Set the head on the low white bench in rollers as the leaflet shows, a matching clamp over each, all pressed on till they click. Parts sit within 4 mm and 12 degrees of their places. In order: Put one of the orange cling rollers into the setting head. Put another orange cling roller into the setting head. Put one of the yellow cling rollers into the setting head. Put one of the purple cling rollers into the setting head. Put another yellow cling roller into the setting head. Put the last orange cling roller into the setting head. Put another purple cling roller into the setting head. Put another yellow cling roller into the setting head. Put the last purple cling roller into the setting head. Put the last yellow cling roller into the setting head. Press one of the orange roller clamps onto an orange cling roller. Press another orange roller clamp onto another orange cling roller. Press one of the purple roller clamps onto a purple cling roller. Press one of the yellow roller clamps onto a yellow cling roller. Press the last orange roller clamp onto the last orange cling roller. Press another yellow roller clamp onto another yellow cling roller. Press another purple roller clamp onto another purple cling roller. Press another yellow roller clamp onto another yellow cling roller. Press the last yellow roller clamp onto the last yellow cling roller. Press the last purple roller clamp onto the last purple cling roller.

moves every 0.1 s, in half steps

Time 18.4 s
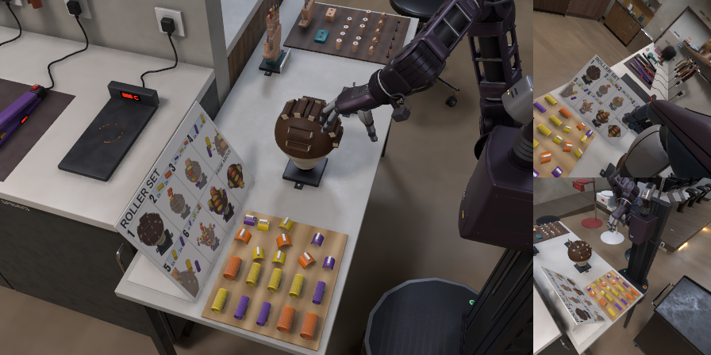C550 R538685432500600500404500529081t513490603i518589604m503590605r489590602l476588586e604641478

R500500498
R500502496498500500500
R501510488492502497500
R504524474481504489500
R509540457467508480500e478510503
R512552439450514473500e472514506
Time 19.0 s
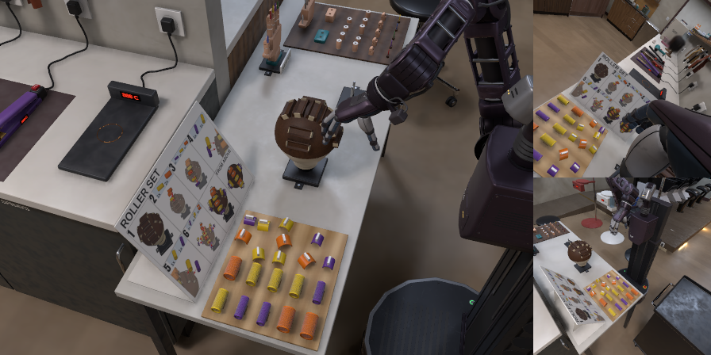C550 R539689426507599487406511531081t513490603i518589604m503590605r489590602l476588586e601642478

R519558425437524464500e462520509
R524556412429534453500e453526511
R528550402420544441500e447534514
R527540396415556429500e441542516
R521528398414570414500e437548516
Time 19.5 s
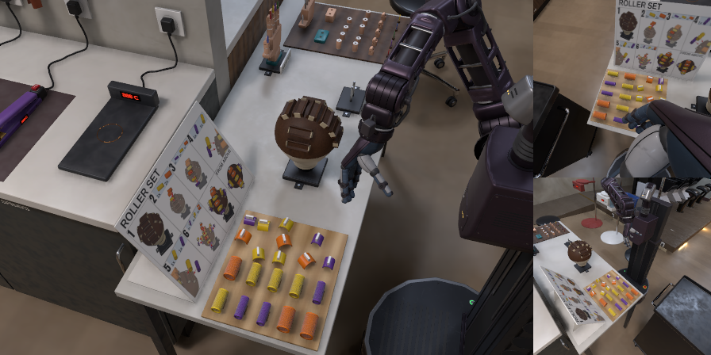C550 R545701402528561426435569533081t513490603i518589604m503590605r489590602l476588586e589649481

R508516405417582399500e435554516
R489512421422594385500e435562516
R470520436429602370500e435572516
R453534457441604360500e439576516
R446558478450606351500e443582514
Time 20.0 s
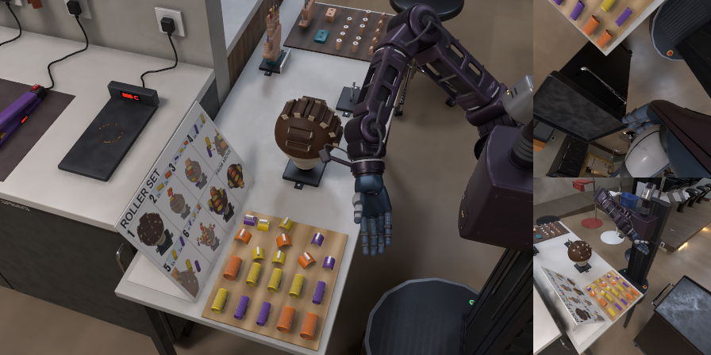C550 R540704383473495404541590484081t513490603i518589604m503590605r489590602l476588586e573665484

R447584493460606344500
R460610509472602344500
R483630517482598345500
R510642523492592350500
R538640526501582360500e472578502
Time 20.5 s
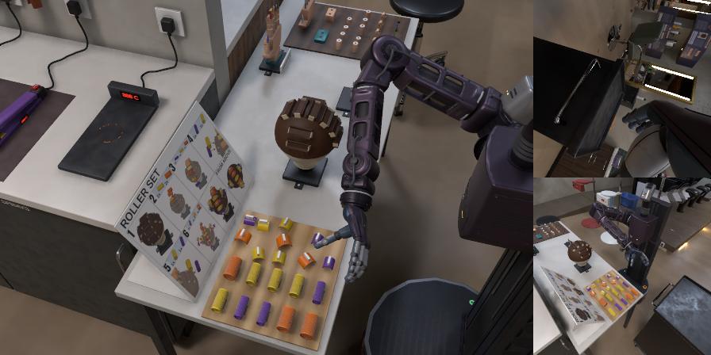C550 R531734387432557453553494415081t513490603i518589604m503590605r489590602l476588586e562686486

R560630526507574369500e478572501
R576616525514566381500e484564503
R582596523517556397500e488558499
R579574519518544413500e492546501
R571552515517534431500e494538496
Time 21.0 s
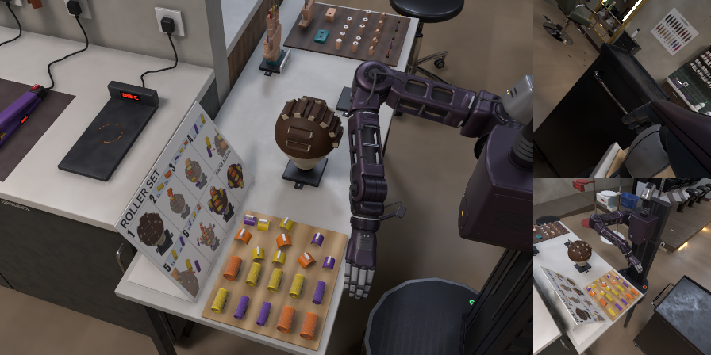C550 R550763394499599485484485403081t513490603i518589604m503590605r489590602l476588586e558702487

R559536512516526447500e496528496
R541522507512516465500e498520498
R522512503507508482500
hold
hold
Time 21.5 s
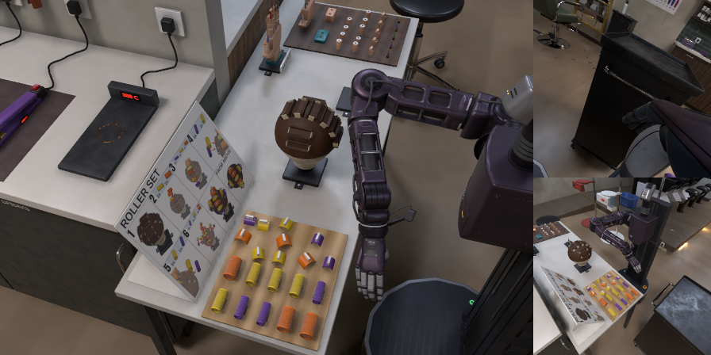C550 R560769396525596492468500405081t513490603i518589604m503590605r489590602l476588586e557707486

hold
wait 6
Ri499500500m500490501r500494501l500499500
Ri497500500m500463490r500472499l501485506
Ri496500500m501450470r501448478l504459500
Ri496500500m502461461r502452460l506447479
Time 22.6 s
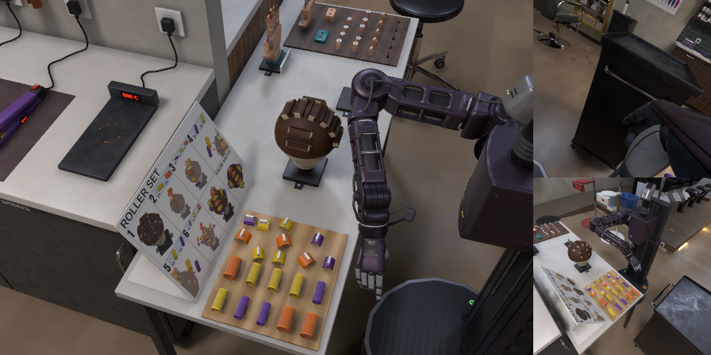C550 R560769396525597492469500405066t513490603i515589604m504546588r491550594l479561591e557707486

Rm502481469r501472456l504461462
Rl502484464
Rm500498494r501499492l500498481
Rm500499496r500500498l501500497
R502498498m500500497r500500498l501500498
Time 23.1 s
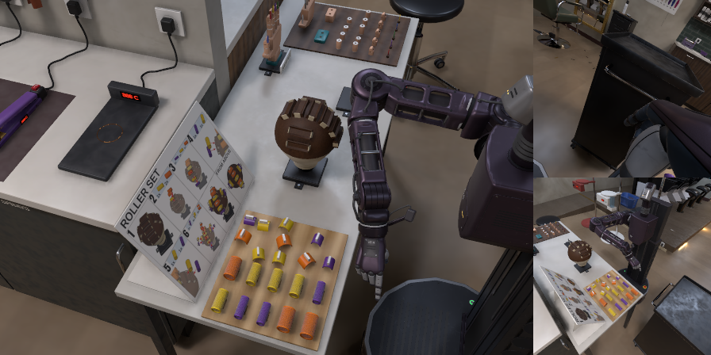C550 R560769396525597492469500405060t513489603i513588604m505536563r492534558l482532552e557707486

R502490498r500500498e500490500
R502476498r500500498e500478500
R500464498l500500499e500466500
R500454498e500456502
R500446498e500448502
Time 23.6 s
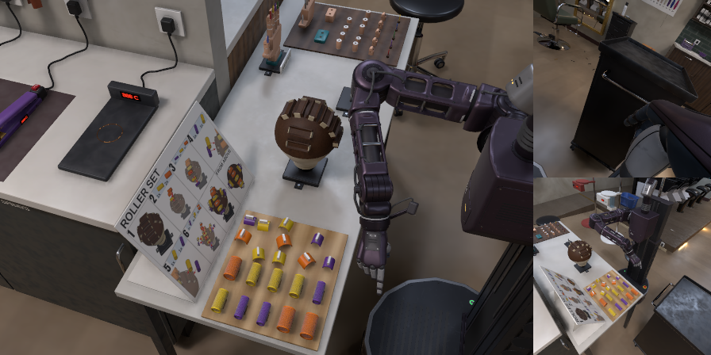C550 R560760396525597492469500405060t513489603i513588604m505537563r492534555l482533550e557700486

R502444498e500448502
R502448498e500450502
R502452500e500452500
R500452500e500450500
R500452498e500452500
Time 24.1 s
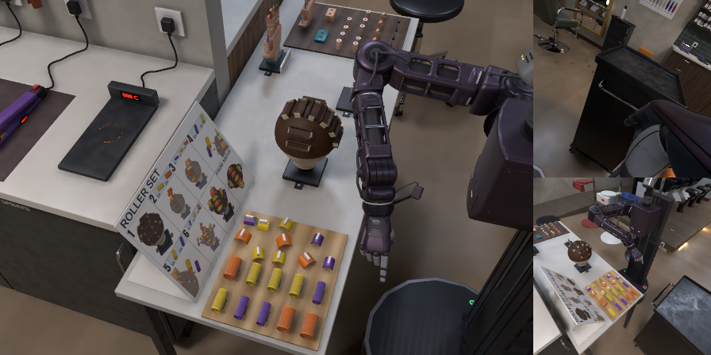C550 R560748396525597492469500405060t513489603i513588604m505537563r492534555l482533550e558687486

R502454498e500454500
R502456498e500456500
R502458498e500456500
R500460498e500460500
R502464498e500464500
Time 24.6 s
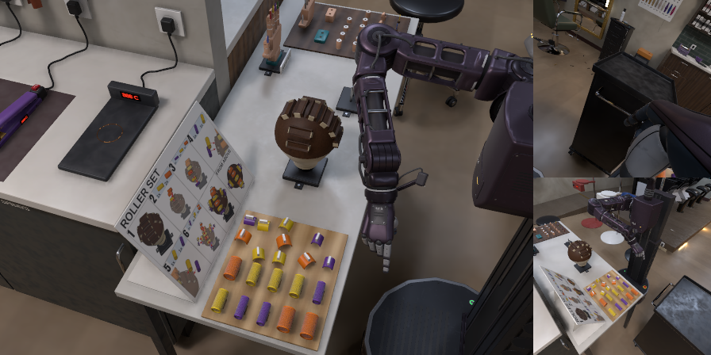C550 R560736396525597492469500405060t513489603i513588604m505537563r492534555l482533550e558676486

R502466498e500466502
R502466500e500466502
R500462500e500462500
R500464498e498460498
R500472498e498468498
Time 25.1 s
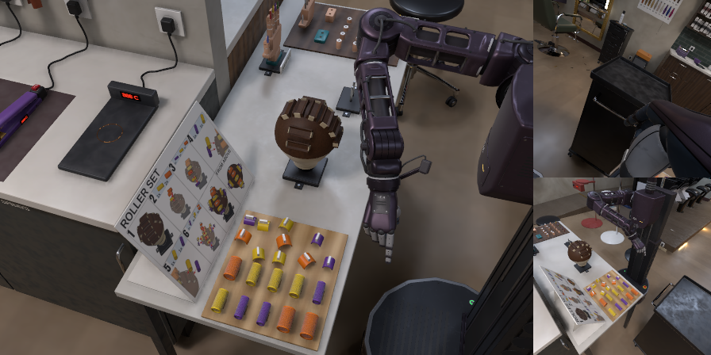C550 R560727396525597492469500405060t513489603i513588604m505537563r492534555l482533550e557667486

R502486498e500480498
Re500494500
hold
hold
hold
hold
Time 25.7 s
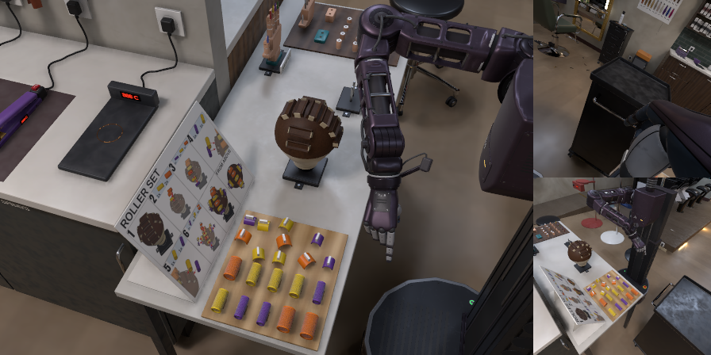C550 R560726396525597492469500405060t513489603i513588604m505537563r492534555l482533550e557665486

B501501500
B507508500
B516519499
B526529499
B533537499
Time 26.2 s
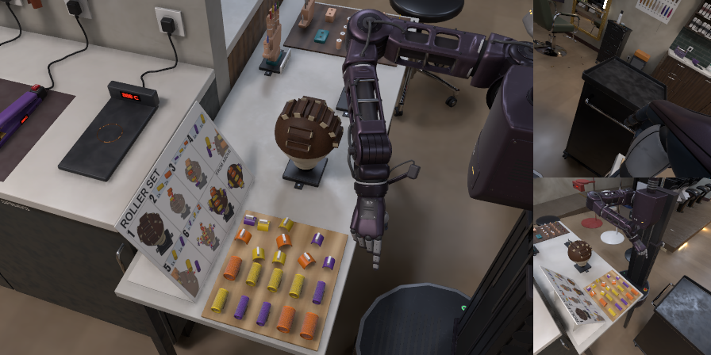C550 R553726392524597492468500405060t513489603i513588604m505537563r492534555l482533550e549665481

B538542498
B538543498
R502498502 B536541498
B530534499
B522525499
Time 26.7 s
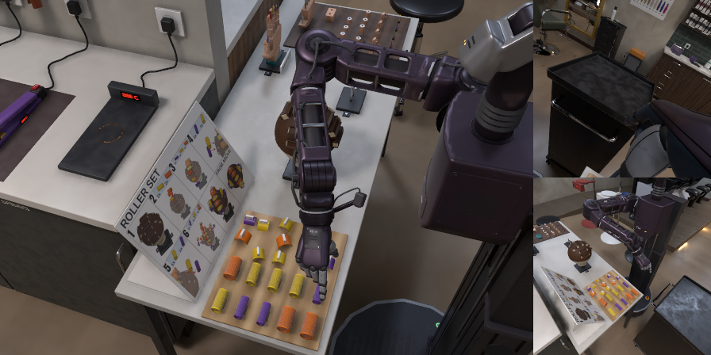C550 R524727375525596492468500405060t513489603i513588604m505537563r492534555l482533550e525664467

B513515500
hold
hold
hold
hold
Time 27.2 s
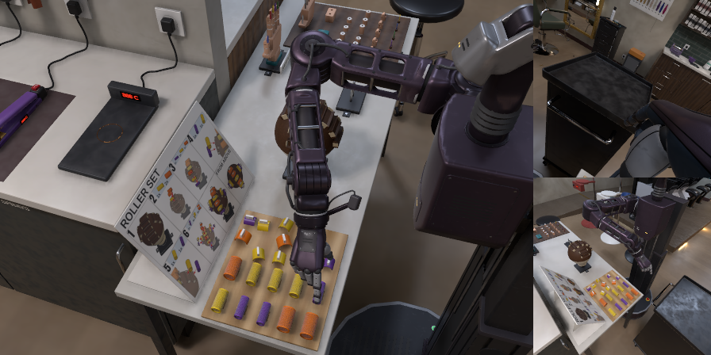C550 R523726374524597492468500405060t513489603i513588604m505537563r492534555l482533550e521664464

hold
hold
hold
hold
E493497
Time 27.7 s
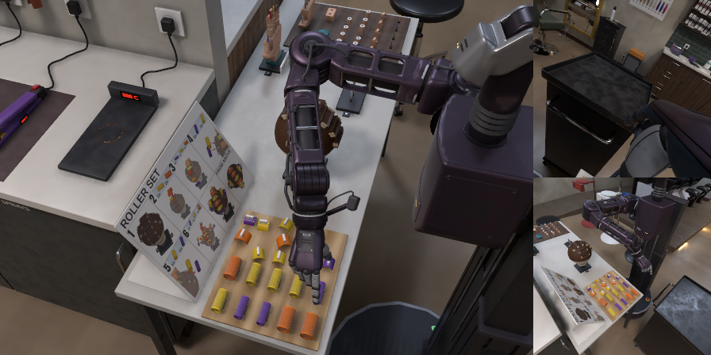C550 R523726374525597492468500405060t513489603i513588604m505537563r492534555l482533550e521664464

E471488
E444477
E426469
E430471
E453481
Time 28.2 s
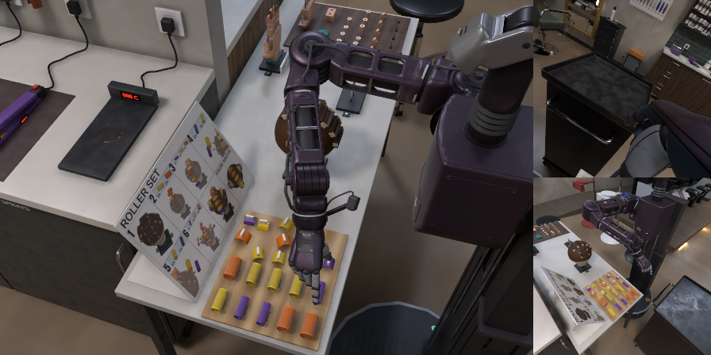C550 R523726374525597492468500405060t513489603i513588604m505537563r492534555l482533550e521664464

hold
hold
hold
hold
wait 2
R496516500t500506501i500495501
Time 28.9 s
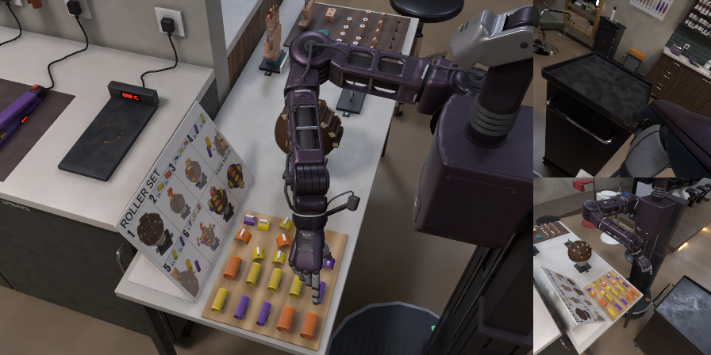C550 R523726374525597492468500405060t513489603i513588604m505537563r492534555l482533550e521664464

R490536502t500511501
R485556505502500504500t500508501i500495501
R478568505503500507500t500506500i500499499
R471582509503500512500i500501499
R467590509504500514500i500502499
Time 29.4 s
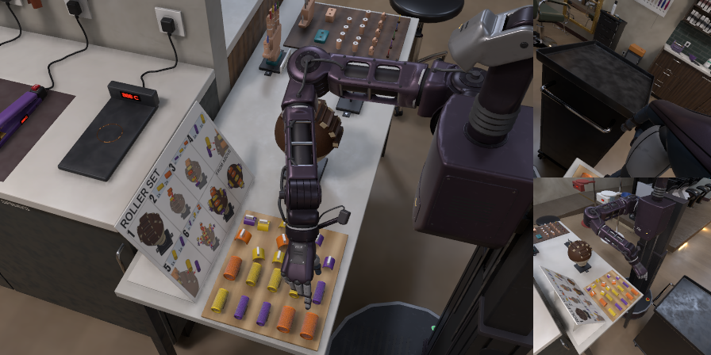C550 R518741376521598493468500405045t513500604i513578607m505537563r492534555l482533550e520674463

R465596509505500515500i500503498
R463598510505500515500i500503498e504556485
R466596511506500517500t500502500i500506498e508562483
R467594510506500517500t500514501i500495501m500500499r500500499l500500499e517578490
R473590508505500515500t499500500i500504498m500500499r501500500l500500499e523580492
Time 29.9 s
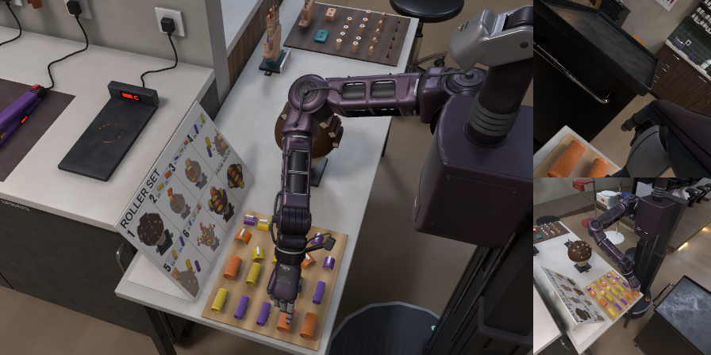C550 R508765379508600497468500405041t513503605i513577607m505537562r492534555l482533550e522690460

R477582508504500514500t500497500i500503498m499500500r500500501l501500500
R485568505505500511500i500506498m500500501r500500501l500500501
R492552501503500507500
R497528499i500504498
R501510497i500504498
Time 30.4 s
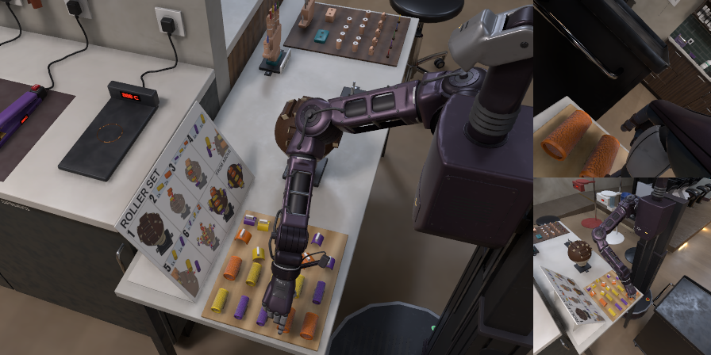C550 R504781380501600500469500405044t513500605i513577607m505537563r492534556l482533551e526702457

Rt500510500i500499500m500500499r500500499l500500499
Rt501529497i501478500m500500497r500500498l501500498
Rt503546490i503459494r500500497
Rt500491500i500510497m500500501r500500501l501500500
Rt499490502i498511498m500500502r500500501l500500501
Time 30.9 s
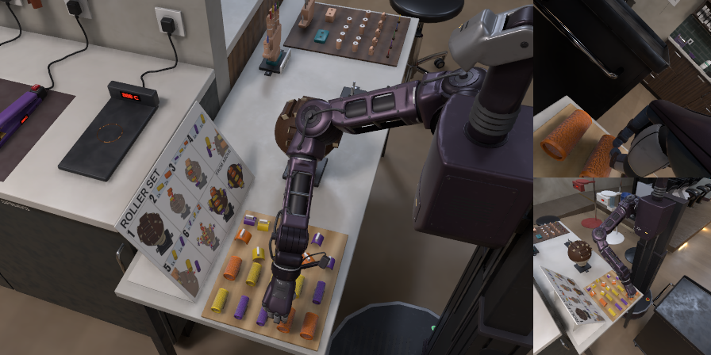C550 R504781380500600500468500405000t514533601i515548606m505537560r492534554l483533549e526702457

Rt499477503i498521499
Rt499483499i499512498
hold
Rt500490500
Ri500503500
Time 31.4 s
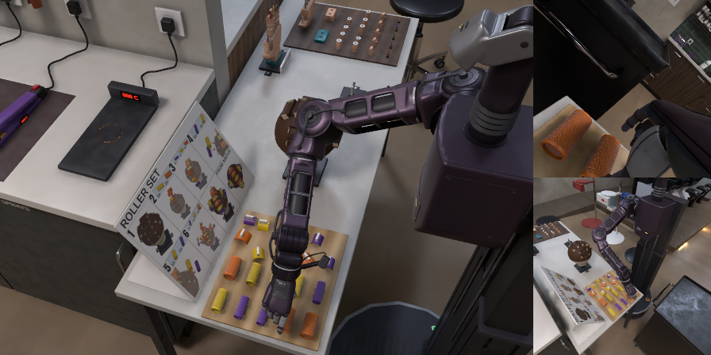C550 R504781380500600500468500405043t512501604i513577605m505537562r492534555l482533550e526702457

hold
R497500503
R489498514501496502500e502498510
R486498517e501498513
hold
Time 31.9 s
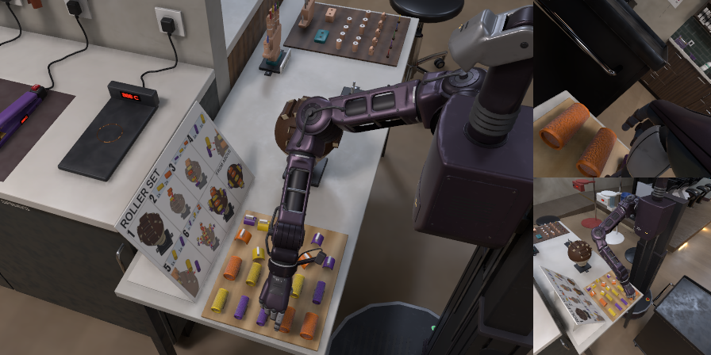C550 R503781382500600500470500405045t513500605i513578605m505537562r492534555l482533550e526702458

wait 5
R504500498
hold
hold
hold
R509494496
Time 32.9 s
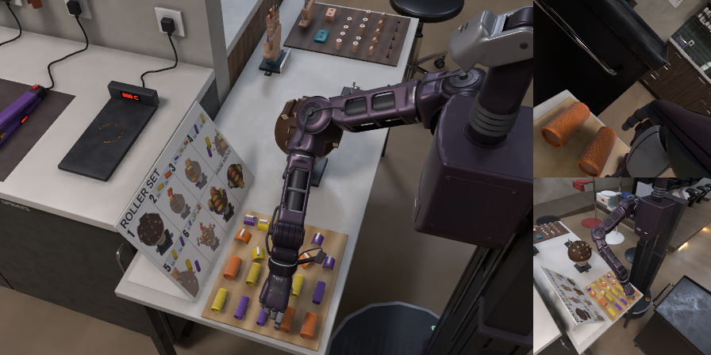C550 R503781383500600500470500405045t513500605i513578605m505537562r492534555l482533550e526702459

R514492492500502500500
R512504492
R506520495
R502530499
R499530498
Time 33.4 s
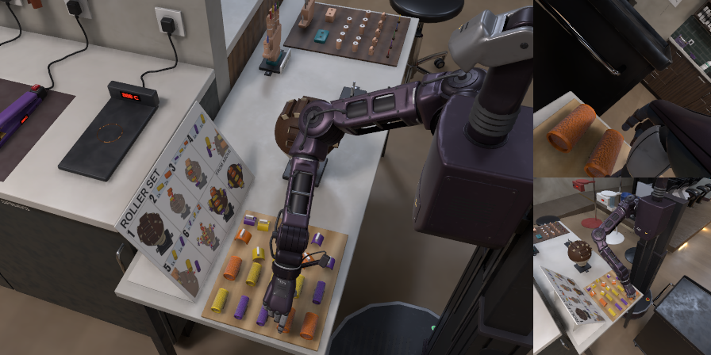C550 R505783382500600500469500405045t513500605i513578605m505537562r492534555l482533550e528705458

R501524497
R502516499t500504500i500495500
R500508500
R500504500t500504500i500495500
Rt500504500i500495500
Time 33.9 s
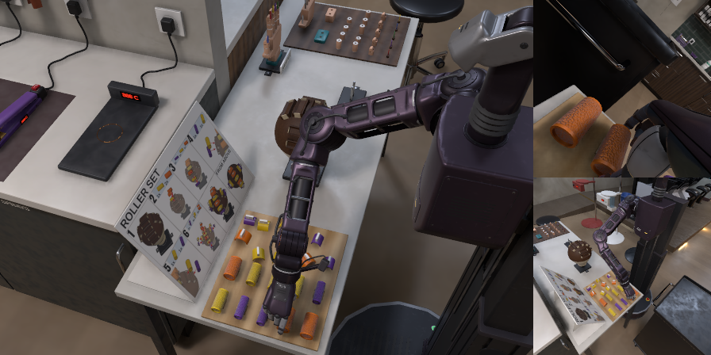C550 R504787382500600500469500405039t513503605i513574605m505537562r492534555l482533550e528707457

Rt500504500i500495500
Ri500495500
Rt500499500i500499500
Rt500508500i501491500m500500499r500500499l500500499
Rt501518499i502482498m500500497r500500498l500500498
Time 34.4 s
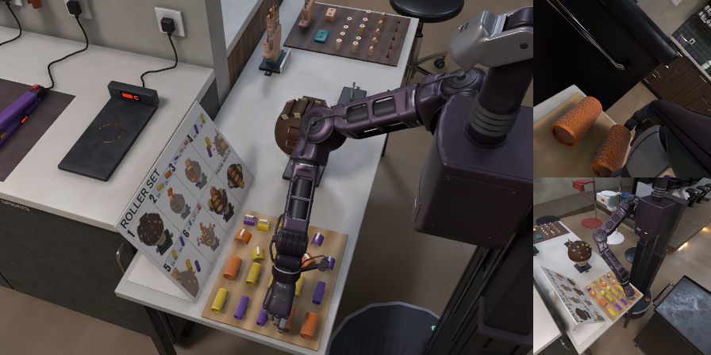C550 R504787382500600500469500405034t513506605i513569605m505537562r492534555l482533549e528707457

Rt501526496i502476495l501500498
Rm500500497r500500497l501500498
Rt502526496i502475495m500500497l501501498
Rr500500498
Rm500500497r500500498l500500498
R503490501r500500498l500500498
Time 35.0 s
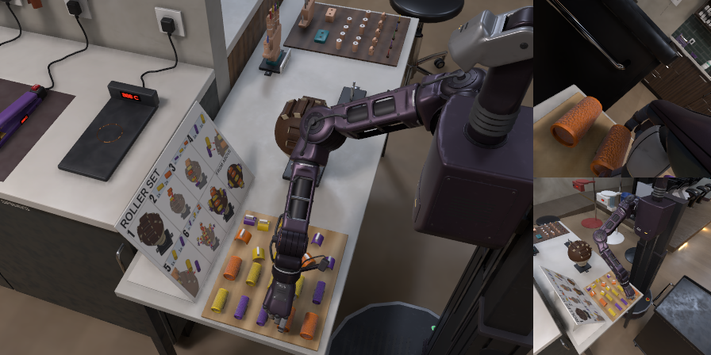C550 R504787382500600500469500405032t513507605i512568605m505537557r492534551l483533546e528707457

R504472505
R510452517m500500498r500500498l500500498
R514438531
R521430550501500502500
R523422566m500501498r500501499l500501499
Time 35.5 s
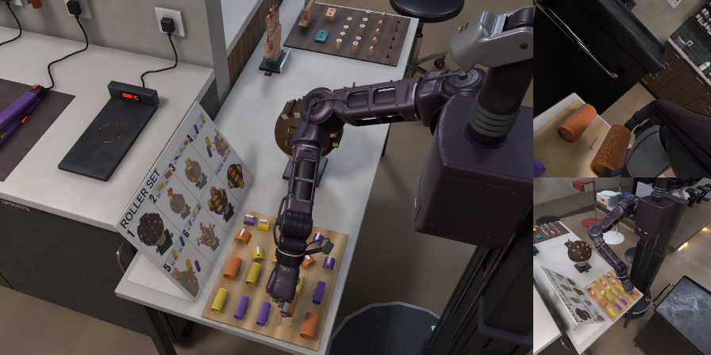C550 R507775388499600500469500405032t513507605i512568605m505537554r492533549l482533544e529701468

R524420577501500502500
R523422584502500504500
R521426589e536422585
R516432594501502502500t501526496r499501499l500501500e541418576
R513436595501502502500
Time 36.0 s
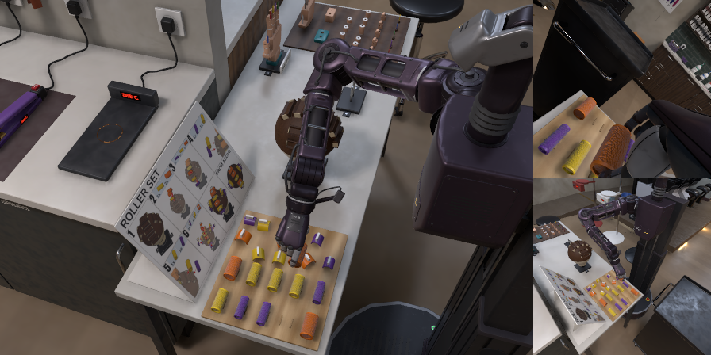C550 R512756410496600501468499405033t513507605i512568605m505538553r492535548l482534543e538684490

R509438597501500502500
R505442599503500501500
R502444600503500503500
R498446602e595472560
R495448605502500504500
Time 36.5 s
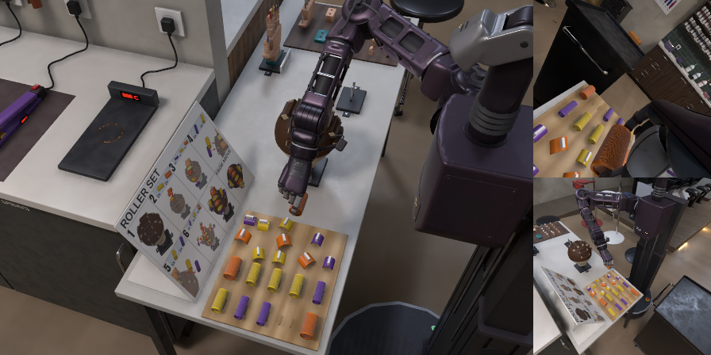C550 R513743433493600502468500405033t512507605i513568605m505538553r491535547l482535543e555666505

R496454607
R491454605502502504500
R484456604
R480456606503500503500
R475454606
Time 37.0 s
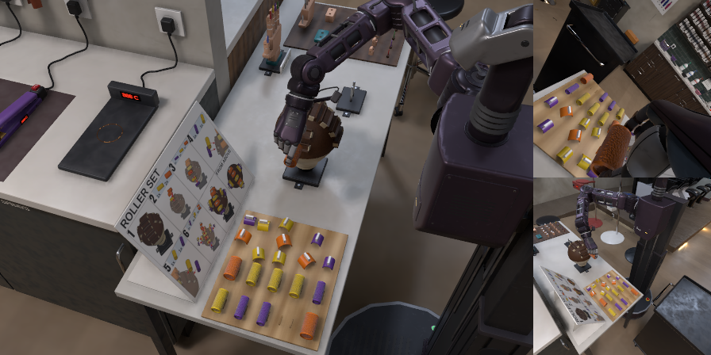C550 R510730463490599503468500405033t512507605i513568605m505538553r491535547l482535543e576666513

R472452603502500504500
R467452601502502504500e512488501
R464456600e495486498
R465462602503502503500e483492497
R464474604e475496494
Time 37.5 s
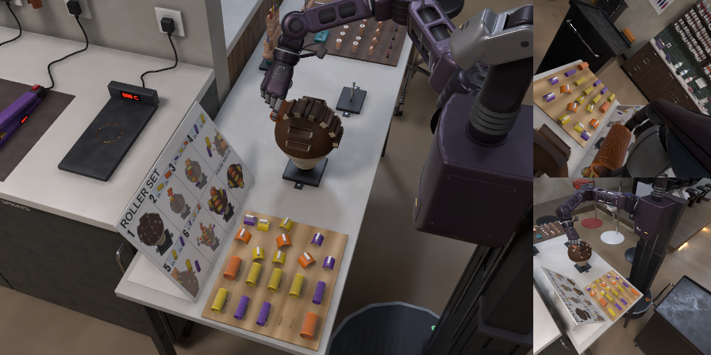C550 R502718490487599504467499406033t512507605i513568605m505538553r491535547l482535543e578664513

R470490604503500503500
R479508595503500503500
R490522579
R499530555
R503528531
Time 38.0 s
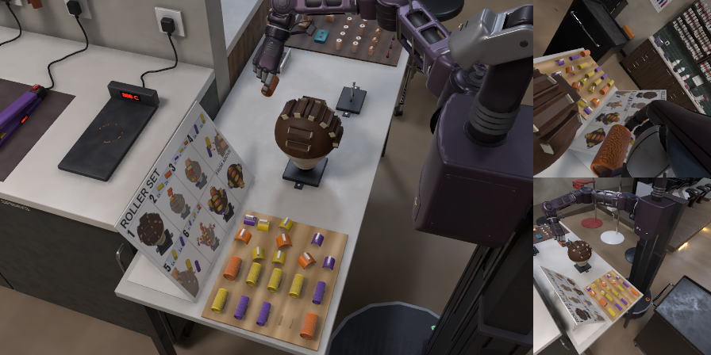C550 R498721512485599504467499406033t512507605i513568605m505538553r491535547l482535543e570667511

hold
hold
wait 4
R501498497
hold
hold
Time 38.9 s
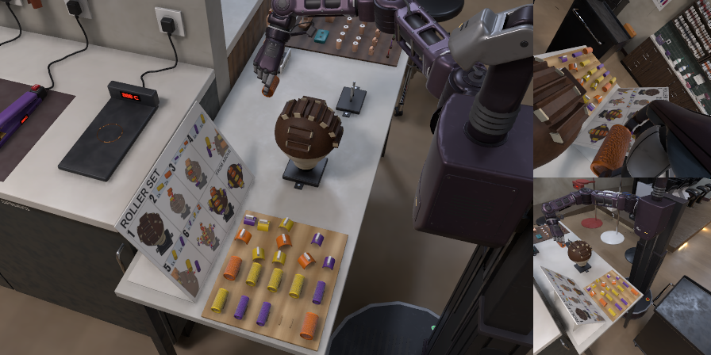C550 R498723514485599505467500406033t512507605i513568605m505538553r491535547l482535543e570668511

R509504485
R518508472
R525512467
R524512470
R521516477
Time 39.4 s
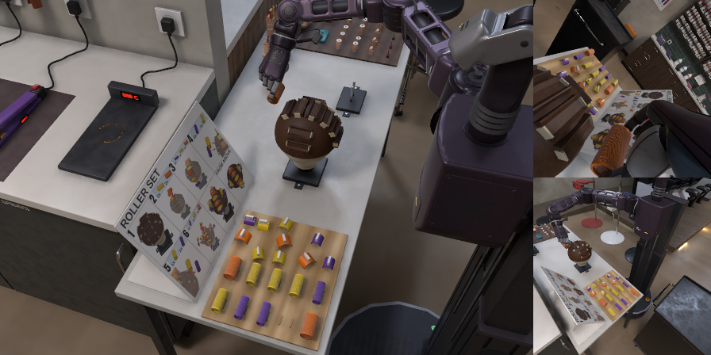C550 R502725509485599505467500406033t512507605i513568605m505538553r491535547l482535543e575668513

R518520485
R517522490e515502504
R518524492e517502503
R518522492e514504502
R516520493
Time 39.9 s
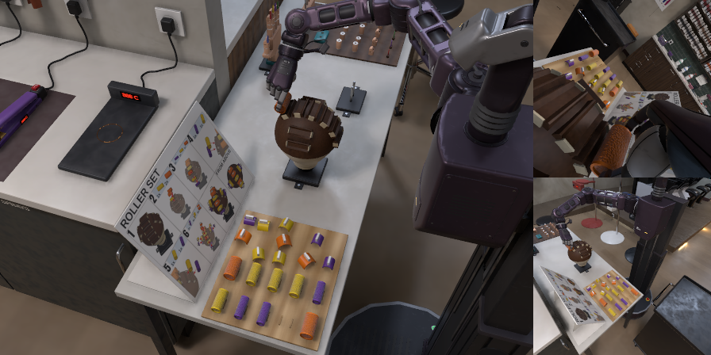C550 R506731506485599505467500406033t512507605i513568605m505538553r491535547l482535543e580670514

R515518493
R515520493
R516524493500500500500t504525496r500501499
R520526491
R516524493t509526496i504476495
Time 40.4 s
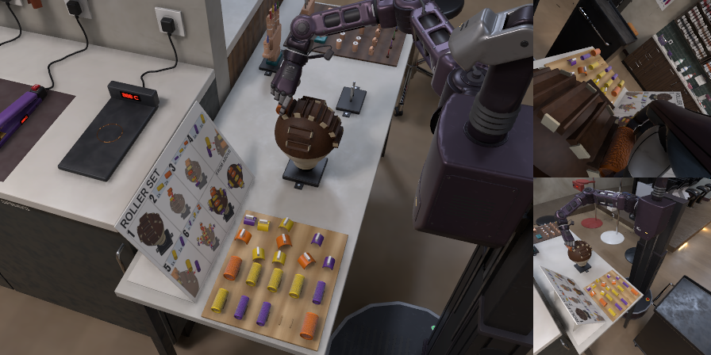C550 R508734506483598506466500406033t507507604i511568605m505538553r491536547l482535543e582671514

Rt507526496
hold
hold
R515522495
R517526494
hold
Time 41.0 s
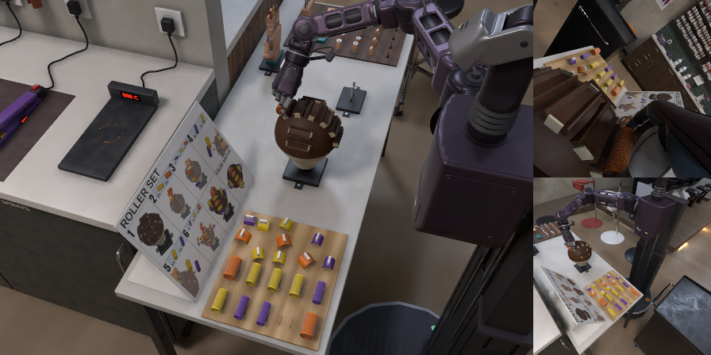C550 R509734505482598506466499406033t506507604i511568605m505538553r491536547l482535543e583671514

hold
R504504498
R490488502
R490486502
R494488501t504525497
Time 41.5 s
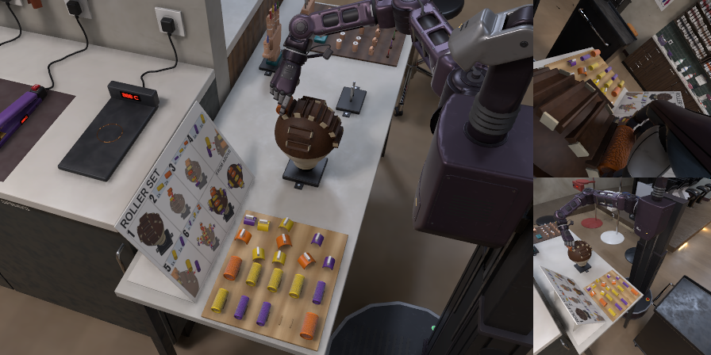C550 R508733506485599505467500406033t510508604i513568605m505538553r491536547l482535543e581671514

hold
hold
R499494498t501524496i502475494
R501496497t500519498i501481497
Rt500506500i500493500
R499496498t500499500i500501500
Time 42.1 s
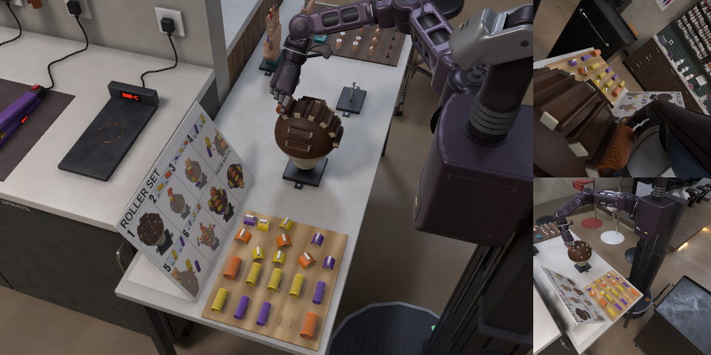C550 R508733506485599505467500406034t510507605i513569606m505538553r491536547l482535543e581671514

Rt500497500i500503500
Rt500495500i500505500
Rt501492500i499509500m500499504r500499503l501498502
R501500497t502494500m500500505l500499502
Rt502498500i500504500m500500505r500498506l500498505
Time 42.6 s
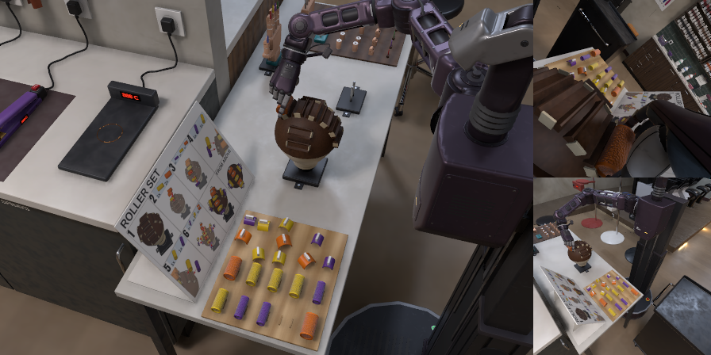C550 R507733506485599505467500406046t512499605i513579606m505537556r491535549l482534545e581671514

R499496498m500500505l500499504
R491480500i500499500m500500504r500500503l500500502
R480460500m500499504r500500503l501500501
R482440490501500497500r500500502l501500501
R494430472502502495500l501499502e497468499
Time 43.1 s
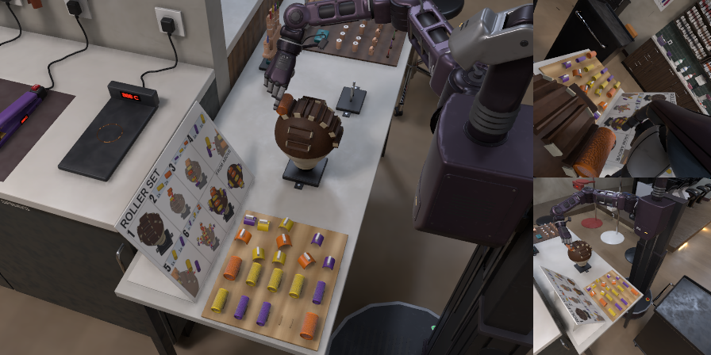C550 R504724505486599505467500406044t512500605i513578606m505536562r492534555l482533549e579669513

R515436441505504487500r500500501
R535454414509504481500l500500501
R546484398512504479500
R549510394512506479500
R548534397512506479500
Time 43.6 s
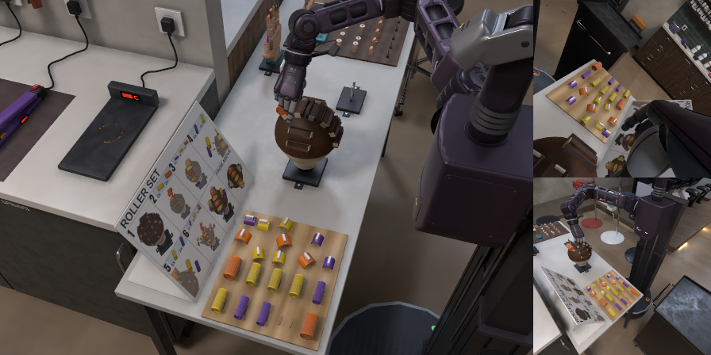C550 R514719484502599515464515408044t512500605i513578606m505536562r492534555l482533550e583663514

R545548401513506481500e481496498
R540560400513504485500e464492492
R536564400513504490500e449496488
R530562401514504492500
R524560399513504494500
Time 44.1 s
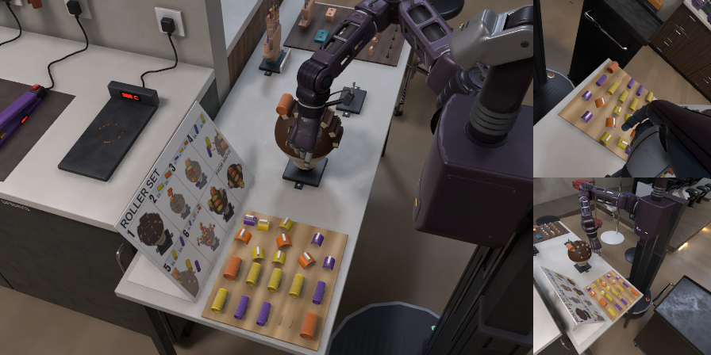C550 R524734460513595528463531412044t512500605i513578606m505536562r492534555l482533550e572662511

R518560395510504498500
R513558393507502501500
R508556391506502504500
R506556392504502505500
R502556394501500508500
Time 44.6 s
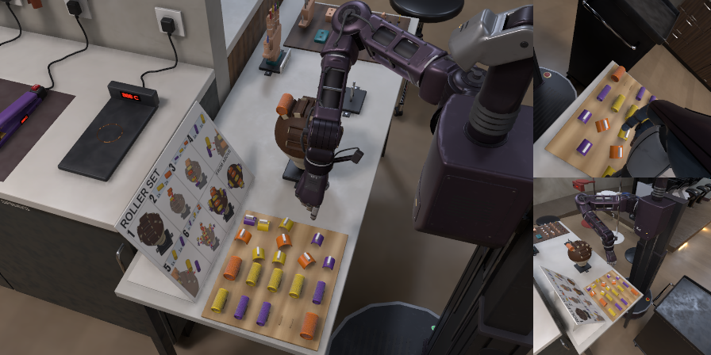C550 R526749433513593534461536415044t512500605i513578606m505536562r492534555l482533550e546670499

R498556393498500510500
R493554393492498512500
R491554394490498511500e454576428
R489554398486496513500e467572432
R487552398483496512500
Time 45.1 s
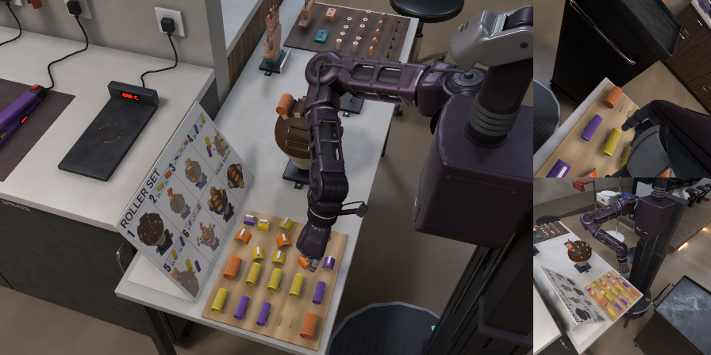C550 R524763406503596526461525412044t512500605i513578606m505536562r492534555l482533550e532689480

R484552397478494510500
R482550398474492505500
R482546407471490504500
R480542417472490502500
R480536437480492500500
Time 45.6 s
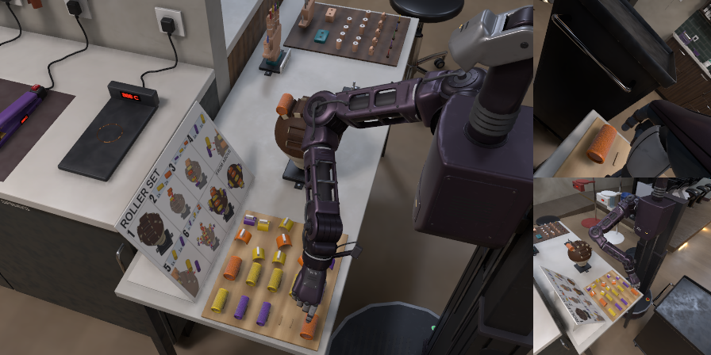C550 R520774382499600504467504406044t512500605i513578606m505536562r492534555l482533550e531705466

R481528454487494499500
R488518475
hold
hold
hold
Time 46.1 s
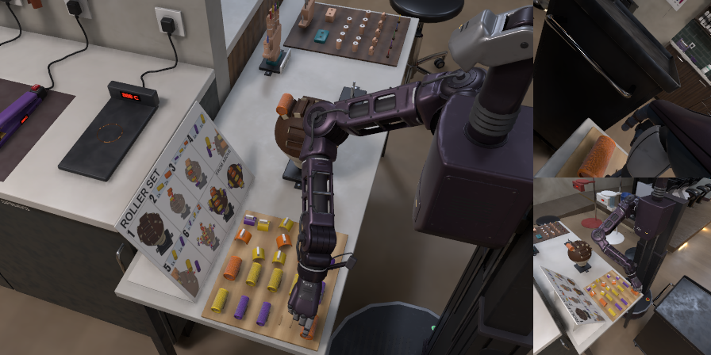C550 R518777377499600500469500405044t512500605i513578606m505536562r492534555l482533550e530708461

hold
hold
R498502501
hold
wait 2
R500520500
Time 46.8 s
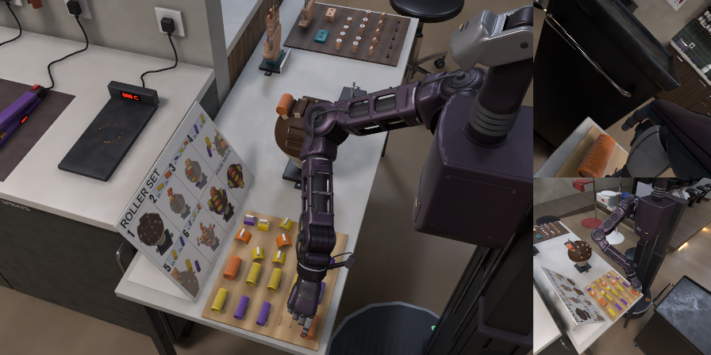C550 R518777377499600500469500405044t512500605i513578606m505536562r492534555l482533550e530708461

R500540500500502500500e507516490
R502544499e509520487
R501536497
R501524497
R502516499t500504500i500497500
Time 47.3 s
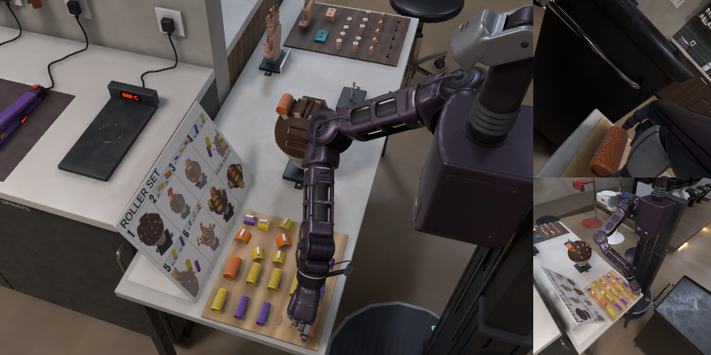C550 R518786377500600500468500405044t512500605i513578606m505536562r492534555l482533550e532712459

R500508500
R500504500
Rt500503500i500497500
Rt500503500i500497500
Rt500503500
Rt500503500i500497500
Rt500503500i500497500
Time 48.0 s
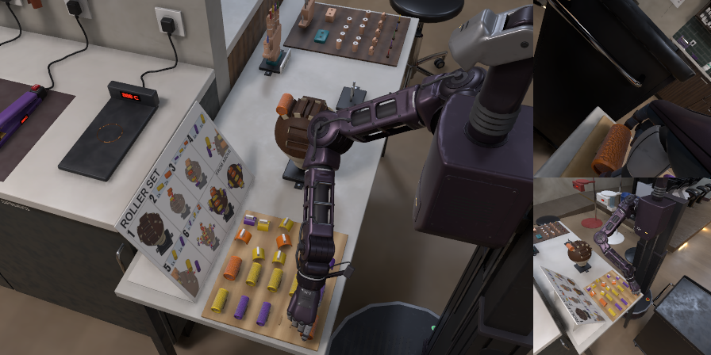C550 R518787378499600500468500405035t512507605i513572606m505536562r492534555l482533550e533712459

Rt500503500
hold
Rt501512499i501488499m500500498r500500498l500500499
Rt502521497i502479497m500500497l501500498
R501500497t502524496i502477496r500500497
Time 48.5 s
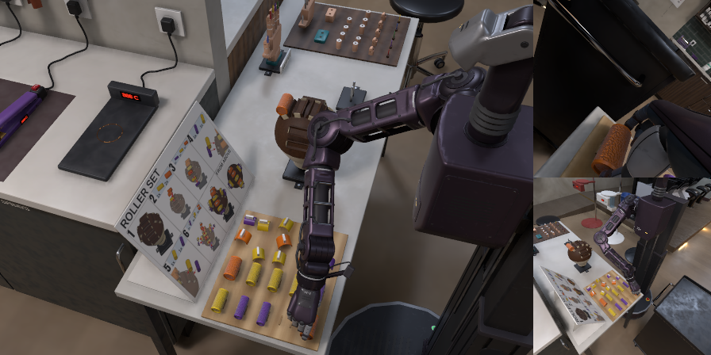C550 R518787378499600500468500405032t512509605i513570606m505536561r492534554l482533549e533712459

Rt502526495i502475495m500500497l501500498
Ri502474495m500500497r500500498l501500498
Rr500500498
Rm500500497r500500498l500500498
hold
R501500497m500500498r500500498l500500498
Rm500500498r500500498
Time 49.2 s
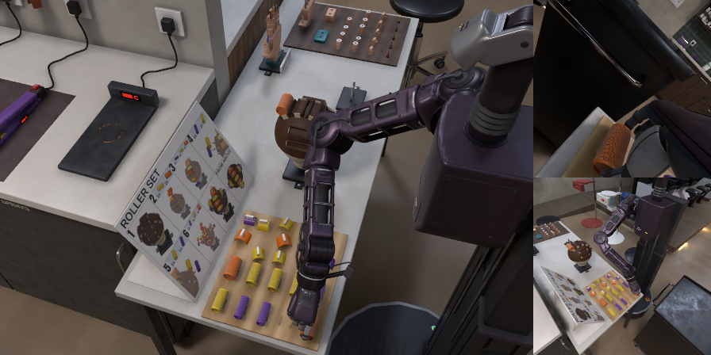C550 R518787377499600500468500405031t513510605i513570605m505537555r492534550l482533545e533713458

hold
hold
R502482504m500501499r500501499l500501499
R501464513
R500448529
R498438543
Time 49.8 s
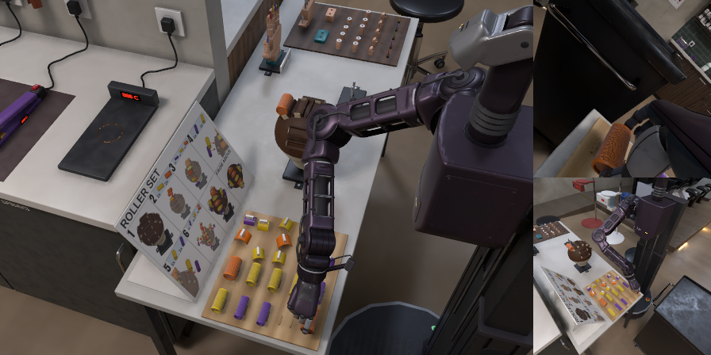C550 R518781380499600500468500405032t513510605i513570605m505537553r492534548l482534543e532709463

R497432561r500501499l500501499
R496430574
R497430585500500500500
R498434589501500502500
R498438589e522412573
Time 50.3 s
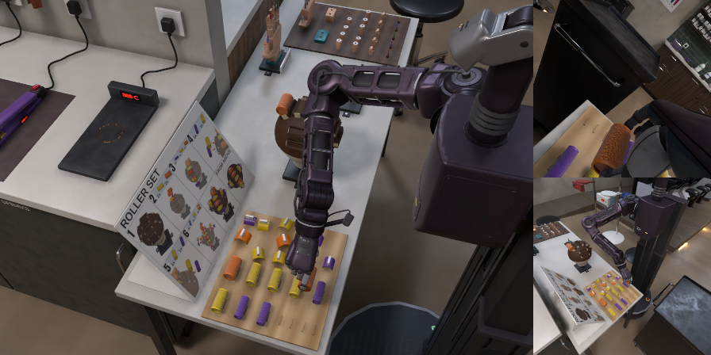C550 R517764399498600500468499405032t513510605i513570605m505538553r492535547l482535543e534693482

R497438591
R496442592
R496444592
R495444595503502501500
R495444595e569432554
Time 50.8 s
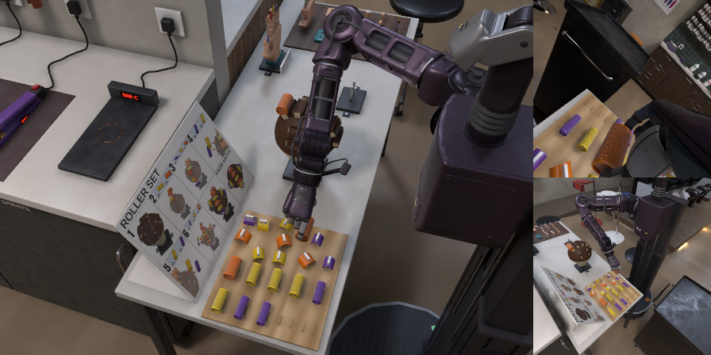C550 R516749423497600500468499405032t513510605i513570605m505538553r492535547l482535543e543668497

R495448596e590466562
R498448597e602498561
R498448597
R497450596500500500500
R495450596501500502500
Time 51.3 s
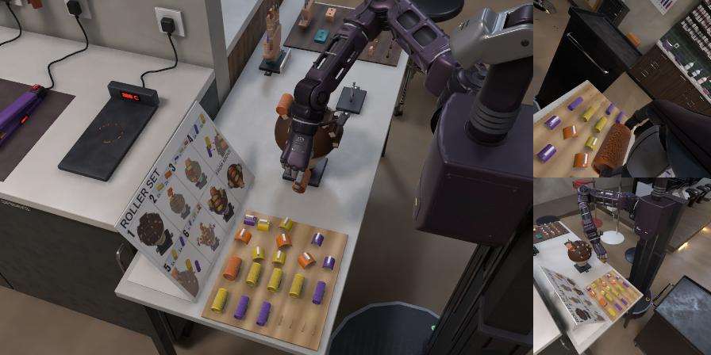C550 R515737446497600501467500406032t513510605i513570605m505538553r492535547l482535543e567664510

R494448597
R493446596
R493444596
R492442594503500501500
R493442596e532484503
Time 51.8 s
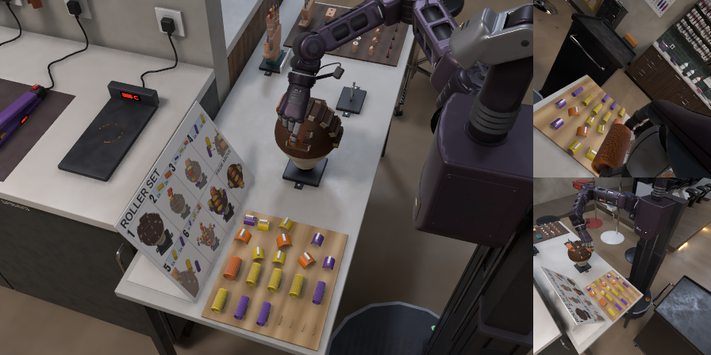C550 R514722473495600501467499405032t513510605i513570605m505538553r492535547l482535543e582664514

R496452598
R497464600502502499500
R501484598
R503502589
R505516570
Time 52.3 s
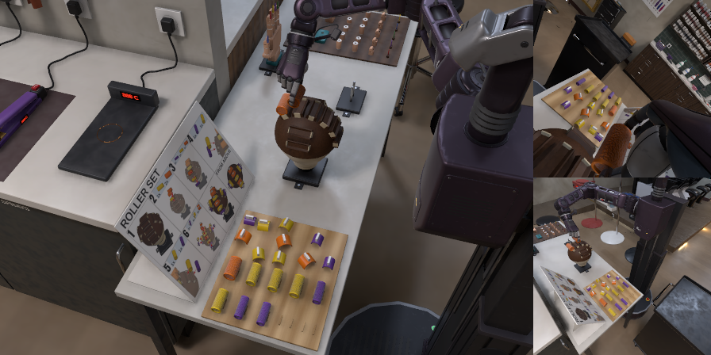C550 R514715497495600501467499406032t513510605i513570605m505538553r492535547l482535543e586663514

R506520548503500501500
R504516524
hold
hold
hold
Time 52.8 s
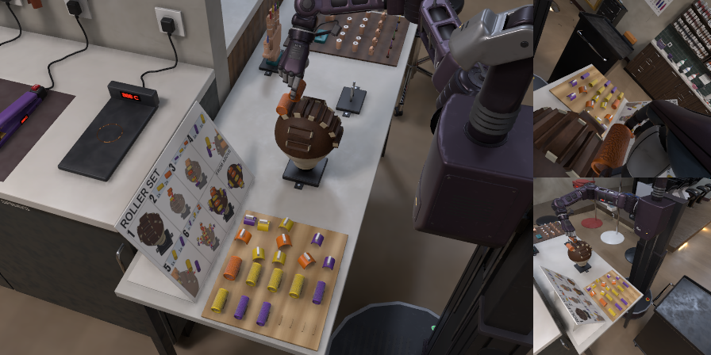C550 R515718504494600501467499406032t513510605i513570605m505538553r492535547l482535543e586665514

hold
R503516497
R505534496500502500500
R507540497
R507534497
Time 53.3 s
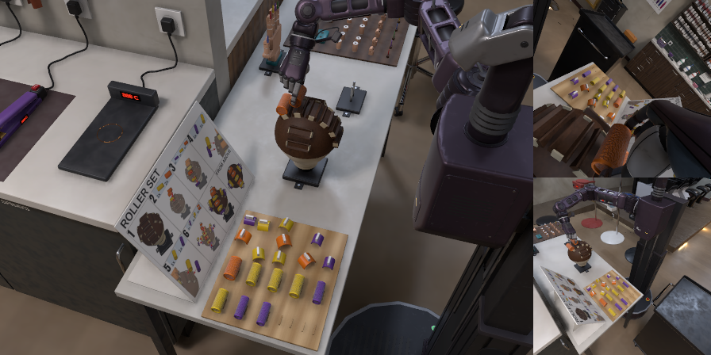C550 R515723504494600502466500406032t513510605i513570605m505538553r492535547l482535543e586666514

R506528495e502502499
R506524495
R505522496
R505524496
R507528497
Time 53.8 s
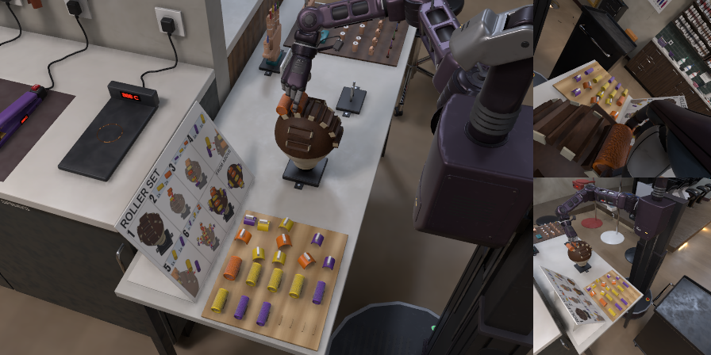C550 R516728503494600502466499406032t511509604i513569605m505538553r492535547l482535543e587667514

R507534497
R506530499
R506524499
hold
hold
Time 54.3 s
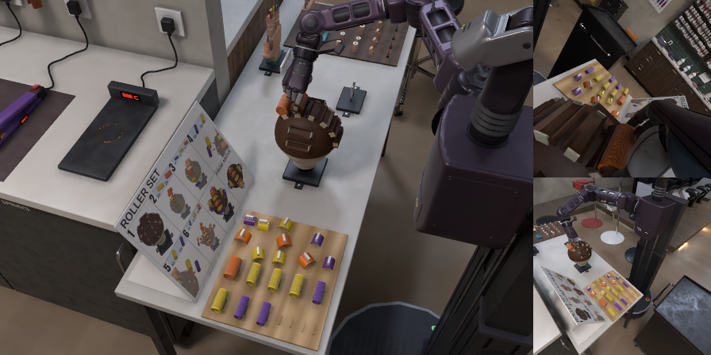C550 R517730503493600502466499406032t509508604i512569605m505538553r492535547l482535543e587668514

R501504502
R496486502
R496486502
hold
R499490498t500525495i501475495r499501499
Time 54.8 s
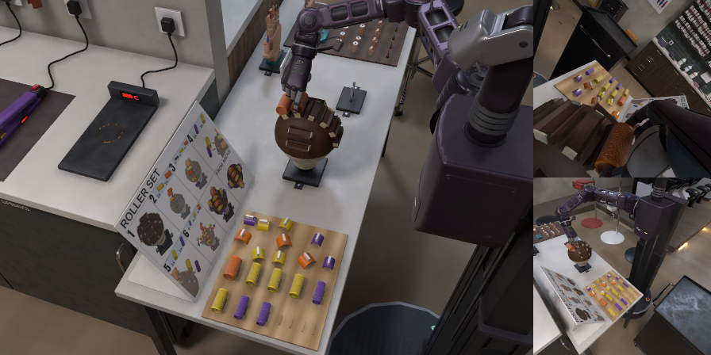C550 R516729503494600501466499406032t512510604i514570605m505538553r492535547l482535543e587668514

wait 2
R499494498
R499498498t501519497i502481497
Rt500506500i500493500
Rt500499500i500501500
Rt500497500i500503500
Rt500495500i500505500
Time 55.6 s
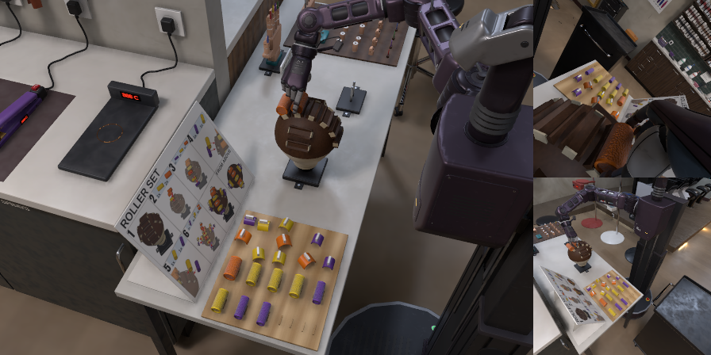C550 R516729504494600502466499406036t512507605i513573605m505538553r491536547l482535542e586667514

Rt501490500i500509500m500499504r500499503l500499501
Rt501492500i500507500m500499506l500499504
Rt501496500i500502500m500499507r500498506
R501496497m500500505r500500504l501499505
R497478497t500501500m500500504r500500503
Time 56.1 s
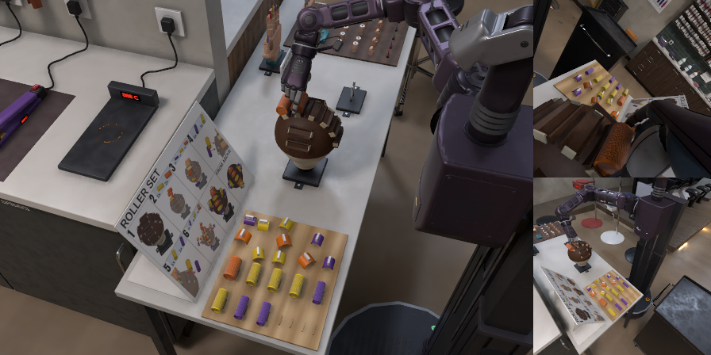C550 R516728504494600502466500406045t513500605i513579606m505536560r491535552l482533547e586667514

R490456493r500500502l501499503
R483442477r500500502
R478440457e486476498
R474458428499500498500r500500501l500500501e483478497
R472480405499498498500e472484495
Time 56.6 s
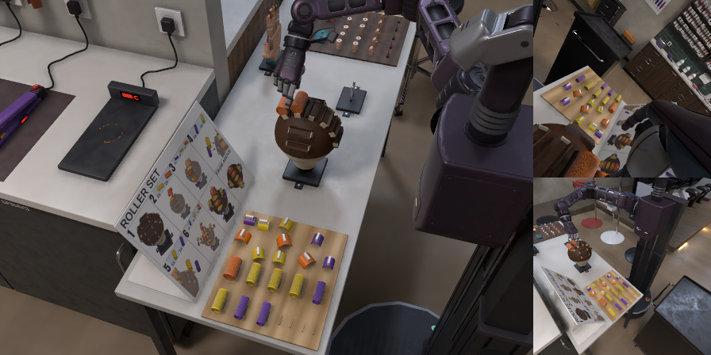C550 R511716493495600502466500406045t513500605i513578606m505536562r491535555l482532550e584663514

R475504393r500499501e464492494
R479522391e462498493
R482534392499500498500e456500491
R483542396e449502488
R486548397e445504485
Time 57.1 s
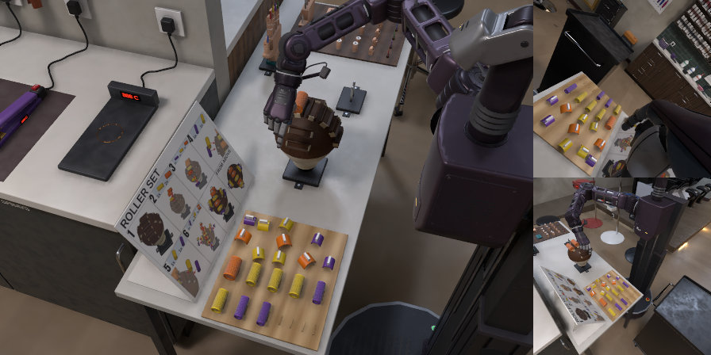C550 R506722469497600502467501406045t513500605i513578606m505536562r491534556l482532550e573662512

R487552398498498501500e435506479
R488556400
R487558403497500499500
R489562404499500498500
R488564406e420516455
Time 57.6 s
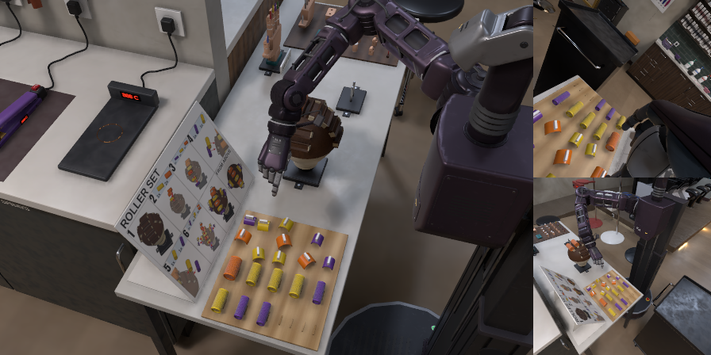C550 R503738443498600501468500405045t513500605i513578606m505536562r491534556l482532550e555664505

R489568408e419516447
R490572410498498501500e424534444
R492574414
R491576416500500500500e446564443
R492580420500500500500e455576444
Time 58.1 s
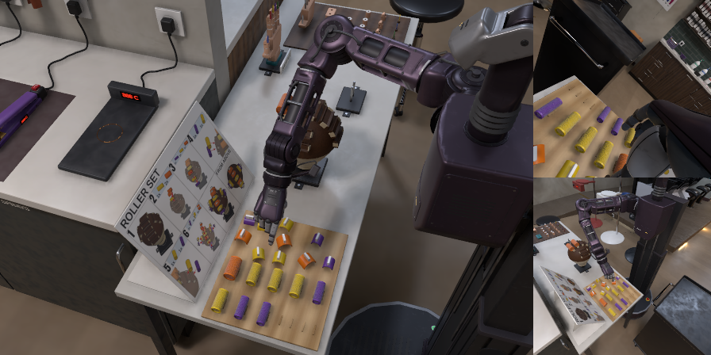C550 R500756421499600501469500405045t513500605i513578606m505536562r491534556l482532550e537673490

R492584425e459574439
R493584437500500500500e466566441
R495578450
R498568466e495562465
R498554481e507556481
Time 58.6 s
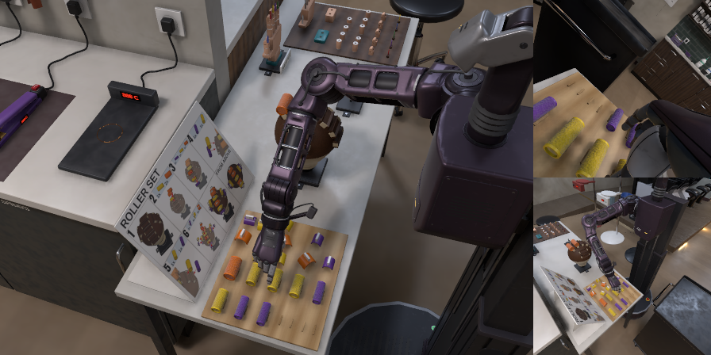C550 R499774408500600500469500405045t513500605i513578606m505536562r491534556l482532550e530690477

R499532494e510538493
hold
hold
hold
R499520498
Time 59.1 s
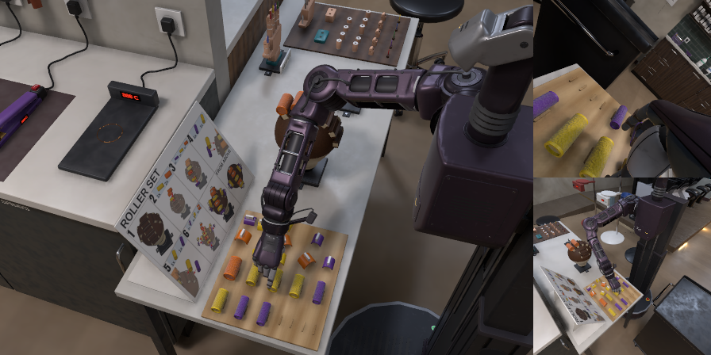C550 R499778408499600500469500405045t513500605i513578606m505536562r491534556l482532550e531694476

R498540501
R500544500
R500536500500500500500
R499524498
R499514498t500504500i500496500
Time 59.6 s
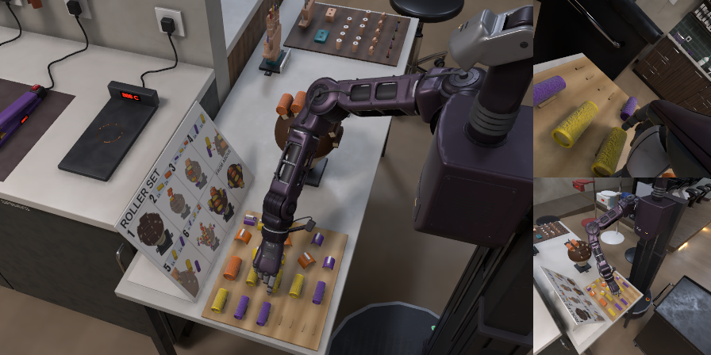C550 R498787408500600500469500405045t513500605i513578606m505536562r491534556l482532550e532701473

R501508497
Rt500504500i500496500
R501502497t500504500i500496500
Ri500496500
Rt500503500i500496500
Rt500503500i499496500
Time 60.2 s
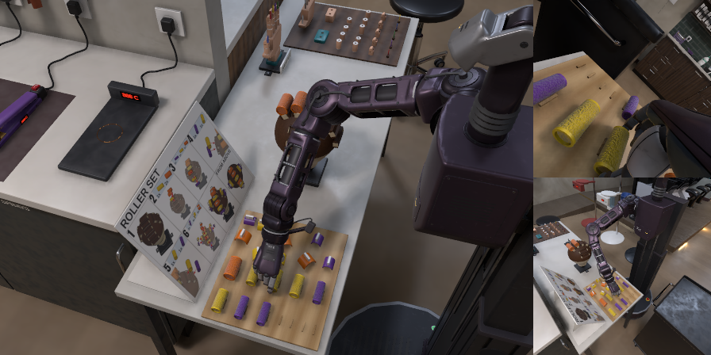C550 R498788408499600500469500405035t512506605i513571606m505536562r491534556l482532550e532702472

Rt500503500i499500500
Rt500507500i500493500m500500499r500500499
Rt501516499i502483498m500500498r500500498l501500498
Rt502523497i503475496m500500497r500500497
Rm500500497
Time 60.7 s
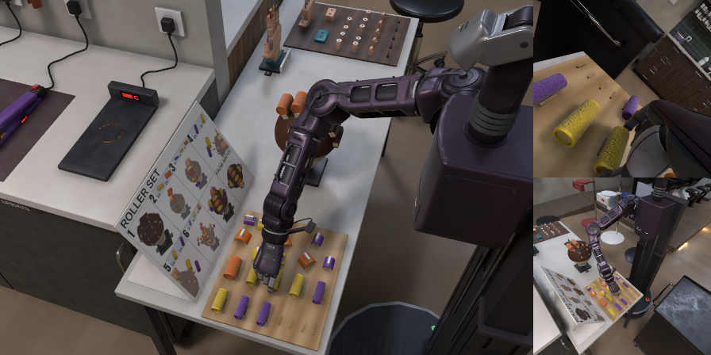C550 R498788408499600500469500405032t512508605i513569606m505536560r491534554l482532549e532702472

Rt502526495i502475495m500500497r500500498l501500498
Rm500500497r500500498
Rr500500498l500500498
Rm500500497r500500498l500500498
R502490499
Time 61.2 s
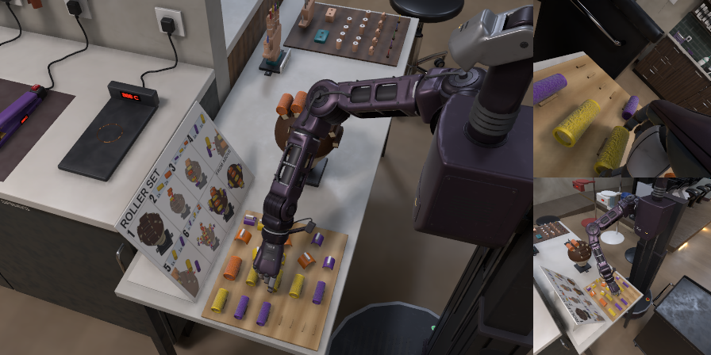C550 R498788408499600500469500405032t513508604i513569605m505536556r492533551l482532546e532702472

R503472501m500500498r500500498l500500498
R505448506496500500500e497460528
R509430516489500500500m500501498r500501498l500501499
R517416523476502500500
R527406530459504501500
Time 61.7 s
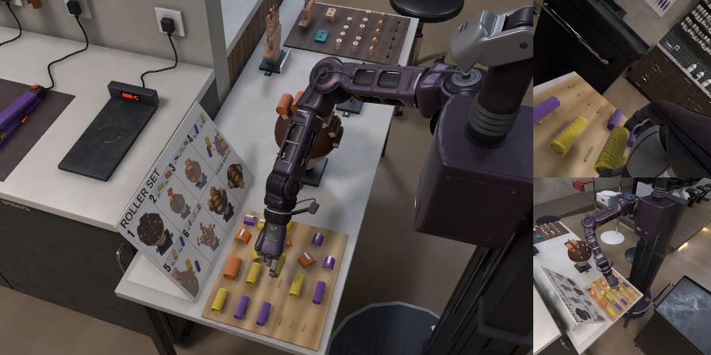C550 R500775411499600492468492405032t513508604i513569605m505537553r492534549l482533544e535694482

R533400538446508507500
R535400548444512512500r500501499l500501499
R535404559450518516500
R534412566458522519500
R536420574466526522500
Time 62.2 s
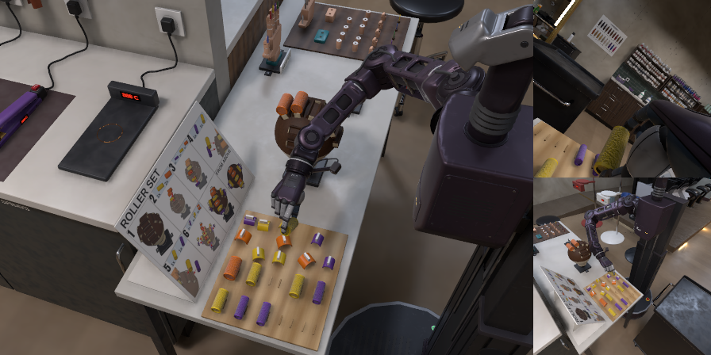C550 R508748424482585451461448424032t513508604i513569605m505537553r492535548l482534543e569702503

R536426580476528524500
R536430585485532524500
R534436585494532525500r500501499l500501500
R534442584502530523500
R532450575510528522500e601458505
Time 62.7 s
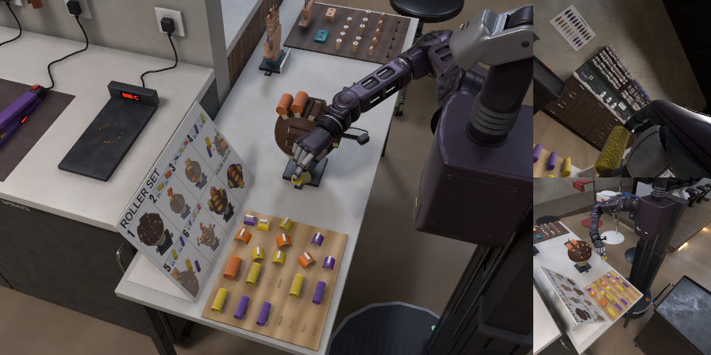C550 R517730446452575453456434439032t513508604i513569605m505537553r492536547l482535543e601697509

R528460566515524519500e585462499
R523466560516520517500e573464496
R520468554517516514500e562470492
R520470554521516512500e564476486
R522470558526516514500e568482480
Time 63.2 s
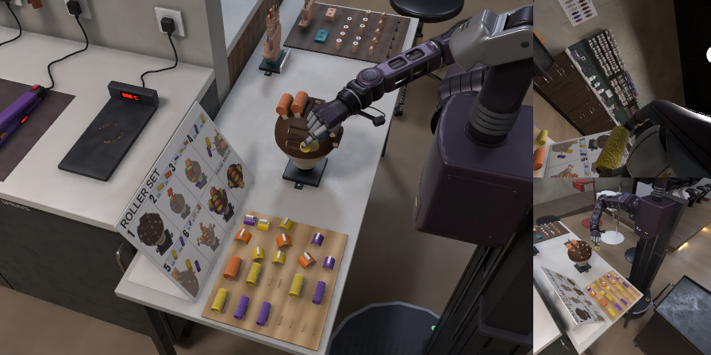C550 R522721462436573474455438436032t513508604i513569605m505537553r492536547l482535543e619688508

R527466569535514515500e573488471
R529464579542514516500e576498463
R530466585550510514500e569514458
R526470587557506514500e555532457
R523478589560500512500e535550460
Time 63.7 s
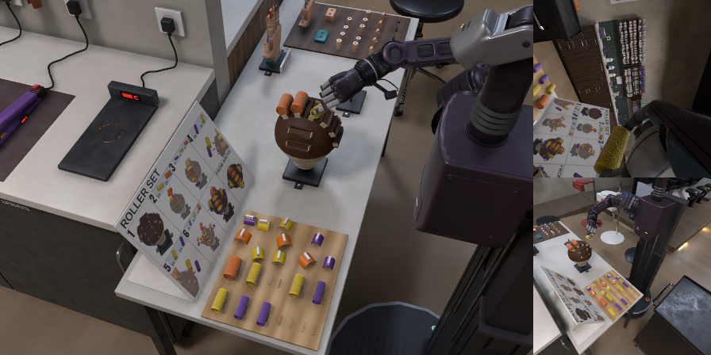C550 R529713482426566508457461418032t513508604i513569605m505537553r492536547l482535543e635689500

R518490584560496510500e513560466
R511508572555490506500e501552478
R503524556547488503500
R497536537537490503500
R494540520527492501500
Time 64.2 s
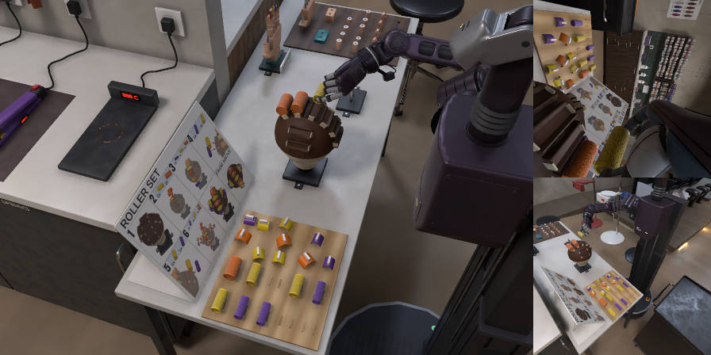C550 R531717498421555526466495406032t513508604i513569605m505537553r492536547l482535543e635699495

R494528507515496500500
hold
R499502498
hold
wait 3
R495498498
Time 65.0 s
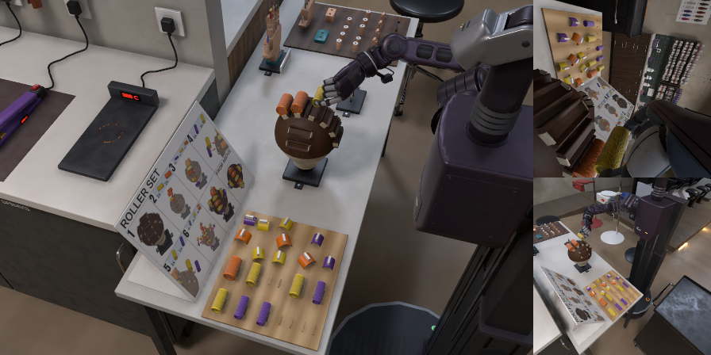C550 R530719499421554528467500406032t513508604i513569605m505537553r492536547l482535543e635700495

hold
hold
hold
R495516498
R493532499
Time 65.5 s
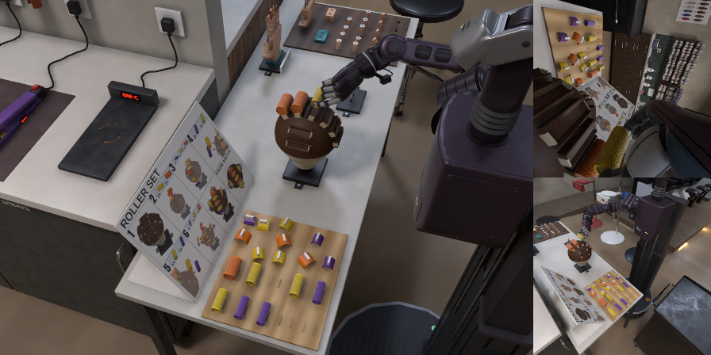C550 R529721499421554528467500406032t513508604i513569605m505537553r492536547l482535543e634700495

R491538500498500501500
R492536501
R494530501500500500500
R494526501
R493522499e496502502
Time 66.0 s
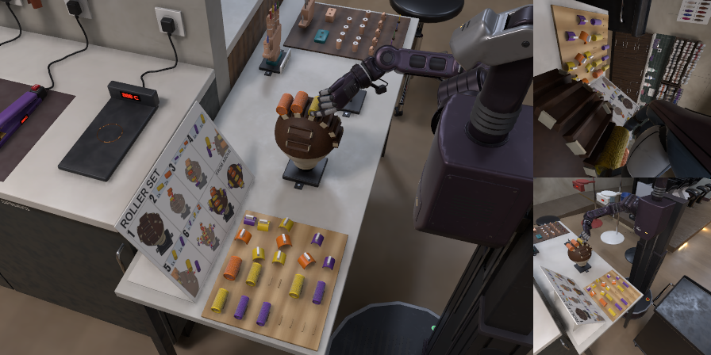C550 R528729499420554527467499406032t512509604i513569605m505537553r492536547l482535543e633703494

R493524499
R494528501
R490532502
R490528502
hold
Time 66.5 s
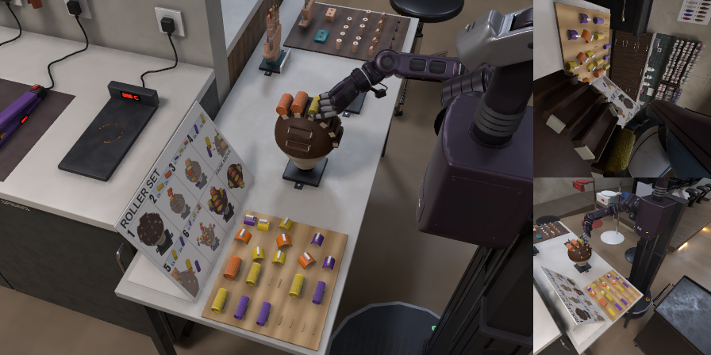C550 R528731499419552528467499406032t506508604i511569605m505537553r492536547l482535543e632705494

hold
R494502501
R497486499
R497484499
Rt504525496
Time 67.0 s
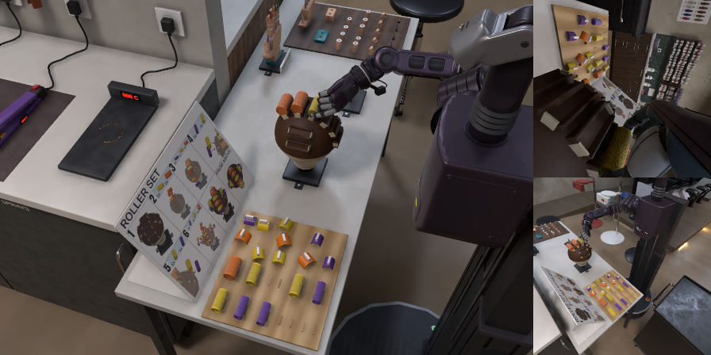C550 R528729499420554527467499406032t511508604i514569606m505537553r492536547l482535543e633703494

hold
Rt500525496
hold
R499494498
R501492497
hold
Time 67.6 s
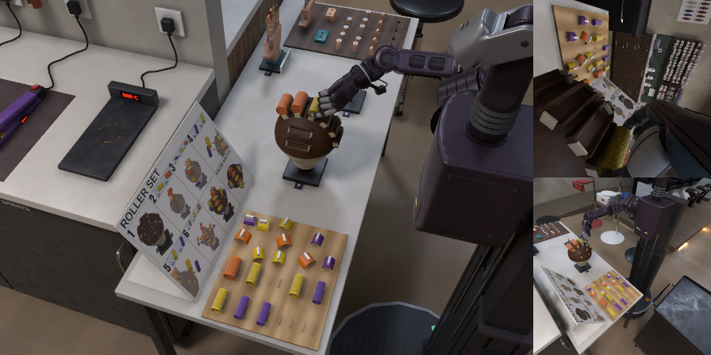C550 R528729499421554527467499406032t512508604i514569606m505537553r492536547l482535543e633703495

hold
R499496498
R499498498t498519498i500481497
Rt499506500i500493500
R499498498t500499500i500501500
Rt500497500i500503500
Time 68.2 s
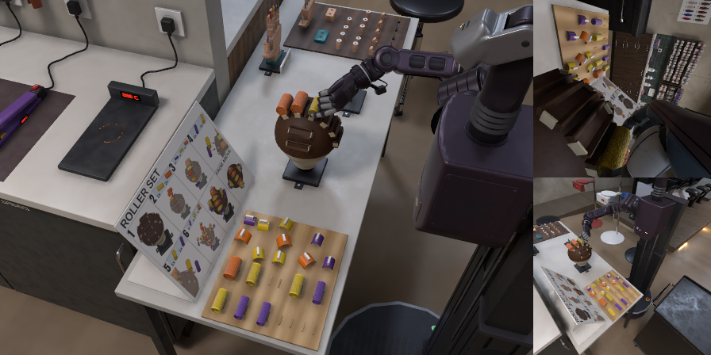C550 R528729499420554527467499406033t512508605i515570606m505537553r492536547l482535543e633703495

Rt500495500i500505500
Rt500491500i499509500m500499504r500499504l501498502
Rt500494500i498507500m500500505r500499503l500499502
Rt500497500i498503500m500500505r500498506l500498505
R500498496m500500505r500500503l500499503
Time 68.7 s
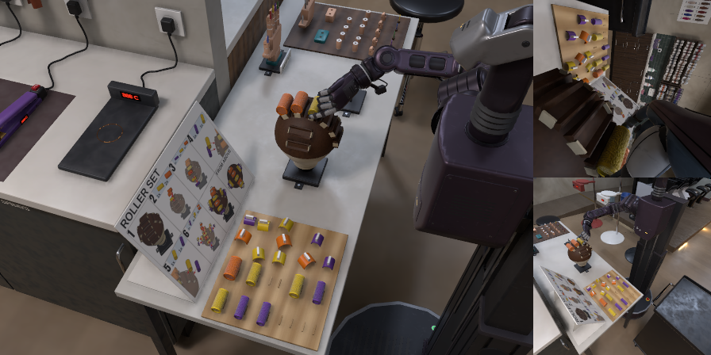C550 R528729499420554527467499406046t512499605i513579606m505537557r492535550l482534545e633703495

R503480492m500500504r500500503l500500501
R504458485t500501500m500500504r500500502l500500501e511478506
R500444467492504497500m500500502l501499502
R491444447482508495500i500500499r500500502
R479466430467514491500l500500501
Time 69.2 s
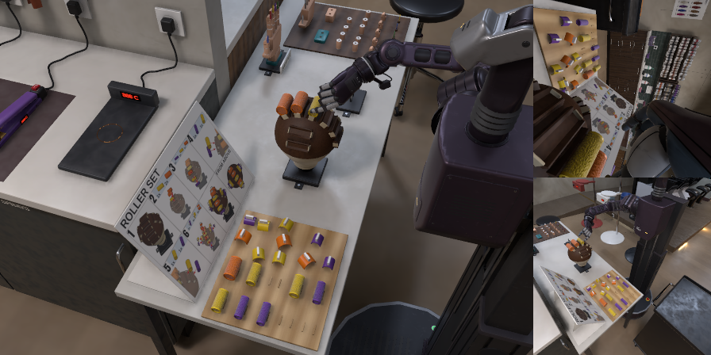C550 R528719493422557527464494407044t512500605i513578606m505537562r492534554l482532549e634698497

R470494419454518486500r500500501l500500501
R458524412449518484500e453456546
R451544412449514484500l500500501
R456546423458506486500
R465538437466504489500e441512520
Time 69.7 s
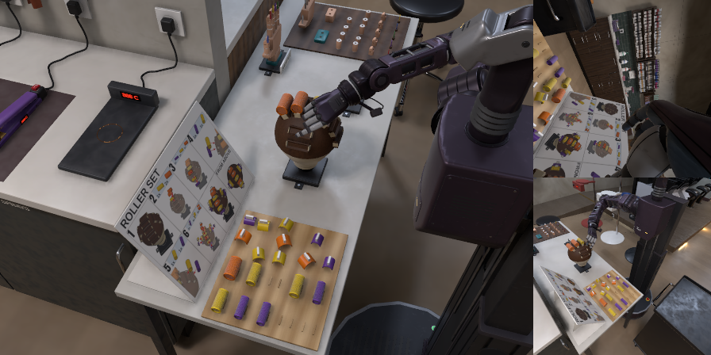C550 R519725473433574509451466420044t512501605i513578605m505537562r492534555l482532550e620688507

R469530442473502488500e463572491
R463532429470500487500
R455534411467496486500
R449534398468494484500
R448532396471490485500
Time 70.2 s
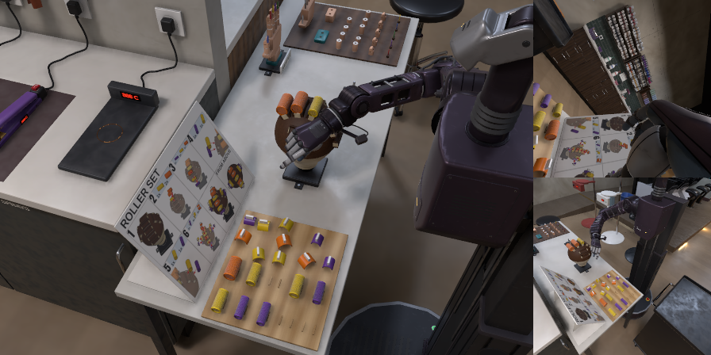C550 R510734453443581488446452431044t512500605i513578605m505537562r492534555l482532550e607713499

R452528394475488483500
R455526391477486484500
R457524390482486484500e419562433
R459524391484484483500e419552433
R463526389490480483500e418538436
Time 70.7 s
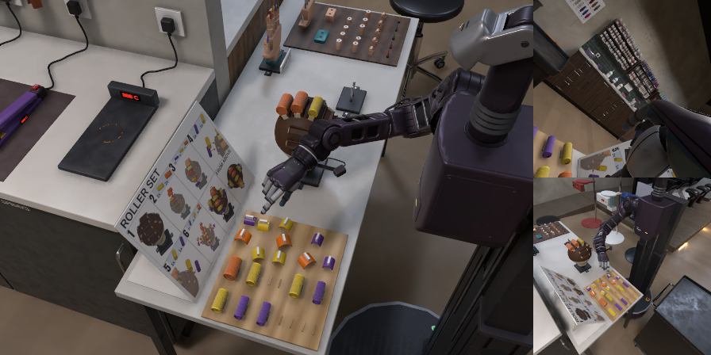C550 R499741426457584467446447434044t512500605i513578605m505537562r492534555l482532550e586731484

R467526388494478483500e418526436
R471530388501478484500e418518436
R473536392507476486500e419512433
R474546395517474488500
R474556400526474490500
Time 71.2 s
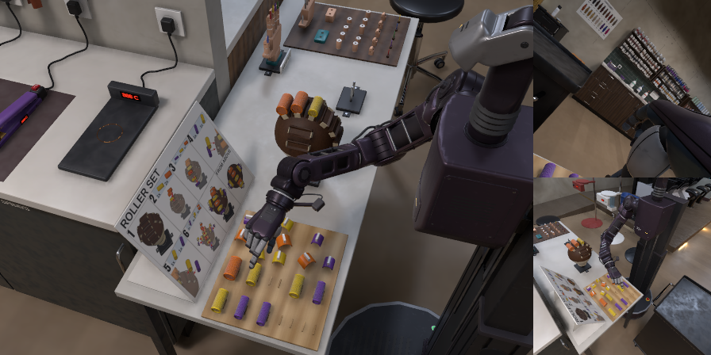C550 R491750398477590463455456422044t512500605i513578605m505537562r492534555l482532550e565735467

R473572416540476495500
R468586440549480502500
R463586473552486507500
R461580502550490513500
R465568516539494513500
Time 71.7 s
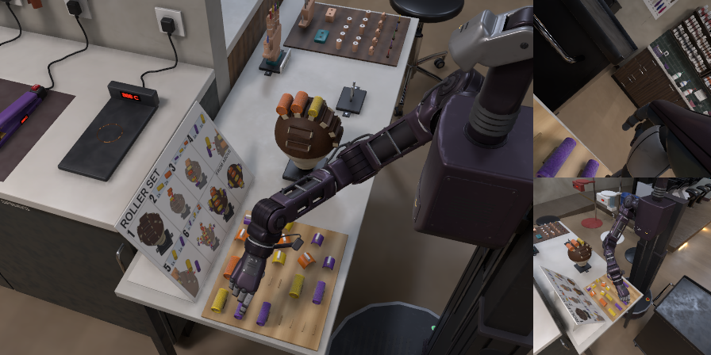C550 R483771387479598497469491406044t512500605i513578605m505537562r492534555l482532550e549731452

R477554517524498509500
R488534512511500506500
R495514504
hold
hold
hold
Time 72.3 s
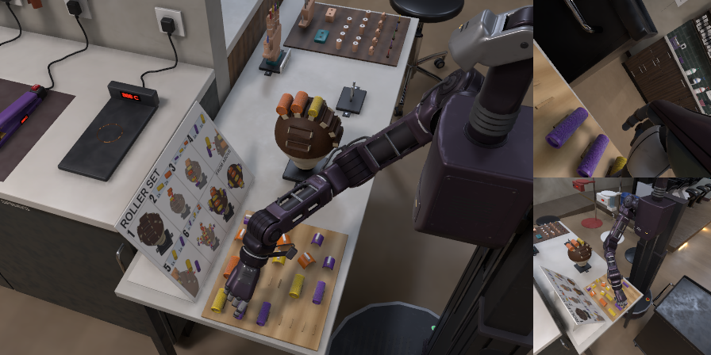C550 R479779390475596508470500405044t512500605i513578605m505537562r492534555l482532550e547730449

hold
R502500499
R504500498
hold
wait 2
R497520499
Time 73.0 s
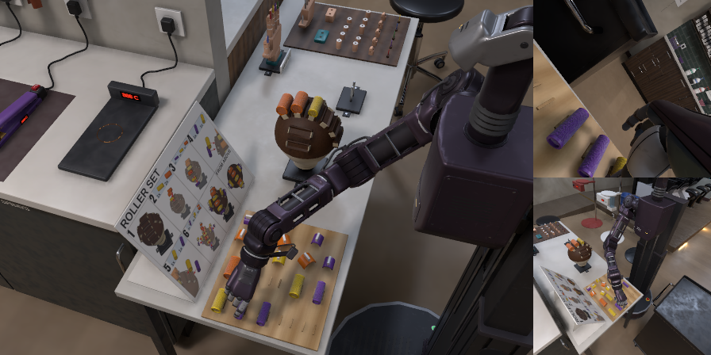C550 R480779390475596508470500405044t512500605i513578605m505537562r492534555l482532550e548731450

R496540500500502500500
R496544500
R497536499
R497524499
R500514500t500504500i500493500
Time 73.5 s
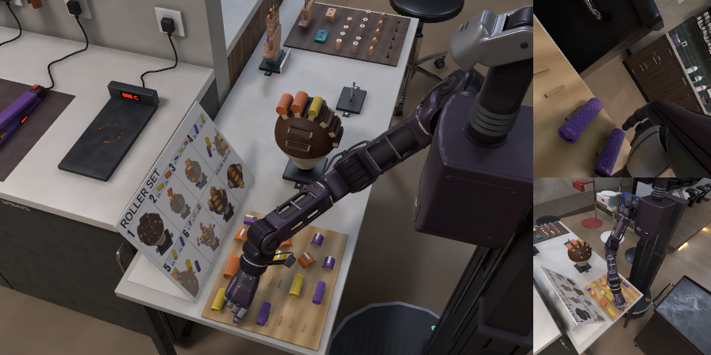C550 R478788390475597508469500405044t512501605i513578605m505537562r492534555l482532550e548731446

R500508500
hold
Rt500503500i500494500
Rt500503500i500494500
Rt500503500i500494500
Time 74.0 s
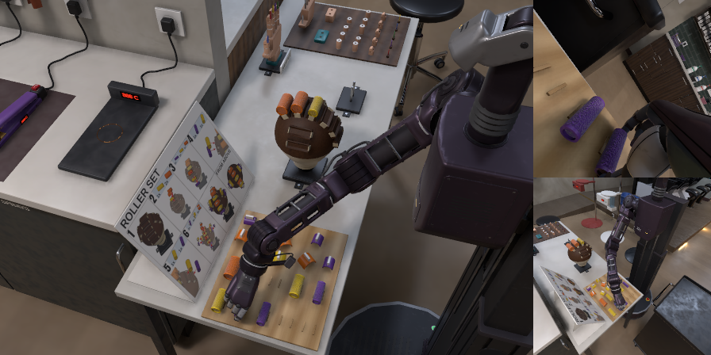C550 R478789390475596508469500405035t512505605i513569605m505537562r492534555l482532550e548731446

Ri500496500
Rt501513500i501488499m500500498r500500498l500501498
Rt502523498i502479497m500500497l501500498
Rt502525497i503477495r500500497l501501498
Rt502526496i503476495m500500497l501501498
Rm500500497r500500498l501500498
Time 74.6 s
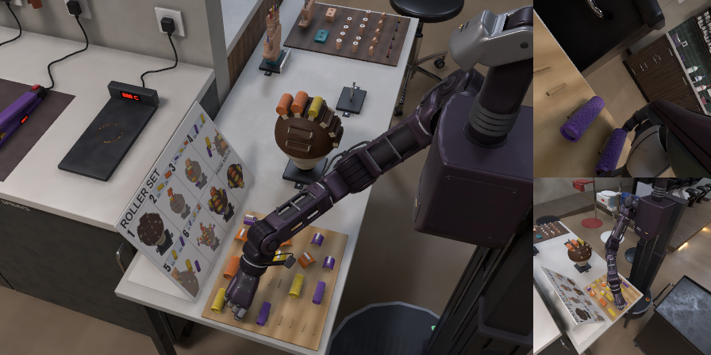C550 R478788390475596508469500405033t512507605i514567605m505537559r492534552l483533548e548731446

Rr500500498l500500498
Ri501475494m500500497r499500498l500500498
hold
Rm500500498r500500498l500500498
R502490499m500500498r500501498
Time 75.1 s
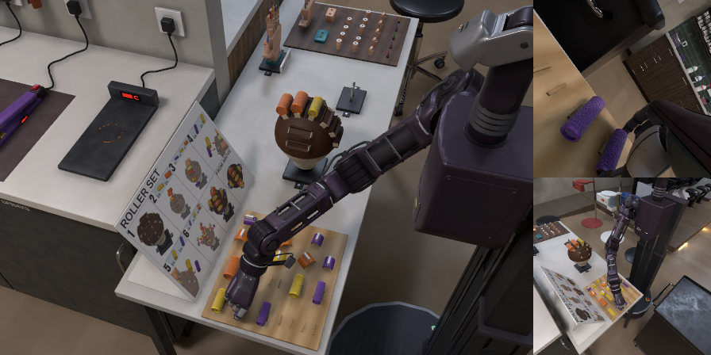C550 R478788390475596508469500405033t513507605i512567605m505537555r491534550l482534545e548731446

R505472502
R511452506498504496500
R519434513493512490500t501525496m500501499r500501498l500501499
R526430519486522480500
R530438522480532472500
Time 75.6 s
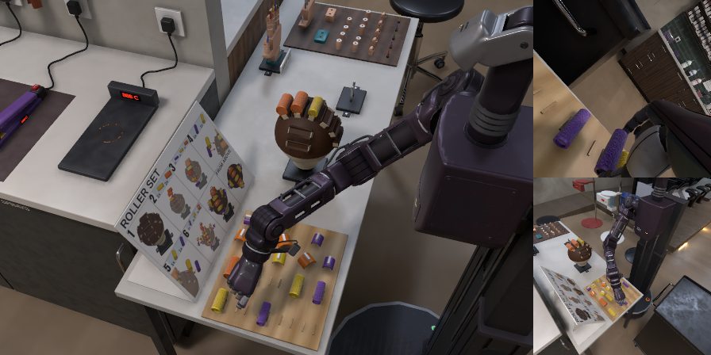C550 R482776393482598505461497408033t513507605i511567605m505538553r492536547l482534543e550732452

R531448521475538465500
R531456521475542463500e520504528
R531462519475542463500e511492543
R531464521473540464500t500525496l500501500e512490550
R534464522473542464500e523500540
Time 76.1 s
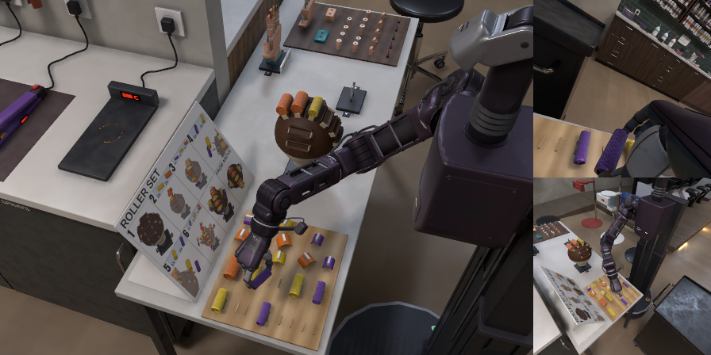C550 R490766397508599487433495426033t513507605i511567605m505538553r492536547l482534543e554731462

R536466521473542464500
R536468521473542464500
R538472525474540466500e540506530
R538472526474542466500e542500540
R537472529471542465500e547502536
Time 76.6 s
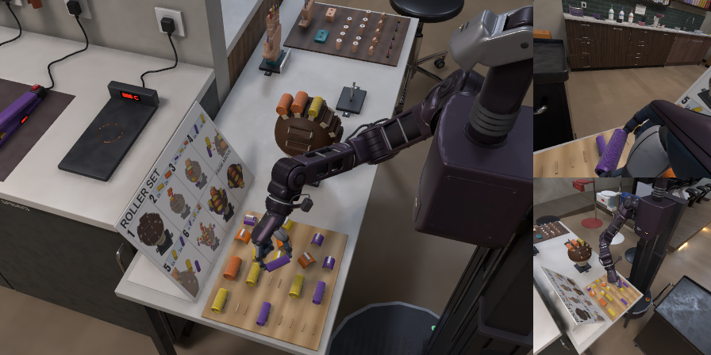C550 R501756403527585454409507458033t512507605i511567605m505538553r492536547l482535543e564733470

R537474529471540465500
R539478528472540467500
R539478528472540467500
R540480530469542466500
R541480532469542466500
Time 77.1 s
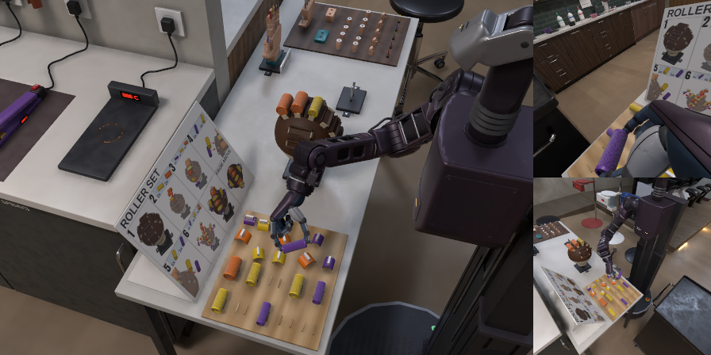C550 R510749410527560425405528489033t512507605i511567605m505538553r492536547l482535543e580735475

R544482533468540468500
R544482533468538468500
R542484534466538469500
R542486534466538469500t500525496
R543488536465538467500
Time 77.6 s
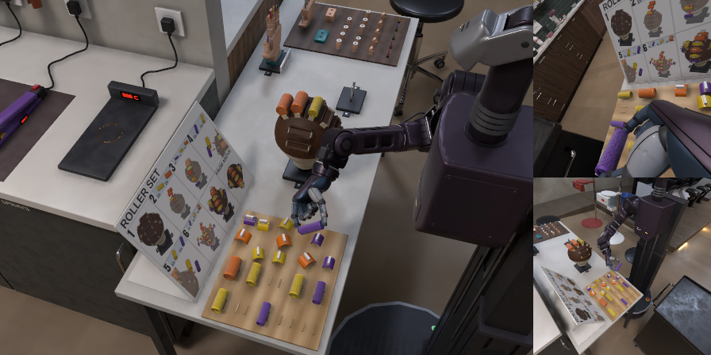C550 R520744418511533406414551507033t512507605i511567605m505538553r492536547l482535543e600734478

R544488535464538468500
R544490535463538471500
R544492535463538471500
R543492537461536472500
R543494537461534472500e581472481
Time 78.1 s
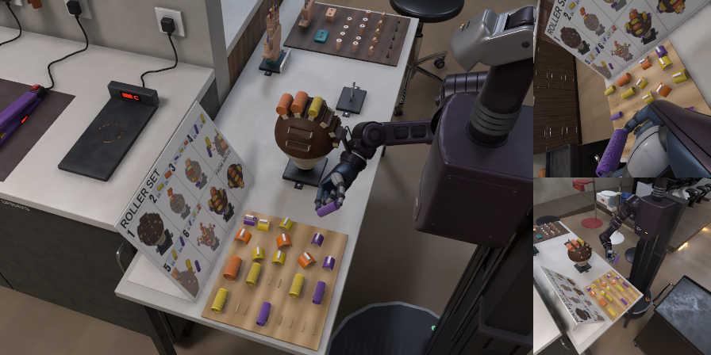C550 R531740429480499402437577512033t510507604i512567605m505538553r492536547l482535543e622728478

R543494537459534473500
R543496536457534473500
R542498538457534473500
R542500540455532474500e564472458
R542500540454530477500e557478446
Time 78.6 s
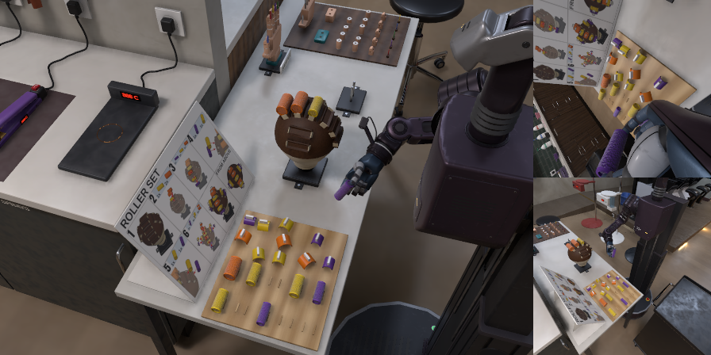C550 R541739438452476416457590498033t510507604i512567605m505538553r492536547l482535543e641721470

R542502540454530477500e550480446
R541502541452530476500
R539504542453528478500
R538506544451528478500
R538508544449526479500
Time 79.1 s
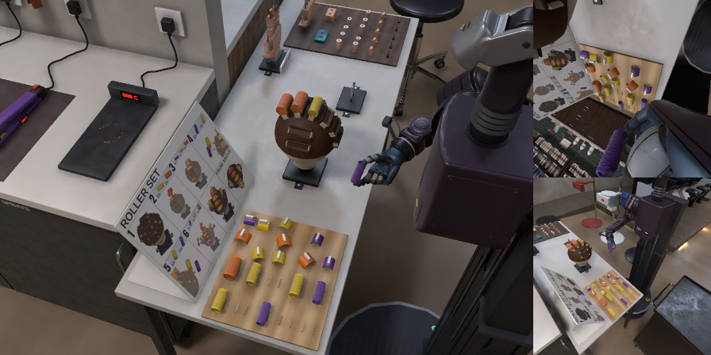C550 R552739452424458450473590465033t510507604i512567605m505538553r492536547l482535543e652715459

R535508543448524482500t503525496
R534510546446524483500
R532512547448522482500e510496474
R529514550446520483500e499514459
R525516550445520485500e492522464
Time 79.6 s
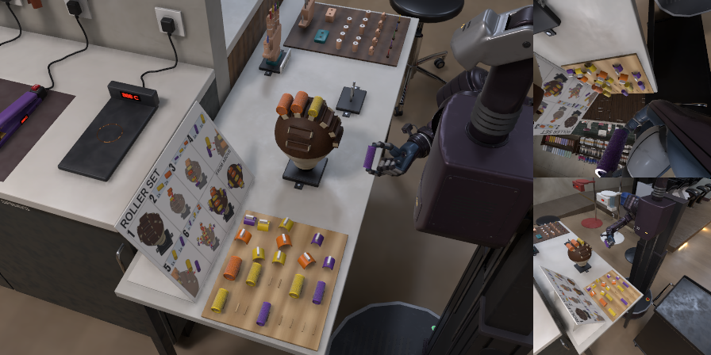C550 R561741465410457487476570432033t511507604i512567605m505538553r492536547l482535543e656713452

R521518550443518486500e492516486
R516520550444516488500e493506510
R509522553442514489500e487512515
R500524553442512489500e481520515
R487522550445510490500e474530510
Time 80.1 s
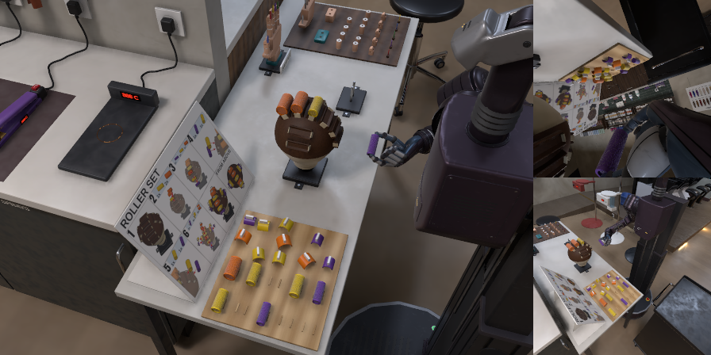C550 R565747480407469519471532410033t511507604i512567605m505538553r492536547l482535543e653717452

R478520543448508491500e471530513
R468516536455506494500
R460512527467504495500
R464508518479504497500
hold
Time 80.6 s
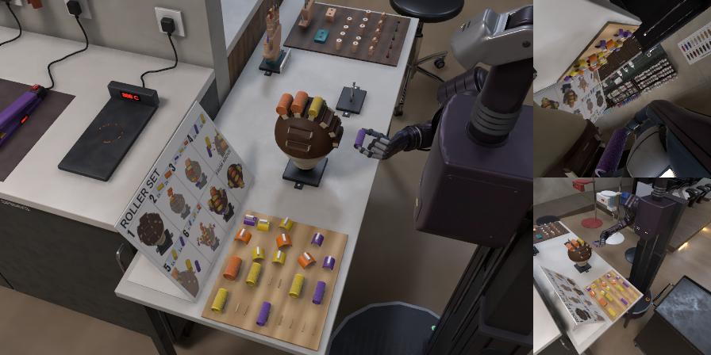C550 R557751489407483532468500405033t511507604i512567605m505538553r492536547l482535543e646723457

hold
hold
hold
R497500499
hold
R495500498
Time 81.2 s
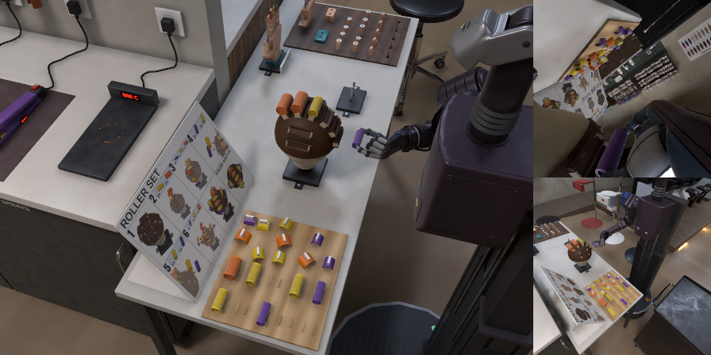C550 R557752489407484533467499406033t511507604i512567605m505538553r492536547l482535543e646723457

R495500498
hold
hold
R481502502
R466504507
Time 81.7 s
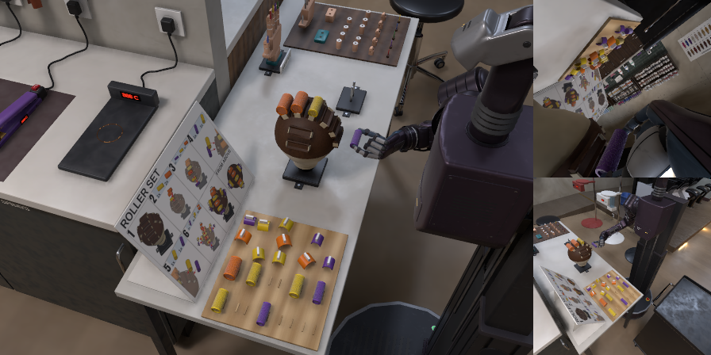C550 R555752490407483533467499406033t511507604i512567605m505538553r492536547l482535543e645723457

R458504510
R463504510
R468502508
R473502508
R475502507
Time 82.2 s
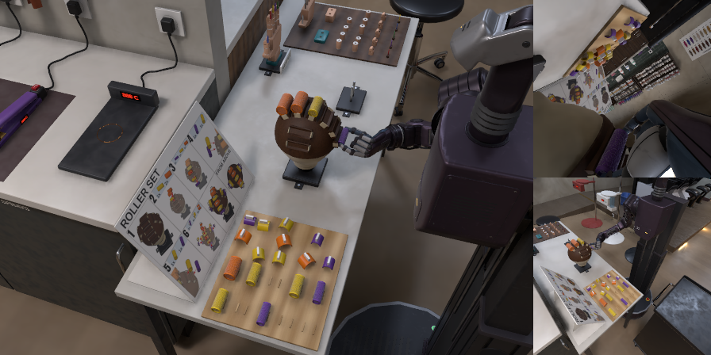C550 R547753492407483532467499406033t511506604i511567605m505538553r492536547l482535543e639727461

R476502506
R469502510
R464502512
R466502511
hold
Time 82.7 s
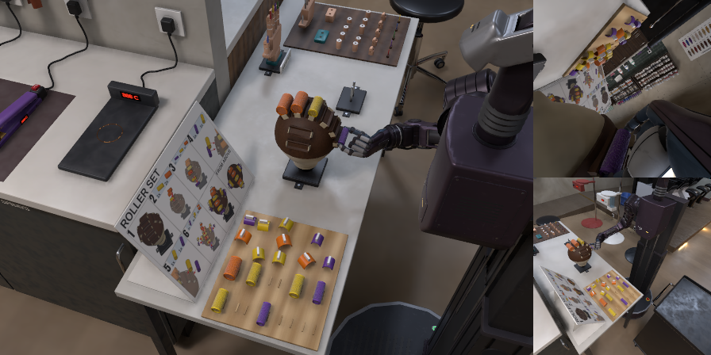C550 R546753492407483532468499405034t509506604i511567605m505538553r492536547l482535543e637728462

hold
R491498504
R510496498
R511496495
hold
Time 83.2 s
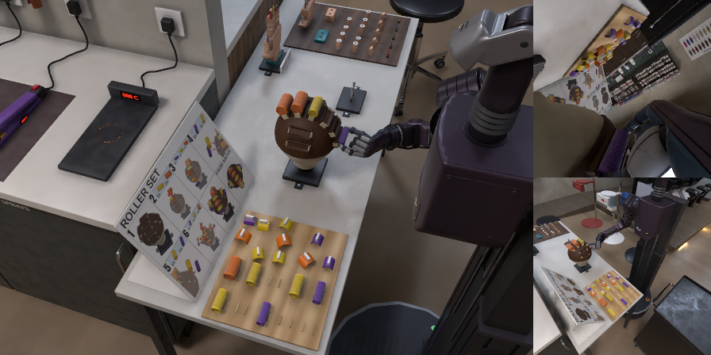C550 R547753492407484532467499405034t510506604i511567605m505538553r492536547l482535543e639727461

hold
hold
hold
R501500497
R497500499t501519498i503481497
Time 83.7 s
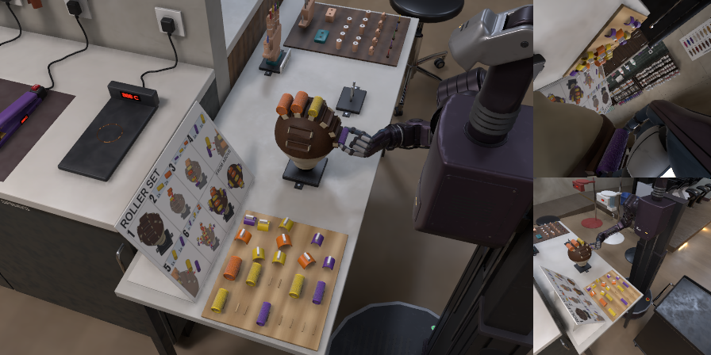C550 R547752492407484532467500406033t511506604i512567605m505538553r492536547l482535543e639727461

Rt500506500i501494500
R499500498t500499500i500501500
Rt500497500i499503500
Rt500495500i499505500
Rt501492500i500511500m500499504r500500503l501498502
Rt501495500i500509500m500500505r500499503l500499502
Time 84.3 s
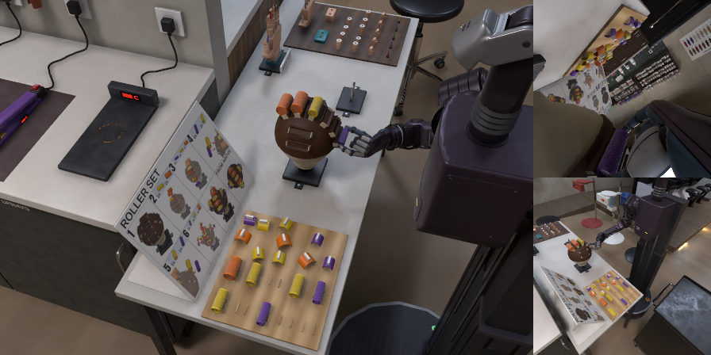C550 R547753492407484533467499406042t511501604i511573605m505538554r492536547l482535543e639727461

Rt501499500i501505500m500500505r500498506l500498505
R501500497t501502500m500500505r500499504l500499503
R518498487m500499504
R533494472m500499504r500500502l501499502
R537494450509498505500
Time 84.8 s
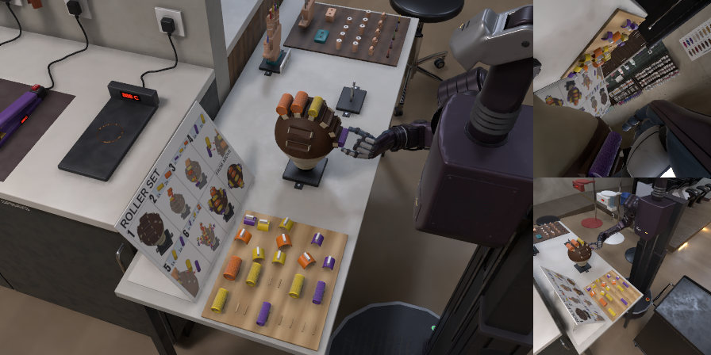C550 R550752490407484533467500406045t512500604i512579605m505537561r492534553l482533548e642725458

R526496431520494511500r500500502
R497498416533490520500l500500501
R469500407542486525500
R446498406546486528500
R437496405543486527500l500501501
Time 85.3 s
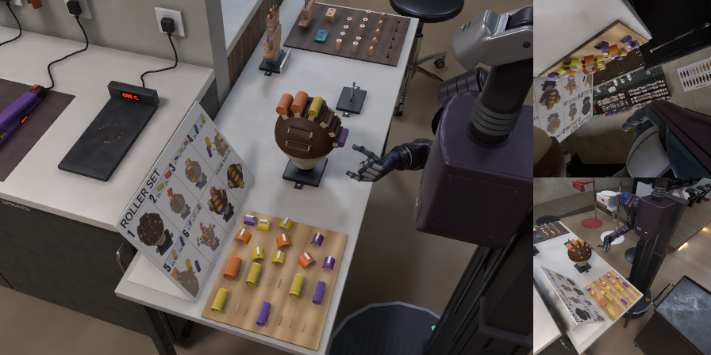C550 R549751469410461517473522406045t513500604i512579605m505536562r492534555l482532549e641729447

R437492405544486528500
R443492407546486529500e463528491
R446490410548484533500e463524506
R448490414547484536500e460524509
R449488418545484537500e457520517
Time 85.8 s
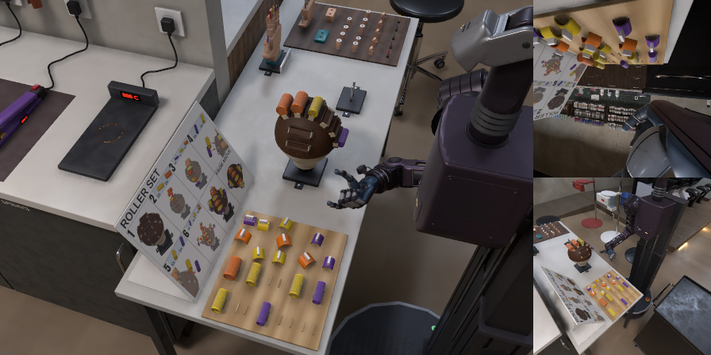C550 R535748445425436486473550418045t513500604i512579605m505536562r492534555l482533550e631736444

R452488419545484537500e455520516
R456490423545484537500
R461492428543486537500
R462492431542486538500e452516520
R466492434542484540500e450514525
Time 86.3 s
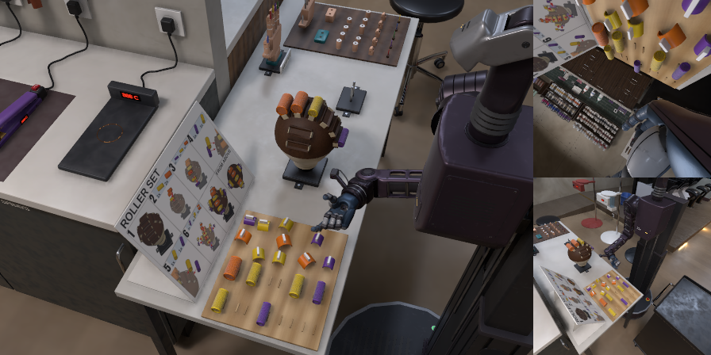C550 R525745424453427451462567436045t513500604i512579605m505536562r492534555l482533550e619742447

R468494440543484542500e448514517
R469496442541486543500
R473498444539486542500
R473500446539484542500e447508518
R478502451538484544500e445504529
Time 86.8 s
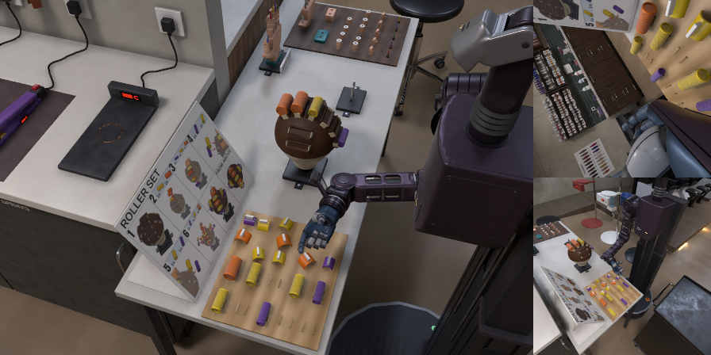C550 R519744409488438422443569455045t513500604i512579605m505536562r492534555l482533550e605745449

R478504457538484544500
R480506461536484545500
R481508463536482545500
R482512464536482545500
R481512469534482546500
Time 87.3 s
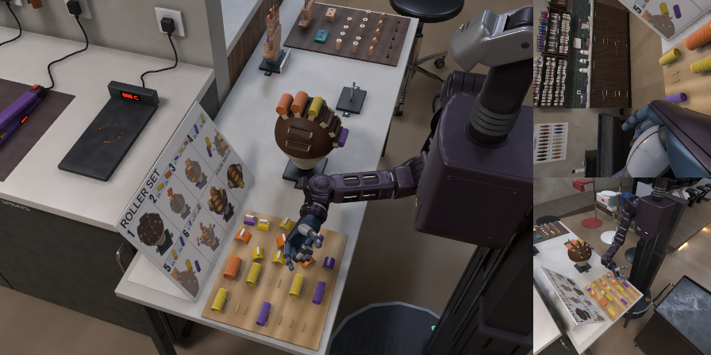C550 R515747398520468408424554464045t513500604i512579605m505536562r492534555l482533550e592745453

R481512473532482547500e447490524
R482514475532480547500e447488528
R483518481534480546500
R482520484532480547500
R482520489532478547500
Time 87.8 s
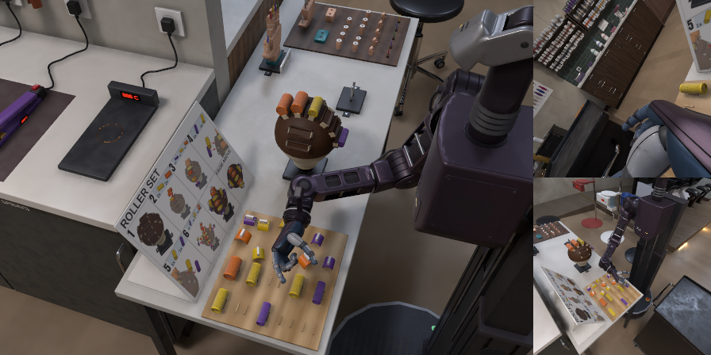C550 R512752393540503409413532463045t512500604i512579605m505536562r492534555l482533550e579743457

R481522491531478545500
R480522496531478545500
R479524498530476546500
R477524504530474546500
R476524506531474545500
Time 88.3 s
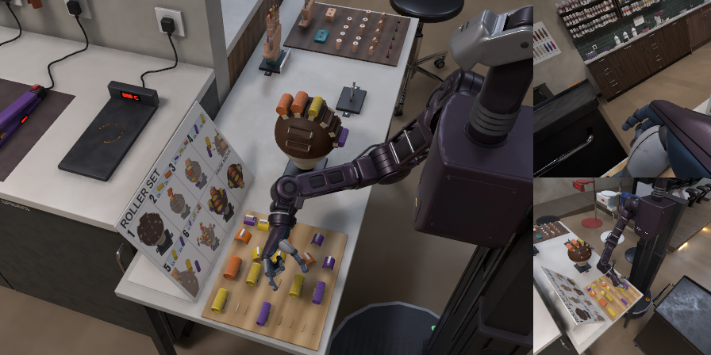C550 R506760393548548427415506448045t513500604i512579605m505536562r492534555l482533550e568739458

R475524509531474545500
R475526512531472543500e459474521
R473526517531472543500e458472523
R471524522531472543500
R470524525531470543500
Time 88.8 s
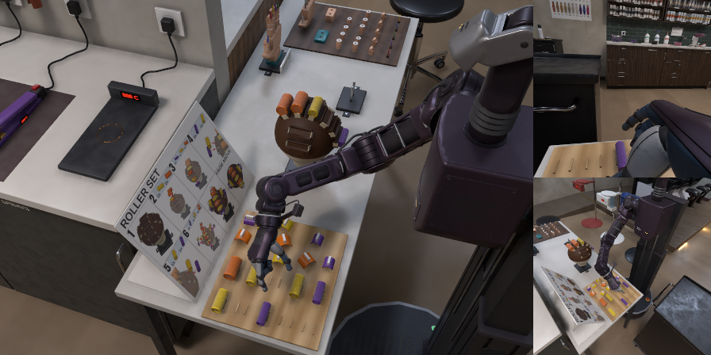C550 R499767398537582455431492428045t512500604i512579605m505536562r492534555l482533550e558734462

R468524526530468541500
R465522529532468541500
R465522534532468541500
R467522533530470537500
R468520530527472531500
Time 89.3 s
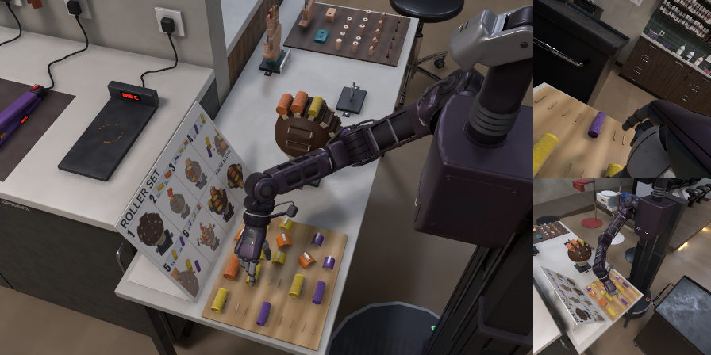C550 R490774407512598487457493410045t513500604i512579605m505536562r492534555l482533550e551729464

R471522524522478525500
R480524518517484519500
R487516510509490511500
hold
hold
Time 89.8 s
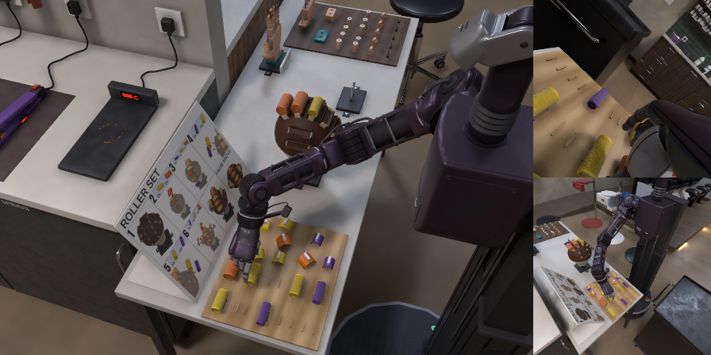C550 R484778412499600500469500405045t513500604i512579605m505536562r492534555l482533550e549727463

hold
hold
hold
R505500498
hold
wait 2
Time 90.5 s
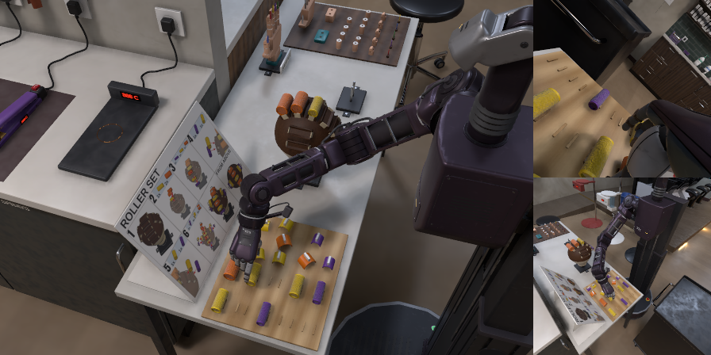C550 R485778412499600500469500405045t513500604i512579605m505536562r492534555l482533550e549727463

R501520497
R504538498
R504542498
R501534497
R499524498
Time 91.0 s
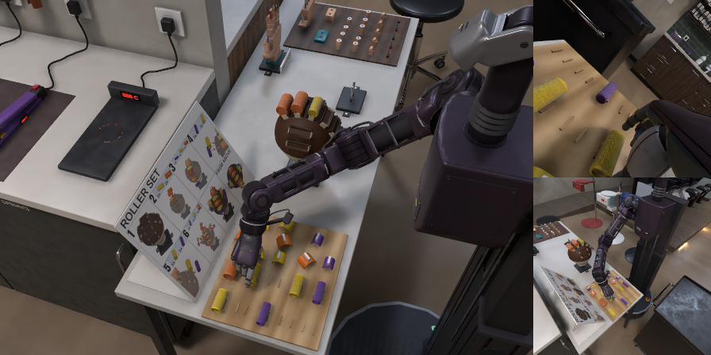C550 R485786412500600500469500405045t513500604i512579605m505536562r492534555l482533550e549729461

R501516497t500506500i500495500
R501508497
Ri500495500
Rt500505500i500495500
Rt500505500i500495500
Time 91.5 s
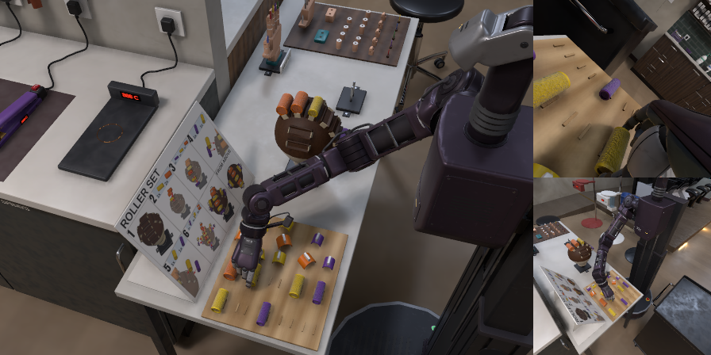C550 R485788412499600500469500405036t512506604i512573605m505536562r492534555l482533550e549729460

Ri500495500
hold
Rt501512499i501487499m500500498r500500499l500500498
Rt501521498i502478497m500500497r500500498
Rt502524497i503476496l501500498
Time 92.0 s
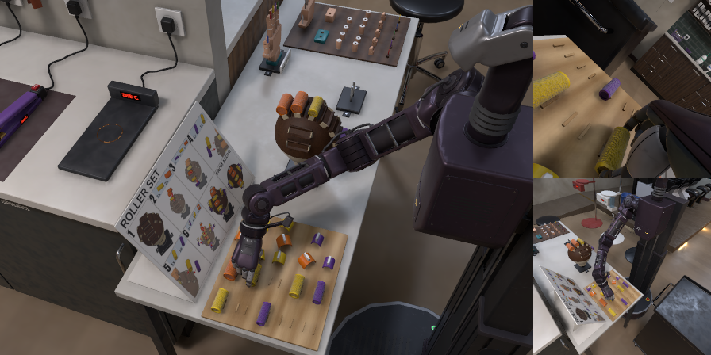C550 R485788412499600500469500405032t513508604i512570605m505536561r492534554l482533549e549729460

Rt502526496i503474495m500500497r500500498l501500498
Rt502526495m500500497r500500498
Rr500500498l500500498
Rm500500497r500500498l500500498
R502490499
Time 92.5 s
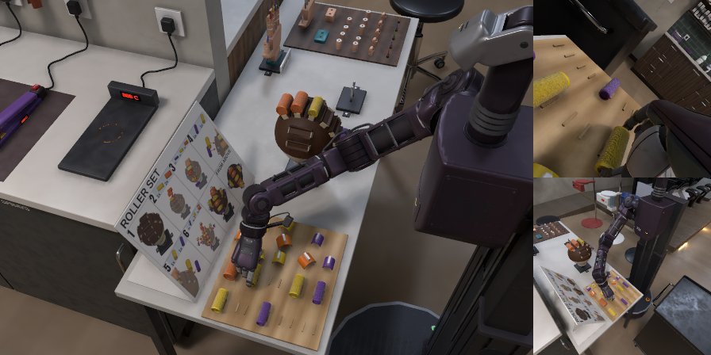C550 R485788412499600500469500405031t513509605i514570605m505537556r492534551l482533546e549729460

R504472500m500500497r500500498l500500498
R510450507496500502500
R519432513490502502500
R534426513476506506500m500501499r500501498l500501499
R551430510460510514500
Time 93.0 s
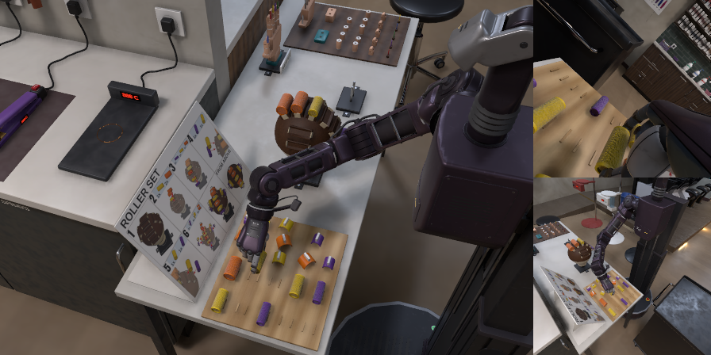C550 R489775414497600492468492406031t513509605i514570605m505537554r492534549l482533544e555729468

R565438521453516523500
R575442545459522530500
R581450567470526531500m500500499r499501499l500501499
R581458577481528531500
R578466581492526530500
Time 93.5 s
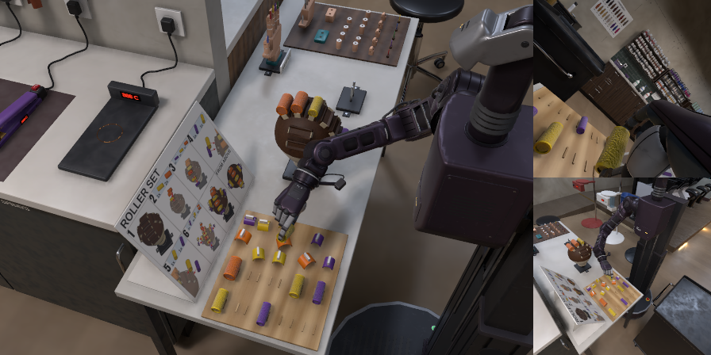C550 R508760428466588467457455422032t513509605i514570605m505537553r491536547l482535543e588731484

R577470583502524528500
R575474582510522526500
R575474582513522525500
R574474581518520525500
R575472578523516522500
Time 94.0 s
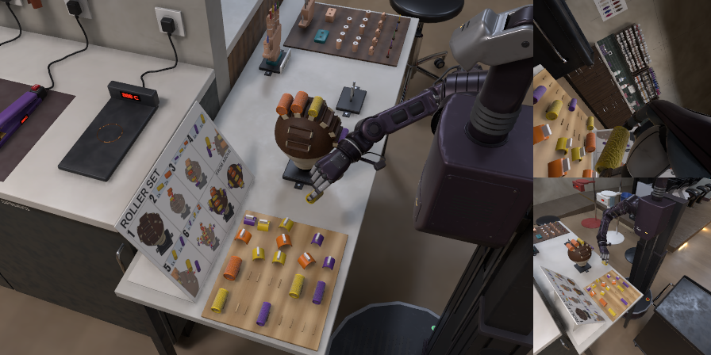C550 R527752449442580484454452425032t513509605i514570605m505537552r491536547l482535543e618713496

R575470574527514521500
R577466568530512522500
R582464568533510520500t503525495i501474495
R582460570540506519500e621486390
R578458575543502518500e599506374
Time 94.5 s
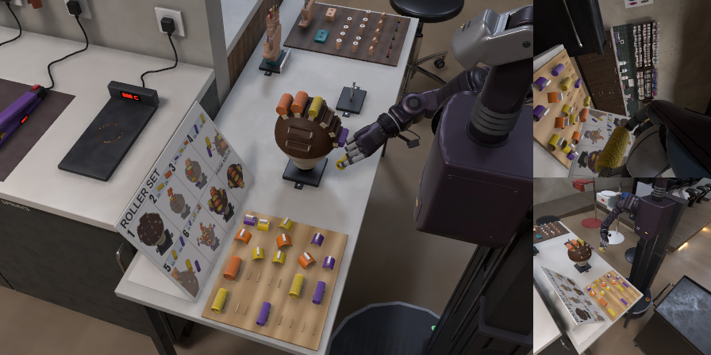C550 R547742468429569509456466417032t514509605i512570605m505537552r491536547l482535543e647701483

R568458583548500518500e568526375
R554464585547496516500e530542401
R534474585546492514500e499550439
R510488575541490512500e475554474
R485504553530490508500e466548502
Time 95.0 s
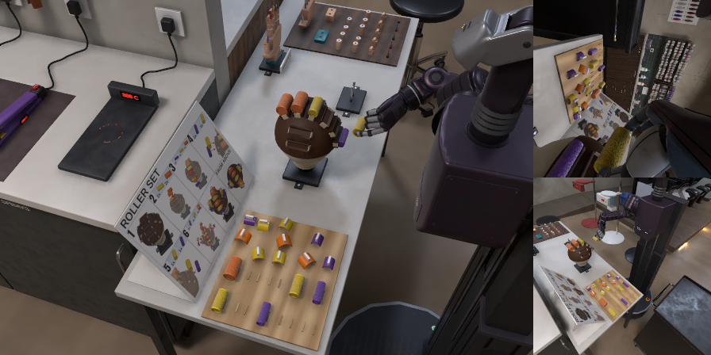C550 R556735488419552527465494407032t515509605i511570605m505537552r491536547l482535543e654710463

R474510534520494504500t500525495i504474495e469532514
hold
hold
R499500498
hold
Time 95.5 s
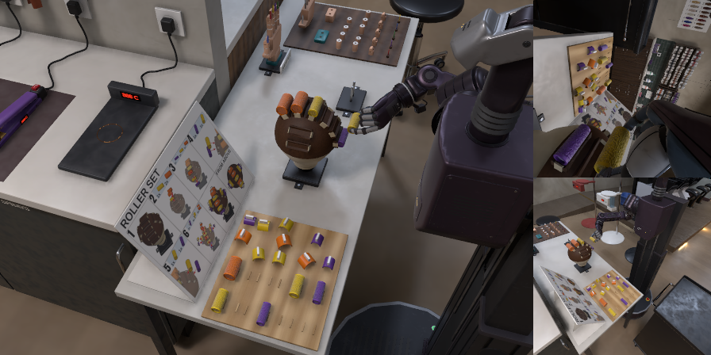C550 R553736491418549529467499406032t514509605i513570605m505537552r491536547l482535543e650714465

hold
Rt500525495
R496500500
R494500501
hold
hold
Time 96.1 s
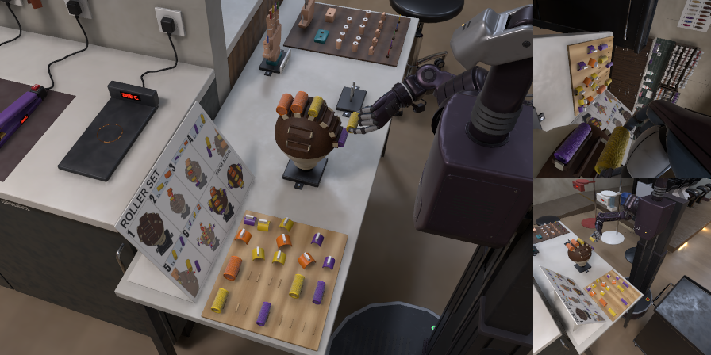C550 R553736491418550529467499406032t512509604i513570605m505537552r491536547l482535543e649715465

hold
R486510502
R472518506
R465520509
R467518509
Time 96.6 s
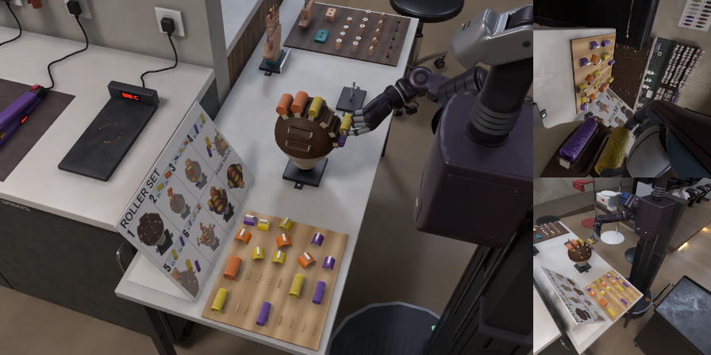C550 R548739493418550529467499406032t512509604i513570605m505537552r491536547l482535543e646717468

R472514506
R478512505
R478512505
R478512505
R473514508
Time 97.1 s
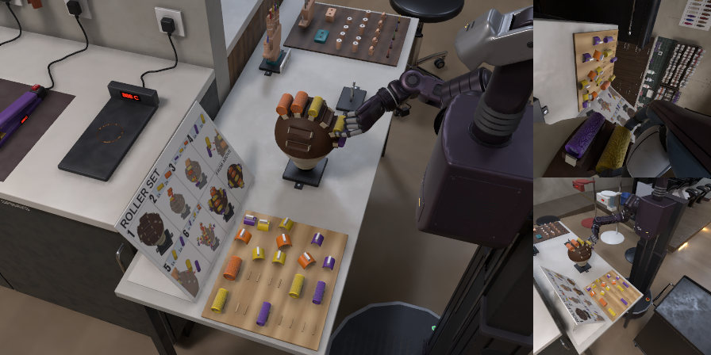C550 R544742494418549529467499406032t512509604i513569605m505537552r491536547l482535543e642719471

R467516510
R472516511
R474514510
hold
hold
R494502505
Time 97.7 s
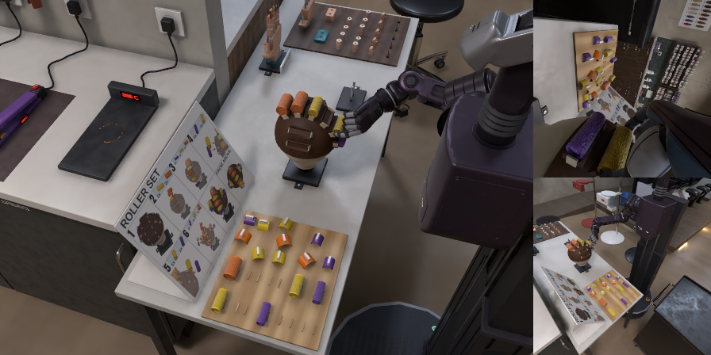C550 R543742494418549528467499406032t511508604i512568605m505537552r491536547l482535543e640720472

R508492499
R509490496
hold
hold
R505496496
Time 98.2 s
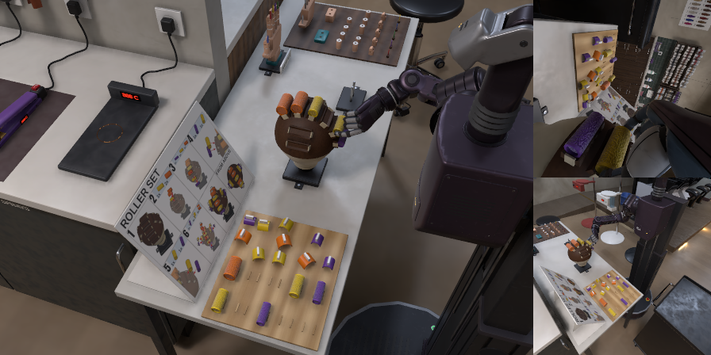C550 R544741494418550528467499406032t513509604i513569605m505537552r491536547l482535543e643719470

hold
R503496497
R499498498
R497500499t501513499i501487499
Rt499500500i500500501
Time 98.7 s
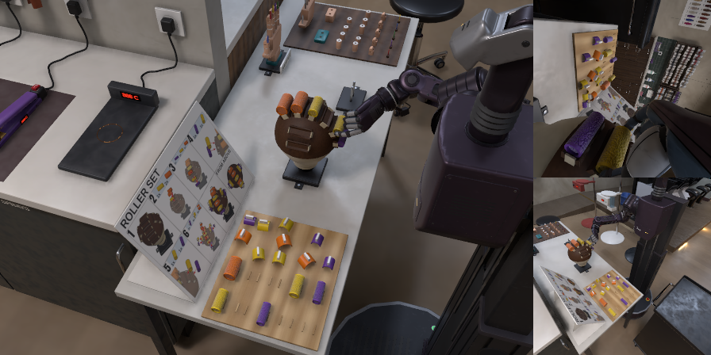C550 R544741494418550528467499406033t513508604i513570605m505537552r491536547l482535543e643719470

Rt500498500i500502500
Rt500496500i500504500
Rt500490499i500509499m500499502r500500501l500500501
Rt500492500i500509500m500500505r500499504l500500503
Rt500495500i499504500m500500506r500499503l500499503
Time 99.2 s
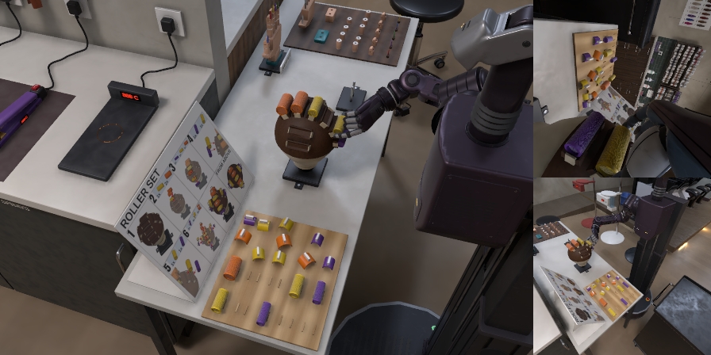C550 R544741494418550529467499406047t512499604i513580605m505537555r491535549l481535545e643719470

Rt500500501m500501506r500499505l501498505
R507494492i500498500m500500505r500500503l500499503
R524484480t500501500r500500503
R533480461496500500500t500501500m500499502l500500501e535482471
R528482441487500499500r500500502
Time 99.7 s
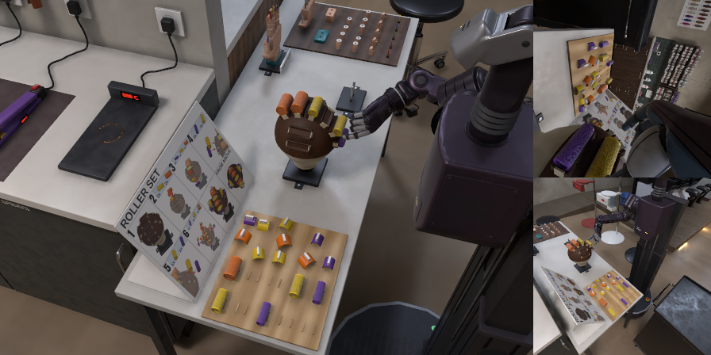C550 R549739489418550528466497406045t512500605i513578605m505537562r491535554l481534548e647717467

R509490423471502500500m500500501l501500501
R484502411456502500500
R460514406451500498500r500499501
R444520407453496497500l500499501
R439518409458494495500
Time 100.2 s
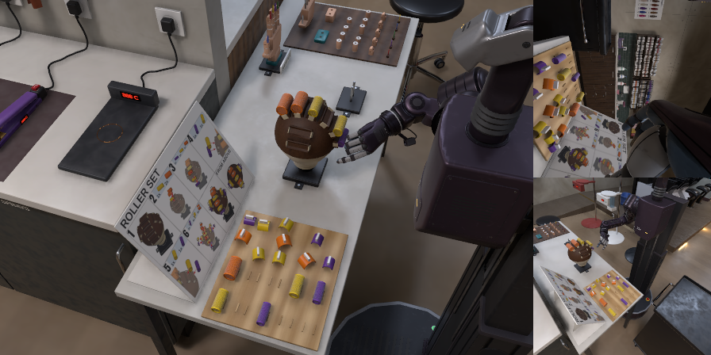C550 R542741466419558508466464413045t512500605i513578605m505537562r491534555l482533550e646721460

R436516408459490492500
R435512406463488491500
R435512406465486490500
R435510406468484488500
R435510406469482485500
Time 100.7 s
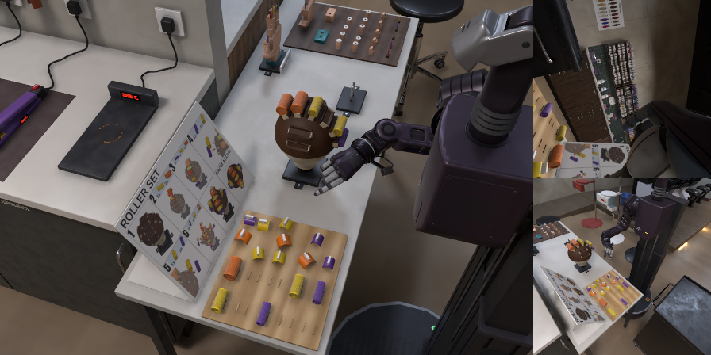C550 R527744441425563480471441424045t512500605i513578605m505537562r491534555l482533550e631732462

R436510408475480483500
R437508405478478481500
R436510404482476480500
R438514403486474478500
R438518403494472476500
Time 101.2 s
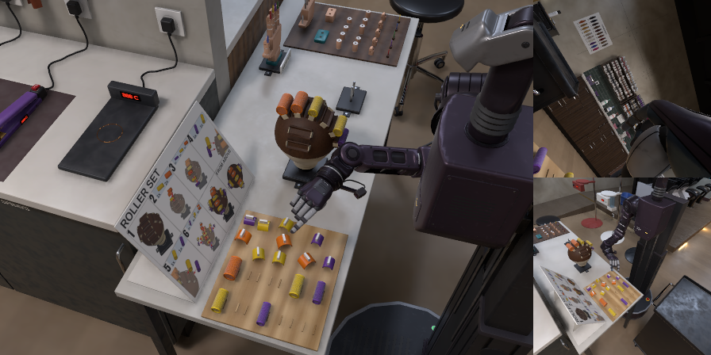C550 R512747417443569455474434430045t512500605i513578605m505537562r491534555l482533550e608741461

R437524405501470473500
R434536413513472470500e370508475
R429550427525474469500e367496477
R427562450540480471500e365478498
R422572483548488476500e374464509
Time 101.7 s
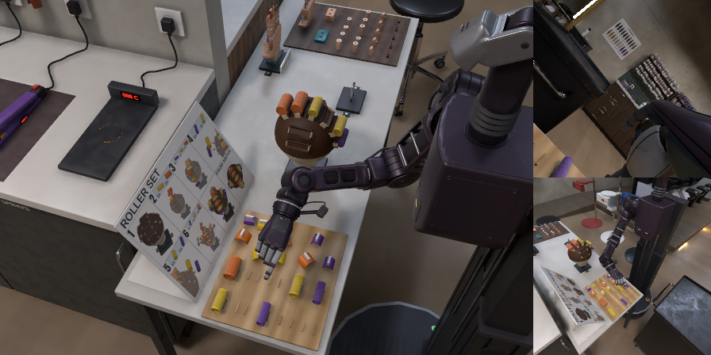C550 R496759399472588461477455414045t512500605i513578605m505537562r491534555l482533550e576742457

R422570518552496485500e390456519
R422564542553502491500e409456513
R427554557549508497500
R434540558540510502500
R446532551533510505500
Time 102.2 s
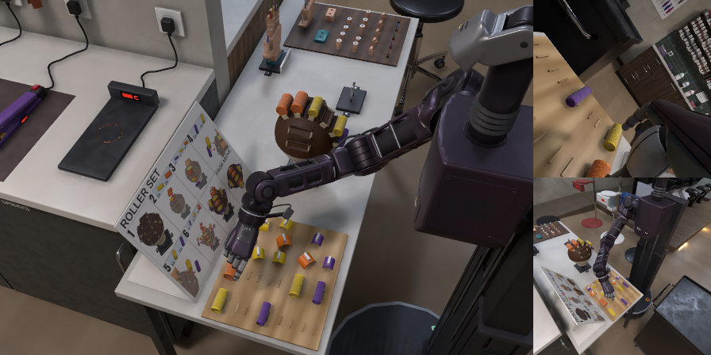C550 R477774412476597499471492405045t512500605i513578605m505537562r491534555l482533550e554733459

R459530536522506505500
R475524522512504503500
R489512509
R496502502
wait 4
R503498497
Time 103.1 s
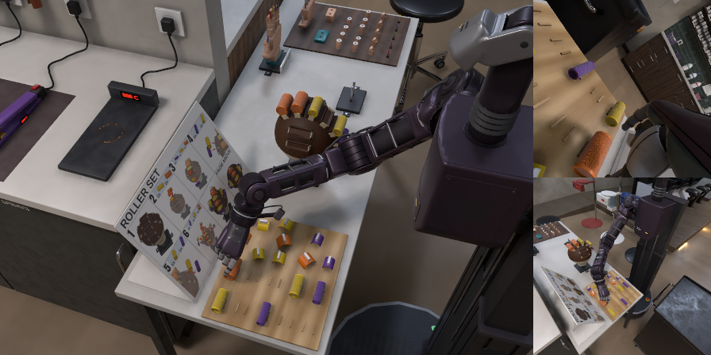C550 R473778416475596508469499405045t512500605i513578605m505537562r491534555l482533550e550730458

R505498496
hold
hold
hold
R498520501
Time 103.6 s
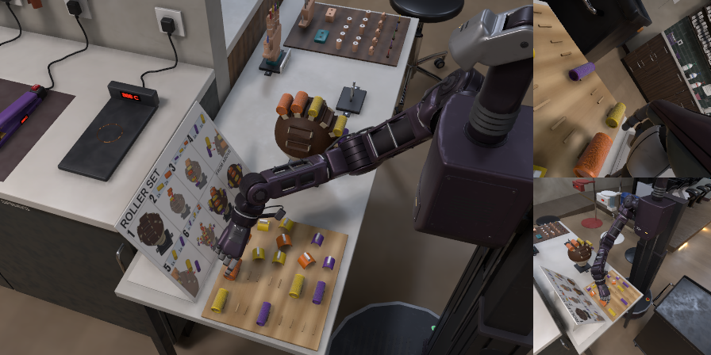C550 R473778416475596508469499405045t512500605i513578605m505537562r491534555l482533550e551731458

R496540502
R496544500
R496536500
R497524499
R499514498t500504500i500495500
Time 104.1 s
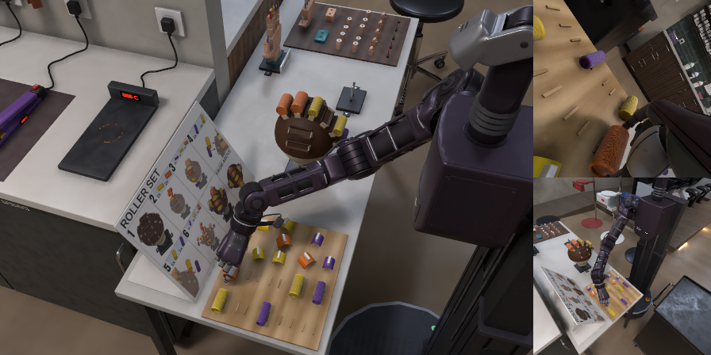C550 R472787416475597507469499405044t512500605i513578605m505537562r491534555l482533550e550731455

R500506500
R500504500
Rt500503500i500495500
Rt500503500i500495500
Ri500495500
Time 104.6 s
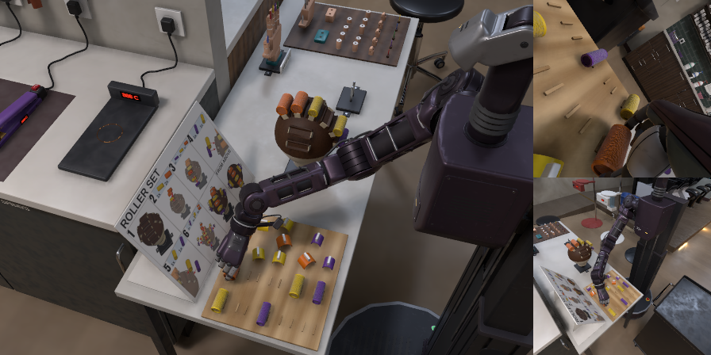C550 R472788416475597507469499405036t512505605i513571605m505537562r491534555l482533550e550731454

Rt500503500i500495500
Rt500504500i500495500
Rt501514499i501486498m500500498r500500498l501501498
Rt502523497i502478496m500500497
Rt502524497i502477496r500500497
Rt501526496i502475495m500500497l500500498
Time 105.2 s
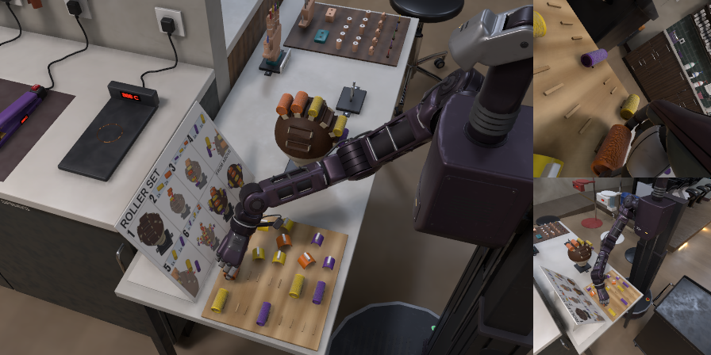C550 R472788416475596508469499405033t513507605i513568605m505537560r491534553l482534548e550731454

Rm500500497r500500498
Rr500500498l500500498
Rm500500497r500500498l501500498
hold
R506490499m500500498r500500498l500501498
R512474501m500500498r500500498l500500498
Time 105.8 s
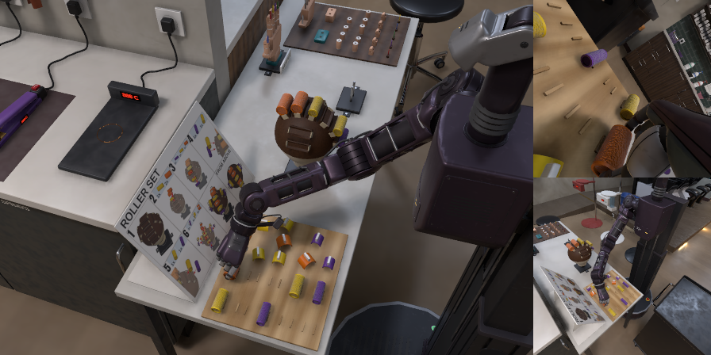C550 R472787417475596508469499405033t512507605i512568605m505537555r492534550l482534545e550731455

R525460506498498501500
R541448512494496501500m500501498r500501498l500501499
R561448523483492506500
R582452531467486510500
R594458538463486515500
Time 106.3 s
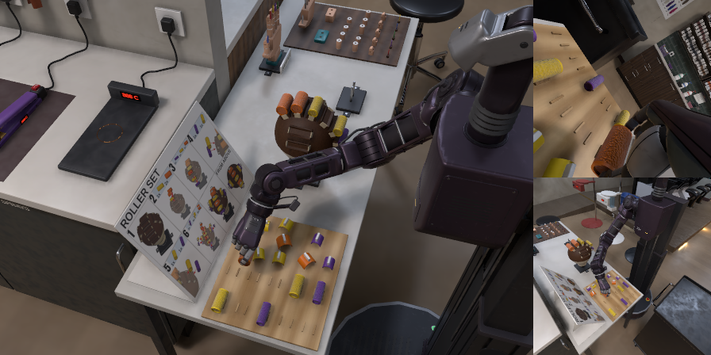C550 R484775421471596495474487404033t512507605i512568605m505538553r492534548l482535543e563734467

R596460547466492518500
R594460552474498521500
R588462554481502522500r500501499l500500499
R586460558488506521500
R585460560493510523500
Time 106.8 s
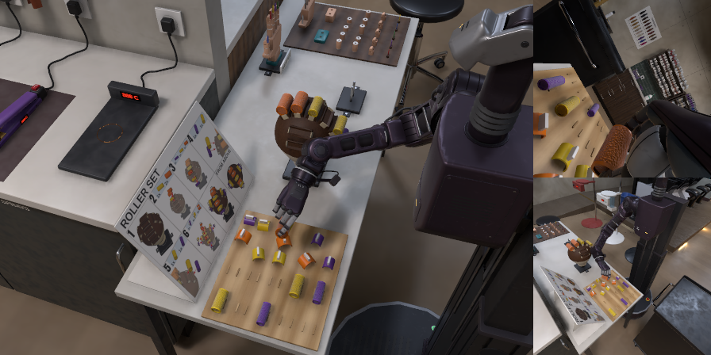C550 R505766432457587476480465408033t512507605i512568605m505538553r492535547l482535543e592732482

R584460563497512523500
R581458562502512523500
R578456561506514524500e616440522
R576452562511514524500e615434511
R575450563513514525500
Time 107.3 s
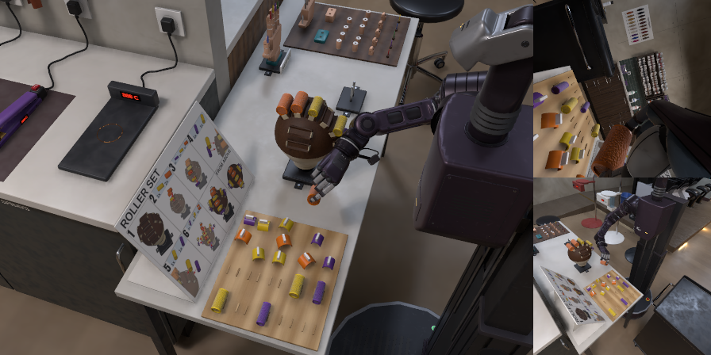C550 R527753450436575484478462410033t512507605i512568605m505538553r492535547l482535542e622718490

R570448563515514524500
R567446566520514524500
R565444565522514523500
R558442566526514523500
R552438571528514523500e566502413
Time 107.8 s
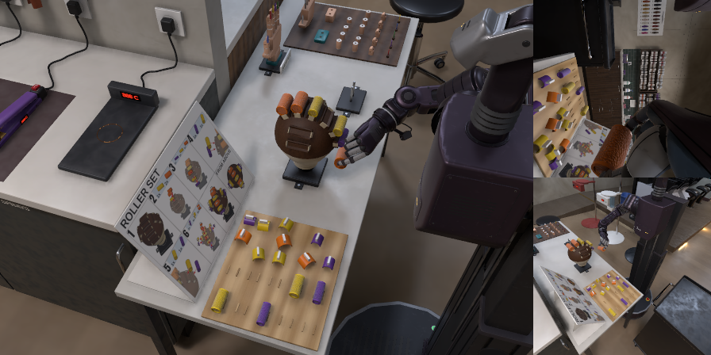C550 R542740465422563501475471408033t512507605i512568605m505538553r492535547l482535542e647706479

R541440576529512520500e536532411
R528442582531512519500e507548429
R508450584532512516500t500526495r500501500e489536472
R485462584530510513500
R470482569524508509500
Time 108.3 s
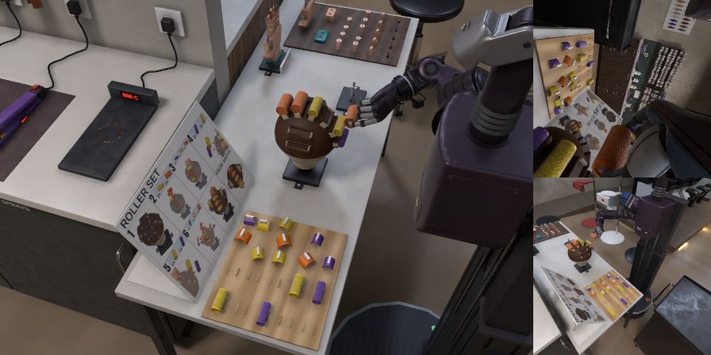C550 R549724487414545524469493405033t511508604i512568605m505538553r492536547l482535542e649713468

R464502547516506506500
R471510524511504504500
R484506507
hold
hold
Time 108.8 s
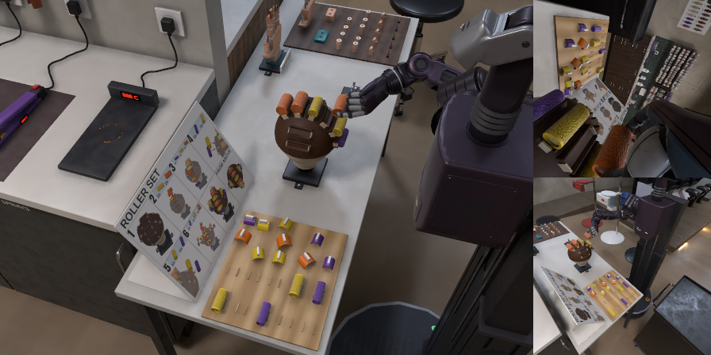C550 R544724494413540530467500406033t511508604i512568605m505538553r492536547l482535542e645715472

hold
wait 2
R496500500
Rt503525496
hold
hold
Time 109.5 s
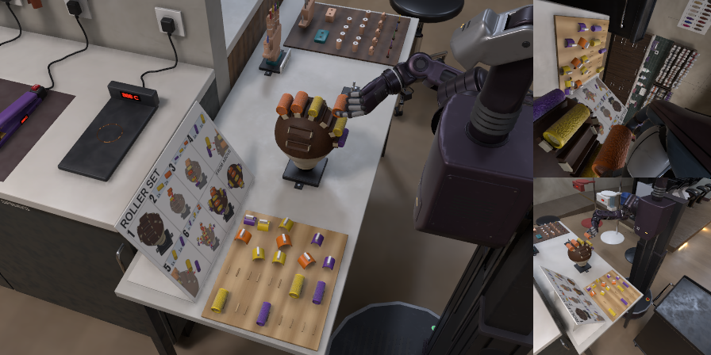C550 R543724494414540530467500406033t511508604i512568605m505538553r492536547l482535542e645715473

R489516500
R481530502498500501500
R476534504
R478530505
R480524505
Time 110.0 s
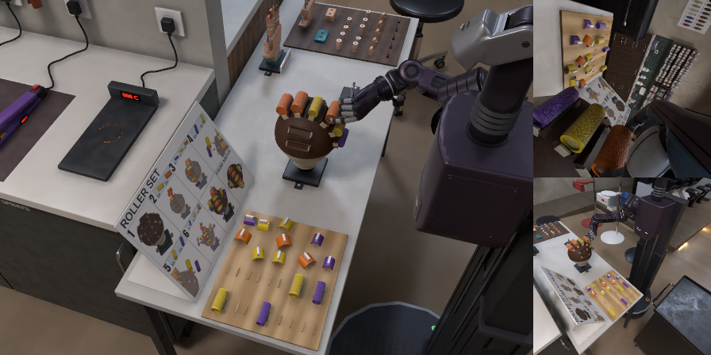C550 R540731495413540530467499406033t512508604i512568605m505538553r492536547l482535542e641718473

R484520503
R486520502e491502509
R486520502e491502509
R484524503
R478526505
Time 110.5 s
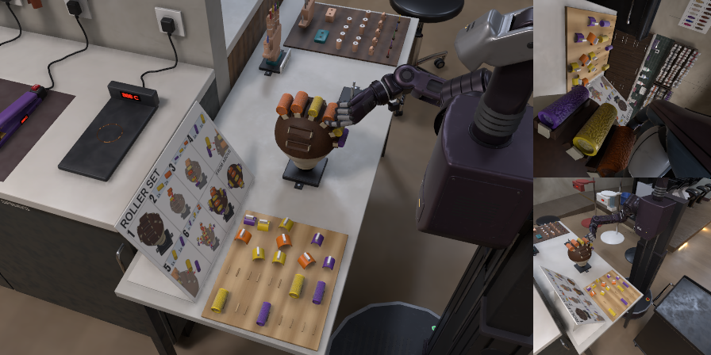C550 R537735496413539530467499406033t507507604i511568605m505538553r492536547l482535542e639719475

R480522505
hold
hold
R494502501
R504488498
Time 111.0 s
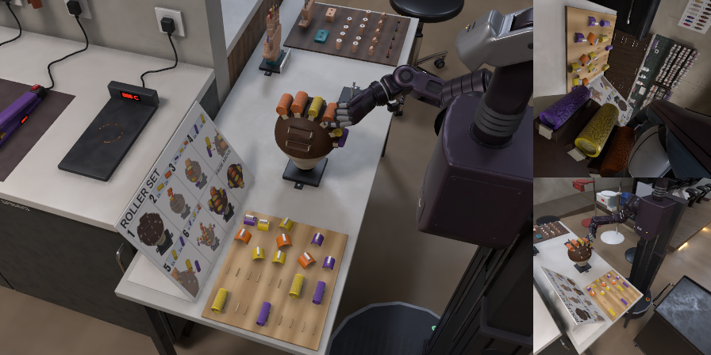C550 R537735496413539530467498406033t507507604i511568605m505538553r492536547l482535542e638720475

R503486497
R503490497
Rt502525496
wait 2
R499498498
R499500498t500519498i501481497
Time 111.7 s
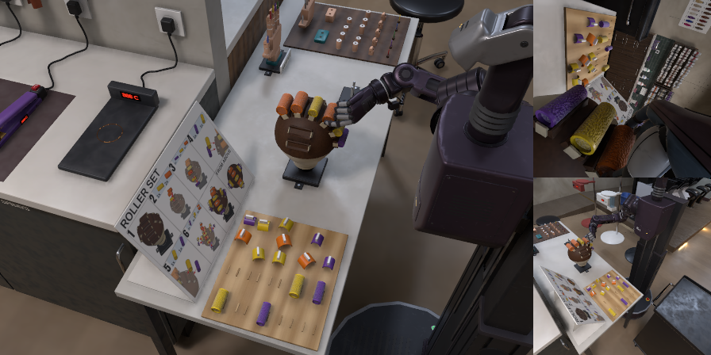C550 R537734496413540530467499406033t510507604i513568605m505538553r492536547l482535542e639719475

R499500498t500506500i500493500
Rt500499500i500501500
Rt500497500i500503500
Rt500495500i500505500
Rt502492500i500509500m500499504r500499504l500499503
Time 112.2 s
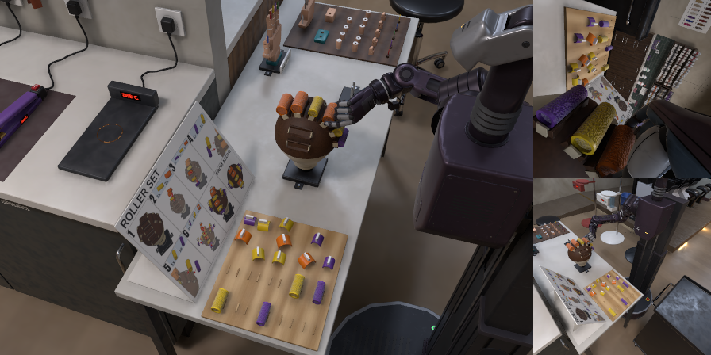C550 R537734496413540530467499406039t510503604i513573606m505538553r492536547l482535542e639719474

Rt502495500m500500505r500499503
Rt502498500i500504500m500500505r500498506l501498505
R498498496m500500505r500500503l500499502
R512482492m500499504r500500503
R526466486499500498500m500499504r500500502l500500501
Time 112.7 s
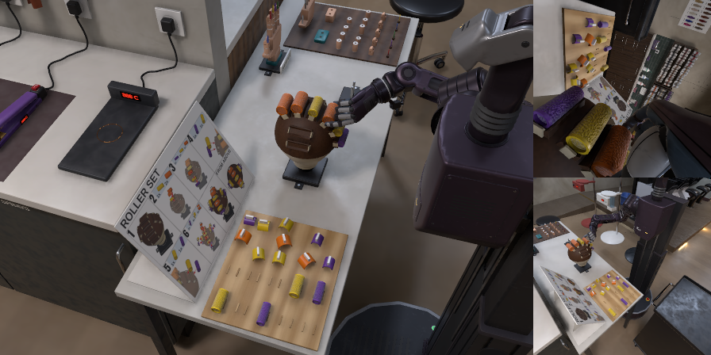C550 R539732495413540530467499406045t512500604i513578606m505537561r492535553l481533547e640718474

R542456472491500500500
R549456458480500500500
R547470439465500500500r500500501l501500501
R539490421449498499500l500500501e536492444
R520514408441496496500l500500501
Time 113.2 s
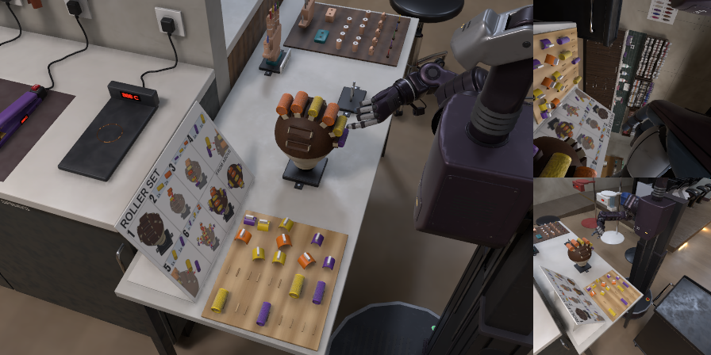C550 R550725483414546520467478408045t512500604i513578606m505536562r492534555l482533548e650715464

R499532402443492495500r500499501l500500502
R482540398444486493500
R472540399446482492500e482526490
R465540399450480487500
R461540399454478486500
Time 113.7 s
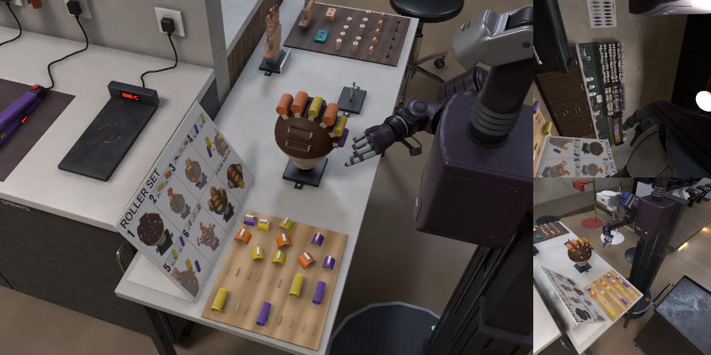C550 R545735454418554482474436428045t512500604i513578606m505536562r492533556l482533550e648720457

R457538401458474484500
R453536401461470482500
R448534401466468478500
R446534401471466476500e417544531
R446534401475464474500e406544530
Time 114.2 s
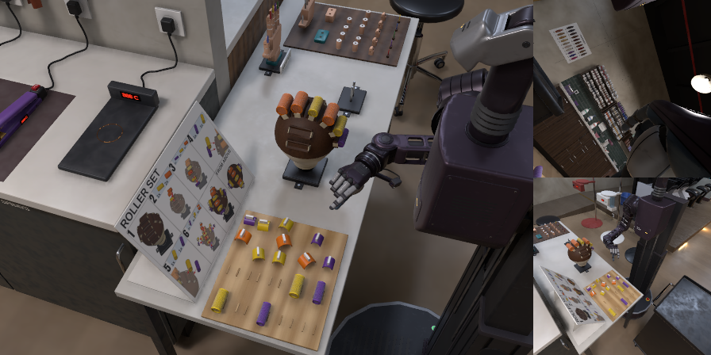C550 R535743430434555449477421443045t512500604i513578606m505536562r492533556l482533550e632732461

R448534401480462472500
R448534401489460470500
R446536400496456467500
R443540403505456463500
R442544406513458461500
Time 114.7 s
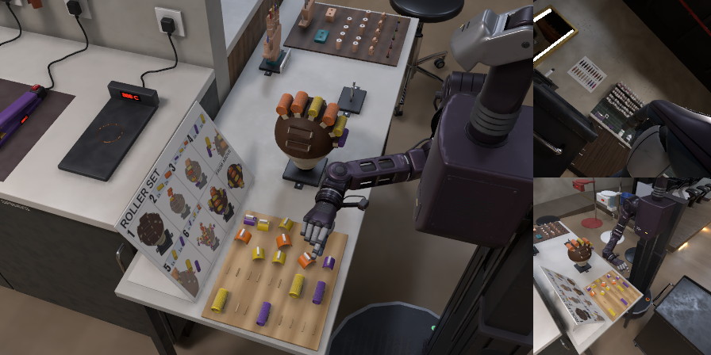C550 R522753401478564426475423441045t512500604i513578606m505536562r492533556l482533550e602741464

R442548416524462461500
R442550425535466462500
R440554440546472466500
R437554454550480471500e365466478
R432554472555488477500e372454479
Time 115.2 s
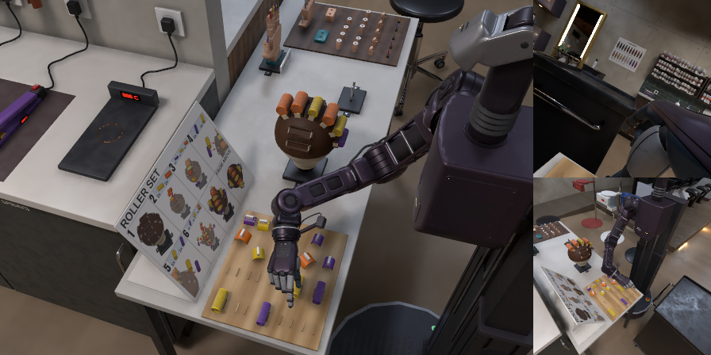C550 R510766387515583446473451417045t512500604i513578606m505536562r492533556l482533550e566739458

R430550486558494482500e386450471
R430544496559500489500
R434536499552506494500
R440530499539506500500
R452524496527506501500
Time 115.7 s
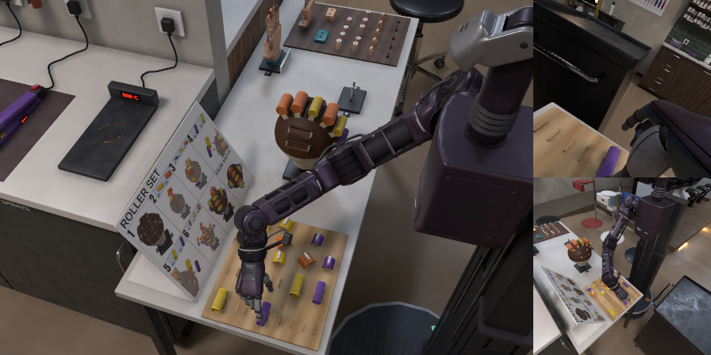C550 R493777386525596486470494405045t512500604i513578606m505536562r492533556l482533550e543727448

R473514495
R490504498
R500500500501500502500
hold
hold
hold
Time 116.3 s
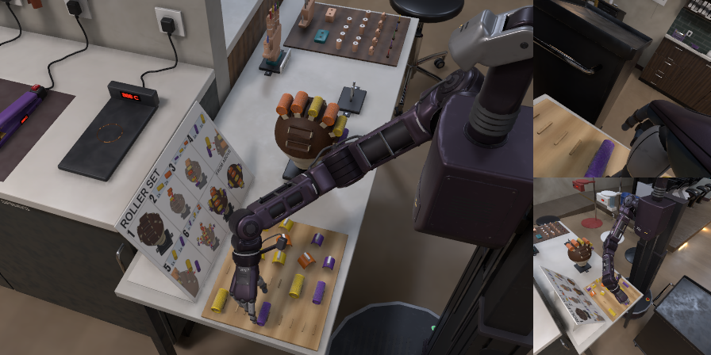C550 R490779386524597492469500405045t512500604i513578606m505536562r492533556l482533550e540725445

hold
R504498498
hold
hold
hold
R505520498e499498498
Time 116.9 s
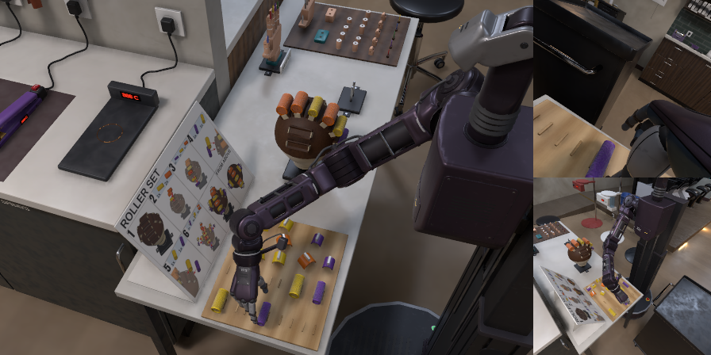C550 R490779386524597492469500405045t512500604i513578606m505536562r492533556l482533550e540725445

R508540499e498498496
R508544499e495496494
R505536498e493496494
R504524498e494494496
R504516498t501505500i500497500e495496498
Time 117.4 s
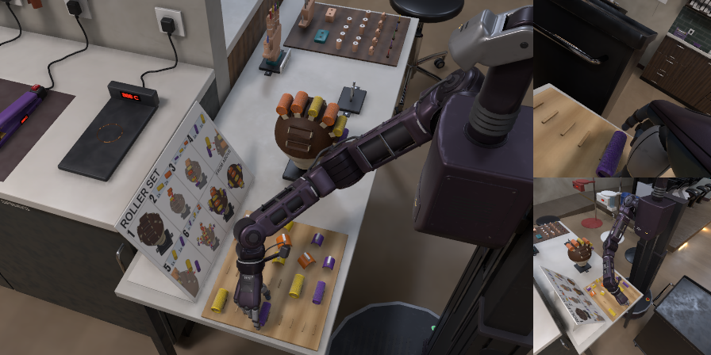C550 R491788386524597492469500405045t512500604i513578606m505536562r492533556l482533550e539724444

Re496496500
R502504499t501505500i500497500
Rt500505500i500497500
Ri500497500
Rt500504500i500497500
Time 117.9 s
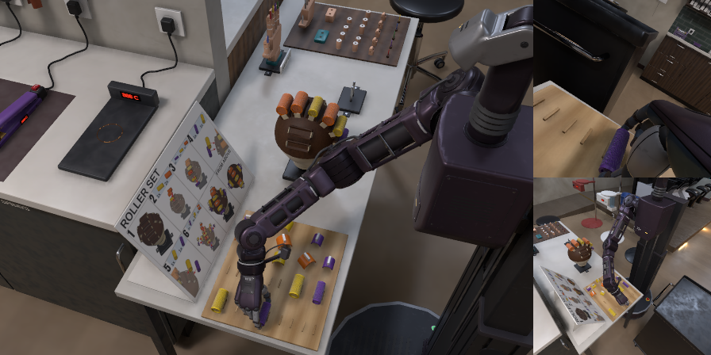C550 R492789386524597492469500405036t513507604i513574606m505536562r492533556l482533550e539724444

Rt500503500i500497500
Rt500504500i500497500
Ri500496500
Rt501513499i501487499m500500498r500500498l500500498
Rt501522497i501478497m500500497l501500498
Rt502524496i502477497r500500497
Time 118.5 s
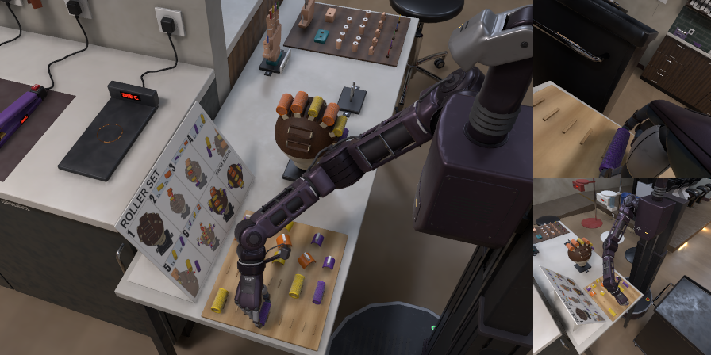C550 R492789386524597492469500405031t513510604i513571605m505537560r492533554l482533548e539724444

Rt502526495i502475496m500500497l501500498
Rm500500497r500500498
Rr500500498l500500498
Rm500500497r500500498l500500498
R503490501
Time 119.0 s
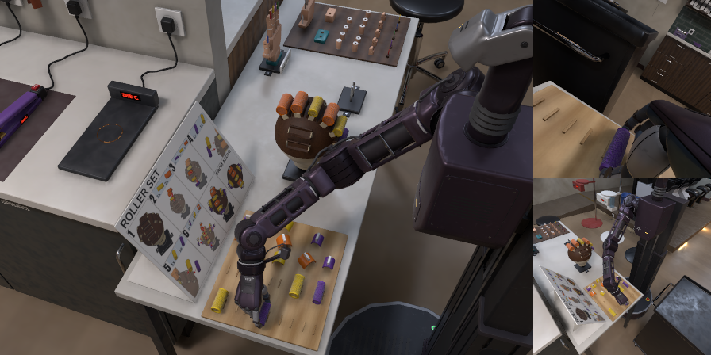C550 R492789386524597492469500405031t513510605i513571605m506537556r492533551l482533546e539724444

R502472505t501525495m500500497r500500498l500500498
R505456520
R509446540
R515446557m500501499r499501498l500501499e510486579
R517450567
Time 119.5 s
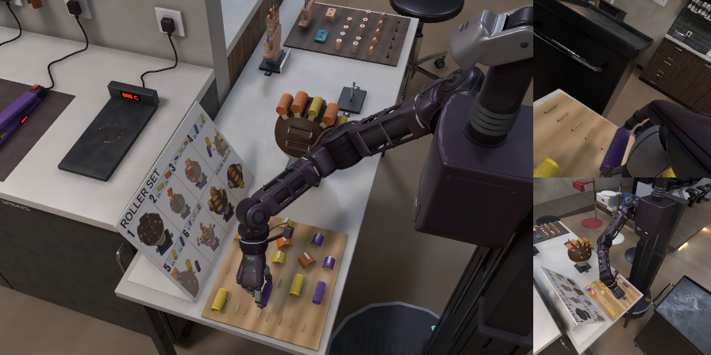C550 R494777395523597492469500405031t512510605i513571605m506537554r492534549l482534544e541722457

R516458565
R515468557
R510480537
R506490517
hold
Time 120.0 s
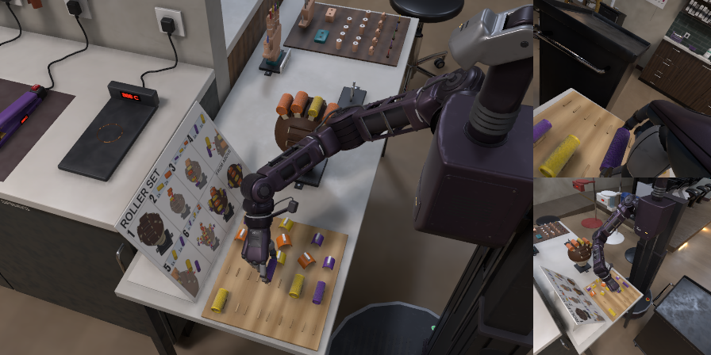C550 R496771406524597492469499405031t512510605i513571605m506538553r491534548l482534544e544720469

hold
hold
B496502495
B487507481
B475513463
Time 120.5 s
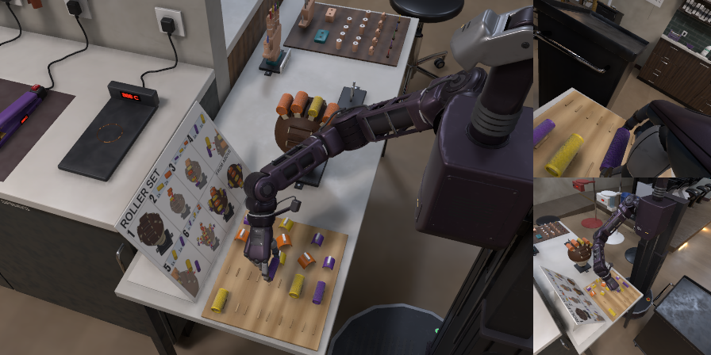C550 R499772407524597491465499406031t512510605i513571605m506538553r491534548l482534544e548720468

B467518450
B465520447
B470517455
B481510472
hold
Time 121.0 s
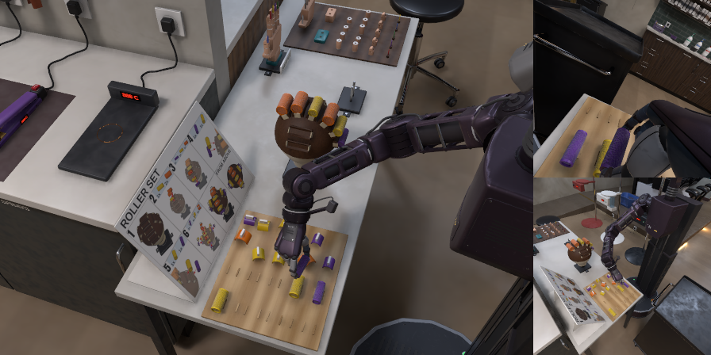C550 R515771408521597488452500413031t512510605i513571605m506538553r491534548l482534544e573720462

hold
hold
hold
hold
hold
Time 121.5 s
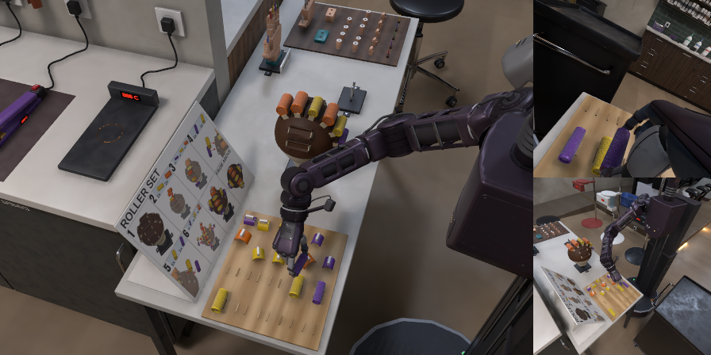C550 R514771409522597488452500412031t512510605i513571605m506538553r491534548l482534544e573720462

hold
hold
R498486511t503525495m500500499r500501499l500501499
R496472522502500499500
R492454530507506493500
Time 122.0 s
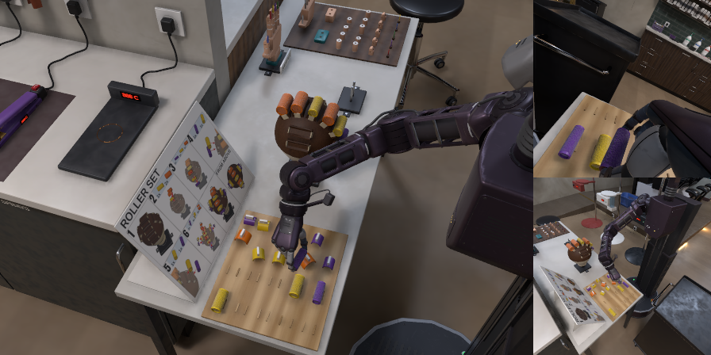C550 R513768412523597488451501413031t513510605i513571605m506538552r491535547l482535543e573719464

R490444531516512484500
R489440530525522477500e467440526
R490438527532530475500e456420528
R490436527537536479500e456408528
R491434529538538485500e460402523
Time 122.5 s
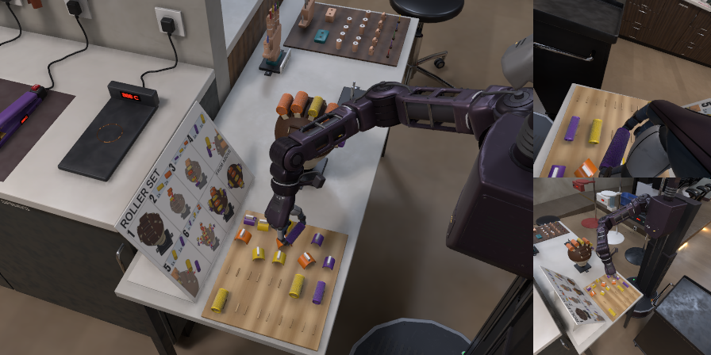C550 R511754420537593502437527427031t513510605i513571605m506538552r491535547l482535543e565703470

R491436533539540492500e469400522
R492438537538542498500e477402519
R494442543537542503500e485404518
R494446551536542509500e490402514
R495456559535542515500e500408514
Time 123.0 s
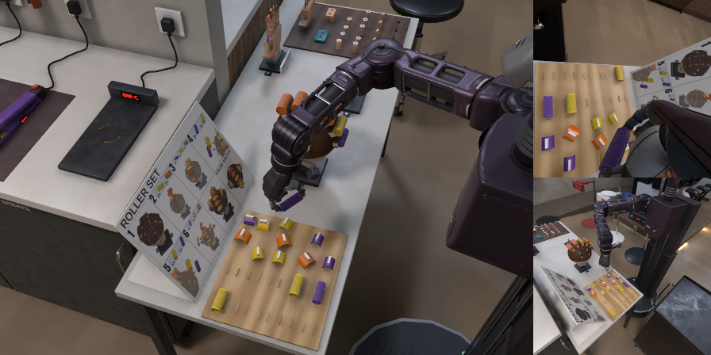C550 R509738433541589519416545471031t513510605i513571605m506538552r491535547l482535543e560678475

R498466567534542520500
R500480573532540524500
R502492579530540528500e515432511
R503504581527538532500e514442510
R505512580526536533500t500525495r500501500e522476517
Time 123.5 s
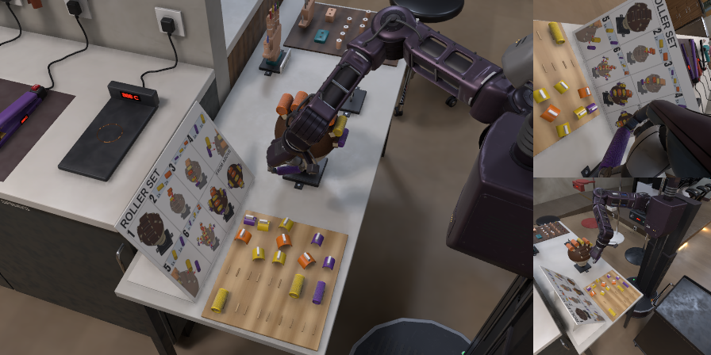C550 R509735453528591530404525513031t513510605i513571605m506538552r491535547l482535543e564662480

R509522575523532533500
R510524569520528532500
R510524556514520527500
R508520543510512517500
R506512523507506510500
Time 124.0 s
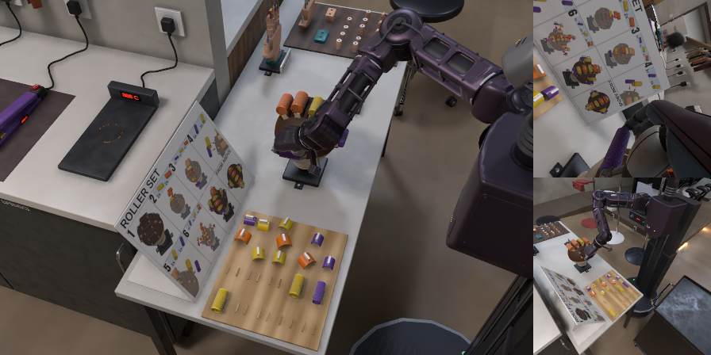C550 R510741469514591538405501533031t512511605i513571605m506538552r492536547l482535543e570667485

hold
R500500497
Rt503525495i502474496
hold
R507502507
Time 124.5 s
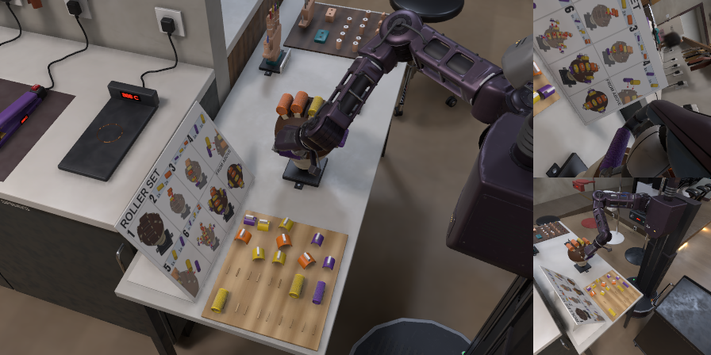C550 R510741469513591539406500533031t512510605i513571605m506538552r492536547l482535543e571668485

R515510521
R520514532500502503500
R516514533e523504515
R512510528e518500512
R509508523e516498508
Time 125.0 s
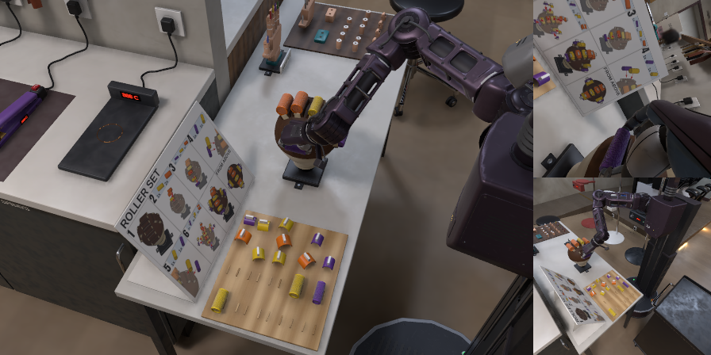C550 R514744477513592538406499534031t513510605i512571606m506538552r492536547l482535543e576669489

R508508519
R508506519
R511510522
R511514526
R511514529t498525494
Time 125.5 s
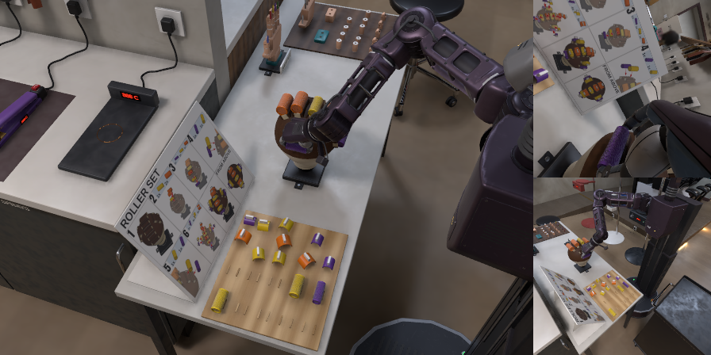C550 R515745479511592538405498532031t516510605i514571606m506538552r492536547l482535543e579669490

Rt499525494i501475495
hold
hold
R510516525
R509514520
R502506503
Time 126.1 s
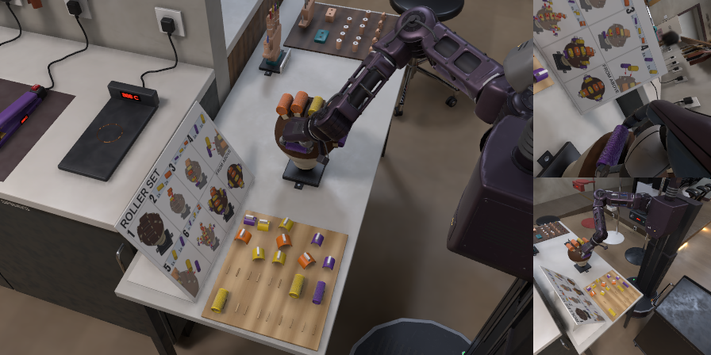C550 R515745480511592538405498532031t518511604i516571605m506538552r492536547l482535543e580669491

R495500486
R497498485
hold
R500498493
Rt502525495
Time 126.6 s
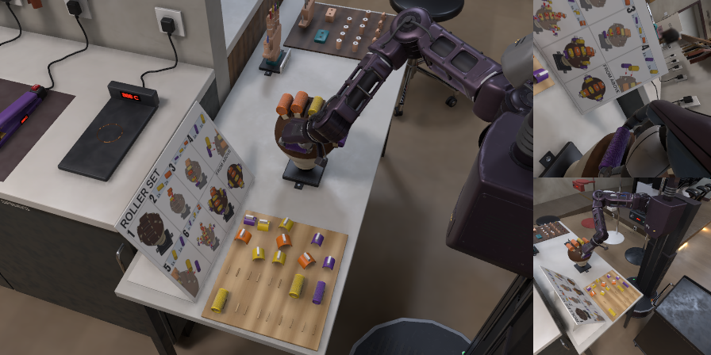C550 R515745478513592538406499534031t514511604i513571605m506538552r492536547l482535543e577669490

hold
hold
R500498497
R502498499t502513499i501487499
Rt500501500i500501500
Rt500498500i500502500
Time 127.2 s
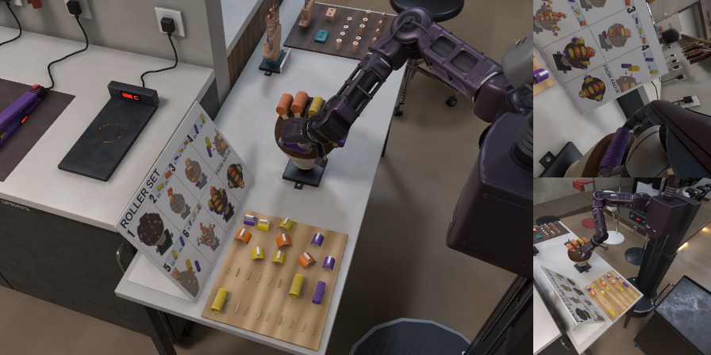C550 R514745478513592538406499534032t514510604i513572605m506538552r492536547l482535543e577669490

Rt500496500i500504500
Rt500488499i500509500m500499502r500500501l500500501
Rt499490500i500509500m500499506r500497503l501498502
Rt499494500i500503500m500499507r500498505l500498504
Rt499500500i500498500m500500507r500499503l500499503
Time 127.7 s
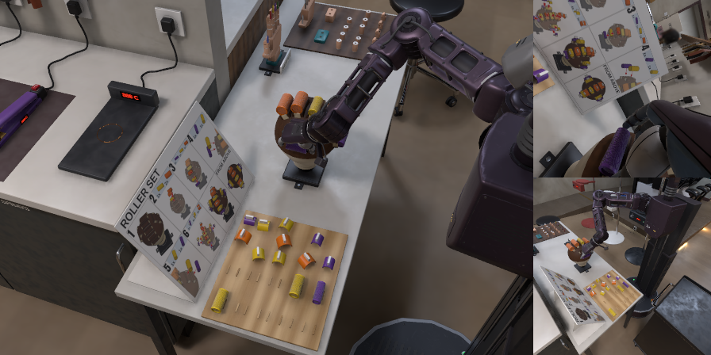C550 R514745478513592538406499534047t513499604i513581605m506536556r492534549l482534544e577669490

R499494491r500500502l500499503
R495488482m500500503r500500502l501500504
R491480470
R489474464r500500502l500500501e478482486
R488480462r500500502l500500501
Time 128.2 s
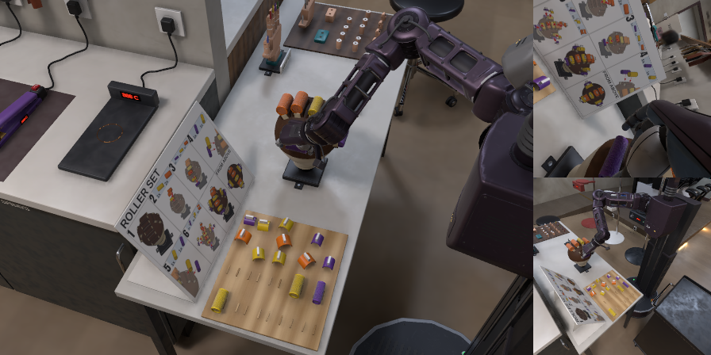C550 R513741474513592538406499534044t513500604i513578605m506536562r492534553l482533549e575668488

R490494465
R493504473
Rr500500501
hold
hold
B500500501
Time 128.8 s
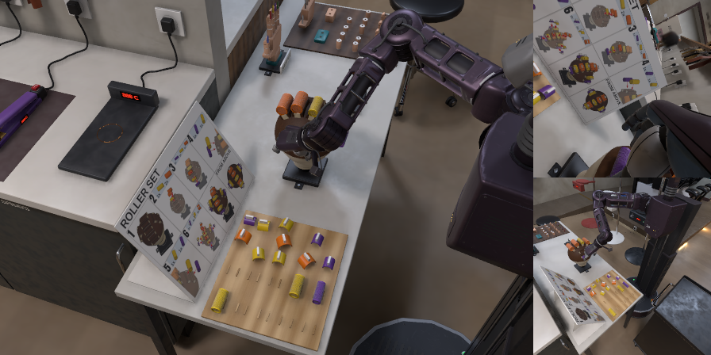C550 R511741469513592538406499534044t513500604i513578605m506536562r492533555l482533550e571668486

B500500511
B500500528
B500500544
B501501552
B501501550
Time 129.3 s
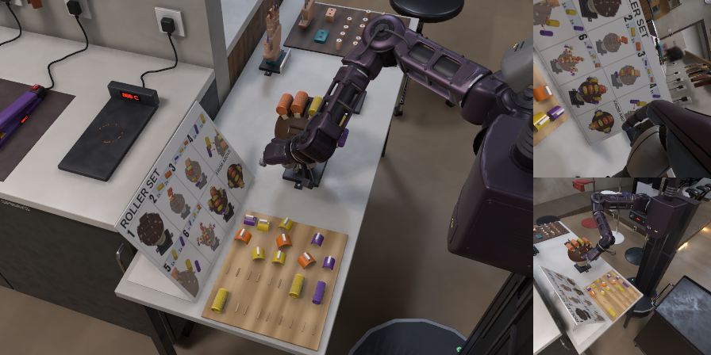C550 R503741459509592539403499525044t513500604i513578605m506536562r492533555l482533550e558668480

B500500539
B500500520
R504498500500500500500
hold
hold
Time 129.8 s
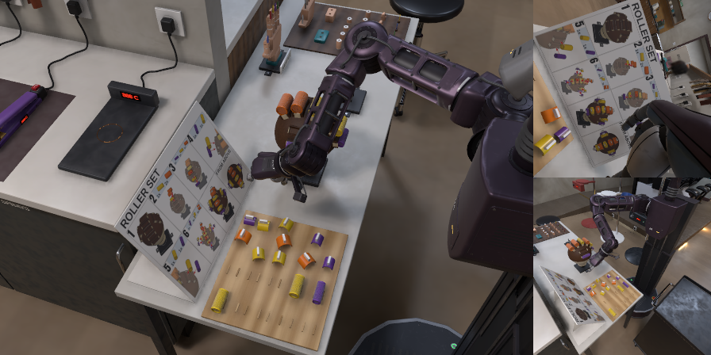C550 R496741448505592540401499515044t513500604i513578605m506536562r492533555l482533550e551668476

R500498496
hold
hold
hold
R501506497e500506500
R501520497e500522500
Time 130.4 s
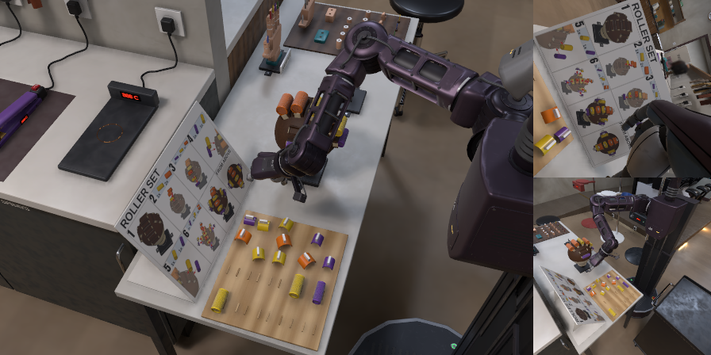C550 R495741448505592540401499515044t513500604i513578605m506536562r492533555l482533550e551668476

R501536497e500536500
R502544499e500544500
R502542499e500544500
R501530497e503534503
hold
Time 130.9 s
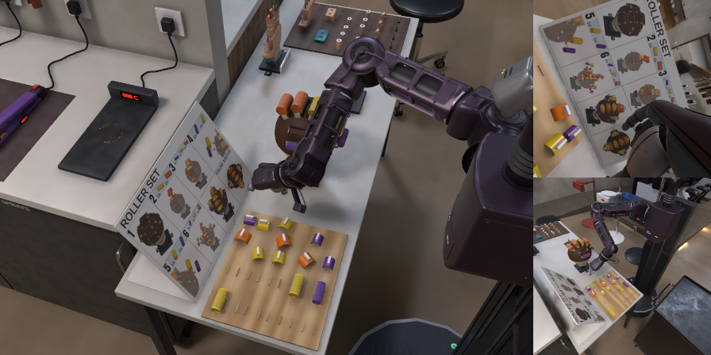C550 R496751448506592540401499515044t513500604i513578605m506536562r492533555l482533550e551678476

hold
hold
hold
hold
R507504481
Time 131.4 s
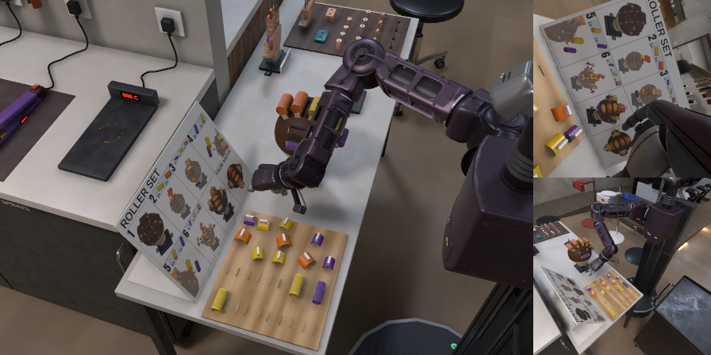C550 R496751448505592540401499515044t513500604i513578605m506536562r492533555l482533550e551678476

R514506463500498500500
R522510446499486498500
R525514438497470499500
R528518437497456497500
R529520438494448496500e497490497
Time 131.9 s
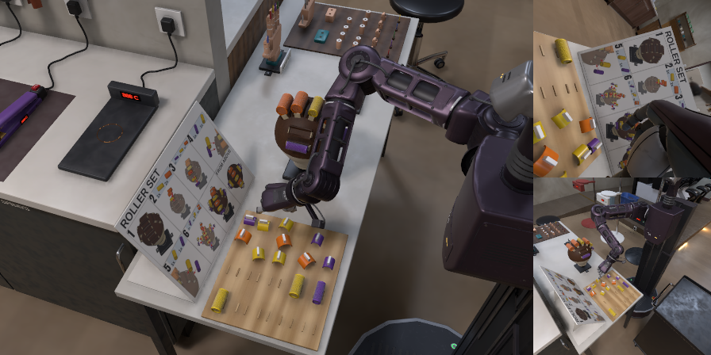C550 R501755434498592539400501493044t513500604i513578605m506536562r492533555l482533550e549681474

R529522438494442496500
R530524436494440496500
R529526438494442496500
R527528439494442496500e508524507
R528532441494442496500e510536508
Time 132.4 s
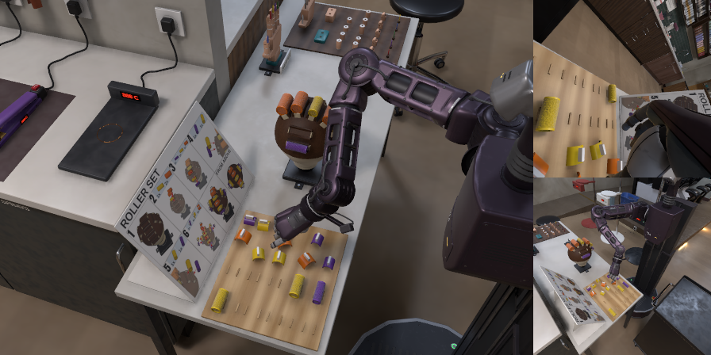C550 R507762419483594529417502444044t513500604i513578605m506536562r492533555l482533550e549682474

R526534442494442496500e506532504
R524538445494440496500
R522540446494442496500
R519544454494446496500
R515544465494452496500
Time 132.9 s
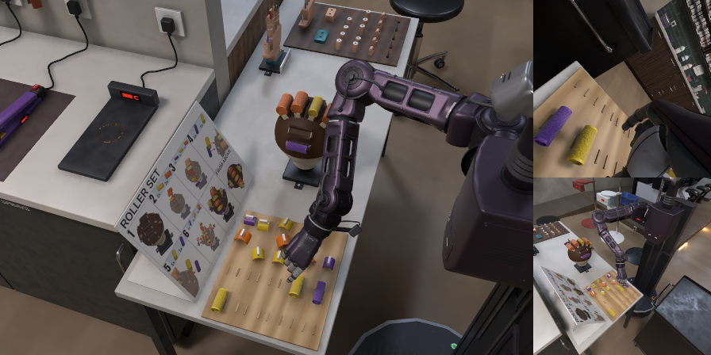C550 R513772406476596514454501411044t513500604i513578605m506536562r492533555l482533550e548688472

R509542476496462495500
R502536486497472497500
R501522493497484499500
hold
hold
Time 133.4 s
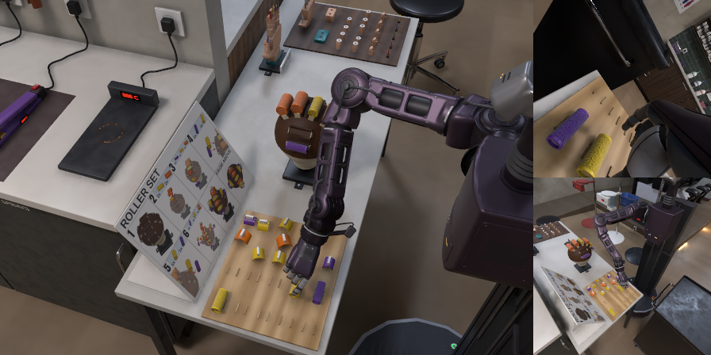C550 R513778403475597507470500405044t513500604i513578605m506536562r492533555l482533550e546691469

hold
hold
R498520496
R497540497502500499500
R497544499
R497536499
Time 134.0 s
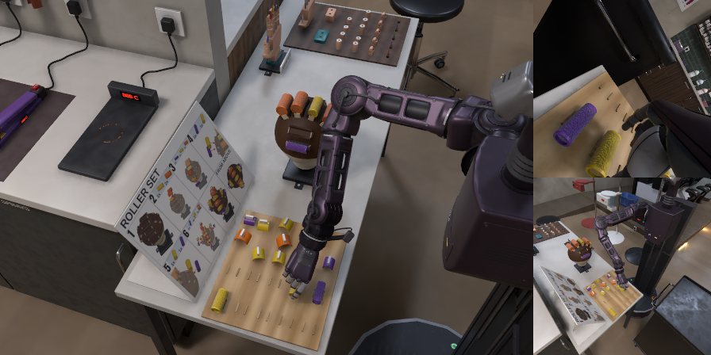C550 R513783403476597508470500405044t513500604i513578605m506536562r492533555l482533550e546696467

R497524499
R499514498t500507500i500494500
R499506498
R499504498
Rt500505500i500495500
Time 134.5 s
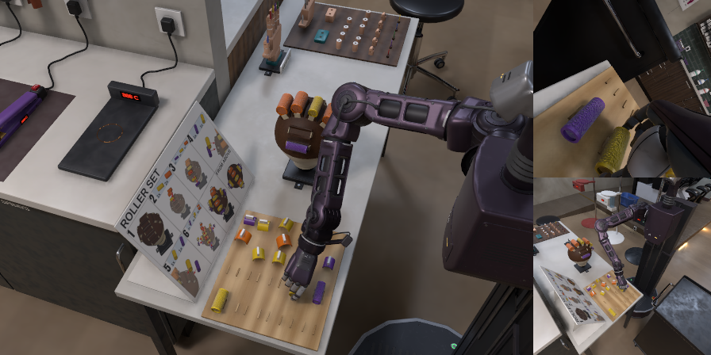C550 R512788403476597508470500405036t513506604i513573605m506536562r492533555l482533550e546699466

R501500497i500494500
Rt500500501
Rt500508500i500492500l500500499
Rt501518498i501484498m500500498r500500498l500500498
Rt502527495i502477496m500500497l501500498
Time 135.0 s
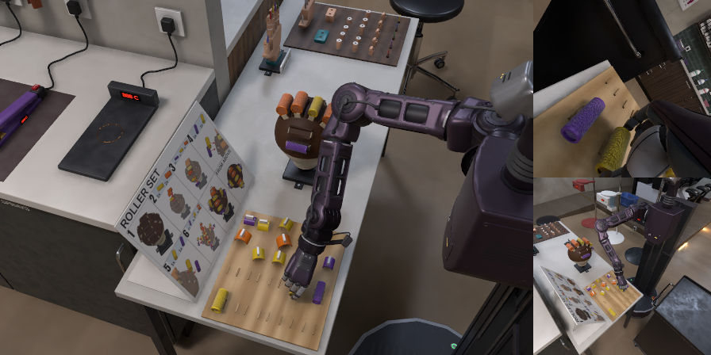C550 R512788403476597508470500405033t512508604i513570605m506536562r492533555l482533549e546699466

Rt502525496r500500497l501500498
Rt502526495i503474495m500500497l501500498
Rm500500497r500500498
Rr500500498l500500498
hold
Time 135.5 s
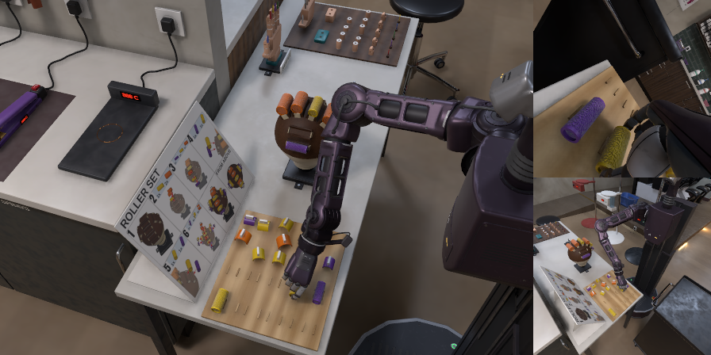C550 R512788403476597508470500405031t512509604i513570605m506536557r492533552l483533547e546699466

R502490499m500500497r500500498l500500498
R502472504
R500450511501506502500r500500498l500501498
R499434522501516502500
R498420540500530500500m500501499r500501498e520436539
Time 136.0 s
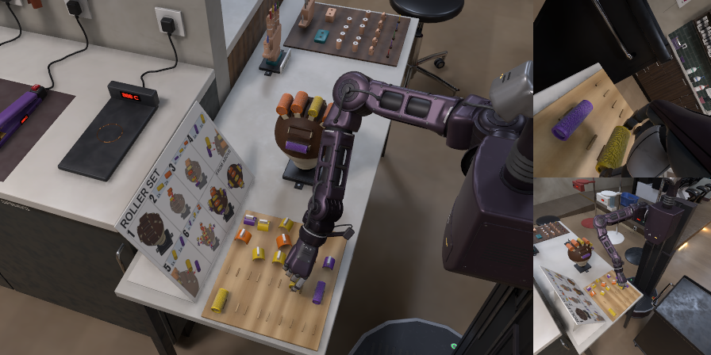C550 R512780406475596510465500406031t513509604i514570605m506536554r492533549l482534544e547692470

R499412555500546500500e533434549
R499412566502556499500e545446552
R498414573502560499500e562466560
R498418578502558499500e561470553
R498422582502560499500i501474495m500501499r499501499l500501499
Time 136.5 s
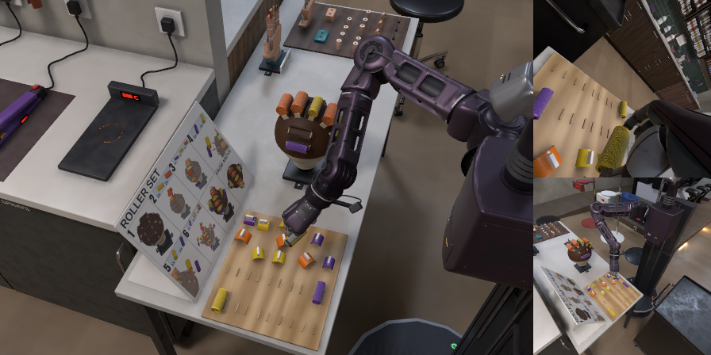C550 R512758424483596520427501432032t513509604i514570605m506537553r492534548l482534544e560680484

R497424585502560499500
R498428589503560501500e553456531
R497430591503560501500e551456525
R498434593502560499500r500502500e548462520
R497436596502562499500e548468520
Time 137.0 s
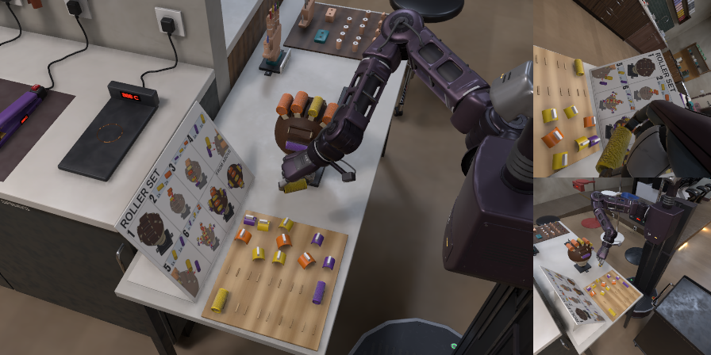C550 R512741445493596526404501473032t513509604i512570605m506538552r491535547l482535543e573670491

R499440599502562499500e544472515
R500448597503558501500e538478511
R501460594503554501500e533486509
R504476582502544499500
R505492564502530499500
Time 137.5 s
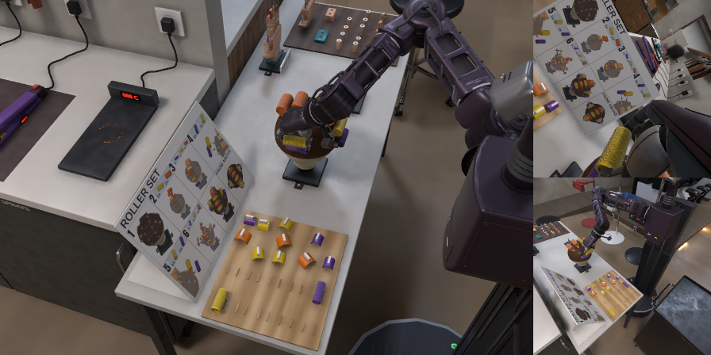C550 R513728471507596526403501525032t513509604i512570605m506538552r491537547l482535543e583665494

R506502541502518499500
R504504518
hold
hold
hold
hold
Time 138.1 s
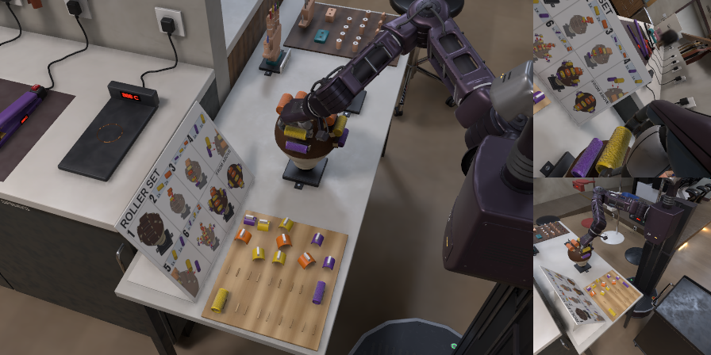C550 R514729477510596526406501533032t513509604i512570605m506538552r491537547l482535543e585666495

R504510509
R507522521499498498500
R509526525
R508524523t500525495
R508520518
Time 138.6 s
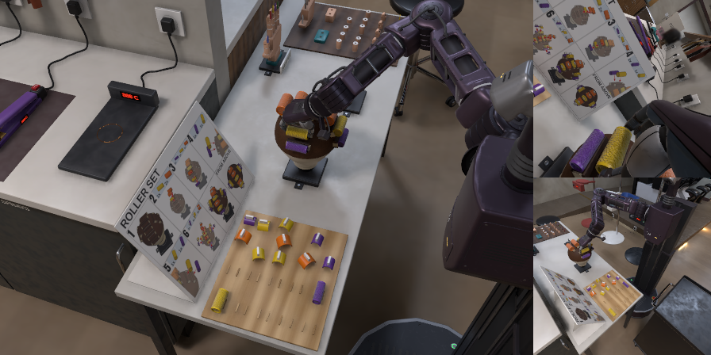C550 R515734481510596526405502532032t513509604i512570605m506538552r491537547l482535543e588669496

R507518516
R507516515
R507516515
R508520518
R510524522e512520503
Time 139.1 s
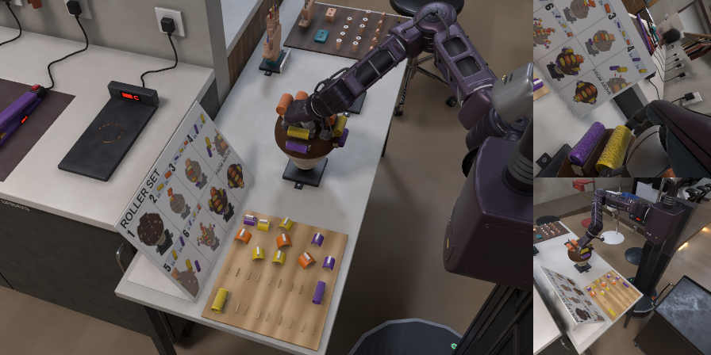C550 R516736484509596526405501531032t513509604i512570605m506538552r491537547l482535543e590671497

R509524520t501525495
hold
hold
R503506501
R497492488
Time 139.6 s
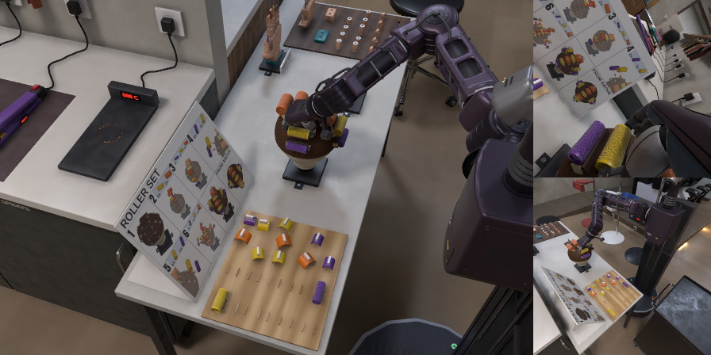C550 R516736484509596526405501531032t514510604i513570605m506538552r491537547l482535543e591672497

R497490488
hold
R500492491
hold
Rt503526495
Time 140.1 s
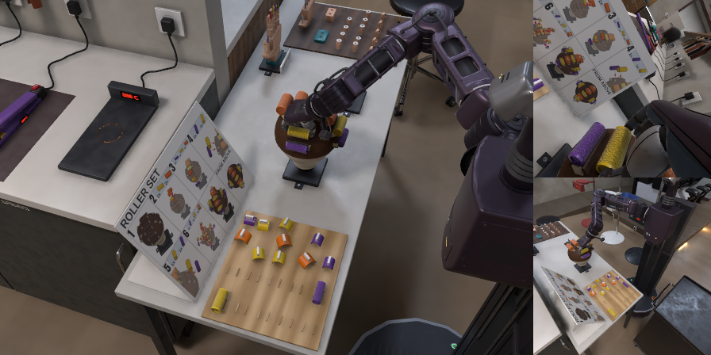C550 R516736484510596526405502532032t512509604i512570605m506538552r491537547l482535543e590672497

R500494496
R501496497
R501498497t502513499i502487499
Rt499500500i500501500
Rt500498500i500502500
Rt500496500i500504500
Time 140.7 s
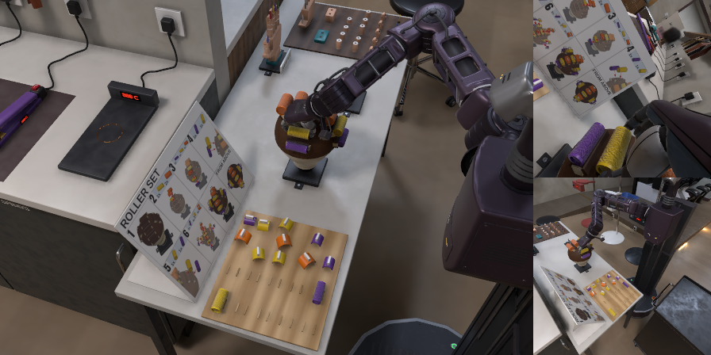C550 R516736483510596526405501532036t512507604i512572605m506538552r491537547l482535543e590672497

Rt500490500i500509500m500499502r500500501l500500501
Ri500509500m500499506r500498505l500498504
Rt500495500i500504500m500498506r500499503l500499503
Rt501500500i501499500m500499506r500498505l501499505
R500494489m500500505r500499504
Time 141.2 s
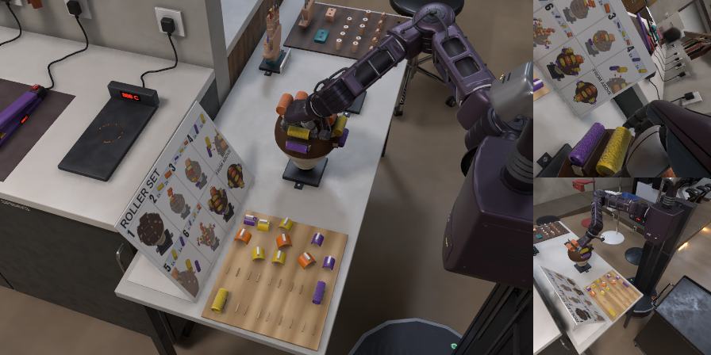C550 R516736483510596526405502532045t512499604i512579605m506536559r491535552l482533547e590672497

R494482472l501499503
R491478451500496500500t500501500r500499502l500499502
R492482433497488499500r500500501l500500501
R498496418491476495500r500500501l500500501
R502510407486462493500e477494493
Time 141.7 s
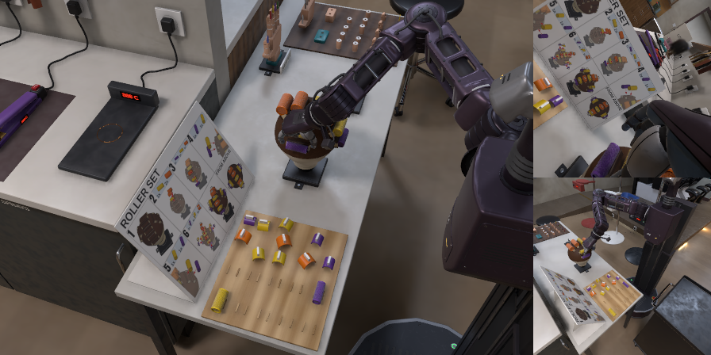C550 R514733468509597523402504521044t513500604i513578605m506537562r492534555l482533550e584670495

R504522402483452492500
R507532400482450490500
R509538404481448491500
R510542406481448491500
R511546407481448491500e462518484
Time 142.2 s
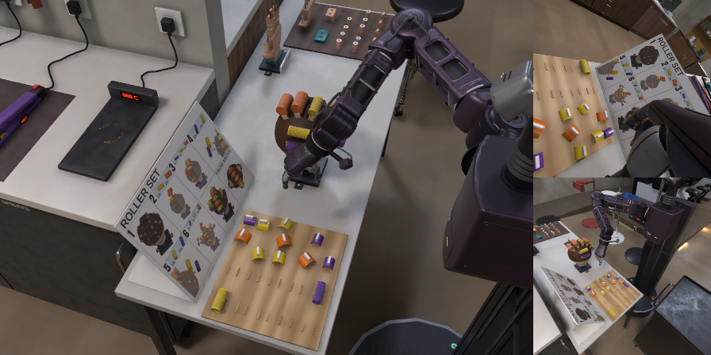C550 R516740446509599513403511480044t513500604i513578605m506537562r492534555l482533550e577672493

R511552407481448491500e457516482
R512554409481448491500
R512556411481448491500
R513558413481448491500
R512562415481448491500
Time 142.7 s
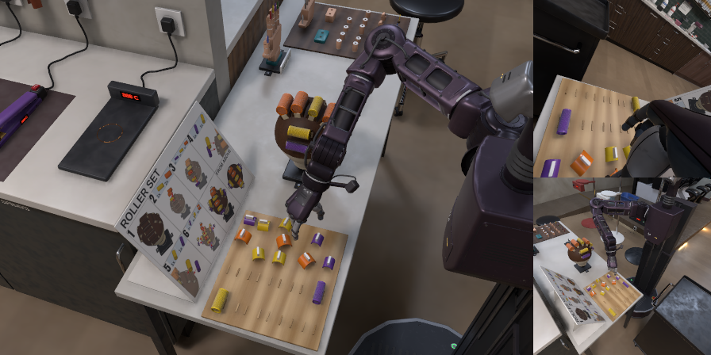C550 R519756421514599501426512434044t513500604i513578605m506537562r492534555l482533550e564677486

R512564420481448491500e443542458
R512566420481448493500e445554452
R513568426481452493500e458570455
R512566435484456494500e473582460
R513558450487464495500e487582466
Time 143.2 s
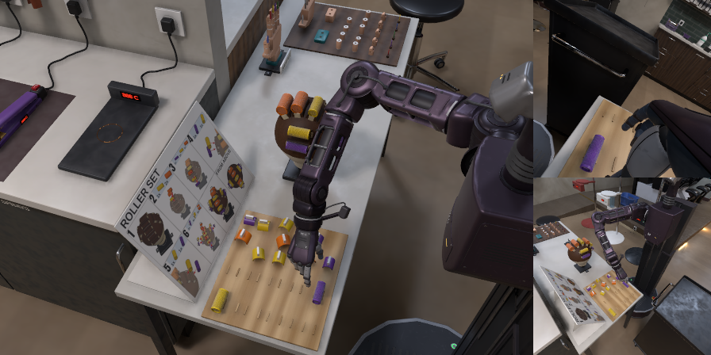C550 R522773403523597494460504408044t513500604i513578605m506537562r492534555l482533550e551692475

R511550466489474496500e497568475
R507536481493484499500e502544484
Re501520493
R500504496
R501500497
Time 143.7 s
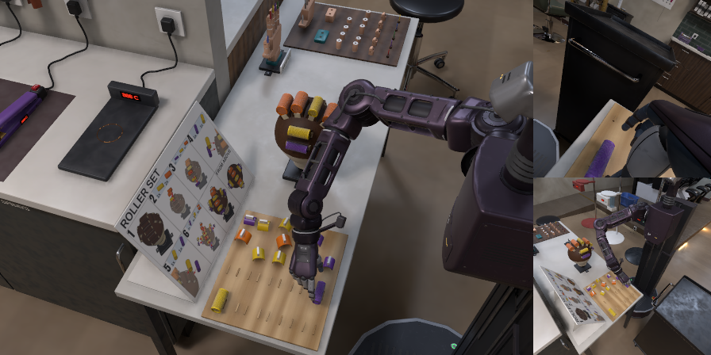C550 R524779400524597492470500405044t513500604i513578605m506537562r492534555l482533550e551702471

hold
R502502499
R502520499
R504540498
R503544497
R503536497
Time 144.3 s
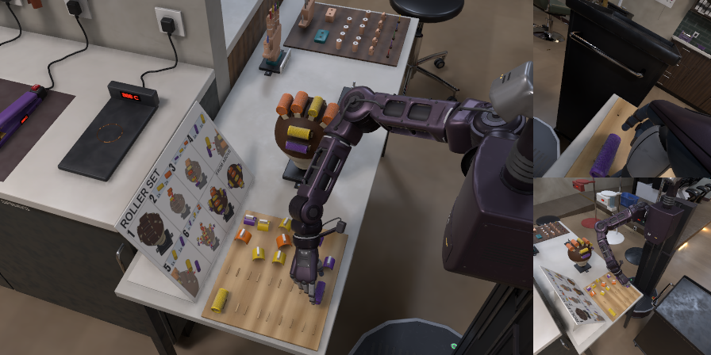C550 R524785400525597492470500405044t513500604i513578605m506537562r492534555l482533550e552707469

R503524497
R503514497t500505500i500495500
R502508499
R502504499t500505500
Rt500504500i500495500
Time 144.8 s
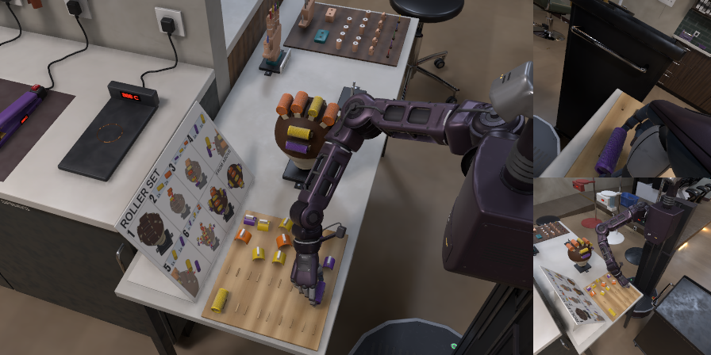C550 R524789400524597492470500405038t513505604i513573605m506537562r492534555l482533550e552710468

R501500497t500504500i500495500
Rt500504500i500495500
Rt500503500i500497500
Rt501512499i501488499m500500498r500500498l500500499
Rt501521498i502479497m500500497l501500498
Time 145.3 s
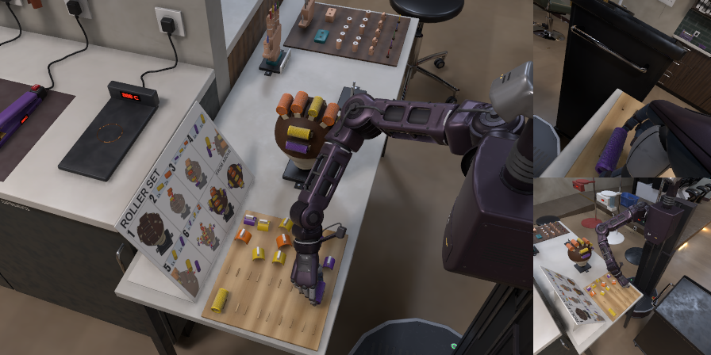C550 R524789399524597492470500405034t513507604i513570605m506537562r492534555l482533550e552710468

Rt501524497i502476496r500500497
Rt501526496i502474495m500500497l501500498
Rm500500497r500500498l501500498
Rt502526495r500500498
Rm500500497r500500498l500500498
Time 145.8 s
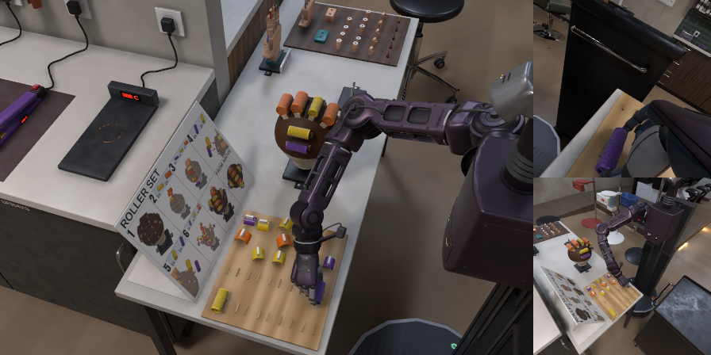C550 R524789399524597492470500405032t512509605i512569605m506537557r492534551l483533547e552710468

R500490500
R501472502m500500498r500500498l500500498
R500450511502502499500t502525495m500500498r500500498
R498434521505508498500e494436525
R490426535513518494500
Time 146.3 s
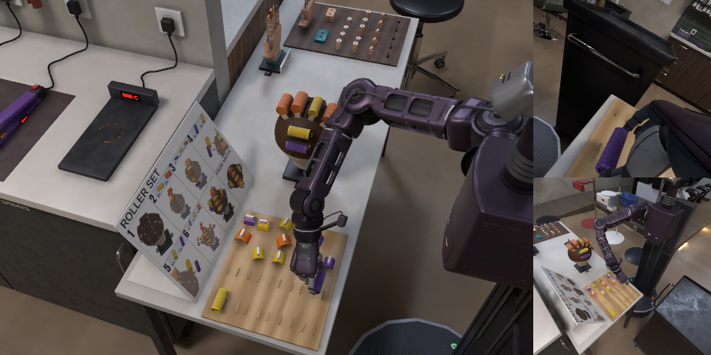C550 R524778403525597494466503406032t513509604i512569605m506537554r492534549l482533544e552702472

R477426550522532490500m500501499r500501499l500501499
R463432565527542488500
R455438575526546490500
R455444584523548492500
R466446590519546494500r500501499l500501499e532454532
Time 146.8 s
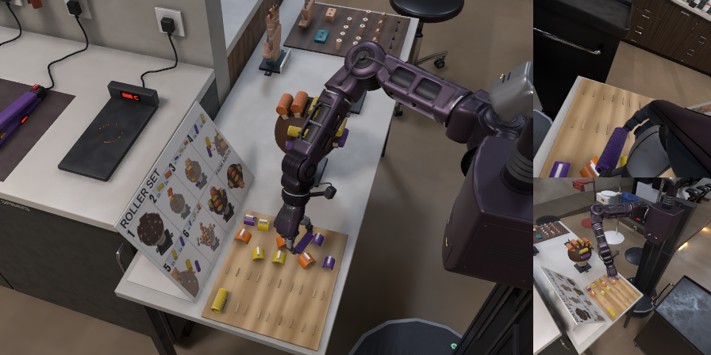C550 R514762422533595502435524428032t513509604i512569605m506538553r492534548l482534544e553681478

R476448597515546495500
R484452600512544497500
R489454602508542499500
R493454602505542502500
R495448601502544504500e571490540
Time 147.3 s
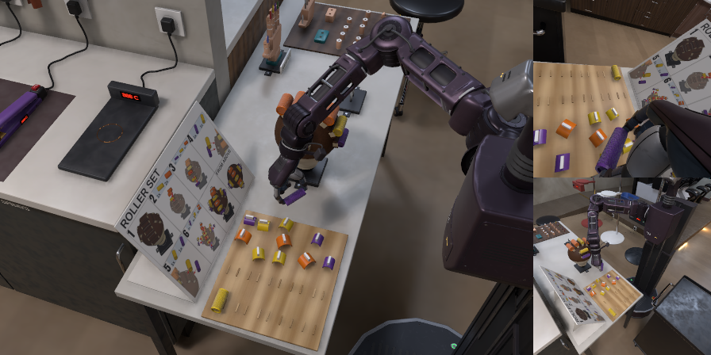C550 R511750448534594496413529459032t513509604i512569605m506538553r492535547l482535543e566673488

R496440594498546505500
R496428588494544507500
R497418576491540509500
R502414572489534509500
R507416574489528509500
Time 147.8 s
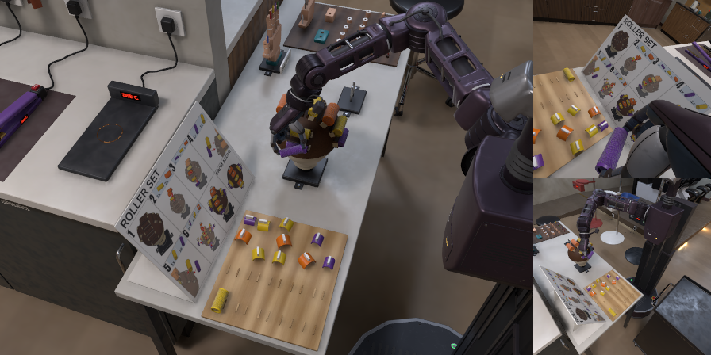C550 R510731469523595479403521490032t513509604i512569605m506538553r492535547l482535543e584670495

R513424582489524509500
R518432588490520507500
R523444595490518507500e550500508
R527456600490516507500e545504506
R531468602490514507500e539510504
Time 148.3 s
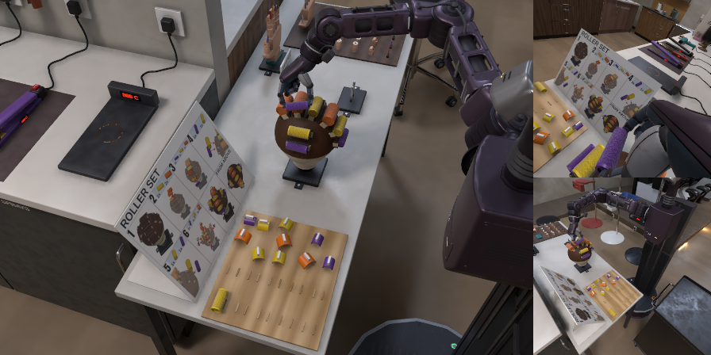C550 R515716492511594467401514505032t513509604i512569605m506538553r492535547l482535543e598670498

R534480603490512507500e528512503
R536492604490514507500e519510503
R539504605490514507500t501525496r499501499
R542518602488514508500
R545530598489514509500
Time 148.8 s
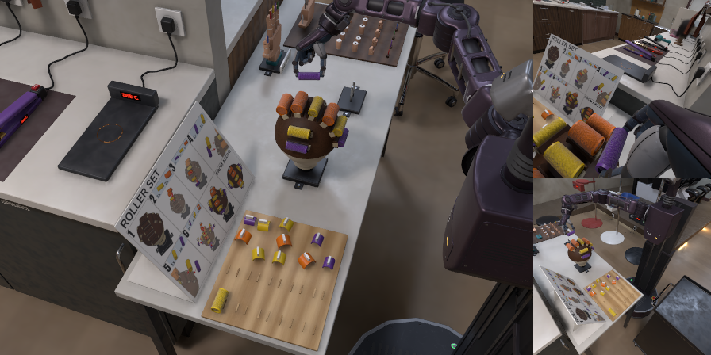C550 R523716516502590457401509515032t512509605i512569605m506538553r491536547l482535543e602673499

R544546592487516510500
R543562581483518512500
R539574561482518513500
R533582538480518514500
R520578515483516510500
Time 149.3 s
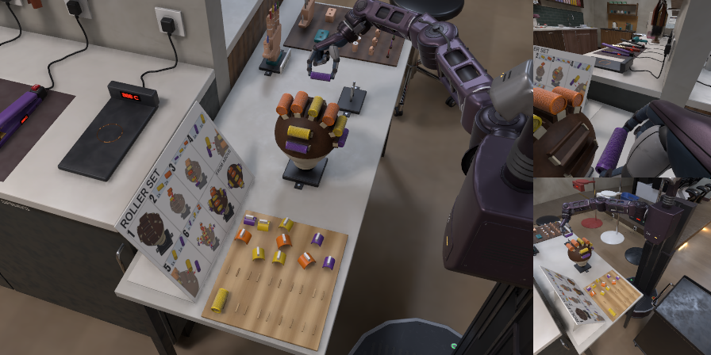C550 R533732535486582444404502528032t512508605i512569605m506538553r491536547l482535543e595684498

R506564495488510508500
R499540487
R500516489498502501500
hold
hold
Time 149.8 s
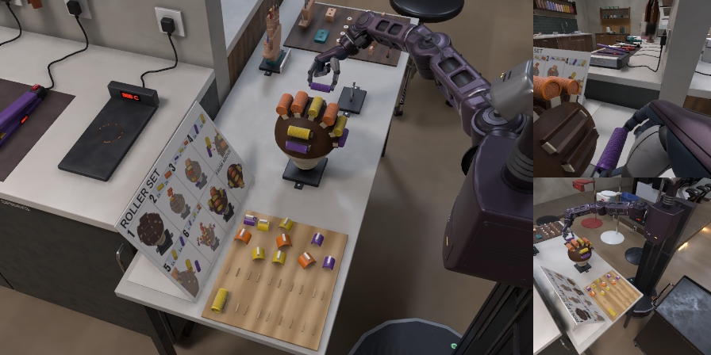C550 R533741534480578440405501532032t512508605i512569605m506538553r491536547l482535543e594691497

hold
hold
R500498496e500510500
R499496494
hold
hold
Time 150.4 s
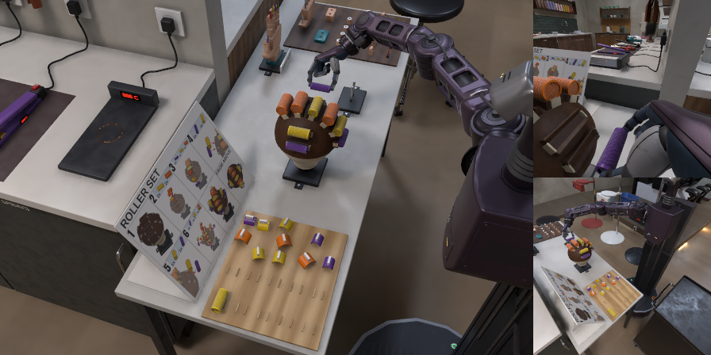C550 R533741534480578441405501533032t512508605i512569605m506538553r491536547l482535543e595691497

hold
R495506480
R491512465
R489512461
R491510465e528508503
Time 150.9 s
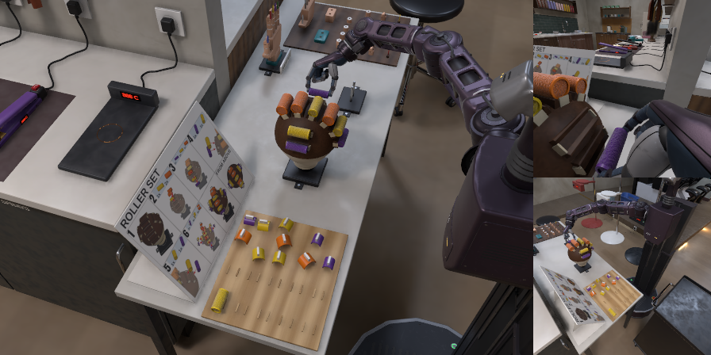C550 R532743529480578441405501532032t512508605i512569605m506538553r491536547l482535543e601690498

R490510469
R493508475
R493506475
R493506475
R491508471
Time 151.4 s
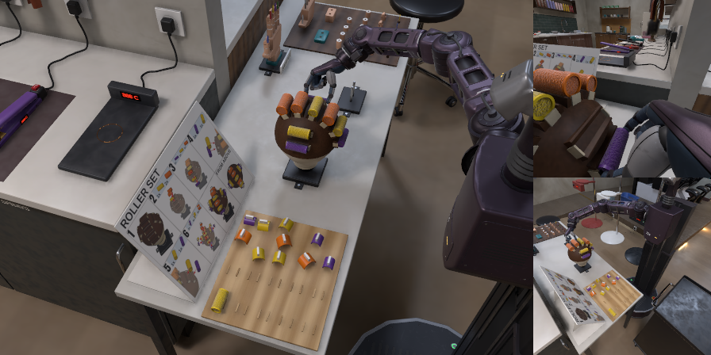C550 R530745524479578441406500533032t510509604i511569605m506538553r491536547l482535543e605691498

R489510466
R490510467
hold
hold
R497502493
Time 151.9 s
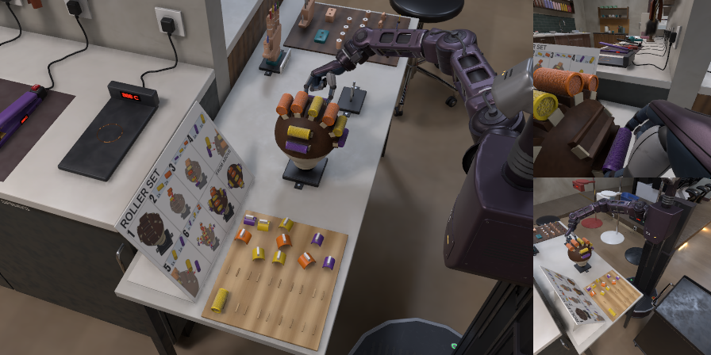C550 R530745523479578442406500535032t508510604i511570605m506538553r491536547l482535543e607690498

R502494510
R503494512
hold
hold
Rt502527495i503476495
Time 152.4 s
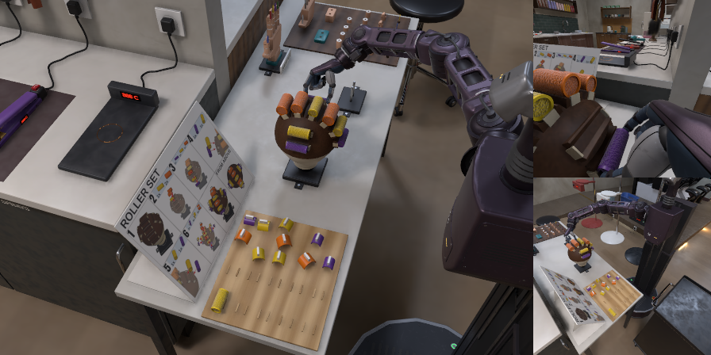C550 R530745525480578441405501532033t511508605i512568605m506538553r491536547l482535543e604691498

hold
R502494499
R501496497e499510498
R500496496t500514499i501488499
Rt501500500i500500501
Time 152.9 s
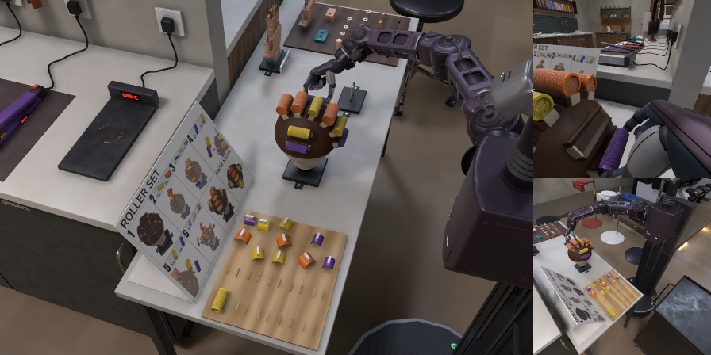C550 R530745525480578441406501533033t511508605i512569605m506538553r491536547l482535543e604693498

Rt500498500i500502500
Rt500496500i500504500
Rt500492499i500508499m500499502r500500501l500500501
Rt501493500i500508500m500499506r500498505l500499504
Rt501496500i500505500m500498506r500499504
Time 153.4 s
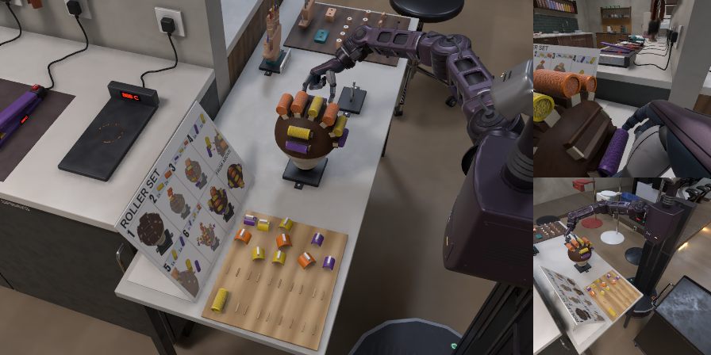C550 R530745525480578441405501533045t511500604i512578605m506537556r491535549l482534545e604692498

Rt501499500m500499506r500498504l501498504
R502492504t501501500m500500504r500499504
R506476517r500499504l501499502
R505454520m500501502r500501503
R499434512r500500502l500500501
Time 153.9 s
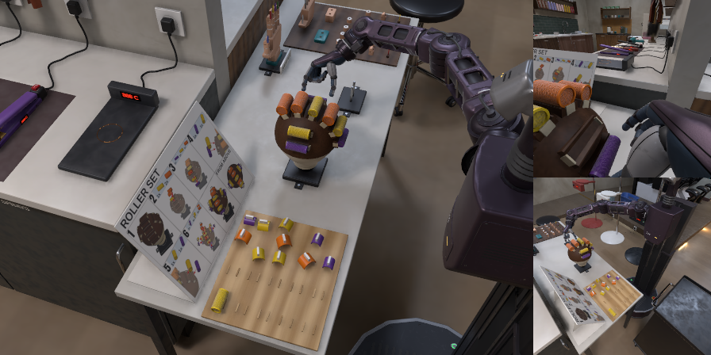C550 R531740528480578441405501532045t512500604i512579606m506537562r491534554l482532548e603691498

R486418493503496497500l500500501
R474408472506492493500l500500501
R462412449508490490500
R454426428510488489500
R452446412511484491500
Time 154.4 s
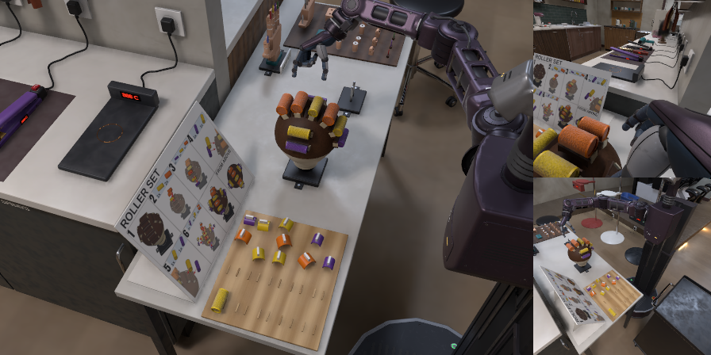C550 R522719517491583445403506525045t512500604i512579606m506537562r491533555l482532549e604684499

R450464404511484491500
R450482400512484492500e480490500
R452498394512484492500e473492499
R454512393513484494500e466500498
R457526394515482493500e461504496
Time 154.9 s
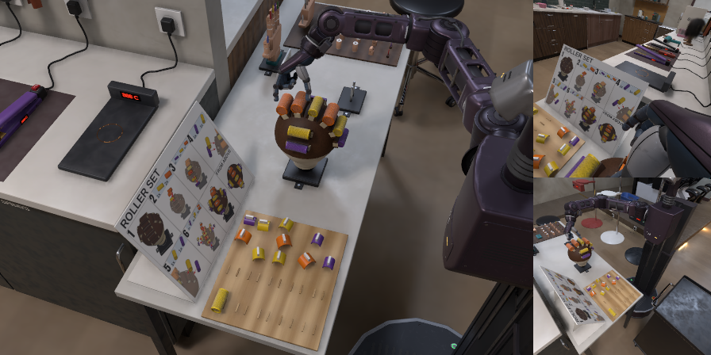C550 R512717495503588453401510513045t512500604i512579606m506537562r491533555l482532549e598682499

R462540401515480495500e460508494
R465552404518478496500e455510492
R469562407521474497500
R471566412523470498500
R470568410527466501500
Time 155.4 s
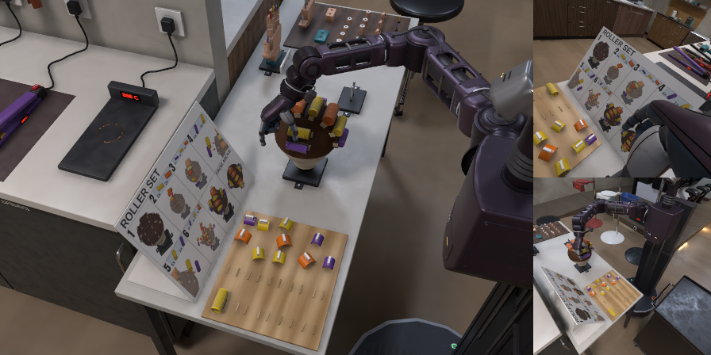C550 R502732470515595473401513492045t512500604i512579606m506537562r491533555l482532549e586685496

R469562407528462505500
R464550402530460508500
R461542399528460509500e428510467
R460536397525462513500
R458534398523462516500
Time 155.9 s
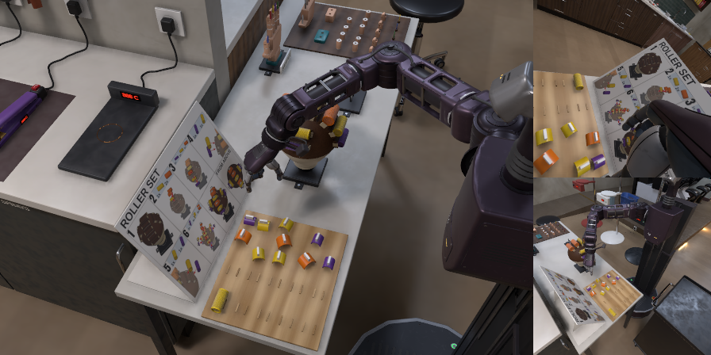C550 R492745446512599502408511462045t512500604i512579606m506537562r491533555l482532549e568689488

R460536397522460519500
R461540399522460519500
R462542401520460520500
R461544404517458523500e445526441
R462548405515458524500
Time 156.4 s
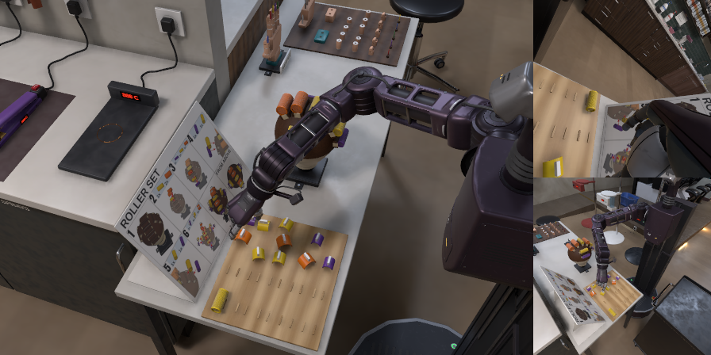C550 R481756422490598519426506433045t512500604i512579606m506537562r491533555l482532549e552696474

R463550409513458525500
R464554411514456527500
R465558413512454527500
R466560419510456526500
R469560431506460524500
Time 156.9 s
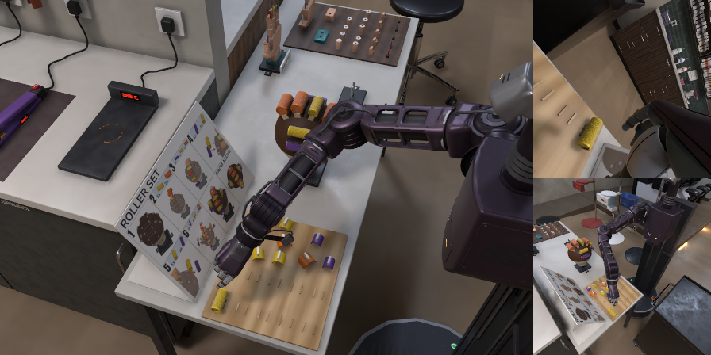C550 R471770400462590520456501410045t512500604i512579606m506537562r491533555l482532549e542705457

R473556446506468519500
R479548463504478514500
R486532480501488508500
R494514492e494500483
hold
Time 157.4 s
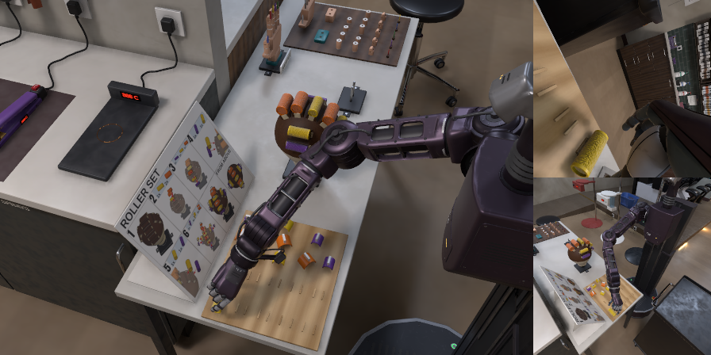C550 R467779393452586516469500405045t512500604i512579606m506537562r491533555l482532549e539709446

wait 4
R502500499
R503500501
hold
R502500499
hold
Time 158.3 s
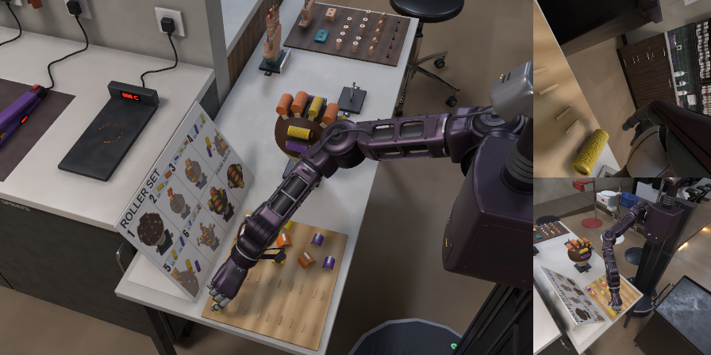C550 R467779394452586516469500405045t512500604i512579606m506537562r491533555l482532549e539709446

hold
R499518498
R499538498
R497542499
R494532501
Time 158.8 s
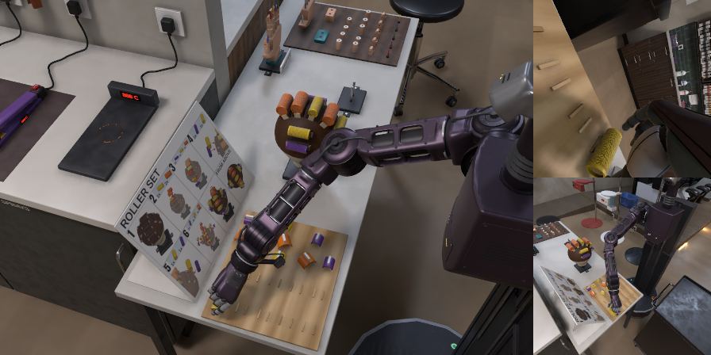C550 R466785394452587516469500405045t512500604i512579606m506537562r491533555l482532549e539711443

R496522500e503518481
R498514501t500505500i500496500e507520490
R500508500
Rt500505500
Rt500504500i500496500
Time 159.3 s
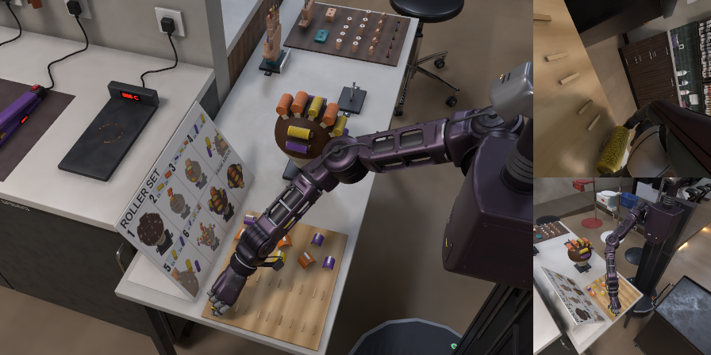C550 R466788394452587516469500405039t512504604i512575606m506537562r491533555l482532549e540715440

R499500498t500504500i500496500
Rt500504500
Rt500503500i500496500
Rt501500500i500499500
Rt501509500i501490500m500500499r500500499
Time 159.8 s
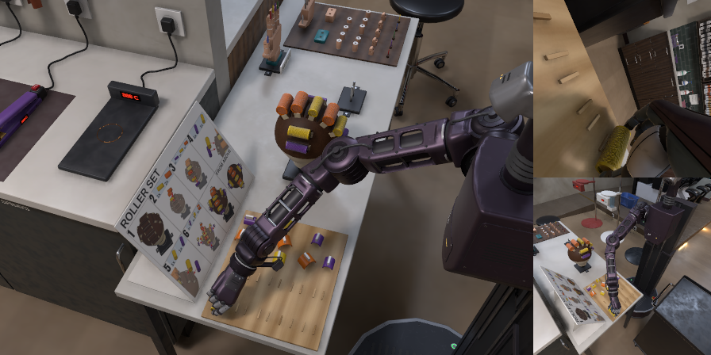C550 R465789394452586516469500405035t513507604i512572605m506537562r491533555l482532549e540715440

Rt501518498i502481498m500500497r500500497l501501498
Rt501525496i502476496
Ri502477496m500500497
Rt501526495i502475495m500500497r500500498l500500498
Ri503475495r500500498
Rm500500497r500500498l500500498
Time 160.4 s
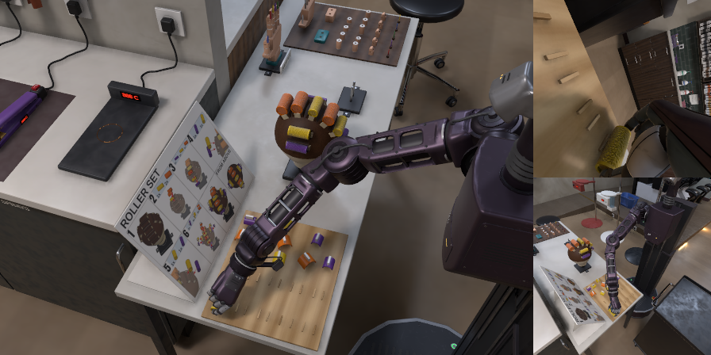C550 R465789394452586516469500405032t512509604i512570605m506537557r492533552l482533546e540715440

Rr500500498l500500498
R503490503
R506472508t502525495m500500498r500500498l500501498
R512456521499502498500
R522446538498508495500
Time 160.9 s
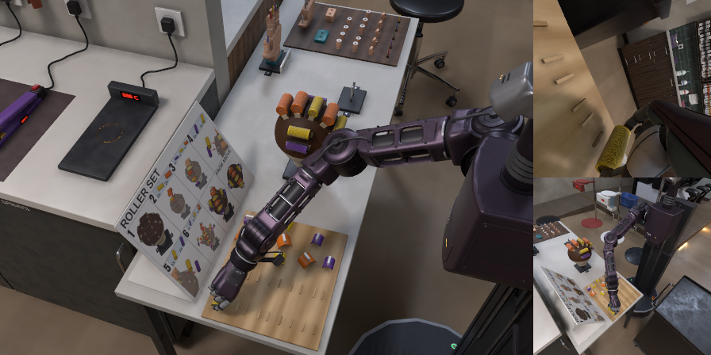C550 R466784396453587516469500405031t512509604i513570606m506537554r492533549l482534544e540712445

R530440557496520486500m500501498r500501499l500501499
R536436574493534479500
R538436584489544472500
R540440589486546469500
R541444591483548468500r500501499e540456574
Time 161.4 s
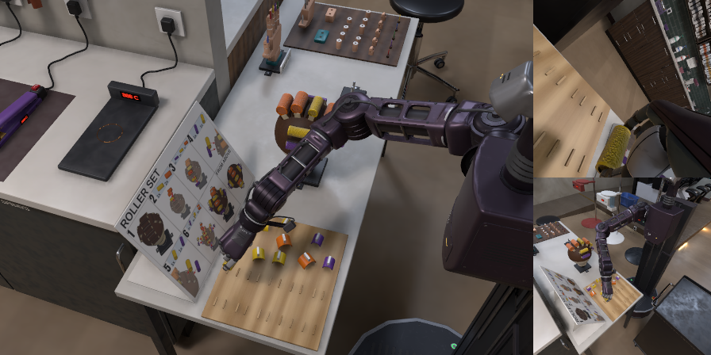C550 R475769415474595520443502418032t512509604i513570606m506538553r492534548l482535543e547704466

R545448594482548471500e546458572
R545452594481548471500e549464565
R546454598479546472500e557468564
R546454598476546476500e562470560
R546454598475544478500
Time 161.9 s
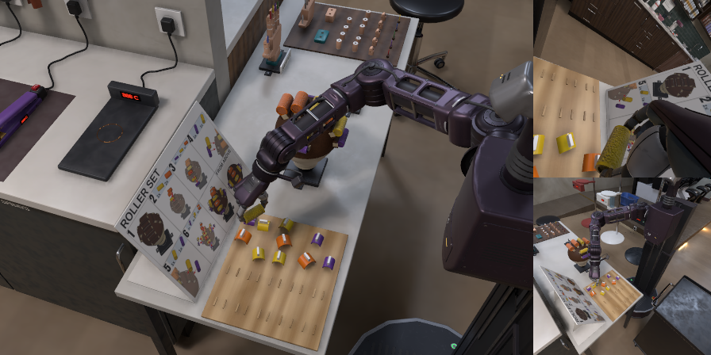C550 R487757440503600506415506447032t512509604i513570606m506538553r492535547l482535543e561695482

R544454597474544481500
R544450597472544482500
R539440592468544484500
R534428585467544486500t503525495r500501499
R529418579468542492500
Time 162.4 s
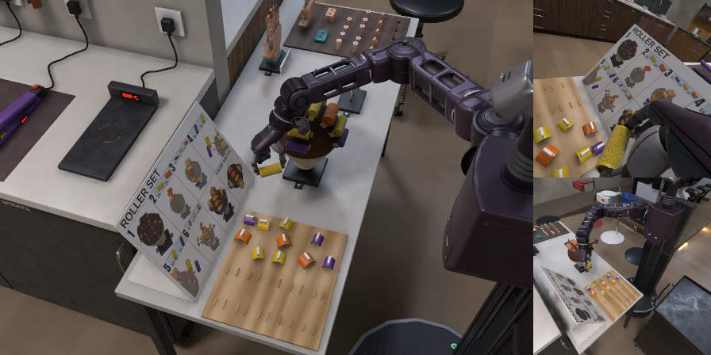C550 R498742463514596477402510481032t512509604i513570606m506538553r492535547l482535543e578689493

R525414574472538495500
R525412574473532499500
R528418577476526500500
R535428583481522502500e550476513
R540438589484520503500e546478510
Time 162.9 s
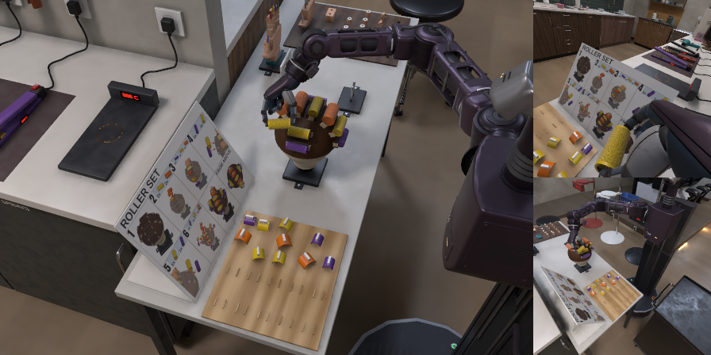C550 R505722483506588453401509506032t513509605i513570606m506538553r492536547l482535543e592683498

R545448594484518503500
R550462596484516503500
R553476597485514505500
R555488598485514507500
R559506596486516508500
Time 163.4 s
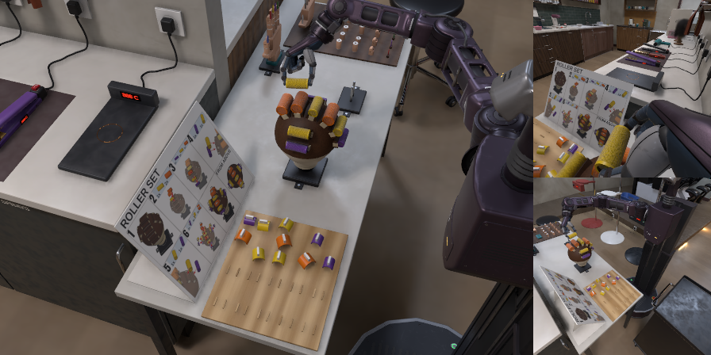C550 R517713507494580441402507519032t513509605i513570606m506538553r492536547l482535543e601682499

R560524594484516509500
R557542582485516511500
R549558564485514511500
R538564540489512509500
R523558516494508505500
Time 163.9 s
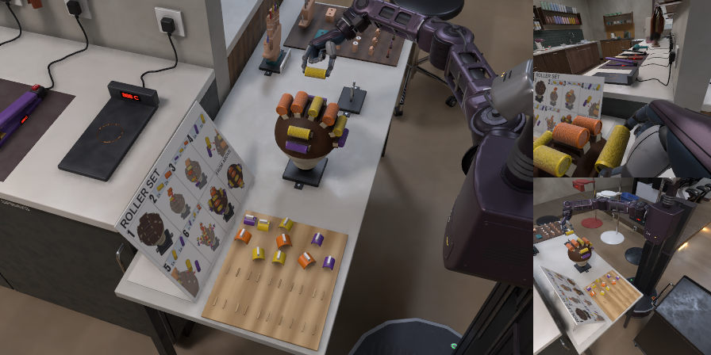C550 R530724526479571432405501531032t513509605i513570606m506538553r492536547l482535543e603687499

R512540501497504503500
R505518496
hold
hold
R501498497
R500500496
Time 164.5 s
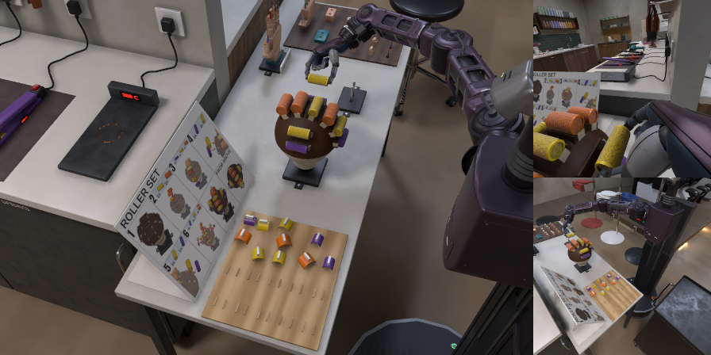C550 R531729527477569432405500532032t513509605i513570606m506538553r492536547l482535543e604689498

R498512486
R494524476
R492528473
R492524473
R494520476
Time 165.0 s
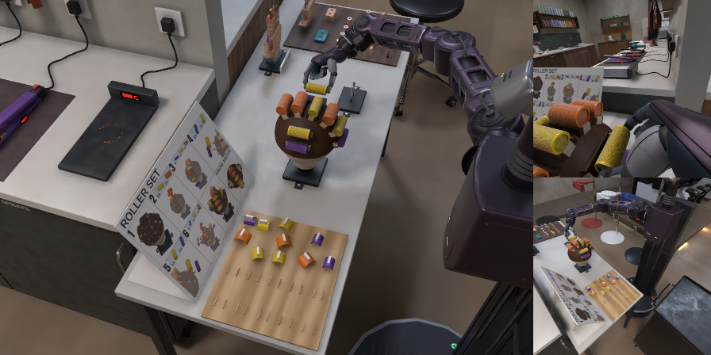C550 R530734522477569432405500532032t513509605i513570606m506538553r492536547l482535543e606690498

R495518478
R494516481
R495516480
R494516476
R492520473
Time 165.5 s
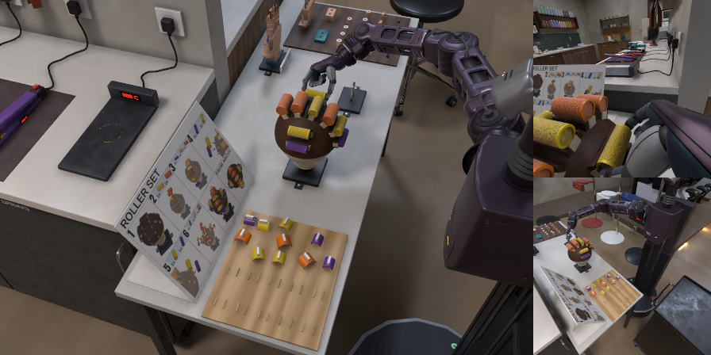C550 R529737520476569432406499533032t513510604i513571605m506538553r492536547l482535543e608691498

R491520475
R491520475
hold
hold
R497502493
R501488506
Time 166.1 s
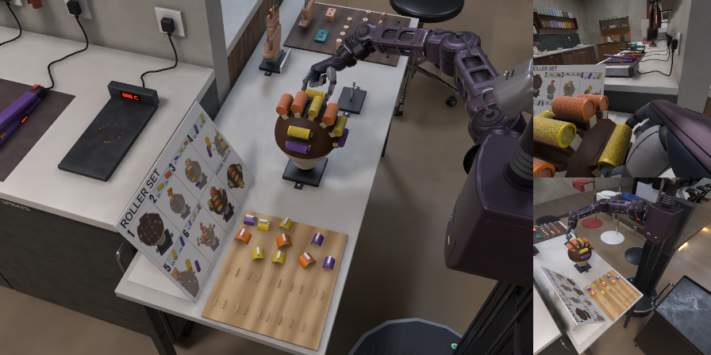C550 R529737519476570432406499533031t513511604i513571605m506538553r492536547l482535543e608691498

R501486508
hold
hold
R500494500
R498496496t501520497i501482498
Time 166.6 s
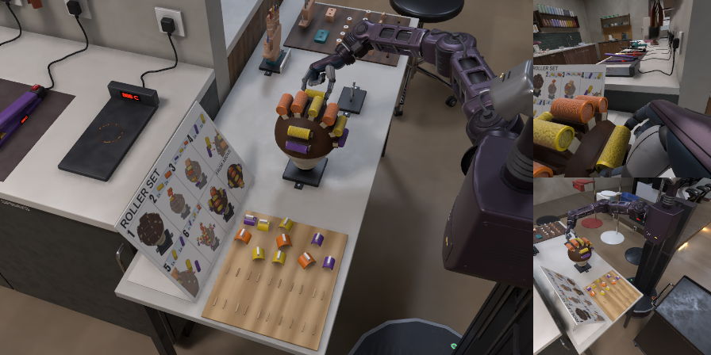C550 R529737520477569432405500532032t513509604i513570605m506538553r492536547l482535543e607691498

Rt500507500i500494500
Rt500499500i500501500
Rt500497500i500503500
R502498499t500495500i500505500
Rt500490500i500510500m500499504r500499503l501498502
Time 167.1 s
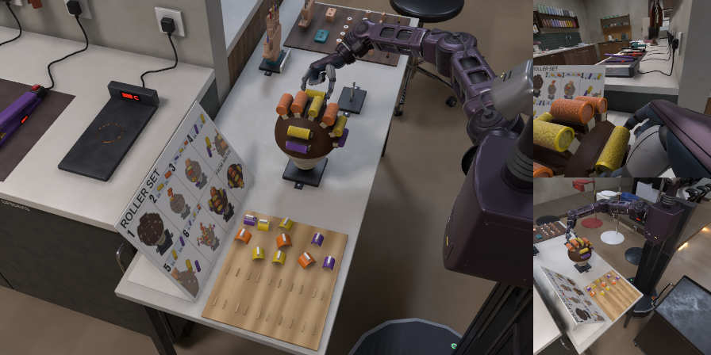C550 R529736520477569432405500532037t512506605i512573605m506538553r492536547l482535543e607691498

Rt500492500i500506500m500498506l501498505
Rt500496500i500502500m500499507r500498506l500499503
R500496500t500501500m500500506r500499503l500500502
R505484511l500500501
R512470526r500500502
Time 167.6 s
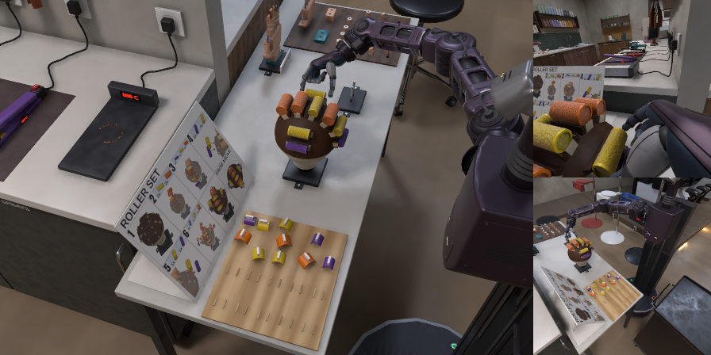C550 R529735522477569432405500532045t512500605i512578605m506537561r492534552l482533547e606691498

R515462533m500500501l500500501
R513464529l500500501
R507476516r500500502l500500501
Rl500500501
Rl500500501
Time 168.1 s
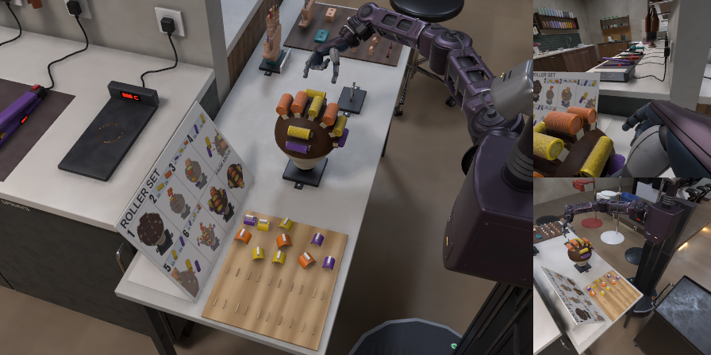C550 R531729527477569432405500532045t512500605i512578605m506537562r492534555l482533549e603690498

R501500497l500500501
Rl501500502
hold
Ri501501500m500500501
Rt500498500i502503500m499500510
Rt500494500i505507500m498511529
Rt500491499i506509499m499537540
Rt500491499i506508499m500549533
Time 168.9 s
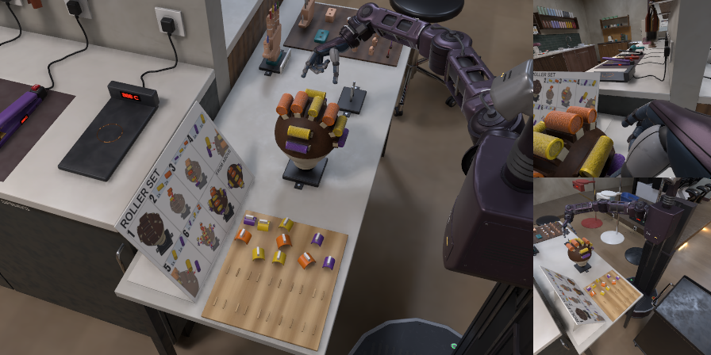C550 R531729528477569432405500532058t512495605i516585605m504545590r492534555l482533550e603690498

Rm501542516
Rm502524502
hold
hold
hold
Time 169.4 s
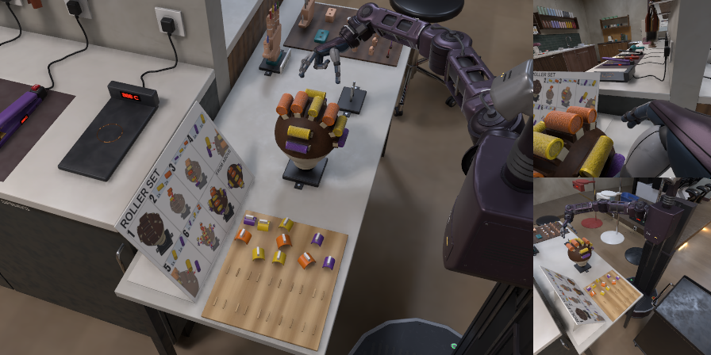C550 R531729528477569432405500532081t512490603i520590604m506589605r492534555l482533550e603690498

R501494497
R501484497e496482500
R500468496e496464502
R500452496e498454501
R500442496e498452501
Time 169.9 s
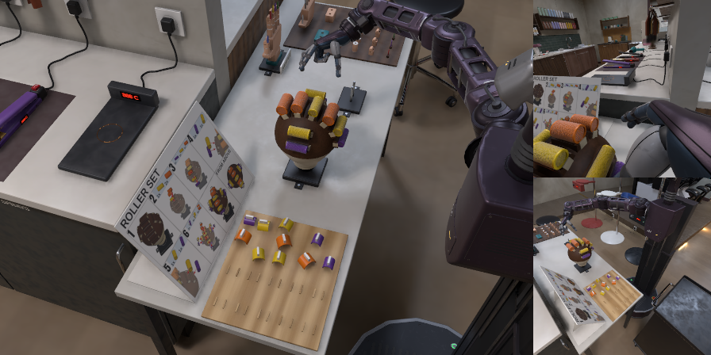C550 R531722527477569432405500532081t512489603i520590604m506589605r492534555l482533550e603684498

R501440497e498450501
R501446497e497452499
R501450497e496454500
R500452496e496454500
R498454496e496454500
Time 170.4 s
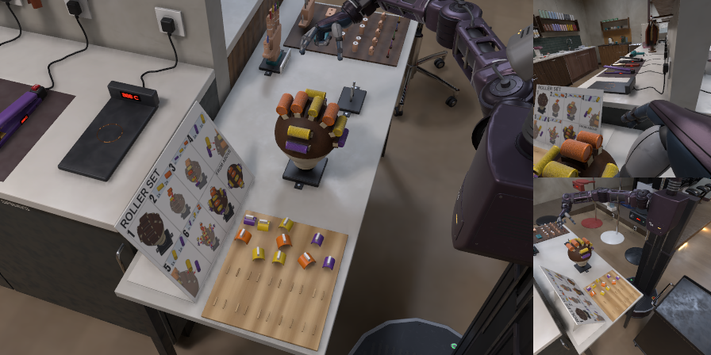C550 R532709528477569432405500532081t512489603i520590604m506589605r492534555l482533550e603671498

R500464496e494462501
R501480497e495476498
hold
hold
hold
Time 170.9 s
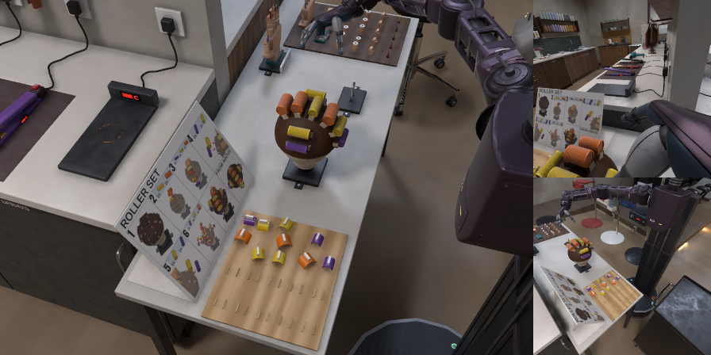C550 R531705528477569432405500532081t512489603i520590604m506589605r492534555l482533550e603666498

hold
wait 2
B506502500
B518505501
B529507501
B530507501
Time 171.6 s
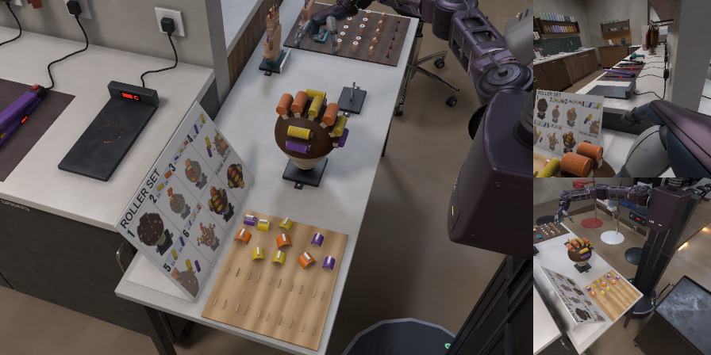C550 R528704528476569432405499532081t512489603i520590604m506589605r492534555l482533550e596666499

B519505501
hold
hold
hold
hold
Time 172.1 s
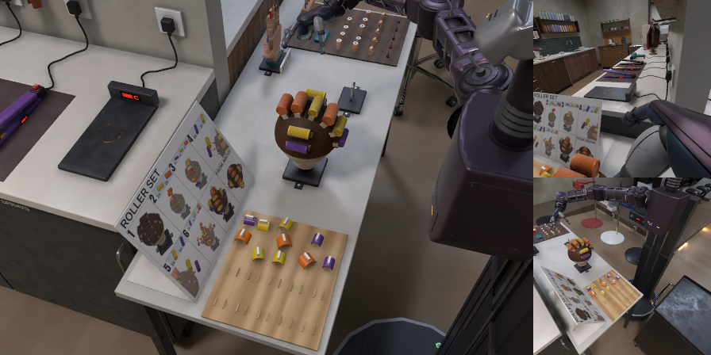C550 R521705528477569432405500532081t512489603i520590604m506589605r492534555l482533550e591665499

hold
hold
hold
hold
hold
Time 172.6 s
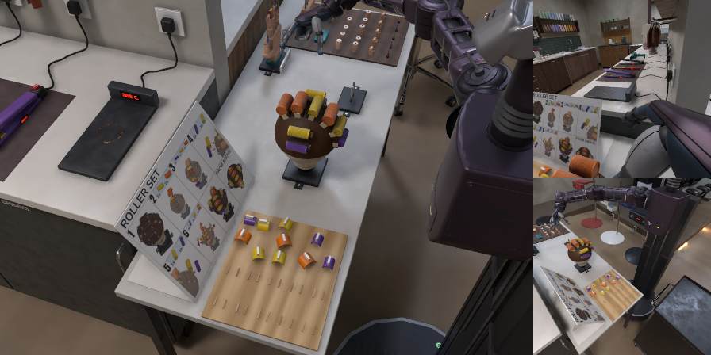C550 R519705528477569432405500532081t512489603i520590604m506589605r492534555l482533550e590666499

hold
E488500
E462500
E433500
E416500
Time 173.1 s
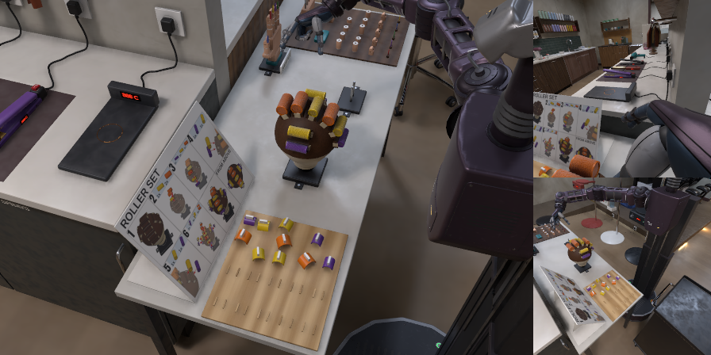C550 R519705528477569432405500532081t512489603i520590604m506589605r492534555l482533550e591666499

E420500
E445500
hold
hold
hold
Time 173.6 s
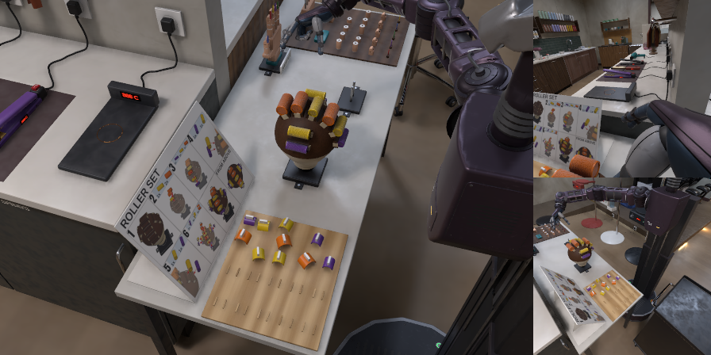C550 R519705528477569432405500532081t512489603i520590604m506589605r492534555l482533550e591666499

hold
hold
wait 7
R493506481t500507501i500494501m500494500
R482516463t500517501i500485501m500487500
R474526445504500498500t500517501m500487500
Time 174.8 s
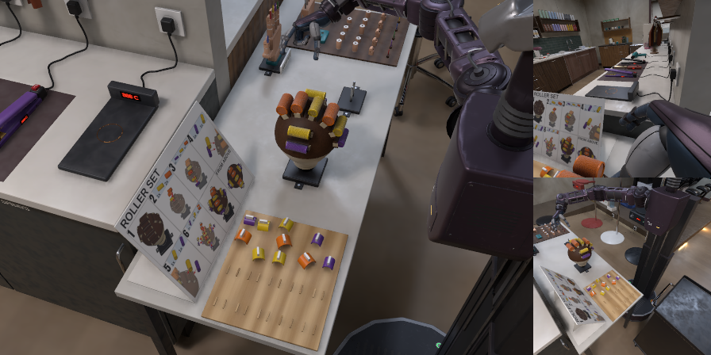C550 R517707524477570432405500532068t512500604i520579606m506581605r492534555l482533550e592666499

R468532434507500498500t500514500i500488500m500487500
R459536420514500496500t500513500i500488500m500488500
R450538409519500493500t500513500i500488500m500488500
R444538401524498492500t500513500i500488500m500488500
R441536404522498493500t500511500i500488500m500488500
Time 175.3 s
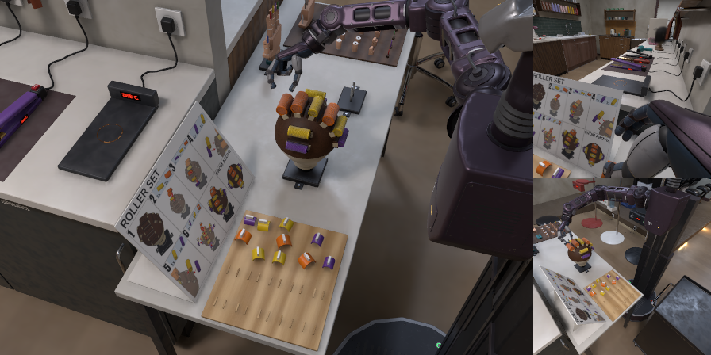C550 R505718503482580443405501531031t512519604i520562605m506563605r492534555l482533550e596666499

R444542407522500493500t501500500i500499500m500497500
R448550408522500493500t501505499i500496499m499497499l500500499e459504498
R457560410524500494500t500502500i500496500m500496500
R466568415524500494500t500503500i500495500m500496500
R473578417522498493500t500502501m500496501
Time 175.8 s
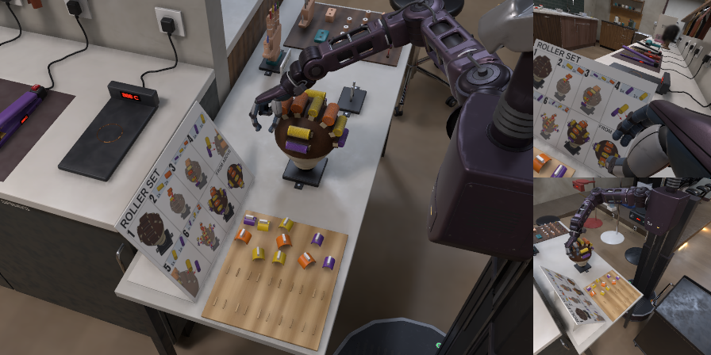C550 R494733481487591460405500531019t513524604i520555605m505556605r492534555l482533550e585668498

R473578419522498493500t500505499i499497499m500498499
R470578420524500494500t501515496i499493498m500494498r500500498l500500498
R464574417524500494500t500499500i500500501m500499500r500500501l500500501
R461570417525500493500t500496501i501502501
R460570416525500493500l500500501
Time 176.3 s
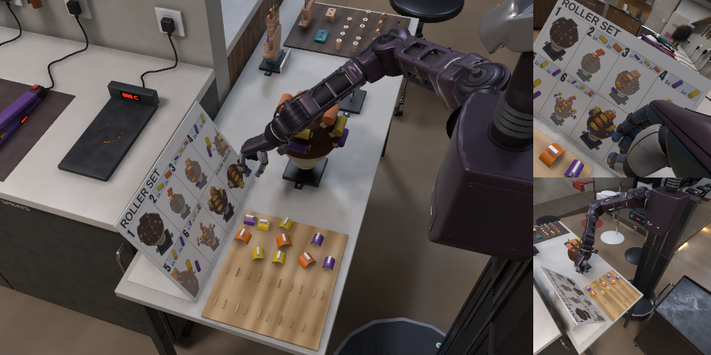C550 R485753461494597479404500529014t513527604i520553606m505553605r492534556l482533550e569682491

R460572419525500493500
R462574420524500494500m500501500
R466572427524500494500e435552426
R473566441521500495500
R479558457515500495500
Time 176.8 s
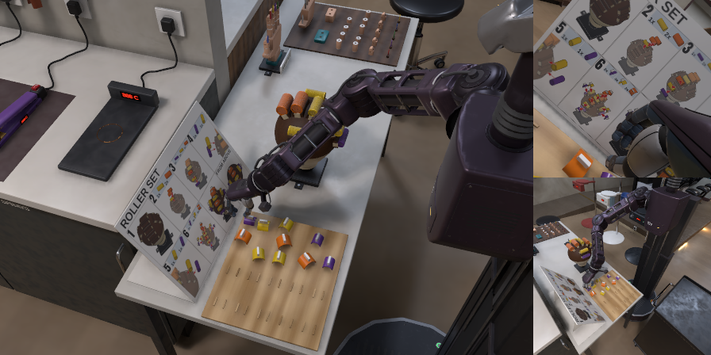C550 R477771444499600497404500529017t513525604i520554606m505554605r492534556l482533550e553696473

R488548471510500498500
R496528486
hold
hold
hold
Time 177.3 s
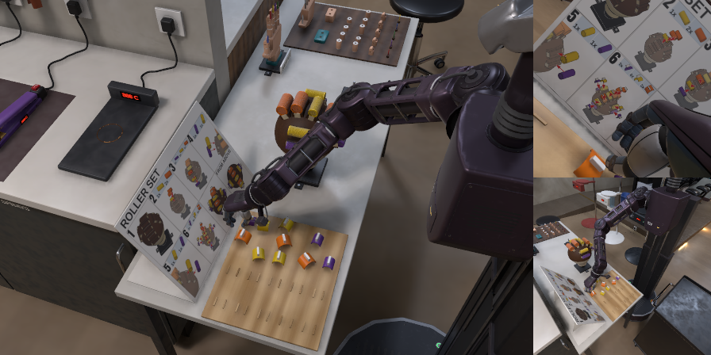C550 R476776442500600500404500529017t513525604i520554606m505554605r492534556l482533550e550701467

R507520495501512499500
R512540492501524499500
R511544491501520499500
R505536497
R501524499
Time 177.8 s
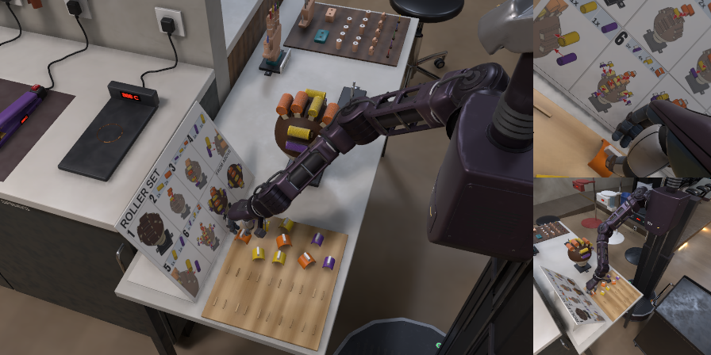C550 R477785441501600500408501540017t513525604i520554606m505554605r492534556l482533550e550706461

R501514499t500505500i500494500m500495500
R501506499
Ri500494500
R500500497t500504500i499493499m500495500
R500500497t500504500i500494500m500495500
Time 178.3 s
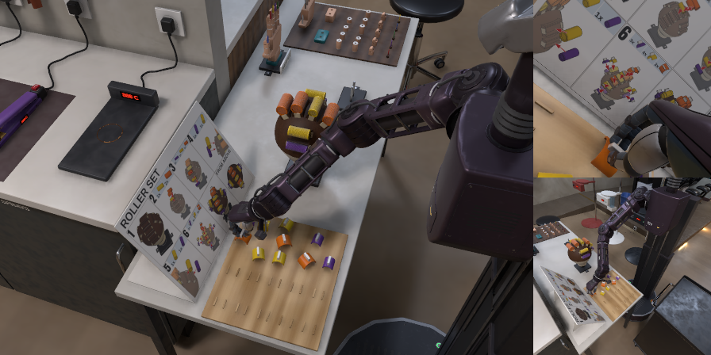C550 R477786441501600500408500540006t513529605i520547606m505548605r492534556l482533550e550707460

Rt500502500i500494499m500495500
Rt500499500m500494500
Rt500504499i499497499m500498499
Rt501510497i498496499m500497498r500500498l500500499
Rt501516495i498495498m499496497l500500498
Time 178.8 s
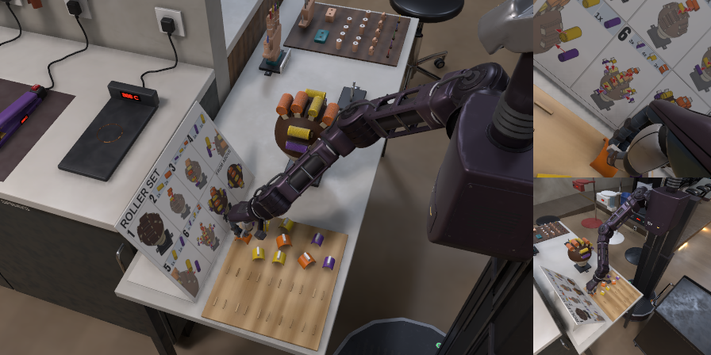C550 R477786441501600501408500540003t513529605i520544606m506546605r492534555l482533549e550707459

Rt501514495r500500497l501500498
Rl501500498
Rt502512496i498494498r500500498l501500498
Rr500500498l500500498
hold
Rr500500498l500500498
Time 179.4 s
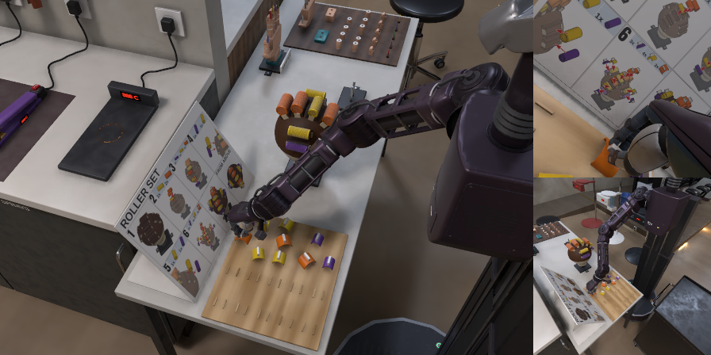C550 R477786441500600501408500540002t512530605i520544606m505546605r492534552l482533546e550707459

R503492500
R506474503r500500498l500500498e501484523
R510452507501498499500
R520436510505494494500t501512496i499493497r499501498l500501499
R531426520512486484500
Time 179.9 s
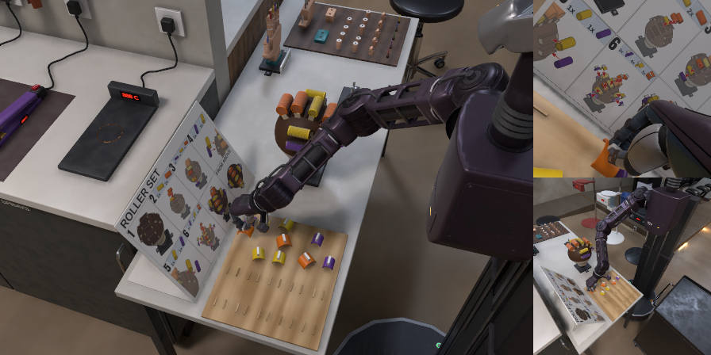C550 R480778443502600502408501538002t512530604i520544606m505546605r492534549l482533544e551702466

R540418530518478473500
R545414537521476468500e499428555
R548416543521478465500i498494498r500501499l500501499
R548416548519482466500
R545414551517486467500e498418541
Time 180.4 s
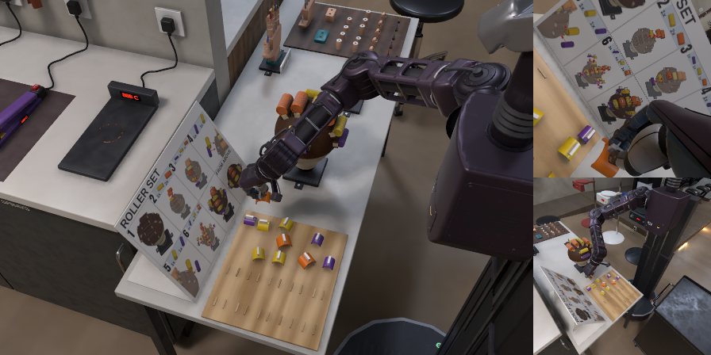C550 R491757453524595521405520523002t512530604i520544606m505546605r491535548l482535543e552686480

R538412550511492467500e488398535
R530406548508496467500e484386526
R521404546503500470500e490392518
R514400550498506472500e495398512
R510404558493510475500
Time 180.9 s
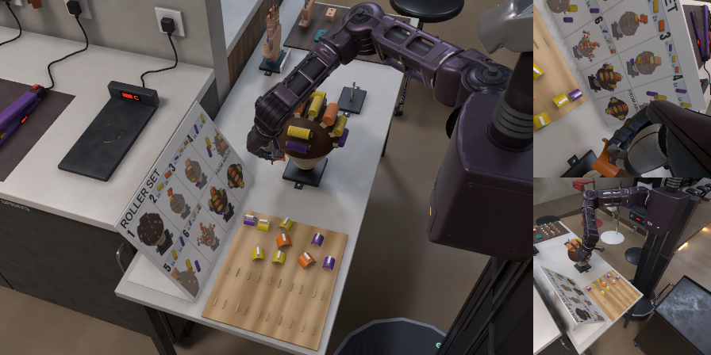C550 R499734466547584526412542522002t512530604i520544606m505546605r491535547l482535543e551661486

R507410568489512479500
R503422581485514484500
R501434592482516487500
R497450599481516491500e503436497
R493468604477518496500
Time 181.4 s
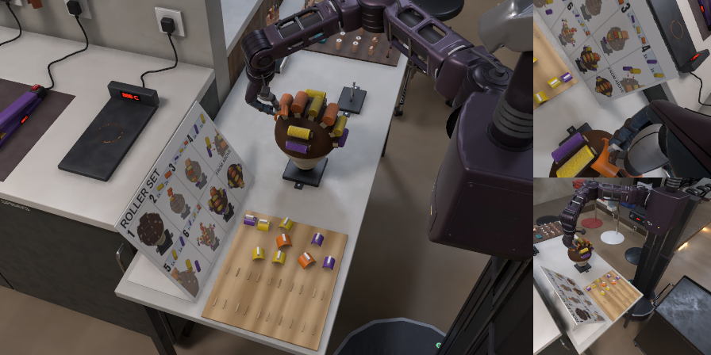C550 R500717485560580510421556525002t512530604i520544606m505546605r491535547l482535543e556649489

R487482607477522501500
R488508594475522504500
R490524577479520508500t503512496i498493497r500501499
R497532551486514506500
R500528527493508505500
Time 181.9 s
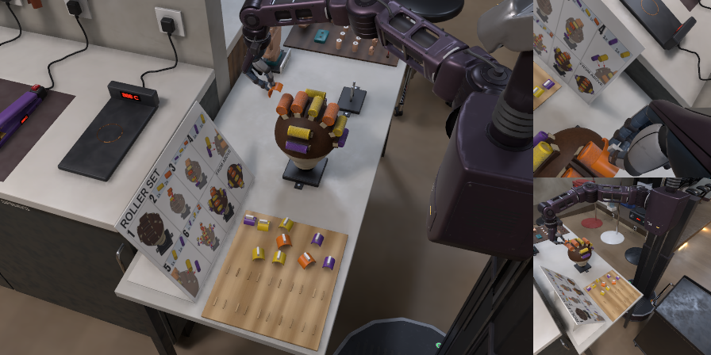C550 R497717507557580483424560526002t512530604i520544606m505546605r492536547l482535543e551654487

hold
R501504499501500501500
hold
hold
R511512494510506501500
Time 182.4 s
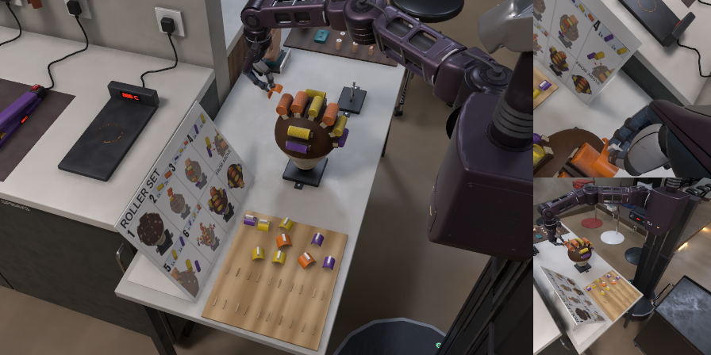C550 R497720510556581481424559526002t512530604i520544606m505546605r492536547l482535543e550656486

R522526490517512502500
R526530489513510504500
R523526489
R519522490
R515520492
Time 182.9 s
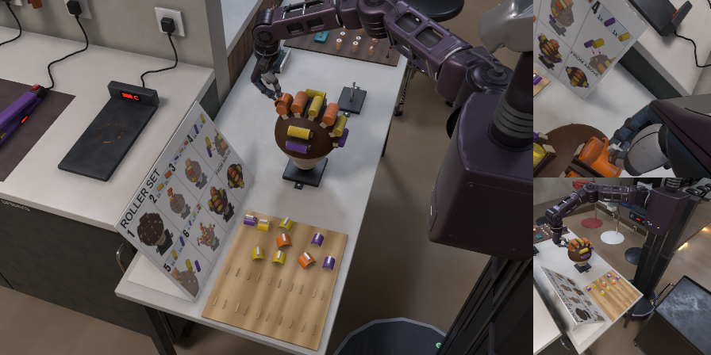C550 R502727508554583484425555535002t512530604i520544606m505546605r492536547l482535543e558656491

R515520492e509500505
R515518492
R518522492m500498499
R521526492t502512497m500496499
hold
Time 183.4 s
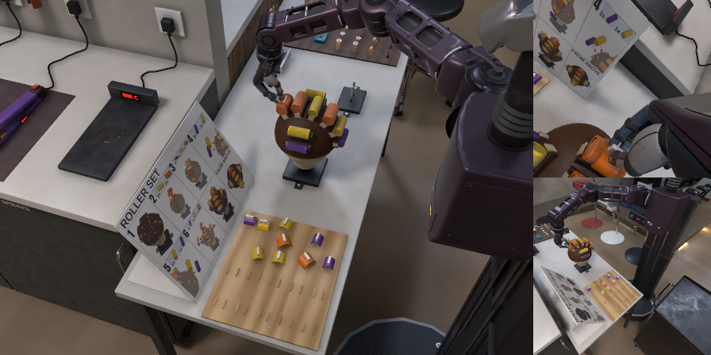C550 R503728508553584484424554536002t512530604i520543606m505546604r492536547l482535543e559656491

hold
R521526492
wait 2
R508508497t503517494i498491497m500493497
R499494499t503520492i497490496m500492496
R497490500
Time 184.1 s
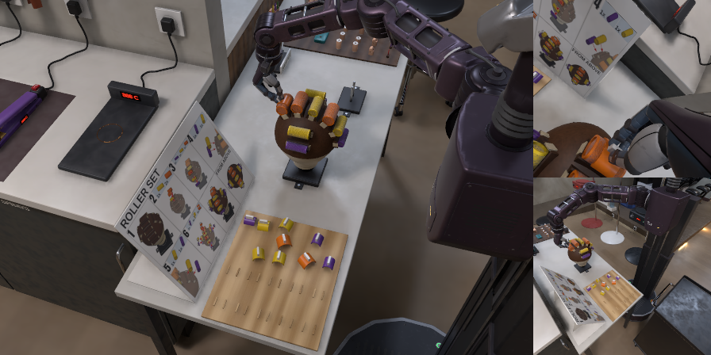C550 R503728508554583484425556535001t512531605i520544606m505545605r492536547l482535543e558656491

Ri497489495
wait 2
R500494497
R501496499t502515495i498491497m499493497
R501498499t500505499i499497499m500498499
Rt500499500i500501500m500501500
Rt500497500i500503500m500503500
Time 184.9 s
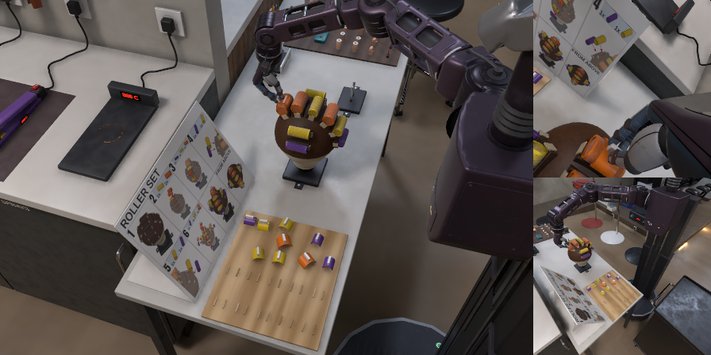C550 R503728508554583484425555535003t512530605i521545606m506546605r492536547l482535543e558656491

Rt500495500i500505500m500505500
R501498496t500493499i500513500m500508500r500499504l500499503
R501498496t500495499i499509499m500506500r500499503
Rt500498499i499505499r500498506l500498505
Rr500500503l500499502
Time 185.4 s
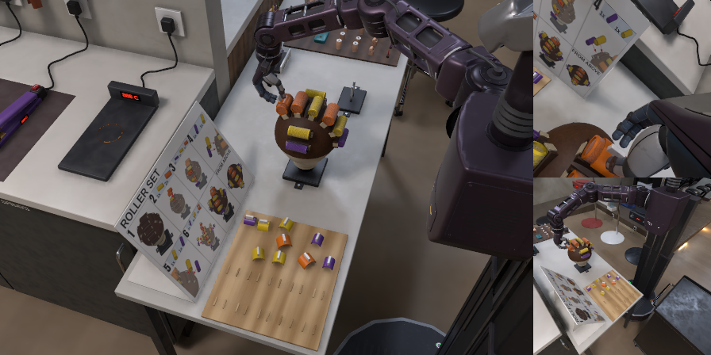C550 R503728508554583484425556535019t512523604i520555605m506554605r492535550l482534546e558656491

Rt500501500i500499500r500500503
R500496497r500500502l500500501
R488482495l500500502
R475468486r500500502
R467470462500498503500r500500501
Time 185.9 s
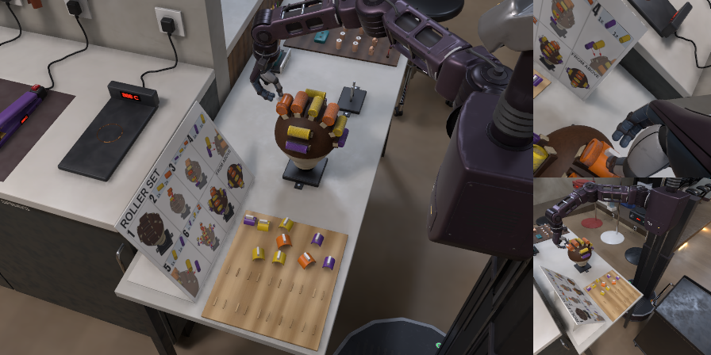C550 R500725507554583484425556535017t512524604i520554605m506554605r492534554l481533548e556655490

R465484434502494507500r500500501l501500501
R477506409501486514500r500499501e503486503
R489526396500482518500
R501544394500480521500l500500501
R511556397500480521500
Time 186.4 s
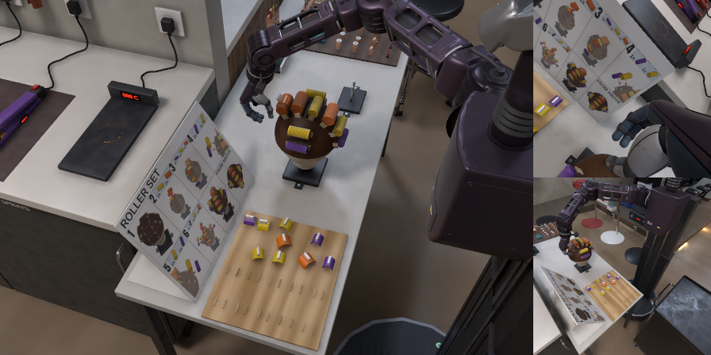C550 R495727489546588490416547528017t512524604i520554605m506554605r492534556l482533549e557653490

R522566404498478523500
R528572412498478523500
R531576415498478523500
R529578413498476523500
R528574412497476524500
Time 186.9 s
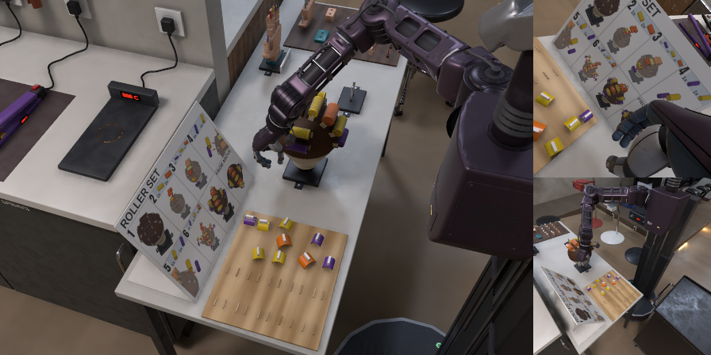C550 R500747464528596498404528508017t512524604i520554605m506554605r492534556l482533550e560662491

R523574411497476524500
R521574411499476526500e498572485
R519576413500476524500
R516574423500478521500
R515570435501482520500
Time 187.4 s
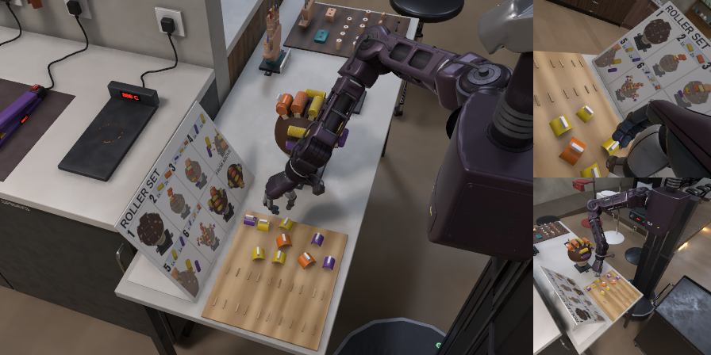C550 R505766443509600500401509488017t512524604i520554605m506554605r492534556l482533550e560680487

R512562454501486517500
R508550473501492511500
R504528487500496506500
R501510496
hold
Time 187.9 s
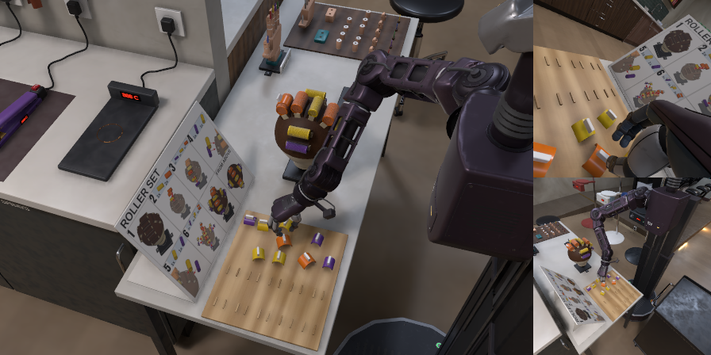C550 R506776436500600500402501481017t512524604i520554605m506554605r492534556l482533550e562691483

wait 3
R499500499
hold
R499500499
hold
hold
R494520500
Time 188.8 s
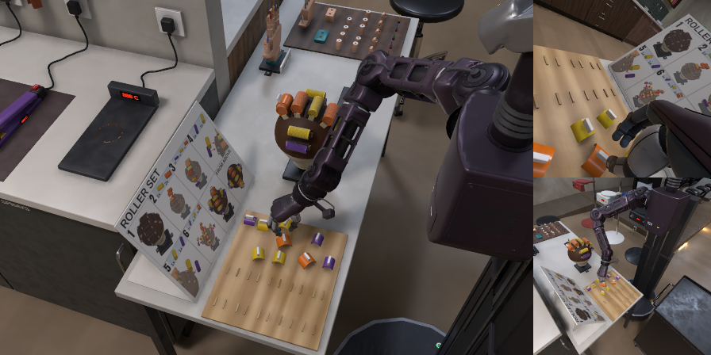C550 R506776436500600501402501481017t512524604i520554605m506554605r492534556l482533550e561691483

R492538500
R494542500
R497536500
R499524499e497512489
R501514499t500504500i500495500m500495500
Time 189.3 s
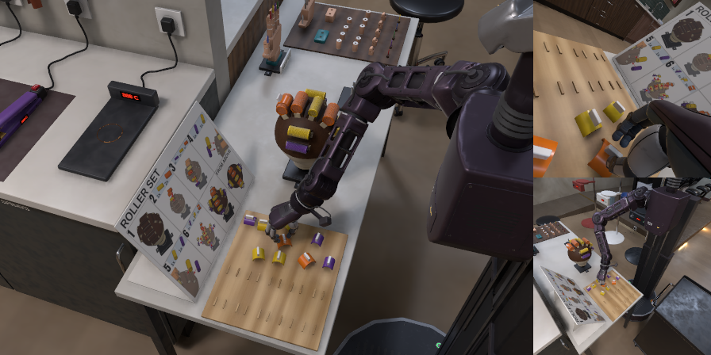C550 R504785437501600500402501481017t512524604i520554605m506554605r492534556l482533550e561696479

R500506497
Ri500495500
R500502497t500503500i500495500m500495500
R500500500t500503500i500495500m500495500
Rt500503500i500495500
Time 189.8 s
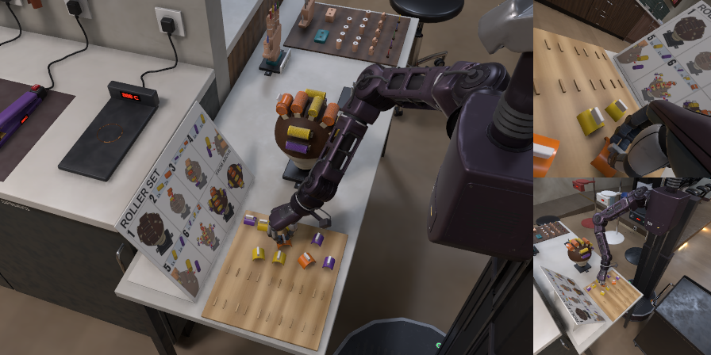C550 R504786436500600501402500481006t512529604i520547606m506548605r492534556l482533550e560697478

Rt500499500i500495500m499494500
Rt500502499i499499499m499498499
Rt501507498i499497498m499497498r500500499l500500499
Rt501512497i498496498m500496497r500500497l501500498
hold
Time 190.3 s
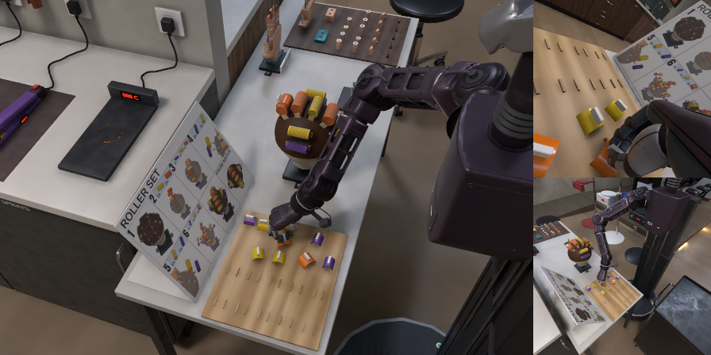C550 R504786437500600501402500481003t512529604i520544605m505546605r492534555l482533549e561697478

Rl501500498
Ri499495498r500500498l500500498
Rr500500498
Rr500500498l500500498
hold
R500490500r500500498l500501498
R500472503
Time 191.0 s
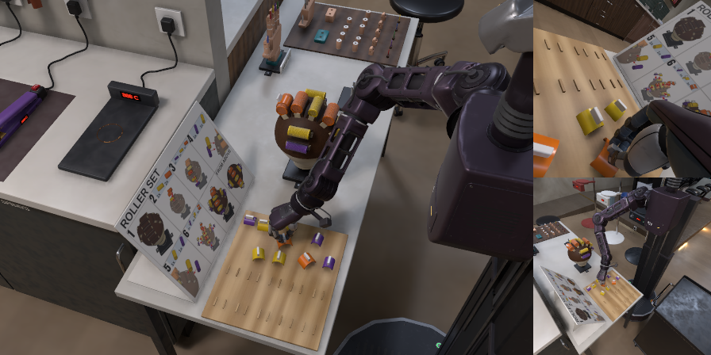C550 R504785437500600501402500481002t512530604i519544605m506545605r492533551l482533545e561696479

R501450511
R504434522499504499500r500501498l500501498
R505420537498510496500e511434542
R504410549500514494500e514422545
R505404558501518493500
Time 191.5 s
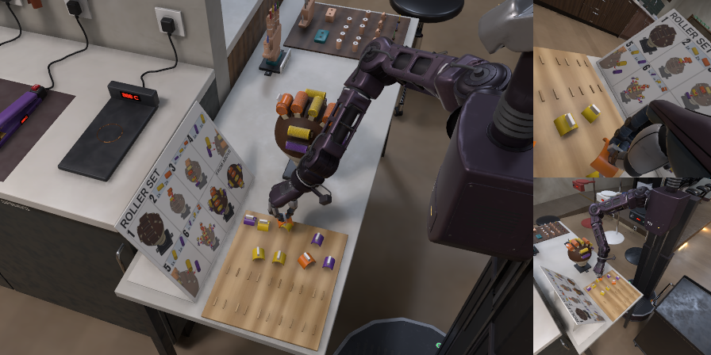C550 R505768444502600500401502487002t512530604i520544605m506545605r492534548l482535543e563683488

R503402562500518492500m499497499r500501499
R502400561500518492500
R497396554500520492500
R494392548500520492500e525424520
R493392547500518492500t501509497r499501500
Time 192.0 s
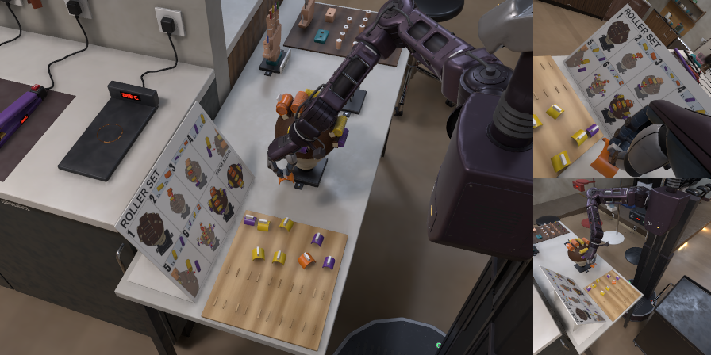C550 R505743459509600498400509503002t512530604i520544605m505545605r492535547l482535543e571664496

R494396551500518492500
R499402561500516492500
R504408573501516493500
R507418582501516493500
R513430590501516493500
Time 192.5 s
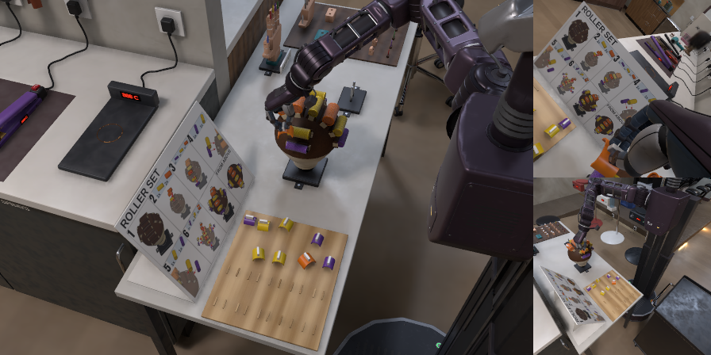C550 R506719476514599496403515518002t512530604i520544605m505546605r491536547l482535543e582652499

R517444598500516492500
R520460598500516494500
R524476594500516494500e528494501
R525496576500512494500
R522510557501508496500
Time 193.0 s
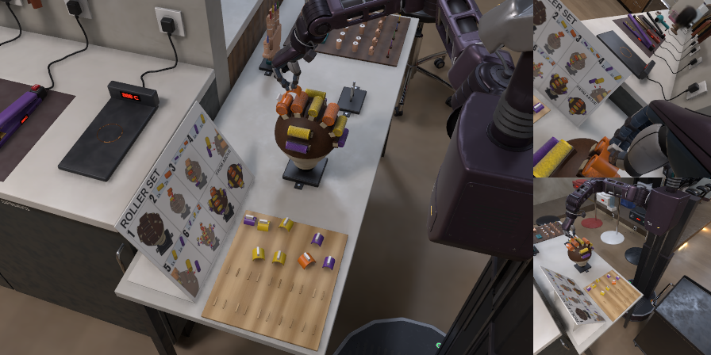C550 R511710500519598493407520530002t512530604i520544605m505546605r491536547l482535543e591650499

R515516532503504497500
R505508512
hold
R500500497
hold
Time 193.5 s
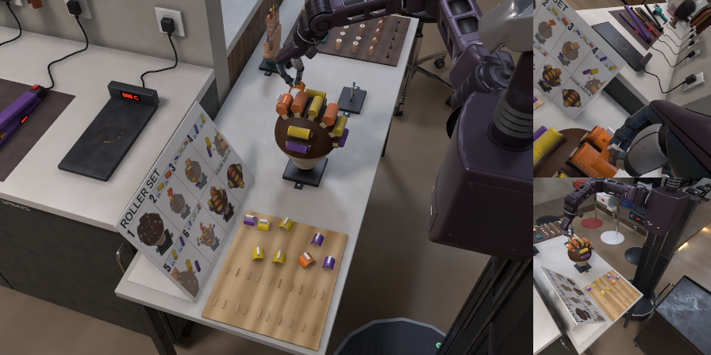C550 R513712504520598494408521532002t512530604i520544605m505546605r491536547l482535543e592651500

hold
hold
R500498497
R500498494
hold
R500498497
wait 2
R504516496504508504500
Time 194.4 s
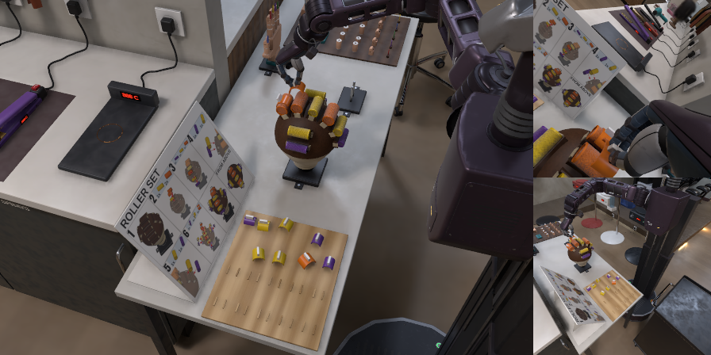C550 R513712504520598494408521532002t512530604i520544605m505546605r491536547l482535543e592651500

R508532494510514507500
R509538492
R508534494503504503500
R507530495
R504526496
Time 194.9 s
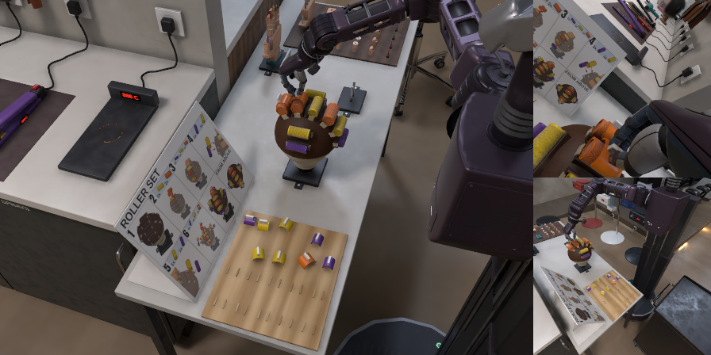C550 R515720503517599497409517539002t512530604i520544605m505546605r491536547l482535543e593654500

R504524496
R505524494
R508528494t501511497i500497499m500498500
R507532495t503510497i499496498m500496498
R507532495
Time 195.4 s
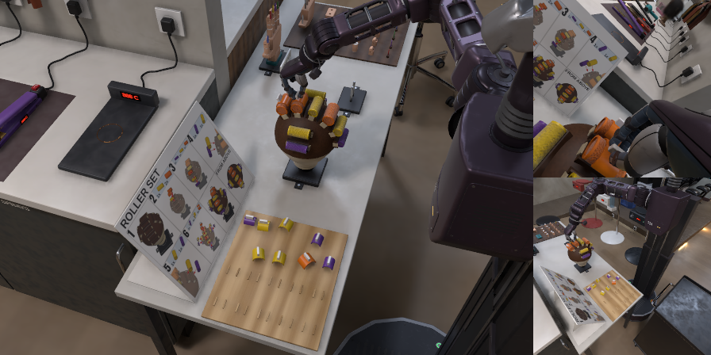C550 R515722503515599498409515539002t511530604i520544605m505546604r491536547l482535543e593654500

hold
hold
R503510497t503511496i499494498m500494498
R500494500t504517494i498491497m500492497
R499490499t504518493i498491496
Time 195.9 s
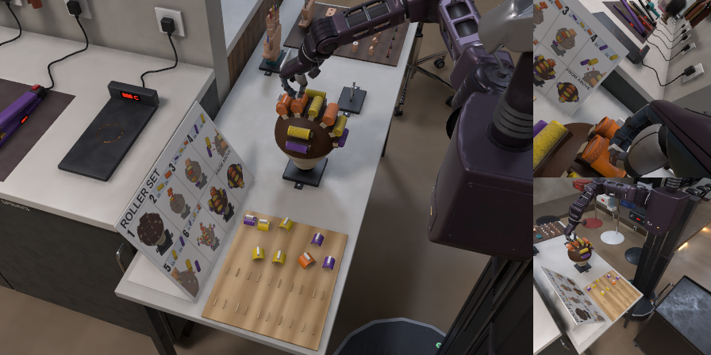C550 R515722503517599497409517539002t511530604i519544605m505545604r491536547l482535543e593654500

Rm499492496
R498490496
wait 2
R500494497
R500498497t502514495i499493498m500494497
Rt501505498i500498499m500498499
Rt500499500i500501500m500501500
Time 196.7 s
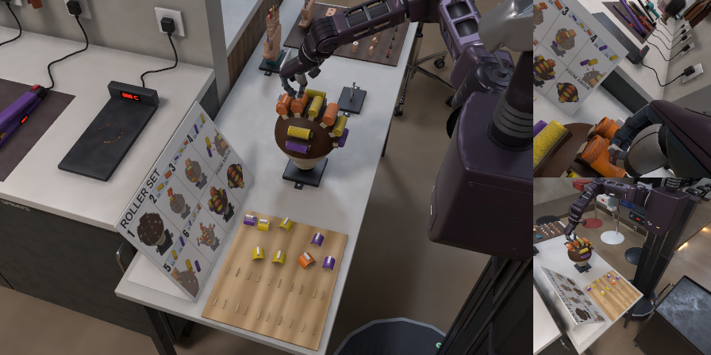C550 R515722503516599497409516539002t511530604i519544605m505545605r491536547l482535543e593654500

Rt500497500i500503500m500503500
Rt500495500i500505500m500505500
Rt501494500i500508500m500508500r500500501l500500502
Rt501496500i500507500m500506500r500498505l500499503
Rt501499500r500499504l501498505
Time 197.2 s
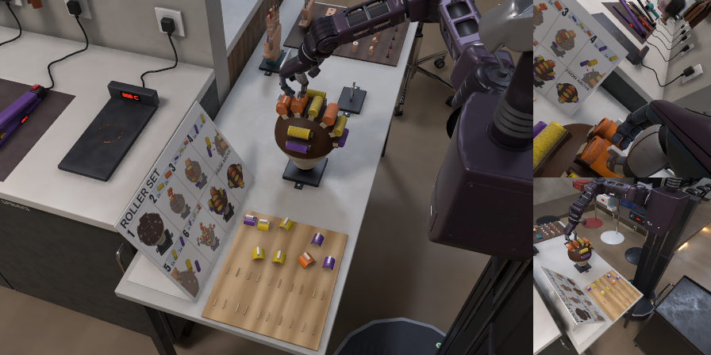C550 R515722503516599497409516539016t512524604i519552605m505553605r491535549l482535544e593654500

R501498496l500499503
R498480490r500499503l500500503
R495462482l500500501
R495460455499500501500r500499503l500500501
R497474428497500503500l501500501e501488499
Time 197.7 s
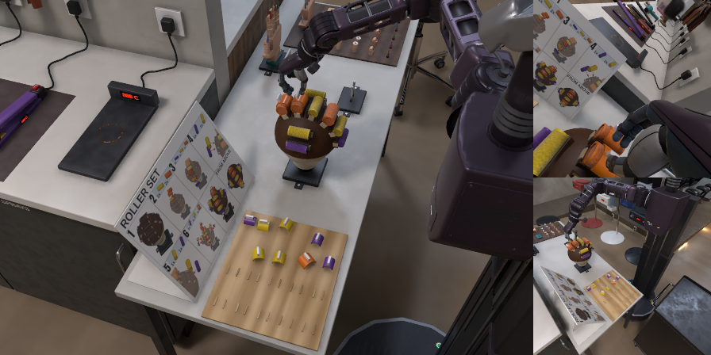C550 R514716499516599496409516539017t512525604i519554605m505554605r491533554l482533548e594653500

R505500408496500504500
R511524395493500507500
R515548396492500509500r500500501l500500501
R519564401492500509500
R519576413492500509500l500499501
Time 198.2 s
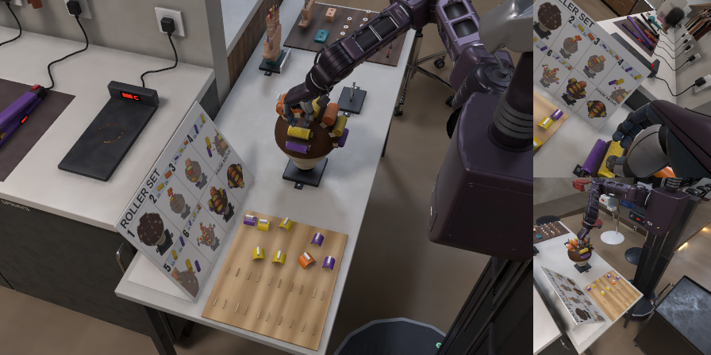C550 R516722478510599492408512538017t512525604i519554605m505554605r491533555l482533549e591655500

R521586422492500509500
R522594436492502509500
R524602443491502510500e468546493
R522602442491500510500e467556489
R522596436492500512500e471568485
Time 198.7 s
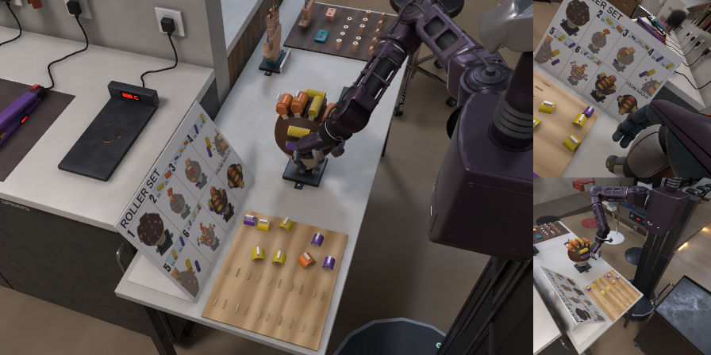C550 R522748459502599485408507538017t512525604i519554605m505554605r491533556l482533550e582666498

R522592431492500512500e472578477
R520590429492502512500e472580472
R516584437491502510500
R514578445492500509500
R511566461496500507500
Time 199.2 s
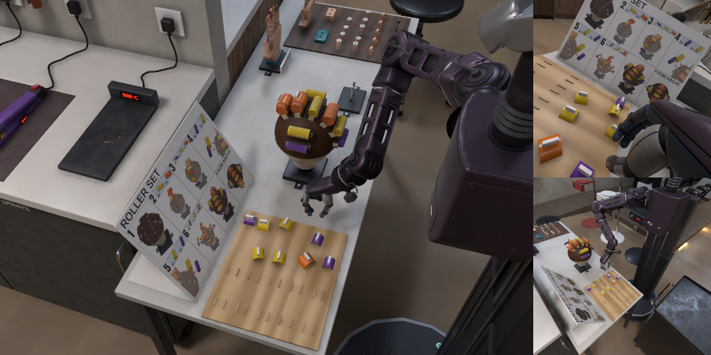C550 R526770442493597477408502538017t512525604i519554605m505554605r491533556l482533550e576686491

R507552474497500506500
R504528487
R501510496
hold
hold
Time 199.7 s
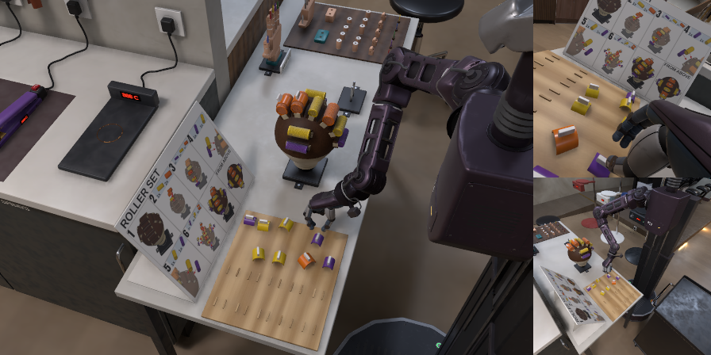C550 R527777439490597476408500538017t512525604i519554605m505554605r491533556l482533550e575692488

hold
R498518493e488510492
R498538490500502500500e486522482
R498544493e490526481
R500536497
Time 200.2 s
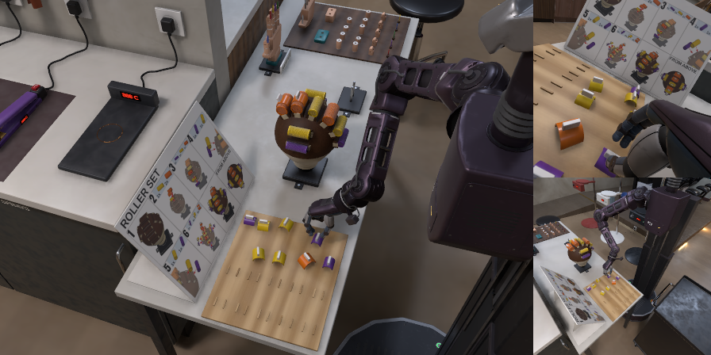C550 R527784438490597476408500539017t512525604i519554605m505554605r491533556l482533550e573696485

R501524499
R500514500t500504500i501496500m500496500
hold
R500504497i500495500m500496500
R500502497t500503500i500495500m500496500
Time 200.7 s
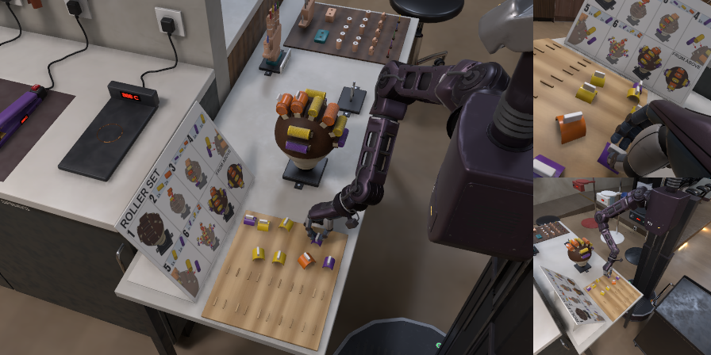C550 R527787438490597476408500539009t512528604i520549605m505550605r491533556l482533550e573698483

Rt500503500i500495500m500496500
Rt500503500i500495500m500496500
Rt500499500i500495500m500501500
Rt500503499i499499499m500498499
Rt501508497i499497498m500496498r500500498l500500498
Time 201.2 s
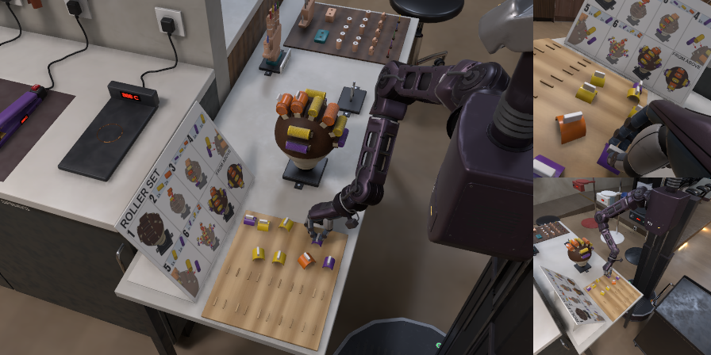C550 R527787438490597476408500539005t512529604i520544605m505548605r491533556l482533550e573698483

Rt501512496m500495498l501500498
Rt501510497r500500497
R500500497i499496499l501501498
Rm499494497r500500498
Rr500500498l501500498
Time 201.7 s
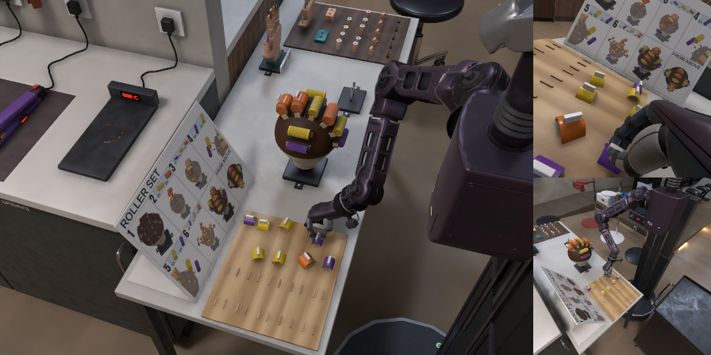C550 R527787438490597476408500539003t513531604i520545605m506548605r491533552l482533547e573698483

Rr500500498l500500498
hold
R501490499i499496498r500500498l500500498
R503472500
R504456501504494501500i499495498m500496499r500501498l500501498
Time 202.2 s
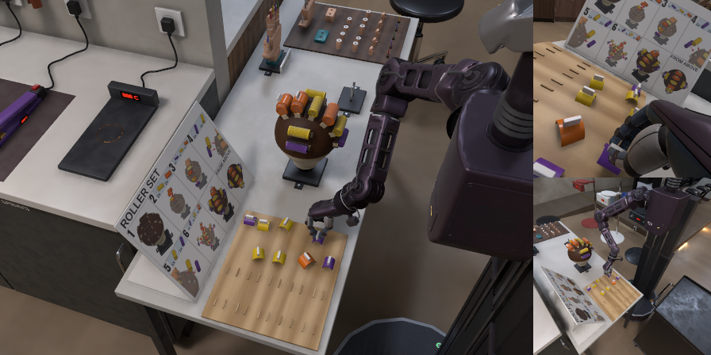C550 R527783438490597476408500539002t513531604i520545605m505546604r492533550l482533544e574697484

R508446500509482502500
R513446482516470506500e500468518
R515456457523460510500e486486504
R515466444529456513500r500501499l500501499e477502493
R517472448532454512500e482508490
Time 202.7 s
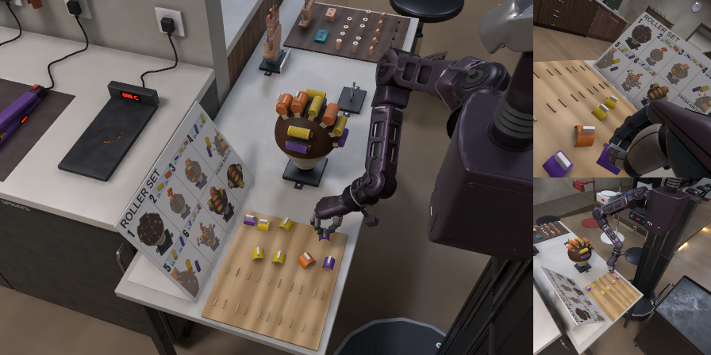C550 R530772431488599491401488508002t513531604i520545605m506546605r492534548l482535543e572692487

R519474464533456514500e500510494
R522476479538458515500e521512500
R524478494542460513500r500501499e534512504
R524478506543464512500e540506506
R525482514544466510500e541504508
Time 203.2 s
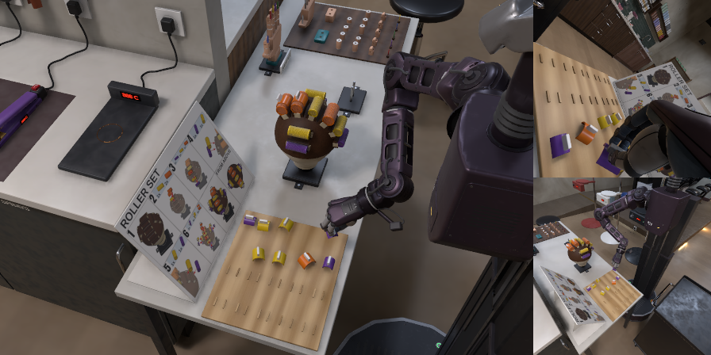C550 R536766430475595519407482468002t513531604i520545605m506546605r492536547l482535543e577695487

R527486521547466510500e546502509
R527488527550468507500e542498510
R529488534550470504500e539492511
R529490539550472502500e543490512
R531492544551472500500e546488512
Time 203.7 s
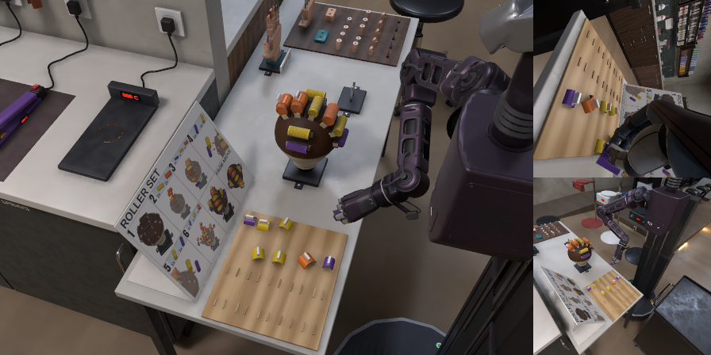C550 R542763438463581546419496442002t513531604i520545605m506546605r492536547l482535542e587694489

R532492545552474499500e542486510
R534492546552474496500e540484509
R534492549552474493500e536480511
R534492552552474490500e537478509
R533492551550476489500e535476509
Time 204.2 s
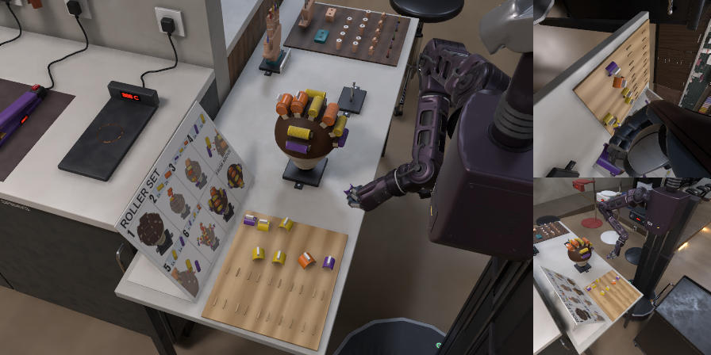C550 R551760452452554569436532430002t513531604i520545605m506546605r492536547l482535542e597689492

R532492548549478487500
R529492545546478488500
R528492544542480486500
R528492541540480485500
R528492541539480484500
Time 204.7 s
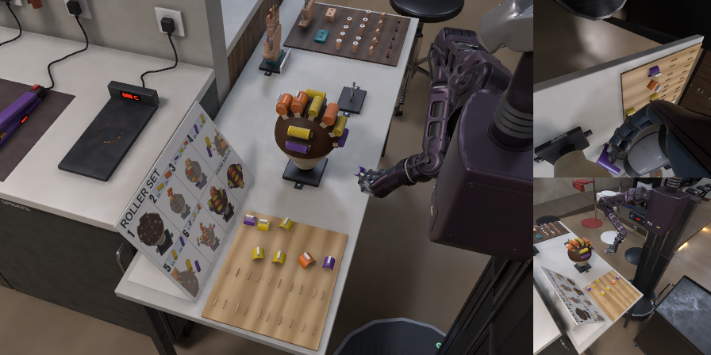C550 R558757464443532575455565438002t513531604i520545605m506546605r492536547l482535542e603683494

R528490544540478482500
R527490548543476482500
R524488551546474479500
R518488551545474476500
R511488550545474473500
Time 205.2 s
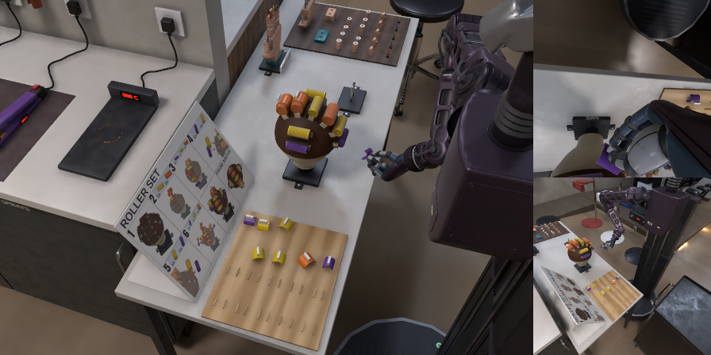C550 R564754477431516570481590461002t513531604i520545605m506546605r492536547l482535542e608676496

R504488547544474475500
R495488541541474475500
R491490535537476477500
R484492526533480478500
R481494521526484483500
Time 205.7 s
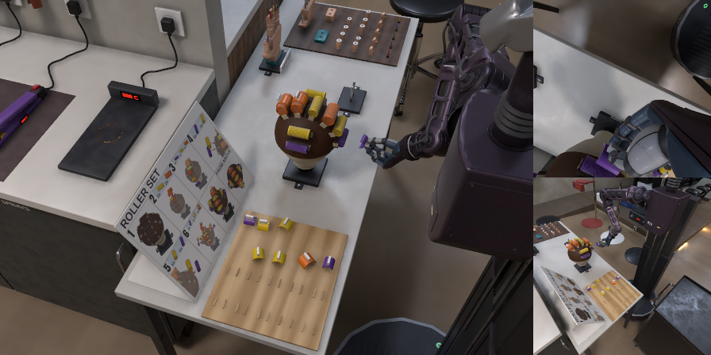C550 R562751486419510559506599492002t513531604i520545605m506546605r492536547l482535542e610671496

R484496512516488488500
hold
R497498500
hold
hold
R485500505495500490500
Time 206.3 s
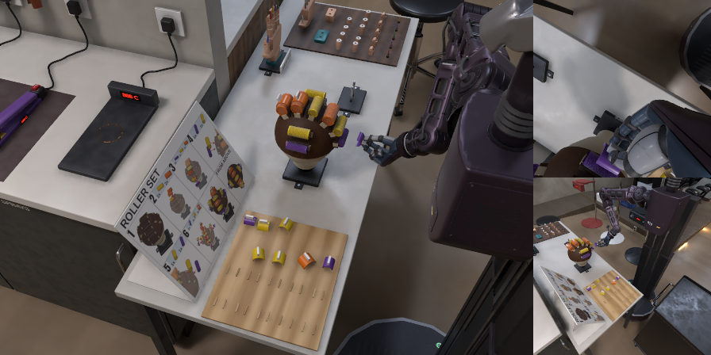C550 R561751487418510556510599497002t513531604i520545605m506546605r492536547l482535542e610670497

R471500512491498484500
R462498512491498486500
R465500512
R469502510
R473502506
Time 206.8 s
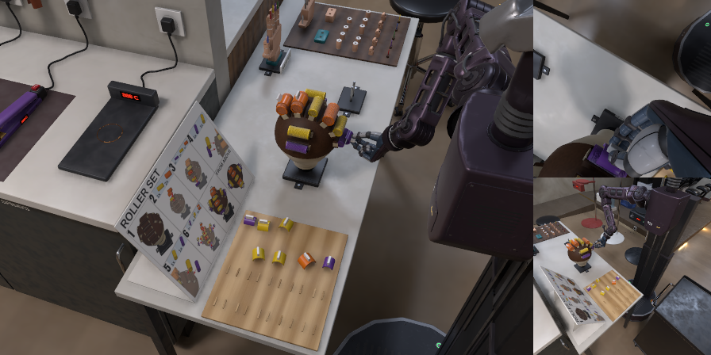C550 R553752491418520554518598492002t513531604i520545605m506546605r492536547l482535542e609668497

R475502504
R478502507
R474500509
R469500510
Rt500506498i499496498m499498499
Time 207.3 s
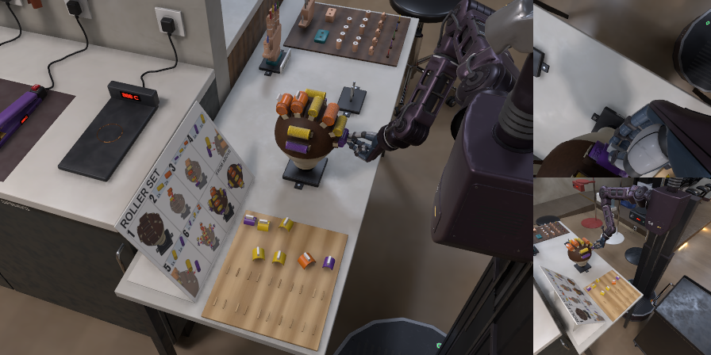C550 R551752491419520554519598491002t513531604i520545605m506546604r492536547l482535542e608669497

Rt501506498i499497499m499498500r500500501l501499501
hold
hold
R490498502t501506499r500500502l500500502
R507496495r500499502
R510496495r500499502l500499502
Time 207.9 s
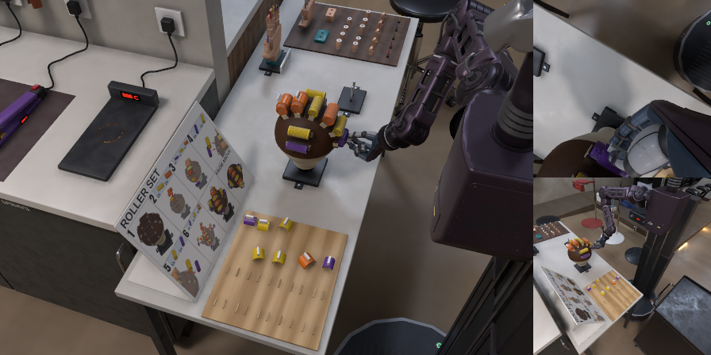C550 R551752491418520554518598492003t512531604i520546605m505547604r492535549l482534545e608669497

Rr500499502l500499502
Rt501507497i499495498m500496498
R504498496t501508497
Rt501510497i498493497m500494497r500501499l500501499
R503498497t501510497i498492497m500493497
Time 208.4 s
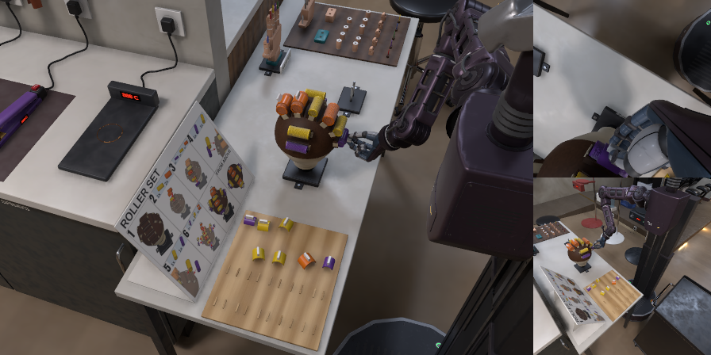C550 R552752491418519554518598492002t512532604i520546605m505547605r492535551l482534546e608668497

R500498497t501511496r500501498
Rt501506498i499496499m500497499r500499500
R500498497t500499500i501500500m499500500r500499501l500499501
Rt500497500i500502500m500503500
Rt500495500i500504500m500504500
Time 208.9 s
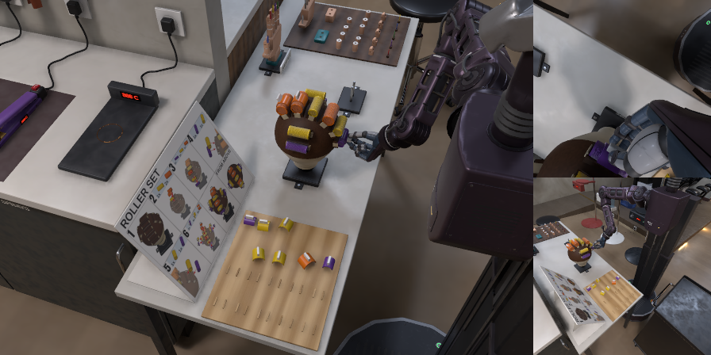C550 R552752491418520554518598492005t512530604i520548606m505549605r492534551l482533546e608668497

Rt500494500i500508499m500506499r500500501l500500501
Rt500496500i500507499m500505500r500500502l500500501
Ri500504499r500499502l501499502
Rt500499500i500501500r500499502l501499502
R505502491r500500502l500500501
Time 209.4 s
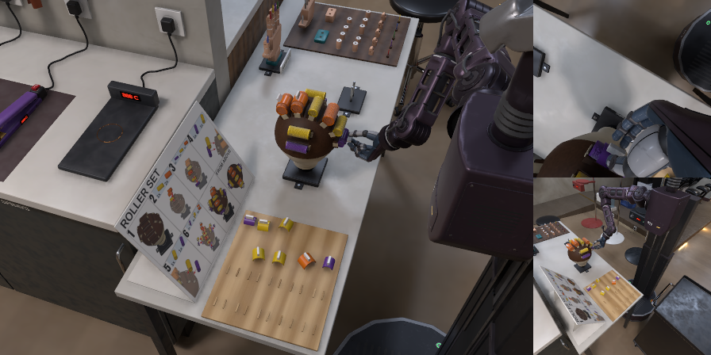C550 R552752491418520554518598492016t512526604i520554605m505554605r492534553l482533548e609668497

R517504475r500500502l500500501
R520510454500502500500l500500501
R513516434496504502500
R490526421489514503500l500500501
R464536414479528505500
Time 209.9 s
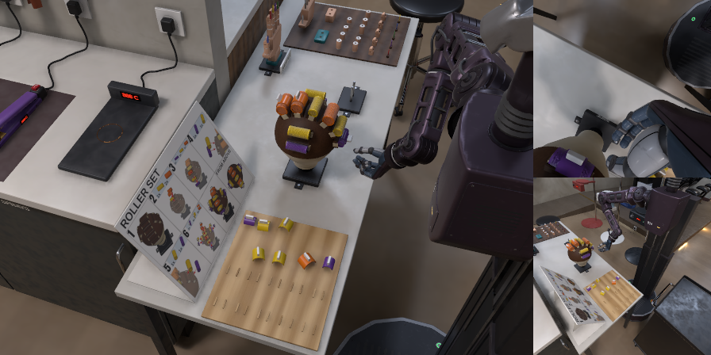C550 R553756477422521559515598485016t512525604i520554605m505554605r492534555l482533549e604676496

R443544422471538506500
R431548439466544508500
R426544450467546510500
R427538456467548510500e433548470
R431532454468546512500
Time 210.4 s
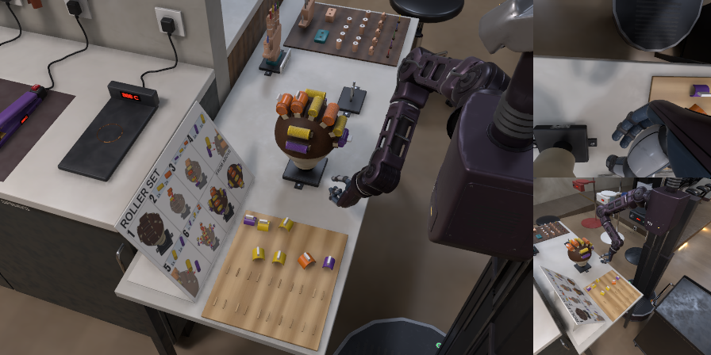C550 R537768463447535577496590456016t512525604i520554605m505554605r492534555l482533550e586694489

R434528454468546512500
R437526454470548513500
R441522455470548513500
R442520454470548516500
R442518456470548516500
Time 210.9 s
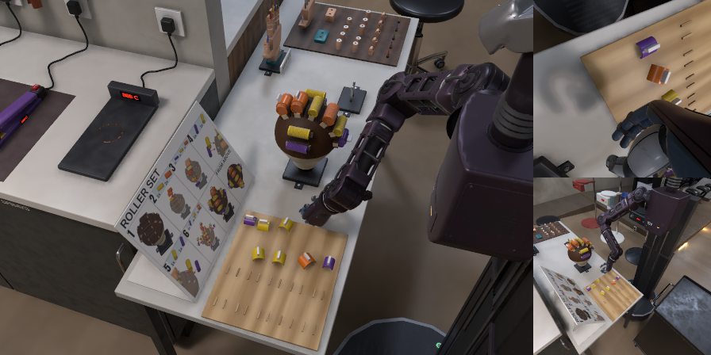C550 R522774452476552582463573443016t512525604i520554605m505554605r492534555l482533550e575704479

R444514458471546517500
R447510460473546519500
R448508462471546520500
R447506463471546520500
R447502463471544520500
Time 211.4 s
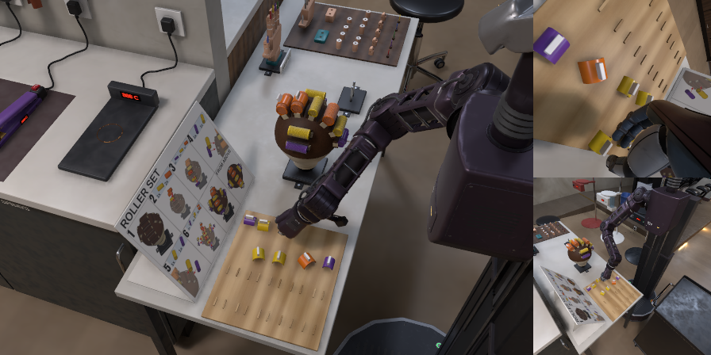C550 R509777443498570572430551449016t512525604i520554605m505554605r492534555l482533550e569711469

R450500463472544523500
R451496464472544523500e487514472
R451494467470544524500
R453492469469542526500
R456490468469540526500
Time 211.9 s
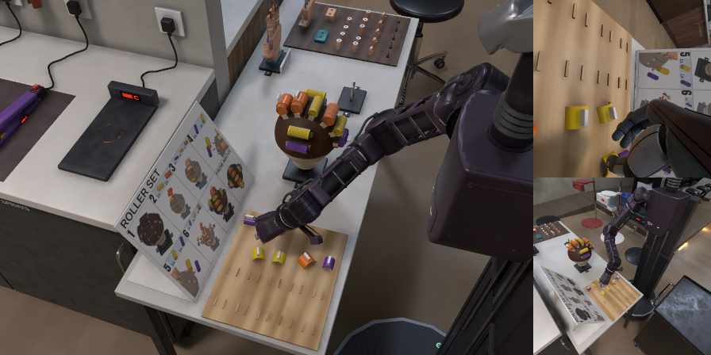C550 R498777434506585552409526469016t512525604i520554605m505554605r492534555l482533550e566716461

R457490470469538526500
R463490472472534523500
R468494476474528520500
R472502480480522517500
R481506488487514512500
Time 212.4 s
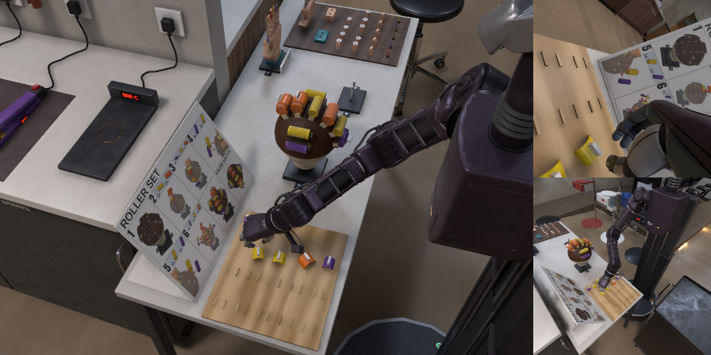C550 R488776427500596528400502494016t512525604i520554605m505554605r492534555l482533550e566720455

R493504493
R497500497
R500500497
hold
R501502499
R501520499
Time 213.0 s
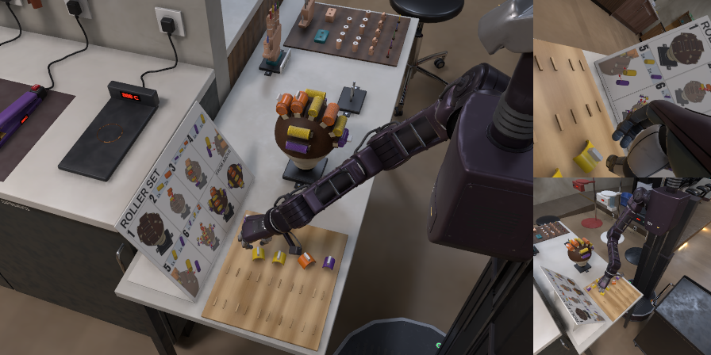C550 R488777427499596526400500495016t512525604i520554605m505554605r492534555l482533550e567721454

R501538499
R500542497
R500536497
R500524497
R501514499t500503500i500496500m500496500
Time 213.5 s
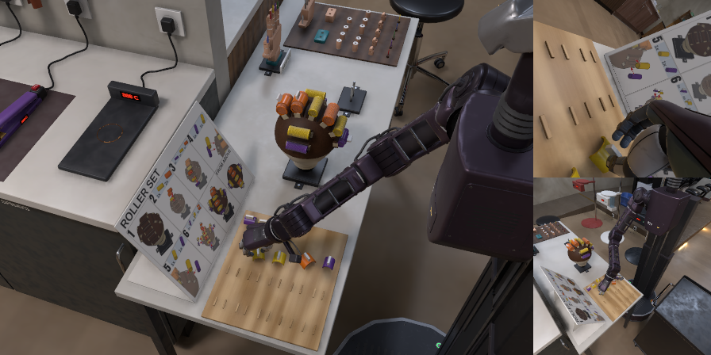C550 R488785427499596526400501495016t512525604i520554605m505554605r492534555l482533550e567722450

R501506499
R501504499i500496500m500495500
Rt500503500i500495500m500495500
Rm500495500
Rt500503501i500495500m500495500
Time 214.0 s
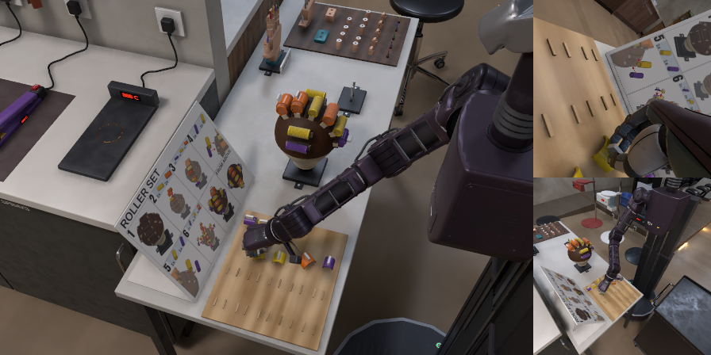C550 R488787427499596526400500495006t513529604i521548605m505547605r492534555l482533550e567722450

Rt500501501i499501500m500495500
Rt500501499i499498499m500499499
Rt501506497i499497498m500498498r500500499l501500499
Rt501511496i499495498m500497497r500500497l501500498
Rt501510497
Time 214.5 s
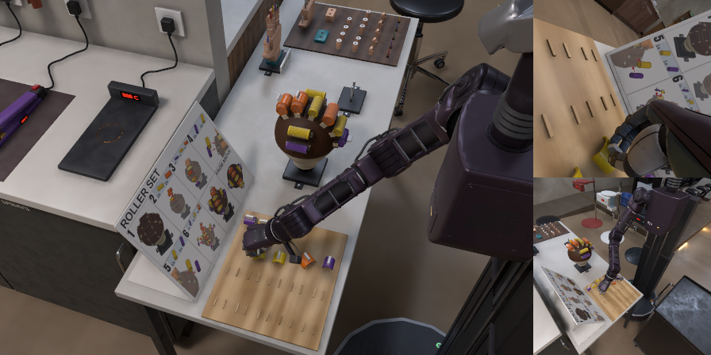C550 R488786427499596526400500495004t513530604i520547605m506545605r492534553l482533548e567722450

Rl501500498
Ri499494498r500500498l501500498
Rr500500498
Rr500500498l500500498
hold
Rr499500498l500500498
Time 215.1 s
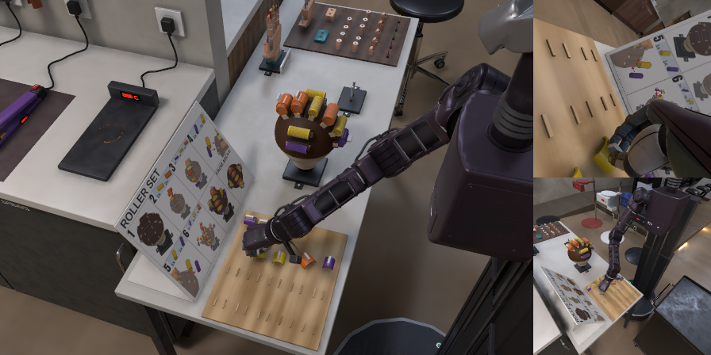C550 R488786427499596526400500495003t513530604i520547605m506545605r492533550l483533545e567722450

hold
R503492500
R507476501
R522462506500498503500i499496499m499495498r500501499l500501499
R542454513500492506500e541490553
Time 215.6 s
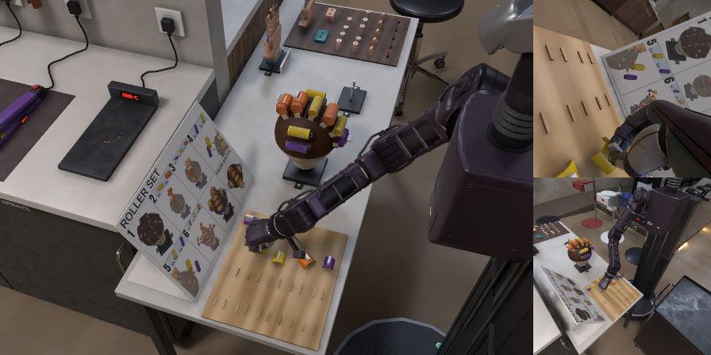C550 R491781428498596526400499494002t513531604i520546605m505546605r492534548l482533544e569722453

R565454523502484513500e568484571
R580456534500478521500e592474583
R590458540499474528500
R593458546497476530500m500496498r500501499l500501500
R592460550497480530500
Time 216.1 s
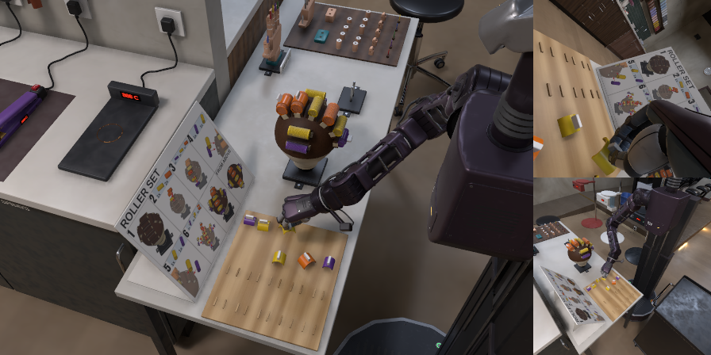C550 R511770438473594523405479476002t513531604i520546605m505545605r492535548l482534543e592715472

R588460552495486530500
R585460552495490530500
R578460551493496529500
R575460551492502530500e616452494
R575458551493506532500e617460471
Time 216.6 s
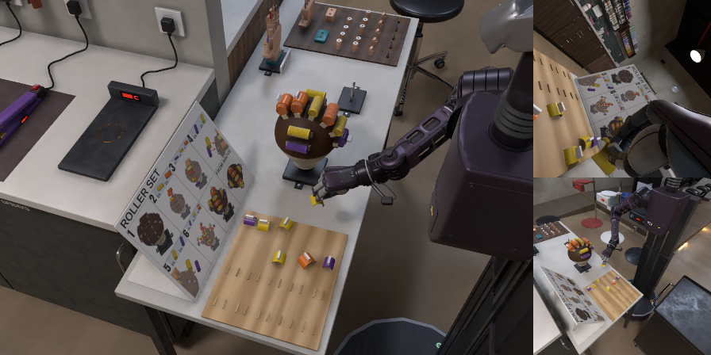C550 R528760450451586517414456473002t513531604i520546605m505545605r492535547l482535543e621701478

R581456551495512530500e613458461
R585454552495520530500e589446478
R576454547495522530500e557440500
R560456541494520527500
R549460538496522523500
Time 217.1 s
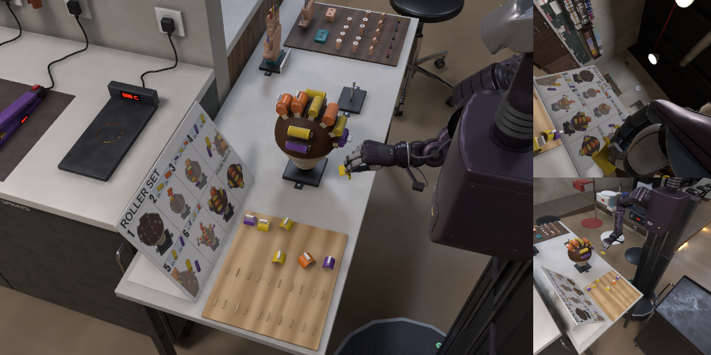C550 R548747463433571521426433490002t513531604i520546605m505545605r492535547l482535543e640688476

R543464539497524521500
R541462547498528523500
R540458563500536527500
R531458573502540528500
R517464574503540527500
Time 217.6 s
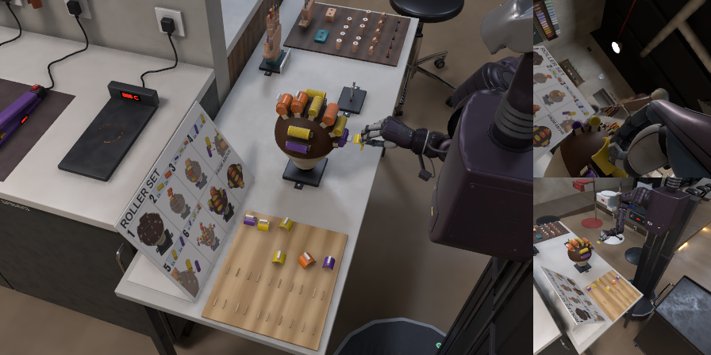C550 R558736478427556540442419509002t513531604i520546605m505545605r492535547l482535543e647682473

R501476565503536521500
R490488553502526515500
R486494536500516508500
hold
R496500504
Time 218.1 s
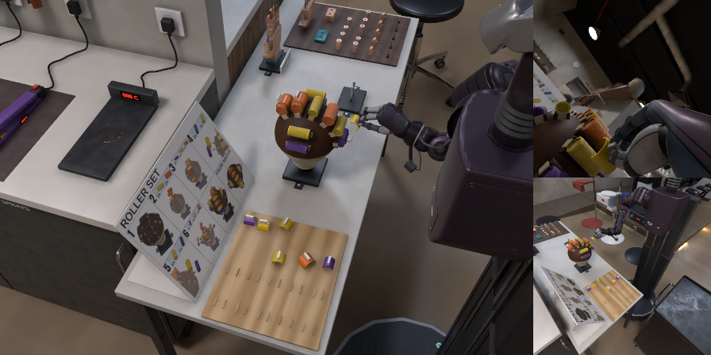C550 R556733489430549552452414517002t513531604i520546605m505545605r492535547l482535543e647687469

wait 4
R496500499
hold
R496500499
hold
hold
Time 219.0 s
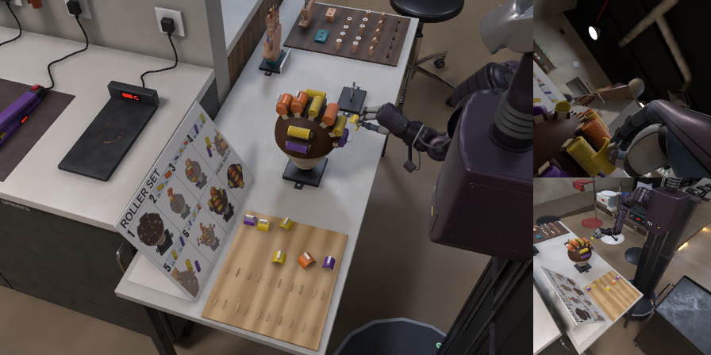C550 R556733489430549552452414517002t513531604i520546605m505545605r492535547l482535543e647687469

hold
R486510504505490507500
R475520510508480512500
R467522513505482510500
R468520512
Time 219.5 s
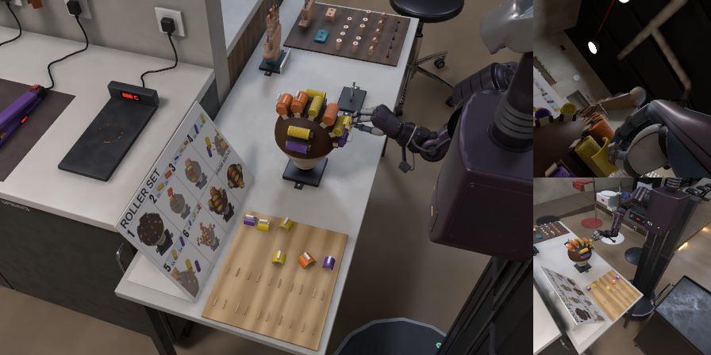C550 R551737491422542546457410509002t513531604i520546605m505545605r492535547l482535543e642691471

R472516507
R476512503
R479510503
R479512505
R474514509
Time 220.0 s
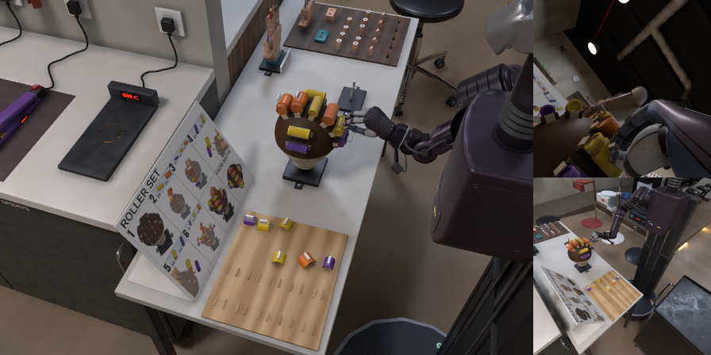C550 R548739492422542546457410509002t512530604i519545605m505545605r492535547l482535543e639695471

R472516510t501505499i500497499m500497499r500501500
R472516510
R472516510r500500501l500500501
hold
hold
R489506503m499497499r500500502l501499501
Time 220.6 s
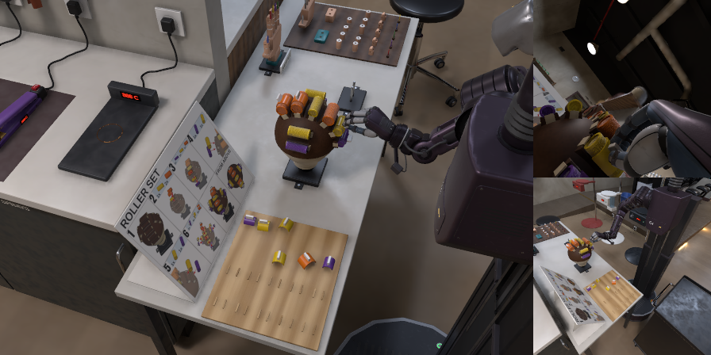C550 R548739492422542546458410509002t512531604i519546605m506545605r492535548l482535544e638696471

R504496498l501499502
R505494497r500500502
Rt501507498
Rt501509497
Rt501511496i499496499m500496498
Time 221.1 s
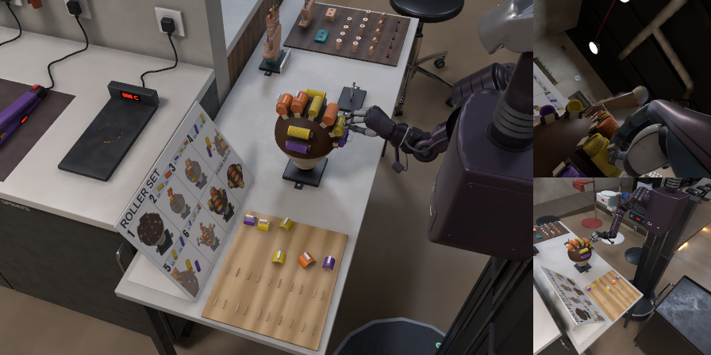C550 R548738492422543546456411509003t513530604i520545605m505545605r492535551l482534546e640693472

Rt501512496i499495499m500495498r500500499l500500499
R500498497t501513495i499494498m500494497
R497500497t501514495l500501499
Rt500507498i499497499m500497499
Rt500499500i500501500m499500500r500500501l500500501
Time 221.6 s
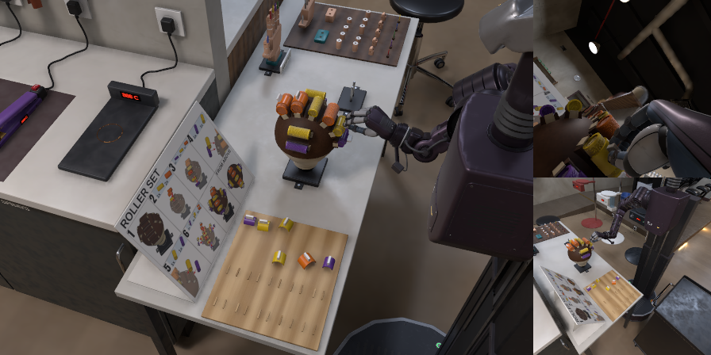C550 R548738492422543546456410509002t513530604i520545605m506544605r492535550l482534545e640694472

Rt500498500i500503500m500503500
Rt500496500i500505500m500505500
Rt500494500i500509500m500509500r500500501l500500501
Rt500495500i500507500r500500502l500499502
Rt500498500
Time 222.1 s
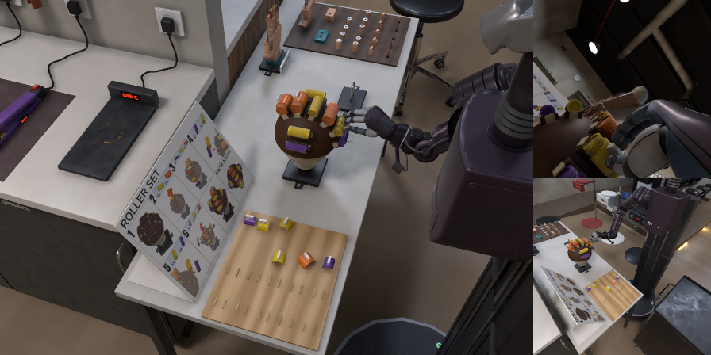C550 R548738492422543546456411509016t513524604i520553605m505552605r492535551l482534547e640694472

Rl501499502
R505496494t500501500r500500502
R519488485l500500501
R525486466500498497500l500500501
R518492444500494492500r500500501l500500501
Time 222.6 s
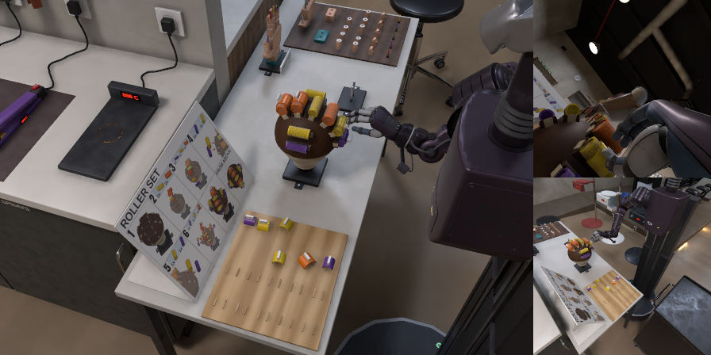C550 R551737490422543546456411510017t513524604i520554605m505554605r492535554l482533549e642691471

R502504426500486482500l500500501
R486516417500478470500r500499501
R471524412498472463500
R464530411496470459500
R458536414496470456500
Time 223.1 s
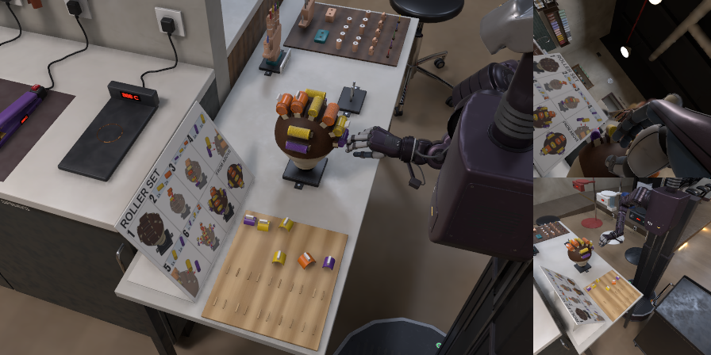C550 R548741468429563532434425500017t513524604i520554605m505554605r492534555l482533550e643688472

R454538416498470455500
R452538419496468459500
R450536421496468462500
R452536428497470465500
R455538433498472463500
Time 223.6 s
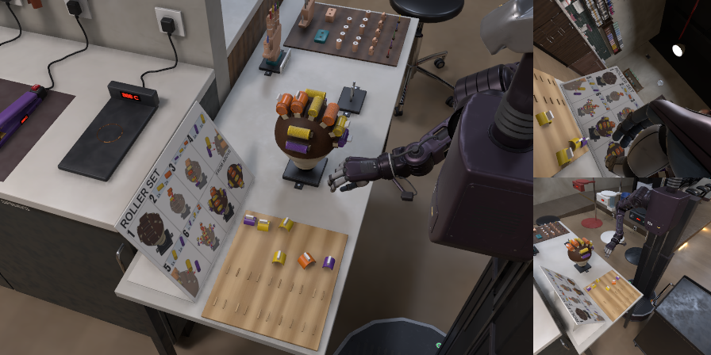C550 R538752448449585514414451482017t513524604i520554605m505554605r492534555l482533550e632696476

R455540436496474462500
R454542437498474460500
R453546436498472460500
R451550435498470460500
R453552439496472462500
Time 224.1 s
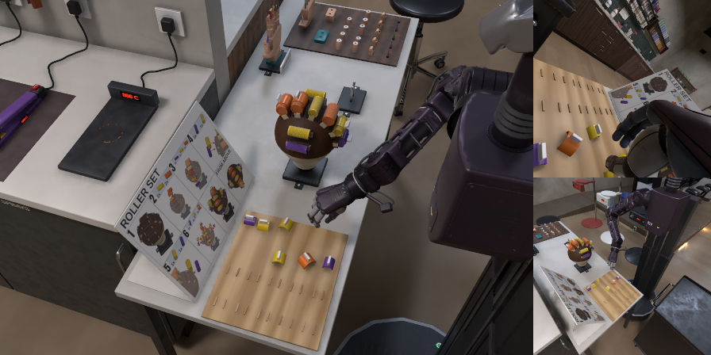C550 R528764431477597504410480462017t513524604i520554605m505554605r492534555l482533550e605704482

R455554446498474463500
R462550455498478469500
R474544469499484477500
R486532482499492486500
R495516493500496494500
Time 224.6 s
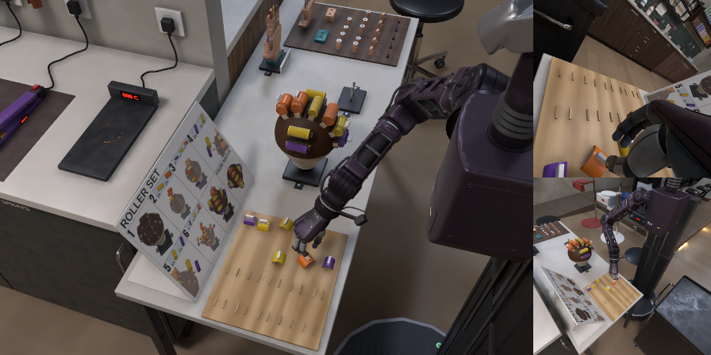C550 R520775422499600501415499448017t513524604i520554605m505554605r492534555l482533550e584708478

hold
hold
hold
hold
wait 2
R503500497
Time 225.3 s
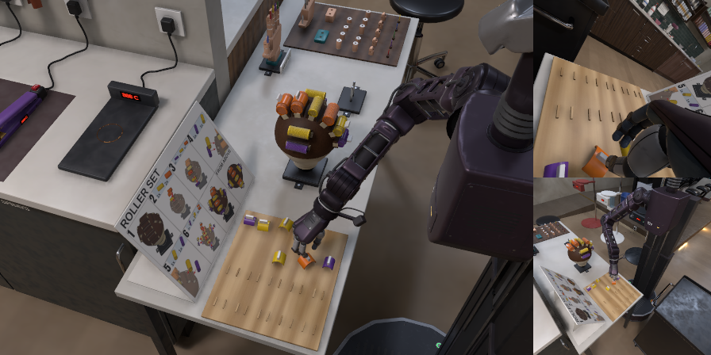C550 R520776421500600500415500447017t513524604i520554605m505554605r492534555l482533550e584708478

hold
hold
hold
R493520502
R488538505
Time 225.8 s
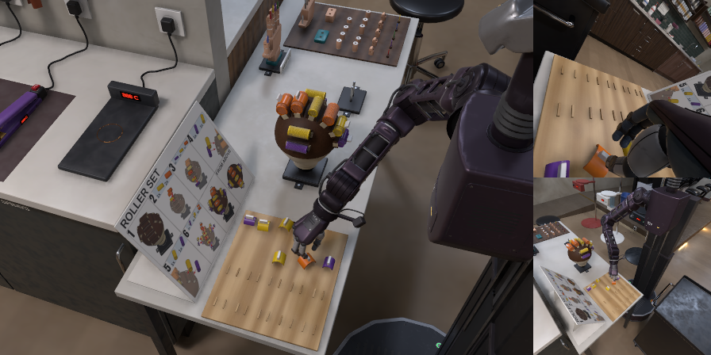C550 R520777421500600500415500447017t513524604i520554605m505554605r492534555l482533550e583708478

R489542503500498500500
R494536500
R499524499
R501516499t500504500i500496500m500495500
R501508499
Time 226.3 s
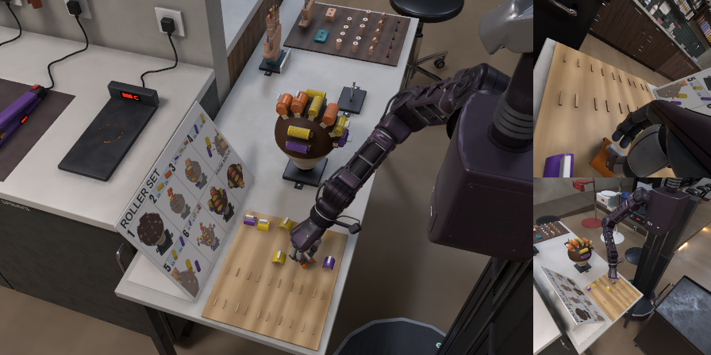C550 R519786422500600500416500446014t513526604i520552605m505552606r492534555l482533550e582711475

Rt500504500i500496500m500495500
Rt500504500i500495500m500494500
Rt500504500m500495500
Rt500504500i500495500m500494500
Rt500499500i500495500m500494499
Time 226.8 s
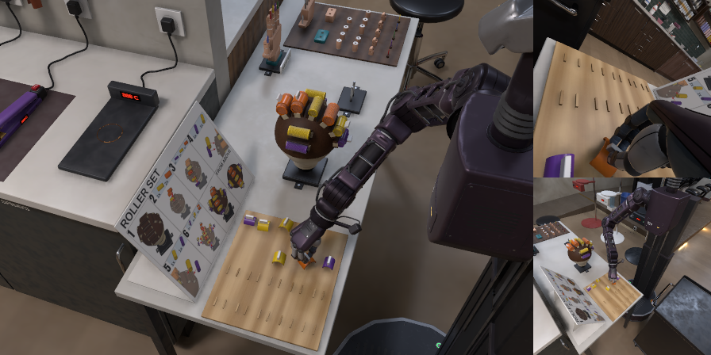C550 R519786422500600500416500446005t513529605i520546605m506547607r492534555l482533550e582711475

Ri500495500
Rt500506498i499499499m500496497
Rt501512496i499498498m499496497r500500498l500501498
Rt501515496i499498498m499496497l501500498
Rt501513496r500500497
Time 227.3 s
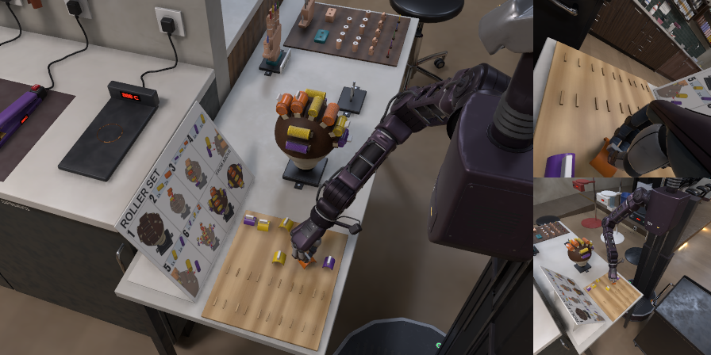C550 R519786422500600500416500446002t513530604i520545605m505545605r492534553l482533548e582711475

Rt501511497l501500498
R499502499i499496498r500500498
Rr500500498l500500498
hold
R499492501r500500498l500500498
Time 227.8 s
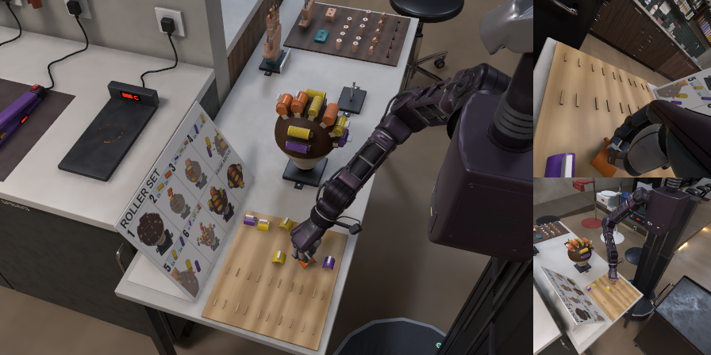C550 R519786422500600500416500446002t513530605i520545605m505545605r492534551l482533546e582711475

R496474504
R492456517496502502500r500500498l500501498
R489444533489508506500e511458539
R485440540481516512500
R475438531470524519500t500510496r499501499l500501499
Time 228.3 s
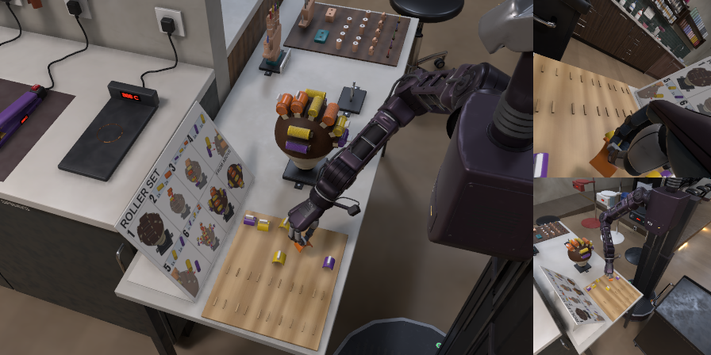C550 R516774429494599491412490454002t513530605i520545605m505545605r492534549l482534544e585704481

R476436532465532525500
R489434552465536527500
R505432572470538527500
R517434583477540525500t500510497r500501499
R530434580484540524500
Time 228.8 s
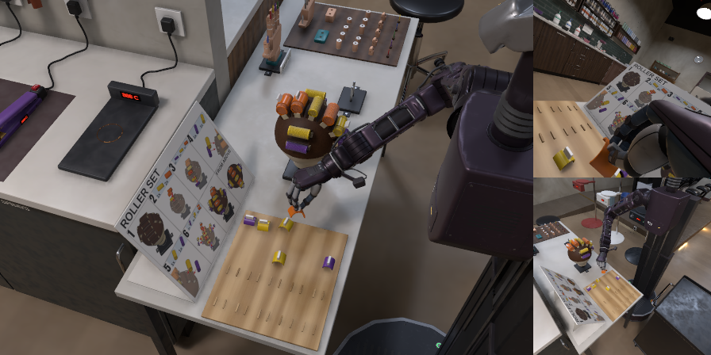C550 R515756444466590473408462489002t512530604i520545605m505545605r491535548l482535543e605701484

R541432574490540520500
R550428564497538519500
R560424553502536515500
R565422550506534511500
R566424549509530508500
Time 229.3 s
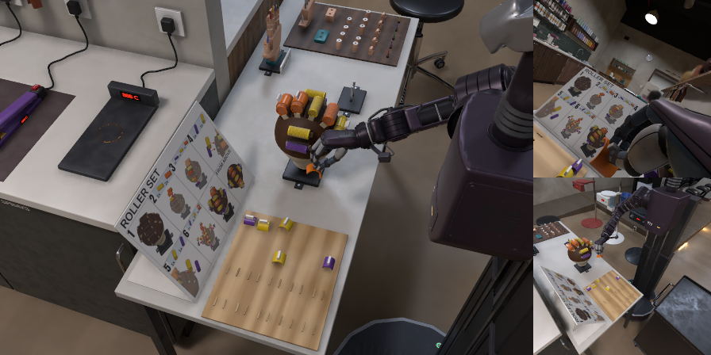C550 R528737460448584485415450516002t512531604i520545605m505545605r492535547l482535543e633698474

R564428555510526507500
R561434560513524506500
R556440569514522505500
R554448578516522503500
R546458584517520502500
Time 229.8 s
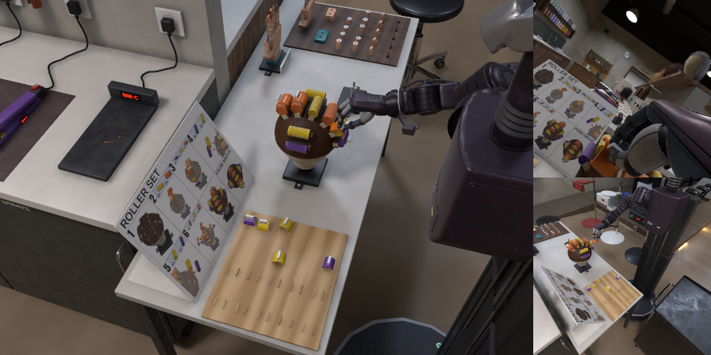C550 R543721477443582505421444526002t512531604i520545605m505545605r492535547l482535543e650686466

R536470583520518499500
R520486574518516498500
R503502559514512499500
R494510537508506500500
R494508516
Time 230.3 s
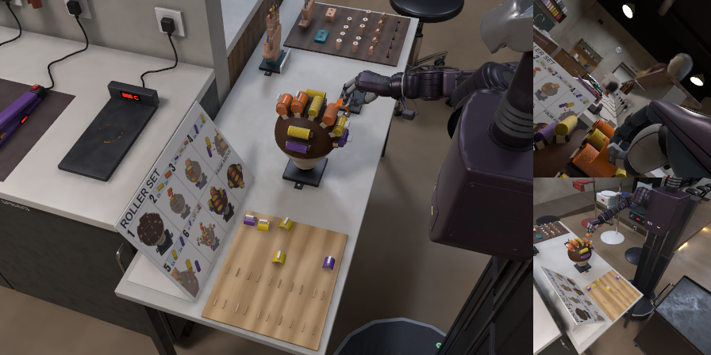C550 R546719493445581519423442526002t512531604i520545605m505545605r492535547l482535543e652683465

hold
hold
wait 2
R496500499
hold
R496500499
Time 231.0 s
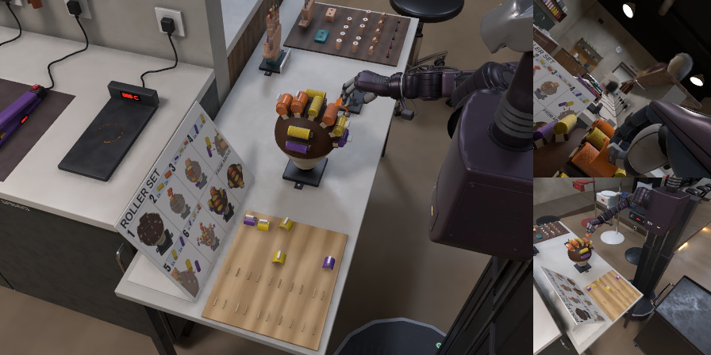C550 R546720493445581519423441526002t512531604i520545605m505545605r492535547l482535543e652684465

hold
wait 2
R489512501504504504500
R479526505506506508500
R476532506
R478530504
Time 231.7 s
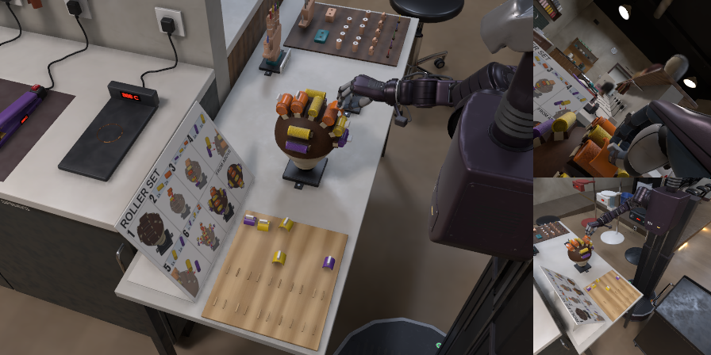C550 R543724494442578523426438527002t512531604i520545605m505545605r492535547l482535543e649692462

R480526504
R483522504
R485518502
R485518502m500497499r500501500
R482524505
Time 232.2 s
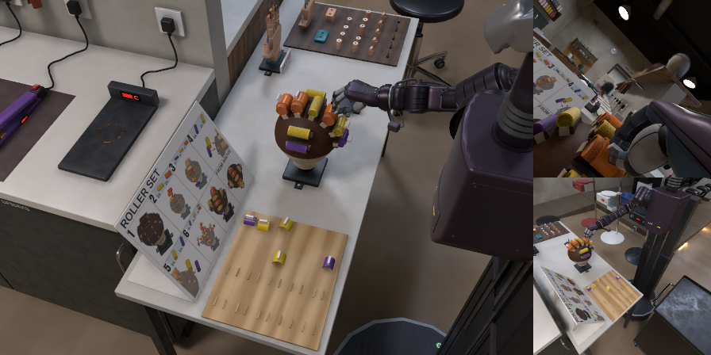C550 R540728495442578523427437527002t512530604i520545604m505545604r492535547l482535543e645696463

R479528505t502511496i499497499m500495498
hold
hold
hold
R493510502t502513496i499496498m500494498
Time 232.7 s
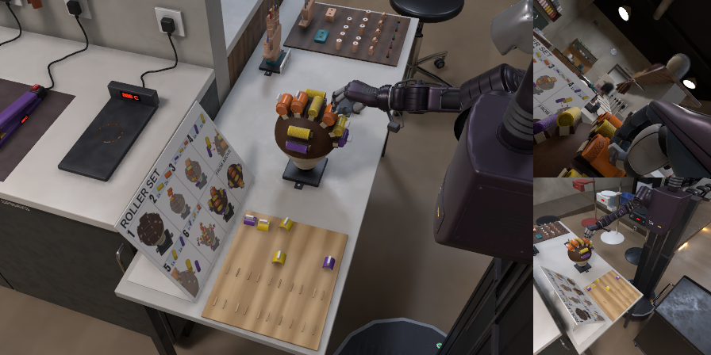C550 R540728495442578523427437526002t512530604i520545604m505545604r492536547l482535543e644697464

R503494497t503519493i499493497m499491497
R503492497t503520493i498492497
hold
Rt503521492i498494498
R501494496
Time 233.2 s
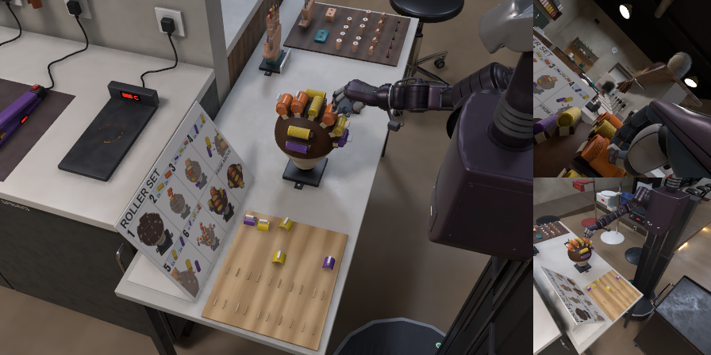C550 R540727495443579523426438527001t512530604i519544605m504544605r492536547l482535543e646695463

hold
hold
R500496497
R497498497t502515494i499495498m501493496
Rt500505499i500498500m500498499
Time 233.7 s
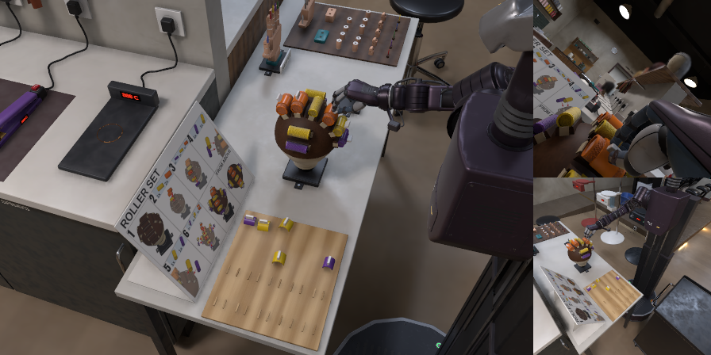C550 R540727495442578523426438527001t512530604i519544605m504544605r492536547l482535543e646695463

Rt500499500i500501500m500501500
Rt500497500i500503500m499503500
R499500499t500496500i500505500m499505500
Rt501495499i500508500m500509500r500500501l500499501
Ri501507500m501507500r500498505l500498505
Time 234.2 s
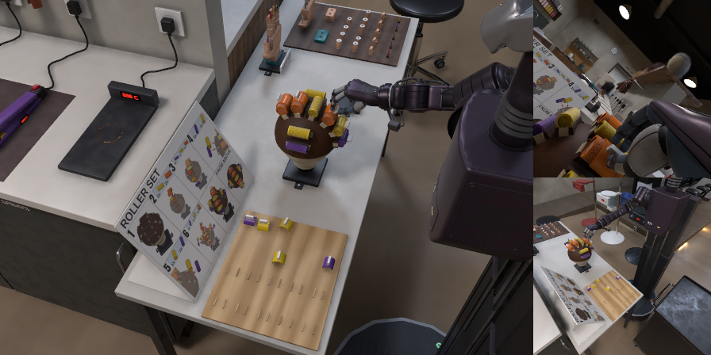C550 R540727495442578523426438527011t512525605i519549605m503549605r492536547l482535543e646695463

Rt501499500r500499504l500499504
R500498497m501502500
R508486488m501501500r500498503l500500501
R514474478r500498503l500500501
R510474456490498502500
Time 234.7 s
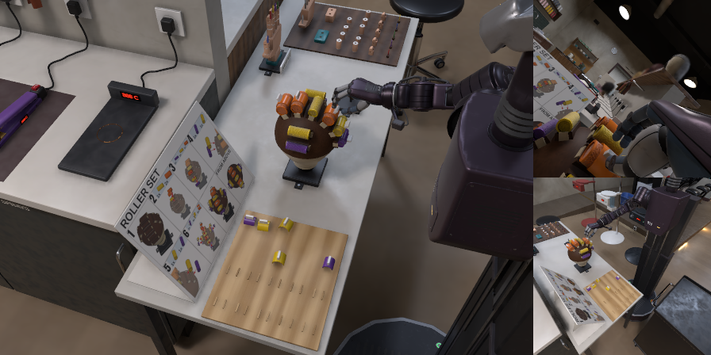C550 R542724492442579522426438527017t513524605i520554605m505554605r492533554l481533548e648694462

R498486436480498501500l501500501
R473508425469496502500r500501501l501500501
R453528420462494501500l500500501e470530513
R439542424460492499500r500501501l500500501e454540521
R437548430464492498500l500500501e446542521
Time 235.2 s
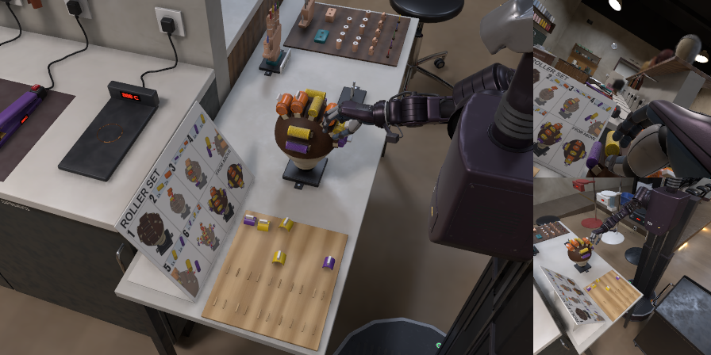C550 R533729473441581497425447541017t513524605i520554605m505554605r492534555l482533549e645698462

R434554436464490495500e438540525
R434556438463488494500
R436556437464486489500
R440556433467486486500
R444556428471484482500
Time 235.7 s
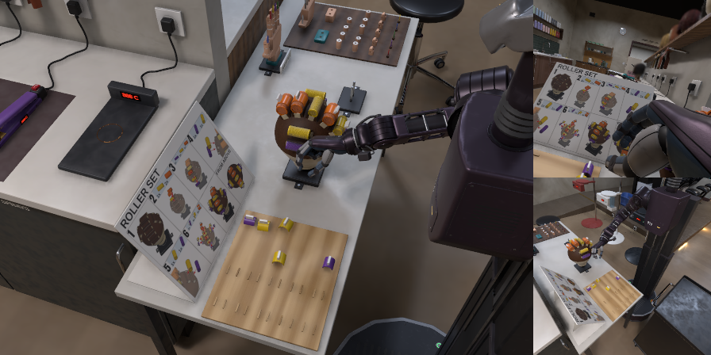C550 R518743455450580466417467546017t513524605i520554605m505554605r492534555l482533550e627708468

R448556426475484477500
R452562430483486471500
R457572440491488465500
R463582464505492461500
R470588492519500461500
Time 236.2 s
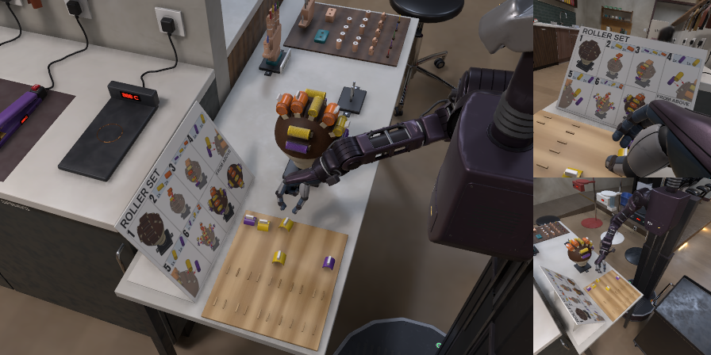C550 R508761441477587456408495539017t513524605i520554605m505554605r492534555l482533550e606716469

R478580521528506469500
R488566540531510477500
R495550544526512486500
R499538534518510492500
R500522518
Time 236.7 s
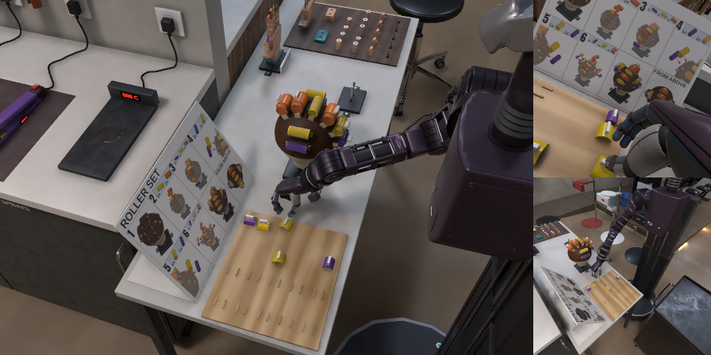C550 R506776451488596476411501546017t513524605i520554605m505554605r492534555l482533550e597721463

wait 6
R501500499
hold
hold
hold
R500520497
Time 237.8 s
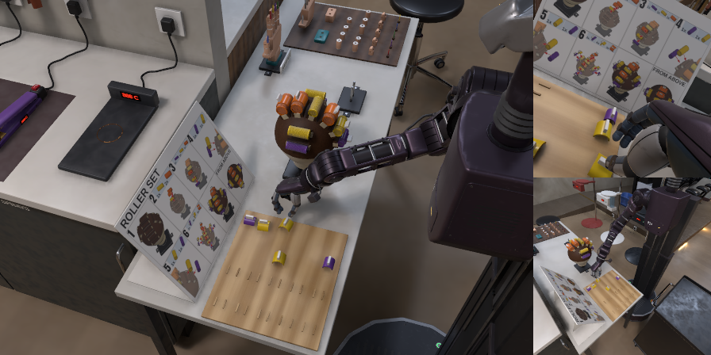C550 R506777451488597477411500546017t513524605i520554605m505554605r492534555l482533550e597721463

R501538496
R501542496
R500534497
R500524497
R499516499t500506500i500496500m500495500
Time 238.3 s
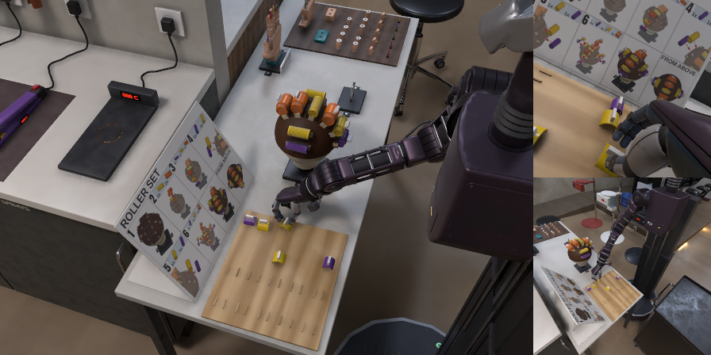C550 R506785451488597477411500546017t513524605i520554605m505554605r492534555l482533550e596723460

hold
R499504499t500506500m500495500
Rt500506500i500496500m500495500
Rt500505500i500496501m500495500
Rt500500499m500495500
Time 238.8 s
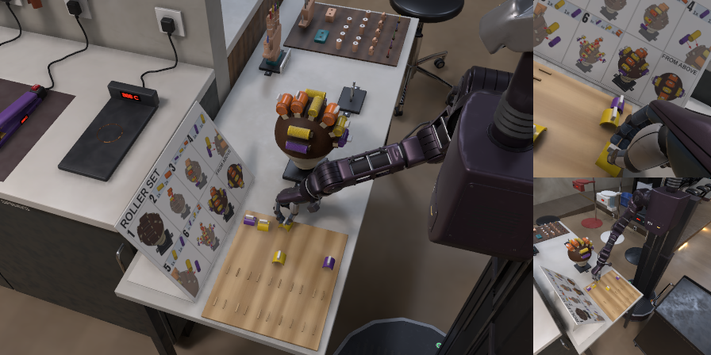C550 R506786451488597477411500546005t513530606i520548606m506549606r492534555l482533550e596723459

Rt500500499i500495500m500493499
Rt500506498i500498499m500497498
Rt500512497i499497498m499496497r500500499
R503502497t501517496i499496498m499495497r500500497l500500498
Rt501515496i499495498m499494497l501500498
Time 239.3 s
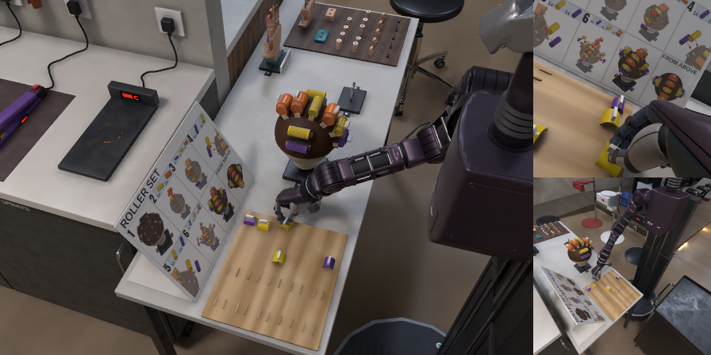C550 R506786451488597477411500546002t513532605i520546605m505547605r492534554l482533549e596723459

R501502499501500499500t501513496i499494498
Rr500500498l501501498
Rr500500498
R499502499500500500500
Rm500495498r500500498l500500498
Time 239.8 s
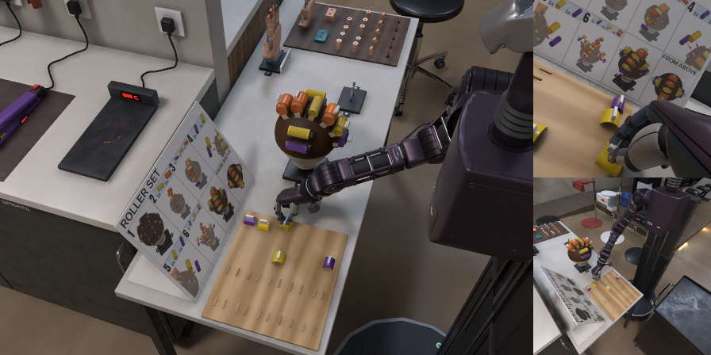C550 R506786451488597477411500546002t513532605i520546605m505546605r492534551l482534546e596723459

hold
R500492500
R501474501r500500498l500500498
R503452505t501511497m499496499e512484529
R506434508501498501500t501509497i499495498m499497499r500501498l500501499e516476539
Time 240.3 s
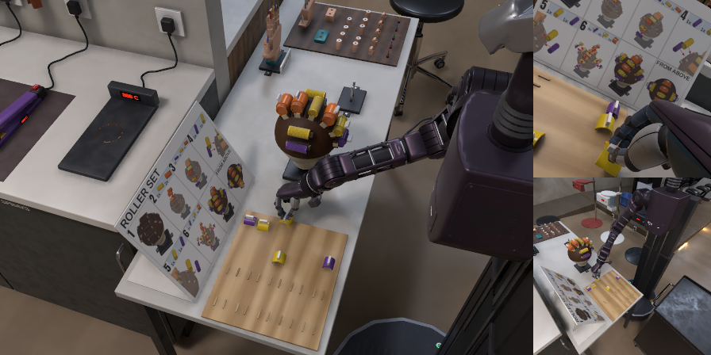C550 R507780452488597478411500546002t513532605i520546605m505547605r492534548l482534543e597722462

R509418514500498503500t501510497m499496499
R512404516502496504500t501511496i498494498m500495498
R514394518503494505500t501512496r499501499
R512392513502494507500i498493497
R513392512502496507500t501512496l500500499
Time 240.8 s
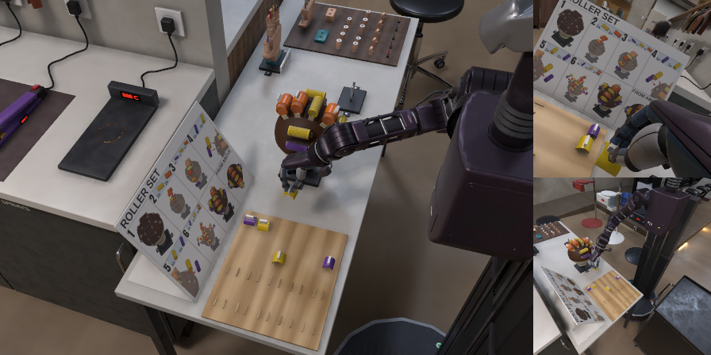C550 R510754456484596479410495543002t512532605i519546605m506547606r491535547l482535543e603713473

R515390513503496505500r500501500
R518394522503494505500
R521398530503494505500e522422560
R525402541500496506500
R527406551500496506500
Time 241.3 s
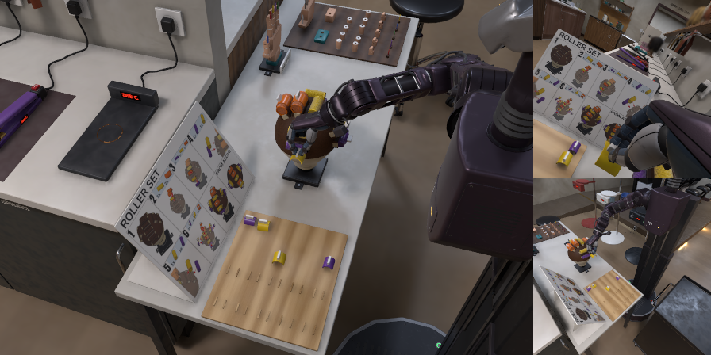C550 R515728464480596480409489539002t512532605i519546605m506547606r491536547l482535543e608696487

R527420557502496504500
R526438552503496505500
R521452548502496504500t501511496i499494498
R518458546502496504500t501510497i500495499m499497499l500500501
R522462557502496504500
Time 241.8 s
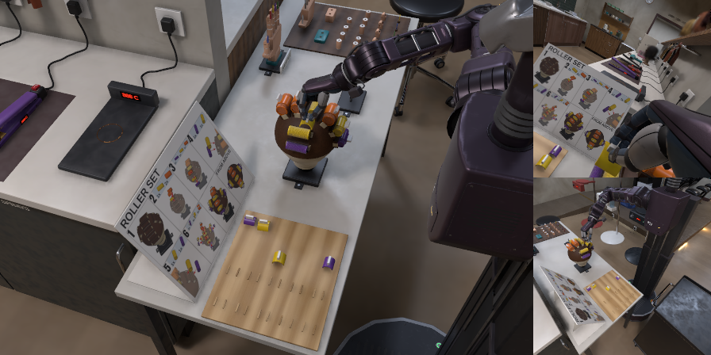C550 R521715476477595481408485536002t512532605i520546605m506547606r491536547l482535543e617671494

R532460575503496505500i499495498m499496498
R539468586503496505500t502511496i498494497
R537484584503496505500t502512496m500494497
R528506568504498504500t502513495i499493497
R515526546503498503500l500500499
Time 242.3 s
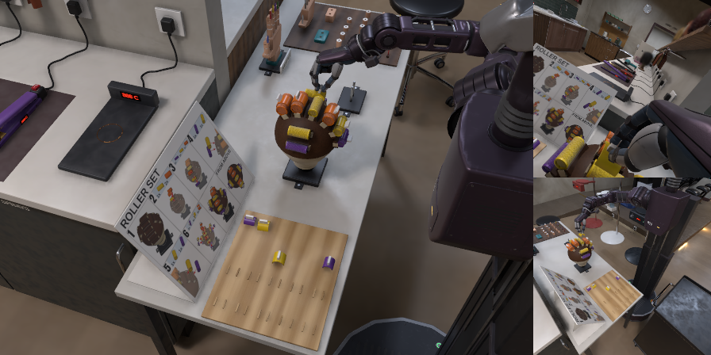C550 R530710497473595482408480533001t513532605i520546605m506547606r491536547l481535543e629677488

R504528522
R499516507
Rt502511497i498494498m499496498
R500500497t501510497i498495498l501500501
hold
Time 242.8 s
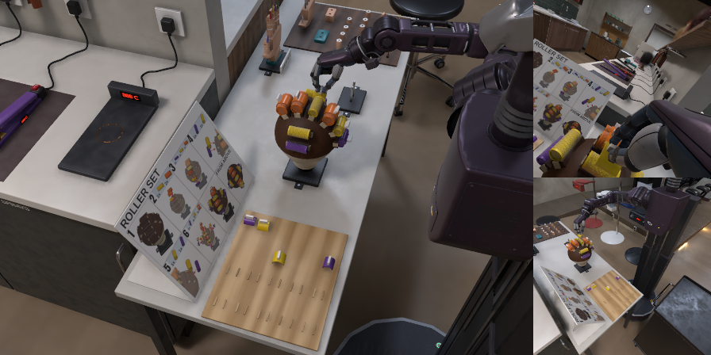C550 R530713499473595482407480532002t512532605i520546605m505547606r491536547l481535543e629678487

R499502499503502500500m500497499
R494516497504508498500t502510497
R491530498507514498500
R491536498
R493534499
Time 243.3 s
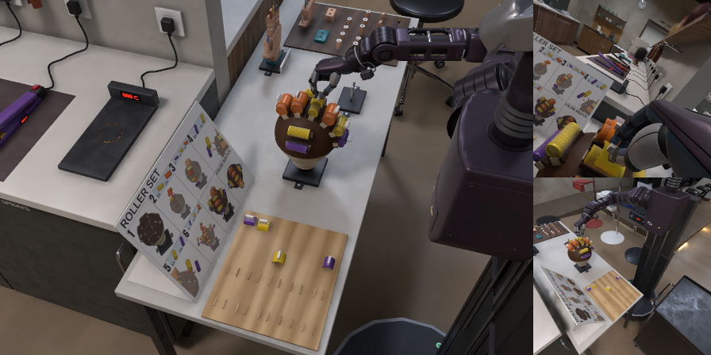C550 R529719499473595487410479537002t513532605i520546605m505547606r491536547l482535543e629679487

R493528502500502500500
R493524502
R494524500
R494524500
R494530500t501512496
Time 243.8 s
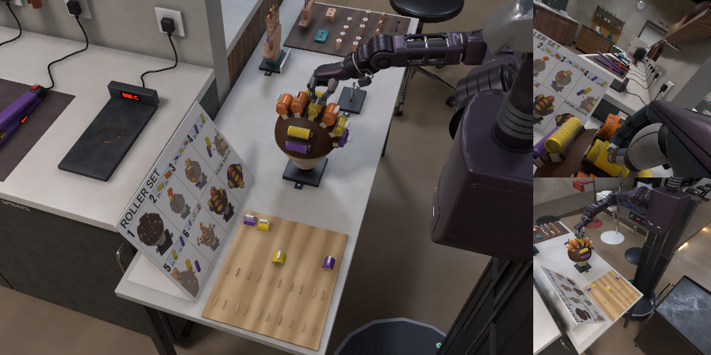C550 R528723499471595488410478538002t513531605i520545605m505546604r491536547l482535543e627680488

R494532500t501513496i499496499m499495499
R494532500t501515495m499495499
R494532500
hold
Rl500500499
hold
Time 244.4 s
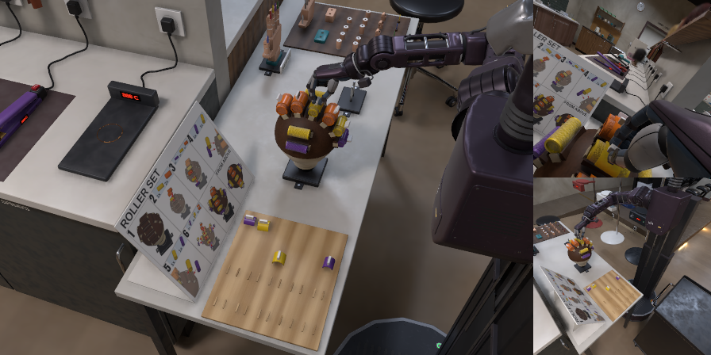C550 R528723499471595488410477537002t512530605i519544605m505546604r491536547l482535543e626680488

R497522500t502520492i499494497m500493498
R501500499t502523490i499493496m500492497
R504490498t502524490
Rt502523491i498492497m499491496
Rt502522491
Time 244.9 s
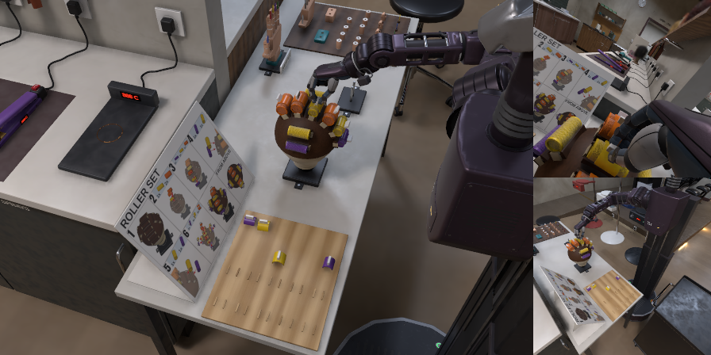C550 R528723499473595487410480538001t513532605i520545605m506546604r491536547l482535542e628680488

hold
hold
R499496499
R499498499t502516494i498493497m500493497
Rt501506498i499498499m500498499
Rt500499500i500501500m500501500
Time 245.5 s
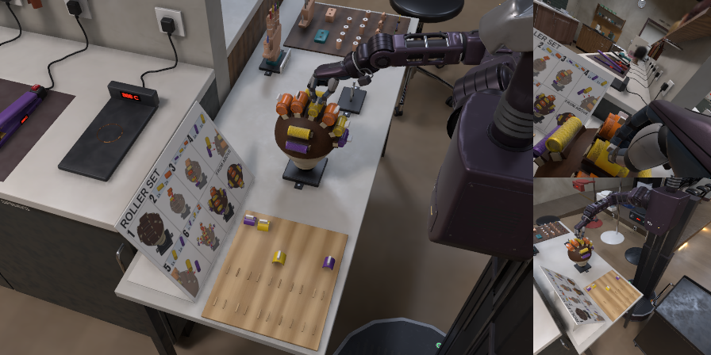C550 R528723499472595487410479538002t513531605i519546605m505546605r491536547l482535542e627680488

Rt500497500i501503500m500504500
Rt500496500i500505500m500505500
Rt500493499i500508500m500508500r500498502l501498502
Rt500495499i500506500m500505500r500499503l500498504
Rr500498506l500499503
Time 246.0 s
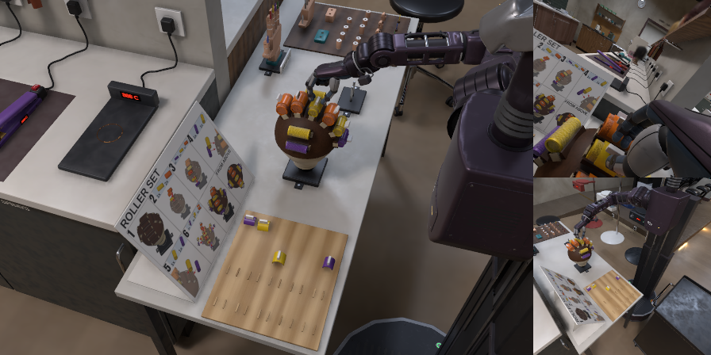C550 R528723499472595487410479538017t513524605i520553605m505554605r492535550l482533545e628680488

Rm500501501l500500505
Rt500501500r500500503
Rr500500502
Rr500500502e501518493
Rl500500501e500544482
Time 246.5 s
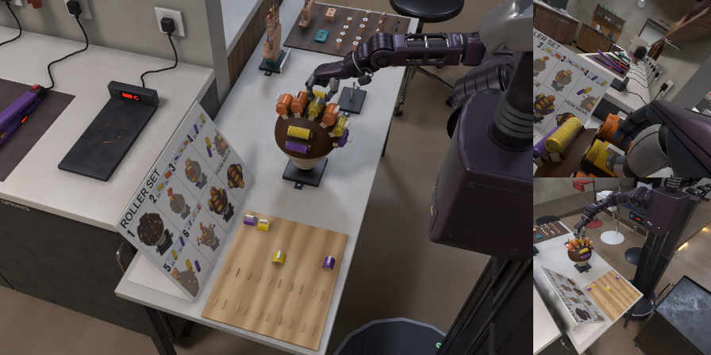C550 R528723500473595487410479538017t513525604i520554605m505555606r492534555l482533549e628681487

Re497562473
Re491568468
Rl501500501e485568465
R501488496
R505466491
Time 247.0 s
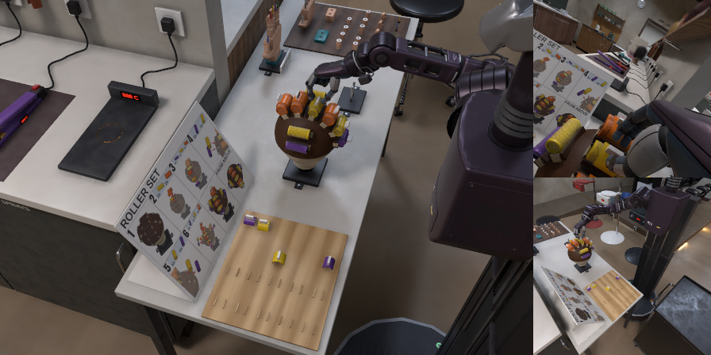C550 R529721499472595487410479538017t513525604i520554605m505555606r492534555l482533550e626696480

R510448480503496497500
R511438464504492493500
R509448439508484485500
R506470409510474477500
R504498394511462472500
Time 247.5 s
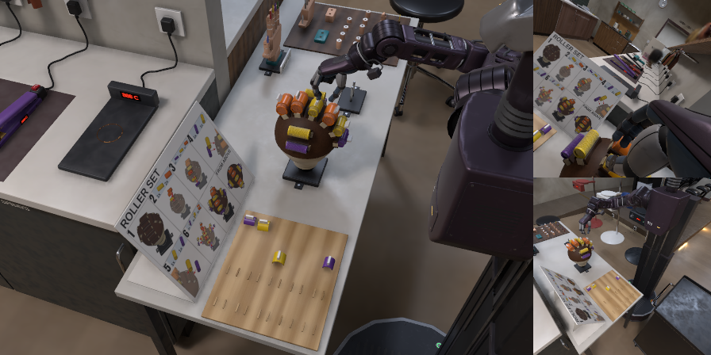C550 R532710485485598490404488524017t513525604i520554605m505555606r492534555l482533550e626688484

R500520392510454471500
R499532405506452476500
R497534422503456481500e459452533
R498536434502456486500e459458528
R497536438501456487500
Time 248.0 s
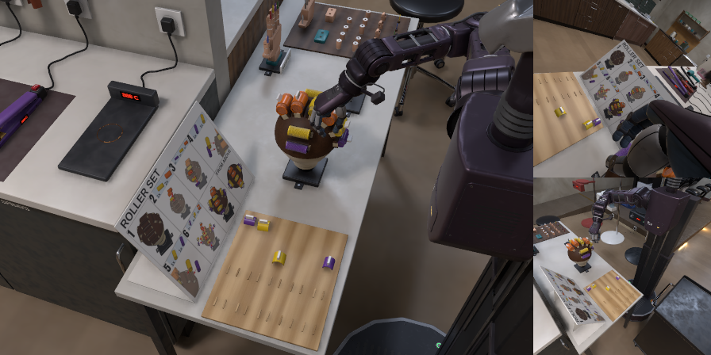C550 R533718464507600495401506485017t513525604i520554605m505555606r492534555l482533550e616676494

R498540439499452489500
R498544439498446490500
R497548438497442492500
R497546441498440493500
R497544444497440495500
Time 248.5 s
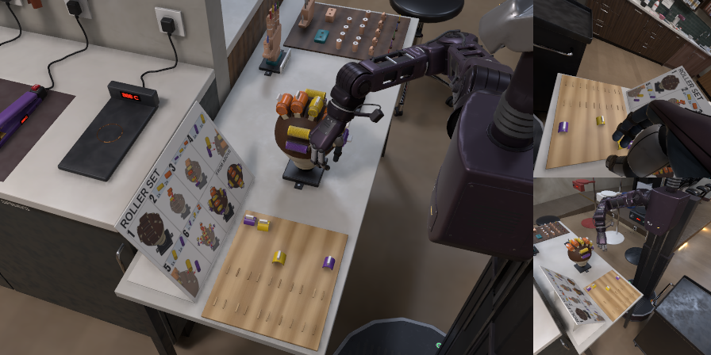C550 R533730450516599499421513440017t513525604i520554605m505555606r492534555l482533550e604686493

R499542448496440496500e453534490
R500542452494442497500e452512497
R500542455496440499500e449508497
R500542457494440500500e447508496
R501540460494442500500e449510492
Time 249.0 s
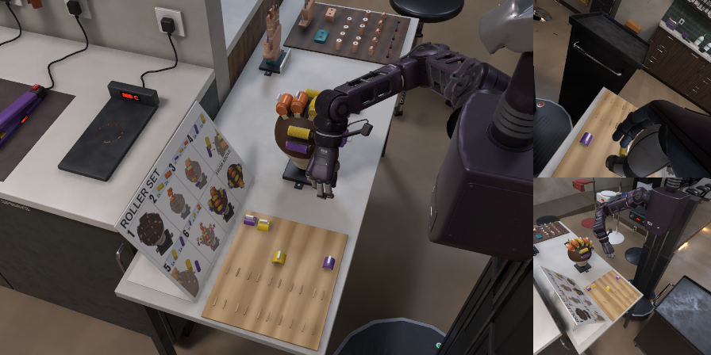C550 R533740439517598504462510408017t513525604i520554605m505555606r492534555l482533550e591692490

R499540465493442502500e447508490
R501540466495442503500e443500492
R501540466495440503500e439498491
R501538469495442503500e437494489
R501540469492442503500e435494485
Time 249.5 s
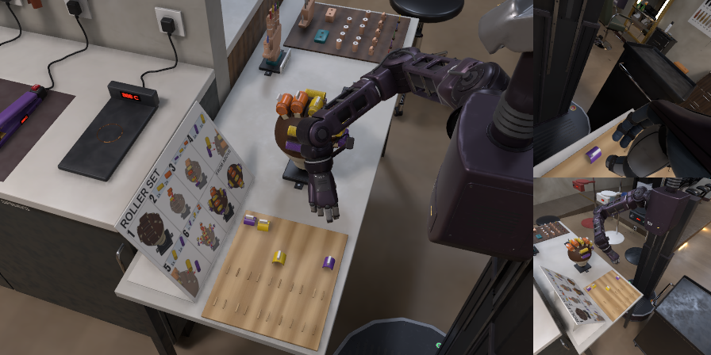C550 R533751431512599506512505401017t513525604i520554605m505555606r492534555l482533550e576693488

R501540472492442503500e437494481
R503540473493440505500e436498475
R501540474493442505500e435494474
R500540476493442505500e432490471
R500540479493442505500e434492465
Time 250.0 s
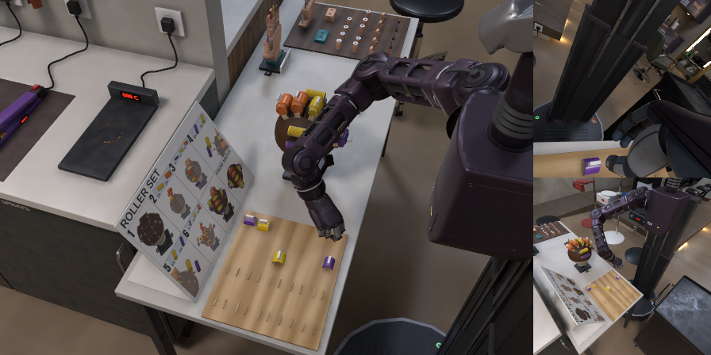C550 R533761425506600504560500420017t513525604i520554605m505555606r492534555l482533550e559691481

R502542480493440505500e438496461
R503544481493442505500e441498455
R503542484495444506500e448500456
R501540487496450504500e454500456
R501540490497458503500e464506460
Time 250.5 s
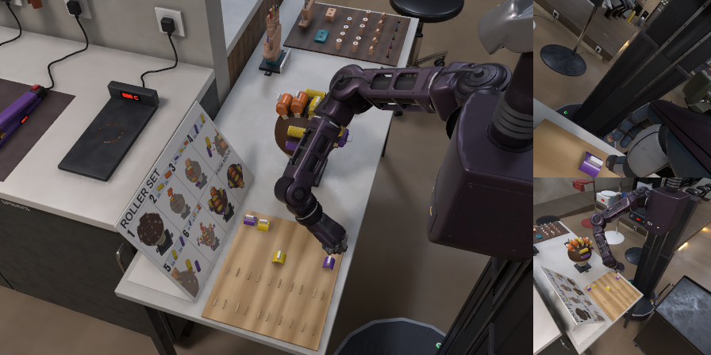C550 R533772421501600500588499453017t513525604i520554605m505555606r492534555l482533550e545691470

R501538493497468503500e477512466
R501528496500478503500e490514478
Re497508489
R503504497
hold
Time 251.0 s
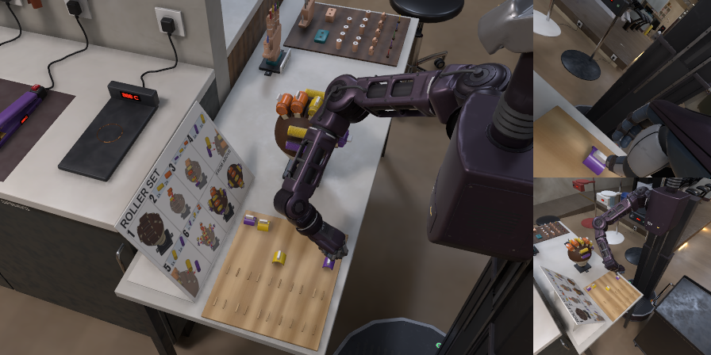C550 R533777420500600500595500469017t513525604i520554605m505555606r492534555l482533550e542693465

hold
R500520497
R500538497500498500500
R500542497
R500536497
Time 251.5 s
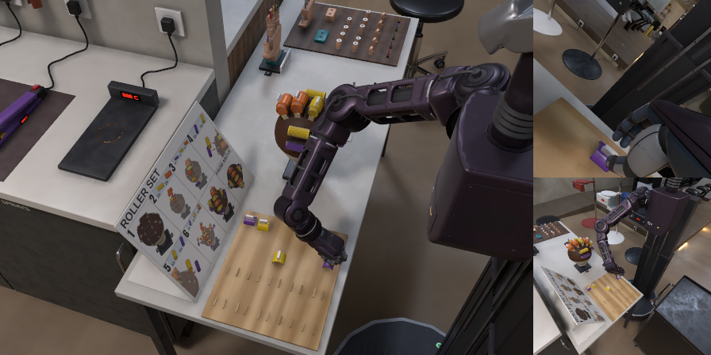C550 R533784420500600500595500469017t513525604i520554605m505555606r492534555l482533550e542697462

R501524499
R501514499t500505500i500496500m500494500
R500506497
R500504497t500505500i500496500m500494499
Rt500505500i500495500m500494499
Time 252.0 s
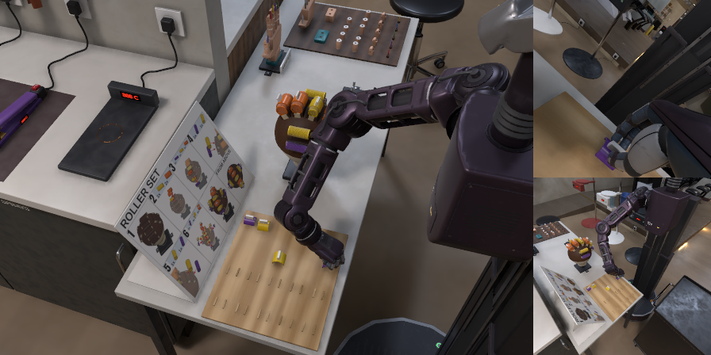C550 R533787420500600500595500469007t513530604i520550605m505549605r492534555l482533550e543700460

Rt500504500m500495500
Ri500495500m500495500
Rt500500499i500495500m500494500
Rt500500499i500495500
Rt500508498i499499499m500497498l500500499
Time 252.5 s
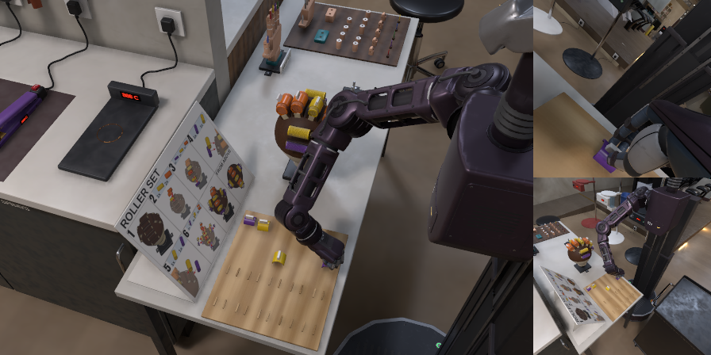C550 R533787420500600500595500470004t513528605i520544606m506545607r492534555l482533550e543699460

Rt501514496i499498498m499496497r500500498l500500498
Rt501516495
Ri499497498m499495497r500500497l501500498
Rt502512496i499496498m500494497l501500498
Ri499495498r500500498
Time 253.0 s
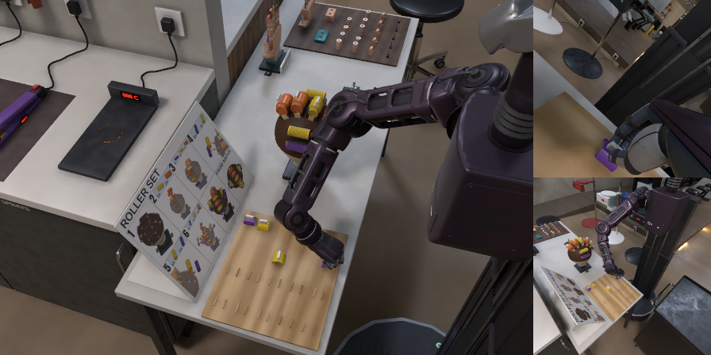C550 R533787420500600500595500470002t513532604i520546605m505546605r492534552l483533547e543699460

Rr500500498l500500498
hold
R501492499t501512496r500500498l500500498
R500474500
R497452500504504501500r500500498l500500498e491466525
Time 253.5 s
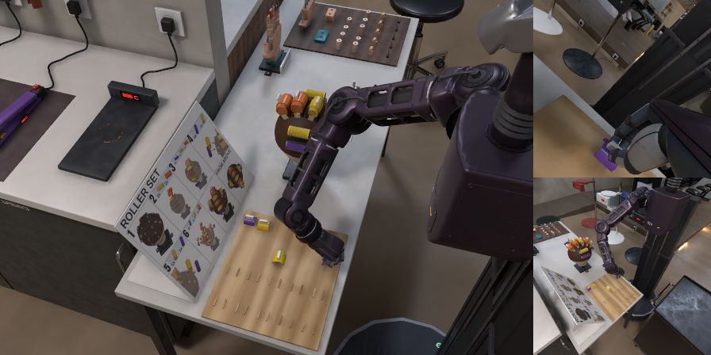C550 R533784420500600500595500469002t513532604i520546605m506546605r492534550l482533545e543698461

R497432500511512499500e487454529
R496420502521522500500e483446528
R492416503531530501500r500501499l500501499e474432520
R486414506538536502500e467424510
R485414508543540503500e469424507
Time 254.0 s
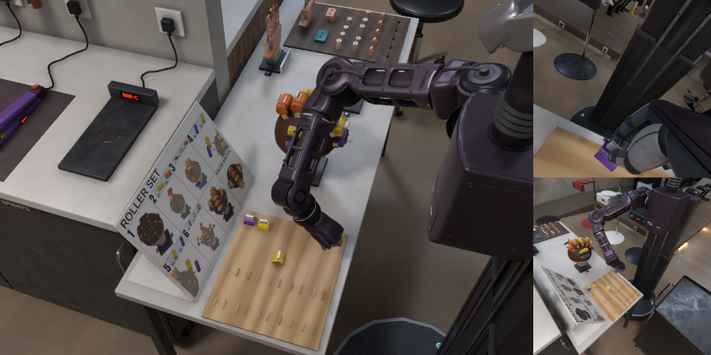C550 R531763423500597524585512449002t513532604i520546605m506546605r492534548l482534543e537683467

R484418512543540503500e475432504
R481420515541540505500r500501499l500501499e474424499
R477422520541540508500e474418493
R473426524542538510500e478426488
R469430529543538512500e482428487
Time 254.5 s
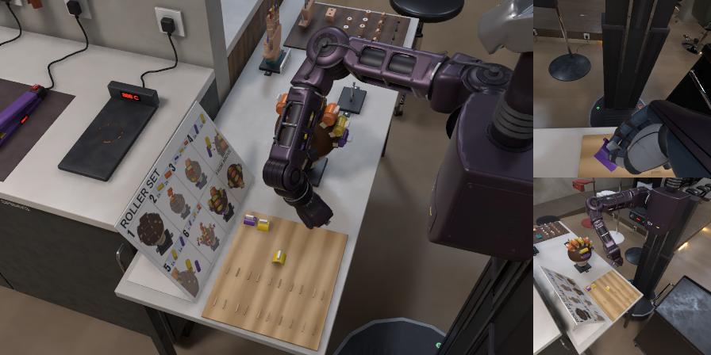C550 R525743429508583556563539433002t513532604i520546605m506546605r492535547l482535542e531664467

R466436534543538515500
R461444540542536516500
R459454549541536518500e492440485
R456470555539536522500
R457488560540534525500
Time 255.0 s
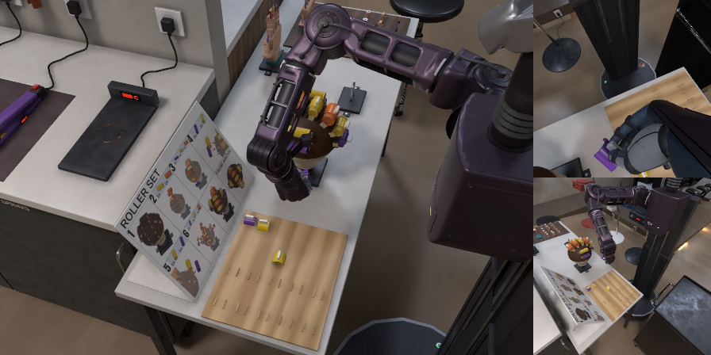C550 R515731443519560577531571437002t513532604i520546605m506546605r492535547l482535542e529649464

R461508564540532525500
R468524565540532528500
R477534562536530529500
R486536557533524529500
R496532550527520527500
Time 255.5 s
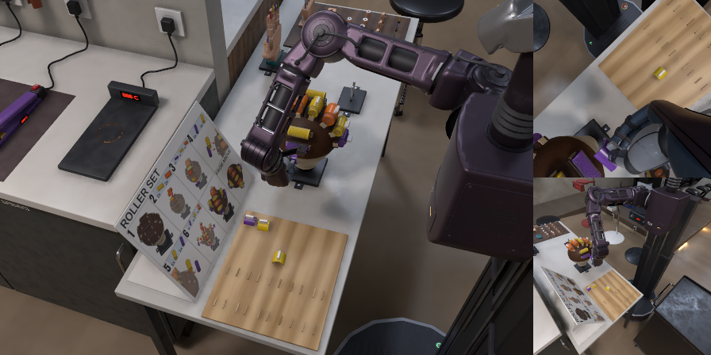C550 R509737459529540587498591459002t513532604i520546605m506546605r492535547l482535542e528651462

R504528544520514520500
R506520529511508512500
R504510514506502505500
hold
hold
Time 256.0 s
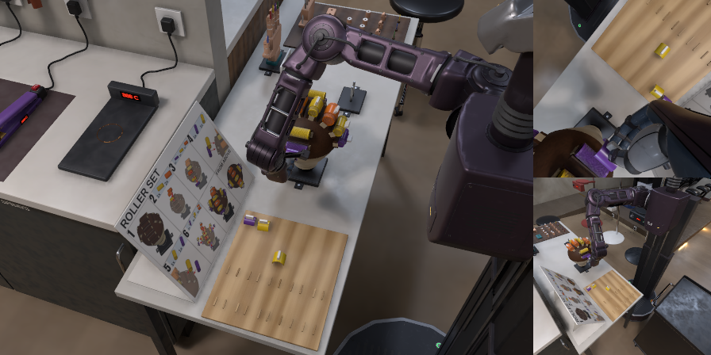C550 R509741465530535588489593466002t513532604i520546605m506546605r492535547l482535542e528653463

R503498497
R503498500499500501500
R508504512496498504500
R513508528493496505500
R515510535e526508537
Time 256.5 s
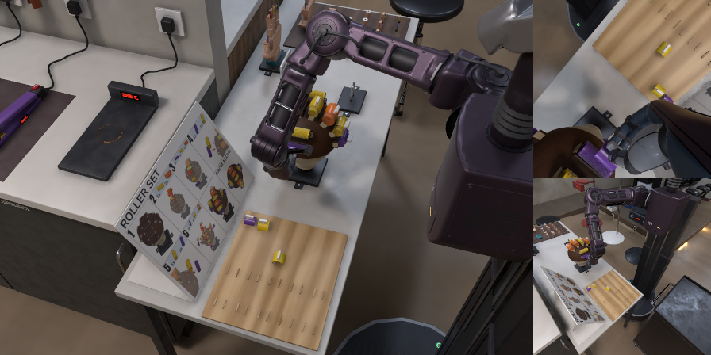C550 R511742469528539588487592463002t513532604i520546605m506546605r492535547l482535542e531653467

R513510530e526518537
R511510523
R508508521501500501500
R508508518
R510508519
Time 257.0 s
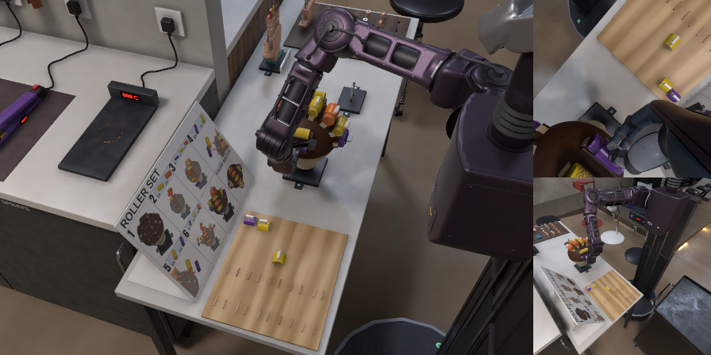C550 R512744474527539588487592463002t513532604i520546605m506546605r492535547l482535542e535656472

R511508523
R511510526e517510518
R511508526
hold
hold
R505500507t502517494i498493498m499492497r499501500
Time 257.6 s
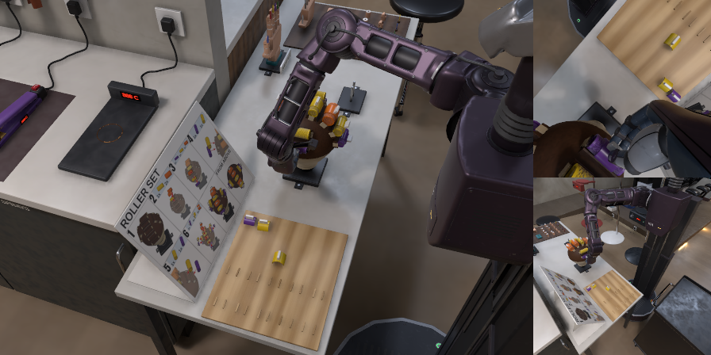C550 R512744474527540588486592463002t513531605i520545605m506546604r492535547l482535542e536657474

R500494492t502520492i498492497m499491496
R499494489t502520492m499490496
Ri498490496m499489495
hold
R501496493
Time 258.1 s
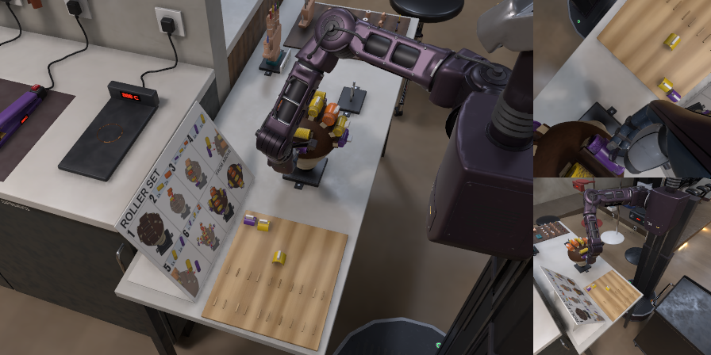C550 R512744474528539588487592463001t513532604i519546605m506546606r491536547l482535542e536657473

hold
hold
R501498496
R501498499t501510497i499495498m499494497
Rt500501500i500501500m500501500
Rt500498500i500502500m500502500
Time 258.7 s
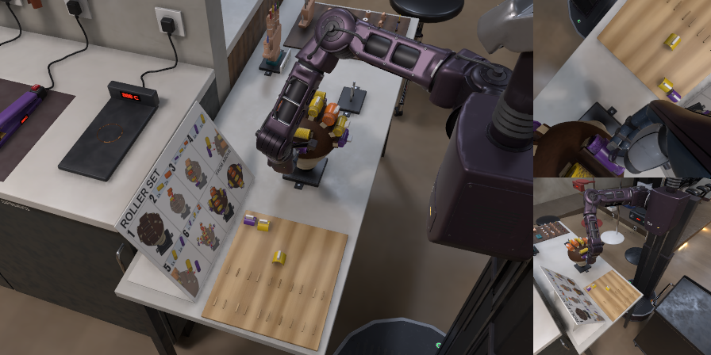C550 R512744474528539588487592463002t512532605i519547606m505546606r491536547l482535542e536657473

Rt500496500i500504500m500504500
Rt500493499i500507499m500508499r500500501l500500501
Rt500493500i500507500r500500503l501498504
Rt500496500i500504500m500505500r500499504l500499503
Rm500501500r501497504l501498505
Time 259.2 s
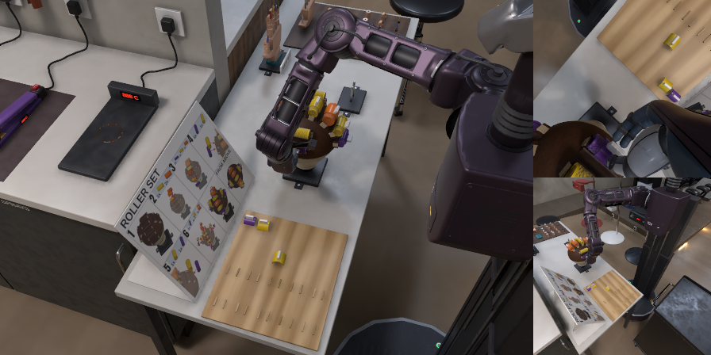C550 R512744474528539588487592463017t512525604i519554605m505554605r491536549l482534545e536657473

R499496486r500498504
R492490466r500499504l501499503
R486490450496506504500
R481492440492516512500l500500501
R482500439488526522500r500500501l500500501
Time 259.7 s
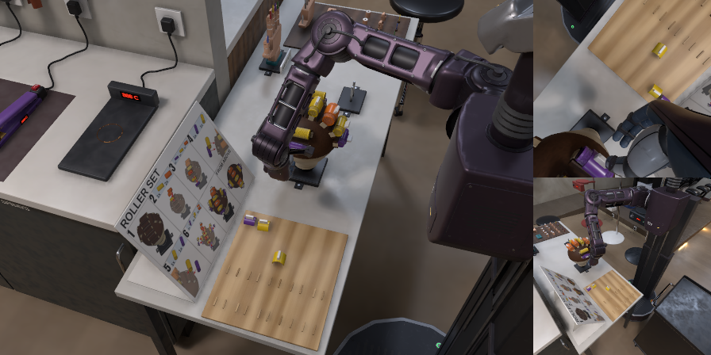C550 R510743465530542585482591462017t512524605i519554605m505554605r491534555l482533549e533657470

R482506439483534531500
R484512443481540534500e502502504
R486516444479542535500
R487522445479542535500
R489524447479542535500e520534520
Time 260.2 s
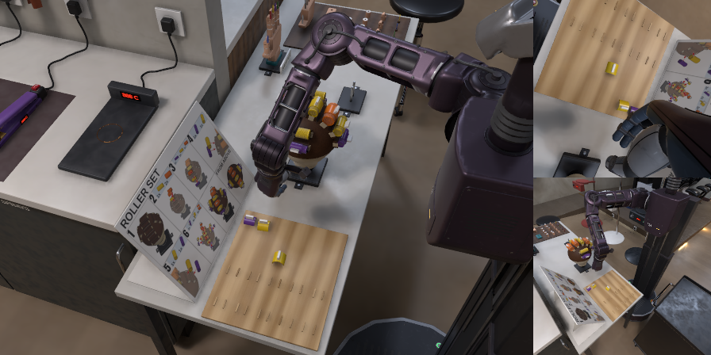C550 R506747451540565565445574461017t512524605i519554605m505554605r491534555l482533550e534658471

R492530449479540535500e524546521
R492532452481542536500
R493536454479542538500
R493538454479542538500
R496542456479542535500
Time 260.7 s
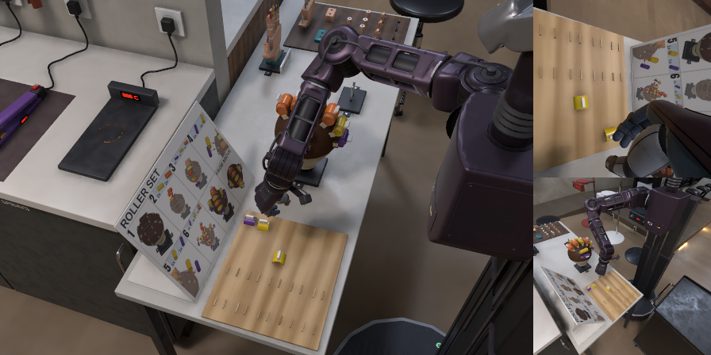C550 R503756438535586537414545477017t512524605i519554605m505554605r491534555l482533550e539670474

R498544458479542535500
R498546460479540535500
R499548462479542538500
R500550467482540535500
R501550474483536533500
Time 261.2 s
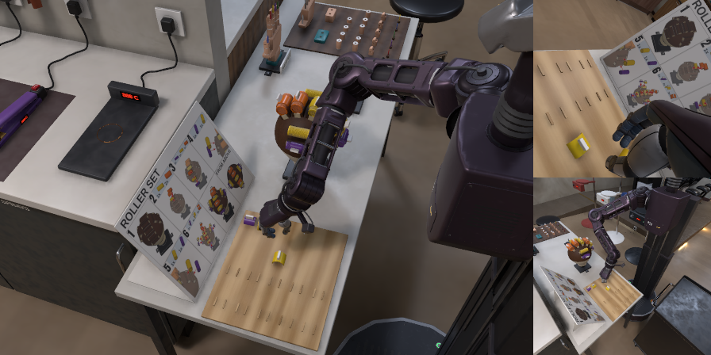C550 R501768427516598511401515505017t512524605i519554605m505554605r491534555l482533550e546687474

R502546480486530528500e529560486
R504542487488524522500e523548486
R501532493492516515500
R501516496496508507500
hold
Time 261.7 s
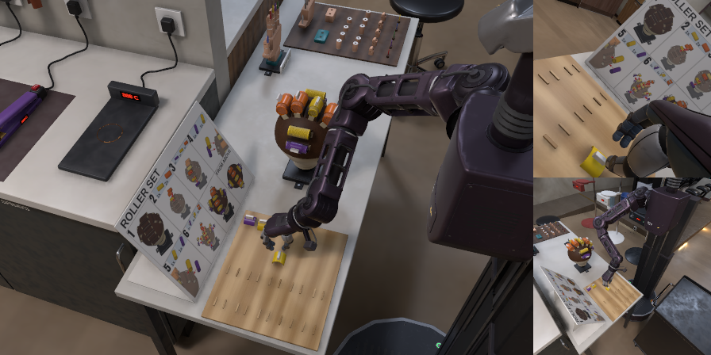C550 R501777424500600500403500523017t512524605i519554605m505554605r491534555l482533550e551698471

hold
R501520499
R501540499500502500500
R501544499
R501536499
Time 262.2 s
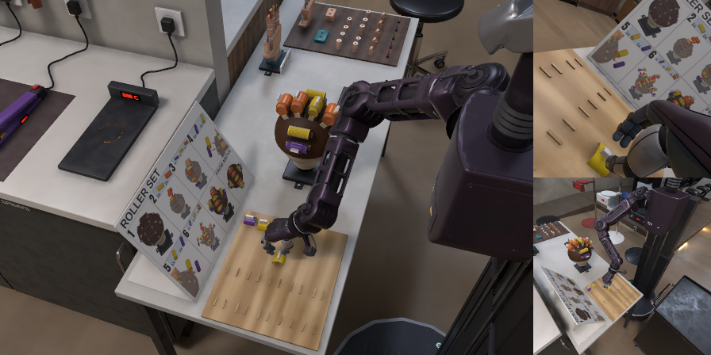C550 R501782424500600500403500524017t512524605i519554605m505554605r491534555l482533550e552701468

R500524497
R500514497t500506500i500495500m500495500
R500506500
R501504499m500495500
Rt500505500i500495500m500495500
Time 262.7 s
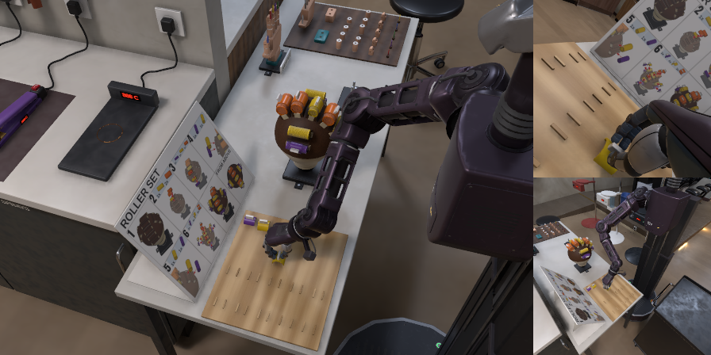C550 R501787424500600500403500524008t513529605i519550605m505550605r491534555l482533550e552703466

Rt500505500i500495500m500495500
Rt500501500i500495500m500495500
Ri500494499m500494499
Rt500505498i500498499m500497498
Rt501512497i500498499m500497498r500500499l500500499
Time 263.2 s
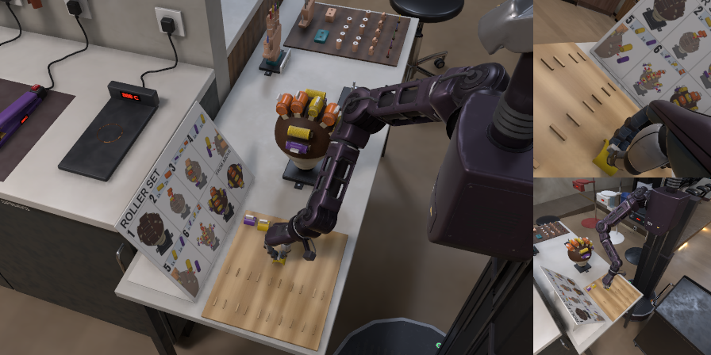C550 R501787424500600500403500524004t512529605i520544605m506547606r491534555l482533550e552703466

Rt501517494i499497498m499496497r500500497l501500498
Rt501516495m499495498
Rt501514495i499495498l501501498
Rt502513496i498494498r500500498l501500498
Rr500500498
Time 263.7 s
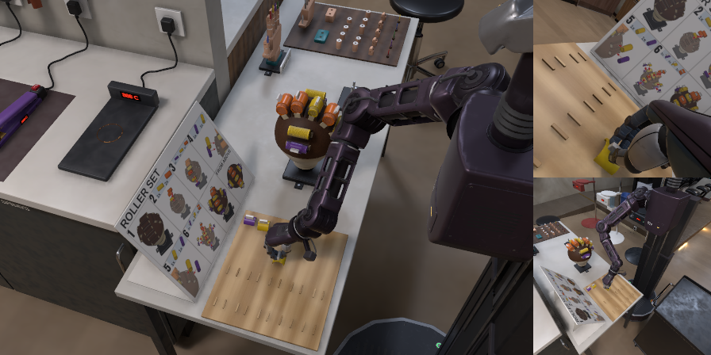C550 R501787424500600500403500524002t512532605i520546605m505547605r492534552l483533547e552703466

Rr500500498l500500498
hold
R500492500r500500498l500500498
R500474503e495480514
R500450508503494497500e490462526
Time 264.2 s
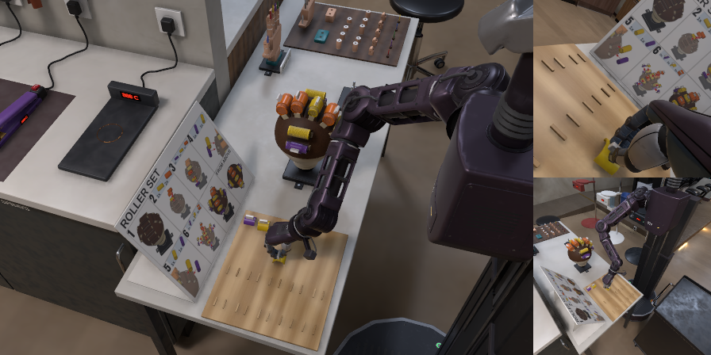C550 R501785424500600500403500524002t512532605i519546606m505547605r492533550l482533545e552702467

R502432515505484491500i499493497r500501498l500501499e487444539
R503422521509470484500
R504418528513458477500
R505416537515452471500
R506416541517450469500e478388534
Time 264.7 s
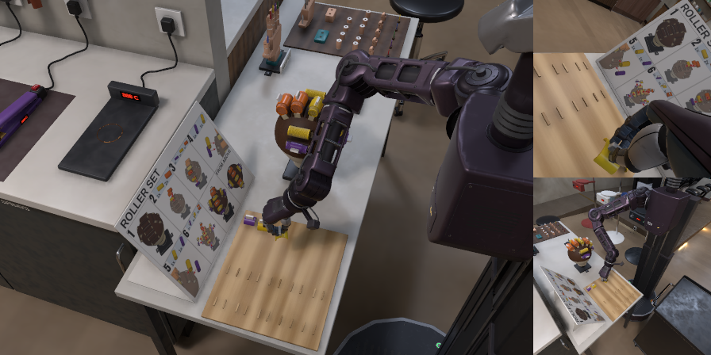C550 R502766431513599510401514498002t512532605i520546605m505547605r492534548l482534544e548683478

R507418544515448471500
R510418546515448471500
R510422549517448469500e502416518
R510424552517448469500e506426514
R511426553515448468500
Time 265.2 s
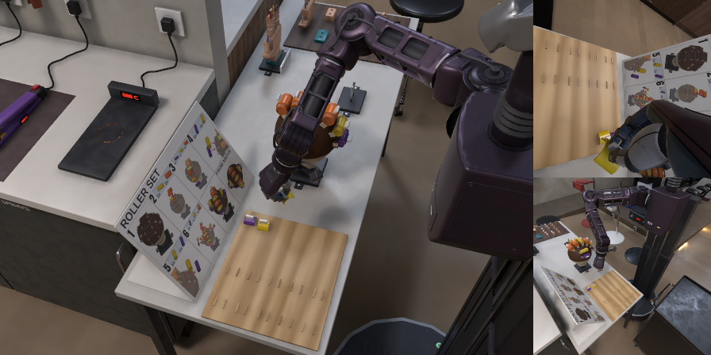C550 R505746444527590533418540460002t512532605i520546605m505547605r492534548l482534544e547660484

R513428557517448469500
R515432559515448471500e522462514
R516436563515448471500
R518442564515450471500
R518452564516454474500
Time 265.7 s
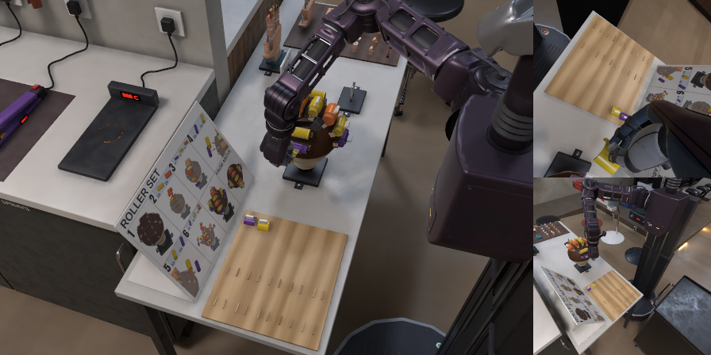C550 R509729461527577557454563437002t512532605i520546605m505547605r492534548l482534544e552649487

R516470557513462477500
R515490549510472482500
R512500535507482490500
R507502517
R502500504501498499500
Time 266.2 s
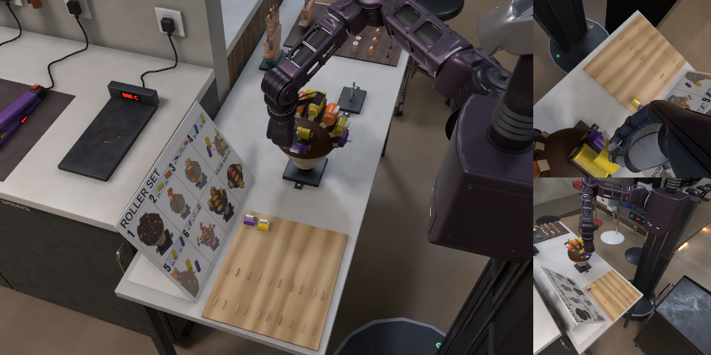C550 R512726472523570568477572434002t512532605i520546605m505547605r492534548l482534544e555647488

hold
hold
R506510508500502506500
R514522520499502510500
R516526525
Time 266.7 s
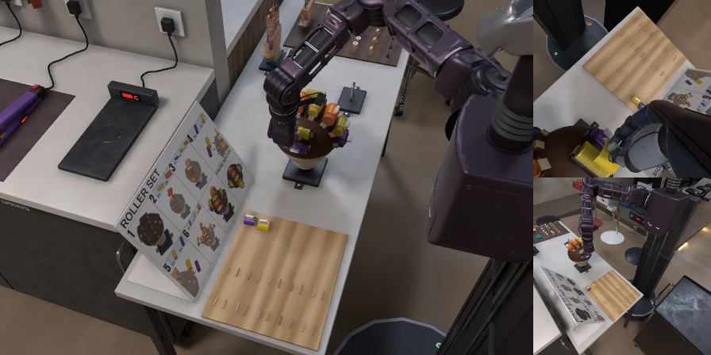C550 R512727474522570568475571434002t512532605i520546605m505547605r492534548l482534544e557648490

R513524522499500504500
R508520518
R508518515
R506516514e516518509
R506516514e516522509
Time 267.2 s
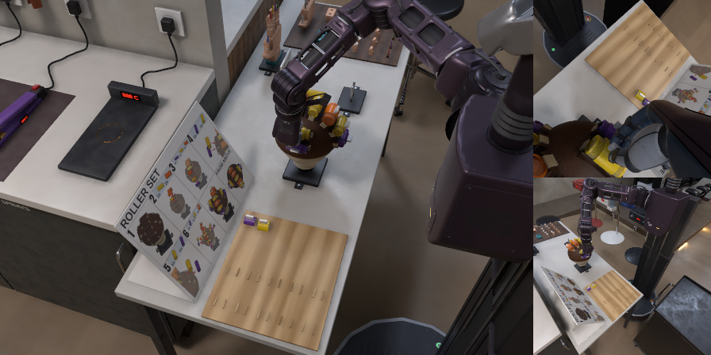C550 R515733479520571567473570434002t512532605i520545605m505546605r492534548l482534544e560652492

R508518518m500497499r500501499l500501499
R510522522
Ri499495498m500495498
Rt501510497i500497499m500497499
Rr500500501l500500501
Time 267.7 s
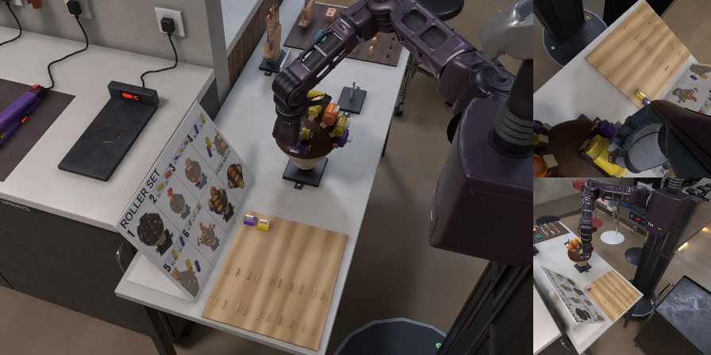C550 R515733479519571568473570434002t512531605i519545605m505546605r492535547l482535543e561653492

hold
hold
R505506507r500500502l501499502
R500492494r500500502
R498490493t502511497r500500502l501499502
Rt502512496i499495498m500495498l500500501
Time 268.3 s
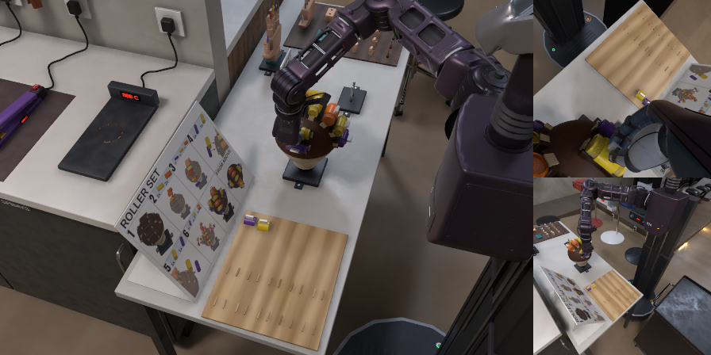C550 R515733479520571567473570434002t512533605i521547606m505548605r492535550l482534545e561653492

R501494493i498493497m499493497
Rt501512496i498491497m499492496
Rt501513495m499492496r500500499l500500499
Rt502515495i498491497m500492496
R501496496t502516494i497491496m500491496
R501498499t501508497i498495498m500496498
Rt500499500i501500500m499500500r500500501l500500501
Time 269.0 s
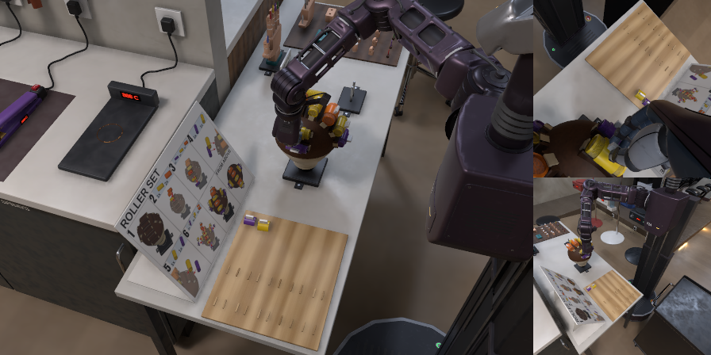C550 R515733479520571567473570434001t512533605i520546606m505547605r492535549l482534545e561653492

Rt500498500i501502500m499503500
Rt500496500i501504500m499504500
Rt500492499i500508499m500508499r500500501l500500501
Ri499507500m500506500r500499502l500500501
Rt500496500i499504500m501503500r500499504l500500501
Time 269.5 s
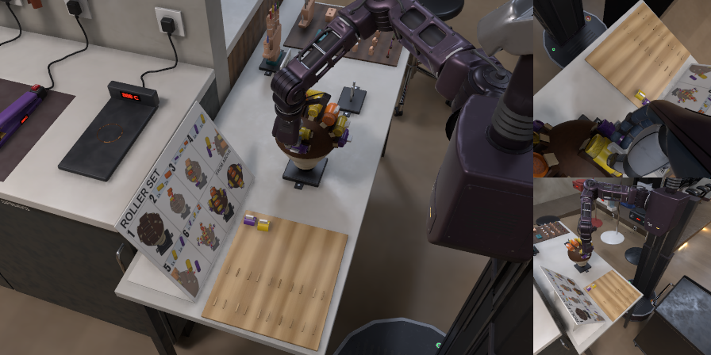C550 R515732479520571567473570434013t512527605i521552605m504553605r492535551l482534546e561653492

Rl500500501
R499492489r500500503l501499503
R496476472
R492464458501508501500
R490462454501524501500l500500501
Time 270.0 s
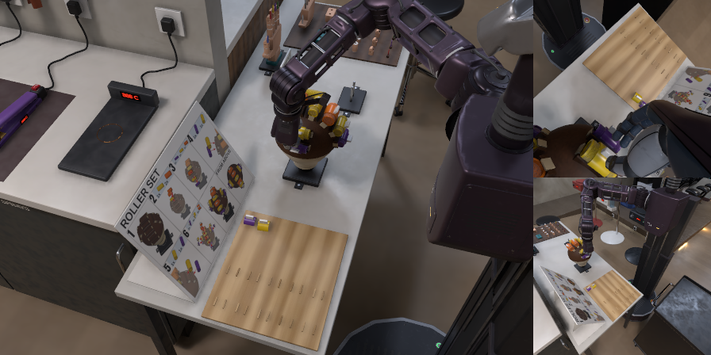C550 R514729475521571567472570435017t512524605i520554605m505554605r492534555l482533549e559651491

R493466456501540501500
R496470462503552503500
R498474466503558503500e481472485
R501478469503562503500e476468481
R502480467504562501500e484472485
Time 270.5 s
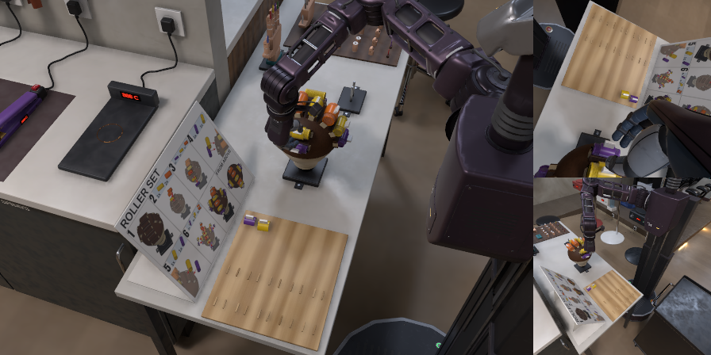C550 R514721466547570553445571455017t512524605i520554605m505554605r492534555l482533550e554645488

R504484466506562503500
R505486464506562503500e485480487
R506490463506562503500e482476484
R506498460506562503500e481482483
R502508462509560502500e481492483
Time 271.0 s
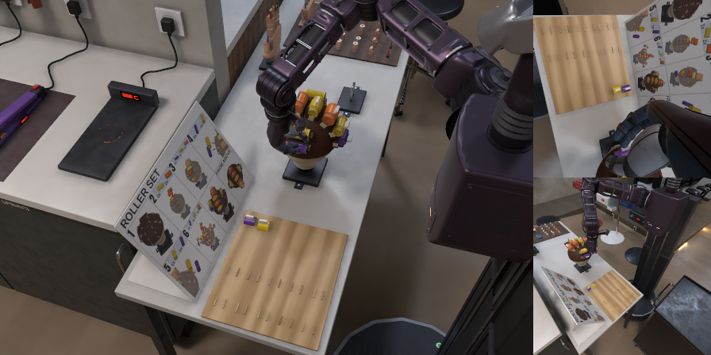C550 R515719456567570525429571493017t512524605i520554605m505554605r492534555l482533550e549641484

R494516468509560502500
R486526474510560504500
R481534483510560504500
R477540490513560504500
R474542493513560504500
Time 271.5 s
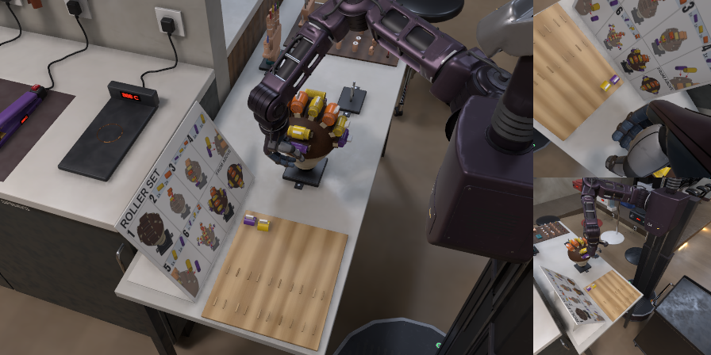C550 R512725450571570497434568532017t512524605i520554605m505554605r492534555l482533550e543644479

R474542496516560503500
R474542499517560505500e470524476
R472544502520558505500e470524473
R472548502522556506500e470528470
R472552502523554507500e471534469
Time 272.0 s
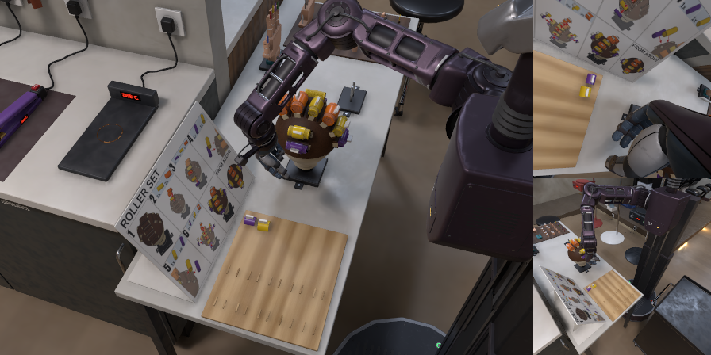C550 R504738449559575471463557573017t512524605i520554605m505554605r492534555l482533550e535651473

R472552502526554510500e473538470
R473554503530554511500
R475558501533550514500
R476564500535546518500
R477568498537544522500
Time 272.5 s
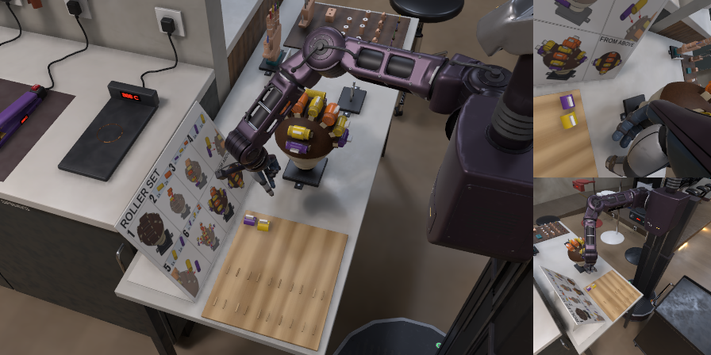C550 R496753450537588470497533594017t512524605i520554605m505554605r492534555l482533550e528662463

R482572500538540526500
R486572498538532529500e488566454
R491570495536524532500e496572462
R497564495531516531500e504566469
R500556497524508527500e509560475
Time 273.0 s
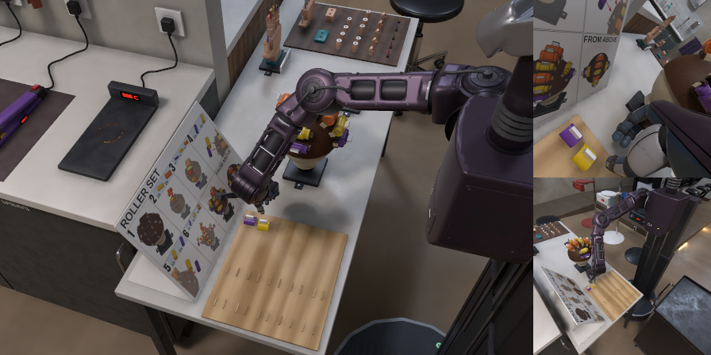C550 R492771451508599493519505598017t512524605i520554605m505554605r492534555l482533550e526678452

R501540496514504518500e509544484
R501520496506502508500
hold
R501498499
hold
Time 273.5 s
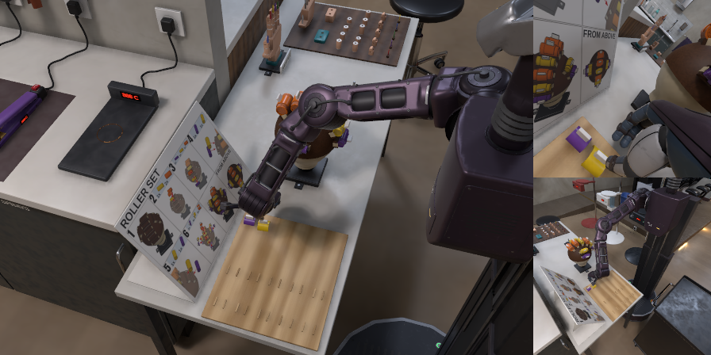C550 R491777451500600499520501598017t512524605i520554605m505554605r492534555l482533550e527684450

R501502499
R501520499
R501538499e515544486
R501542499
R503534497
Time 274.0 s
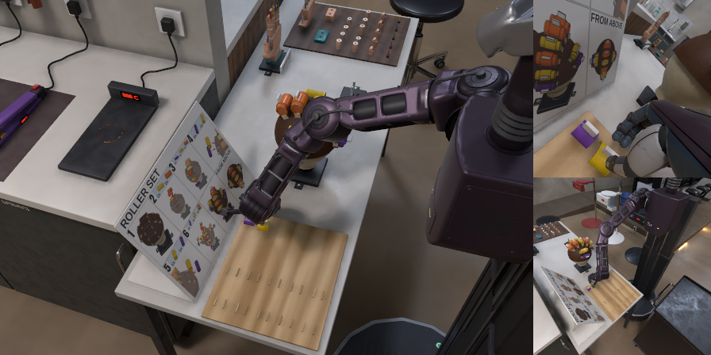C550 R491784451501600499520501598017t512524605i520554605m505554605r492534555l482533550e529691447

R501522496501498501500
R500514497t500506500i500494500m500495500
R501508499
Rt500506500i500494500m500495500
R501500499t500506500i500494500m500495500
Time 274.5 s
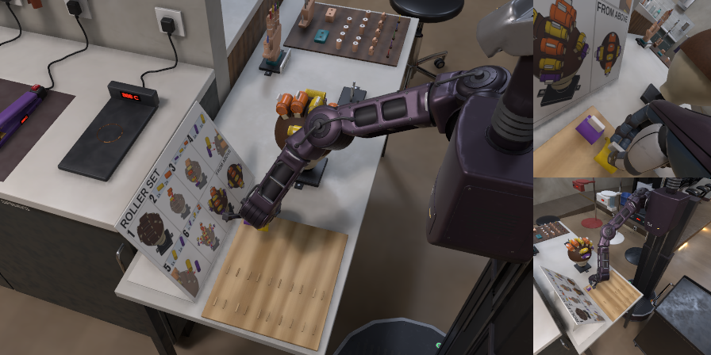C550 R491787451500600500519500598007t512530605i520548606m505550605r492534555l482533550e530694444

Rt500506500i500494500m500495500
Rt500502499i500494499m500494499
Ri499498499m500493499
Rt501508497i499496498m500496498
Rt501515496i499495499m499497498r500500499l500500499
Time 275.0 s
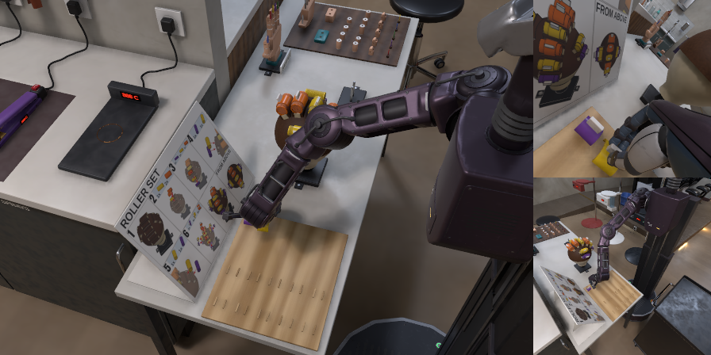C550 R492787451500600500519500598004t512529605i520544605m506547606r492534555l482533550e530694445

Rt502519494i499494498m499496497r500500497l500500498
Rt501517495m499495497l501500498
Ri498493497l501500498
Rt501515495m500495498r499500498l501500498
hold
hold
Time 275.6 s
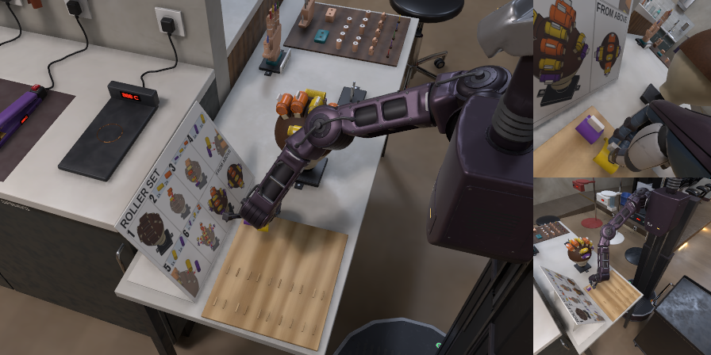C550 R492787451500600500519500598002t512531605i521545606m505546605r492534551l483533547e530694445

R503482503i497492497m500496499r500500498l500500498
R503462508
R508440518496502502500
R514426526493502502500t503514495m499494497r500501498l500501498
R520410537486502504500
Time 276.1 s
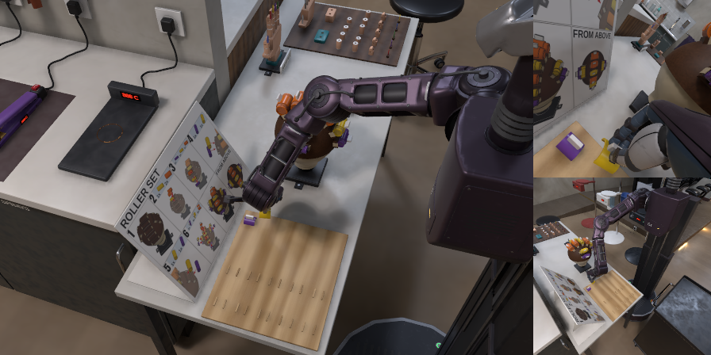C550 R493776454499600498520502598001t511532605i520545606m506547606r492534549l482533544e530684456

R521400543479504505500
R518394540475504504500
R512390535473504506500r500501499l500501499
R509386529476504506500e558420573
R506386529476504506500e551416557
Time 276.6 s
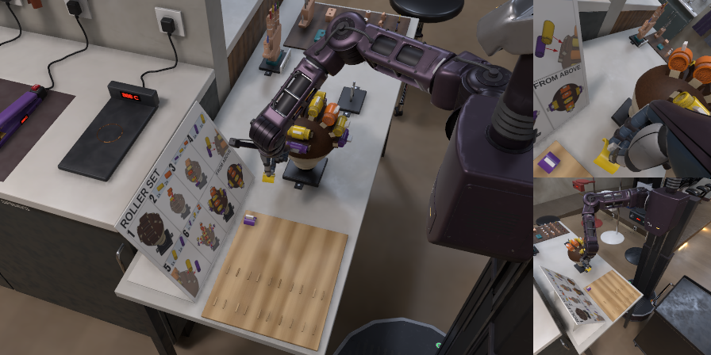C550 R496747464493597476523525594001t512532605i520545606m505547605r492536547l482535543e542664479

R509388535479504505500
R515396543480504504500e563434546
R521402554483502504500e573444544
R526410564483502504500
R534418573485502502500
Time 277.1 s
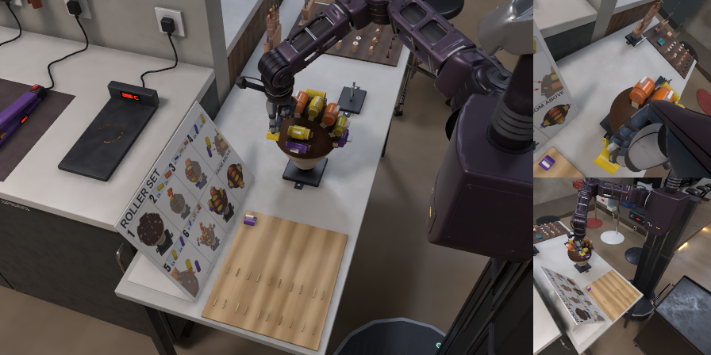C550 R501722477488591461524540588001t512532605i520545606m505547605r492536547l482535542e559648491

R540428581485502502500e584476532
R546440587486502504500e582476525
R549452589486502504500
R552466592486502504500
R555480595486504504500
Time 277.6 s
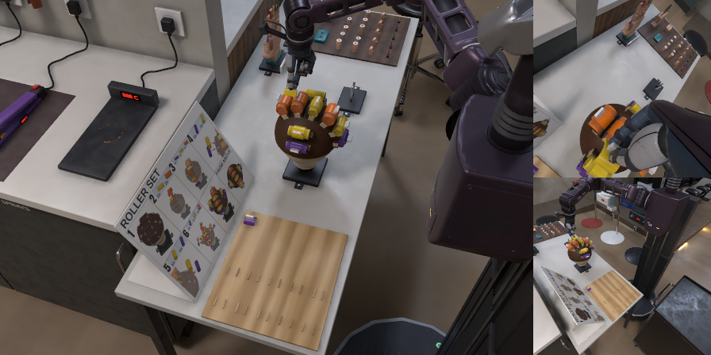C550 R513709500484585450524553582001t512532605i520545606m505547605r492536547l482535542e580645497

R558494597483504504500
R559508596483502504500
R559526593482502505500
R556540588482504505500
R548554575482504505500
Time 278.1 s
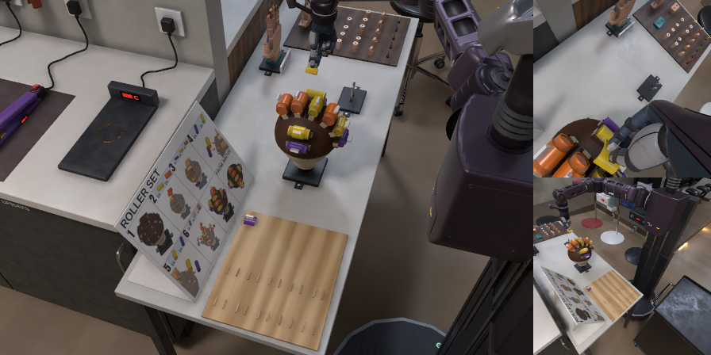C550 R527714524479575437524567571001t512532605i520545606m505547605r492536547l482535542e589651499

R539560559485502505500
R524558533490502505500
R515548513496502502500
R507528501
R503510497500500500500
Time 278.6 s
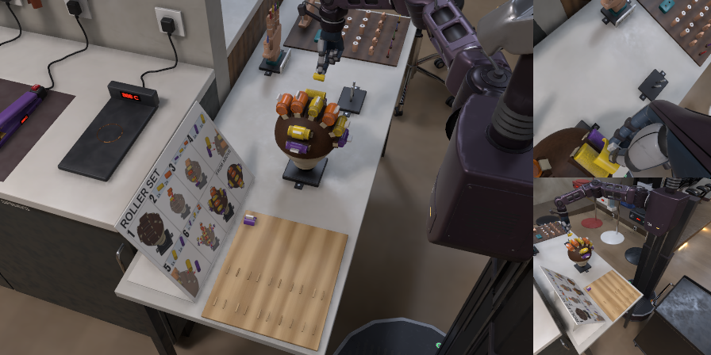C550 R532726531477569432523572566001t512532605i520545606m505547605r492536547l482535542e585657499

hold
R500498497
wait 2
R500500494501504493500
R500500492502508489500
R497502489502508486500
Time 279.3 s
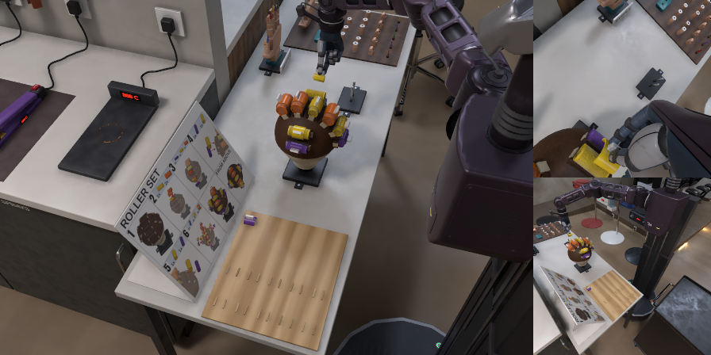C550 R532726530478571433527571565001t512532605i520545606m505547605r492536547l482535542e583657499

R497504489502508486500
R496510486
R496514480
R494518476
R493520475e497500500
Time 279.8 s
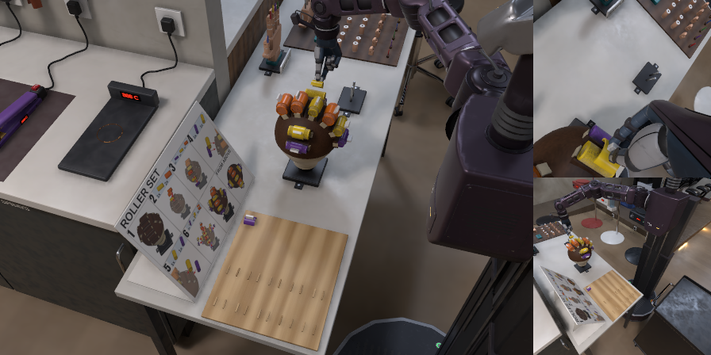C550 R531729527480573434534568565001t512532605i520545606m505547605r492536547l482535542e582658499

R493520475t504514495m500495498e494498500
R493516478
R496516480
R495514482
R493518478
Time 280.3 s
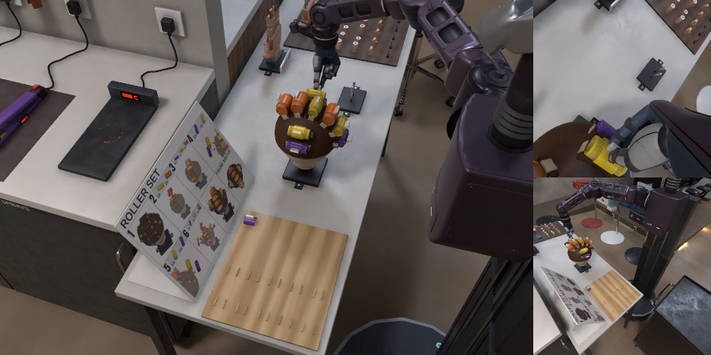C550 R530733523479573435534568565001t512532605i520545606m506547605r492536547l482535542e581657499

R493520475t501515495m499495498
R493520475t501512497i499494498m499496499l500500501
hold
Rr500500501l500499502
hold
Rt502513496
R495512482t502515495i498493497m500495498
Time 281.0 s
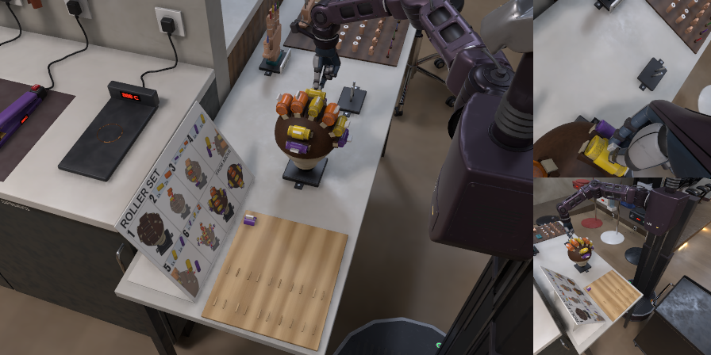C550 R530733523478572435533569565001t512532605i521545606m505547605r492536548l481534544e582657499

R498498496t502516494m499494498r500500501
R501490501t502517494i497492497
R500490503t502518494i497491497m499492497
R501492501t503518494i497489496m500491496
R501494501500500500500t503518493i497487495m500489495r500500499
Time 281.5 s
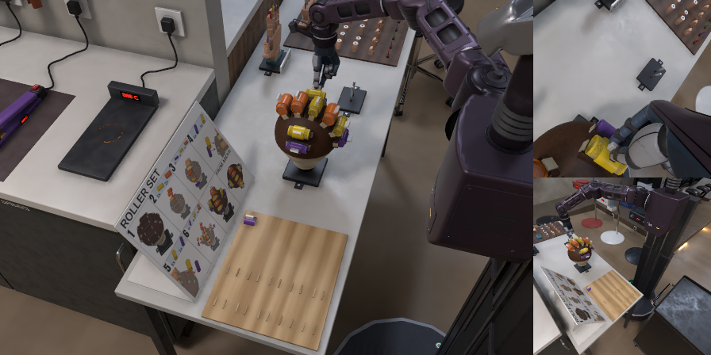C550 R530732523480572434534568565001t512533605i521546607m506548606r492536549l481534545e581658498

hold
Rt503520491i496486494m498488494l501501499
hold
R501496499t503521491r500501499
R503496497t503516494i498490496m500491495
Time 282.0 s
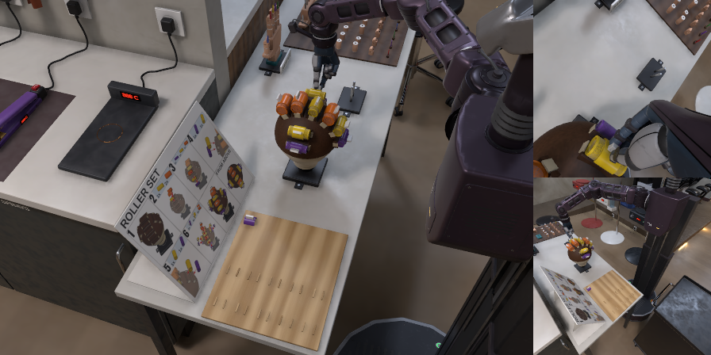C550 R529733524480572434534568565001t511533605i519545606m504547606r492536548l482535544e581658499

Rt501506499i500497499m501497499r500500499
Rt501499500i500501500m501501500r500499501
Rt500497500i500504500m501504500
Rt500495500i500505500m500505500
Rt501490499i500510499m500510499r500499503l500498502
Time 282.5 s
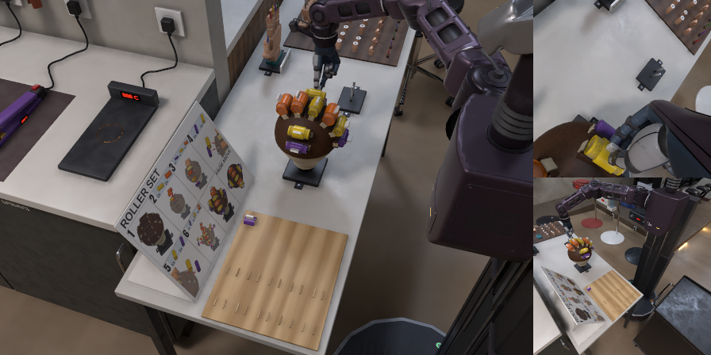C550 R530732524480572434534568565009t511529605i520550606m505552606r492535549l482535544e581657499

Rt501493499i500507499m500505499r500499504l501498503
Rt501496499i500504499m501502499r500499503l500499505
Rt501500500m501498500l500500503
Ri500499500r500500502l500500503
R500496497t500501500m500499500
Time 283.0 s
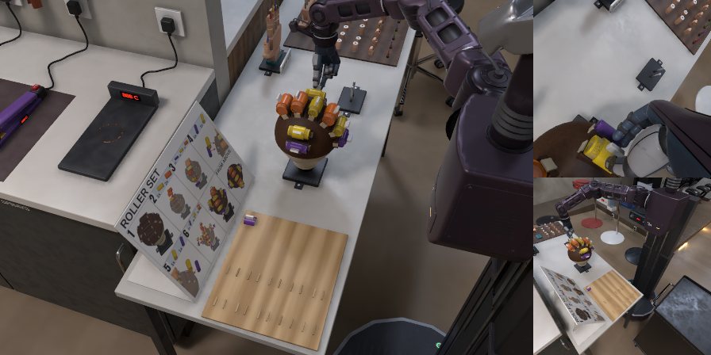C550 R530732524480572434534568565018t513524605i520555605m506555605r492534553l482533549e581657499

R502482507
R499464516r500500502l500500501
R483446507506500500500
R464438486510500498500
R444442458520498496500
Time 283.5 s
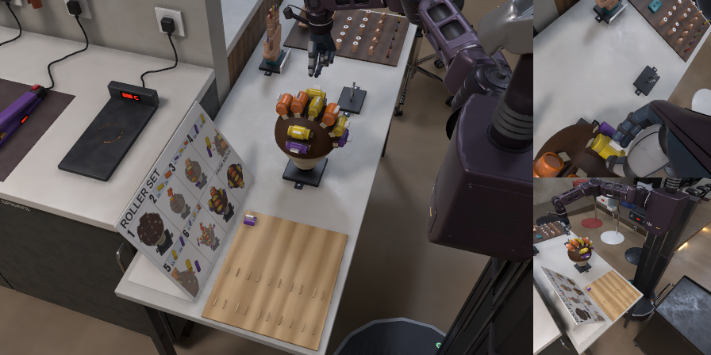C550 R525721524481576438535565568017t512525605i520554605m505554605r492534555l482533550e581654499

R428452436529498494500
R421468421535498494500e460460488
R420484415537498495500
R423500412534496495500
R427512411532496497500
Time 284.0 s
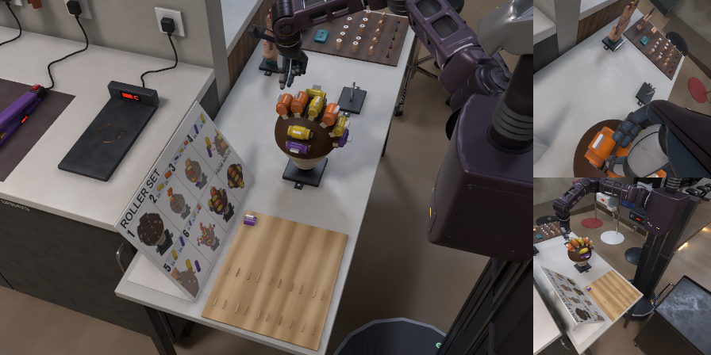C550 R506717505486592462535540585017t512525605i520554605m505554605r492534555l482533550e570645495

R430524408530496497500
R435532407528498498500e410496454
R440540408527498500500e408506447
R444546412526496501500e410516441
R450556415523496502500e419526438
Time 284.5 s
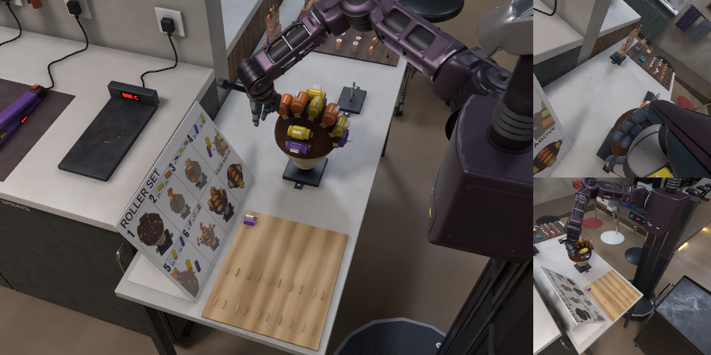C550 R489727484488598485533518593017t512525605i520554605m505554605r492534555l482533550e547646483

R457564419521496503500
R465572423519496503500
R470580425517496505500
R481588432515496508500
R488594438512496508500e461570436
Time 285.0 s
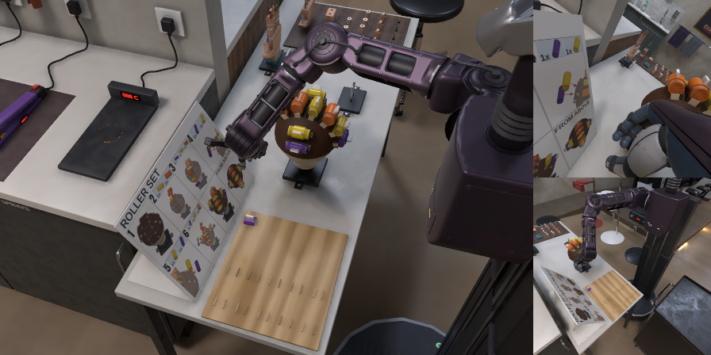C550 R481748466484599500529505596017t512525605i520554605m505554605r492534555l482533550e530660466

R496598445512496508500
R502598450510496509500
R508594459508496509500e504592463
R510586468505498510500e517592475
R510572480503498508500e520580480
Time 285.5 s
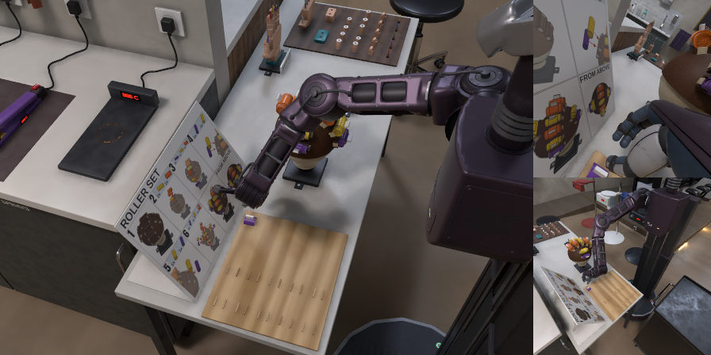C550 R482772456478597506527500596017t512525605i520554605m505554605r492534555l482533550e528681453

R508554488502500507500e519558485
R505528494e512532492
hold
hold
hold
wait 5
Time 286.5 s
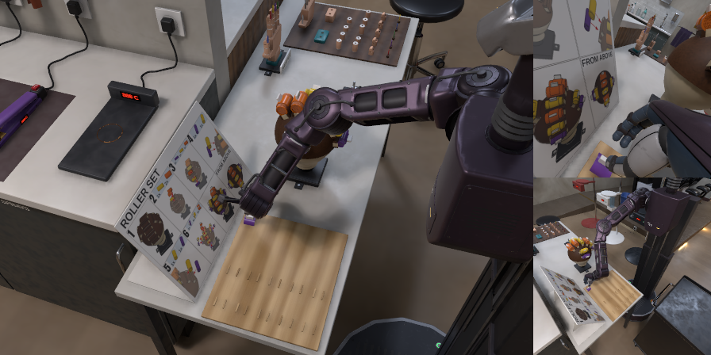C550 R482777455475597506527500596017t512525605i520554605m505554605r492534555l482533550e530689451

R500518497
R500538497e514542478
R503544497
R504536498
R500524497
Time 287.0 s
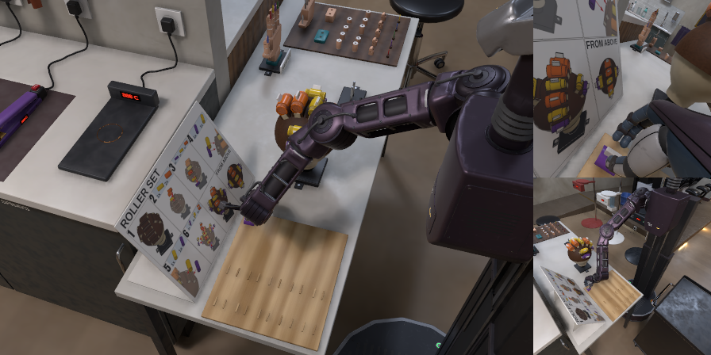C550 R482784455476597506527500596017t512525605i520554605m505554605r492534555l482533550e532697446

R500514497t500505500i500495500m500495500
R501506499
R503504497t500505500i500495500m500495500
Rt500505500i500495500m500495500
Rt500505500i500495500m500495500
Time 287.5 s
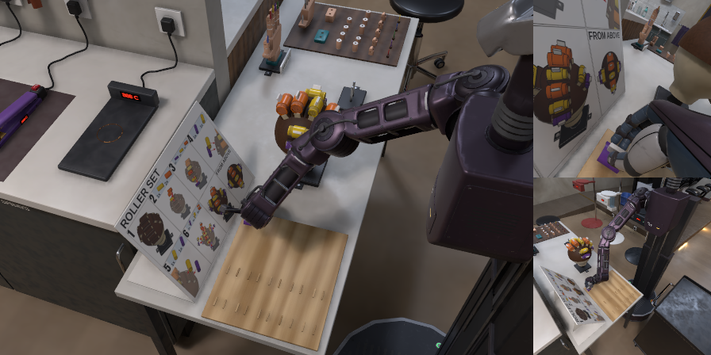C550 R482787455475597506527500596007t513530605i520549606m505549605r492534555l482533550e533699444

Rt500503500i500495500m500500499
Rt500502499i500495499m500498499
Rt500506498i500498499m500496498
Rt501511496i499496498m499494498r500500498l500500498
Rt501513496i499496498
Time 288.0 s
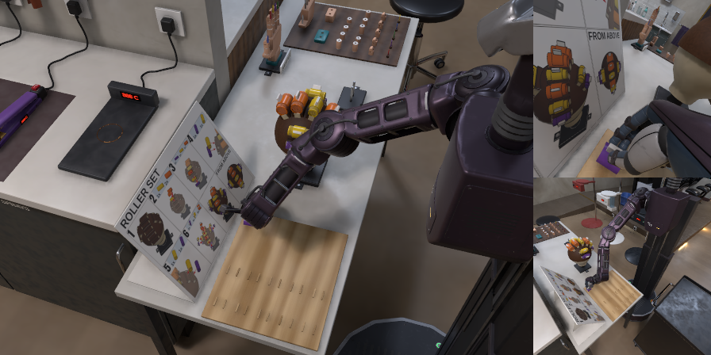C550 R482787455475597506527500596004t513530605i520546605m506548605r492534555l482533550e533699444

Rr500500497l501500498
Ri499495498m500495498l501500498
Rr499500498
Rt501511496r499500498l500500498
hold
Rr500500498l500500498
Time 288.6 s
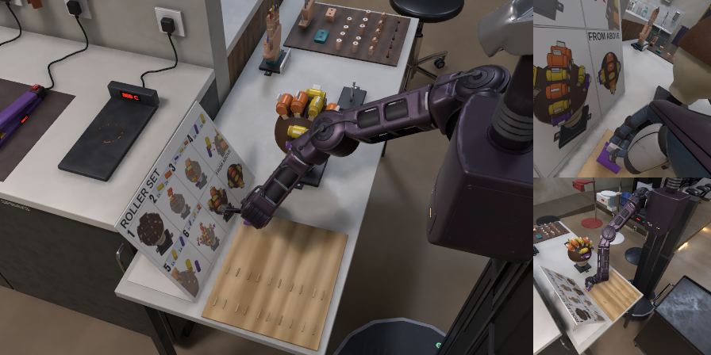C550 R482787455476597507527500596002t513532605i520546605m505547605r491534551l482533546e533698444

R501490499
R501472499r500501498l500500498
R500456500
R500450500
R501460499i498494498r500501498l500501499
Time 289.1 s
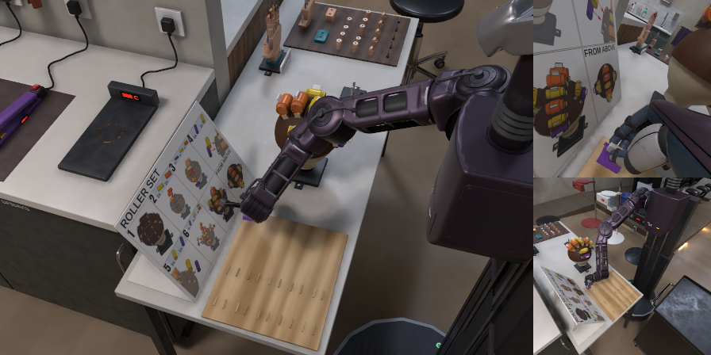C550 R482780455475597506527500596002t512532604i520546605m506547605r492535549l482533544e532693451

R500478497
hold
R500498497
hold
B500499500
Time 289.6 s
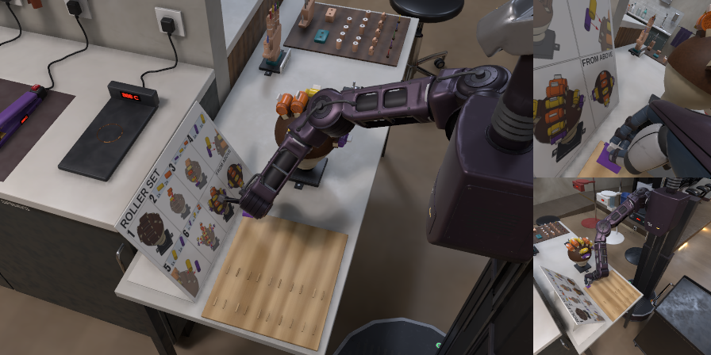C550 R482777455475597506527500596002t512532604i519546606m505547605r492535547l482534543e532691452

B500491500
B499478500
B499465500
B499459500
B499462500
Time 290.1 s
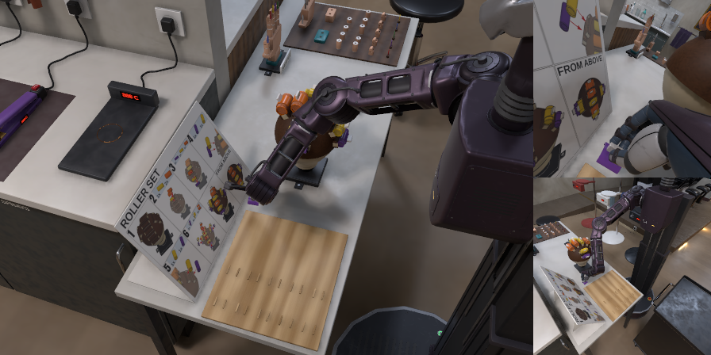C550 R487777468475597507527500596002t512532604i519546606m505547605r492535547l482534543e536691465

B499472500
Rt502510497m499495498r500501500l500501500 B500487500
hold
hold
hold
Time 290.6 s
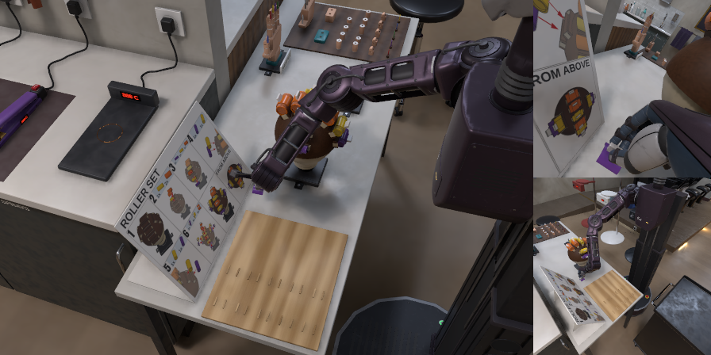C550 R489777473476597507527500596002t512532605i519546606m505546605r492536547l481535543e538691471

hold
hold
hold
hold
R497486503
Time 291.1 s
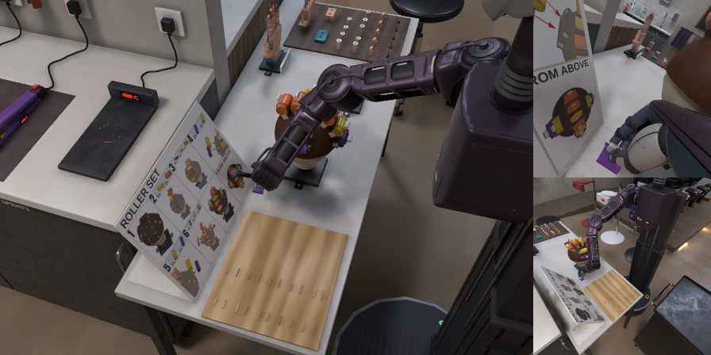C550 R489777474475597506527500596002t512532605i519546606m505546605r492536547l481535543e538691472

R491474513496502502500
R478462518485504508500
R466456520472506513500
R458438532463508518500
R460424545460508518500
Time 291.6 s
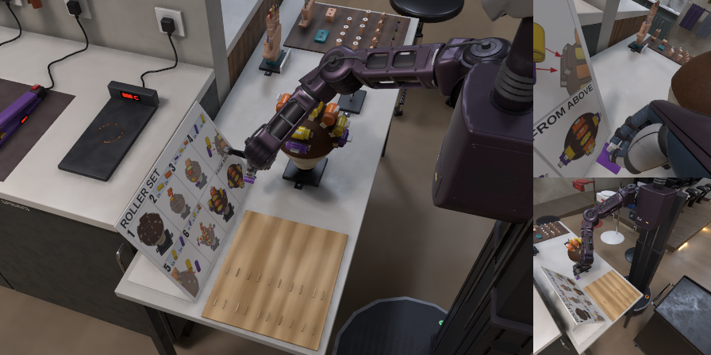C550 R482767479468594491530518594002t513532605i519546606m505546605r492536547l481535543e540684482

R468414557463508518500e532442575
R479412565468506514500
R492414568474502511500
R504416571478502510500
R515422573479502508500
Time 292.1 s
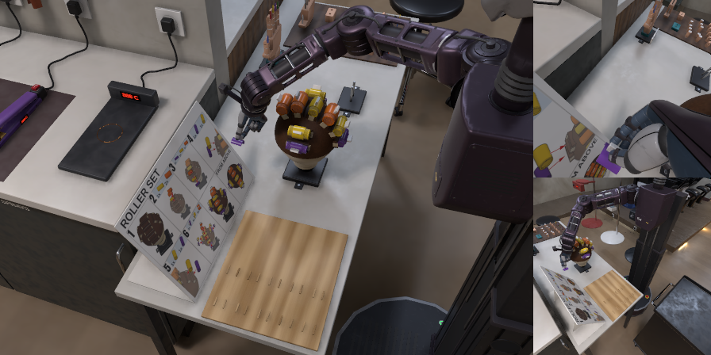C550 R477746495456584469530546584002t513532605i519546606m505546605r492536547l481535543e550671499

R527426575481502510500
R538430577482500508500t501510497i499493497
R547434577482500508500e571468547
R557442575483500507500e570472541
R562450572483500507500
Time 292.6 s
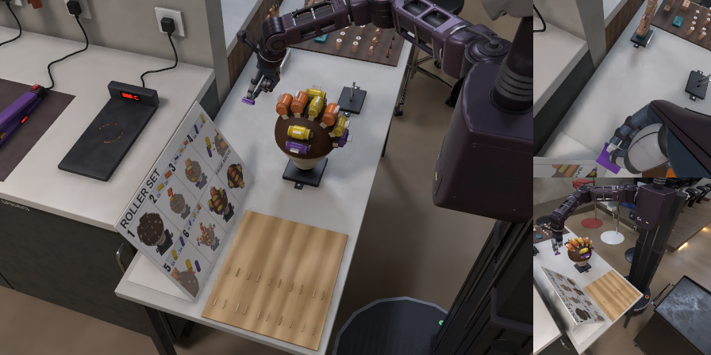C550 R485730513451576458527560575002t512531605i520545605m505546605r492536547l481535543e568663511

R575458570483500507500
R580468566482500508500
R588478563481498507500
R592490556478498507500
R595504550476498508500
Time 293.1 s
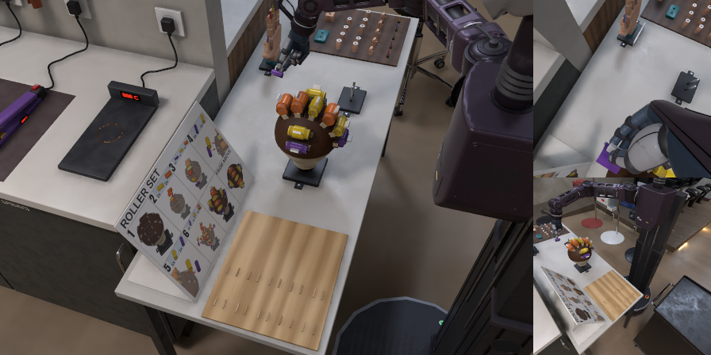C550 R507721531446564444522574563002t512531605i520545605m505546605r492536547l481535543e589662518

R597518544474498509500
R597536536472496507500
R589550526469494507500
R573564512469494507500
R555568498473494506500
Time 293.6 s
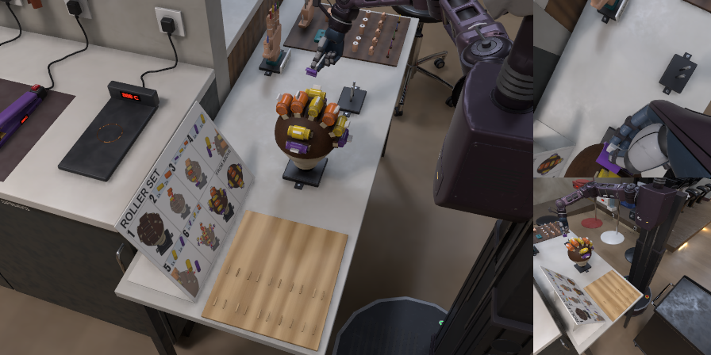C550 R530731539445543429515589543002t512531605i520545605m505546605r492536547l481535543e600666518

R533560487480494504500
R518546483489496501500
R506526487
hold
R501500496500500500500
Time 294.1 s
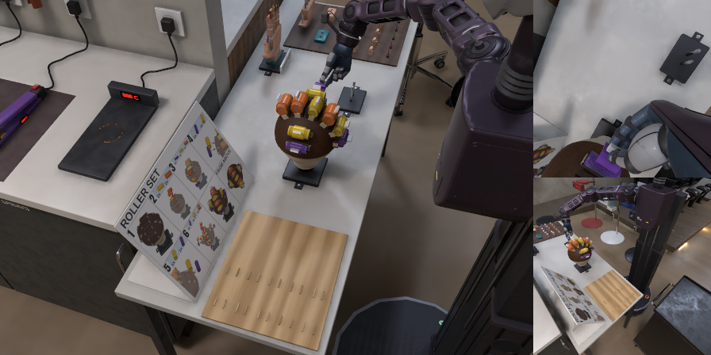C550 R535741537446535424512593534002t512531605i520545605m505546605r492536547l481535543e598672517

hold
hold
R495502485504496496500
R490506472507494493500
R487510467505494494500
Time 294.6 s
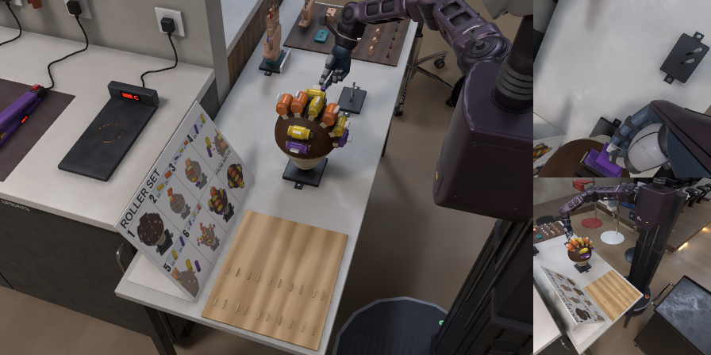C550 R534741536448537423513592536002t512531605i520545605m505546605r492536547l481535543e598671518

R490510467e499494501
R491510471
R493508475
R493508475
R493506475i499495498m500495497
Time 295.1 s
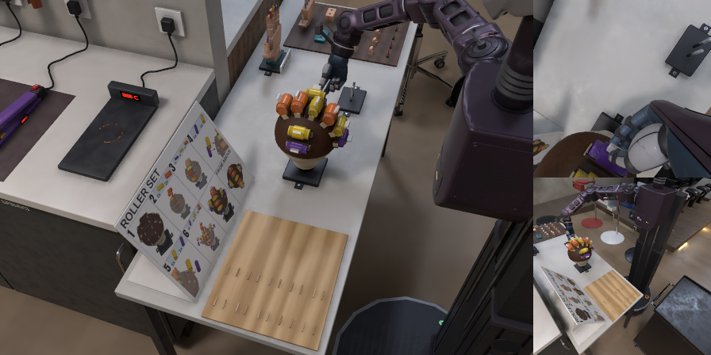C550 R532744529450540423514591538002t512531605i520545605m505546604r492536547l481535543e598670518

R491506471
R490508469
R490506469t501512496m500496500
hold
hold
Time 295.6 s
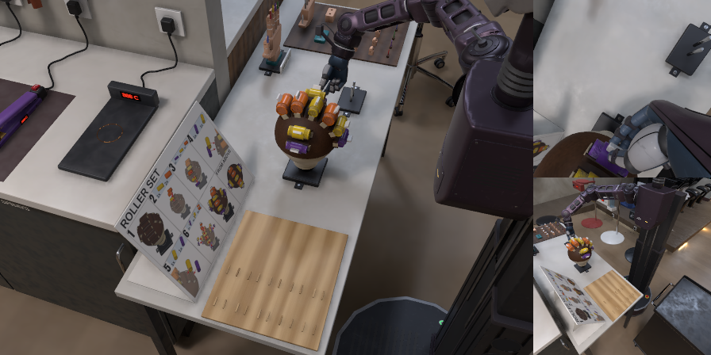C550 R532744529449540424514591538002t513531605i520545605m505546603r492536547l481535543e599670518

R497500489t501514495m499495499
R502492504t502520492i498492497m499493498
R502492507m499492497
R502494504i498490496m500490496
Ri498489495m500489494
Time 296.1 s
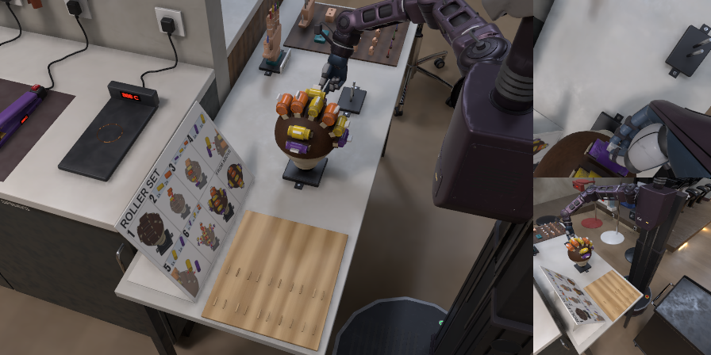C550 R532744529450540423514592538001t512533604i520546606m505547605r492536547l481535543e598671518

hold
hold
R500496500
R499496499t502514495i497492497m498492497
Rt501505498i499497499m499497499
R501496499t500499500i500501500m500501500
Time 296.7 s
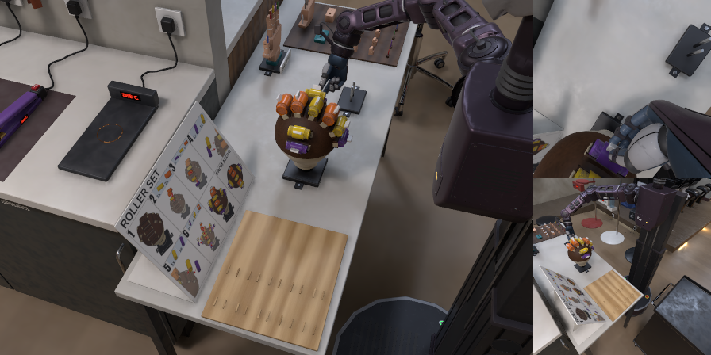C550 R532744529450539423514592537002t513532605i520546605m506547605r492536547l481535543e598671518

Rt500497500i501503500m501503500
Rt500495500i501505500m501505500
Rt500492500i500507500m500507500r500498502l501498502
Rt500494500m499505500r500499503l500499502
Rt500497500i499503500r500498506l501498505
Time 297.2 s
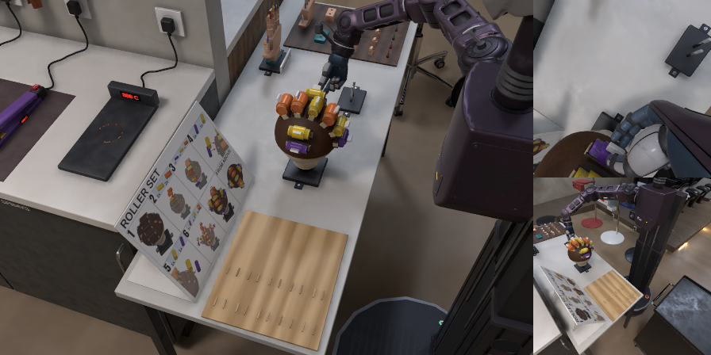C550 R532743529450539423514592537014t513526605i521553606m507553605r492535548l482534544e598670518

Rm499500500
Rr500500503l500500502
R500498500r500500502l500500501
R508492515r500500502l500500502
R519486530t500494500i500505500m500506500l500500501
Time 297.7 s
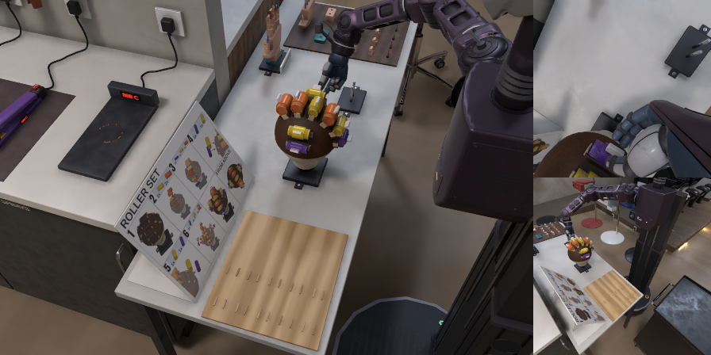C550 R533743530450539423514592537017t513525605i520555606m505554605r492534554l482533548e598670518

R535480542t500483500i500517500m500518500l500500502
R548476548t500471500i500528500m500529500
R561472546t500470498i499527499m500530500
R565474542t500479498
R560478532i500509498
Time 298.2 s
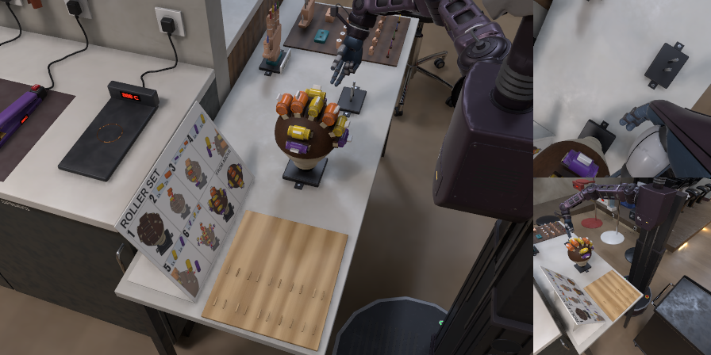C550 R545738542450539423514592537080t512493604i520585605m506587606r492534555l482533550e602669518

R547482523
R525490511
R509496502
hold
hold
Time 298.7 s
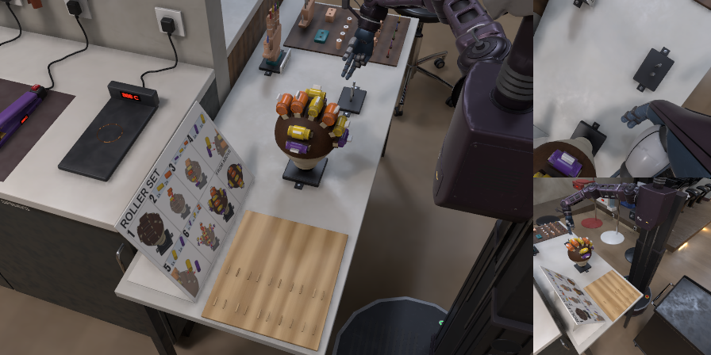C550 R551735546450539423514592537081t512489603i520589604m506590605r492534555l482533550e604668518

hold
hold
hold
hold
hold
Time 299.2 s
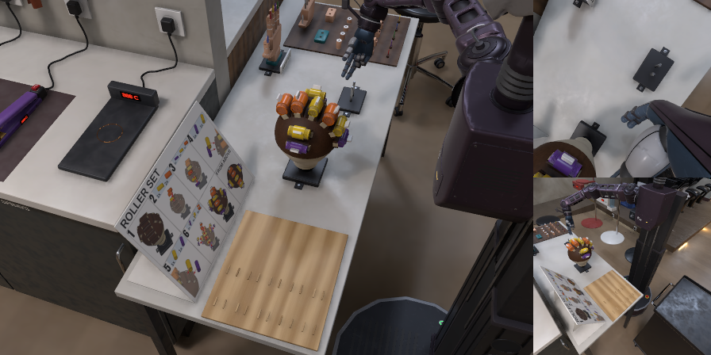C550 R551735546450539423514592537081t512489603i520589604m506590605r492534555l482533550e604668518

hold
hold
hold
hold
hold
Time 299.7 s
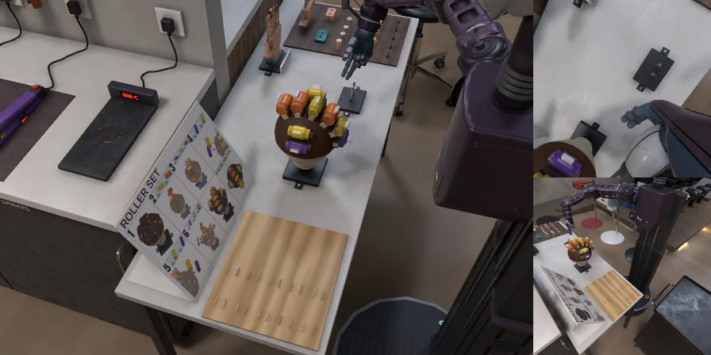C550 R551735546450539423514592537081t512489603i520589604m506590605r492534555l482533550e604668518

done
